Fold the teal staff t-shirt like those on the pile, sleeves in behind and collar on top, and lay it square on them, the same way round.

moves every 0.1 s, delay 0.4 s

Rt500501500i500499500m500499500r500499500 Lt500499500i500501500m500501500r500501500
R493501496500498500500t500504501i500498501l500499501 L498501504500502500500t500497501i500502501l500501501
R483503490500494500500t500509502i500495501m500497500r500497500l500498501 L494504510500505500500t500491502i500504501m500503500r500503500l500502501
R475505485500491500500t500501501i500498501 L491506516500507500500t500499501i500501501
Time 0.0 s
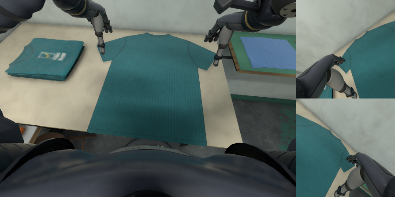C563 R555566329500600500503500600096t515488623i521606624m504606625r487607622l472604602e627544279 L462565342500600500498500400096t515512623i521394624m504394625r487393622l472396602e386542298

R471506484500489500500t500500501m500499500r500499500l500501500 L489507518500508500500t500499500i500502500m500501500r500501500l500499500
R469506483500489500500t500501500i500499500r500497500l500498501 L489507519500508500500m500503500r500502500l500501501
R468507481500488500500t500501500i500499500m500499500r500499500l500501500 L489508520500509500500t500499500m500501500r500501500l500499500
R466508480500487500500t500504500i500496500m500495500r500496500l500496502 L489509520501510500500t500498500i500500499m500504500r500504500l500504502
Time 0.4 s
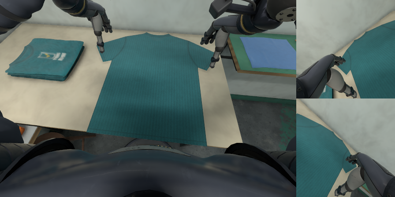C563 R549567325500600500495500600093t515494625i521602625m504604625r488604622l472602603e625544282 L460566346500600500491500400094t515506625i521397625m504396625r488396622l472398603e384543296

R465508480500487500500t500503500i500497500r500496500 L488510521501510499500t500497500m500504500r500504500
R463509480499486501500i500495500m500495500r500495500l500497502 L487510521500510499500t500496500i500498499m500505500r500505500l500504502
R462510480499485501500m500495500r500496500l500499501e475499523 L488510521500511500500i500497498m500504500r500504500
R462510480500485500500i500496500m500495500r500495500l500498501 L489511522501511500500t500498500m500501500r500503500l500501500
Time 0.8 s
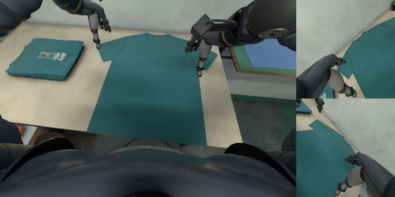C563 R535570318501600500477500597093t515493624i521600625m504602625r488602622l472600605e619544290 L455570354499600500478500402091t515507624i521403627m504398625r488398622l472399604e382547294

R462510480500485500500t500496499i500501500m500499500r500495500l500496502 L489511522501512500500t500486501i500499499m500504500r500503500
R461511479500485500500t500509501i500493501m500497500r500495500 L488512521500512500500t500495500i500494498m500504500r500504500l500502501
R461512480500484501500t500503500i500496500m500496500l500497501 L488513520500512500500i501502498m500505500r500505500
R461513481500484501500t500510500i500497500m500495500r500496500l500497501 L489513520501512500500t500501499m500505500r500505500l499501501e502503502
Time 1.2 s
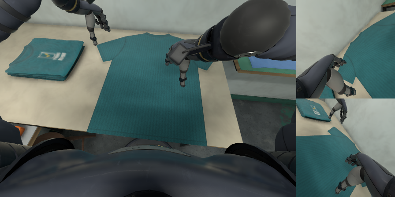C563 R519574309500600500457500590082t515498625i521595626m504596625r488596622l472596607e608543301 L450574363500600500463500407083t515503624i521406627m504403625r488403622l473405607e381550293

R462513481500484500500t500506499i500499499m500495500r500496500l500497501 L490513519501512500500t500499500m500505500r500504500l500502501
R462513481500484500500t500502499i500497499m500495500r500496500l500497501 L490513518501512500500i500502499m500501500
R463513482500485501500t500502500m500495500r500497500 L490515517500512500500t500486500i499502501m500504500r500503500l500503501
R464514484500487501500t500503500i500497500m500498500r500498500l500498500 L491515517500511500500t500496500i500503500r500503500l500503501
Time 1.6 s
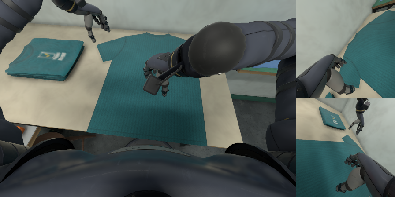C563 R502579300500600500437500578074t515502625i521590626m504592625r488591622l472591608e592546311 L445580372500600500446500416074t515497624i521408627m504408625r488409621l473407608e382552294

R464515484500487501500t500515500i500493501m500496500r500497500l500498500 L491515516500510500500i500503500m500504500r500504500l500503500
R465515484500487500500t500502500i500497501m500498500r500498500 L492514515501509500500t500503500i500501499m500503500l500502500
R466515485500487500500t500505500i500494500m500496500r500498500l500498500 L492515515500509500500t499500500i500502500r500503500l500502500
R467515486500487501500t500496500i500500499m500499500 L493515514500509500500t500499500i500503500m500502500
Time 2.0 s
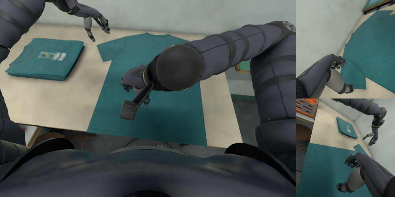C563 R486585293500600500422500562065t515506625i521587625m504586625r488586622l472588609e576550316 L441586380500600500432500426061t515488625i521410626m504413625r488412621l473411609e385555297

R468515487500488501500m500499500e472508501 L493515513500508500500t500498500i500504500m500502500r500502500l500502500
R470515487500488501500t500499500i500501500m500499500r500498500l500499500e472507499 L493515512501508500500t500498500i500504500m500502500
R471515487500489500500t500499499i500499500r500499500e474507499 L494515511501508500500t500496500i500501500r500502500l500502500
R473515489500489500500t500502500r500498500l500498500 L494514510500507500500t501488499i500505500m500504500
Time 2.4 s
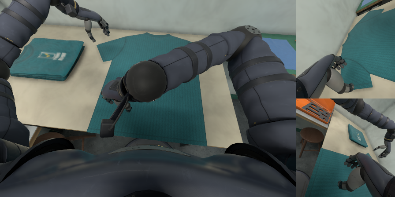C563 R472592286500600500411500546054t515513625i521581625m504583625r488584622l472585609e562554318 L437592386500600500423500436061t515490625i521413626m504416625r488416621l473414609e390558301

R475514491500489501500t500510499i500494500m500497500r500498500l500498500 L495513509500507500500t500498500i500503500m500502500r500502500l500502500
R477514491500490501500t500503500i500498500m500499500 L496513508500507501500t500496500i500504500m500503500
R478513491500491501500t500510499i500494500m500496500r500498500l500499500 L497512508500507501500t499504500m500501500r500502500l500502500
R479512493500492501500t500497500i500501500m500499500 L497511507500506500500
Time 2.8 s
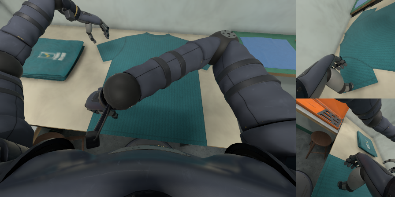C563 R459598281501600500405501530055t515512624i521582625m504582625r488583622l472584609e550557318 L435599391501600500416500446053t515485624i521417626m504418625r488418622l473416609e395560305

R481512494500492500500 L497511506500505500500
R487508495500494500500 L498508504500504500500t500501500
R495503498
hold
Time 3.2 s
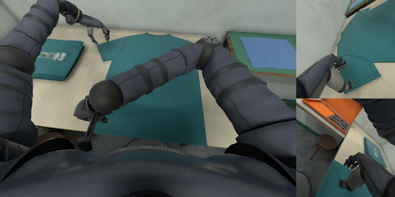C563 R449604278500600500401500516043t515520624i521577625m504579625r488580622l472582609e542561317 L433604395500600500411500455049t515485624i521421626m504421625r488420622l473418609e402561309

hold
L500501500
R500503499 L500504500
R500507498e501513498 L500507500
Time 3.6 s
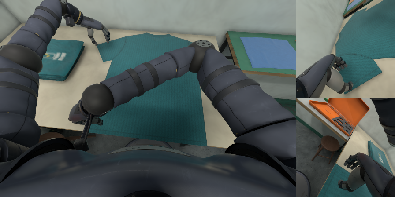C563 R446606277500600500401500511049t515515624i521579625m504579625r488580622l472582609e539562316 L432606396500600500409500458050t515486624i521421626m504421625r488420622l473418609e405561311

R501509497e501520496 L501508500
R501510497e502519496 L501509500501499501500
R501510497e501516496 L501511500
R501511497e502517496 L500511500500500500500
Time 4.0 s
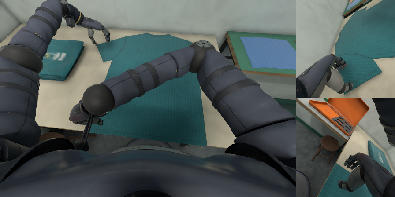C563 R446608276500600500401500511049t515515624i521579625m504579625r488580622l472582609e539564315 L432608396500600500409500458050t515486624i521421626m504421625r488420622l473418609e405562311

R500510498e502516496 L500510500
R500508498499500500500e501515495 L501507500
L501504500
hold
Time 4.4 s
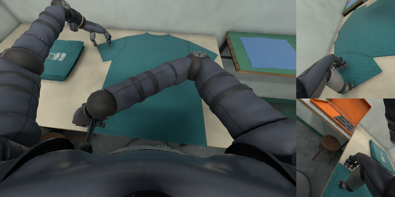C563 R446612275500600500401500511049t515515624i521579625m504579625r488580622l472582609e540572314 L432612396500600500410500457050t515486624i521421626m504421625r488420622l473418609e405564310

hold
hold
R500501500 L500501500
L500502500
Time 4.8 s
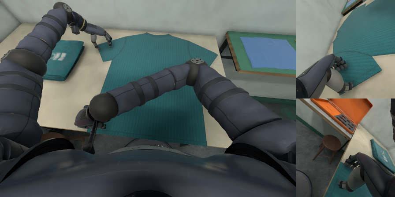C563 R446614274500600499401500511049t515515624i521579625m504579625r488580622l472582609e540576312 L433614396500600500410500457050t515486624i521421626m504421625r488420622l473418609e406565310

R501501499 L500502500
R501501500
R500501500 L500501500
R500501500 L500502500
R500501499
R500501500 L500501499
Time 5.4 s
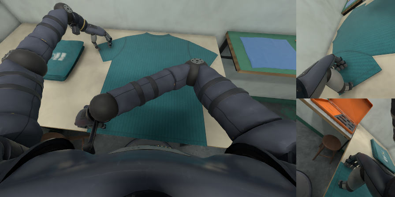C563 R446615274500600499401500511049t515515624i521579625m504579625r488580622l472582609e540576312 L432615396500600500410500457050t515486624i521421626m504421625r488420622l473418609e406565310

R500501500 L500501499
L500502500
R500501500
L500501500
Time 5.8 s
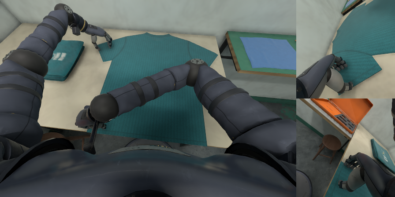C563 R446615274500600499401500511049t515515624i521579625m504579625r488580622l472582609e540576312 L432616396500600500410500457050t515486624i521421626m504421625r488420622l473418609e406565310

hold
hold
L500501500
R500501500 L500502500m499500500
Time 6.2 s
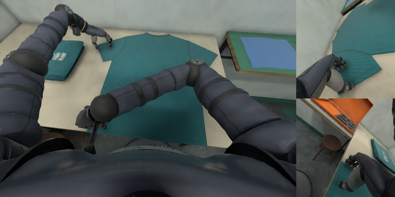C563 R446616274500600499401500511049t515515624i521579625m504579625r488580622l472582609e540576312 L433616396500600500410500457050t515486624i521421626m504421625r488420622l473418609e406566310

R500502500 L500503500i500499499
hold
R500501500 L500503500
R500502500 Lm500499500
L500504500
R500502500 Li500500501
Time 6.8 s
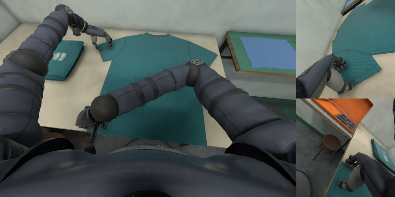C563 R446616275500600499401500511049t515515624i521579625m504579625r488580622l472582609e540577312 L432616396500600500410500457050t515486624i521421625m504421625r488420622l473418609e406566311

R500503500
Lt501500501
hold
Lm501499501
R500502500 Lt501499500i501500500
L499503500
Rt501499501
hold
Lt501500500
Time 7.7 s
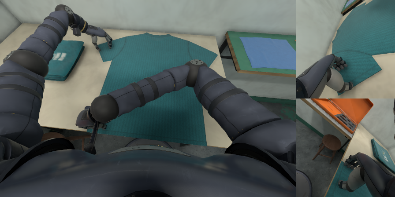C563 R446616274500600500401500511049t515514624i521579625m504579625r488580622l472582609e540577312 L432616396500600500410500457050t515486625i522421626m505420626r488420622l473418609e406566311

L500504500m499500500
hold
Rt501500500r500497500l500497500 Li499500500r500503500l500503500
R501502501t501508499i500496500m500498500r500494500l500494500 L501503500t501492499i499504500m500502500r500506500l500506500
R502502500t501517497i500492499m500496499 L501503501t501483497i499509499m500504499
R503502500t503530493i500485498m500491499r500496500l500496500 L502503501t502470493i500515497m500508498r500504500
R503502500t504536488i500481496m500488498r500496500l500496500 L502503501t503465488i500520495m500512497r500504500l500504500
R502502500t503524492m500489498r500494500l500494500 Lt502477492m500510498r500506500l500506500
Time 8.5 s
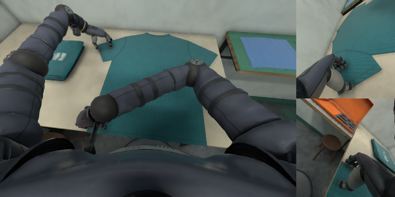C563 R446616274500600499401500511048t515515625i521579625m504579625r488578622l472579609e540577312 L433616396500600500410500457049t515485625i521421625m504421625r488423622l473421609e406566311

R502502500t500507498i500492499m500492499r500492500l500492500 L501502501t500494499i500508499m500507500r500508500l500507500
R502501500t499495504i500497501m500497501r500492500l500492500 L502502501t499505504i500504501r500507500l500507500
R503501500t499493504i500499501m500499501 L502502501t499507504i500503501r500505500l500505500
R503502500t499490504i500501501m500501501r500498500l500499500 L502503501t499508503i500499500m500499501r500502500l500502500
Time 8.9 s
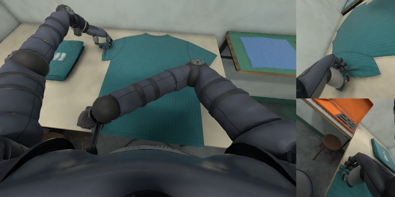C563 R447617274500600499401500511002t518548617i521562623m504567623r488572622l472573609e541577312 L433617396500600500410500457003t517453616i521437622m504432623r488429622l472427609e407566311

R503503500t499487504i500504501r500501500l500502500 L502504501t499511504i500496502m500498502r500499500l500499500
Rt498485504i500506501m500502501r500503500l500503500 L502504502t499513504i500493502r500497500l500497500
R503503500t499490503i500504501m500502501r499500500l501500500 L503504502t499509503i500496502m500499502r500499500l500499500
R503503500t499490503i500502501m500499501r499500500 Lt500500501m500499501r500504500l500504500
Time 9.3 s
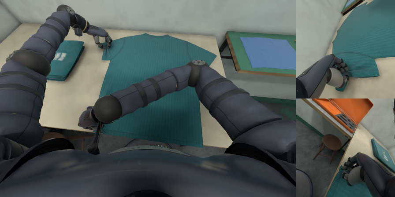C563 R448617274500600500401500511005t517542620i521561624m504565624r488564622l472566609e542577312 L434617397500600500410500457007t516460621i521440623m504436623r488436622l472434609e408566311

R503503501t500500501m500500501r500496500l500496500 L501505501t501492499i500502500m500501500
R503504501t501511497i500494498m500497499 L501505501t501484495i500507498m500503499r500504500l500504500
R503504501t503523491i500487496m500494498r500496500l500497500 L502505502t502476490i500512496m500506498r500503500l500502500
R503503500t504534483i499481493m500490496l500498500 L502505502t503477490i499513496m500507498l500502500
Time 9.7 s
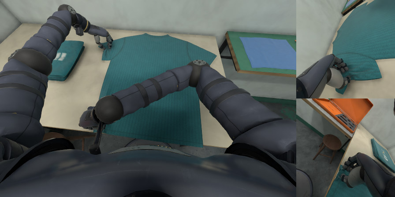C563 R449616274499600500401499511018t515533623i521565625m504566625r487565622l473567609e543577313 L435616398500600500410500457016t515467623i521437625m504435625r488435622l472433609e409566312

R503502500t504528485i499484494m500491497 L501504501t503478488i499513495m500506498
R503502500t504526484i499483493m500492497r500498500l500498500 L502504501t504473484i499516493m501507497r500502500l500502500
R503502501t504527484i499481493m501492498r500498500l500498500 L503504502t504472483i499518493m501507497r500502500l500502500
R503503501m501492497r500497500l500497500 L503504502t505471482i499519492m500507497
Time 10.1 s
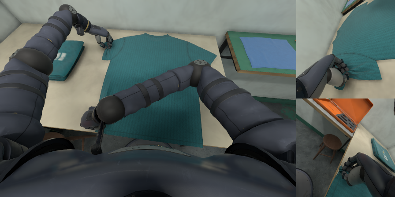C563 R450617274500600500401500511000t516545620i521559623m504561623r487561622l473564609e544577313 L436617398500600500410500457000t516456621i521441623m504440623r488440622l472437609e409565312

R503503501t505527483i500479492m501491497 L503504501m500508497r500502500l500502500
R503503501t506528483r500497500l500497500 L502504501t505471482i501520492
R503503500m500491497 L502504502t506470482
Rt504529482i497479491 Li501521492m501508497l500501500
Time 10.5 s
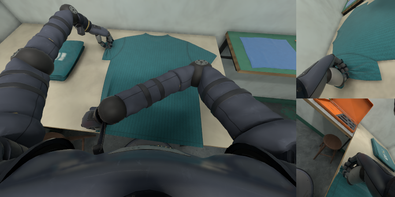C563 R451617274499600500401500511000t515547620i519560624m504559623r487559622l472561609e545578313 L437617398500600500410500457000t515455620i519441624m504441623r488442622l472440609e411565313

R501503500m500490496r500498500l500499500 Lr500501500
Rt504529482i497478491l500499500 Lt505470481m500508497l501501500
Li503522491
Lt507469481m501508497r500501500l500501500
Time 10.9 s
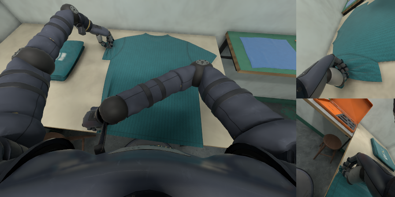C563 R451617274499600500401499511000t517547620i523560624m504559624r487556622l472558609e545578313 L438617399500600500410500457000t516454621i520440624m504442623r488443622l472441609e411565313

Ri500477490l500499500
Rm501491496 Lm501508497l500501500
R501503501 Li503522491m501509497
Rt504529482i495478491m501491496r500499500 Lr500501500
R501503500500500500500m501491496
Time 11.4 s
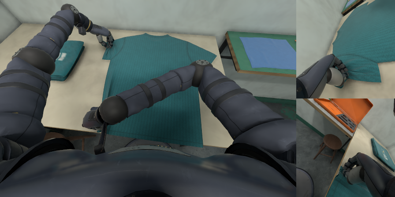C563 R451617274499600500401499511000t515547620i521560625m503558624r487555622l472557609e545578313 L438617399500600500410500457000t514454621i517441624m504442623r488444622l472442609e411565313

Rt504529482l500499500 Lt506468480i502523490m501509496l500501500
Rt505526483i491485493m501489495r500498500l500498500
hold
Lm501509496r500501500
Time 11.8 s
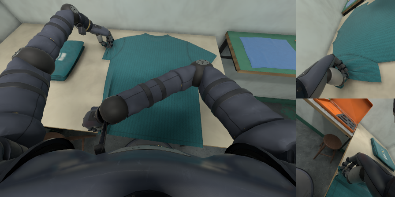C563 R452617274499600500401499511000t516552619i528552623m503558624r487554622l472556609e546578313 L438617399500600500410500457000t515455621i517441624m504443624r488445622l473443609e411565313

Rm502488496
Lt504469481
hold
R500500500t505526483 L500499499500501502500l500501500
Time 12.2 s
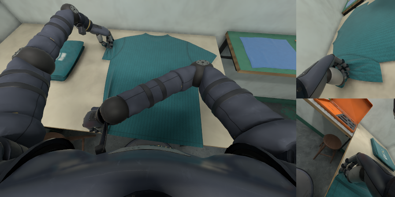C563 R452617274499600500401499511000t515553619i528550623m504559624r487553622l472555609e546578313 L438616399500600501410500457000t517453621i525442625m505443624r488446622l472444609e411565313

R500497500500500500500m500487495e501506498 L502490499501503504500t504469480m500510495
R501494500500499501500e502510496 L504481499503505505500i494523490
R502491499500499503500e506510497 L507476499503505505500r500501500
R503490499501499503500l500499500e505506498 L510476498503505505500
R504491499501499503500e506502500 L513478498503504504500i496524489
R504492500500500503500r500499500 L514480498503504504500
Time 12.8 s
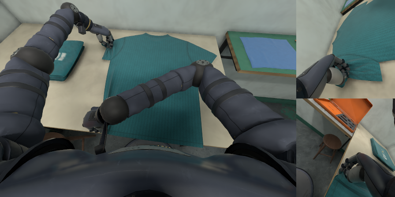C563 R452616274499600500401499511000t515554618i527550623m504560626r487553622l472554609e546580312 L438614398497600502409498460000t517452621i526441625m504443624r488446622l472445609e410563312

R504492499500500503500 L515480498502504505500
R505492499500499503500 L518480497502505505500m501510496
R506493499501499503500 L521483496502504505500
R506494499501499503500 L523484497502504505500
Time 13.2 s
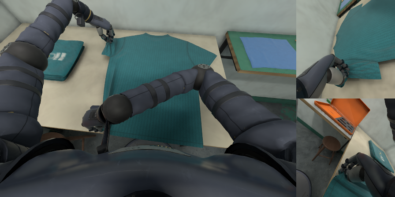C563 R453612274494600501401494510000t515555618i527549623m503560626r487553622l472554609e549581311 L442604398490599507406493466000t516451621i523441626m504443624r488447622l472445609e408560313

R506494499500499503500 L524486497502504505500i498525489
R506494499500499503500 L526487497502504505500m501511495
R507495498 L527489496502504505500l500501500
R507496498500499502500 L528490496502504505500t506470480
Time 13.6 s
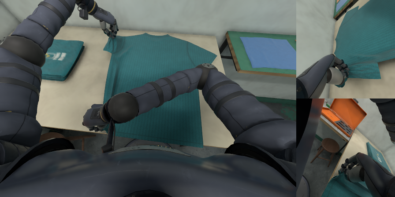C563 R455608273490599501401490509000t515555618i527549623m503560626r487552622l472554609e552581312 L450596397483598511405487471000t516451621i522441626m504443624r488447622l472445609e410556314

R508497499500499503500 L528492496502504505500i500526488e513490505
R508498499501500503500 L529494496502504505500
R508498499501500503500 L530496496502504505500
R508499498500499503500m502485493 L530498496502504505500r499501500
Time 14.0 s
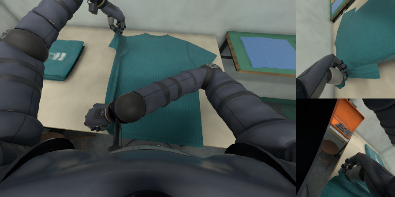C563 R458606273486599501401486508000t515555618i527549623m503560626r487552622l472554609e556581312 L461591395476596515405480477000t515451620i519440626m503443624r488447622l472445609e416553317

R508499499500499503500 L530499496502503505500t504470480
R508500498500499503500 L530501496502503505500r500501500
R507501498501499503500 L530503495502503505500
R505501499 L522503497501503504500
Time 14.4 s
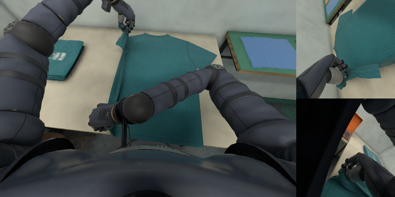C563 R461605272482598502402481507000t515556618i527549623m503560626r487552622l472554609e561582311 L473588394470594519405474482000t517451621i522440626m504444624r488447622l472446609e423550319

R503501500
L501501500
hold
hold
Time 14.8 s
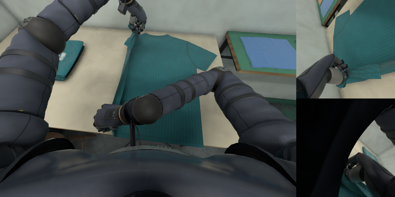C563 R464605272477597503403477505000t515556618i527549623m503560626r487552622l472554609e566584310 L485589392464591523407467485000t517451620i523440626m504444624r488448622l472446609e431549321

hold
hold
hold
hold
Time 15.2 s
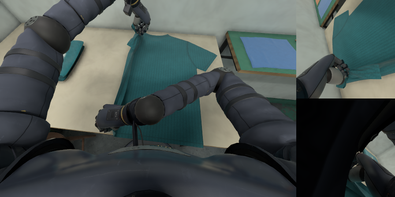C563 R464605272477597503403477505000t515556618i527549623m503560626r487552622l472554609e566584310 L487589392464590523407466486000t517451620i523440626m504444624r488448622l472446609e432549321

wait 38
R502500499501496502500 L510500498501501502500
R505500498503492504500 L521502496501502504500
R507501498503490505500 L526505495501503505500
R507502499503490505500 L524508496502503505500
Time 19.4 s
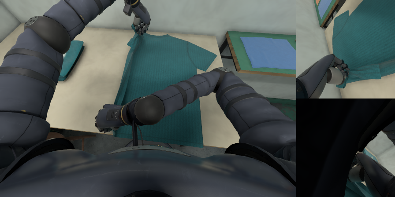C563 R464605272477597503403477505000t515556618i527549623m503560626r487552622l472554609e566584310 L486589392464590523407466486000t517451620i523440626m504444624r488448622l472446609e432549321

R506503500503491505500 L522511497502502505500
R505504499503491504500 L520512498501502505500
R505505499502493504500 L520513497501503505500e522500500
R505505499501496503500 L518514497501503505500e521500500
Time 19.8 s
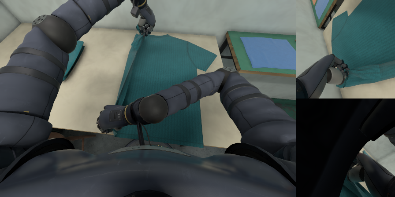C563 R466605271472596503404472493000t515556618i527549623m503560626r487552622l472554609e573583309 L494591391460588526408461488000t517451620i523440626m504444624r488448622l472446609e440549322

R505506499501497503500 L516515498501502505500
R504506499501498503500 L514516498501502505500
R504506499501498503500 L513517498501503505500
R503506499501497503500 L512517498501503505500
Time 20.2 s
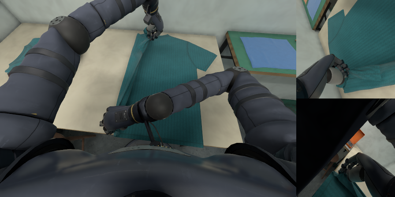C563 R468607271465594504408467481000t515556618i527549623m503560626r487552622l472554609e579582308 L503596390454584529411455491000t517451620i523440626m504444624r488448622l472446609e449549321

R502507500501498503500 L509518499501502505500
R502507500502498503500 L507519499501502505500
R502507499502498502500 L505519499501502505500
R501506499501498502500 L503517499501502505500
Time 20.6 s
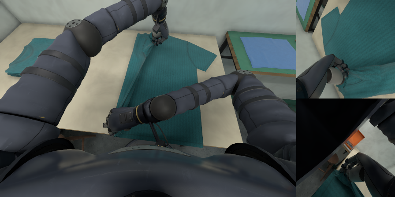C563 R470610271461592504410463477000t515556618i527549623m503560626r487552622l472554609e584583305 L509603389449580531415448494000t517451620i523440626m504444624r488448622l472446609e458552320

R500504499 L501511499
R500502500500499501500
hold
hold
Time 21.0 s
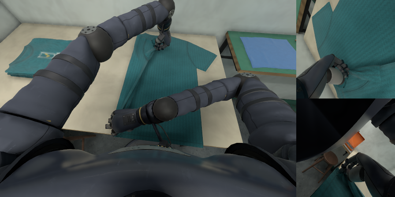C563 R470613271458591505412460474000t515556618i527549623m503560626r487552622l472554609e586585304 L511611389444576534419442495000t517451620i523440626m504444624r488448622l472446609e464555319

hold
hold
R501500500t505520487i493489495m502486494 Lt503472483i497525489r500499500
Rt503506496i494495497m502491496r500503500l500504500 L501499500t501487493i498516494m501505498r500496500l500497500
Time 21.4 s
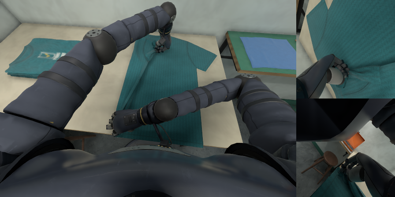C563 R470613271456590504413459473000t515556618i527549623m503560626r487552622l472554609e587585303 L511613389443575535420441496000t517451620i523440626m504444624r488448622l472446609e465556319

R502500499t501486505i495504501m501497499r500507500l500506500 L501498500t499507502i498505498m501499500r500493500l500494500
R503499499t502478507i498507502m501499499r500508499l500506500 L501498500t498515504i499501499m500496501r500492500l501494500
Rt503472507i497514502m501502498r500509500l501507500 L500498500t498520504i499497499m500492501r500492500l500491500
R502500500t505472507i498513502m501499498r500504500 L501498500t498516503i499497500m500495501r500496500l500496500
R502500500t504478502i497514500m501506499r500506500l500508500 L501498500t499511501i500493500m500494500r500494500l500493500
R503500499i500504500m500504500r501503500l500505500 L501498499t500503500i500497500m500498500r500497500l500497500
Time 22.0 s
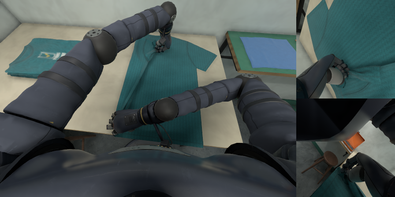C563 R471613271456590504413459473000t512554618i523551623m503562627r487556622l472558609e588584303 L512612389443575535420441496000t517454621i522440626m504443625r488443622l472442609e465556319

R503500499t501488500i500504500m500507501r501507500l500507500 L501498499t501503499i500494500m500495499r500494500l500493500
R502500500t500492500i501502501m500505501r500506500l500506500 L500498500t501500499i500498500m500498500r500497500l500497500
R502499500t500492499i500504500m500505500r500506500l500506500 L500498500t500505500i500494500m500494500r500494500l500493500
R502500500t500493499i500505500m500506500r500506500l500506500 L501498499t500503500i500497500m500496500r500497500l500497500
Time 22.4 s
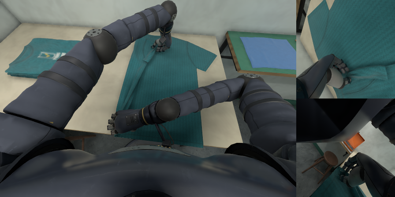C563 R472613271456590504413459473025t516525625i520567625m504564624r487564622l473566609e589584303 L512612389443575535420441496022t514473625i521436625m504436626r488436622l473434609e466555319

R503500500t500494500i500505500 L501498499t500507500i500493500m500493500r500494500l500494500
Rr500503500l500503500
R501500500t500498500 L500499500
Rt499499500 Li500499500
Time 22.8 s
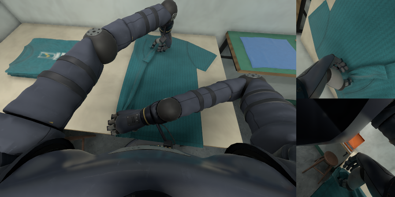C563 R473613271456590504413459473039t516516624i521570625m504570625r488571622l472573609e590583303 L512611389443575535420441496029t515475624i521431625m504431625r488430622l473428610e466555319

Rt499500500 Lr500499500
Rt499501501
R500499500t500502501
R500495500t500503501 L501496500
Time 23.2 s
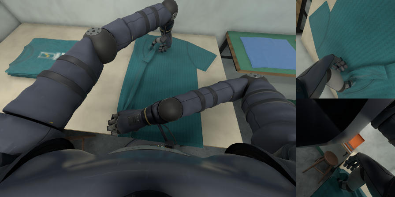C563 R474613271457590504413459473044t515515624i521575626m504574625r488575622l472577609e591583302 L512610389443575535420441496040t515481624i521425625m504425625r488425622l473424609e466555319

R501490500 L501492499
R501486501t500503500 L501488499
R502484502 L501487499
R502483503 L501487498
R503484503500500499500 L500487498
R506485505499502496500 L499487498499498497500
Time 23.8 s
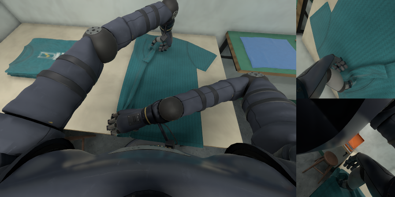C563 R474610271457590504413459473042t515517625i521575626m504574625r488575622l472577609e591581304 L513608388443575535420441496040t515481624i521425625m504425625r488425622l473424609e465553319

R509486508498504493500e502475508 L498487498498497493500
R513487511498505491500e505469507 L496488497497497489500
R517487514498506491500 L494488497497496488500
R522488516498506491500 L493489496497496488500
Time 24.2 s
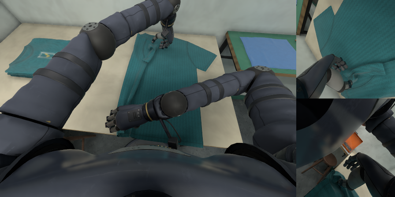C563 R475603272458590504412460473040t515519625i521575626m504574625r488575622l472577609e591574306 L513603388443575534419441495040t515481624i521425625m504425625r488425622l473424609e464551319

R526489518497505491500 L493489495497496488500e469500502
R527490520498504492500 L492490495498496488500
R527492520498504493500 L491491496498497489500
R526494518498504493500 L492493496497497490500
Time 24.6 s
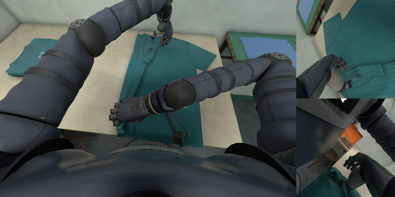C563 R482598277470595504406471482040t515519625i521575626m504574625r488575622l472577609e596561307 L512598386454584529411454493040t515481624i521425625m504425625r488425622l473424609e454551321

R523496516498503494500 L494495496497497492500
R514498510499502496500 L497498497
hold
L499500500500500500500
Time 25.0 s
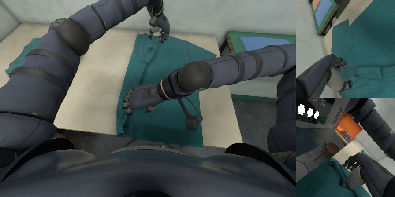C563 R494594286481598503402481489040t515519625i521575626m504574625r488575622l472577609e607551302 L509594384468592524405470490040t515481624i521426625m504425625r488425622l473424609e442551322

hold
R502499501t500501500i500499500 L499500500500499499500t500501500i500499500m500499500r500499500l500498500
R512497508500502499500 L496500501500496498500
R522495517500504499500t500502500i500498500r500499500l500499500 L492500502500493498500t500503500i500497500m500497500r500497500l500496500
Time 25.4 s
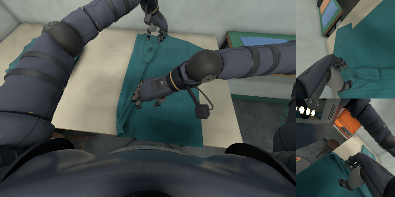C563 R499593289485599502401486491040t515519625i521575626m504574625r488575622l472577609e609549299 L508593383472594521404474488040t515481624i521426625m504425625r488425622l473424609e439552321

R529493522499506498500t500501500i500499500m500499500 L490500502500490497500
R532493524499507498500t500502500i500499500r500498500l500498500 L489501502500489496500t500504500i500496500m500496500r500496500l500497500
R533494526499507497500t500501500r500499500l500499500 L487501502500488496500l500498500
R534494528499507497500i500499500r500499500l500499500e520494473 L487502502500487496500t500504500i500497500m500497500r500497500l500497500
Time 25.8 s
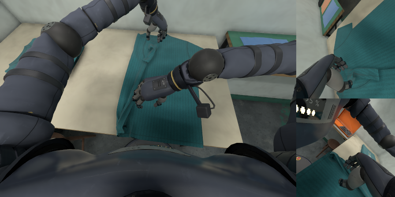C563 R503592291486599502401486493039t515520625i521574626m504574625r488575622l472577609e614548295 L506593384473594520404476484042t515482624i521425625m504425625r488424622l472422610e437553321

R536494530499508497500m500499500r500499500l500499500 L487503503500487495500t500504500i500497500m500497500r500497500l500497500
R538495531499508497500t500501500i500499500m500500501l500498500 L487503502500486495500i500497500m500497500r500497500l500497500e482501496
R538496531499509497500i500499500m500498500r500499500 L487503502500485495500t500504500i500496500m500496500r500496500l500496500e483500496
R538497532499509496500m500499500r500498500 L487504502500485495500
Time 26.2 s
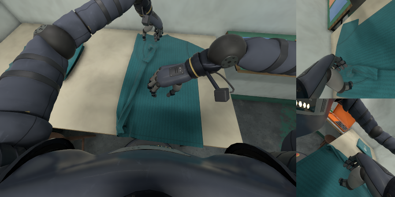C563 R517589302489599502401489503037t515521625i521573626m504573625r488573622l472575609e624546283 L502593384475596516407481468050t515485624i521421625m504420625r488420622l472418610e430555320

R537497533499509496500t500506499i500497499m500498499l500499500 L488507502500485495500t500505500i500495500m500495500r500495500l501498500
R536498534499509496500t500501500i500499500r500498500l500498500 L489507503500484495500t500503500i500497500m500497500l500498500
R535499535499509496500t500505499i500497500m500498500 L490507502500484494500t500505500i500495500m500495500r500495500l500496499
R535499535499509497500t499500500i500499500l500499500 L490506502500484494500m500497500
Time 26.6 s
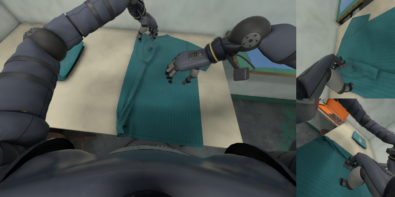C563 R533588315493600501402493516035t515522625i521571626m504572626r488572622l472573609e630546274 L496595385480597511415488449058t515490624i521417625m504417625r488416622l472413610e423556319

R533500534500509498500 L492507501500484494500t500506500i500495500m500495500r500495500l500495498
R532502534500509499500 L493508501500484495500t500503500r500497500l500497499
R531504533500508499500t500499500i500501500 L495508501500484495500t500506500i500495500m500494500r500495500l500495498
R530505533500507499500e497499505 L496509501500484495500t500504500m500496500
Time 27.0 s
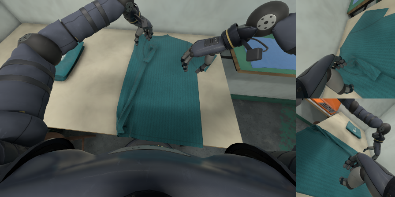C563 R549587330499600500404499529029t516525624i521569625m504570625r488570622l472572609e631546272 L492598386486599507428495430067t515494624i521412625m504412625r488411622l472410609e418559317

R529506532501507499500e497498506 L498509500500486495500t500504500i500496500m500496500r500496500l500496498
R527507531501507500500 L499509500499488496500
R525509530501507500500 L499510500499490498500
R524510530500507500500 L500511500499491499500
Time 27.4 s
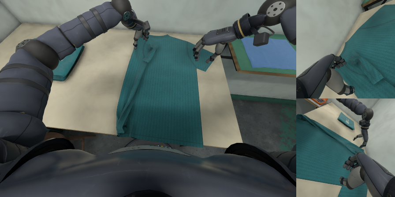C563 R563588344500600499409500541029t515525624i521569625m504570625r488570622l472572609e630547273 L489602386492600505447500415079t515500624i521407626m504406625r487406622l472405607e416562315

R522511528500507499500 L500512500499492499500
R519511526501506499500 L500513500499493498500
R518510524501505500500 L499513500499493498500
R516510523500505500500 L500512500499493499500
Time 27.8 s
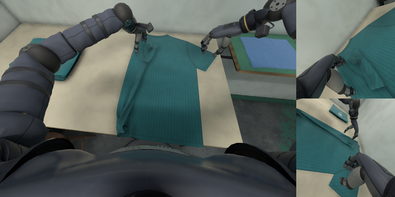C563 R574591358500600500413500550030t515525624i521569625m504570625r488570622l472572609e628548277 L489606387497600503463501407084t514503624i521404625m504404625r487403622l473405607e416565315

R514510521500505500500 L500511500499494499500e502502500
R512509518501505499500 L500510500500495499500
R507506510 L499505500
L500502499500499500500
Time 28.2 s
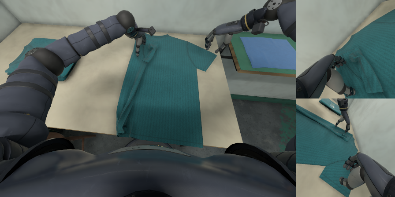C563 R583596369500600500418500557030t515525624i521569625m504570625r488570622l472572609e625550283 L489611387499600501473501404084t514503624i521404625m504403625r487403622l473405607e418568315

hold
hold
L508500499500501500500
L515500498
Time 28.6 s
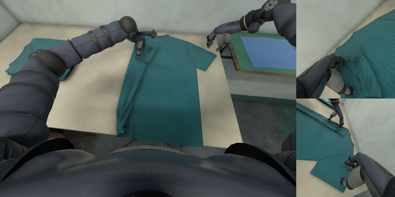C563 R587599375500600500421500561030t515525624i521569625m504570625r488570622l472572609e623551285 L489614386500600501479501402084t514503624i521404625m504403625r487403622l473405607e418569315

L519500497499501500500
L519499497499502500500
L518499497
L518500497500501500500
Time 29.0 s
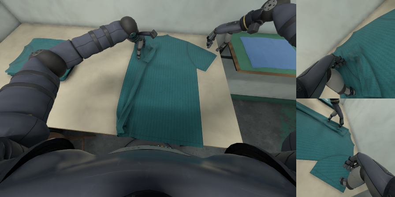C563 R587599375501600500421500561030t515525624i521569625m504570625r488570622l472572609e623551285 L491614386500600501478501402084t514503624i521404625m504403625r487403622l473405607e420569315

L518500497500501500500
L518500497500502500500
L519499497
L517499497500501500500
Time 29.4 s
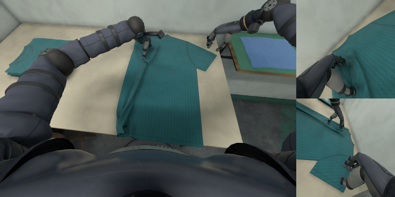C563 R586599375501600500421500561030t515525624i521569625m504570625r488570622l472572609e623551285 L499614385500600500477500403084t514503624i521404625m504403625r487403622l473405607e426569317

L511500498
hold
L500500500
hold
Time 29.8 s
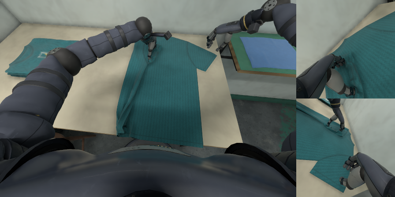C563 R586599375501600500421500561030t515525624i521569625m504570625r488570622l472572609e623551285 L507614384500600499474499403084t514503624i521404625m504403625r487403622l473405607e432569318

hold
L509500499500502500500
L517500498500504500500e511496502
L521500497500505500500
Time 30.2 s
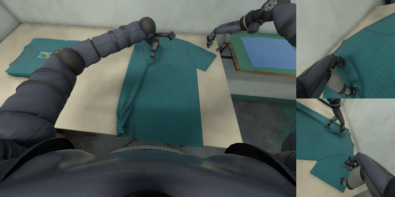C563 R586599375501600500421500561030t515525624i521569625m504570625r488570622l472572609e623551285 L509614384500600499474499403084t514503624i521404625m504403625r487403622l473405607e433569318

L520499498501505500500
R500500500 L518500497501505499500
L517500497500505499500
L517500496500505500500
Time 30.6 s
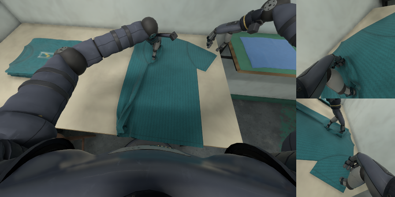C563 R586599375501600500421500561030t515525624i521569625m504570625r488570622l472572609e623551285 L513614383500600499471499404084t514503624i521404625m504403625r487403622l473405607e437568319

L517499496500505500500
L515500496500505500500
L514500496500504500500
L512500495501504500500
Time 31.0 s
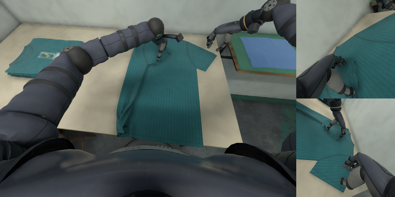C563 R587599375501600500421500561030t515525624i521569625m504570625r488570622l472572609e623551285 L521615382500600500463500407084t514503624i521404625m504403625r487403622l473405607e443569319

L512499495501505499500
L511499495500505499500
L510499495500505500500
L510497495500505500500
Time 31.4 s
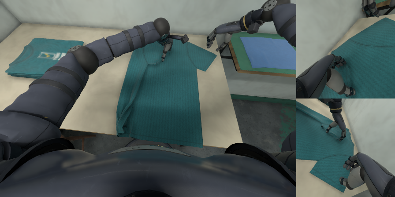C563 R586599375501600500421500561030t515525624i521569625m504570625r488570622l472572609e623551285 L528615380500600500457500410084t514503624i521404625m504403625r487403622l473405607e447569319

L509493494500504500500
L508487494500504500500
L507482493500505500500e502489503
L506479493500505500500e500487503
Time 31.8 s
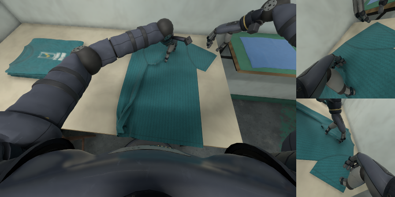C563 R586599375500600500421500561030t515525624i521569625m504570625r488570622l472572609e623551285 L532614378500600500450500413084t514503624i521404625m504403625r487403622l473405607e449569319

L504480493500504500500
L502487496
hold
hold
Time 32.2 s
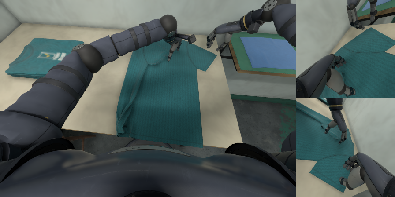C563 R586599375500600500421500561030t515525624i521569625m504570625r488570622l472572609e623551285 L536608375500600500445500417084t514503624i521404625m504403625r487403622l473405607e450565320

L500500500
L499499498500501500500t501499500r500501500l499498499
L491496491500503499500t501494501i500502500m500501500
L482493484501506497500t500497500i500503500m500503500r500503500l499499500
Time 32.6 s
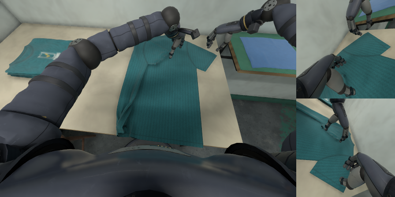C563 R586599375500600500421500561030t515525624i521569625m504570625r488570622l472572609e623551285 L537604374500600500443500418084t514503624i521404625m504403625r487403622l473405607e449563320

L475492479501507496500t500494501m500502500
L473492477500508496500t500486501i500507501m500504500r500504500l499500500
L473492476500509496500t500498500i500501500m500501500l500501500
L473492474500510496500t500491500i500506501m500503500r500504500l500503501
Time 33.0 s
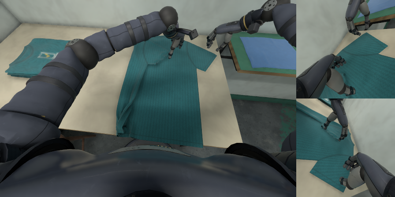C563 R586599375500600500421500561030t515525624i521569625m504570625r488570622l472572609e622551285 L533602370502600501439502421079t515499625i521405625m504404625r487404622l473406608e443564320

L471492473501510496500t500505499i500500499m500503500e458502489
L470493471501510495500t500496500i500502500r500504500l500503501
L469494470500511495500t501482498i500509500m500507500
L469495469500512495500t500499500i500504500m500505500r500504500l501504501
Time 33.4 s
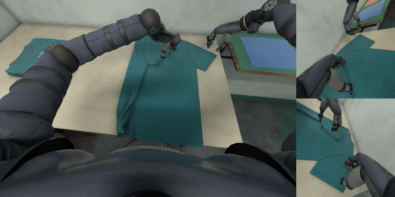C563 R586599375500600500421500561030t515525624i521569625m504570625r488570622l472572609e623551285 L522599360509600501430507429069t515492625i521409626m504407625r487409622l472407608e425567317

L469495469501512495500m500504500
L469496468500512495500t499508500i500501500m500504500r500504500l500503500
L470497467500512495500i500502500r500503500l500503500
L470497467501513494500t500499500i500503500m500504500r500504500l500504500
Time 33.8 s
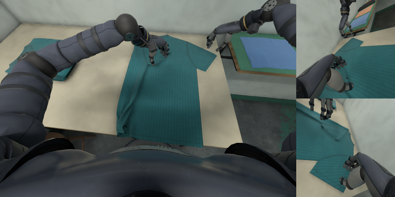C563 R587599375500600500421500561030t515525624i521569625m504570625r488570622l472572609e623551285 L509596348516599501420514441050t516481625i521417626m504414625r488413622l472410609e407569310

L470499466501513494500t500498500i500501500m500502500r500504500l500504500
L470499465501513494500t501486498i500506499m500504499r500505500l500505500
L471500465501512494500t500497500i500504500m500504500
L471502464502512493500t500496500i500505500m500505500r500505500l500505500
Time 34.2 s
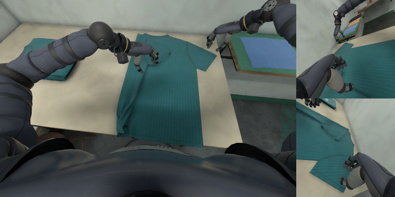C563 R587599375500600500421500561030t515525624i521569625m504570625r488570622l472572609e623551285 L497595334524597500412521457056t515489625i521418626m504418626r488417622l473415609e390570298

L471505462503511492500i500501500m500501500
L470508460503511492500t501490498i500505499m500501499r500505500l500505500
L470510460503511492500t500498500i500504500m500503500
L471512461503510492500t500493499i500504500m500503500r500504500l500504500
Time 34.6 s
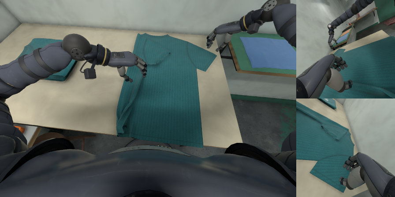C563 R587599375500600500421500561030t515525624i521569625m504570625r488570622l472572609e623551285 L484595318532595498408530474045t515482624i521422626m504422625r488422622l473420609e376569281

L474513463503510492500t501483496i500510498m500507499r500504500l500503500
L477514466504510492500t500497500i500505500m500505500r500505500l500505500
L481513471504510492500t500501501i500503500
L485512475503510493500t499506502i500501501m500503501r500503500l500503500
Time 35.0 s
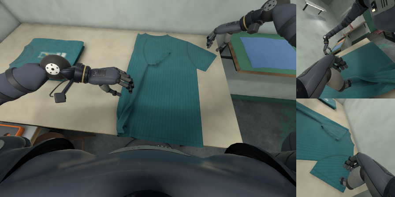C563 R587599375500600500421500561030t515525624i521569625m504570625r488570622l472572609e623551285 L472598301543590497410542490036t515478624i521427625m504425625r488427622l473425609e365562258

L490511479502507495500i500500501m500500501
L494510483501505496500t501490498i500505499m500502499l500501500
L496509485t500500501i500501500m500503500
L497508487500501499500t500495499i500504499m500503499
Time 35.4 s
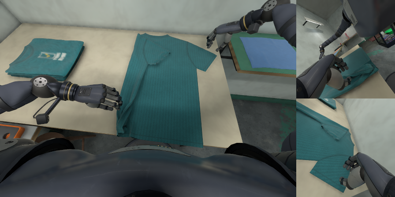C563 R587599375500600500421500561030t515525624i521569625m504570625r488570622l472572609e623551285 L464604288552585495415552505026t515473624i521433625m504430625r488432622l472430609e362552247

L498508488t499505501i500498501m500502501
L498508490
L499507491
L499506493500500499500i500499500
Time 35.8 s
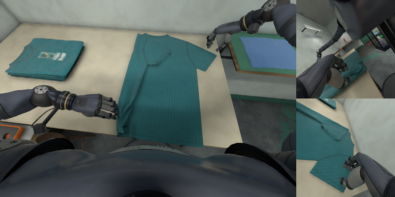C563 R587599375500600500421500561030t515525624i521569625m504570625r488570622l472572609e623551285 L463607281555583494417556509020t515469624i521435625m504433625r488433622l472431609e361548244

L499506495
L499506497
hold
hold
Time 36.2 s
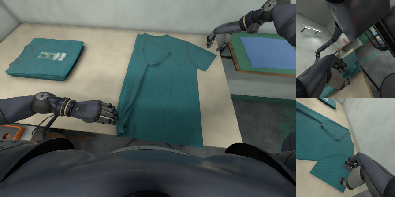C563 R587599375500600500421500561030t515525624i521569625m504570625r488570622l472572609e623551285 L462610277556583494418556510023t515472624i521434626m504434626r488433622l472431609e361547244

L500500500
hold
hold
L502499502
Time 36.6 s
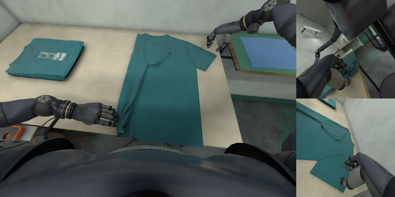C563 R587599375500600500421500561030t515525624i521569625m504570625r488570622l472572609e623551285 L462612276556583494418556509024t515472624i521434626m504434626r488433622l472431609e361547244

L503497505
L504497505
L505498503
L507499501
L508499500
L509499500
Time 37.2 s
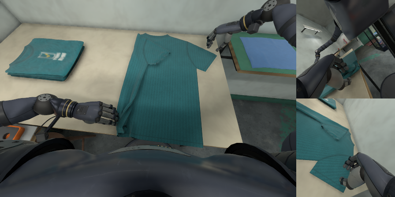C563 R587599375501600500421500561030t515525624i521569625m504570625r488570622l472572609e623551285 L463611278556583494418556510024t515472624i521434626m504434626r488433622l472431609e361549244

L509500500
L508500500
L507500500i500501500m500501500r500503500l500503500
L505500500t501494499i500503499m500502499
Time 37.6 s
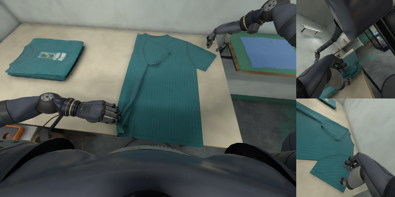C563 R587599375501600500421500561030t515525624i521569625m504570625r488570622l472572609e623551285 L466611278556583493418556510024t515472624i521434626m504434626r488433622l472431609e362552246

L504500499t500497500i500504500m500504500r500503500l500503500
L503501499t500499500i500501500m500501500r500505500l500505500
L503501499t501485495i500508497m500505498r500505500l500505500
L503502500t504468487i499517494m500509496r500505500l500505500
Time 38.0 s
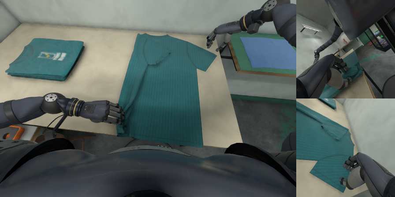C563 R587599375501600500421500561030t515525624i521569625m504570625r488570622l472572609e623551285 L469611278556583494418556509022t515472624i521435625m504435626r488435622l472433609e362555247

L502502500t505461479i499521491m501512495
L502502500t504472484r500502500l500502500
Li499519492m501508497r500502500l500502500
L501501499t504475485m500508497r500502500l500502500
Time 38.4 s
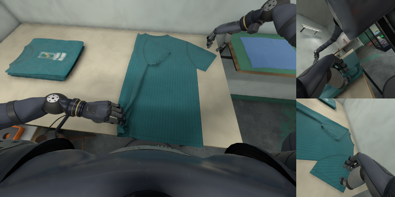C563 R587599375501600500421500561030t515525624i521569625m504570625r488570622l472572609e623551285 L471611278556583493418556509001t516457620i521443623m504441624r488440622l472439609e362557248

Lt504475485i500521492r500503500l500502500
Lt506474484m500509497r500503500l500503500
Lt506473484i503522491
Lm501509497r500502500l501503500
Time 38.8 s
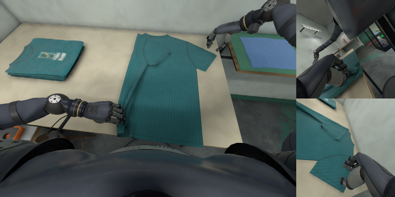C563 R587599375501600500421500561030t515525624i521569625m504570625r488570622l472572609e623551285 L471612278556583494418556509000t515453619i517441624m504444623r488443622l472441609e362558248

Lt505472484i501523490r500502500
Lt503474484m501509496r500503500l500503500
hold
Li498525489
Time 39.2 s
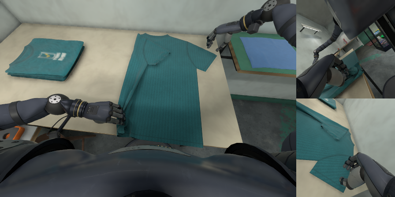C563 R587599375500600500421500561030t515525624i521569625m504570625r488570622l472572609e623551285 L471612278556583494418556509000t518451619i526443625m504446623r488446622l472444609e362558248

Lt505475484m501509496
L500500500r500501500
Lm501510496l500501500
Lt504474483i498525488
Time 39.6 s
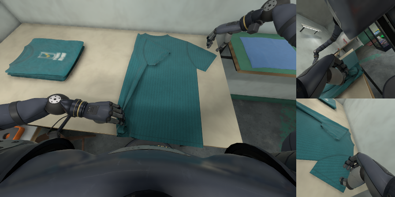C563 R587599375500600500421500561030t515525624i521569625m504570625r488570622l472572609e623551285 L471612278556583494418556509000t516449619i520442625m503447623r488449622l472447609e362558248

L499497500r500501500
L498492500t505473483i498526488m502510495
L496488500r500501500
L494486500l501501500
L493485500t504472482m501511495r500501500
L491487500
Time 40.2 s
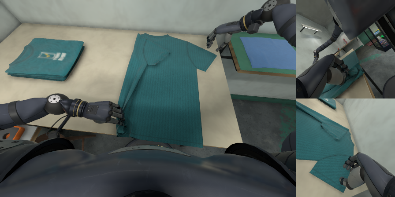C563 R587599375501600500421500561030t515525624i521569625m504570625r488570622l472572609e623551285 L471611278556583494418556510000t516450619i521442626m503448624r488450622l472448609e362557248

L490490500
L488494500
L486497501
L485499501
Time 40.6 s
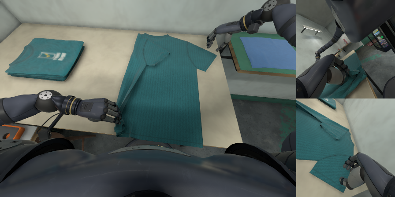C563 R587599375500600500421500561030t515525624i521569625m504570625r488570622l472572609e623551285 L468605278556583494418556509000t517449620i522442626m505447625r487450622l473449609e361550245

L484500501
L482501502e500490490
L481501502
L481501501
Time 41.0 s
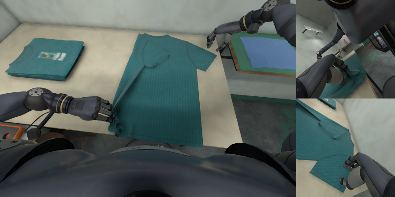C563 R587599375500600500421500561030t515525624i521569625m504570625r488570622l472572609e623551285 L462603278556583494418556509000t517449620i522442626m505447625r487451622l473449609e361543242

L481502501
L483503502
L488502501
L494501500
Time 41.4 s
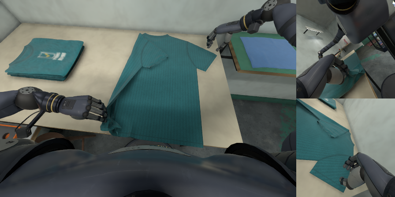C563 R587599375500600500421500561030t515525624i521569625m504570625r488570622l472572609e623551285 L454603279556582494418557509000t517449620i522442626m505447625r487451622l473449609e362538238

L498500500500500500500r500501499
hold
hold
hold
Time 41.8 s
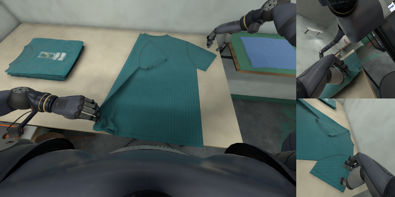C563 R587599375501600500421500561030t515525624i521569625m504570625r488570622l472572609e623551285 L449604279556582494418557509000t517449620i522442626m505447625r487451622l473449609e362536236

hold
L505496499500501501500
L510492499499503501500
L512490499499504501500
L513490500499504501500
L514491500499504501500
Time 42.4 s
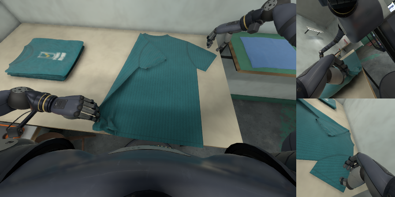C563 R587599375501600500421500561030t515525624i521569625m504570625r488570622l472572609e623551285 L449603279556583493418556510000t517449620i522442626m505447625r487451621l473449609e362536237

L514492499499504502500
L515493499499505502500
L515495499499506502500
L516498499499507504500
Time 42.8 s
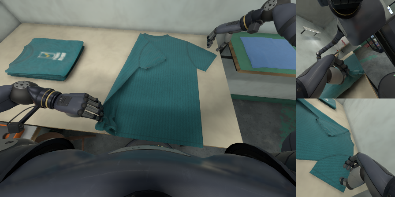C563 R587599375501600500421500561030t515525624i521569625m504570625r488570622l472572609e623551285 L455599279554584489417555514000t517449620i522442626m505447625r487451621l473449609e362539239

L516500499499509507500
L517500499499510509500
L517501499499510510500
L516502499499510510500
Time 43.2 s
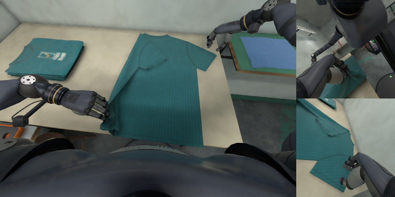C563 R587599375501600500421500561030t515525624i521569625m504570625r488570622l472572609e623551285 L461597279549586483417551520000t517449620i522442626m505447625r487451621l473449609e361548245

L515503499499509510500
L515504499499507512500
L514505499499506515500
L513506498500505516500i498527487
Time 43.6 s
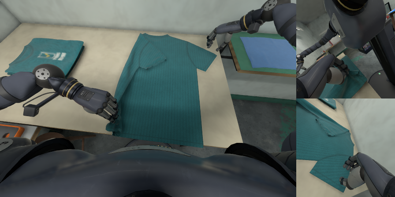C563 R587599375501600500421500561030t515525624i521569625m504570625r488570622l472572609e623551285 L468598278533591475414540532000t517449620i522442626m505447625r487451621l473449609e366565259

L513507498500504515500
L512507498500504515500
L511508499500504515500
L510508499503502515500i498527487
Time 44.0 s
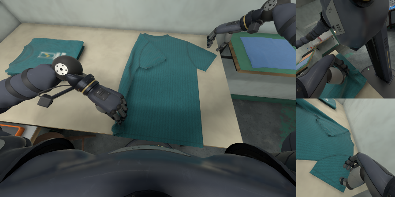C563 R587599375501600500421500561030t515525624i521569625m504570625r488570622l472572609e623551285 L473601277511595472411522540000t517449620i522442626m505447625r487451621l473449609e375574276

L509508498505500515500
L508508497507500515500
L508508497507501514500
L507508498506501513500l500501500
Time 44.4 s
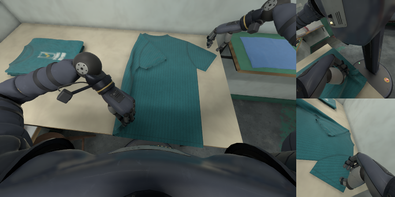C563 R587599375501600500421500561030t515525624i521569625m504570625r488570622l472572609e623551285 L477604277488596473410501544000t517449620i521442626m505447625r487451621l473449609e387578290

L506507499505500512500
L505507499505500511500
L504506498505500510500
L502504499503500506500t504473482
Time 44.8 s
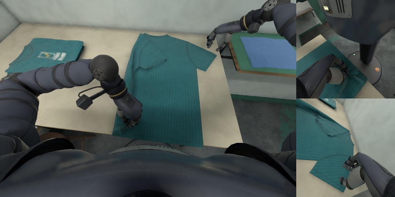C563 R586599375501600500421500561030t515525624i521569625m504570625r488570622l472572609e623551285 L479608276468593482413478544000t517449620i522442626m505447625r487451621l473449609e398578301

L501501499
hold
hold
L500500500
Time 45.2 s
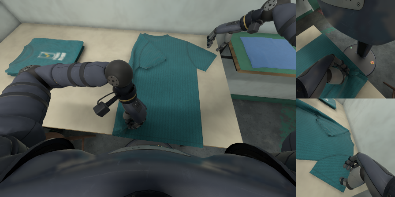C563 R586599375500600500421500561030t515525624i521569625m504570625r488570622l472572609e623551285 L480610276455588487417464542000t517449620i522442626m505447625r487451621l473450609e407577307

hold
hold
R482500503500502500500t500498500i500502500m500502500r500502500l500502500e497495504
R463500505500505500500t500496500i500504500m500504500r500504500l500504500 L500500500500500501500
R452499506500506500500
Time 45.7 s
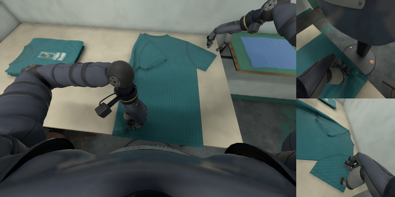C563 R586599375500600500421500561030t515525624i521569625m504570625r488570622l472572609e623551285 L481610276455589487417464542000t517449620i522442626m505447625r487451621l473450609e407577307

R450500507500507500500t500496500i500504500m500504500r500504500l500504500
R448500507500508501500t500496500i500503500m500503500r500503500l500503500
R446501507500508501500t500496500i500504500m500503500r500504500l500504500e482493520
R446501507500508500500t500496500i500504500m500504500r500504500l500504500e478489521
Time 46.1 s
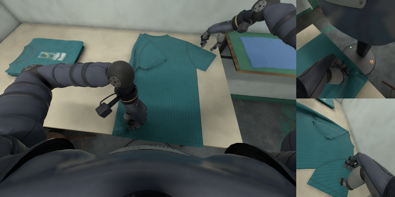C563 R574599377501600500425500566036t515521624i521573625m504573625r488573622l472575609e620549289 L481610276455588487417463542000t517449620i522442626m505447625r487451621l473450609e407577307

R446501508501509500500t500496500r500504500l500504500
R447502507500509500500t500495500i500504500m500505500r500505500l500505500
R449502507500509500500m500503500r500503500
R452502506500510500500t501495500i500506500m500505500r500505500l501504500
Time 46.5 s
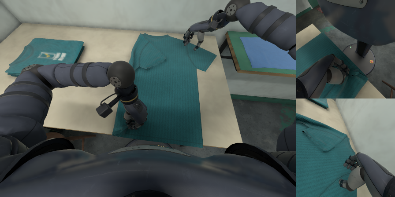C563 R551600380500600500433500574045t515517624i521577625m504577625r488577622l472579610e612547297 L481611276454588487417463542000t517449620i522442626m505447625r487451621l473450609e407577307

R455503506501510501500i500503500m500503500r500503500e470495518
R460504505501510501500t500494500i500506500m500506500r500506500l501503500e469494517
R465504505500510500500t500497500i500503500m500503500r500503500l500503500
R470504504500510500500t500494500i500506500m500506500r500506500l500504499
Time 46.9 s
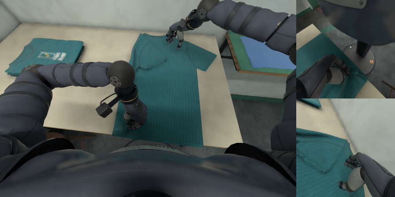C563 R529601383500600499444501583054t515512624i521581625m504582625r488582622l472585610e599544307 L481610276455588487417463542000t517449620i522442626m505447625r487451621l473450609e407577307

R475504503500510500500t500497500i500503500m500503500r500503500l500503499
R481505502500510500500t500493500i500506500m500507500r500506500l500506498
R486505501501509500500t500497500i500503500m500503500r500503500l499505498
R491506501501507500500t500495500i500504500m500505500r500504500l499506498
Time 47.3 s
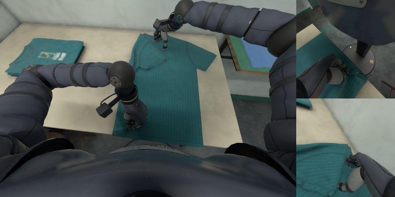C563 R514602385500600500456500590065t515507624i521587625m504587625r488588622l472589609e587543313 L481610276455588487417463542000t517449620i522442626m505447625r487451621l473450609e408577307

R495508500500505500500m500502500
R497510500i500502500r500502500
R497512500500502500500
R498513500
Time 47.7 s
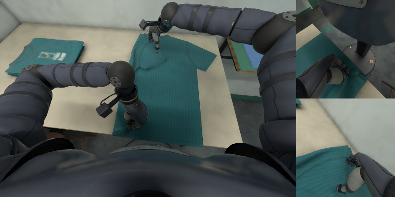C563 R507605386500600500469500595075t515502624i521592625m504592625r488593622l473592608e580544315 L481610276455588487417463542000t517449620i522442626m505447625r487451621l473450609e408577307

R498514500500501500500
R499513500500501500500
R500511500e497502502
R500507500500501500500
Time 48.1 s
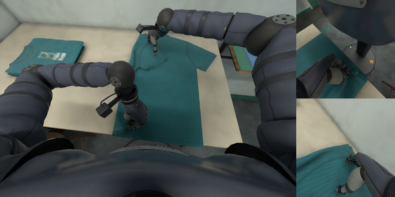C563 R506610386500600500472500596080t515499624i521594625m504594625r488595622l472596607e578546316 L481610276455588487417463542000t517449620i522442626m505447625r487451621l473450609e407577307

hold
hold
hold
R501501500501500500500
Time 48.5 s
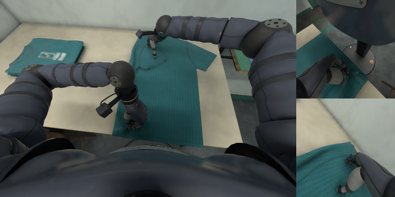C563 R506614386500600500473500596080t515499624i521594625m504594625r488595622l472596607e577548316 L481610276455588487417463542000t517449620i522442626m505447625r487451621l473450609e407577307

R501502500
R500503500
R500503500501500500500
hold
hold
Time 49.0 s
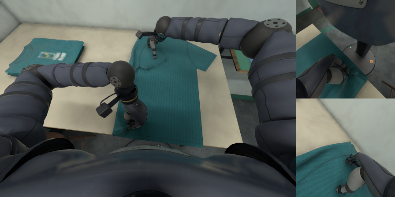C563 R506615386500600501474499596080t515499624i521594625m504594625r488595622l472596607e577548316 L481610276455588487417463542000t517449620i522442626m505447625r487451621l473450609e407577307

hold
Rm500501500
hold
hold
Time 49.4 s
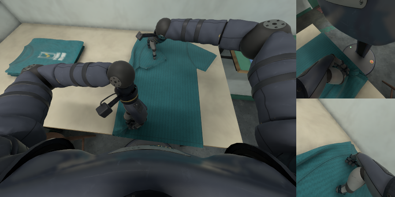C563 R506616386500600501474498596080t515499624i521594625m504594625r488595622l472596607e577549316 L481610276455588487417463542000t517449620i522442626m505447625r487451621l473450609e407577307

R500500502500498500500t500501500
R501500505500496500500
R501501506500496500500
R501501506500496500500
R501500506500496500500
R501500505500496500500
R500500504
hold
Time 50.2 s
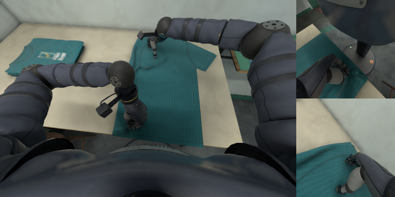C563 R506616388500600501469499595080t515499624i521594625m504594625r488595622l472596607e577549316 L481610276455588487417463542000t517449620i522442626m505447625r487451621l473450609e407577307

hold
hold
R500500503500498500500t499501501
R501500505500496500500
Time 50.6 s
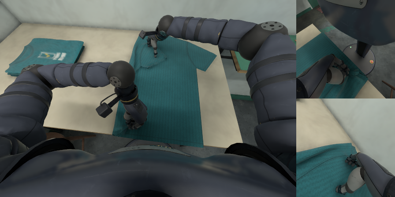C563 R506616390500600501465499594080t515499624i521594625m504594625r488595622l472596607e576550316 L481610276455588487417463542000t517449620i522442626m505447625r487451621l473450609e407577307

R501501507500495500500
R501501507501494500500m501501499
R500500507501495500500t500502500i500498500m500499500r500494500l501495502
R500500506500495500500t500507501i500495501m500498500
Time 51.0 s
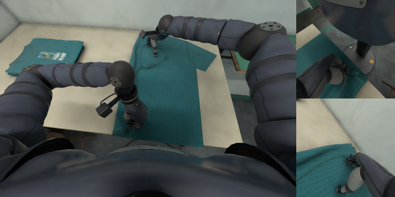C563 R506615391500600501462499593080t515499625i521594625m504594625r488595622l472596607e576550317 L481610276455588487417463542000t517449620i522442626m505447625r487451621l473450609e407577307

R500501507500495500500t500513501i500493501m500496501
R501501507500495500500m500497500r500498500l500498501
R501500506500495500500t500507500
R500501506500495500500t499501500i500499500r500498500l500498500
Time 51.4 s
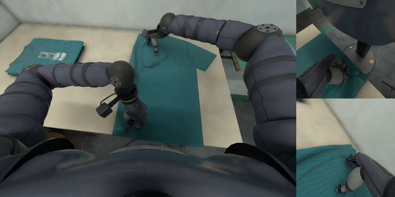C563 R506615394500600502455498589077t515500625i521592626m504593625r488590622l473592608e575552317 L481610276455588487417463542000t517449620i522442626m505447625r487451621l473450609e407577307

R500501505t499498499i500500499r500497500l500497500
R500501502t499497499i500501499
Rt499498499r500498500
Ri500499500m500498500r500497500l500498500
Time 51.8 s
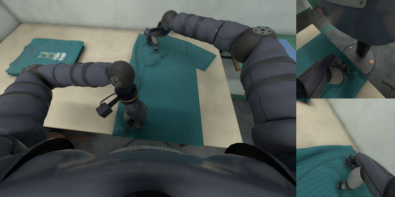C563 R507615397500600501449499586065t516508626i521587626m504590625r488588622l473589609e573553317 L481610276455588487417463542000t517449620i522442626m505447625r487451621l473450609e407577307

Ri500499500
R500498500r500497500l500498500 L499501499
R500496500l500498500
R500494500m500499500 L499502499
R500493500 L499502499
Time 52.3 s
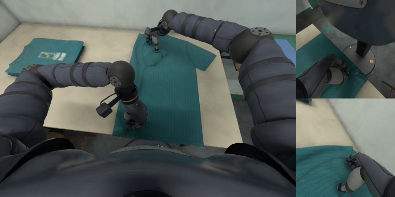C563 R507615397500600501448499585068t516505625i521587625m504589625r488584622l473585609e572554317 L481610276455588487417463542000t517449620i522442626m505447625r487451621l473450609e407577307

R501492499
R501492499t500497500i500505500m500504500r500510500l500506500 Lt503474483i498526488
R501492499t500495500i500508500m500507500r500513500l500512498 Lt502482490i498521491m499508496r500498500l499497500
R500492499t500495500 Lt499500500i499509496m499500498r500493501l499493500
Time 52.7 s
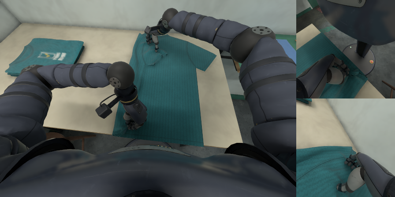C563 R507613397500600501448499585067t515505625i521586625m504588625r488582622l473584609e573553317 L480611276455588487417463542000t517449620i522442626m505447625r487451621l473450609e407577307

R500492499l500505498e500492501 L501500499t498517504i499499499m499493500r500492500l499490500
R500492499500499500500t500501500i500499500m500499500r500499500 L502499499t498517505i499501499m500495500r500492500l500493500
R502492499500498500500t500506500i500496500m500497500 Lt498525505i499495499m500488501r500491500l500491500
R505493498500497500500t500502500i500497500l500498501 L501499500t499512502i500497500m500495501r500494500l501494500
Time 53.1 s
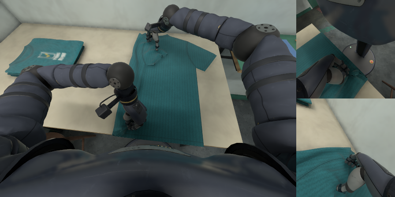C563 R507610397500600501448499585077t515501625i521593625m504593625r488594622l473594607e574551317 L480611276455588487417463542000t517449620i522441627m504447625r487449621l472447609e407578307

R509493497500497500500t500506500i500497500m500498500r500498500 L501498500t500509500i500492500m500492500r500491500l500491500
R513492497500497500500t500513500i500493500m500495500r500497500l500497501 L501497500500500499500t500501500i500497500m500498500r500496500l500496500
R516492496500497500500t500502500i500498500m500499500l500498501 L500497501498501494500t500502500i500495500m500496500r500495500l500495500
R518493495499497500500t500507500i500495500m500496500r500497500l500498501 L499496501495501489500r500497500
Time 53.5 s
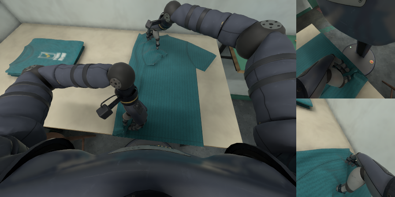C563 R508607396500600501446499584073t515503625i521591625m504592625r488593622l473595607e575549317 L481611275455588487417463542019t515471625i521438625m504436625r487439622l472437609e408578307

R519494494499497500500t500495500i500501500m500499500 L497495502494501488500
R521494494500497500500t500497500m499500500r500497500l500497501 L497494502494502488500t500501500i500499500m500499500r500498500l500498500
R523494494500497500500i500501500m500499500 L498493502494502488500i500499500
R524495494499498500500m499500500r500497500l500497500 L498493503495501488500t500501500m500499500
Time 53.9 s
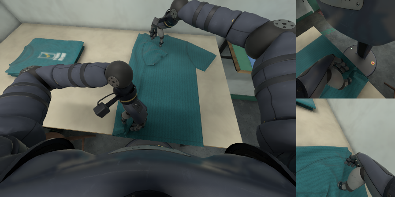C563 R514604394500600501442499582063t515510625i521587625m504589625r488590622l472592608e581548315 L481610276462591485415472544026t515474625i521433626m504433626r487433621l472431609e403578304

R523495494499498500500t500506500i500496500m500498500 L497493503495501489500
R521496494500498500500t500501500i500497500m500497500r500498500 L497493503495501490500t500501500
R520496495500498500500t500505500i500497500e515495492 L498493502496501491500e493501492
R518497495499498500500t501515498i500491499m500494499 L498494502497501493500e490498492
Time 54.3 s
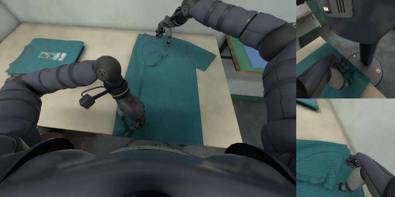C563 R524601392500600501439499579065t515507625i521587625m504587625r488587622l473588609e590548312 L481607276478595478412491547028t515475625i521431626m504431626r487431621l472429609e395580298

R511497498t500504500i500498500m500499500 L498496502498500496500
R503499499t500496500i500502500
hold
hold
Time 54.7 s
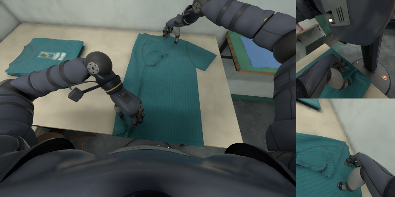C563 R532599390500600501437499577054t515514625i521582625m504584625r488585622l473587609e597546308 L480603277491596472413506549029t515475625i521431626m504431626r487431621l472429609e390579293

R510500498500499500500t500499500i501500500m500499500r500498500l500498500 L494502490500501494500
R520499496500498500500i500499500m501500500r500497500l500497500 L488504481500502489500
R523499494500498500500t500506500i500497500m500498500 L486505479500502487500
R522499494500498500500t500503500m500497500r500497500l500497500 L489505483500501487500
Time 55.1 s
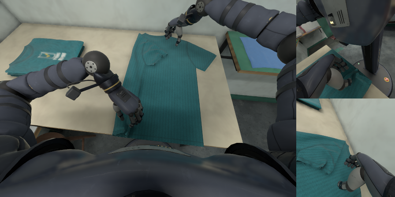C563 R533600389500600500436500577058t515510625i521583625m504584625r488585622l473587609e597546308 L480604277492595471413507548029t515475625i521431626m504431626r487431621l472429609e389579292

R522500496500498500500t500506499i500496500m500498500 L493506490500501488500
R522500496500498500500t501514498i500492499m500495499r500497500l500498500 L496508495500501490500
R521500496500498499500t500502500i500498500m500499500 L499510498
R520500495500498499500t500507500i500496500m500496500r500497500l500498500 L500511499
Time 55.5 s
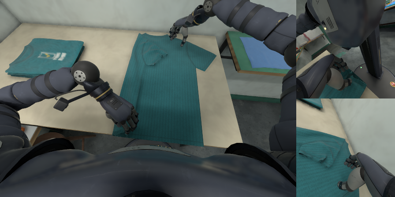C563 R542599388500600500434500575053t515514625i521581625m504582625r488582622l473584609e603547304 L476606270508596472417522550029t515475625i521431626m504431626r487431621l472429609e379579279

R519500496500498500500t499494501i500502501m500499501 L501511500
R520500496500498500500t499497500i500499500m500497500r500497500l500497500 L502510500
R519500496500498500500 L503506500
R518500496500498500500t499500500i500498500m500497500r500498500l500497500 L504503500
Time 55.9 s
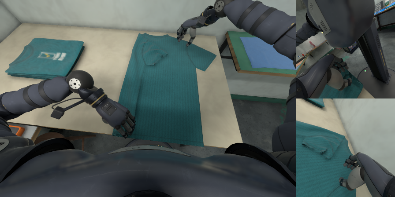C563 R551599386500600501432500573042t516520624i521577625m504579625r488579622l473582609e608548301 L475610269517594472419530551029t515475625i521431626m504431626r487431621l472429609e375580272

R517500496500498500500t500505500i500498500m500499500 L506501499
R517500496500498500500t500502500i500498500m500497500r500498500l500497500 L508500498501501501500
R516500496499498500500t501507499i500496500 L510500497
R516500497499498500500t500501500i500498500m500497500r500497500l500497500e505498495 L512500497501500501500
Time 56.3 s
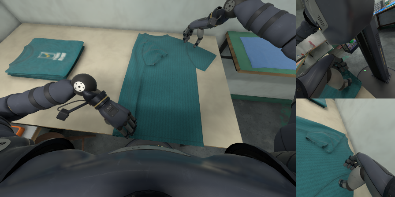C563 R559599384500600501430500571043t515518624i521576625m504576625r488576622l473579609e612549297 L476613269517594472419530551029t515475625i521431626m504431626r487431621l472429609e376581273

R515500497500498500500t500505500i500497500m500499500 L514501497
R515499497500498500500t500500501m500498500r500497500l500498500 L515501497500500501500
R514500496500498500500t500504500i500497500 L517500497t501501499
R513500497500498500500t500499500m500497500r500497500l500498500 L518500497501501501500
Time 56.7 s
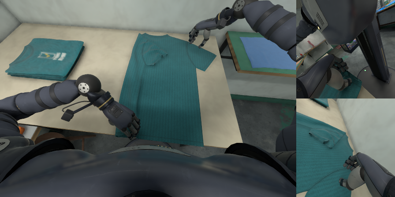C563 R566600382500600500428500569034t515523624i521572625m504573625r488574622l472576609e615550294 L480613268515595473419528552029t515475625i521431626m504431626r487431621l472429609e380585276

R512500497500498500500t500504499m500499500 L519500497
R512500497500498500500t500499500m500498500 L519500497
R511501497 L520500497500500501500t500499500
R511502497500499500500 L520500498501500501500t500501500i500501500m500501500r500501500l500501500
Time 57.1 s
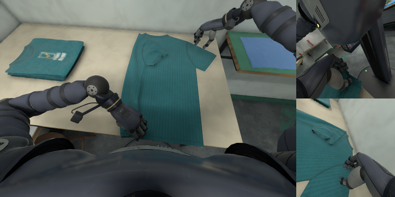C563 R572599381500600500426500567030t515525624i521569625m504571625r488571622l472574609e617550292 L487613266513595473419526553030t515476624i521431626m504431626r487431621l472429609e387589282

R511503497 L522498499502499502500t499498501i500500499m500500499r500500501l501500500
R511503497500499500500 L524496500503498503500
R511504497 L527493500504498504500t500496499i500503499m500502499r500506500l500506500
R511506496500499500500 L529491501505498505500t501491498i500506500m500504500r500507499l500507500
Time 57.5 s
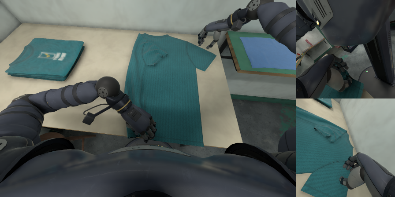C563 R577600380500600501424500565029t515525624i521569625m504569625r488570622l472572609e619551290 L496613265512596474419525553031t516477624i521431626m504431626r487431621l472429609e396593289

R510507496 L531489502505498504500t500497500i500498501m500499501r500503499l500503500
R510507497500499500500 L533488502504498504500t500495499i500498500m500499500
R509506498 L532489501504497504500t499504501i500497500m500499500r500495500l500495500
R508506498500499500500 L531491501504497504500
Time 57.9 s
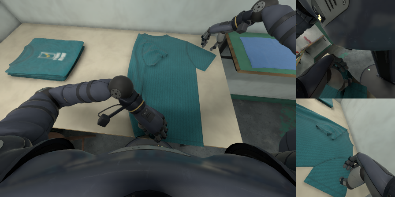C563 R582602378500600501423500564029t515525624i521569625m504569625r488570622l472572609e621552288 L507611266507598479416517552024t515473624i521434625m504433625r487435622l472433609e411595299

R507506498 L529494500504497503500
R506505498500499500500 L527497499504497502500
R505504498 L525499499504497501500
R504503498500499500500 L524500498503497500500
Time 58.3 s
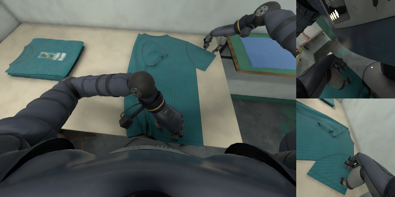C563 R586605377500600501422500563029t515525624i521569625m504569625r488570622l472572609e621554287 L520606267501599485414508550025t515472624i521432625m504432625r487433621l473431609e430591308

R502502499 L523500498503497500500
R501501500 L522500498503496500500
L522501497503496499500e521494502
Re500496501 L521502497503496499500e519488505
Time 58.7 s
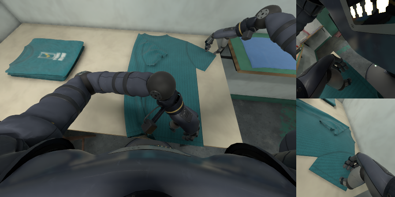C563 R588607377500600501422499562029t515525624i521569625m504569625r488570622l472572609e622555286 L531606266499600490411503546027t515474624i521432625m504433625r487432621l473430609e443589311

L520503497503496499500e517482507
L520503496503497499500e517480507
R500500499 L519504495503497500500e518481505
L517505495503497500500e517488502
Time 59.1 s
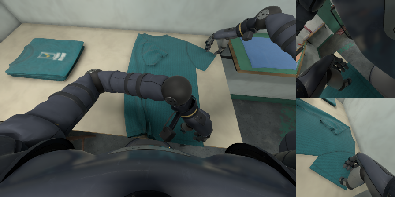C563 R588607376500600500421500562029t515525624i521569625m504569625r488570622l472572609e622554286 L541606266499600495409502541027t515474624i521432625m504433625r487432621l473430609e453586312

L510503498
L503501499501499499500
hold
hold
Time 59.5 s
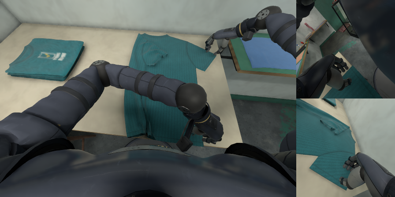C563 R588607376500600501422499562029t515525624i521569625m504569625r488570622l472572609e622554286 L549608264499600499407500537027t515474624i521432625m504433625r487432621l473430609e461578314

L494497501499501500500e492492505
L487494503497502500500e485484509
L483492505497503499500e479487509
L481492505497504499500
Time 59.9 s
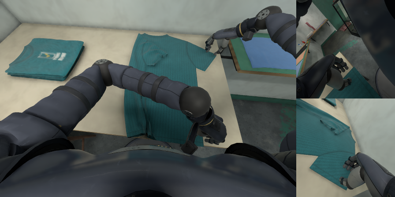C563 R588607376500600501422500562029t515525624i521569625m504569625r488570622l472572609e622554286 L550608264500600500407500536027t515474624i521432625m504433625r487432621l473430609e462578314

L479492504496504499500
L478492504496504499500
L476493504496504499500
L473494504495505499500
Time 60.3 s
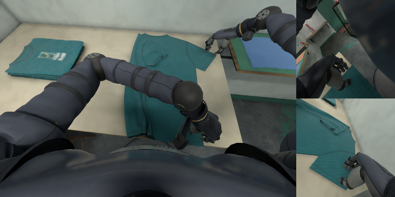C563 R588607376500600501422500562029t515525624i521569625m504569625r488570622l472572609e622554286 L544605265501600496408503540027t515474624i521432625m504433625r487432621l473430609e454574317

L472495504495505499500
L470496503495505499500
L467498502496504497500e461514489
L463500501496502496500
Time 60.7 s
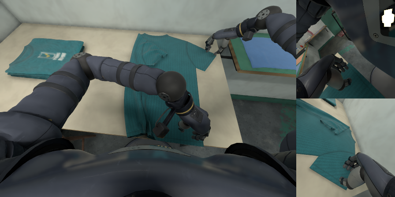C563 R588607376500600501422499562029t515525624i521569625m504569625r488570622l472572609e622554286 L533602267503599489411507545027t515474624i521432625m504433625r487432621l473430609e441575317

R499500500500499499500 L457501500496502495500
L452501501496502495500
R500499500500500500500 L451502500495501494500
L453502500495501494500
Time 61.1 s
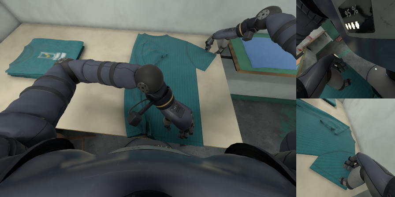C563 R588607376500600501422499562029t515525624i521569625m504569625r488570622l472572609e622554286 L519601267506598483414514549027t515474624i521432625m504433625r487432621l473430609e424579313

L459502500496501495500
L466502500496501495500
L477503500496501496500
L486504501497501497500
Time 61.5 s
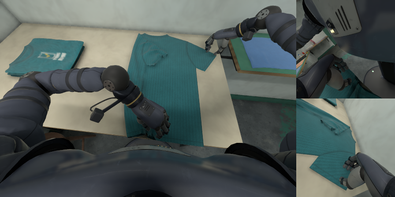C563 R588607376500600501421500562029t515525624i521569625m504569625r488570622l472572609e622554286 L499602267515596477417525550027t515474624i521432625m504433625r487432621l473430609e397581298

L493506501499501498500
L496509500
L498512500
L498513500
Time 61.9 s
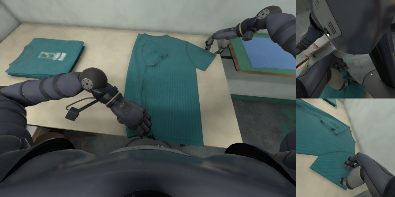C563 R588607376500600501421500562029t515525624i521569625m504569625r488570622l472572609e622554286 L489603267521594472420533549027t515474624i521432625m504433625r487432621l473430609e384580286

L499514500
L499514500
L499514500
L499512500
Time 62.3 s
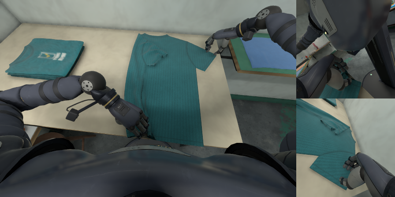C563 R588607376500600501421500562029t515525624i521569625m504569625r488570622l472572609e622554286 L487607267522593471420534550027t515474624i521432625m504433625r487432621l473430609e382581283

L500507500
hold
hold
L500501500
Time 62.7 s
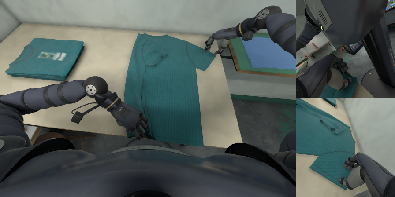C563 R588607376500600501421500562029t515525624i521569625m504569625r488570622l472572609e622554286 L487613267522593471420534550027t515474624i521432625m504433625r487432621l473430609e382583281

L500502500
L500503500
hold
L498502500t500501500
L495502500
L491502500t500502501
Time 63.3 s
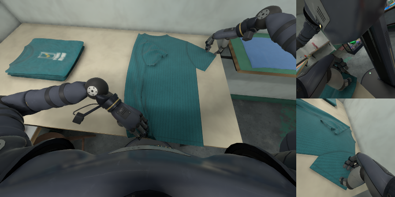C563 R588607376500600501421500562029t515525624i521569625m504569625r488570622l472572609e622554286 L487614267522593472420534550026t515474624i521432625m504433625r487432621l473430609e382584281

L488501501
L486501501t500505501
L485501501
L485501501t501507501
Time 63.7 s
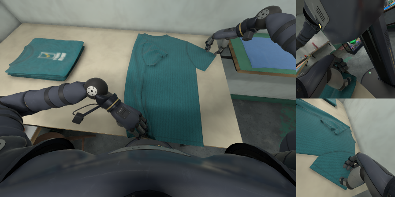C563 R588607376500600501421500562029t515525624i521569625m504569625r488570622l472572609e622554286 L486614268522593472420534550024t515471623i521432625m504433625r487432621l473430609e380583279

L485501501
L485501501t501507501
L485501501
L485501502t500507501
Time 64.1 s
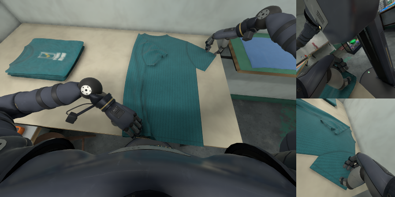C563 R588607376500600501421500562029t515525624i521569625m504569625r488570622l472572609e622554286 L480614268522593472420534550024t515471624i521432625m504433625r487432621l473430609e376579274

L486502502t500504501i500499500r500503500l500503500
L488502501t500497500i500501500m500501500r500505500l500505500
L490502501t501492499i500504500m500502500
L494501501t501492498i500505499
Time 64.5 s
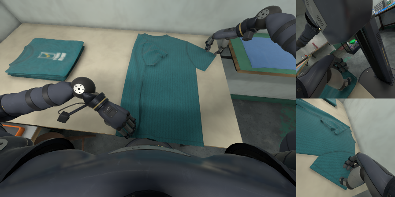C563 R588607376500600501421500562029t515525624i521569625m504569625r488570622l472572609e622554286 L474614269522593472420534550025t515473624i521432625m504433625r487432621l473430609e372575269

Lt501496499m500502499r500502500l500502500
R500500500 L499500499t501500500i500501500m500502500r500503500l500503500
Lt500503501i500499501l500502500
Lt500504502m500500501
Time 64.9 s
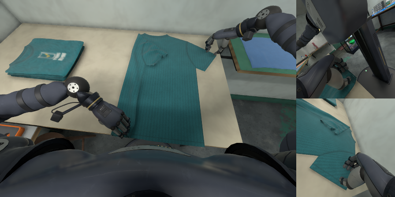C563 R588607376500600501421500562029t515525624i521569625m504569625r488570622l472572609e622554286 L470615269522593472420534550018t515467623i521434625m504434625r487436621l472434609e370573266

Lt500502501m500501500r500501500l500501500
Li500501500r500501500
Lt500501500r500502500l500502500
L500498500
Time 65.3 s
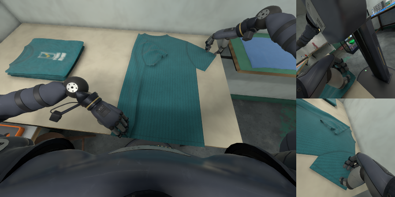C563 R588607376500600501421500562029t515525624i521569625m504569625r488570622l472572609e622554286 L469615269522593472420534550015t516466623i521435625m504436625r487439621l472438609e370572266

L500493500t500502501
L500490501
L500489501
L500489501t500506500i500496500m500496500r500491500l500491500e499493503
L500489500
L501490500500500501500
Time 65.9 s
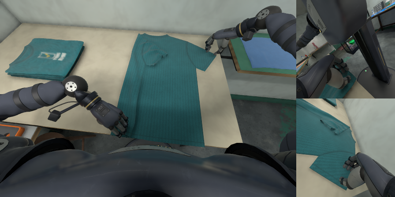C563 R588607376500600501421500562029t515525624i521569625m504569625r488570622l472572609e622554286 L469612269522593471420534550016t515468624i521436625m504437625r487441621l472439609e370572266

L503490500
L509491500501501502500
L517491500502501503500
L526491500502501504500
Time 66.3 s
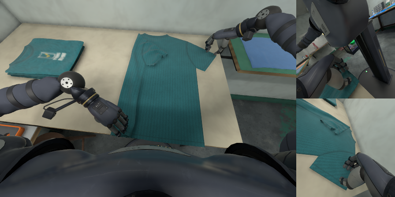C563 R588607376500600501421500562029t515525624i521569625m504569625r488570622l472572609e622554286 L469608270521594472420533550025t515473624i521433625m504433625r487433621l472431609e369569267

L533491500501501504500
L539492499501501504500
L543493499502501503500
L546493499502501503500e551507548
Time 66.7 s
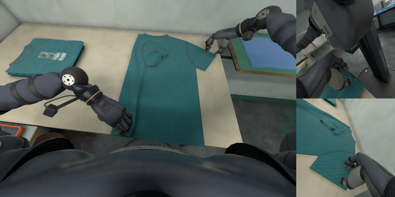C563 R588607376500600501421500562029t515525624i521569625m504569625r488570622l472572609e622554286 L476604270517595473419529551026t515474624i521432625m504433625r487432621l472430609e375573277

L546495499502501504500
L545497498503499504500
L543499497504497503500
L543501496505496502500
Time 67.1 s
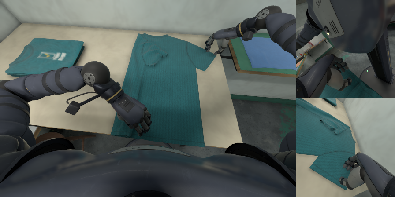C563 R588607376500600501421500562029t515525624i521569625m504569625r488570622l472572609e622554286 L494601269511596475419523553026t515474624i521432625m504433625r487432621l472430609e394579297

R500500500499500500500 L546502495506495501500
R500500500 L549504494506494501500
L550505494506494502500
R500501499 L547506493506494502500
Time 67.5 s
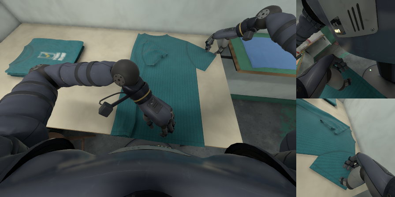C563 R588607376500600501421500562029t515525624i521569625m504569625r488570622l472572609e622554286 L513600268505598480416515552026t515474624i521432625m504433625r487432621l472430609e417578311

R500502500 L543507493506494502500
R500503500 L538508494506494501500e542490502
R500504500 L532508495505495501500e535487501
R501505500 L523508496505495501500
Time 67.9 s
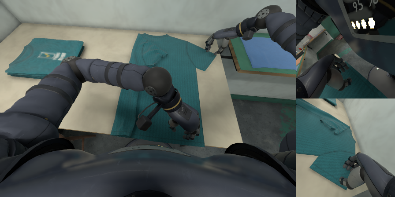C563 R588607376500600500421500562029t515525624i521569625m504569625r488570622l472572609e622554286 L533602266503599489412508546026t515474624i521432625m504433625r487432621l472430609e442576317

R501505500 L514508497504496501500
R501505500 L507507499503497501500
R501506500 L503508500
R501507500 L502509499500499500500
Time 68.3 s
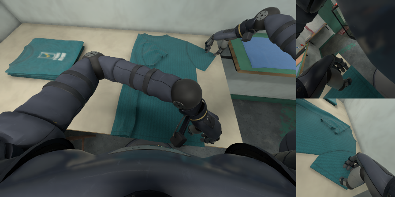C563 R589609376500600500421500562029t515525624i521569625m504569625r488570622l472572609e621554287 L547606264501600497408502540026t515474624i521432625m504433625r487432621l472430609e458572317

R501507500 L502510499500499500500
R501506500 L502509499
R501505500 L501509500
R501505500 L501509500500499499500
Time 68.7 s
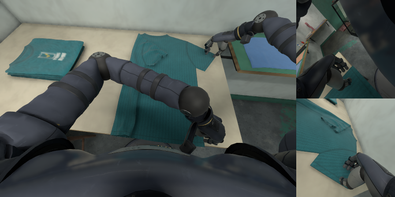C563 R589612376500600500421500562029t515525624i521569625m504569625r488570622l472572609e621556287 L550609263500600499407500537026t515474624i521432625m504433625r487432621l472430609e461573316

R501505500 L500509500
R501504500 L500506500
hold
hold
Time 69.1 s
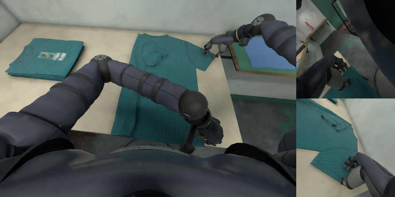C563 R590614377500600500421500562029t515525624i521569625m504569625r488570622l472572609e621557287 L550614263500600500407500536026t515474624i521432625m504433625r487432621l472430609e461575315

hold
R499501500 L499501500
R499503500 L499503500
R499504500 L500504499
R499503501
R499503501 L500501500
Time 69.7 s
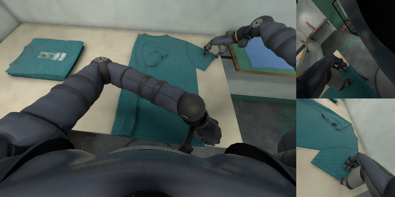C563 R590615377500600500421500562029t515525624i521569625m504569625r488570622l472572609e621557287 L550615263500600500406500535026t515474624i521432625m504433625r487432621l472430609e460577315

Ri500501500 L500502501
hold
L500503500
Rm500501500 Lt500500501
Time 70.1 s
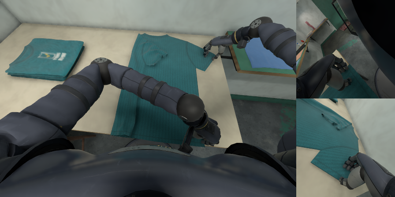C563 R590616377500600500421500562030t515524624i521569625m504569625r488570622l472572609e621558287 L550616263500600500406500535026t515474624i521432625m504433625r487432621l472430609e460577315

R500504500t500501500 Lt500500501
Rm500501501 Li500500501
Rt500502500r500498500l500499500 Lt500499500r500501500l500501500
Rt500506499i500498500m500499500r499495500l500494500 L499503501t501495499i500501500r500505500l500505500
R500503501t501514497i500494499m500497499r499495500 L498502501t501488497i500505498m500503499l500506500
R499504501t502524493i500488497m500494498r500496500l500495500 L498503502t502480494i500509497m500505499r500504500
R499503501t503527490i499485496m500492498r500497500l500497500 L498502502t503476491i499512496m500507498
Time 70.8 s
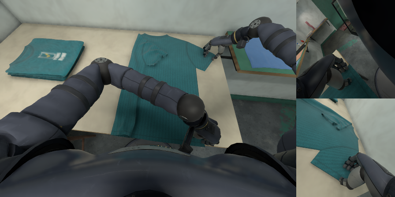C563 R590616377500600500421500562030t515524624i521569625m504569625r488569622l472572609e621558288 L550616263500600500406500535026t515474625i521433626m504433625r487432621l472430609e461577315

R499502501t502521491i499487496m500493498r500497500l500497500 L498502501t503479491i499511497m501506498r500501500
R499502501t501512495m500495499r500497500l500496500 L498502500t502485494i499509498m501505499r500502500l500501500
R498503501t502512495i500489497m500495499r500497500 L498502501t502486494i500510497r500502500l500502500
R498503501r500497500l500497500 L498503501t502485494i500511497m500504500r500503500l500503500
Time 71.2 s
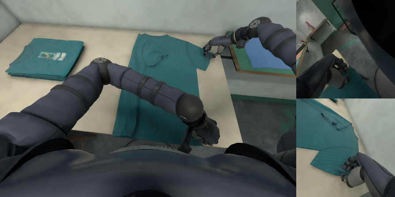C563 R589617377500600500421500562002t516544619i521560623m504563623r487564622l472566609e620558288 L550617264500600500406500535003t516457620i521440623m504437624r487437621l472436609e459577315

R498504501t502514494i500487496m500495499r500497500l500497500 L497503501500500501500t502484493i500513496m500505499r500503500l500503500
R498505501m500494499r500497500 L497504501r500503500l500503500
R498505501t502516493i499487495l500498500 L497504501t502483492i499514495m500506498r500503500l500503500
R498504501i499486495m501494498r500498500l501498500 L497504501
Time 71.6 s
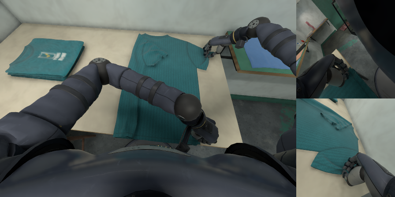C563 R589617378500600500421500562000t516545619i521559624m504560623r487560622l472562609e620558288 L549617264501600500406501535000t516454620i521440624m505441623r487439622l472438609e458578315

R498504501t502517493 L496504502i499515495r500502500
R498504502t502517492i500485495r500498500l500498500 L496504502t502483491
R498505502m500494498 L496504502m500506498
R498505502t502518491i500484494m500493497 Lt502482491l500501500
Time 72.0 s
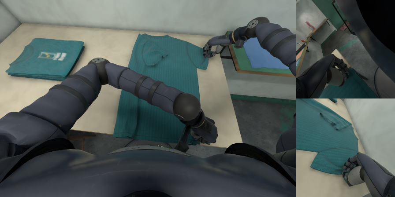C563 R588617379500600500421500562000t516545620i520560624m504559624r487557622l472559609e620558289 L548617264501600499406501535000t516454620i520440624m504442624r487443622l472441609e458578315

Rr500499500l500499500 L497505502i500516495r500501500
R499504500i499484494 L498504502m500506498
Rm500494498 Lt502481491l501501500
Rr500499500 Li499516494m500507497r500501500
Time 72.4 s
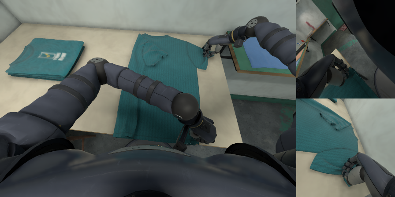C563 R588616379500600500421500562000t517545620i521559625m504558624r487555622l472557609e619558290 L547617264501600499406501535000t516454621i520440625m504442624r487444622l472442609e457578316

Rl500499500 Lt502480490l500501500
Rt501519491i499483494 Li499517494r500501500l500501500
Lr500501500
Rm500495498r500499500
Rt501520490i498483493m500495498l500499500 Lr500501500l500501500
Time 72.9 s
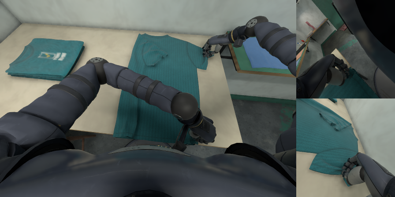C563 R587616379500600500421500562000t518545621i522559625m504555624r487554622l472556609e619558290 L547616265501600499406501535000t517454621i522441625m503443624r487446622l472444609e456577316

Rr500498500 Lt502479490
Ri497482493m501495498
R499499499500498498500 L498502501500500500500t502479489
R498490500500496496500 L498498501500501499500m501507498r500501500
R495482501501495495500t502521490l500499500 L498495501500501498500t502479489
R492477501501495494500 L497492500499501497500i497517493l500501500
R490477500501495494500m500495498 L496490500499501497500t502479489i497517493r500501500
R488478500501495494500 L496490501499501497500i498518493m500507497
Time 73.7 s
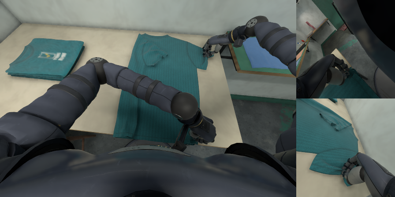C563 R587616379502600500420501560000t517545621i520559626m504554623r487552622l472555609e619557290 L547616265501600499406501535000t517454622i522441625m503444624r487447622l472445609e455577316

R486480501501495494500t502521489i500480492m500494498r500499500 L495492501498501497500
R484480502500495494500 L494492500498500496500
R481481502500495494500l501499500 L494492500499500496500t503478489m501507497
R479482502501496495500e492486509 L493493500499501497500l500501500e495500499
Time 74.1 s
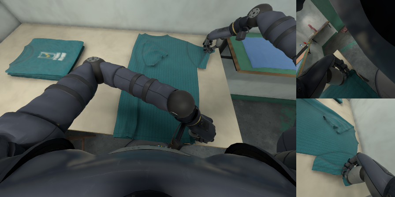C563 R584606379510599502416507554000t517546621i520560626m504554624r487552622l472554609e618553291 L546613265505600498407505537000t515453621i520441625m504444625r487448622l472446609e453577316

R478483502501496495500t501521489 L492494501499501497500e487499501
R477485502500495494500 L492493501498501497500r500501500e485501500
R481489501500496495500 L494495501498500497500e489501499
L497499500m501508496e494501500
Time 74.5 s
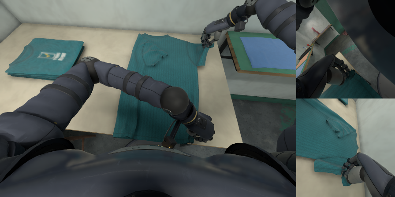C563 R577598380518598504413514548000t518546621i523559626m504553624r487551622l472553609e615548295 L543609265510599496408511537000t516453622i522441626m503445625r487448622l472446609e448577316

Le499500500
L501500499
R500500500
hold
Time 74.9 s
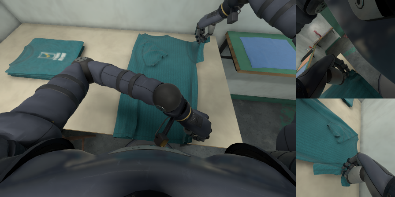C563 R569592381525597506412520543000t518546621i523559626m504552624r487551622l473553609e611543298 L541607265515599494409516537000t516453622i522441626m504444625r487449622l472447609e444577316

hold
R499500500 L499500500
R499500500
hold
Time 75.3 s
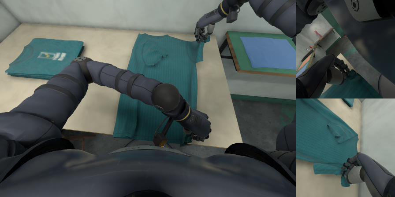C563 R569592381525597506412520543000t518546621i523559626m504552624r487551622l473553609e611544298 L541607265514599494409516537000t516453622i522441626m504444625r487449622l472447609e443577316

hold
hold
R489493501501499498500 L497494499500501498500
R478486502502498496500 L494489499499501497500
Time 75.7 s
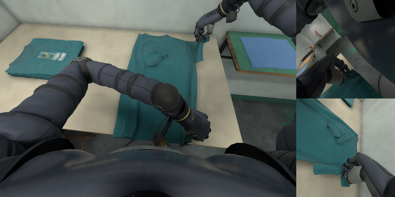C563 R569592381525597506412520543000t518546621i523559626m504552624r487551622l473553609e611544298 L540607265514599494409516537000t516453622i522441626m504444625r487449622l472447609e443577316

R471486503501496495500 L491490500499500496500
R470490503500496494500 L490493500499500496500
R470493503500496494500 L490496500499501497500
R470495503501496494500 L490498501498501497500
R470497503500496494500 L490499501498500497500
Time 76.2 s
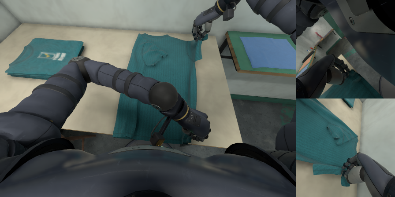C563 R563589382528596508412522542000t518546621i523559626m504552624r487551622l473553609e607541301 L539604265517598493409519538000t516453622i522441626m504444625r487449622l472447609e439577316

R469498502500497494500 L489499501499500496500
R468500503500497494500 L489499501499500496500
R469502503500496494500e472492512 L489500501499501497500
R470504503499496494500 L490501500499501497500
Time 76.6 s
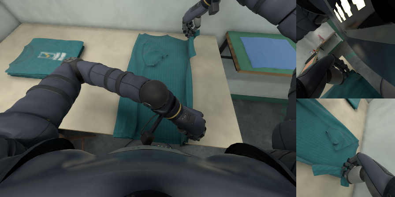C563 R551586383536593510412530536000t518546621i523559626m504552624r487551622l473553609e597538307 L535603265522597490411524538000t516453622i522441626m504444625r487449622l472447609e432578315

R471505503500497494500 L490502500499500497500
R471508502500497494500 L490503500498500496500
R472509502500497494500 L491503501498500496500
R474510502499497494500 L491504501499501497500
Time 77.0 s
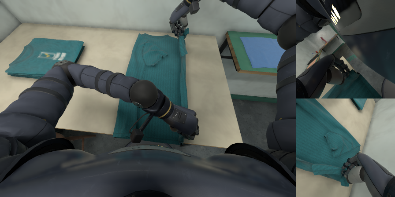C563 R538586384544589512413538532000t518546621i523559626m504552624r487551622l473553609e585536313 L531602266527596489413529538000t516453622i522441626m504444625r487449622l472447609e425580313

R476512502499497494500 L492505501499501497500
R477514502499497494500 L492505500499500497500
R478515502499497494500 L493505500499500497500
R480515502499497494500 L493506501499500496500
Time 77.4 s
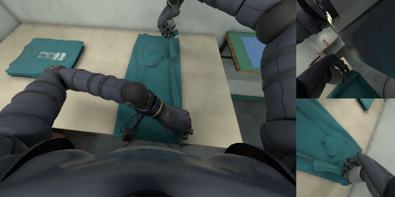C563 R526590386551585513416546528000t518546621i523559626m504552624r487551622l473553609e572537317 L527603266533594487414535538000t516453622i522441626m504444625r487449622l472447609e417582309

R482516502499497494500 L494507501498500496500
R485518501499497494500 L495507500498500497500
R487519501499497494500 L496507500499500497500
R489519501499498494500 L496508501499500496500
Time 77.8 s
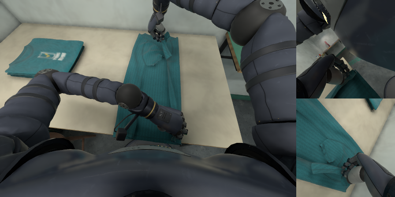C563 R517595387558580514419554523000t518546621i523559626m504552624r487551622l473553609e559540318 L524605266537592485416540538000t516453622i522441626m504444625r487449622l472447609e410583306

R491520501499498494500e474518497 L497508501499500496500e492502493
R494520501499498494500e476520496 L497508500499500497500e493503493
R497520500499498495500 L498508500499500497500
R498512500499499497500
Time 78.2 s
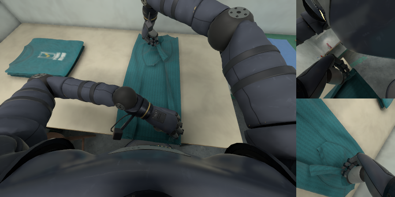C563 R511603387564575515424562519000t518546621i523559626m504552624r487551622l473553609e546545318 L522608266542589484419545537000t516453622i522441626m504444625r487449622l472447609e405585302

hold
hold
L501500500
hold
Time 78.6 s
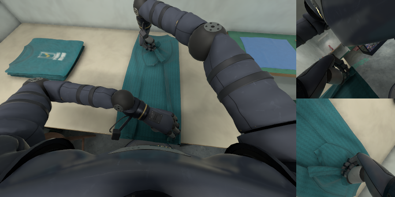C563 R509611387570570515428568515000t518546621i523559626m504552624r487551622l473553609e538552317 L521612266546587482421549536000t516453622i522441626m504444625r487449622l472447609e402586299

hold
R501500500
R502500500 L501500499
hold
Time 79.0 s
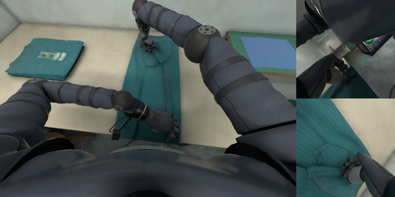C563 R508611388570570515429568515000t518546621i523559626m504552624r487551622l473553609e537552317 L521612266546587482421549536000t516453622i522441626m504444625r487449622l472447609e403586299

L501500500500501500500
L500500500
hold
hold
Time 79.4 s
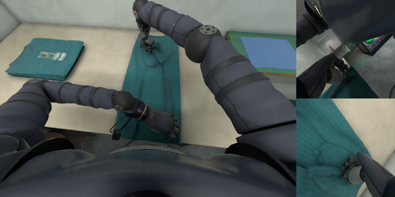C563 R509611388570570515429568515000t518546621i523559626m504552624r487551622l473553609e538552317 L521612266546587482421549536000t516453622i522441626m504444625r487449622l472447609e403587299

hold
R498499500 L498499500
R497498500 L497497500
R496497500 L497497500
R496497500 L497497500
R496497500 L497498501
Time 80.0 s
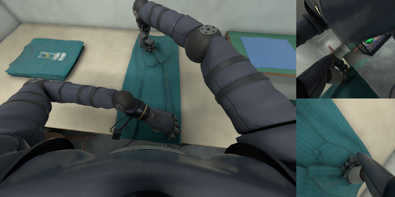C563 R509611388570570515429568515000t518546621i523559626m504552624r487551622l473553609e538552317 L521612266546587482421549537000t516453622i522441626m504444625r487449622l472447609e403586300

R497497500 L497498501
R497498500t500514494i497484494m501498499r500501500l499502500 L498498500t502486493i499514495m500505498r500498500l500498500
R497498500t498499500i497494498m500504501r500506500l499506501 L498498499t500501500i499506498m500500499r500494500l500494500
R497498500t497487503i498501499m500508502r500508499l500508500 L498498500t499512502i499499499m500495500r500492500l500492500
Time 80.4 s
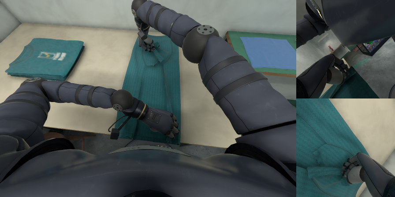C563 R507610388570570515428568515000t518546621i523559626m504552624r487551622l473553609e535552316 L520611266546587482421549537000t516453622i522441626m504444625r487449622l472447609e401585299

R498498500t497487503i499500499r500508500l500507500 L498498500t499513502m500496500r500493500l500493500
R497498500t498482503i500506500m500511501r500509500l501507500 L499498500t499517502i499494500m500492501r500492500l500492500
R498498501t499492501i500504500m500504500r500505500l500505500 L499498500t500508501m500496500r500495500l500495500
R499497500t500493500i500507500m500506500r500507500l500508500 L499498500t500507500i500494500m500494500r500493500l500494500
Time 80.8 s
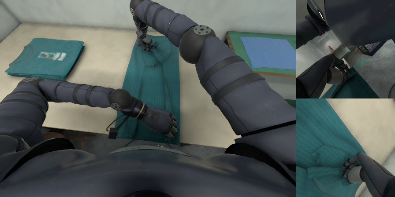C563 R506609388570570515428568515000t517545622i522560626m504554624r487554622l472556609e533551315 L519610266546587482421549537000t516455622i522441626m504444625r487446622l472443609e400584299

R499496500t500499500i500503500m500501500r500503500l500504500 L500497500t500503500l500496500
R500494500502502504500t500494500i500507500m500506500r500507500l500508500 L501497500501501503500
R501492499504504508500t500497500i500503500m500503500r500503500l500503500 L501497500501501506500i500498500m500498500r500498500l500498500
R504490499505505511500t500493500i500507500m500508500r500508500l500507500 L503496501501502507500
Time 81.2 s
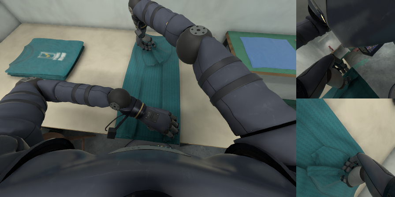C563 R505609388570570515429568515020t515529625i521563625m504564625r487563621l473565609e531551315 L518609267546587482421549537019t515471624i520437625m504437625r487437622l472435609e400584299

R504490499505506511500t500498500i500502500m500502500r500502500l500502500 L504496501502502508500t500501500
R504491498504507511500t500493500i500506500m500506500r500507500l500506500 L503496501502502508500l500499500
R504492497504508510500t500497500i500502500m500502500r500502500l500503500 L502495500502502507500i500499500m500499500r500499500
R507493498503509510500t500494500i500506500m500506500r500506500l500506500 L503495501502502507500
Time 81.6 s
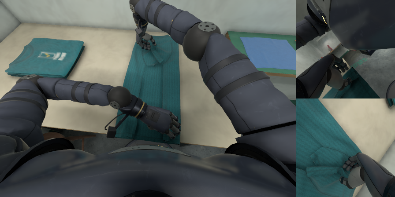C563 R505606388565574515424562520029t515525625i521569625m504569626r487569622l472572609e543549318 L518608267541589482419545538025t515473624i521433625m504433625r487433622l472431609e403581302

R509494498503509510500t500498500i500502500m500502500r500502500l500502500 L505494501502502507500t500501500l500499500
R511495497503509510500t500495500i500505500m500505500r500505500l500505500 L506494501502502507500
R513495496503509510500t500497500i500502500m500502500r500502500l500502500 L506494501501502508500i500499500m500499500r500499500l500499500
R515495496503509510500t501495500i500505500m500505500r500505500l500505500e534499496 L506494501501502508500
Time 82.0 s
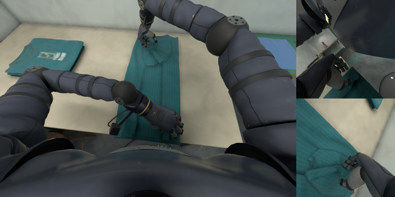C563 R506603387555583514419548533040t515519625i521574625m504574626r487575622l472577609e557547319 L519606267530594484416535542027t515474624i521432625m504432625r487432622l472430609e410577308

R517496496503509510500t501497500i500503500m500503500r500502500l500502500e534499494 L506494502502502507500t500501500l500499500
R518496495503509510500t500495500i500505500m500505500r500505500l500504500 L507494502502502507500
R517497495503509509500l500503500 L506494501501502507500
R511498497502506506500 L504496501501501504500
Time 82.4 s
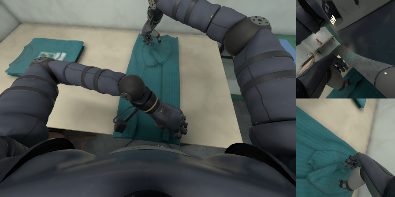C563 R510600386543589512418534546049t514515625i521579625m504579626r487580622l472582609e571548318 L521604268519597485414524545028t515475624i521431625m504431625r487431622l472429609e419572314

hold
hold
L499500500
R501501499499501500500t500497500i500504500m500504500r500503500l501501500
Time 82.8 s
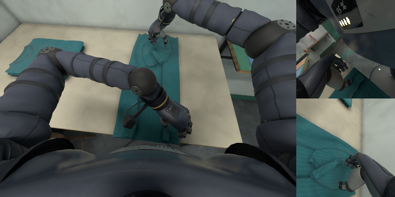C563 R517599384532594511421520558059t515510625i521584625m504584626r487584622l472587609e583549315 L523602269509599487413514548029t515475624i521431625m504431625r487430622l472429609e426567317

R504502498500505504500
R507503497500510507500t500496500i500504500m500504500r500504500
R508504496500513509500t500495500i500504500m500504500r500505500l500504499
R507505495500514509500t500495500i500504500m500504500r500505500l500505498
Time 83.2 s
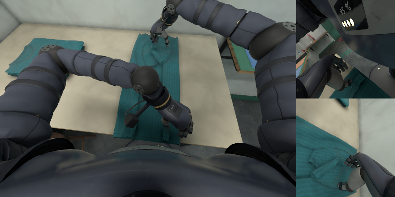C563 R517599384531594511421520558060t515509625i521584625m504584626r487585622l472587609e583549314 L523602269509599487413514548029t515475624i521431625m504431625r487430622l472428609e426567317

R506506496500514509500t500494500i500506500m500506500r500506500l500507497
R505506497500514509500t500495500
R505507497500513509500t500494500i500506500m500506500r500506500l499507497
R504506497500513508500t500495500m500505500
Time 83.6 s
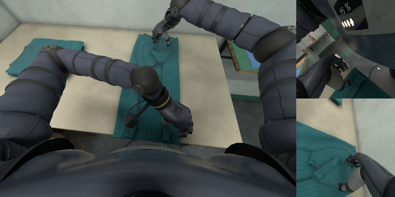C563 R520601382523597507429512570070t515504625i521590625m504590626r487590622l473590609e589551312 L523602269509599487413514548029t515475624i521431625m504431625r487430622l472428609e426567317

R503507498499511507500i500504500r500504500l499507497e507505496
R500508499499508506500e505503497
R500510499499505504500
R500511499500504502500
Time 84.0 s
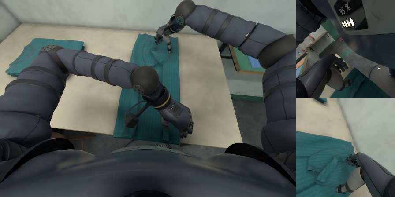C563 R521604380511599503444503583084t515497625i521597626m504596626r487597622l473594607e594555309 L523602269509599487413514548029t515475624i521431625m504431625r487430622l472428609e426567317

R499510500500503502500
R499509500499503502500
R498506500
R497503499500502501500
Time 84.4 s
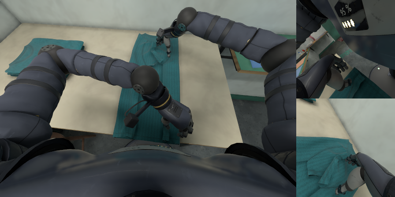C563 R521607380503600501453500588089t515495625i521600626m504599626r487599622l472599605e595557308 L523601269509599487413514548029t515475624i521431625m504431625r487430622l472428609e426567317

R495502498
R492501497
R489500497
R486500497
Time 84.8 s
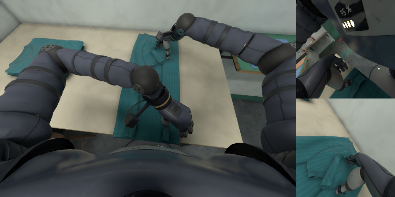C563 R521611380501600500457500590089t515495625i521600626m504599626r487599622l472599605e595559308 L523601269509599487413514548029t515475624i521431625m504431625r487430622l472428609e426567317

R484500496
R484500496
R483500496
R483500496
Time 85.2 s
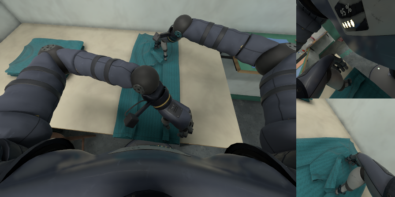C563 R517611379501600501458500591089t515495625i521600626m504599626r487599622l472599605e592559310 L523601269509599487413514548029t515475624i521431625m504431625r487430622l472428609e426567317

R484500496
R485500497500499500500
R484501497
R483502496500498500500e489498504
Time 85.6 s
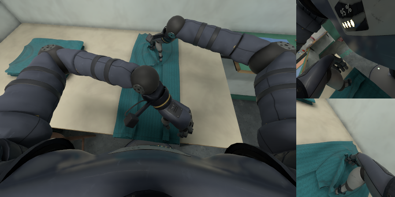C563 R510611377501600501457500590089t515495625i521600626m504599626r487599622l472599605e588560312 L523601269509599487413514548029t515475624i521431625m504431625r487430622l472428609e426567317

R483502496
R483501496500498500500
R483503496
R484502496500499501500
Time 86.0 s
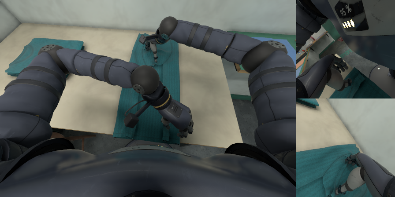C563 R503612376501600500457500590089t515495625i521600626m504599626r487599622l472599605e583560313 L523601269509599487413514548029t515475624i521431625m504431625r487430622l472428609e426567317

R487501496500499501500
R489500496500498500500
R491498496
R492494495
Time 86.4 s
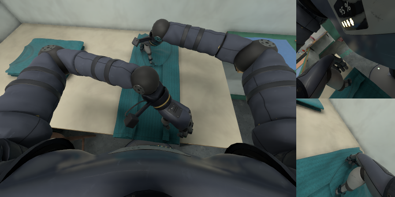C563 R496613374501600500454500589089t515495625i521600626m504599626r487599622l472599605e578561315 L523602269509599487413514548029t515475624i521431625m504431625r487430622l472428609e426567317

R493489495
R495486496
R496483496
R497482496
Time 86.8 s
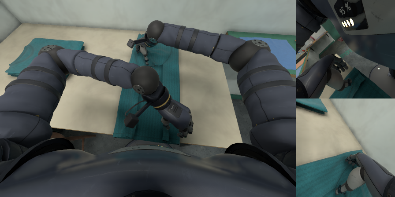C563 R491613372500600500453500588089t515495625i521600626m504599626r487599622l472599605e576561315 L523602269509599487413514548029t515475624i521431625m504431625r487430622l472428609e426567317

R498488497
hold
R500500500
hold
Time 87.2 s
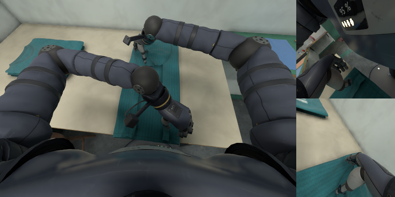C563 R489606370500600500453500588089t515495625i521600626m504599626r487599622l472599605e575558316 L523602269509599487413514548029t515475624i521431625m504431625r487430622l472428609e426567317

R501500500r500499500l500499500 L500499501500499500500
R508498499502501500500t501505501i499497501m500499500e507496499 L497498507501496501500
R516497497503502500500t500502500i500497500m500498500r500498500l500499501 L494497515501494501500
R521496496503502500500t500505501i500497501m500499500 L492496520501492501500
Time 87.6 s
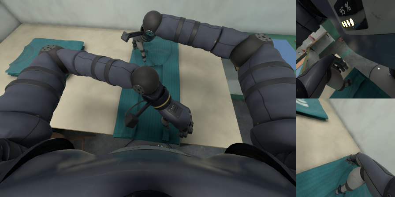C563 R489604370500600500453500588089t515495625i521600626m504599626r487599622l472599605e575557316 L523602269509599487413514548029t515475624i521431625m504431625r487430622l472428609e426567317

R522496496503502500500t500513502i500494501m500496500r500497500l499500500 L491496521502491501500
R522495496504503500500t500499500i500501500m501500500 L491496522502490501500
R523496495504503500500t500505500i500497500m500498500r500496500l500498501 L490496523502490502500
R525496494504503500500t500492498i500503499m500497500l500501500 L489496525502489502500
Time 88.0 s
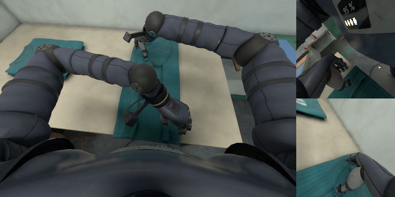C563 R493603369500600503454497589084t515498625i521597626m504598626r487598622l473596606e581556315 L522601273509599488410513542029t515475624i521431625m504431625r487430622l472428609e421565317

R525496494504503500500t500497499i500499499m500496500r500496500l500498501e525497489 L489497526502488502500
R525496493504503500500t500498499m500496500l500497501 L488497526502488502500
R524496493504503500500t500501499i500498499m500495499r500496500l500496502 L487497526502488502500
R523496493505503500500i500496500m500496500l500497501 L487498527503488502500
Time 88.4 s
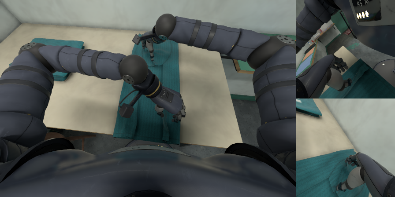C563 R503601368500600509458492590077t515503626i521594626m504596626r487595622l472596607e591556311 L517599283508599493405510529029t515475624i521431625m504431625r487430622l472428609e413562315

R522497492505503499500t500503500i500495500m500495500r500495500l500496501 L487498527503487502500
R521498492505504499500t500505500i500495500 L486498527502486502500
R518498491505504500500i500495500m500495500r500495500l500496501 L485498528502486502500
R514499491505504500500t500504500i500495500m500497500 L485499528503486502500e487491493
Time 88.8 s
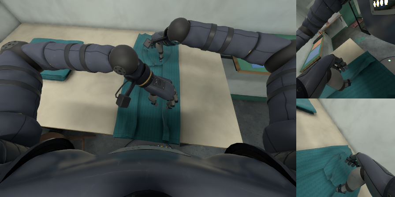C563 R514599365501599516462486591075t515501625i521593625m504590625r487590622l472592608e600556306 L512597294506600497401507511029t515475624i521431625m504431625r487430622l472428609e406559312

R511499491505504500500t500504500i500495500m500496500r500496500l500496500 L485499527503486502500
R507500491505503500500t500504500i500495500 L484500527503486501500
R504500491505503500500t500504500i500495500m500496500r500497500l500497500e505501496 L483500527503485499500
R501501490505503501500t500504500i500497500l500498500e503502497 L481501528503485496500
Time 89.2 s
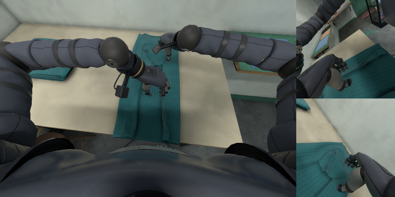C563 R522598362502597524467478592065t515505625i521587625m504585625r487585622l472588609e607557301 L506597307504600501400504491029t515475624i521431625m504431625r487430622l472428609e400557308

R500500490504503502500t500504500i500497500m500497500r500497500l500497500 L479502530504484493500
R499502489504503503500t500504500 L478504531505484492500
R500502489504503503500t500504500i500497500m500498500r500497500l500498500 L478504530505484492500
R500503488504502502500t501514498i500492499m500495499 L479505529504484492500
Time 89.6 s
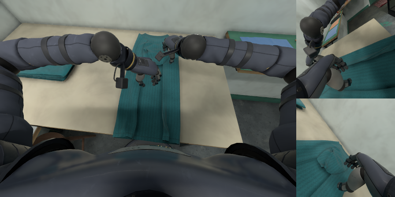C563 R525598358503595531472471591056t515510625i521581625m504581626r487582622l472584609e609558299 L499597319503600506405505470029t515475624i521431625m504431625r487430622l472428609e393556303

R500502488505502502500t500501500i500499500m500499500r500497500l500497500 L479506527504484492500
R500503487505502502500t500508499i500496499m500496499l500498500 L480506523504484492500
R500503487504503503500t499498500i500500501m500499500r500497500l500497500 L482505519504485492500
R499504487504503503500t500504500i500498500 L485505514505485492500
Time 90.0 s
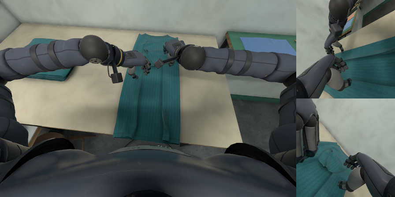C563 R525599354500593537477464591048t515514625i521578625m504578626r487579622l472581609e610561297 L490598332513598514416518449029t515475624i521431625m504431625r487430622l472428609e384561294

R499504487504502502500t500499501m500498501r500498500l500498500 L487505509505485492500
R499504487504502502500t500504500i500498500m500499500e500506499 L489506503505486494500
R500504487504502502500t500500501m500498500r500498500l500498500 L491505500506488496500
R499505487504502502500t500505500i500498500 L493504499506489496500
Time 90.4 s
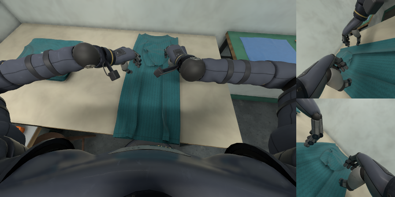C563 R525600349498590543482457589038t515521624i521574625m504575625r487576622l472578609e611566296 L482601342520595523432530433029t515475624i521431625m504431625r487430622l472428609e379566287

R499506487503502502500t500499500i500499500m500500501r500497500l500497500 L494504497506489497500
R499505487503502502500t500500499i500499500m500498500r500498500 L494505496506489497500
R499505488503502502500t500499500i500499500m500497500r500498500 L495504495506490497500
R499505488503502502500 L496503494505491497500e502512494
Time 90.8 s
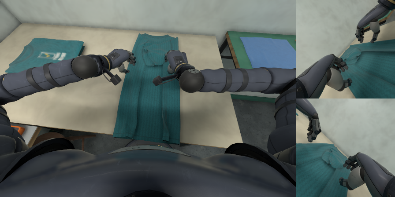C563 R524601343497587549486451586035t515523625i521572625m504573625r487574622l472576609e611569295 L477602344523591535450542424029t515475624i521431625m504431625r487430622l472428609e377572281

R500505489503502501500t500501500i500498500m500498500r500498500l500498500 L497504493505491498500e504511497
R500505490503501501500t500505499i500497499r500499500 L499504492505492498500e505513497
R499504491503501501500t500501500i501500500 L499503492504493498500
R499502494i500500501 L499502495502496499500
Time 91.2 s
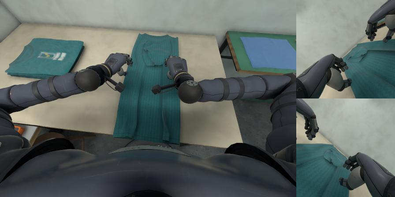C563 R524603338496585553490447584033t515523624i521571625m504571625r487571622l472573609e610574294 L475604342521586546464550421029t515475624i521431625m504431625r487430622l472428609e378579278

Ri500501501
hold
hold
hold
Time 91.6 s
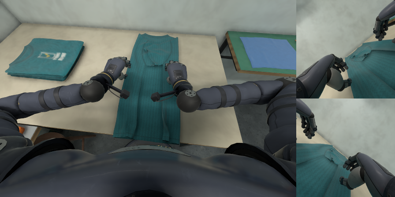C563 R523605334495582557493443582029t515525624i521569625m504570625r487570622l472572609e609577293 L474605339518583553475556421029t515475624i521431625m504431625r487430622l472428609e379583277

R500500500 B494500500
B483500500
B471500500
B461500501
B451500501
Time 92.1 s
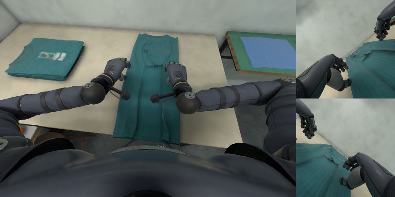C563 R523605334495582557493443582030t515524624i521569626m504570625r487570622l472572609e609577292 L474605339518583553475556421029t515475624i521431625m504431625r487430622l472428609e379583276

B443500501
B438500500
B435500500
B434500500
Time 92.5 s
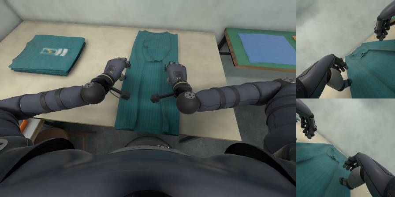C563 R523605334495582556493443582030t515524624i521569626m504570625r487570622l472572609e609577290 L474605339518583553475556421029t515475624i521431625m504431625r487430622l472428609e379583273

B435500501
B438500501
B444500500
B452500500
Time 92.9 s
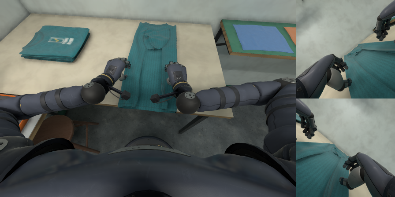C563 R524605334495582557493443582030t515524624i521569626m504570625r487570622l472572609e609577290 L474605339518583553475556421029t515475624i521431625m504431625r487430622l472428609e379583273

B462500500
B473500500
B485500500
hold
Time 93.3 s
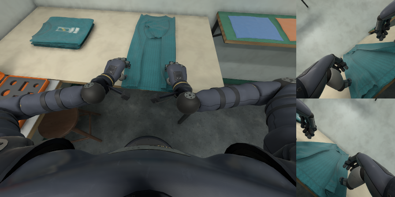C563 R524605334495582557493443582030t515524624i521569626m504570625r487570622l472572609e609577291 L474605340518583554475556421029t515475624i521431625m504431625r487430622l472428609e379583275

hold
hold
hold
hold
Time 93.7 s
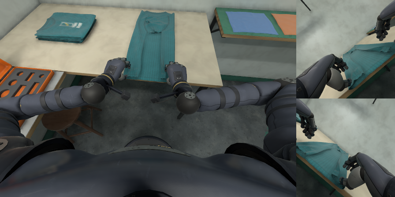C563 R524605334495582557493443582030t515524624i521569626m504570625r487570622l472572609e609577294 L474605340518583554475556421029t515475624i521431625m504431625r487430622l472428609e379583277

R500502500t500498500i500501500m500501500r500501500l500502500 L500502500t500502500i500498500m500498500r500498500l500498500
R500505501t500497500i500503500m500503500r500503500l500504500 L500505501t500504500i500496500m500496500r500496500l500496500
R501507500t500497500 L501507501m500497500r500497500
R501507500t500497500i500503500m500503500r500503500l501503500 L501507500t501504500i500496500m500496500r500496500l500496500
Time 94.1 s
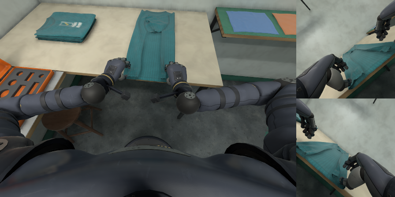C563 R523605334495582557493443582030t515524624i521569626m504570625r487570622l472572609e609577293 L474605339518583553475556421029t515475624i521431625m504431625r487430622l472428609e379583277

R501508500t500497500i500503500m500503500r500503500l501503500 L501508500
R501509501t500497500i500503500m500503500r500503500 L500509501t500504500i500496500m500496500r500496500l501496500
R501509501t500496500i500504500m500504500r500504500l500504500 L500510501t500504500m500497500r500497500
R500510500 L500510501501500500500
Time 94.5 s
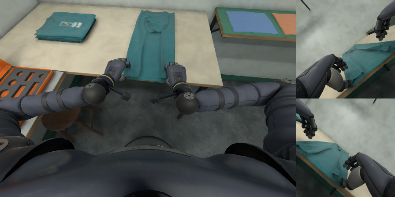C563 R524607334495582557493443582035t515522624i521572626m504572625r487573622l472575609e609578292 L474608340518583553475556421036t514479624i521427625m504427625r487427622l472425609e380584276

R500510500 L500510501l500499500
R500510501 L500510501
R500510501 L500510501
R500510501e499501500 L500510500
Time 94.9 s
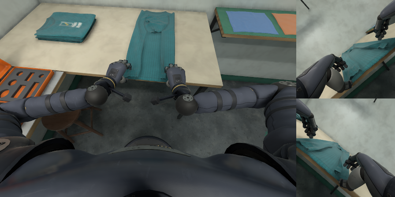C563 R524611334495582557493443582043t515518624i521576626m504576625r487577622l473579609e609580291 L474611340518583554475556421045t515483624i521423625m504423625r487423622l473421609e380586275

R500510501 L500510500
R500509501 L500509501
R500509500 L500508501
R500507500 L500507501
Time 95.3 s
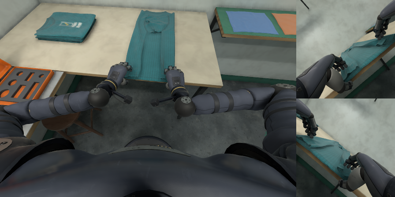C563 R524616335495582557493443582045t515517624i521577626m504577625r487578622l473580609e609582290 L474616340518582554474557422046t515484624i521423625m504423625r487422622l473420609e381588274

L500505500
hold
Ri500499499
Li500501501
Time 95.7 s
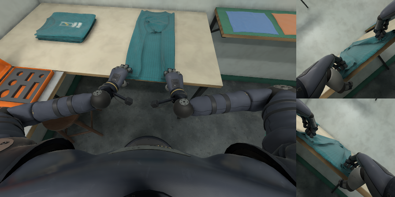C563 R524620335495582557493443582046t515517624i521577626m504577625r487578622l473580609e609583290 L474620341518582554475557422046t515484624i521423625m504423625r487422622l473420609e381590273

R500501501
R500502501
R500502500i500498500 L500502500i501501500
R500502498 L500502499
R500501496 L500502497i501502500
R499501494 L499502494
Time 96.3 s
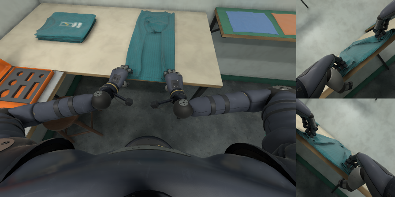C563 R524620335495582557493443582046t515516624i521578625m504578625r487578622l473580609e609583290 L474620341518582554475557422047t515484624i521422626m504422625r487422622l473420609e381590273

R499501492i500497500 L499502492
R499501491 L499502491e498498499
R499501491i500496500m500498499 L499501491i500504499m500501500
R499501492 L499501492m500502500
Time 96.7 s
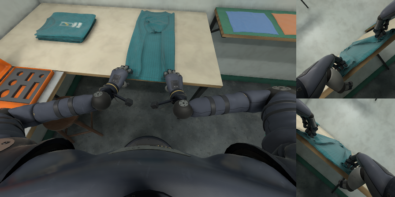C563 R524620334495582557493443582047t515516624i521579625m504578625r487578622l473580609e609584289 L474620340518582555475557422047t515484624i521421626m504422625r487422622l473420609e381590272

R499501493 L499502493i499505499
R499501493i499496500m500499500e498500501 L499502494
R499501494e499499502 L499501494
hold
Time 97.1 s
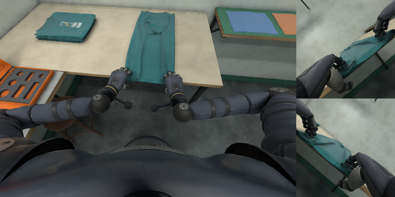C563 R523620331495582557493443582046t515516624i521578625m504578625r487578622l473580609e608585289 L474620336518582554475557422047t515484624i522422626m504422625r487422622l473420609e380589271

Ri500497500
hold
Ri501498500 Li500501500
Ri501499500m500500501
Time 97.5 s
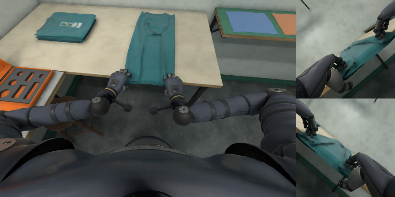C563 R523620328495582557493443582045t515516624i520576625m504577625r487578622l473580609e608586289 L473620334518582554475557422046t515484624i521424625m504423625r487422622l473420609e379589270

Li500500501
Lm501500500
Ri499500500
Ri500501500m500501500 Li500499500
hold
Li500499499
Lm499500500
hold
Li500499500
Ri500501500
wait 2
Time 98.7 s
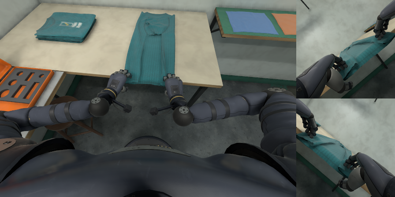C563 R523620328495582557493443582046t515516624i521577626m504577625r487578622l473580609e608586289 L473620334518582554474557422046t515484624i521422626m504423625r487422622l473420609e379589270

hold
hold
hold
Li500499501
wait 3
Ri499500500
hold
hold
Li500500499m500499500
hold
hold
Ri501500499
Lm501500500
R500501500 L500501500
R500502499503500501500 L500502499503500499500
R501503498508500501500i500500501m499501500 L500502498508500498500
R501504498512500501500 L500504499512500496500i500501500
R500505500515500501500i500499501 L501505500514500495500i500501501
R500505501516500502500i500499500 L501505501515500495500m499501500
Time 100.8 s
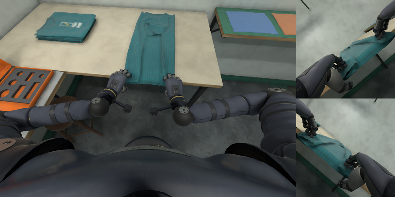C563 R523620328495582557493443582046t515516624i521578625m504577625r487578622l473580609e608586289 L473620334518582555475558422047t515484624i521422625m505422625r487422622l473420609e379590269

R499505501515500502500m501499500e494509498 L500505501514500495500
R499503500509500501500 L500504500509500497500
hold
hold
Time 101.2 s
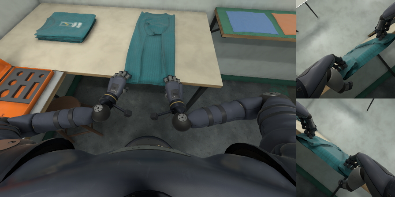C563 R523622328494570572494428569046t515516624i521578626m503578625r487578622l473580609e607591286 L474622334522570568478572434047t515484624i521423625m505422625r487422622l473420609e380594263

R500500500500500500500 Li500500499
hold
hold
hold
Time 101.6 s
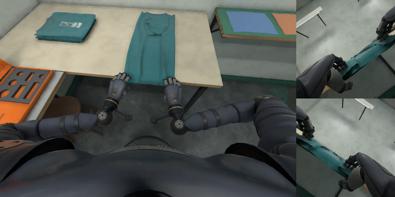C563 R523622328493561579495421561046t515516624i521577625m504578625r487578622l473580609e605592286 L474623334524561575481579442046t515484624i521423626m504423625r487422622l473420609e381596261

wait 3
R501500501501500500500t500495500i500505500m500505500r500505500l500505500 L501500501t500505500i500494500m500494500r500494500l500494500
R501501502t500493500i500507500m500507500r500507500l500507500 L501500502501500499500t500507500i500493500m500493500r500493500l500496500
R500501503502500500500 Ll500496500
R500500503 L500500502502500500500l500497500
R500500503502500500500 L501499503502500500500
R501500504502500500500 L501499504502500499500
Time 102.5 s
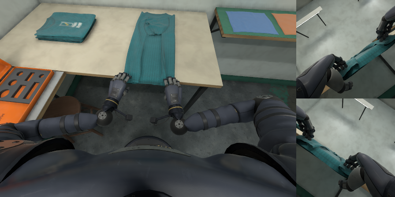C563 R523622329493561579495420560050t515514624i521580625m504580625r487580622l472583609e606592286 L474623335524561575481579442051t515486624i521420625m504420625r487419622l473417609e381597262

R501500506 L501500506
R501500508502500500500 L501500508
R501500509 L501500509501500500500
R501500508 L501500509502500499500e502500506
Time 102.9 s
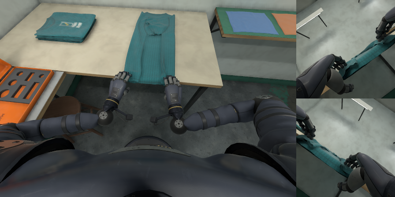C563 R523622330493558581495419558059t514510624i521584625m504584625r487585622l472587609e605592286 L474622336525559577482581444060t515491624i521416625m504416625r487416622l472413609e382597262

R501500508501500500500 L501500508
R501500507 L500499507501500500500
R501498505501500500500 L500499504
R501497503 L500498503
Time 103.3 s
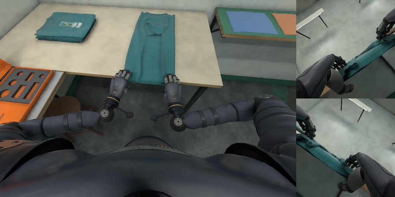C563 R524622334493557582495418556059t514510624i521584625m504584625r487585622l472587609e606591286 L475622339525557578482582446060t515491624i521416625m504416625r487416622l472413609e383598264

R500497502 L501497502
R500497501 L500497501
L500498501
R500499500
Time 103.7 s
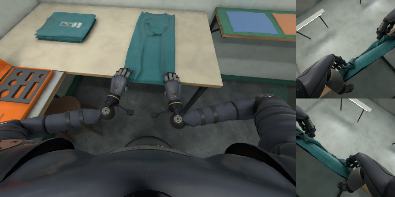C563 R524622336493556583495417555059t514510624i521584625m504584625r487585622l472587609e606591287 L475622342526556579483583447060t515491624i521416625m504416625r487416622l472413609e383598265

hold
hold
R501500499500500501500t501503500i500497500m500497500r500498500l500498500 L500500499t500497500i500503500m500502500r500503500l500502500
R501501498t501506500m500499500r500494500l500493500 L499500498501500500500t500494500m500501500r500506500l500507500
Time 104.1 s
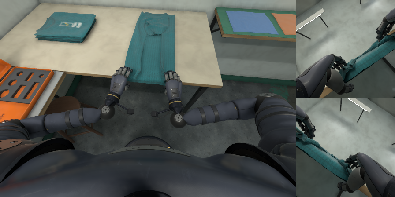C563 R524621337493556583495417555059t514510624i521584625m504584625r487585622l473587609e606590287 L475621342526556579483583447060t515491624i521416625m504416625r487416622l472413609e383597265

Rt501516499i500493500m500496500 L499500498t501484499i500508500m500504500
R500500499t500503500i500498500m500499500r500495500 Lt500498500i500501500m500501500
Rt500512498i500492499m500494499r500495500l500496500 L500500499t500490499i500506500m500504500r500504500l500504500
Rt500496500i500499500m500496500r500499500l500499500 Lt501487498i500509499m500507499r500506500l500505500
Rt500502500i500498500m500499500r500497500l500497500 Lt501485497i500510499r500505500
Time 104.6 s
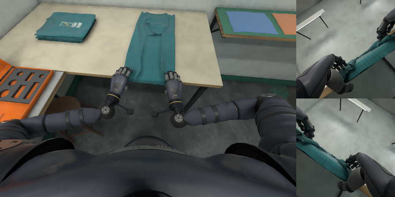C563 R524621336493556583496417555053t515514624i521581625m504583625r487581622l473582610e606591286 L475621342526555579483583447054t515487624i521419625m504417625r487420622l473418609e383597265

R500500499t500505500i500497500m500499500r500496500l500496500 Lt501488498i500509499m500507499r500505500l500505500
Rt501512498i500494499m500498499 L500500499t500496500m500505500r500505500l500505500
R501499499t501515497i500492499m500496499 Lt499501501i500502500m500503500
R501499499t501517495i499490498m500494499r500497500l500498500 L499500498t499505501i500500501r500502500l500501500
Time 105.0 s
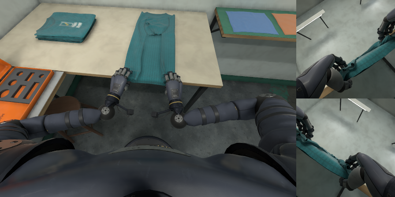C563 R524621336493556583496417555040t515521624i521576625m504578625r487577622l472578609e606591286 L475621342526555579483583447033t516473623i521427625m504423625r487425622l472423609e383597265

R500499498i499490498m500494499r500497500l500497500e500497503 L499499498t499508502i500498501m500500501r500499500l500499500
R500499498t500507499i500493499m500495500r500496500l500496500e500497503 Lt499509502i500498501r500498500l500498500
R500499499t500498502i500497500m500498501r500496500l500496500e501499501 L500499499t500505502i500500501m500502501r500499500l500500499
R500499499t499492503i500500501m500500501r500496500l500496500 L500498499t500497500i500503500m500501500r500505500l500505500
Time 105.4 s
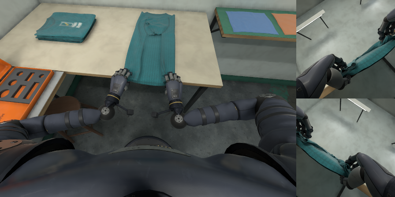C563 R525621336493556583496417555025t516533622i521571625m504575624r487573622l472575609e607591286 L475621341526555579483583447022t516467622i521431624m504429624r487431622l472429609e383597264

R500499499t499493503i500499501m500500501r500496500l500496500 L500498499t501489498i500507499m500502499
R500499498t499498501i500497500m500499500 L499498499t501481495i500511497m500505498r500506500l500505500
R500498498t500502500m500498500 L499498498t502479493i499512496m500506498
R500498498t500505499i500495499m500497500r500498500l500498500 L499498498t502482494i499511497m500506499r500503500l500502500
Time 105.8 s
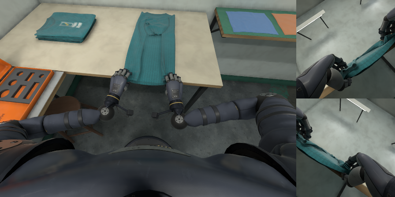C563 R525620335493555583496417555014t516539621i521567624m504570625r487568622l472570609e606590287 L474620341526555579483583447031t515476624i521429626m504429625r487429622l472428609e383597264

R500498498t501506499i500495499 L500498498t502486494i499511497m500505499l500502500
R500498498t501506498i500495499m500497499r500498500l500498500 L500499497t502486494i500512496m500505499r500502500l500503500
R500498498t500506498i500495499m500497499r500498500l500498500 L499499497t502486494i500514496m500505499r500502500l500503500
R500498498i500495499m500497499r500498500 L499499498t502485493i500515495m501505498r500503500
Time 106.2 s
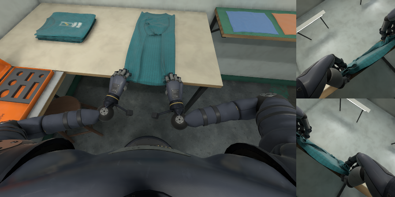C563 R525620334493556583496417555017t516535623i521566625m504569625r487565622l472567609e607590287 L474619340526555579483583447007t516458620i521437624m504434623r487436622l472434609e382597264

R500498497 L499498498t502485493m501506499l500502500
R500498497t500503499r500498500l500499500 L500498498t502484492i499516495r500502500l500502500
R500498498t500504499i500496499m500499500l500499500 L500498498
R500498498 L499498498t501483492i499516495m500506498r500502500l500502500
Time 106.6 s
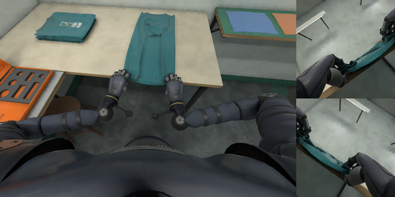C563 R525619333493556583496417555007t516541621i521562624m504566624r487563622l472564609e607590286 L474619339526555579483583447003t517455620i521437625m504437624r487438622l472437609e382596263

R500498498m500499500l500499500 L499498498m500506498
R500498498m500499500 L499498498t502482492i499517494m500507498
R500498498i500495499m500499500r500499500l500499500 L500498498r500501500l501501500
Rt500504499 Lt502481491m500507497r500501500l501501500
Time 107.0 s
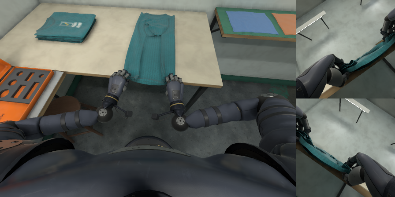C563 R525618332493556583495417555005t516542621i521561624m504564624r487561622l472563609e607590286 L474618338526555579483583447003t517456620i521438625m504438624r487441622l472439609e381596263

Rm500499500 Li498518494m500507497r500502500l500502500
Rm500499500r500499500l501499500
Rt501505499i499494498
Rm500499500r500499500l500499500 Lt502480490i500519493m501508497
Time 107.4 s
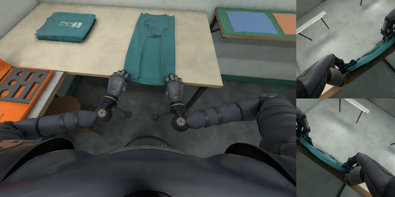C563 R525617332493556583496417555004t516543621i521561625m504563624r487560622l472562609e607590286 L473617337526555579483583447002t517455621i522438625m504439625r487442622l472440609e381596263

Rr500499499l500499500
Rm500498500r500498499l500499500 Lr500501500
Rt500505498i500493498l500499500 Ll500501500
Rr500499500l500499500 Lm500508497
hold
R501499500t500506498l500499500 L500499500
R501495502498500500500r500499500 L500495502498500500500
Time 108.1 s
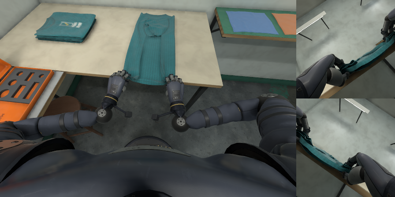C563 R525617332493556583496417555002t516543622i521561625m504561624r487558621l472560609e607590286 L473617337526555579483583447002t517456621i522438626m504439625r487445622l472443609e381596263

R501490504495499500500 L500490504495500501500
R501486505494499499500 L501487505494500502500
R501485506493500499500e505486506 L501486506493500502500t502479490
R502484508493500499500e504484507 L501484508493500502500
R502482510492500499500 L501482509493500503500i498519493
R502481511492500499500 L501482511492500503500r500501500
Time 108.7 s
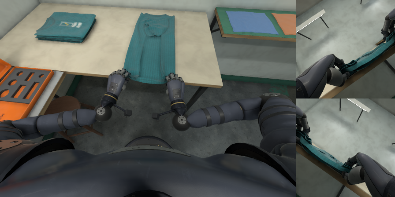C563 R525615333492559580495420559002t516543622i521561625m504561624r487557621l472559609e609587286 L474614339525559577482581444002t517456621i522438626m504440625r487445622l472443609e380594265

R502481513492500500500 L502481513492500502500i499520493
R502480515492500500500 L502480515492500502500t502478489l500501500e502483523
R502479517492500499500t501507497i499492497m500498499 L502479517492500503500m500508496
R501479518491500499500t500506498i500493498 L502478518491500503500
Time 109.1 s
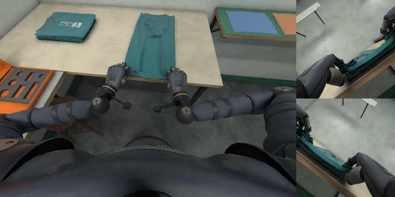C563 R526608336493568573494427568002t516543622i521560625m504561624r487557621l472559609e611580289 L474608342523568570479574435002t517456621i521438626m504440625r487445622l472443609e380589270

R502479519491500499500e501474509 L503478519491500503500
R502478519491500499500t501509497i500491498 L503478519492500503500
R502477519492500499500t501508497i499492498 L502478519492500503500
R502478519492500500500t500507498i499493498m500498500r500499500l500499500 L503478519492500502500r500501500
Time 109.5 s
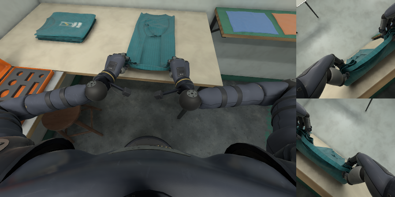C563 R526600343494576564493436576002t516543622i521560625m504561624r487557621l472559609e612572292 L475600349520576561477564427002t517456622i522439626m504440625r487446622l472444609e381582280

R502478520493500500500i499492498 L503478520493500502500
R503478520493500499500 L503479520494500502500
R503479520493500499500t501508497m500497499r500499500l500499500 L502480519494500502500
R502480519494500500500i500491497r500499500l500499500 L502480519494500502500
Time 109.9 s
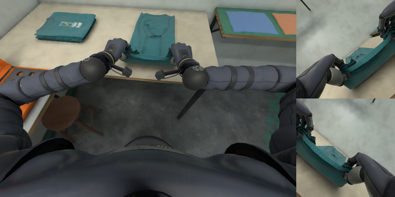C563 R527591350495584554492446584002t516543622i521560625m504561624r487557621l472559609e613562295 L476591356516584551474554420002t517456622i522439626m504440625r487446622l472444609e385575290

R502481518494500500500t501509497e496484505 L502480519494500502500
R503481517495500500500r500499500l500499500e495483505 L503481518494500502500
R502482517495500500500 L503483516495500502500e511484514
R502484515495500499500m500497499 L502485515496500502500e508484511
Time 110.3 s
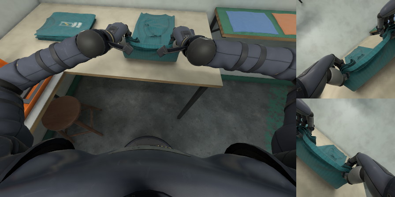C563 R528582359496590544492455589002t516543623i521560626m504560625r487556621l472558609e611555297 L477582364514589543473545415002t517456622i522439626m504440625r487447622l472444609e389568297

R502486514496500499500 L501486513496500501500e508487509
R501493508 L501492507
hold
L500499500
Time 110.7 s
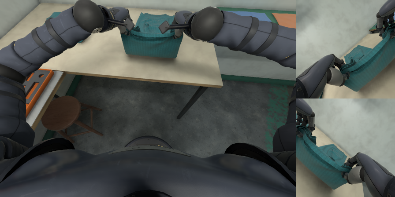C563 R529574366496593537492463593002t516543623i521559626m504560625r487555621l472557609e609548300 L478574372511593535472537412002t517457622i522439626m504440625r487447622l472444609e394561303

R500499499
hold
hold
L499501500
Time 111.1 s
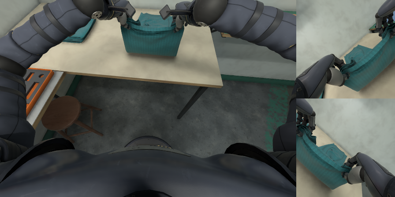C563 R529572369497594534492466594002t516543623i521559626m504560625r487555621l472556609e609547300 L478572374511594532471534410002t517457622i522439626m504440625r487447622l472444609e395560305

hold
hold
hold
hold
B501500500
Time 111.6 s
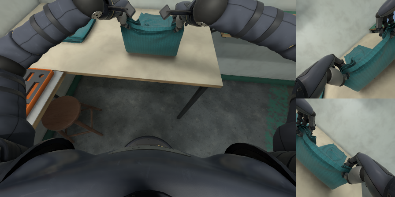C563 R529572369497594534492465593002t516543623i521559626m504560625r487555621l472556609e609547300 L478572375511594532471534410002t517457622i522439626m504440625r487447622l472444609e395560305

B506500500
B516500499
B527500498
B538500498
B547500497
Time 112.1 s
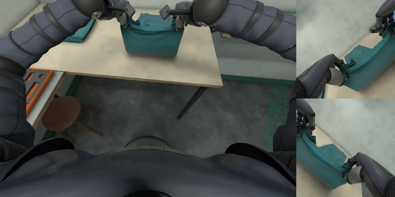C563 R529571369497594535492465593002t516542623i521559626m504560625r487555621l472556609e609547301 L478572375511594533471534411002t517457622i522439626m504440625r487447622l472444609e395560305

B554500496
B560500495
B565500495
B568500495
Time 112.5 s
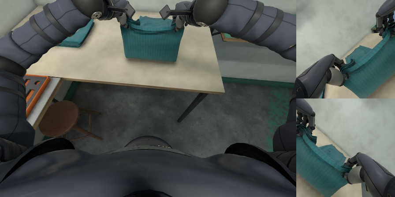C563 R529571369497594535492465593002t516543623i521559626m504560625r487555621l472556609e609547301 L478572375511594533471534411002t517457622i522439626m504440625r487447622l472444609e395560305

B568500495
B567500495
B564500495
B559500496
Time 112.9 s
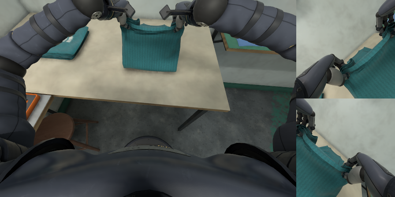C563 R529572369497594534492465593002t516543623i521559626m504560625r487555621l472556609e609547300 L478572375511594533471534411002t517457622i522439626m504440625r487447622l472444609e395560305

B552500496
B544500497
B535500497
B525500498
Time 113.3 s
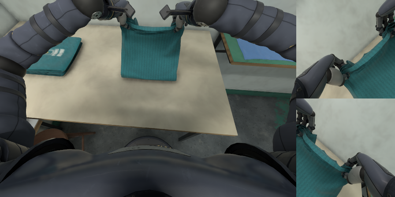C563 R529572369497594534492466594002t516543623i521559626m504560625r487555621l472556609e609547300 L478572374511594532471534410002t517457622i522439626m504440625r487447622l472444609e395560304

B514500499
hold
hold
hold
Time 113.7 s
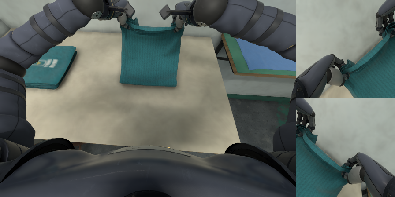C563 R529572368497594534492466594002t516543623i521559626m504560625r487555621l472556609e609547299 L478572374511594532471534410002t517457622i522439626m504440625r487447622l472444609e395560304

hold
hold
hold
hold
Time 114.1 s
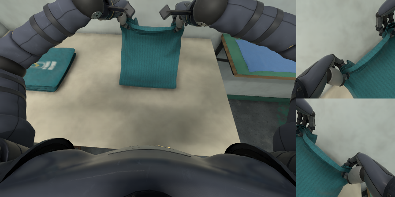C563 R529571369497594535492465593002t516543623i521559626m504560625r487555621l472556609e609547301 L478572375511594533471534411002t517457622i522439626m504440625r487447622l472444609e395560305

hold
hold
hold
hold
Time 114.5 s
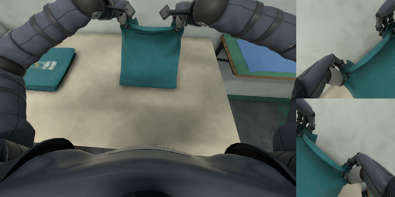C563 R529572369497594534492465593002t516543623i521559626m504560625r487555621l472556609e609547300 L478572375511594533471534411002t517457622i522439626m504440625r487447622l472444609e395560305

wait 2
R500500505499500500500 L501500504499500501500
R501501511497499500500 L501501509497499501500
R501502515496499500500 L502502512496499501500
R502503516495499499500 L502503513496499501500
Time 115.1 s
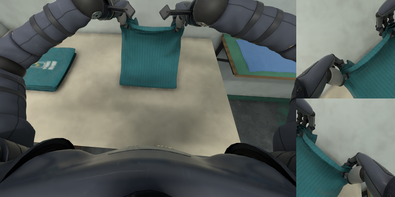C563 R529572369497594534492465593002t516543623i521559626m504560625r487555621l472556609e609547300 L478572375511594533471534411002t517457622i522439626m504440625r487447622l472444609e395560305

R502504516495499499500 L501504513495499502500
R501506516495499499500 L501506514495499502500
R502509516495499499500 L502507514495499502500
R502510516495499499500 L502509514495499502500
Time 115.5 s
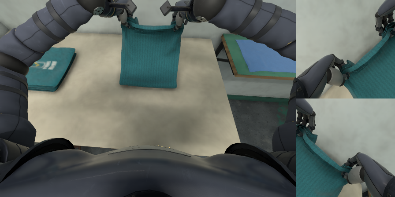C563 R530572373497595530491470595002t516542623i521559626m504560625r487555621l472556609e606547302 L478573378509595529472530409002t517457622i522439626m504440625r487447622l472444609e399559307

R502511515494499500500 L502511514495499502500
R501513515494499500500 L502513514494499502500
R501517514494499499500 L502517514494499501500
R502522514494500499500e489503507 L501522514494500502500
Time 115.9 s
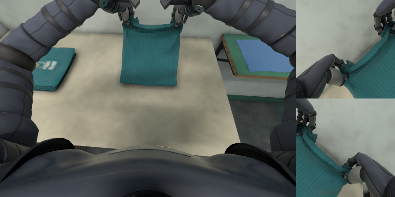C563 R530576380498597522489478597002t516542623i521559626m504560625r487555621l472556609e603547304 L479575384506598521473522406002t517457622i522439626m504440625r487447622l472444609e404558311

R501526513494500499500 L501526513494500502500
R501527512494500499500t501511496i499490497m500497499 L502527511494500502500
R501527509494500499500t500510496i499491497 L501527509494500502500
R501524508494500499500 L501525509495500501500
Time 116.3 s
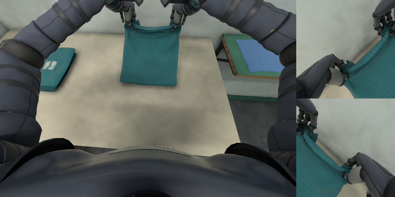C563 R531582386498599513487487598002t516542623i521559626m504560625r487555621l472556609e599549307 L480582390504599512473513404002t517457622i522439626m504440624r487447622l472444609e410559314

R501523507495500499500r500499500l500499500 L501523507495500501500
R500522506496500499500 L501522505495500501500
R500521504496500500500 L500520505496500502500
R501517503496500500500 L500517504497500501500e506501502
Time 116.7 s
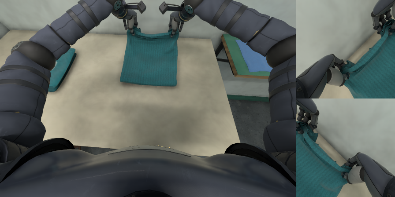C563 R531594390500600503487497599002t516542623i521559626m504559625r487555621l472556609e594553310 L480594394501600503473503404002t517457622i522439626m504441624r487447622l472444609e415563315

R500509502 L500510502
R500503501
hold
hold
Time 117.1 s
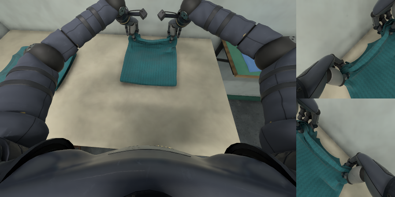C563 R532603392500600496487504599002t516542623i521559626m504559625r487554621l472556609e590557311 L480603396499600496473496404002t517457622i522439626m504441624r487447622l472444609e420564316

hold
hold
hold
L501499500
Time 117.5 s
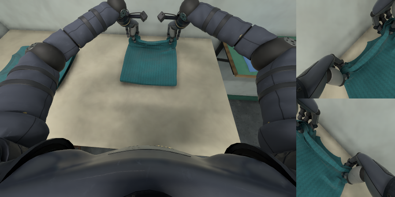C563 R532605393500600495487505599002t516542623i521559626m504559625r487554621l472555609e590557311 L480604397499600496473496404002t517457622i522439626m504441624r487447622l472444609e420564316

hold
hold
hold
hold
R500502500 L500502500499500501500
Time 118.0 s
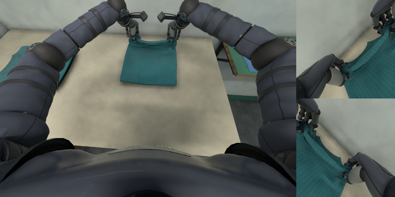C563 R532605393500600495487505599002t516542623i521559626m504559625r487554621l472555609e590557311 L481604397499600496473496404002t517457622i522440626m504441624r487447622l472444609e420564316

R500504501 L500504501
R500505502499501500500e496499502 L500505501
R500505503e496498502 L499506501499500500500
R500506503499500499500 L499507501
R500507502 L500507501499500500500
R501506503499500500500 L500507502499500501500
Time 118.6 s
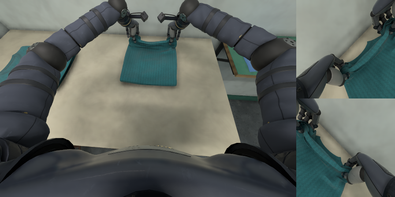C563 R532606393500600495487505599002t516542623i521559626m504559625r487554621l472555609e589557312 L481606397498600495473494404002t517457622i522440626m504441624r487447622l472444609e421564317

R501506503 L500507502499500501500
R500505502499500500500 L500506501
R500504502 L500504501499500500500
R500502501
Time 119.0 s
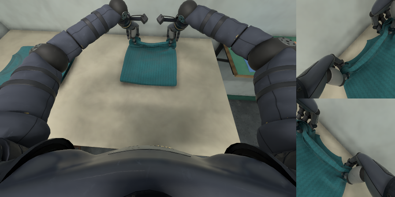C563 R532609394501600493488507599002t516542623i521559626m504559625r487554621l472555609e587558312 L480608397498600493473493404002t517457622i522440626m504441624r487447622l472444609e422565317

L500501500
hold
R500500500
hold
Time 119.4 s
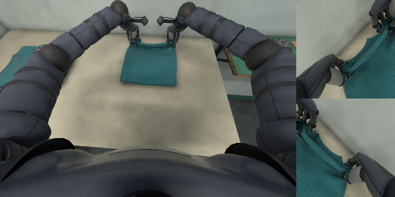C563 R532611395501600492488508599002t516542623i521559626m504559625r487554621l472555609e586558313 L481611398498600492473492404002t517457622i522440626m504441624r487447622l472444609e423566317

R500500501t500507497i500493497m500498499r500501500l500501500 L500500501t501480491i498517494m500506498r500499500l500499500
R500500502t500500499i500496498m500499500r500503500l500503500 L500499502t499493497i498509496m500503499r500496500l500497500
R500499503t499491501i500503500m500503501r500509500l499508500 L501499503t498508502i499500499m500498501r500491500l500492500
R500499503i500501500m500501500r500506500l500506500 L501499503t498508502i500501500m500500501r500494500l501495500
R500499503t499486501i500507500m500506500r500509500l501508500 L501500503t498515502i500495500m500493501r500491500l500491500
R499499503t500495501i500502500m500501500r500502500l501503500 L501499503t499509501i500498500m500499500r500499500l500499500
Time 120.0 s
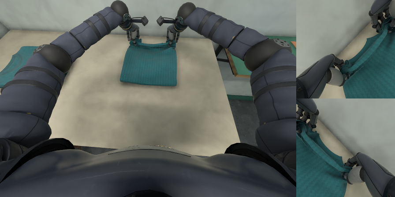C563 R532611396501600492488508599002t516542623i521559625m504559625r487554621l472556609e586558313 L481611398498600492473492404002t517457622i522440626m504441625r487446622l472444609e424566317

R499499503t500493500i500507500m500507500r500507500l501507500 L501499503t500509500i500493500m500493500r500493500l500493500
R499499503t500499500i500502500m500502500r500502500l500503500 L501499502t501500500i500499500m500500499r500499500l500499500
R499499503t500494500i500506500m500507500r500507500l500507500 L501500502t500505500i500493500m500493500r500493500l500492500
R500499503t500498500i500501500m500502500r500502500l500502500 L501499503t500499500i500499500m500499500r500499500l500499500
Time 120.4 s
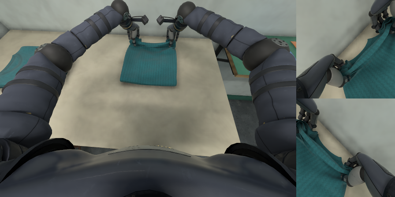C563 R532611397501600492488508599017t515530624i521563625m504563625r487563621l472564609e584558313 L481611400497600492473491404016t515469625i521438626m504437626r487437622l472435609e425565318

R500500503t500494500i500506500m500506500r500506500l500506500 L501499503t500507500i500493500m500493500r500493500l500493500
R500500502t500498500i500501500m500501500r500501500l500501500 L501499503t500501500i500500499m501500500r500499500l501500500
R499500502t500493500i500506500m500506500r500506500l500506500 Lt500507500i500493500m500493500r500493500l500493500
R500499503t500498500i500501500m500502500r500501500l500502500 L501499502t500501500i500499500m500499500r500500499l500499500
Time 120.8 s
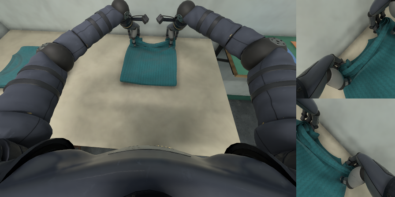C563 R531610398501600492488508599027t515526624i521568625m504568625r487568621l472570609e583558314 L481611401498600492473491404026t515474625i521433626m504433625r487432622l472430609e427565318

R500499503t500493500i500507500m500507500r500507500l500507500 L501499503t500507500i500493500m500492500r500493500l500492500
R499499503t500499500i500502500m500501500r500501500l500501500 L501499503t500501500i499500500m500499500r500499500l500499500
R499499502t501494500i500507500m500506500r500507500l500506500 L500499503t500508500i500493500m500493500r500492500l500493500
R500499503t501499500i500501500m500501500r500501500l500501500 L501499503t500501500i500499500m500500499r500499500l501500500
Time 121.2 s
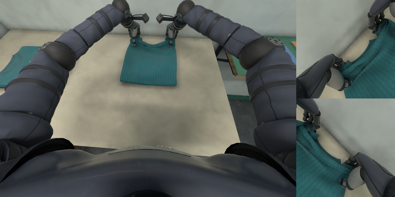C563 R531610400501600492488508599036t515521624i521572625m504572625r487573622l472575610e582558314 L481610402497600492473491404035t515478625i521428625m504428625r487427622l472426609e428565318

R500499503t500494500i500506500m500506500r500506500l500506500 Lt500507500i500493500m500493500r500493500l500494500
L501500502
R500500501
Rt500498500 Ll500498500
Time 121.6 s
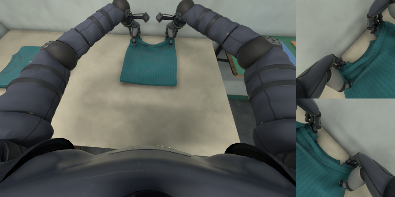C563 R531610401501600492488508599046t515517624i521578625m504577625r487578622l472580610e581558315 L482610403498600492473491404045t515483625i521423625m504423625r487422622l472420609e430564319

hold
hold
hold
Rm500501500r500501500l500501500 Lt500501500i500499500
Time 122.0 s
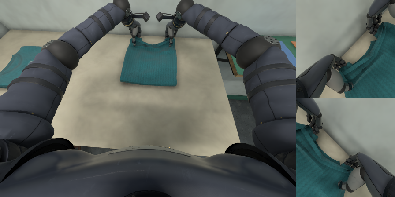C563 R531610402501600492488508599054t515512624i521582625m504582625r487582622l472585610e580558315 L482610404498600492473491404055t515488625i521418625m504418625r487417622l472416609e430564319

R501500501t500491500i500509500m500509500r500509500l501506499 L499500501t500509500i500491500m500491500r500491500l501495499
R502499501t500489500i500511500m500511500r500511500l501508498 L498500502501500500500t500511500i500489500m500489500r500489500l501492498
R502499501 L498499502
R503499501501500500500l500504499 L497499501501500500500
R503500501 L497499501
R503500501501500500500l499502499 L497500502501500499500
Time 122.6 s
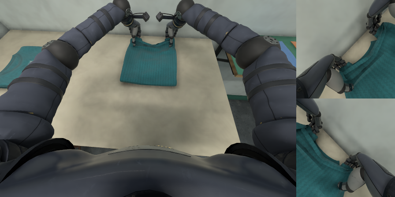C563 R532610402501600492488508599069t515505624i521589626m504589625r487590622l473590609e580558315 L482610405498600492473492404070t515495625i521411626m504411626r487410622l473410609e430564319

R504500501 L497500502
R504499501501500501500 L496500501501500500500
R504499500502500501500l500499501 L496499501502500500500
R504498500l501498501 L495498501
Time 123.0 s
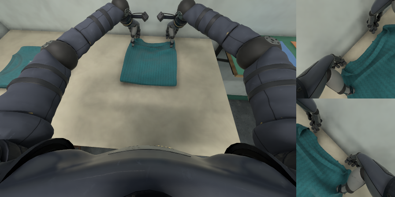C563 R533610403501600493488507599077t515501624i521593625m504593625r487593622l473594607e580558315 L481610405498600494473493404078t515500625i521407625m504407625r487406622l473407608e429564319

R504496499502500500500l501499501 L495495501502500499500
R505493499502500500500l500501500 L495493501502500499500
R504491499503500500500 L496491500503500499500
R501489498503500501500t500503500i500497500m500497500r500497500l500498501 L497489499503500499500t500497500i500503500m500504500r500504500l499501501
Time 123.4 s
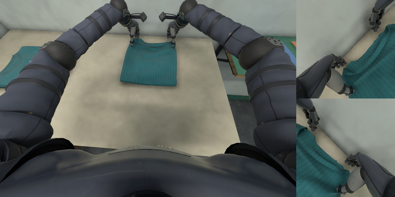C563 R534609403500600495488505599077t515501624i521593625m504593625r487593622l472594607e582558314 L479610406498600496473495404078t515500625i521407625m504407625r487406622l473407608e428565318

R501487496503500501500t500508500i500496500m500498500r500494500l500495502 L498487497503500499500i500502500m500501500
R500485495504500500500t500504500i500497500m500497500r500497500l500498501 L498485496504500499500t501488501i500506501m500503500r500505500l500503501
R500483494504500500500t500506500i500497500m500498500r500494500l500495501e511492496 L498483494504500499500t500496500i500503500m500504500
R500482493503500501500t501514500i500492500m500494500r500497500l500497501e512491495 L499482493503500499500t500496500m500502500r500503500l500503501
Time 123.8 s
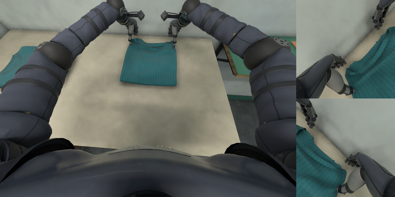C563 R536606402500600499488501599076t515501624i521592625m504593625r487593622l472594607e586558313 L477606406500600500473500404077t515499625i521408625m504407625r487407622l473407608e424564318

R500481492503500501500t500502500i500499500m500499500r500498500l500498500e511491496 L499481493503500499500t500489499i500507499m500505499
R500482492503500500500t500509500i500494500m500496500r500499500l500499500 L500482493503500499500t500499500i500503500m500504500r500503500l500503500
R500482492503500500500t500495500i500499500 L499482493503500499500t500495500i500504500
R500484493i500499500 L500484494t500505499i500499500
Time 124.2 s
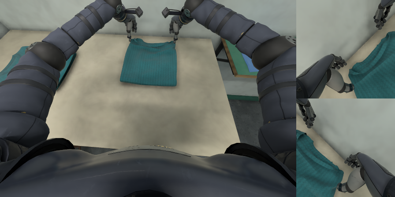C563 R536599400499600505488495599063t515510624i521587625m504589625r487586622l473588609e591555311 L476599404501600505473505404065t515492625i521412626m504411625r487412622l473410609e419563316

R499490495501500500500t500495500 L500490496501500500500t500503499
Le497496499
hold
hold
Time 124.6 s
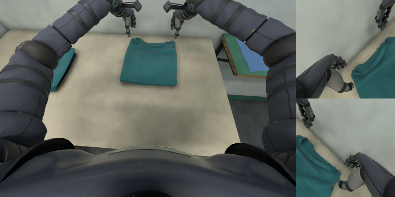C563 R536591397499600509488491599057t515512625i521583625m504585625r487585622l473587609e595551309 L476591402503600509473510404056t515487625i521417625m504415625r487415622l473413609e415561315

R500500500
hold
Re501498500 Le500499499
L500501500
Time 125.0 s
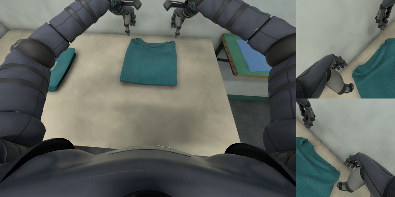C563 R536590397499600509488490599060t515510625i521584625m504585625r487585622l473587609e595551309 L476590401502600510473510404060t515491624i521416625m504415625r487415622l473413609e414560315

R500501500e501496499 Le499496499
Re501495499 Le499494499
Re501493499 Le499493498
Re501493499 Le500493498
Re501492499 Le500492498
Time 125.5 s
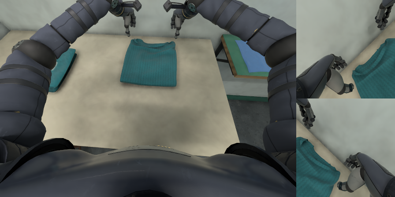C563 R536592397499600509488491599060t515510625i521584625m504585625r487585622l473587609e595552309 L476592401502600509473510404060t515491624i521416625m504415625r487415622l473413609e414561315

Re500491499 Le500491498
Re500491499 Le500491498
Re500490499 Le500490498
Re500491499 Le500490498
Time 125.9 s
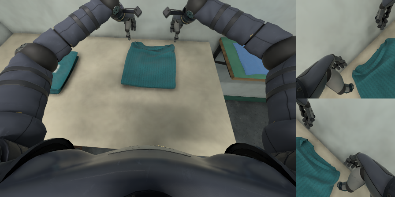C563 R536598397499600509488491599060t515510625i521584625m504585625r487585622l473587609e595555309 L476598401502600510473510404060t515491624i521416625m504415625r487415622l473413609e414564315

R500500500e500491499 Le501491498
Re499491499 Le501492498
Re499491499 Le501491498
Re499491499 Le501490498
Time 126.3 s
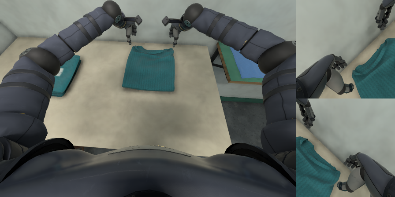C563 R536606397499600509488490599060t515510625i521584625m504585625r487585622l473587609e595558309 L476606401502600510473510404060t515491624i521416625m504415625r487415622l473413609e414567314

Re499491499 Le502490498
Re498491499 Le502490498
Re498490499 Le502490498
Re498490499 Le502490498
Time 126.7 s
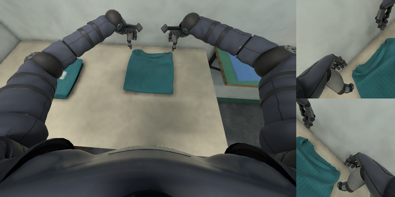C563 R536613397499600509488491599060t515510625i521584625m504585625r487585622l473587609e594562308 L476613401502600510473510404060t515491624i521416625m504415625r487415622l473413609e415571313

Re498491499 Le503490498
Re497491499 Le503490498
Re497490499 Le503489498
Re497490499 Le503489498
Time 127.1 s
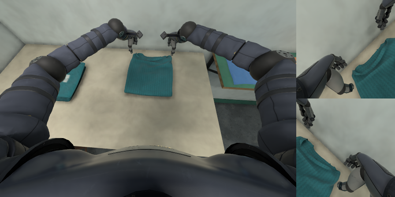C563 R536621397499600509488491599060t515510625i521584625m504585625r487585622l473587609e593565308 L476621401502600510473510404060t515491624i521416625m504415625r487415622l473413609e416574312

Re497490499 Le504489498
R500499500e496490499 Le504489498
Re496490499 L500499500e504488498
Re496491499 Le504489498
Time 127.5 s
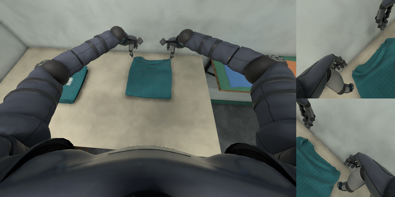C563 R536629397499600509488491599060t515510625i521584625m504585625r487585622l473587609e592569308 L476629401502600510473510404060t515491624i521416625m504415625r487415622l473413609e417577311

Re497492499 L500499500e504492498
Re498495499 Le503495499
hold
R500499500e500497500 Le501497500
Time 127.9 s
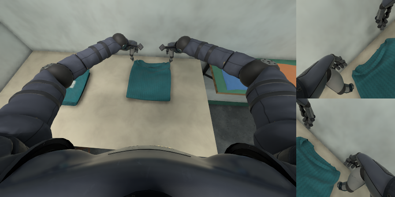C563 R536637397499600509488491599060t515510625i521584625m504585625r487585622l473587609e590573307 L476637401502600510473510404060t515491624i521416625m504415625r487415622l473413609e419581311

hold
hold
hold
hold
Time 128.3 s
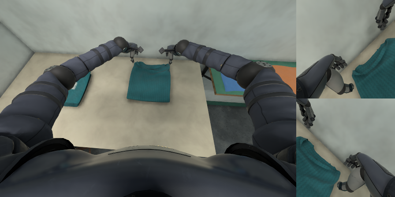C563 R536640397499600509488491599060t515510625i521584625m504585625r487585622l473587609e589574307 L476640401502600510473510404060t515491624i521416625m504415625r487415622l473413609e420582310

R506497493500493499500i500499500m500499500r500499500l500499500 L505499492501500499500i500501500m500501500r500501500
R511496487499487499500t500501500m501500500r500498500 L511498483502500499500t500498500l500501500
R515495484498485498500t500505500i500497500m500499500l500499500 L514498478503500499500t500499500
R514495483498484498500t500501500i500499500m500498500l500499500 L515497479503501499500t500498500r500501500l500501500
R514496483498484498500t500505500i500497500 L514499480502501499500t500499500i500501500m500501500
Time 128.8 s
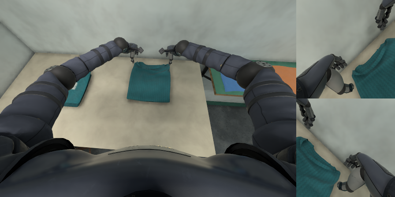C563 R536640397499600509487491599060t515510625i521584625m504585625r487585622l473587609e591574307 L477640401503599510473510404060t515491624i521416625m504415625r487415622l473413609e419582310

R513496484497484498500t500499500i500499500m500500501r500499500l500499500 L513499480502500499500t500498500r500502500l500501500
R513496484497485498500m500499500 L513500479502500499500t500499500i500501500m500501500
R513496483498485498500t499500500r500498500l500499500 L514499479502501499500l500501500
R513496482498484498500t499500500m500498500 L514499480502501500500i500501500m500501500
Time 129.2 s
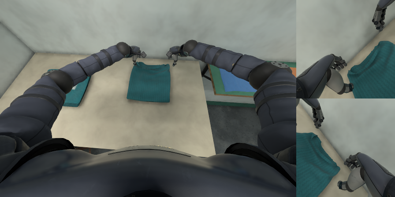C563 R542638390500600507464493593055t515512625i521582625m504583625r487584622l473585609e600570303 L483639393504599514472515405058t515489624i521416625m504416625r487416622l473414609e415586307

R513496482498484498500t500500499m500499500l500499500 L514498480502501500500t500499500r500501500l500501500e499504496
R512497483497484498500t501504500i500497500m500499500l500499500 L515499479502501499500t500494500i500503500m500502500e499504496
R512497482497484498500t500501500i500499500r500499500l500499500 L514499480502501499500t500499500i500502500r500501500l500501500
R512497482498485498500t500505500i500497500m500498500 L513500480502501499500t500496500i500502500m500502500r500501500
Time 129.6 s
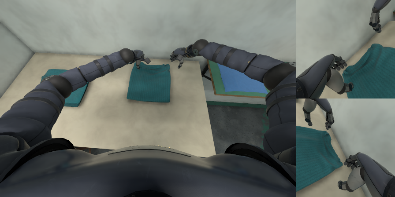C563 R547637382502600504444498583054t515512625i521581625m504582625r487582622l473584609e607567298 L489639384506598517472518406056t515488624i521417625m504417625r487417622l473416609e414589304

R512497482498485498500t500499500i500499500m500499500r500498500l500499500 L513499480502500499500t500501500m500501500r500501500l500501500
R512498481497484497500i500499500m500498500r500499500 L514498479503500499500
R512498481497484497500t500499500r500499500l500499500e508496493 L515499479m500501500r500501500l500501500
R512498481498484498500r500499500l500499500e508496493 L514499480502501499500
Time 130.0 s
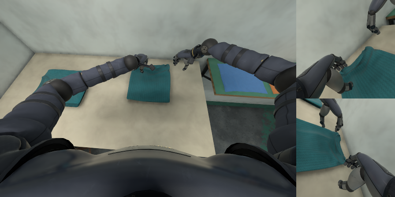C563 R553636375505600502426502567051t515515624i521580625m504581625r487581622l473583609e612566294 L495639375507598520471521407051t515485624i520420625m504419625r487418622l473417609e414592302

R512498482498485498500l500499500 L514499480502501499500t500499500r500502500l500501500
R511498481498485498500t500501500m500499500r500499500 L514499480503501499500i501501500m500501500r500501500
R511499480497484498500r500499500l500499500 L514500479r500501500l500501500
R511499480497484497500t500505500i500497500m500499500r500499500 L513499479502500500500t500495500i500503500m500502500r500501500
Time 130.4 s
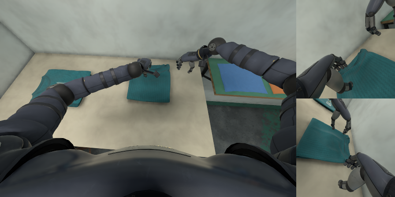C563 R558635367508600500413507548049t515515624i521579625m504579625r487580622l473582609e616565291 L501638367508597524471525408051t515486624i520420625m504420625r487419622l473418609e415596299

R511499481498485497500t500502500i500498500m500498500r500498500l500498500 L514499479502501499500t500500501i499500500m500501500l500501500e506506497
R511500480498485498500t500505500i500497500 L514499480502501499500t500496500i500503500m500502500e506506497
R511500480498485498500t500499500i500499500 L513499480503501499500t500499500i500501500m500501500r500501500l500501500e507507497
R510500479499484497500t500499500 L514499479t500501500
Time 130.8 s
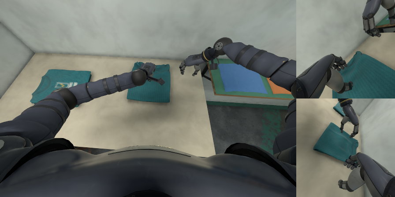C563 R563634358511599499404511527048t515515624i521579625m504578625r487579622l473581609e619565288 L506638358510596527471529409049t515485624i521421625m504421625r487420622l473419609e418600297

R510499479501484497500t500499500m500499500r500499500l500499500 L514499480502500499500t500501500r500502500l500501500
R510500478502484497500 L514499480502500499500
R510500478502485496500i500499500r500499500 L514500479503501500500t500499500i500501500m500501500l500501500
R510500478502485496500 L514499479503501500500
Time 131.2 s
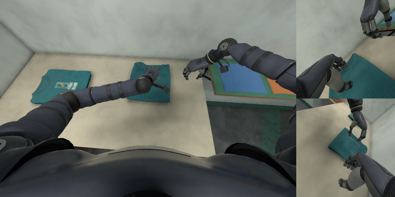C563 R568634350515599500401515504042t515519624i521576625m504577625r487577622l472579609e621564285 L512638349511595530470532410044t515482624i521423625m504423625r487421622l473419609e420603296

R510500478502484497500r500499500l500499500e509492488 L513499480502500499500r500501500l500502500
R510500477502484497500t500501500m500499500 L514499480502500499500m500501500
R509500477503484496500i500499500m500499500r500499500 L514499480502501499500
R509501477503484496500t500505500i500497500m500499500 L514499479502501499500i500501500m500501500e511506496
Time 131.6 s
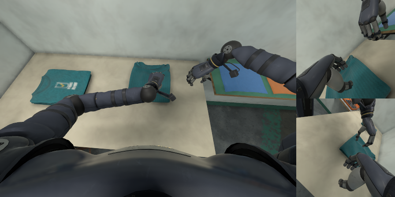C563 R572634341519598507404520481043t515518624i521575625m504576625r487576622l472578609e625562279 L519637341512593534470536412044t515483624i521423625m504423625r487423622l473420609e425607293

R510501477502485497500t500501500i500499500r500499500l500499500 L513499480503501499500r500501500l500501500e512505496
R510500476502485497500m500499500 L513499480t500495500i500503500m500502500e513506495
R510500476502484497500t500499500r500499500l500499500 L514500479502501499500t500498500i500502500m500501500r500502500e514507494
R509500476502484497500 L514499479503501499500t500495500i500503500m500502500
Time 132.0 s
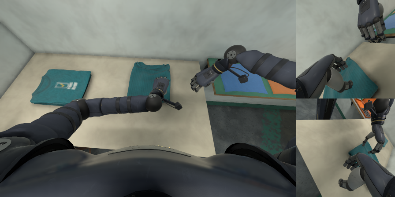C563 R577634331521596517412526460041t515518624i521574625m504575625r487576622l472578609e629560273 L525637332514592536470539413043t515482624i521424625m504424625r487424622l473422609e430611291

R509501476502484496500i500499500r500499500l500499500 L513499480t500499500i500501500m500501500l500501500
R509501475502484496500t500501500m500499500 L514499480502500499500t500501500
R509501475502485497500m500499500r500499500l500499500 L514499480502500499500t500501500r500501500l500502500
R510500475503485497500t500505500i500497500m500499500 L514499480503501499500
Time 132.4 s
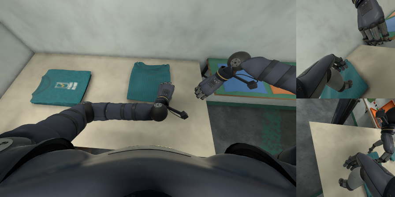C563 R581634322521595525425532442039t515520624i521574625m504574625r487575622l472577609e633558266 L531636324516590540469543415038t515479624i521426625m504426625r487425622l472423609e435614288

R510500475503484496500t500501500i500499500r500499500l500499500 L514499480t500499500i500501500e515504494
R509501475502484496500m500499500 L513500480502500499500i501500500m500501500e515504494
R508501475502484497500t500499500r500499500l500499500 L513499479502500499500i500501500r500501500l500501500e516504493
R509501475502485497500 L514499479503501499500m500501500
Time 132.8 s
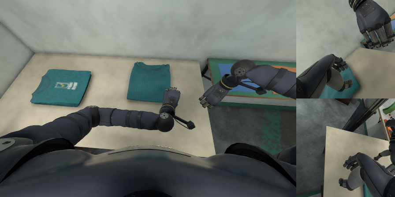C563 R585635311519592533442538428037t515520624i521573625m504573625r487574622l472576609e636556258 L537636315517589543469546417037t515479624i521427625m504427625r487426622l472424609e442617284

R509501475503485496500i500499500r500499500l500499500 L514499480t500499500r500501500
R509502474503484496500t500501500m500499500 L514500480502501500500m500501500
R508502475502485497500 L513499481502501499500e514507485
R505501485501491498500 L507499488e508506488
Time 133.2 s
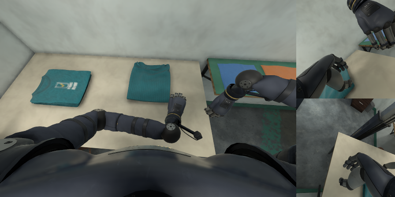C563 R589635301514590541463543418035t515522624i521572625m504572625r487573622l472575609e638553248 L543635306518587546469549419036t515479624i521428625m504427625r487427622l472425609e448619281

Ri500501500
R500500500 L499500501500500500500
hold
hold
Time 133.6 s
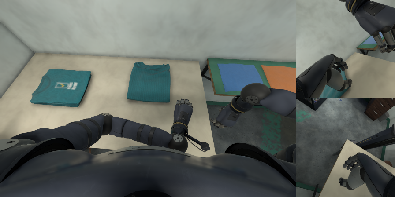C563 R592635291509588547484548414034t515522624i521571625m504571625r487572622l472574609e639551239 L548635298520585548469552421034t515478624i521428625m504428625r488428622l472426609e453621276

hold
L500500499
R500500499 L500500499
hold
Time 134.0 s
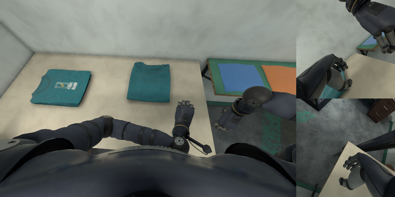C563 R593635290509588547485548414034t515522624i521572625m504571625r488572622l472574609e639550239 L548635298520585548469552421034t515478624i521428625m504428625r488428622l472426609e454621276

hold
R500499500
hold
B500500501
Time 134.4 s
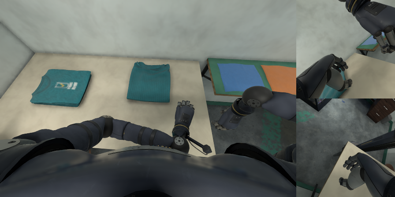C563 R593635290509588547484548414034t515522624i521572625m504571625r488572622l472574609e639550239 L548635298520585548469552421034t515478624i521428625m504428625r488428622l472426609e454621276

B500500506
B500500513
B500500521
R499500501 B500500528
L499500501 B500500535
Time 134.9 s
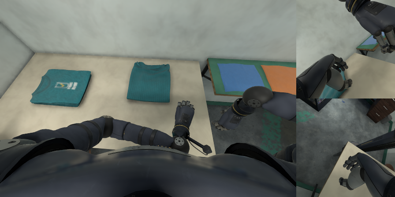C563 R593635290509588547484548414034t515522624i521572625m504571625r488572622l472574609e639550239 L548635298520585548469552421034t515478624i521428625m504428625r488428622l472426609e453621276

B500500542
B500500548
R499500500 L499500500 B500500553
B500500558
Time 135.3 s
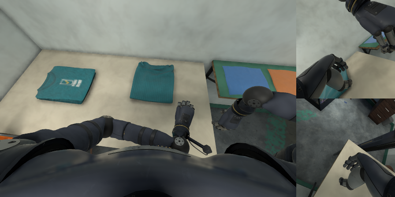C563 R593635290509588547484548414034t515522624i521572625m504571625r488572622l472574609e638550241 L548635298520585548469552421034t515478624i521428625m504428625r488428622l472426609e453621275

B500500563
L499500500500499500500 B500500568
B500500573
B500500576
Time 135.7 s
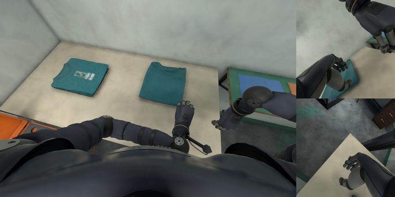C563 R592635290509588547484548414034t515522624i521572625m504571625r488572622l472574609e638551242 L548635298520585548469552421034t515478624i521428625m504428625r488428622l472426609e452621275

B500500579
B500500582
R499500501500499500500 B500500584
B500500585
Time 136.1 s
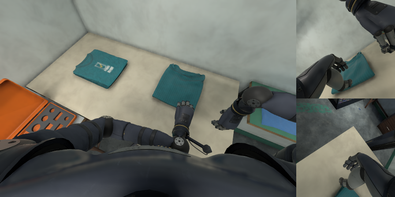C563 R592635290509588547484548414034t515522624i521572625m504571625r488572622l472574609e638551243 L548635298519585549470552420034t515478624i521428625m504428625r488428622l472426609e452621274

B500500586
B500500586
B500500585
R500499499 B500500584
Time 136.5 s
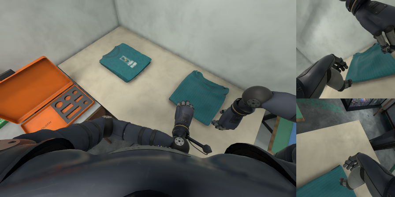C563 R592635290508588547485548413034t515522624i521572625m504571625r488572622l472574609e638551244 L548635298519585549470552420034t515478624i521428625m504428625r488428622l472426609e452621274

B500500583
B500500581
B500500578
B500500574
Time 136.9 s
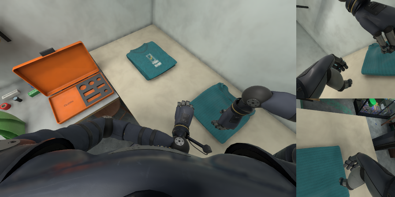C563 R592635291509588547485548413034t515522624i521572625m504571625r488572622l472574609e638551244 L548635298519585548470552420034t515478624i521428625m504428625r488428622l472426609e452621274

B500500570
B500500566
B500500561
B500500555
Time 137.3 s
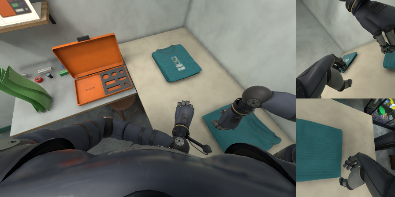C563 R592635290509588547485548413034t515522624i521572625m504571625r488572622l472574609e638551243 L548635298519585548470552420034t515478624i521428625m504428625r488428622l472426609e452621274

B500500549
B500500544
R500500499 B500500538
B500500531
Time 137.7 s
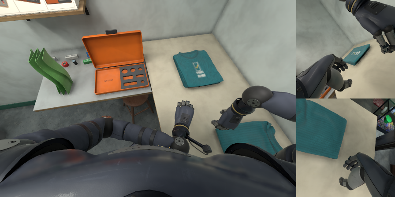C563 R592635290509588547485548413034t515522624i521572625m504571625r488572622l472574609e638551242 L548635298519585548470552420034t515478624i521428625m504428625r488428622l472426609e453621275

R501500499500501500500 L501500499 B500500523
B500500516
R501500499 L501500499500501500500 B500500509
B502500504
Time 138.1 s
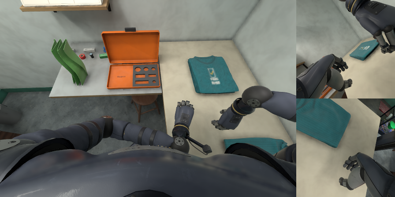C563 R592635290509588547485548413034t515522624i521572625m504571625r488572622l472574609e639551241 L548635298519585549470552420034t515478624i521428625m504428625r488428622l472426609e453621275

B512500500
B527500499
B541500499
B551500499
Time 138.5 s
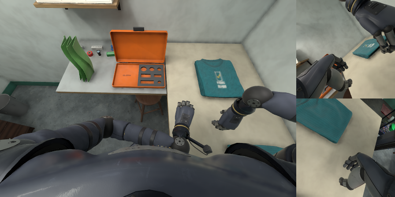C563 R593635290509588547484548414034t515522624i521572625m504571625r488572622l472574609e639550239 L548635298520585548469552421034t515478624i521428625m504428625r488428622l472426609e454621276

B557500499
B557500499
B551500499
B541500500
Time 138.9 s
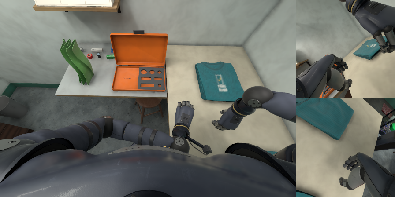C563 R593635290509588547484548414034t515522624i521572625m504571625r488572622l472574609e639550243 L548635298520585549469553421034t515478624i521428625m504429625r488428622l472426609e454621280

B528500500
hold
B503500493
B502500483
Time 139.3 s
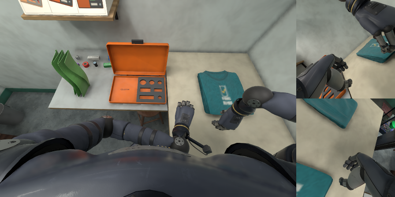C563 R593635290509588547484548413034t515522624i521572625m504571625r488572622l472574609e639550240 L548635298520585548469552420034t515478624i521428625m504429625r488428622l472426609e454621277

B505500469
B507500458
R501501502 L501501503 B509500447
B510500438
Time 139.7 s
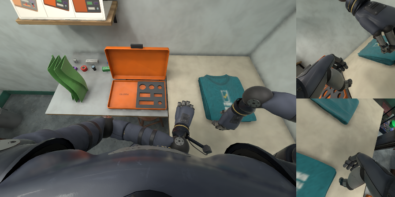C563 R593635290509588547484548414034t515522624i521572625m504571625r487572622l472574609e639550238 L548635298520585548469552421034t515478624i521428625m504429625r488428622l472426609e454621277

L501499498 B511499430
B512499425
R500500499 B513499423
B513499422
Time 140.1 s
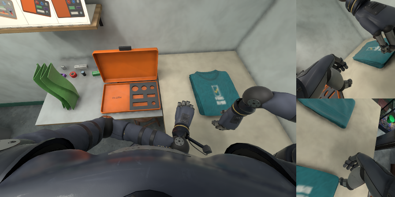C563 R593635290509588547484548413034t515522624i521572625m504571625r487572622l472574609e639550235 L549635298520585548469552421034t515478624i521428625m504429625r488428622l472426609e455621277

B513499423
B512499427
B511499433
B510499440
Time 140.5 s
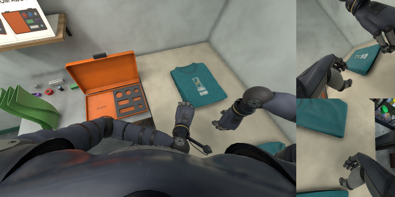C563 R593635290509588547484548414034t515522624i521572625m504571625r488572622l472574609e639550235 L549635298520585548469552421034t515478624i521428625m504429625r488428622l472426609e455621278

B509499450
R499500501 B507500461
B504500473
B502500485
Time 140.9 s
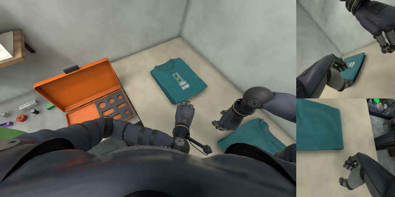C563 R593635290509588547484548414034t515522624i521572625m504571625r488572622l472574609e639550236 L549635298520585548469552421034t515478624i521428625m504429625r488428622l472426609e455621277

R499499500 L498499500
B500500499
L499500501 B500500498
B501500496
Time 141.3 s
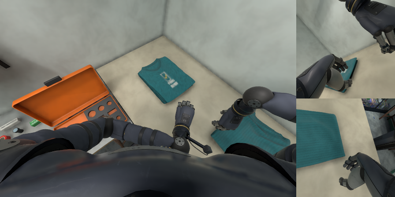C563 R593635290509588547484548414034t515522624i521572625m504571625r487572622l472574609e639550238 L549635298520585548469552421034t515478624i521428625m504429625r488428622l472426609e454621276

B501500494
B501500492
B502500491
B502500490
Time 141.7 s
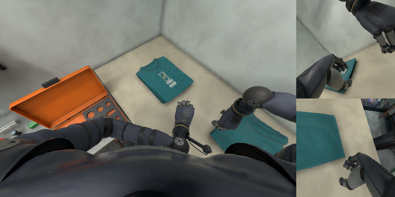C563 R593635290509588547484548414034t515522624i521572625m504571625r488572622l472574609e639550239 L548635298520585548469552421034t515478624i521428625m504429625r488428622l472426609e454621276

B502500489
B502500487
B502500486
B503500485
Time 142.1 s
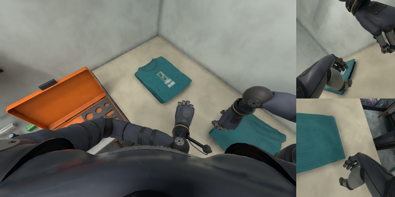C563 R593635290509588547484548414034t515522624i521572625m504571625r488572622l472574609e639550239 L548635298520585548469552421034t515478624i521428625m504429625r488428622l472426609e454621276

B503500484
B503500483
B502500483
B503500483
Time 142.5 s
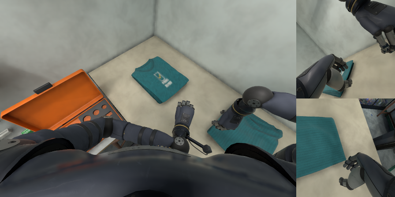C563 R593635290509588547484548414034t515522624i521572625m504571625r488572622l472574609e639550238 L548635298520585548469552421034t515478624i521428625m504429625r488428622l472426609e454621276

B503500483
B503500482
B503500482
B503500482
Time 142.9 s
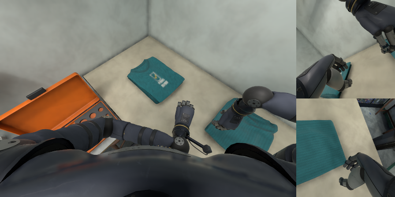C563 R593635290509588547484548414034t515522624i521572625m504571625r487572622l472574609e639550238 L548635298520585548469552421034t515478624i521428625m504429625r488428622l472426609e454621276

B503500482
B503500483
B503500483
B503500484
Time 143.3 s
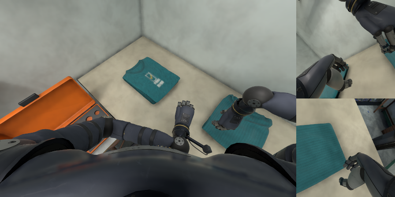C563 R593635290509588547484548414034t515522624i521572625m504571625r487572622l472574609e639550238 L548635298520585548469552421034t515478624i521428625m504429625r488428622l472426609e454621276

B502500484
B502500485
B502500486
B502500488
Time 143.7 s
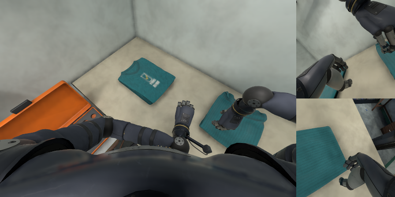C563 R593635290509588547484548414034t515522624i521572625m504571625r488572622l472574609e639550238 L548635298520585548469552421034t515478624i521428625m504429625r488428622l472426609e454621276

B502500489
B502500490
B502500491
B501500493
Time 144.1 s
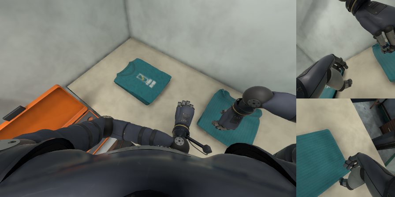C563 R593635290509588547484548414034t515522624i521572625m504571625r488572622l472574609e639550239 L548635298520585548469552421034t515478624i521428625m504429625r488428622l472426609e454621276

B501500494
B501500496
B501500497
hold
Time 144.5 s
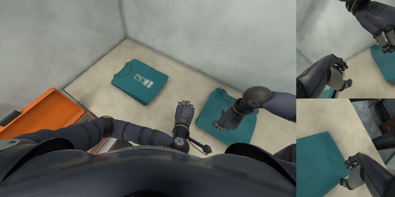C563 R593635290509588547484548414034t515522624i521572625m504571625r488572622l472574609e639550239 L548635298520585548469552421034t515478624i521428625m504429625r488428622l472426609e454621276

hold
hold
hold
hold
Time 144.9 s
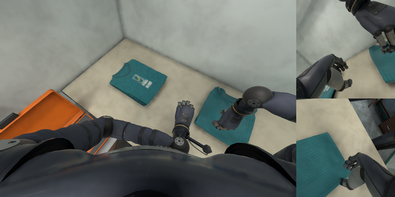C563 R593635290509588547484548414034t515522624i521572625m504571625r488572622l472574609e639550239 L548635298520585548469552421034t515478624i521428625m504429625r488428622l472426609e454621276

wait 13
B500500499
B500500495
B500500491
B500500490
B500500494
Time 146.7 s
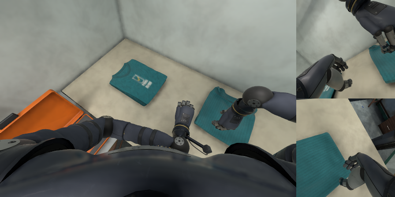C563 R593635290509588547484548414034t515522624i521572625m504571625r487572622l472574609e639550239 L548635298520585548469552421034t515478624i521428625m504429625r488428622l472426609e454621276

hold
hold
hold
hold
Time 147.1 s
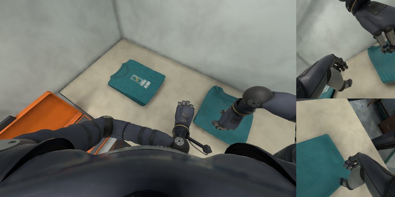C563 R593635290509588547484548414034t515522624i521572625m504571625r488572622l472574609e639550239 L548635298520585548469552421034t515478624i521428625m504429625r488428622l472426609e453621276

hold
hold
hold
hold
hold
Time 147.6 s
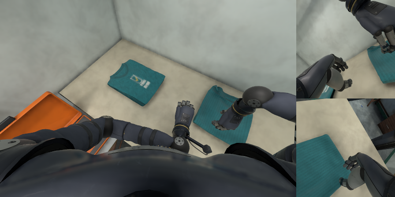C563 R593635290509588547484548414034t515522624i521572625m504571625r488572622l472574609e639550239 L548635298520585548469552421034t515478624i521428625m504429625r488428622l472426609e454621276

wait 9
B493500500
B480500500
B464500500
B452500500
B447500500
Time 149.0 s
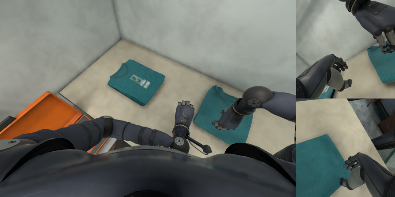C563 R593635290509588547484548413034t515522624i521572625m504571625r488572622l472574609e639550238 L548635298520585548469552420034t515478624i521428625m504429625r488428622l472426609e453621275

B449500500
B456500500
B469500500
B486500500
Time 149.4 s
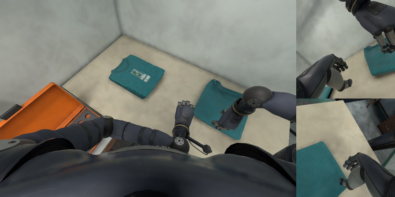C563 R593635290509588547484548414034t515522624i521572625m504571625r488572622l472574609e639550240 L548635298520585548469552421034t515478624i521428625m504429625r488428622l472426609e453621277

B497500491
B501500474
B501500455
R502500497 L502499497 B500500444
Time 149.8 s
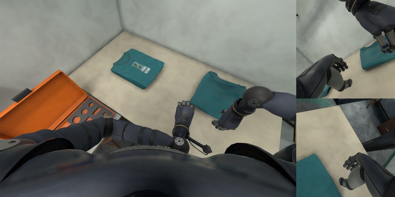C563 R593635291509588548484548414034t515522624i521572625m504571625r488572622l472574609e639550241 L548635299520585549469553421034t515478624i521428625m504429625r488428622l472426609e454621278

L502499496 B500500443
B500500450
B500500465
B501500485
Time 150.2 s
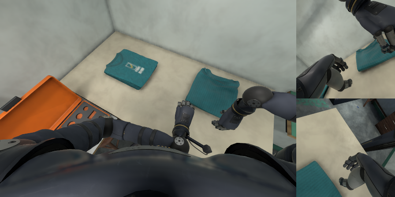C563 R593635290509588547484548413034t515522624i521572625m504571625r488572622l472574609e639550238 L549635298520585548469552421034t515478624i521428625m504429625r488428622l472426609e454621275

R498499502 L498500501 B510500498
B524500502
B539500501
B548500500
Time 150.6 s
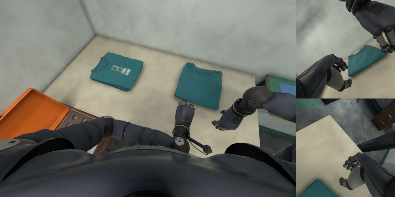C563 R593635290509588547484548414034t515522624i521572625m504571625r487572622l472574609e639550239 L549635298520585548469552421034t515478624i521428625m504429625r488428622l472426609e454621276

B550500500
B543500500
B530500500
B515500498
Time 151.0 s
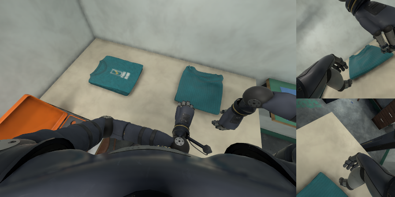C563 R593635290509588547484548414034t515522624i521572625m504571625r487572622l472574609e639550239 L548635298520585548469552421034t515478624i521428625m504429625r488428622l472426609e454621276

B513500489
B523499474
R501501500 B535499462
B538499461
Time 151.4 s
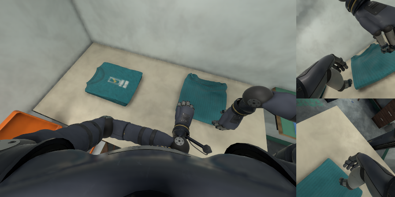C563 R593635290509588547484547413034t515522624i521572625m504571625r487572622l472574609e639550238 L548635298520585548469552420034t515478624i521428625m504429625r488428622l472426609e454621274

R500502505 B530499470
hold
R499497494
hold
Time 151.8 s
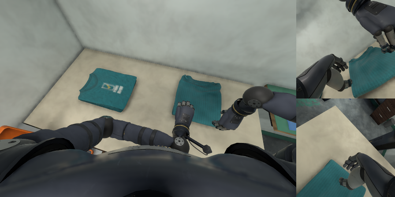C563 R593635290509588547484548414034t515522624i521572625m504571625r488572622l472574609e639550238 L548635298520585548469552421034t515478624i521428625m504429625r488428622l472426609e454621275

hold
hold
hold
hold
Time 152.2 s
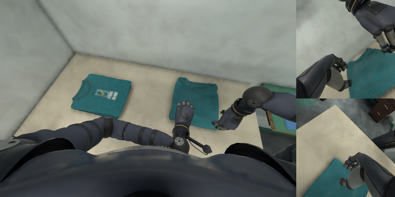C563 R593635291509588547484548414034t515522624i521572625m504571625r487572622l472574609e639551240 L548635299520585549469552421034t515478624i521428625m504429625r488428622l472426609e454621277

hold
hold
hold
R499506497t500505500i500495500m500495500r500495500l500495500 L498506499t500495500i500505500m500505500r500506500l500506500e496505491
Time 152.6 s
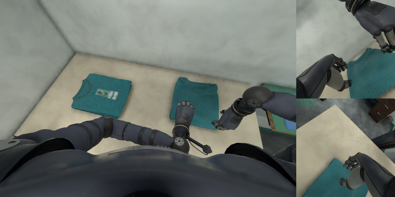C563 R593635290509588547484548413034t515522624i521572625m504571625r487572622l472574609e639550238 L548635298520585548469552420034t515478624i521428625m504429625r488428622l472426609e453621275

R497511492501501500500 L497511495e492509483
R496513488t500505500i500494500m500495500r500495500l500495500 L495513491500501500500t500495500i500505500m500505500r500506500e491508485
R495513487501501500500i500498500m500499500r500497500l500497500 L495512491t500497499m500501499l500503500
R495514488501501500500t501512497i500493498m500497499 L495514492t501488497i500506499m500503499
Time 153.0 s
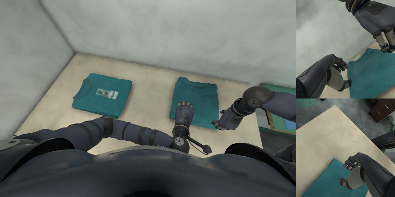C563 R593636289509588547484548414032t515523624i521571626m504570625r487571622l472573609e639550239 L548636297520585548469552421033t515477624i521429625m504429625r488429622l472427609e453622274

R496515490501501500500t500503499i500497499m500499500 L495516494501501500500t500497499i500502499m500501499
R497516491501501500500t501509497i500494498m500497499 L496517494t500491498i500505499m500503500
R497516490501501500500t500498501i500501501m500500501 L496516494500501500500t499505502i500498501m500500501
R497516491501501500500t499495501i500503501 L496516494500501500500t500499500i500501500
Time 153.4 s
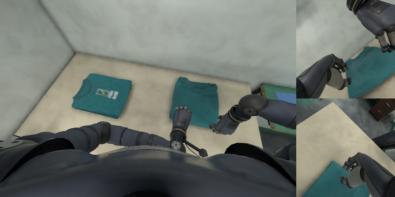C563 R591642285510587548483549415020t515530624i521565625m504566625r488566622l472568609e639551239 L546641294520585548468552421020t516470624i521435625m504434625r488435622l472432609e450624270

R497516493501502500500t499493502 L497516496t499506502i500497501
R497515495502502499500 L498515497500501500500e497500500
R498515496 L498515498
R499514498501501500500 L499514499500501500500t500502500
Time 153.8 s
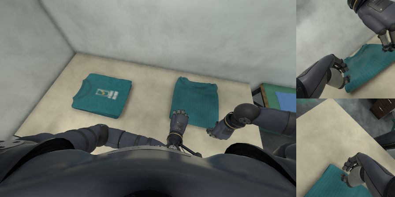C563 R590649281511586550482551416015t516533623i521562625m504565625r488565622l472568609e639553240 L544649292521585548467553422016t515467624i521437625m504435625r488435622l472433609e447625267

R500514499 L500514500
R500513501 L501513502
R500513504 L502513504
R501512506 L503511505
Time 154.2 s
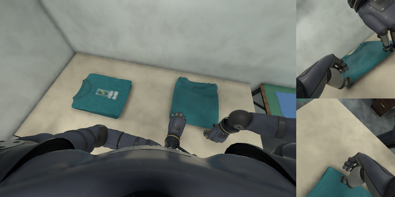C563 R589655279513585551480553417021t515529624i521565625m504565626r488565622l472568609e638556243 L544655291521585548466553422020t515471625i521435626m504435625r488435622l472433609e446626267

R502510506 L503510506
R502507506 L503507506
R501505506 L502505505
R500503505 L501503504
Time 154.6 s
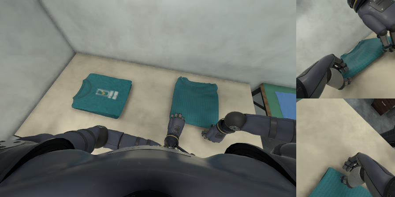C563 R589661281513585551480553418021t515529624i521565625m504565626r488565622l472568609e638559246 L545660292521585548466553422021t515471624i521435626m504435625r488435622l472433609e446626266

R501502504 L501502504
R501501504 L501501504
R501501504 L501501503
L500501502
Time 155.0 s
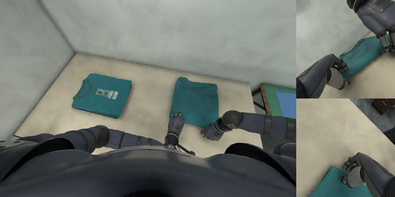C563 R590663283513585551480553417021t515529624i521565625m504565626r488565622l472568609e637560248 L546663294522585548466553422021t515471624i521435626m504435625r488435622l472433609e447626267

hold
hold
hold
hold
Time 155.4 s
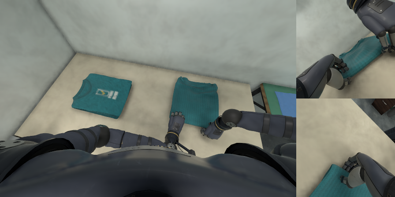C563 R590664284513585551480553417021t515529624i521565625m504565626r488565622l472568609e637561249 L546663296522585548466553422021t515471624i521435626m504435625r488435622l472433609e447625267

hold
L500500501e500498504
R500500501
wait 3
R499500499t500503500i500499500m500499500r500495500l501494500 Lt500497500i500502500m500501500r500505500l500505500
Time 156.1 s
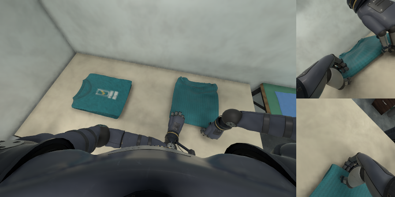C563 R590664284513585551480553417021t515529624i521565625m504565626r488565622l472568609e637561249 L546664296522585548466553422021t515471624i521435626m504435625r488435622l472433609e447625268

Rt501511498i500495499m500496499r500494500 L499500499t501489497i500506498m500503499r500507500l500506500
Rt502523492i500489496m500493497 Lt502478493i500512496m500506498
R500501499t504532486i499483494m500490496r500496500l500497500 L499501499t504469486i499517493m500509496l500503500
R499501498i499486495m500492497l500497500 Lt503474488i499515494
Rr500498500 L499501498i499515494m500507497r500502499l500502500
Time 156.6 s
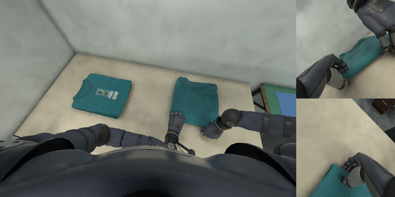C563 R590664285513585551480553417019t515530624i521564625m504564626r487563622l472565609e637561249 L546664296522585548466553422019t515470624i521436626m504436625r487437622l472435609e447625268

R500500499i500486495m501494498r500498500l500498500
R500501499t503516492i500485494r500497500l500498500 L499501499t503478489i500517494m500507498r500503500l501502500
Rt503517491i499484494m500493498l500498500 L499501499m501508498r500503500
Rr500498500l500498500 Li500518494l500502500
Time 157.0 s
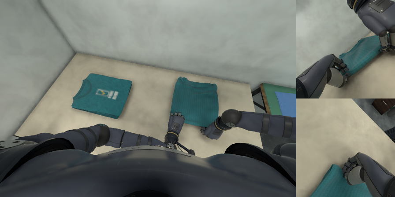C563 R590664284513585551480553417000t516549619i520558624m504557623r487558622l473560609e637561249 L546664296522585548466553422002t516457621i520440624m504440624r487441622l472440609e447625268

R500500499t503518491i499483494r500498500l500498500 Lt503477488i499519493m501509497r500504499l500502500
Rm501493497r500498500l500498500 Ll500502500
Rt503519490i500482493r500498500l500498500 Li498519492m500509496l500502500
Rt503520489m501493497r500498500l500498500 Lt502476487
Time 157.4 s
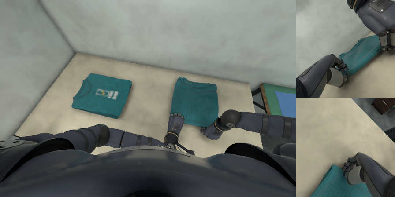C563 R590665284513585551480553417000t516549619i521558624m504556624r487555622l473558609e637561249 L545664295522585548466553422001t516457621i521440625m504441624r487443622l473442609e447625267

Rl500498500 Li498520492r500503500
Rm500494498
Ri496482492r500499500
Rt502521488i496481492m500495498 Lt503475487m500509496r501502499l500501500
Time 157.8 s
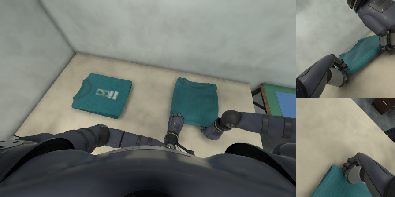C563 R590665283513585551480553417000t517549620i523558625m504553623r487553622l472555609e637561249 L545664295522585548466553422001t517457621i521441625m505442625r487444622l472444609e447625267

Rr500499500l500499500
hold
Ri502480492m501494497r500499500 Lt504475487
R500500501t504517492i502483494m501496498r500500499l500501500
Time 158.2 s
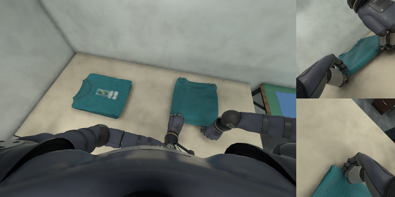C563 R590665283513585551480553417000t515549620i519558625m504552624r487552622l472554609e637561249 L545664295522585548466553422000t515457621i518441625m504442625r487446622l472445609e447625267

R501500501501500500500t502504499i502491497m501500500r500503500l500504500 Li502521492
R500499502t500483505i500506500m500510502r500508499l500507500
R500498501t500484505i500503500m500506502r500505500l500505500 Lm501510496r500502499
R500498502t500478505i500508500m500511501r500509500l500507500 Lt502474487l500501500
R501498502t500491503i500502501m500503501r500504501l500504500 Lr500503500
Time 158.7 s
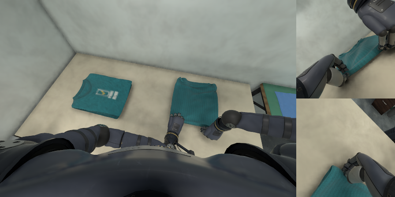C563 R590665284513585551480553418000t515552619i521554625m504551623r487551621l472553609e637561249 L545664295522585548466553422000t515456621i518440625m504442625r488446622l472446609e447625267

R501499503499500500500t500488501i500507500m500508500r500509500l500508500
R501499503498500501500t500493500l500507500 Lt502474486m500511495
R501499504495500501500t500495500 Ll500501500
R501500504492501502500 Li495520491
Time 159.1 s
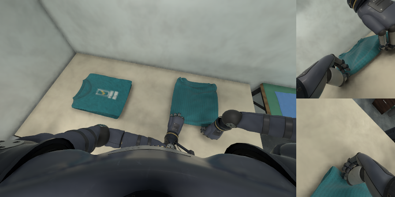C563 R590664284513584552480554418011t515534624i521561625m504560625r487560621l472561609e637561249 L545664295522585548466553422000t517456622i525443626m505442625r487447622l472446609e447625267

R500501505490500503500
R501501505489500503500 Li494519492
R501501504489500502500 Lt503474486r500502499
R500501503490500502500
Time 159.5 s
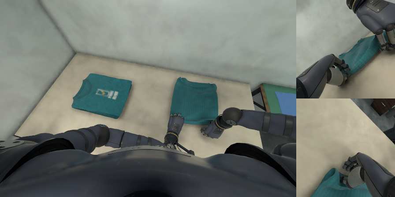C563 R591664286512587547479549415023t515527624i521566625m504566625r487567621l472568609e637561251 L545664295522585548466553422000t517456622i525442626m504442625r487448622l472447609e447625267

R500501502493500502500 Li500521491
Lt506474486
hold
hold
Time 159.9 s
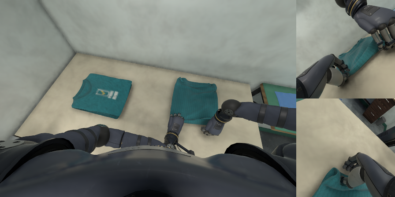C563 R591664287508594533478534409023t515528624i521566625m504566625r487567621l472569609e635563255 L545664295522585548466553422000t513456622i519442626m504442625r487448622l472447609e447625267

hold
Rt501499500 L500501500m501512495
hold
hold
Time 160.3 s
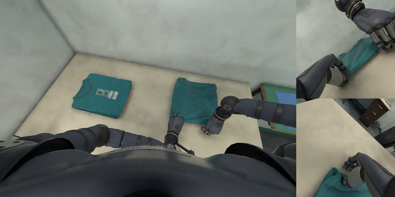C563 R591665287507595529477530407023t515528624i521566625m504566625r487567621l472569609e635563256 L546664295522585548466553422000t512456622i517442626m504442626r487448622l472447609e447625267

hold
R500497499 L500500498t507475488i503520492m501511495
R500494499499500499500 L500500497t505487495i503513495m500506497r500497500l500496501
R499492498 L500499496t503504501i502501499m500500499r500493500l500493500
R498491497t501498500i500502500m500502500r500501500l500502500 L500498496499500501500t501510502i500497499m500499499r501492499l499492500
R499488497t500499500 L499495496497500502500t502515502i500493499m500495499r501491499l500493500
R499487497t500497500i500503500m500503500r500503500l500503500 L499492497496499502500t501511502i500495500m500496500r500496500l501495500
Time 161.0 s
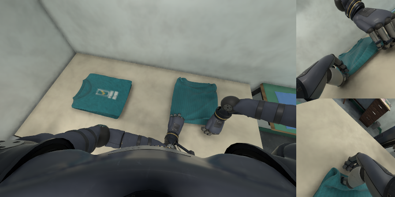C563 R591663286507596529477529407024t515527624i521566625m504566625r487567621l472569609e635563255 L546664294522585548466553422000t514456622i521443626m504442626r487447622l472447609e447625267

R500487499499500501500 L499490499494499502500t500509500i500493500m500494500r500494500l501493500
R500488502498500501500t499496500i500504500m500504500r500504500l500504500 L500489500493499503500t500503500l501494500
R501489505498500500500 L500490501492499503500t500504500i500495500m500495500r500494500l500493500
R502491507497500500500t500496500i500504500m500504500r500504500l500504500 L501491502492498503500m500496500r500495500l500495500
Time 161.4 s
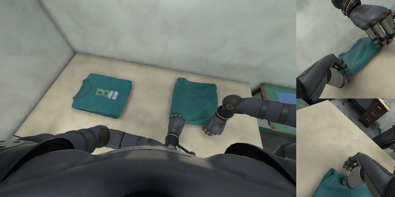C563 R590659285508596528477529407027t516526624i521568625m504568625r487568621l472571609e636561253 L545662293519587545465549420017t515469624i521437625m504438625r488438621l472438609e447626266

R502494508497500501500 L501493504491498504500t500504500i500496500m500495500r500495500l500495500
R502496509498500501500t500497500i500503500m500503500r500503500l500503500 L501494504491499504500t500503500e507498506
R502498510498500500500r500502500e498499509 L501496504492498503500t500505500i500495500m500496500r500496500l500496500e507497506
R502499509497500500500 L501498504493498503500m500497500l500496500e508498503
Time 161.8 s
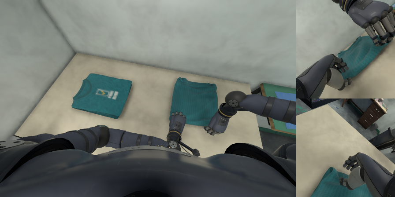C563 R591654287507597525477526406035t515522624i521572625m504572625r487572621l472575610e636559253 L545658293515592536465539415027t515474625i521432625m504432625r488432622l473430609e449625267

R501501508t500499500 L501500503493499503500t500504500i500496500m500496500r500496500l500496500
R501502506 L501500502494499502500t500503500r500497500l500497500
L500499500497500501500
L500500500499500501500
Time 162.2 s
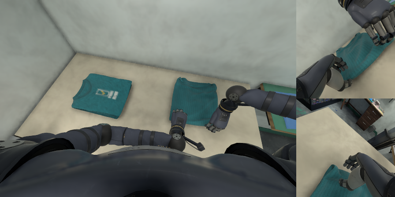C563 R591653290506598521477522405041t515519624i521575625m504575625r487575621l472577610e636559256 L545657294509597524465526410037t515479625i521427625m504427625r488427621l473425609e451625268

hold
L500500500
hold
R499502496 L499504498
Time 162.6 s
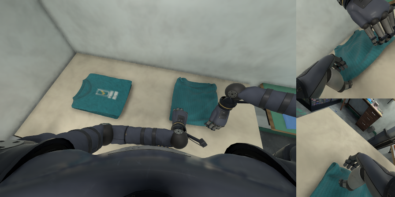C563 R592653292506598521477522405041t515519624i521575625m504575625r487576621l472578610e635560257 L545657294507598519465520408042t515482624i521425625m504425625r488424621l473422609e453624269

R497504491501500501500 L498507497
R497508489 L498510497
R497511489 L499511498
R498513492 L500511499
R499514495 L500509500500500499500
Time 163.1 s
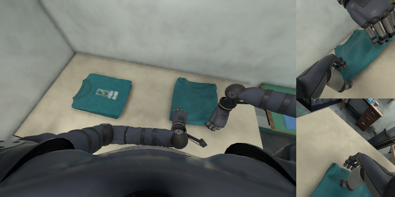C563 R591654290505598521477522405041t515519624i521575625m504575625r487576621l472578610e635560256 L545659294507598519465520408042t515482624i521425625m504425625r488424621l473422609e452625268

R499513497 L500507501
R499511498 L500505502
R500509499 L501502504
R500508501 L502500507
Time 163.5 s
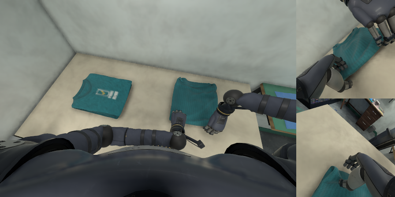C563 R591660287505597522477522405041t515519624i521575625m504575625r487576621l472578610e635562256 L545663293507598519465520408042t515482624i521425625m504425625r488424621l473422609e452625267

R500505503 L502500509
R501502504 L502500510
R502501506 L503500510
R502500508 L503499510e503496508
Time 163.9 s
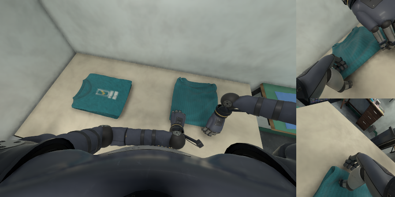C563 R590664287505597522477522405041t515519624i521575625m504575625r487576621l472578610e634564258 L546664295507598519466520408042t515482624i521425625m504425625r488424621l473422609e452625267

R501500508 L502500510
R501500508 L501500510
R501500507 L501500508
R501500505 L501500506
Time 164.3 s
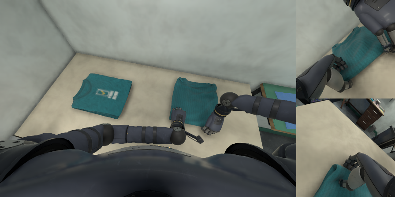C563 R591665289505597522477522405041t515519624i521575625m504575625r487576621l472578610e634564259 L547664299507598519465520408042t515482625i521425625m504425625r488424621l473422609e453624269

R501500502 L501500503
hold
hold
hold
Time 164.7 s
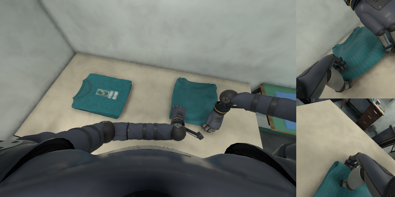C563 R592665292505597522477522405041t515519624i521575625m504575625r487576621l472578610e633565261 L547664302507598519465520408042t515482625i521425625m504425625r488424621l473422609e454623271

R500500501497500500500t500502500r500496500l500496500 L500500500498500501500t500497499r500504500l500504500
R500499501495500500500t501510499i500496500m500498500r500495500l500495500 L500500500496500502500t501490499i500503500m500502500r500505500l500505500
R500499501494500501500t502520496i499491499m500495499 L501500500494500502500t501481496i500508499m500504499
R500500500494500502500t503528491i499486497m500492498r500497500l501497500 L501500500494500502500t502474493i500513498m500507499
R499501499495500501500t501519494i499489498m500493498r500496500l501496500 L500500499494500502500t501480494m500507499r500503500l500503500e504497506
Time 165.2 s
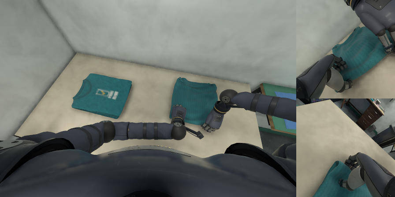C563 R592665292505598521477522405041t515519624i521575625m504575625r487576621l472577610e633565261 L547664303507598518465520408042t515482624i521425625m504425625r488424621l473422609e454623271

R499501499496500501500t500506499i500495500m500495500r500495500l500495500 L500501499495500502500t500494499i500505500r500505500l500505500
Rt499495503i500500501m500498501r500495500l500495500 Lt499504502i500502500r500506500l500506500e502497507
R500500500t499494503r500495500l500496500 Lt499506503i500501500m500502500r500505500l500505500
Rt499494503m500499501r500496500l500496500 Lt499506502r500504500
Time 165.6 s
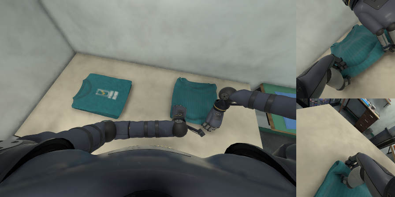C563 R592664292503599513476513404012t517540620i520565623m504569624r487571621l472572610e632566264 L548664302504599510465511407014t516461620i521434624m504430624r488429621l472427609e456622272

Rt499494502i500501500r500497500 Lt500505502i500499501m500500501l500502500
Ri501501501r500497500l500498500 Lt500504501m500500501
Rt500496501l500498500 Lt500503501l500501500
Rt500496501 Lm500501500r500502500l500501500
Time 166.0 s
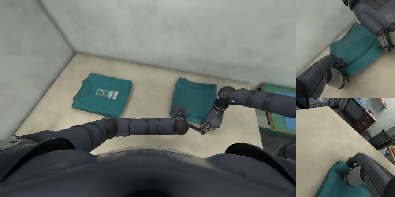C563 R592665291502599510477511403012t516538621i520564624m504566624r487565622l472566610e632566264 L548664302503600507465508407015t516464622i521435624m504433624r488435622l472434609e456621274

Ll500501500
Rr500499500 Lt500501500i500499500
hold
Rm500499500
R500501500t500503500i499498500m500498500 Lt500494499i500502500m500502500
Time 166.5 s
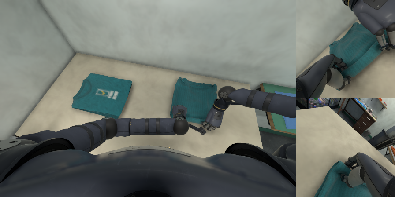C563 R592664292502599510477511403018t515532623i521565625m504566625r487561622l472563610e632566264 L548664302503600507465508407021t516470624i521434625m504433625r488438622l472436609e456621274

Rt501508498i499495499m500497499 L499501500t501486496i500507498m500504499
R500502500t501517494i499490497m500495498 L499502500t502477492i499511497m500507498
Rt502523491i500487496m500493498r500498500l500499500 L500502500t503475489i499514495m500508497r500501500l500501500
Rt502517493i500491496 L500502500t502480491m500507498
Rt502514495i500492497l500498500 Lt502483492i500513496r500502500l500502500
Ri499491497r500498500 Lt502483492m500507498
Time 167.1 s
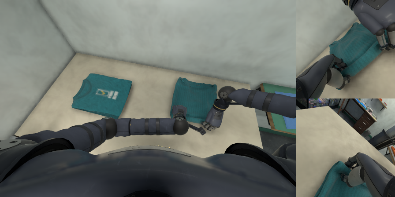C563 R592665292502599511477511403008t516538622i520561624m504563624r487561622l472563610e632567264 L547665302503600507465508407009t516461621i521437624m504435624r488438622l472436609e456622274

R500501500t502520491i499488496m500494498l500498500 Lt503482492i500514496r500503500l500502500
Ri499486496m501493498r500498500 L499502500499500501500t503481492m501508498
Rt503521490i500486495m501493497r500498499 Li499515495r500503499l500502500
Rl500499500 Lt502480491r500503499
Rt503522490i500485495m500493497r501497499l500498500 Li499516495m500508497l500502500
Lt502479490r500503500
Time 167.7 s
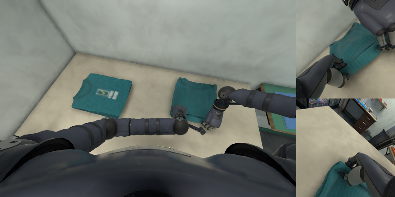C563 R592665292502599510477511403004t516542621i520561624m504561625r487559622l472560610e632567264 L548665302503600507465508407005t516458621i521438625m504437624r487439622l472438609e456621274

hold
Rt503523489i499484494m500492497r500497500 Lm500509497r500504499
Li499516494
hold
Rm501492497l500499500 Lt503478490l501501500
hold
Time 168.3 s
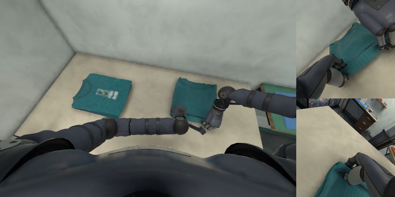C563 R592665292502599510477511403003t516541622i520560625m504560625r487557622l472557610e632567265 L548665302502600507465507407005t516458622i521438625m504439625r487441622l472441609e456621275

hold
R501497501 L499498500i499517494m501509497
R501492502499500500500 L500494501
R501488502 L500490502499499500500
R501486503499500500500m500492497 L500487503t502477489r501503500l500501500e502494511
R501484504499500500500 L501483503499500500500e502490518
R501482505498500500500 L501481505499500501500e503490516
R501480505i500483494 L501480506498500501500i500518494m500509496r500503499e504492511
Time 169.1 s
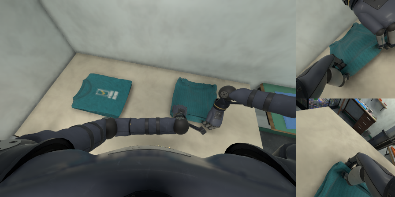C563 R592663292502600510477510403003t516541622i520560625m504559625r487557622l472557609e632566264 L548663302502600507465507407004t516458622i520438625m504439625r487442622l473442609e456621275

R502479506498500501500 L502479506e504490515
R502478507497500501500t503524489r500498499 L502478506498500500500e504486521
R502477509l501499500 L502477508498500501500t502476488l500501500e505483524
R502477510498501500500m500492496 L502477510498500501500i498518493m500509496r500503499e505480524
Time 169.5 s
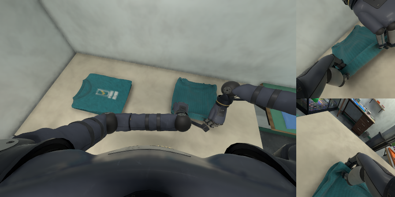C563 R592656293502600508477508403003t516541622i520560625m504559625r487556622l472557609e633563263 L548656304502600505465505406004t516458622i520438625m504440625r488443623l473443609e457618281

R502477510497501500500t502525488m500491496r500498500 L502477511e505479523
R503478510497500500500i498482493 L502477510499500501500e505478522
R502479510498500501500 L502478510498500501500e505478522
R502481510498500501500l500499500 L503480509e504477521
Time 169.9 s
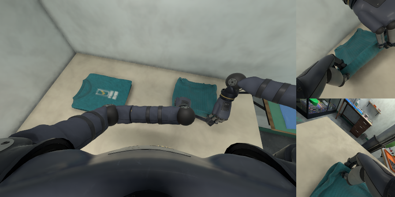C563 R593646297501600505477505403003t517541622i522560626m504559625r487556622l472556610e633560263 L549646307501600502465502406004t516458622i522439626m504440625r487443622l473443609e459610290

R502484509498500500500 L502483509e503479518
R501490505 L501490505e502487510
Lt503475488
hold
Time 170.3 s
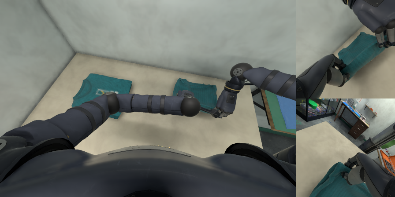C563 R594636301500600501476501403003t516542622i520561626m503559625r487555622l473556609e633558265 L550637312500600500465500406004t516458622i520439626m503440625r487444622l473444609e461601300

hold
Lm501509496
Li500519493
Lr501503499l500501500
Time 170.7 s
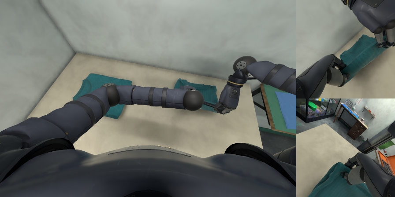C563 R595633303500600500476500403003t516542622i520561626m503559625r487555622l473555610e633558265 L550634313500600500465500406004t516458622i520439626m503440625r487444622l473444609e462598302

hold
hold
hold
hold
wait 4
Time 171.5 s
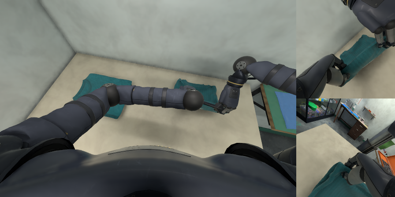C563 R595633303500600500476500403003t516542622i520561626m503559625r487555622l473555610e633558265 L550634313500600500465500406004t517458623i521439626m504441625r487444622l473445609e462598302

R500494502 L500494502e501494504
R501489504 L501489504e502488509
R501486505 L501486504e502484511
R501486505 L501485504e502485510
R501484505 L501483504e503482511
R501484505 L501483505e503479512
R501483505 L501482505e502481510
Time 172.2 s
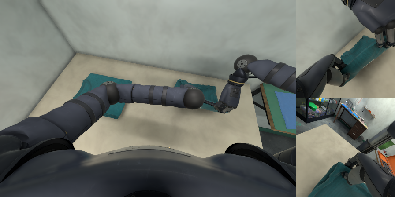C563 R595630304500600500476500403003t516542622i520561626m503559625r487555622l473555610e633557265 L550631314500600500465500406004t517458623i521439626m504441625r487444622l473445609e462594305

R501482505 L501482505e502481509
R501481506r500498499 L501481505e502477511
R501481506 L501480506e502473512
R501480506e500492503 L501479506e502471511
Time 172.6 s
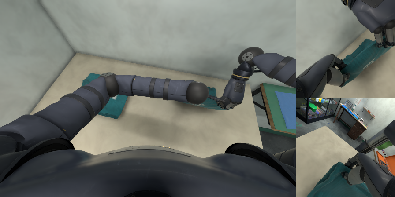C563 R595624306500600500476500403003t516542622i520561626m503559625r487555622l473555610e633555266 L551624316500600500465500406004t517458623i521439626m504441625r487445622l473445609e463586310

R501479505 L501479506e501471510
R500478505 L501478506e501473508
R500478505 L501477507e501477506
R501477506 L500476507500501500500e499475506
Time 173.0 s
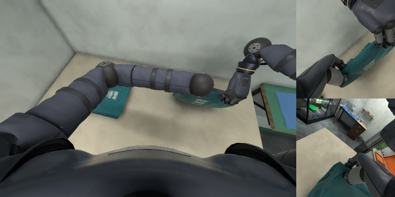C563 R596615309500600500476500403003t516542622i520561626m503559625r487555622l473555610e633553267 L552615319500600500465500406004t517458623i521439626m504441625r487445622l473445609e464575314

R500476506 L500476507e499471506
R499473506500501500500 L499473507500501500500e498463506
R499472506500502500500e498485505 L499472506500501500500e496465505
R498470506e497476505 L498470506500501500500e497465503
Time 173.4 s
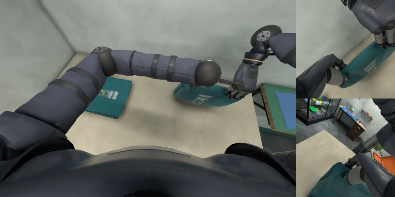C563 R596606311500600500476500403003t516542622i520561626m503559625r487555622l473555609e633550268 L552606322500600500465500406004t517458623i521439626m504441625r487445622l473445609e464564318

R497470506500501500500e496472505 L497470506500502500500e494467502
R496471506500502500500e495473505 L497471507e495467500
R496473506e495475504 L496473508499501500500e494470499
R495476505500501500500e494478504 L496476508500501500500e492471499
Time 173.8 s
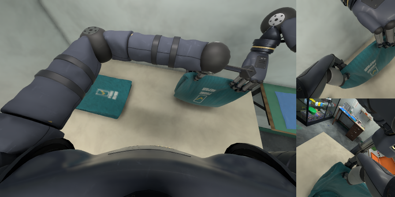C563 R596595314500600500475500403003t516542622i520561626m503559625r487555622l473555609e632544270 L552595324500600500463500407003t517458623i521439626m504441625r487445622l473445609e463549319

R495480504500502500500e495482503 L495480508500502500500e492474498
R493485502500503500500e496489503 L494485509500503500500e490483499
R490489501500505500500e497494503 L492488510500505500500
R484492501500507500500e497496504 L488491510500507500500
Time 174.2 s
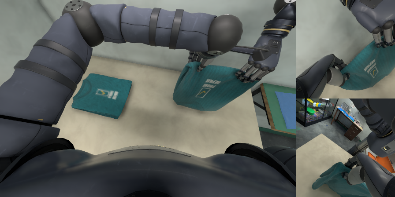C563 R595583316500600500473500404003t516542622i520561626m503559625r487555622l473555609e630533271 L551583328500600500462500408003t517458623i521439626m504441625r487445622l473445609e460536319

R479493500500509500500e497496504 L483493511500508500500
R474494499500510500500e497495503 L478494513500508500500
R470494498500510500500 L476495513500509500500
R468495498500509500500 L475495512500509500500
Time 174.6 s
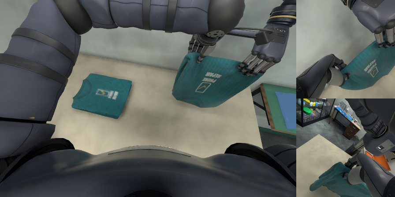C563 R591577317500600500467500405003t516542622i520561626m503559625r487555622l473555609e628529273 L548577332500600500456500410003t517458623i521439626m504441625r487445622l473445609e455531319

R468496498500509501500 L475496513500508500500
R469498499500509501500 L477498513500508500500
R470499499500510501500e494494507 L479499512499509500500
R471499499499511501500e495494505 L480499512499510501500
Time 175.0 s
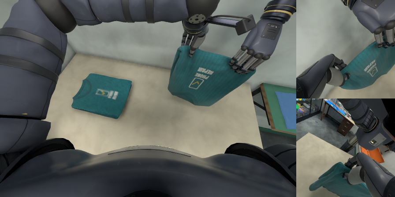C563 R580574317501600500454500411003t515542622i520561626m503559625r487555622l473555609e626527275 L539574337500600500445500417003t517458623i521438626m504441625r487445622l473445609e442533320

R472499498499511501500e496496505 L481499512499510501500e481511498
R472499498499511502500e496497505 L483500511499510501500
R472500499499511502500 L484500510499509501500
R473500499499510501500 L484499510499509501500
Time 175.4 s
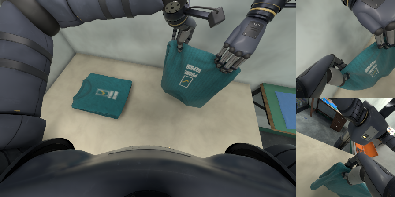C563 R566574316500600500442500418003t515542622i520561626m503559625r487555622l473555609e624525278 L529574342500600499435499424003t518458623i521438626m504441625r487445622l473445609e431535320

R474500499500510501500 L484500510499509501500
R474499499500510502500 L485500510499508501500
R475499498499509502500e494494505 L486499509499508501500
R477500498499508501500 L487499508500508501500
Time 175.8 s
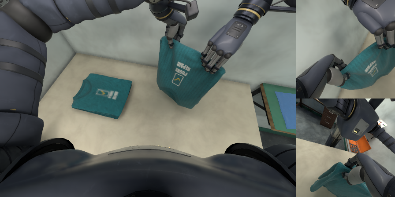C563 R554574316499600498430498429003t515542622i520561626m503559625r487555622l473555609e622524281 L522574347498600498424497435003t518458623i521438626m504441625r487445622l473445609e425539319

R479500499500507501500 L489500507500506501500
R487499499500505501500 L493500504500503500500
hold
hold
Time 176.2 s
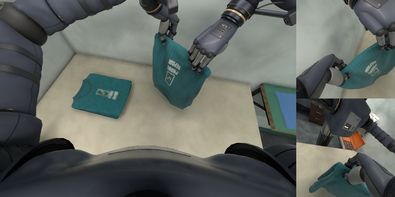C563 R543574315497600497421496439003t515542622i520561626m503559625r487555622l473555609e619522283 L515574351496600497417495445003t519458623i521438626m504441625r488445622l473445609e421541318

hold
hold
R499500500
R499500500
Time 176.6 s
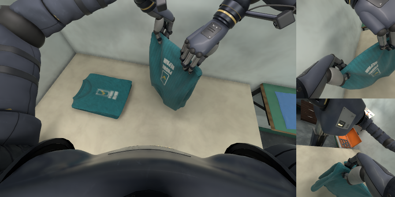C563 R539574315496600497417495444003t515542622i520561626m503559625r487555622l473555609e619522283 L513574353496600498414495448003t519458623i521438626m504441625r488445622l473445609e420542318

hold
B500500501
B500500509
B500500525
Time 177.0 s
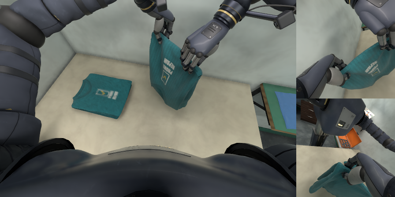C563 R539574315496600497417495444003t515542622i520561626m503559625r487555622l473555609e619522284 L513574353496600498415495448003t519458623i521438626m504441625r488445622l473445609e420542318

B500500543
L496500501 B500500556
R496499501 B500500562
R497499500 L497499500 B500500561
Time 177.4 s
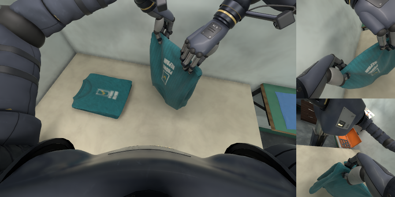C563 R539574315496600497417495444003t515542622i520561626m503559625r487555622l473555609e617522285 L513574353496600498415495448003t519458623i521438626m504441625r488445622l473445609e418542317

B501500552
B501500537
R503500499 L503500499 B500500519
L503500499
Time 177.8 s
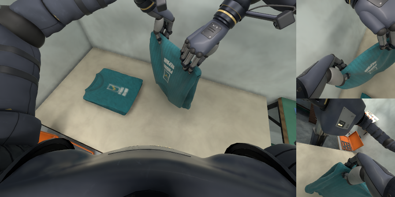C563 R539574315496600497417495444003t515542622i520561626m503559625r487555622l473555609e618522286 L513574353496600498415495448003t519458623i521438626m504441625r488445622l473445609e418542316

L503500499
L502499499
hold
R499500500
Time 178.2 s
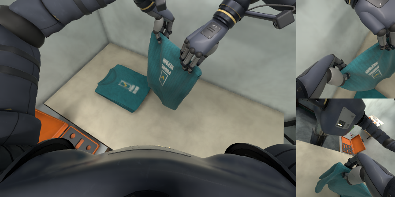C563 R539574315496600497417495444003t515542622i520561626m503559625r487555622l473555609e619522283 L513574353496600498415496448003t518458623i521438626m504441625r488445622l473445609e420542318

hold
hold
hold
hold
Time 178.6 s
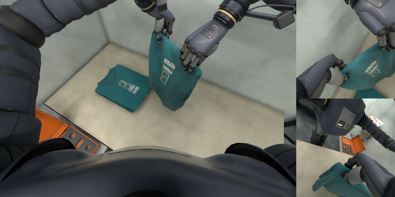C563 R539574315496600497417495444003t515542622i520561626m503559625r487555622l473555609e619522284 L513574353496600498415495448003t518458623i521438626m504441625r488445622l473445609e420542318

hold
hold
hold
hold
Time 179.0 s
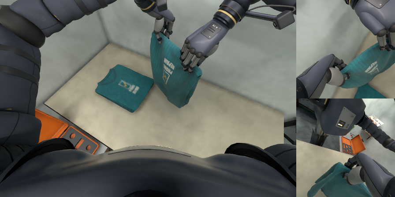C563 R539574315496600497417495444003t515542622i520561626m503559625r487555622l473555609e619522284 L513574353496600498415495448003t518458623i521438626m504441625r488445622l473445609e420542318

hold
hold
hold
hold
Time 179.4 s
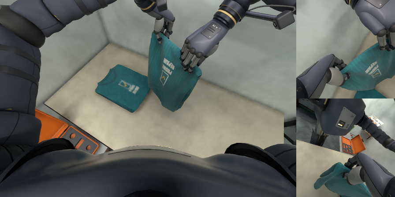C563 R539574315496600497417495444003t515542622i520561626m503559625r487555622l473555609e619522284 L513574353496600498415495448003t518458623i521438626m504441625r488445622l473445609e420542318

hold
hold
hold
hold
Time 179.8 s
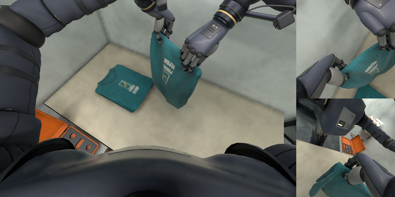C563 R539574315496600497417495444003t515542622i520561626m503559625r487555622l473555609e619522284 L513574353496600498415495448003t518458623i521438626m504441625r488445622l473445609e420542318

hold
hold
hold
hold
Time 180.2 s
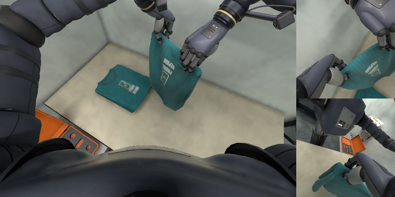C563 R539574315496600497417495444003t515542622i520561626m503559625r487555622l473555609e619522284 L513574353496600498415495448003t518458623i521438626m504441625r488445622l473445609e420542318

hold
hold
hold
hold
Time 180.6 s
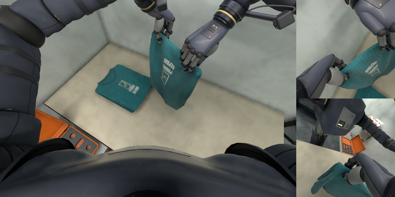C563 R539574315496600497417495444003t515542622i520561626m503559625r487555622l473555609e619522284 L513574353496600498415495448003t518458623i521438626m504441625r488445622l473445609e420542318

hold
hold
hold
hold
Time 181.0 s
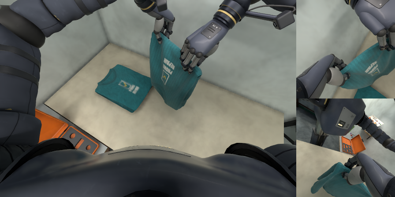C563 R539574315496600497417495444003t515542622i520561626m503559625r487555622l473555609e619522284 L513574353496600498415495448003t518458623i521438626m504441625r488445622l473445609e420542318

hold
hold
hold
R499500500 L499500500
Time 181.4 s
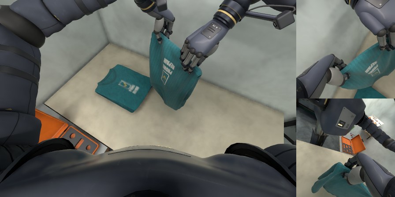C563 R539574315496600497417495444003t515542622i520561626m503559625r487555622l473555609e619522284 L513574353496600498415495448003t518458623i521438626m504441625r488445622l473445609e420542318

R493500501500502501500 L496500503500502501500
R485499503499505502500 L492499507499504502500
R481499504499506503500 L489499510499506503500
R479499505499506504500 L488499510499506504500
R478499505499506504500 L488499510499506504500
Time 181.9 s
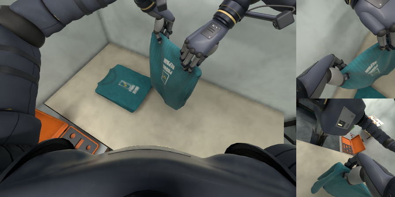C563 R538574316495600497417495445003t515542622i520561626m503559625r487555622l473555609e618522284 L512574353495600498414495449003t518458623i521438626m504441625r488445622l473445609e420542318

R478499505498507504500e494506510 L488499510499506504500
R477499505498507504500e494507510 L487499511499507504500
R476499506499507504500e493508511 L487499512499507504500
R474500506499508504500e493510511 L486499512498507504500
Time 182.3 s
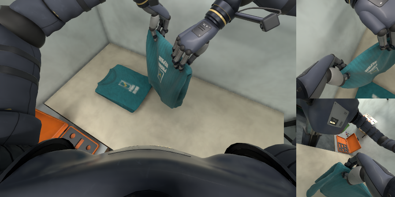C563 R529573318490599496413490452003t515542622i520561626m503559625r487555622l473555609e616522288 L508573357490599497410490457003t519458623i521438626m504441625r488445622l473445609e420542318

R473500507499508505500e492507511 L484500512498508504500
R472499507499508505500e491506511 L484500512499508505500
R472499508499509505500e490509512 L484499512499508505500
R471500508498509505500 L484500512499508505500
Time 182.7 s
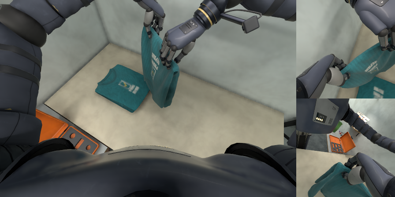C563 R518573320485599495409484463003t515542622i520561626m503559625r487555622l473555609e613526293 L502573362484599496407483467003t519458623i521438626m504441625r488445622l473445609e421541318

R470499509498509505500 L483500512499509505500
R469500509499509505500 L482500512498509505500
R468500509499509506500 L481499512498508505500
R467500510499509507500e484498511 L481499511500508506500
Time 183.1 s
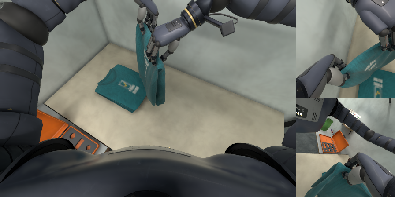C563 R506573324477597495406477475003t515542622i520561626m503559625r487555622l473555609e608529298 L494573368477597496405477479003t519458623i521438626m504441625r488445622l473445609e423540319

R466500511500510507500 L481500511501509507500
R465500511501510507500 L480500512501509508500
R464500511501509508500 L479500512501508508500
R463500512501509508500 L479500512501508508500
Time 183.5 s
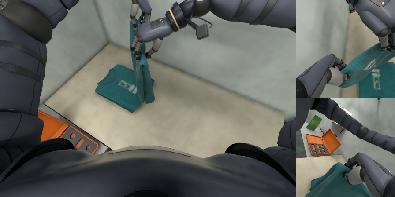C563 R492573328469595496406469488003t514542622i520561626m503559625r487555622l473555609e601529303 L486573373469595498405469491003t519458623i520438626m504441625r488445622l473445609e426539319

R463501513501510508500 L479501512501508507500
R462501513502510508500e470491510 L479500512501508507500
R462500513502510508500 L479500511501509508500
R463500513501510507500 L479500511501509508500
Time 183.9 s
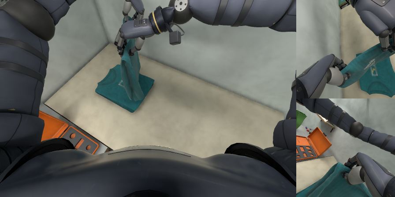C563 R476573333459591501409459500003t514542622i520561626m503559625r487555622l473555609e591529309 L477574378459591503409459503003t519458623i520438626m504441625r488445622l473445609e430537320

R465501512501510507500 L479501511501508508500
R467501513501510508500 L480501510501508508500
R468501513501510508500 L480501509501509507500
R470501512502508507500 L481500509501508507500
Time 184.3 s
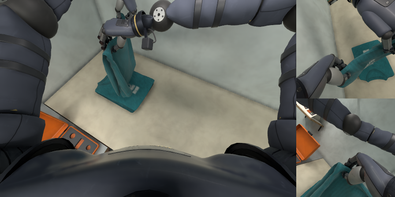C563 R459573339450586509415449512003t514542622i520561626m503559625r487555622l473555609e578525313 L467573384450586510415449514003t520458623i520439626m504442625r488445622l473445609e433535320

R472500511502507506500 L481500509502506506500
R474501511502506505500e473505503 L482500508502504506500
R474501511503505505500e475509503 L481501508502504505500
R475501511503504505500e477515504 L482501508502504505500
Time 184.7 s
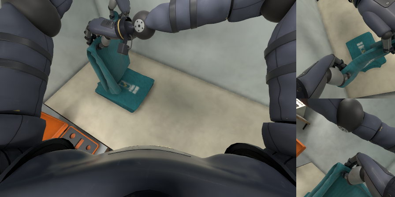C563 R445574345443580517423440522003t514542622i520561626m503559625r487555622l473555609e563522314 L458574388443580517423440523003t520458623i520439626m504442625r488445622l473445609e436535320

R476501511502503505500 L483501507502503505500
R477501510502503505500m501490496e481518503 L484501507502503505500
R478501509502504505500e482519502 L484501507502503504500
R479501508502504504500e483521502 L484501506502503504500
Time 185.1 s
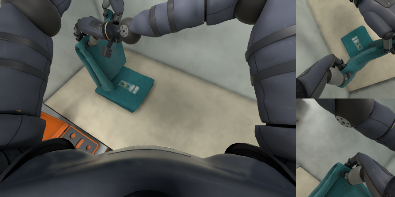C563 R433574350438575523429434526003t514542622i520561626m503559625r487555622l473555609e553525316 L450574392438575523429434526003t520458623i520439626m504442625r488445622l473445609e435534320

R480501508502503504500e485522501 L484501506502503505500
R481501508503503505500e485522500 L485501506502504504500
R482501507502503505500i500481493e484525500 L486501506502503504500
R484501507502503504500e487524499 L487500505502503504500
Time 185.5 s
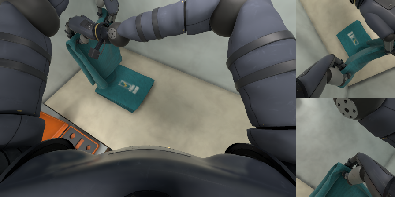C563 R423575354435571528435429527003t514542622i520561626m504559626r487555622l473555609e545534317 L443575395435570528435429527003t520458623i520439626m504442625r488445622l473445609e434535320

R485501506502503504500r501497499e487525499 L488501505502503504500
R485501506502503504500e486522496 L489501504502503504500
R486501505502503504500t504525488e486523496 L489501504502502504500
R487500504502503503500e488522495 L489501504501502503500
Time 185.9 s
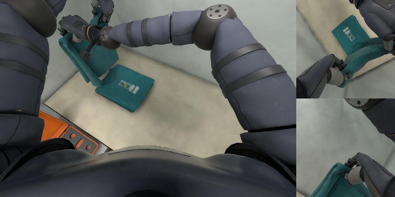C563 R416575358432566533440425528003t514542622i521561626m504559626r487555622l473555609e538544317 L436575398432566533441425528003t520458623i520439626m504442625r488445622l473445609e432535320

R489501505501503503500e487520495 L490500504501502503500
R490501504501502503500 L492500504502502503500
R492501503501502503500 L493500503502502503500
R495499502 L495500502
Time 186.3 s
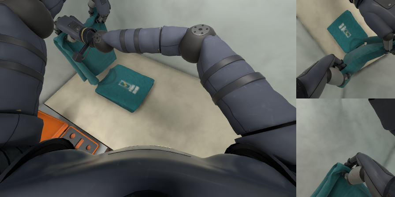C563 R409575361431561537445421528003t514542622i521561626m504560626r487555622l473555609e532553315 L431576400430561537446421528003t520458623i520439626m504442625r488445622l473445609e430535320

L498500500
hold
hold
hold
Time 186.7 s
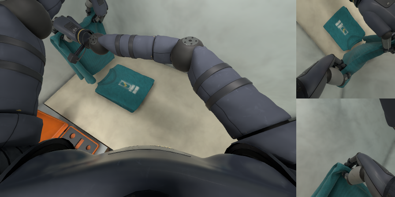C563 R406576362429559540449419529003t514542622i521561626m504560626r487555622l473555609e528558313 L428576402429558540449419528003t520458623i520439626m504442625r488446622l473445609e429536319

hold
L501499499
R501499499
R501499499
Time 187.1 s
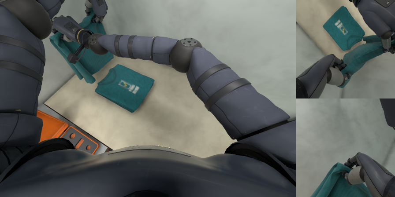C563 R406576362429559540449419529003t514542622i521561626m504560626r487555622l473555609e528558313 L428576402429558540449418528003t520458623i520439626m504442625r488446622l473445609e429536319

L501499500
hold
hold
hold
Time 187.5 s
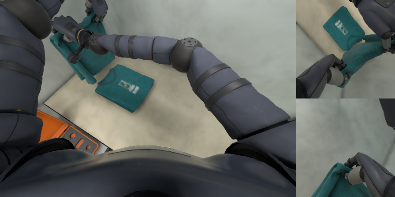C563 R406575362429559540449419529003t514542622i521561626m504560626r487555622l473555609e528558313 L428576402429558540449419528003t520458623i520439626m504442625r488446622l473445609e429536319

hold
hold
hold
hold
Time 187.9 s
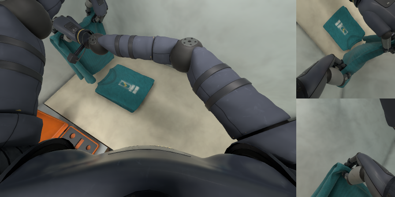C563 R406575362429559540449419529003t514542622i521561626m504560626r487555622l473555609e528558313 L428575402429558540449419528003t520458623i520439626m504442625r488446622l473445609e429536319

hold
hold
hold
hold
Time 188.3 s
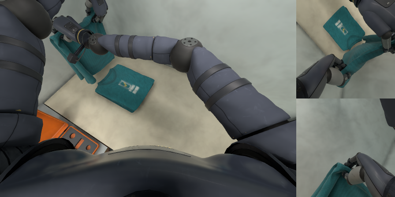C563 R406575362429559540449419529003t514542622i521561626m504560626r487555622l473555609e528558313 L428575402429558540449419528003t520458623i520439626m504442625r488446622l473445609e429536319

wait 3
R500501496 L500501496e493495498
R500503492 L500502492e486496497
R500503490 L499503490
R499504489 L499504489
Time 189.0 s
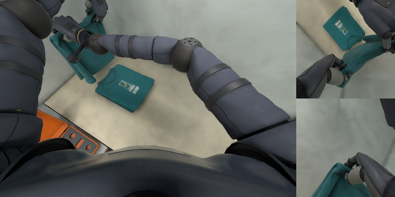C563 R406575362429559540449419529003t514542622i521561626m504560626r487555622l473555609e528558313 L428575402429558540449419528003t520458623i520439626m504442625r488446622l473445609e429536319

R499505490 L499505490
R500506490500500501500e501508500 L500506490
R501506491e504513499 L500506491499500500500
R501506492e503512499 L501506491
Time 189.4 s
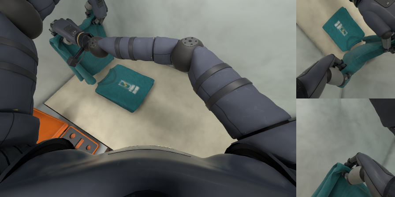C563 R406577359429559540449419529003t514542622i521561626m504560626r487555622l473555609e529558313 L428577398429558540450418528003t520458623i520439626m504442625r488446622l473445609e422535318

R501506493e502509499 L501507492
R501507493 L501508494
R502508495 L501508496
R502509497e502513498 L502508497
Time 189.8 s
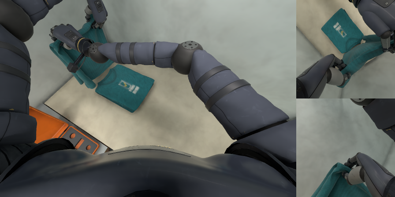C563 R406580355429558540449419529003t514542622i521561626m504560626r487555622l473555609e530562313 L428580394429558540450419529003t520458623i520439626m504442625r488446622l473445609e417536316

R503510498e502517497 L503510499
R503511499e503518496 L503511499
R503509499e502514497 L503509499
R503507501e502509498 L503507500
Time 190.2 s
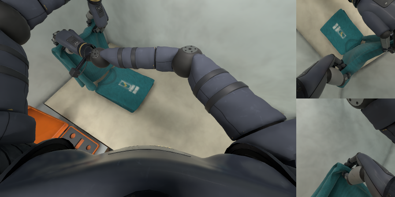C563 R406583353429558540450419529003t514542622i521561626m504560626r487555622l473555609e531566313 L428583393429558540450419529003t520458623i520439626m504442625r488446622l473445609e415538316

R504505502e503504500 L505504503
R506504505 L506503505
R507502506 L507502506
R507502507 L507502507
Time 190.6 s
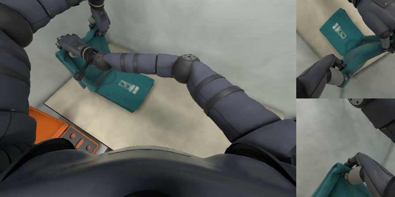C563 R407587353429558540449419529003t514542622i521561626m504560626r487555622l473555609e532571311 L429588392429558540450419529003t520458623i520439626m504442625r488446622l473445609e415540316

R506502506 L507502506
R506502505 L506502505
R506502504 L506502504
R506502504 L506502504
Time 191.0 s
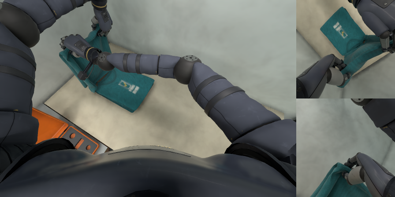C563 R410589355429558540450419529003t514542622i521561626m504560626r487555622l473555609e534572312 L432589395429558540449419529003t520458623i520439626m504442625r488446622l473445609e419540318

R506501503 L507501503
R506501503 L506501503
R506501502 L506501503
R505501502 L505501502
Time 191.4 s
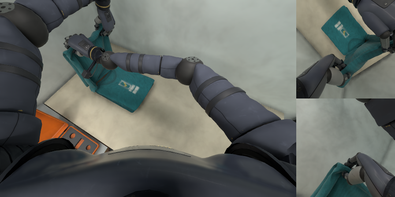C563 R412590358429558540449419529003t514542622i521561626m504560626r487555622l473555609e536574312 L435590397429558540449419529003t520458623i520439626m504442625r488446622l473445609e424541319

R503500501 L503500501
R501500500
hold
hold
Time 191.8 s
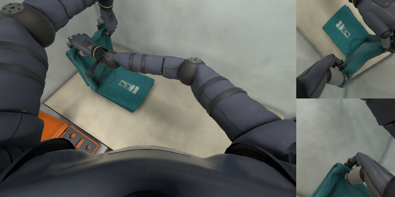C563 R415590359429558540450419529003t514542622i521561626m504560626r487555622l473555609e538575312 L437590398429558540449419529003t520458623i520439626m504442625r488446622l473445609e427542320

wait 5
R504501497 L504501497
R508503495 L508502495
R511504494 L511504494
R512504493 L512504493
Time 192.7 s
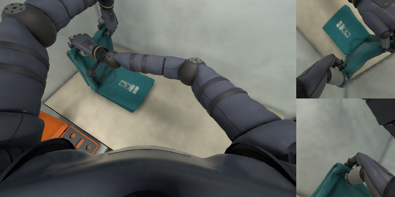C563 R415590359429558540450419529003t514542622i521561626m504560626r487555622l473555609e538575312 L437590399429558540449419529003t520458623i520439626m504442625r488446622l473445609e427542320

R512505492 L513506492
R513507492 L513507492501500499500
R514508491 L513508491
R514508491 L514508491
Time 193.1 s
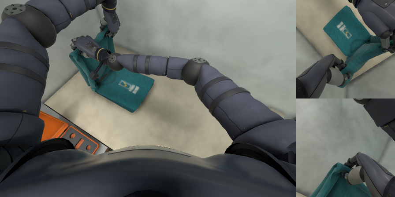C563 R419592357429558540450418529003t514542622i521561626m504560626r487555622l473555609e543575313 L441592396429558540450419529003t520458623i520439626m504442625r488446622l473445609e427542320

R515509491500501499500 L515509491
R515511491 L516510491499500500500
R515512491 L515511491499500499500e503503501
R515513491 L515512491e503503501
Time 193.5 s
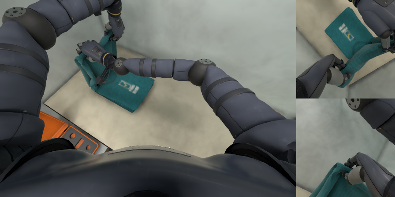C563 R425595353429558540450418529003t514542622i521561626m504560626r487555622l473555609e549578313 L447596393430558540449419528003t520458623i520439626m504442625r488446622l473445609e426544320

R514512491 L515513491e503503500
R514514491499499499500 L515514490
R514513491 L514513491499500499500
R513514492500500499500 L513513492
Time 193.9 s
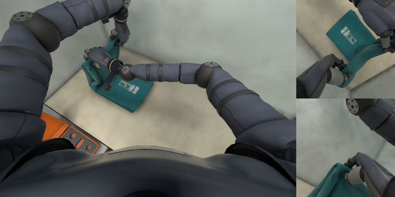C563 R431601349430559541449419529003t514542622i521561626m504560626r487555622l473555609e556581312 L453601389430559540448419529003t520458623i520439626m504442625r488446622l473445609e427547320

R512514492 L512513492
R511513492 L511513492
R511512493 L510512493
R509510495 L509511494500500499500
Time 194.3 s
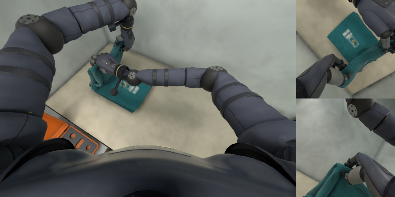C563 R437607346430560540448420529003t514542622i521561626m504560626r487555622l473555609e562584310 L459607385431560539448420530003t520458623i520439626m504442625r488446622l473445609e429549320

R505506497499500500500 L506506497
hold
hold
hold
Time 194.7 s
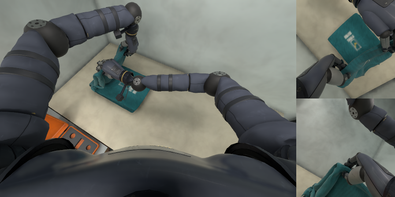C563 R441612343431560540448420529003t514542622i521561626m504560626r487555622l473555609e566588308 L463612382431561539447420530003t520458623i520439626m504442625r488446622l473445609e430551320

hold
hold
hold
hold
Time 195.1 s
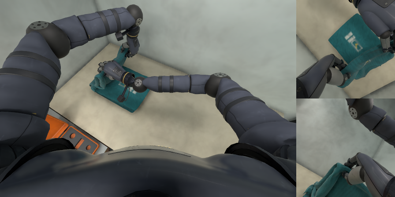C563 R442613343431560539448420530003t514542622i521561626m504560626r487555622l473555609e566588307 L464612382431561539447421530003t520458623i520439626m504442625r488446622l473445609e430552320

hold
R504499498 L503500498
R508500495 L507500495
R510500494 L510500494
R511500493 L512500493
R512500493 L512501493500500501500
R512501493 L512501493
R513501492 L513501492
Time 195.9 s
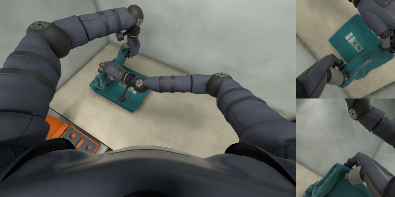C563 R444613341431560539448420530003t514542622i521561626m504560626r487555622l473555609e569588307 L466612381431561539447421530003t520458623i520439626m504442625r488446622l473445609e431552321

R514502492 L514501492
R514502491 L514502492
R514503492 L514503491
R513504492 L514505491499500499500
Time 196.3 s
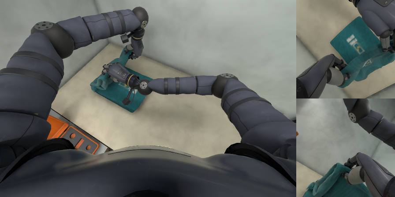C563 R449613339431560539448420530003t514542622i521561626m504560626r487555622l473555609e574588306 L471613378431560539447420530003t520458623i520439626m504442625r488446622l473445609e434552321

R513506492500499499500 L513506492
R512507493 L512506493
R512506494500500500500 L512506494
R511506494 L511506494500500499500e507500501
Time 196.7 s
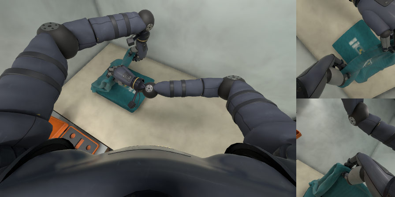C563 R455614335431560539448420530003t514542622i521561626m504560626r487555622l473555609e580589304 L477614375431560539447420530003t520458623i520439626m504442625r488446622l473445609e437553321

R509506494e509508491 L509506495
L505503497
R501500499
hold
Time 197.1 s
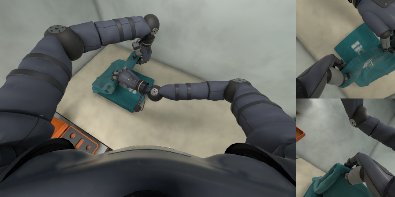C563 R460617332431561539447421530003t514542622i521561626m504560626r487555622l473555609e585591301 L482617372431561539447421530003t520458623i520439626m504442625r488446622l473445609e440555321

hold
hold
hold
hold
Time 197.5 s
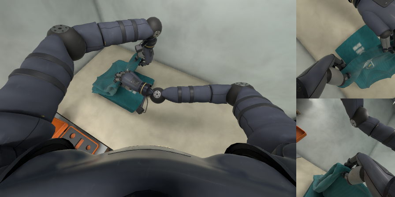C563 R462618331431561539447421530003t514542622i521561626m504560626r487555622l473555609e586592299 L484618371432562539446421530003t520458623i520439626m504442625r488446622l473445609e441555321

R504503497 L503502497
R507506495 L506505495
R509508493500499500500 L508508494499499500500
R510509493 L509509494
R510511492500499500500 L509510493500499499500
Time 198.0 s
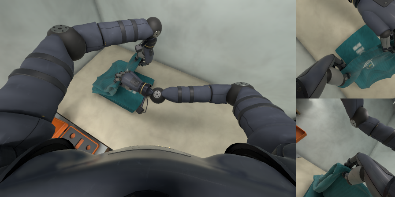C563 R462618331431561539447421530003t514542622i521561626m504560626r487555622l473555609e587592299 L484618371432562539446422530003t520458623i520439626m504442625r488446622l473445609e441555321

R510511493500499499500 L508511493500499499500
R510513493499498499500 L508512493
R510514493 L508514494500499500500
R510515493500499500500 L508515494500499499500
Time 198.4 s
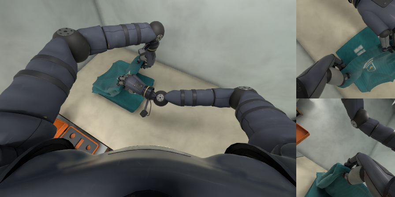C563 R466622328431561538446421529003t514542622i521561626m504560626r487555622l473555609e590595295 L488622368431563537445422530003t520458623i520439626m504442625r488446622l473445609e443557321

R509515494500499500500 L509515495499499499500
R509517495 L508516495499499499500
R508518495500499499500 L507518495499499498500
R507520495 L506520496
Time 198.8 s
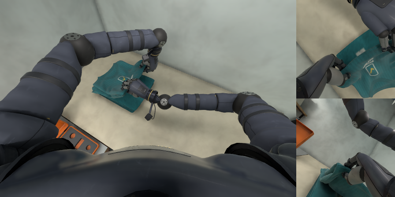C563 R470628325430562536445421528003t514542622i521561626m504560626r487555622l473555609e594597290 L491628365431563536444423530003t520458623i520439626m504442625r488446622l473445609e446561321

R507520496 L506520496499500498500
R507520496499500499500 L506520496499500498500
R505520497 L505519497499500498500
R504518498 L504517498499500498500
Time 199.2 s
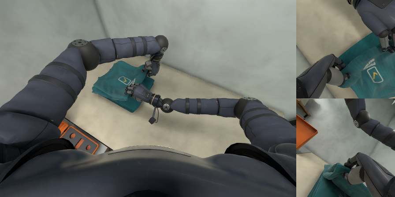C563 R474636323430562535444422528003t514542622i521560626m504559626r487555622l473555609e596600287 L494636363432565534442424530003t520458623i520439626m504442625r488446622l473445609e449566320

R503515498 L503515499500500498500
R502514498499500499500 L502514499500500498500
R502512499 L501513499
R502510500500500499500e497498504 L502510500
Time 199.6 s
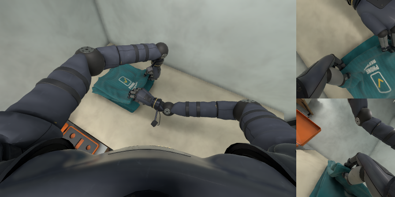C563 R476645322431563535443423528003t514542622i521560626m504559626r487555622l473555609e595601286 L497644362434568533440426531003t520458623i520439626m504442625r488446622l473445609e451570318

R502510500500500499500e497498504 L502509500500500499500
R501508501e497500502 L501508500
R500507501e498501500 L500507500e502509497
R500503500500500499500
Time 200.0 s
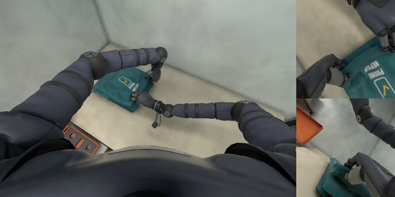C563 R477650321432564534442423529003t514542622i521560626m504559626r487555622l473555609e594602286 L498650362435569533439427531003t520458623i520439626m504442625r488446622l473445609e453574317

R500501500 L500501500499500500500
L500500501
hold
hold
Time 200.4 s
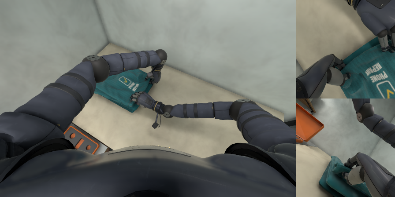C563 R478653321432565534442424529003t514542622i521560626m504559626r487555622l473555609e593602286 L498653362436569532438428531003t520458623i520439626m504442625r488446622l473445609e453577316

hold
hold
R499500500
hold
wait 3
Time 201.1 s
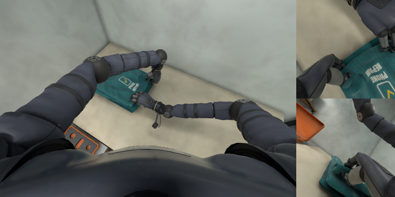C563 R477653321432565534441424529003t514542622i521560626m504559626r487555622l473555609e593602286 L498653362436570532438428532003t520458623i520439626m504442625r488446622l473445609e454577316

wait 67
L501500499
R501501499500501501500 L502501498501501500500e500505499
R502501497 L504501498501501501500e502507497
R503500497500501501500 L504501497501501501500e504506498
R503500497 L505500497501501501500e504503498
R502500496500501501500 L504500497501501501500
R502500496 L504500497501501501500
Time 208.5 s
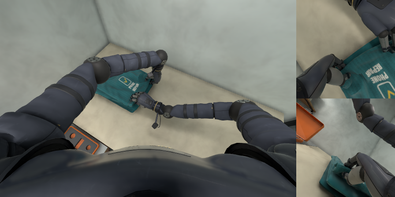C563 R478653321432565535442424529003t514542622i521560626m504559626r487555622l473555609e594603286 L499653361436569533439428532003t520458623i520439626m504442625r488446622l473445609e454578315

R502500497500502500500l500499500 L505501497501501502500
R502500498 L505500497
R502500497500501501500 L504500498501501501500
hold
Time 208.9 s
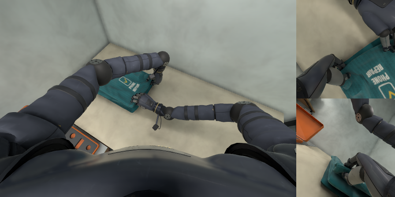C563 R479653319432564536444423530003t514542622i521560626m504559626r487555622l473555609e594603284 L501653360435568535440426531003t520458623i520439626m504442625r488446622l473445609e455579315

L500500499
R500500500
L500500500
hold
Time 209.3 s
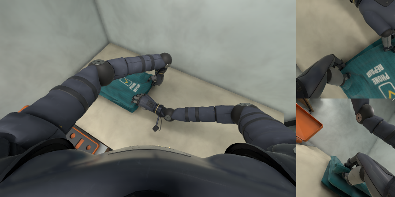C563 R479653319432563537445423531003t514542623i521560626m504559626r487555622l473554610e595604283 L502653360434566537442425531003t520458623i520439626m504442625r488446622l473445609e457579314

hold
hold
hold
hold
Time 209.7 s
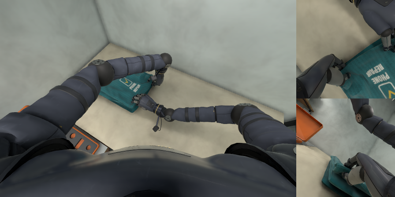C563 R480653319432563537445423531003t514542623i521560626m504559626r487555622l473554609e595604283 L502653360434566537442425531003t520458623i520439626m504442625r488446622l473445609e457579314

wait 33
Rt503518493i500486495m501492497r500499499l500503500 Lt498483492i500515495m500505498r500499500l500498500
Rt502503499i500494498m501498498r500504499l500506500 L500499499t496498499i500506498m500501500r500495500l500494500
Rt501492501i500500499m500502499r500506499l500505499 Lt495508501i500501499m500497500r500493500l500493500
Rt500491501i499501499r501506499l500506500 L500499500t495509501i500500499r500494500l500493500
Rt500491502l500505500 Lt495508501m501497500l500496500
R501499500t500492501i500504500m500503500r500504500l500507500 Lt497509501i501497500m500496501r500496500l500495500
Rt500496500m500503500 Lm500497500
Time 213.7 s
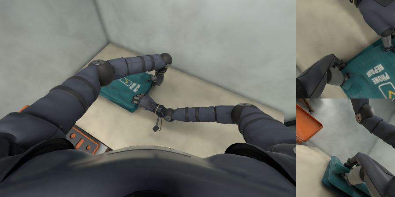C563 R480653319432563537445423531005t515540623i521560626m504560626r487558622l473558609e595604283 L502653359434566537442425531005t519460623i521439626m504441625r488443622l473441609e457579314

R500499500 Lt500502500i500498500m500498500
Rt500501500 L501499500t501499500
Rt500498500i500503500m500503500r500503500l500504500 Lt501501500i500497500m500497500r500496500l500497500
R500499499m500503500l500503500 Li500497500
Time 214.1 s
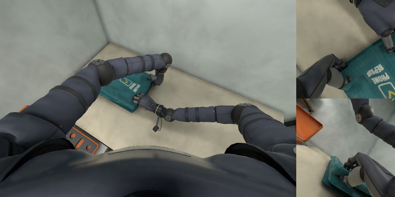C563 R480653319432563537445423531018t515529625i521563625m504563625r488563621l473565609e595604283 L502653359434566537442425531019t514471625i521437625m504437625r488437622l473435609e457579314

hold
hold
Rt500496500i500504500m500504500r500504500l500504500 Lt500503500i500497500m500497500r500497500l500497500
R501499500 L500499499i500497500
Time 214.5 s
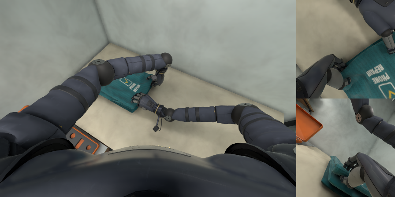C563 R480653319432563537445423531022t515528624i521565625m504565625r487566621l473568609e595604283 L502653359434566537442425531023t515473625i521434625m504434625r488434622l473432609e457579314

Ri500503500l500503500 Lm500497500
hold
Rt501497500i500503500m500503500r500503500l500503500 Lt501503500i500497500m500497500r500497500l500497500
Lt501503500i500497500m500497500l500496500
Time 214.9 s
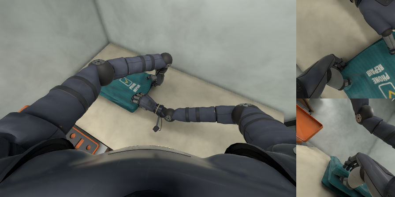C563 R480653318432563537445423531030t514524624i521570625m504570625r487570621l473572609e596604283 L502653359434566537442425531030t515475625i521431625m504431625r488430622l473428609e457579314

L501499500l500497500
Rt500498500 Lt500502500
Rt500495500i500502500m500502500r500502500l500502500 Lt500503500i500498500m500498500r500498500l500498500
R501499499 Li500498500m500498500
Rt500494500 Lr500498500
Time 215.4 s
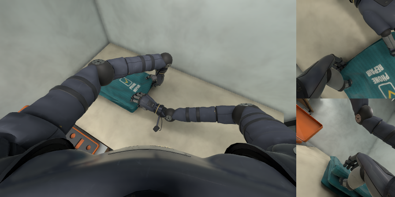C563 R480652319432563537445423531036t515522624i521573625m504573625r487574621l472576609e596603283 L502652359434566537442425531037t515479625i521427625m504427625r488427622l472424609e457579314

hold
L501499499
R502500499t500496501 L502499498
R504499498 L504499498
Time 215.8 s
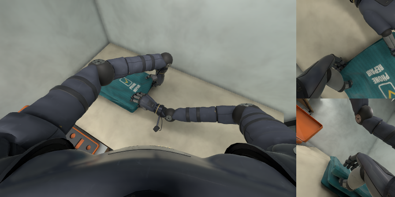C563 R480652318432563537445423531041t515519624i521575625m504575625r487576621l472577609e596603283 L503652359434566537442425531041t515481625i521425625m504425625r487425622l472423609e457579315

R507499496 L506498497
R508498495 L508497495
R509496495t500501500 L510496494
R510495494t500503500 L511495494
R512494493 L512494493
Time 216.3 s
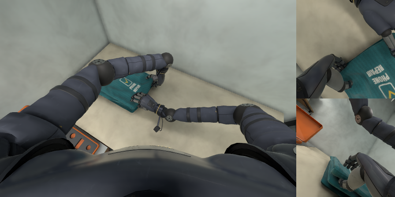C563 R481652318432563537445423531043t515517625i521575625m504575625r487576621l472577609e598603282 L504652359434566537442425531041t515481625i521425625m504425625r487424622l472423609e458579314

R514493492 L514493492
R515492491 L515492491
R515490491 L515490491
R515488492 L515488491
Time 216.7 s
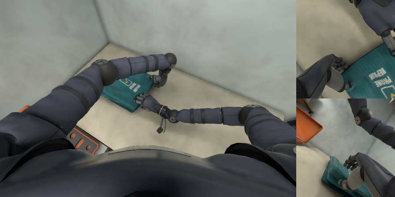C563 R486650315432563537445423531043t515517625i521575625m504575625r487576621l472577609e602601279 L508650356434566537442425531041t515481625i521425625m504425625r487424622l472423609e461578314

R514487492e515488496 L515487491
R512486493 L512487493
R510486494 L511486494
R508488496 L508487496
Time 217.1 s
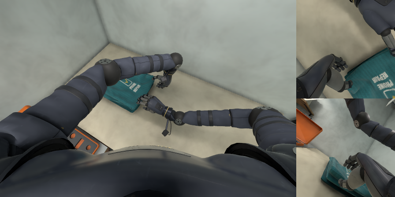C563 R492646312432563537445423531042t515518625i521575625m504575625r487576621l472577609e609597276 L514646353434566537442425531041t515481625i521425625m504425625r487424622l472423609e465577313

R505490497 L505490497
R502494498 L502495498
hold
L500500500
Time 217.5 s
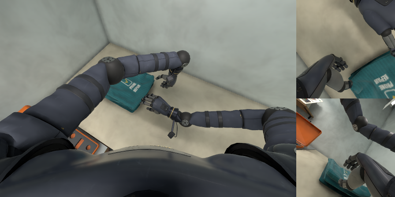C563 R497640309432564537445423531042t515518625i521575625m504575625r487576621l472577609e614593274 L520640350434566537442425531041t515481625i521425625m504425625r487424622l472423609e468574313

hold
R501500499t500499499i500502500m500502500r500502500l500502500 L501499499t500502500i500498500m500498500r500498500l500498500
R508498496500502499500 L502497497499499499500
R516497492499504498500t500497500i500503500m500503500r500503500l500503500 L505494494498498497500t500503500i500497500m500497500r500497500l500497500
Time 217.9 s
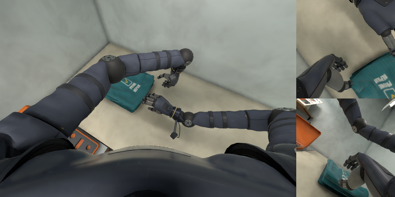C563 R498638308432563537445423531042t515518625i521575625m504575625r487576621l472577609e616592273 L521638349434566537442425531042t515481625i521425625m504425625r487424622l472423609e468574314

R521496489498506497500 L506492492498498496500
R524496488498507497500t500496500i500504500m500504500r500504500l500504500 L507490490498498495500t500504500i500497500m500497500r500497500l500497500
R526495487498507498500i500503500 L507490490498497495500i500497500m500497500r500497500l500497500e496496503
R527495487498507497500t500497500i500503500m500503500r500503500l500503500 L508490490497497495500t500503500i500497500m500497500r500497500l500497500e497496502
R529496486498507497500t500497500i500503500m500503500r500503500l500503500 L508491488497497495500t500503500i500496500m500497500r500497500l500497500e496498502
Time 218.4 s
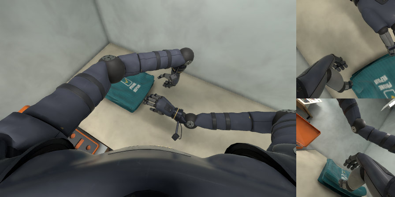C563 R503638306435565539444424534046t515516624i521577625m504578625r487578621l472580609e620590268 L522637347436568534439427532046t515484625i521423625m504422625r487422622l472420609e468573314

R531495485498508497500t500496500i500503500m500503500r500503500l500503500 L508491487497497495500t500503500m500497500r500497500l500497500
R533495484498508497500t500496500i500504500m500504500r500504500l500504500 L508490486497497494500t500504500i500496500m500496500r500496500l500496500
R534495484498508496500t500496500 L508490485497496494500t500504500
R536495484497509496500t500495500i500505500m500504500r500505500l501502500 L507492484497496494500t500505500i500495500m500495500r500495500l501498500e493498502
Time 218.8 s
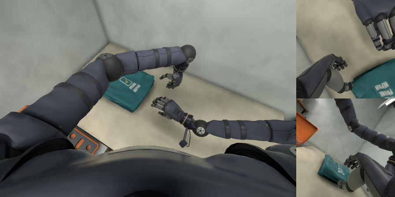C563 R515636301442569543445428542053t515513624i521581625m504581625r487582621l472584609e628583258 L526633343440574529433433532053t515487625i521419625m504419625r487418622l472416609e466572315

R537495483496510497500i500503500l500502500 L508493484497496493500l500497499e492493504
R539495484496511497500t500495500i500505500m500505500r500505500l500504499 L507493483497495492500t500505500i500495500m500495500r500495500l500496499e489496504
R540495485495511497500 L507493482498493491500t500504500i500496500m500496500r500496500l500496499e486503502
R541495486494512497500t500495500i500505500m500505500r500505500l500504498 L506493482498493491500t500505500i500495500m500495500r500495500l500495498e486502502
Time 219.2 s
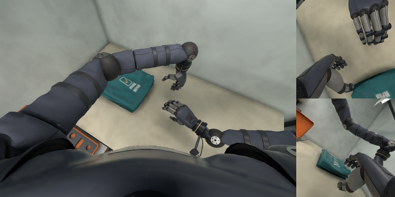C563 R530634294451573548447432551062t515508624i521585625m504585625r487586621l472588609e634572248 L530629336445580523426440531061t515491625i521415625m504415625r487414622l472412609e463572316

R542495487494512498500 L506494481498493491500t500504500m500496500r500496500e487495504
R543495489495512498500t500495500i500505500m500505500r500505500l500506498 L505494480498493491500t500505500i500496500m500495500r500495500l500495498
R544496490495512497500 L505494480498493491500t500505500i500496500m500496500r500496500
R544496492495512497500t500495500i500505500m500505500r500505500l499507497 L505495479498493490500t500505500i500495500m500495500r500496500l499494498
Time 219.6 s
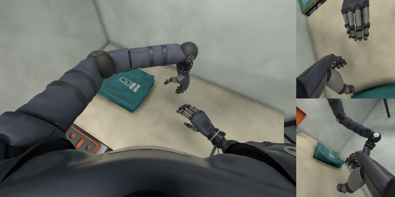C563 R547632288463579549454438564072t515503624i521590625m504590625r487591621l472592608e638557237 L533626329454587516417451526072t515497625i521409625m504409625r487409622l472407608e458572317

R543496493494512497500 L504495479498493491500t500504500i500496500m500496500r500496500l500496498
R543495494495511498500t500496500i500504500m501505500r500504500l499505498e494466481 L504496479498493491500t500504500i500496500m500496500r500496500l500496498
R543496494495511498500t500496500i500503500r500504500l500504498 L504496480498494492500t500504499i500496500m500495500r500495500l500495498
R542497495495510497500t501496500i500504500m500504500r500504500l500504498 L503497480498494492500
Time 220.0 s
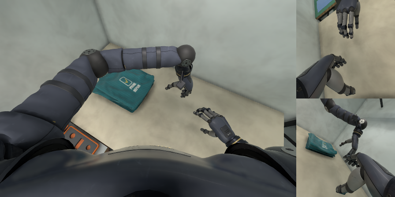C563 R566630283474584548464445576082t515498624i521596625m503595625r487596621l473595607e638541229 L536624320465593510409463518084t515503625i521404625m504404625r487403622l472403606e452573318

R540497496495510497500t501497500i500503500m500504500r501504500l500503498 L503497480498494492500t500503499i499497499m500496500r500496500l500497498
R538496497496509498500t500497499i500503499m500504500l500503498 L502498481499495493500
R536497497496509498500t500497499i500502499m500504500r500503500l500503498 L501499483499495494500t500503499i500497499m500497500r500497500l500498499
R534497497497508498500i500503499 L502499484499495494500l500499500
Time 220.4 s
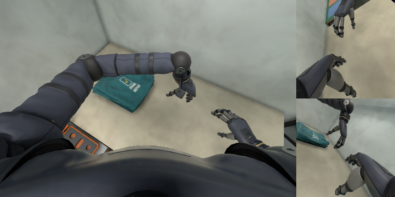C563 R586628280485588545476453585093t514492624i521601625m504601625r487602622l472600605e635528222 L538622311476597504403476510096t515509624i522398625m504398625r487398622l472399604e447577316

R530498497497507498500r500502500 L502500486499496495500l500499500
R517499498498504499500 L501500491499498497500
hold
hold
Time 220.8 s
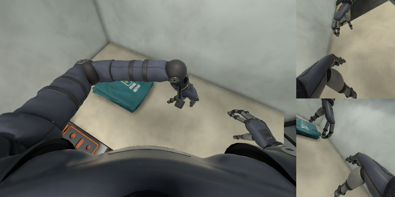C563 R602627279493591541487459590096t515489623i521602626m504605625r488606622l473601604e632519219 L540622303486599501401486502096t515511623i521397625m504395626r487394622l472396602e444581315

R500499500
hold
R500500500
hold
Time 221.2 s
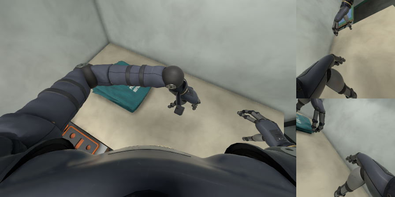C563 R608627278496592539491461592096t515488623i521606624m504606625r488607622l473602604e631518219 L540622299490600500400490499096t515512623i521394624m503394626r487393622l472396602e443583314

hold
L499500500
hold
L499501500
hold
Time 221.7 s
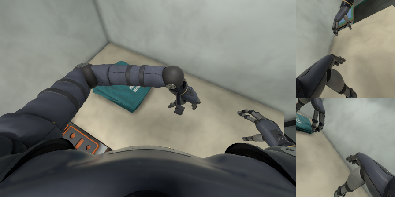C563 R608627278496592539490461592096t515488623i521606624m504606625r488607622l473602604e631518219 L540622299490599500401490499096t515512623i521394624m503394626r487393622l472396602e443583314

hold
hold
hold
hold
hold
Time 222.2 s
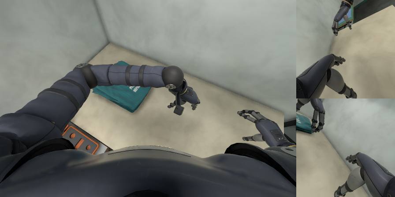C563 R608627278496592539490461592096t515488623i521606624m504606625r488607622l473602604e631518219 L540622300490599500401490499096t515512623i521394624m503394626r487393622l472396602e443583314

hold
hold
hold
hold
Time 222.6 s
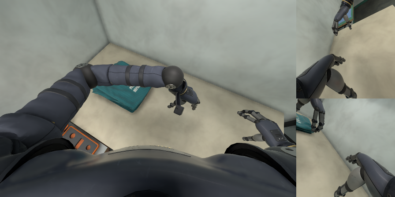C563 R608627278496592539490461592096t515488623i521606624m504606625r488607622l473602604e631518219 L540622300490599500401490499096t515512623i521394624m503394626r487393622l472396602e443583314

hold
hold
hold
hold
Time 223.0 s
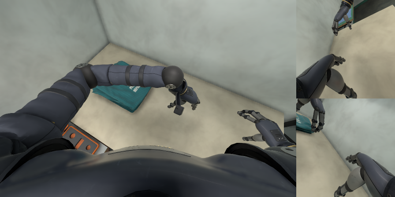C563 R608627278496592539490461592096t515488623i521606624m504606625r488607622l473602604e631518219 L540622300490599500401490499096t515512623i521394624m503394626r487393622l472396602e443583314

done
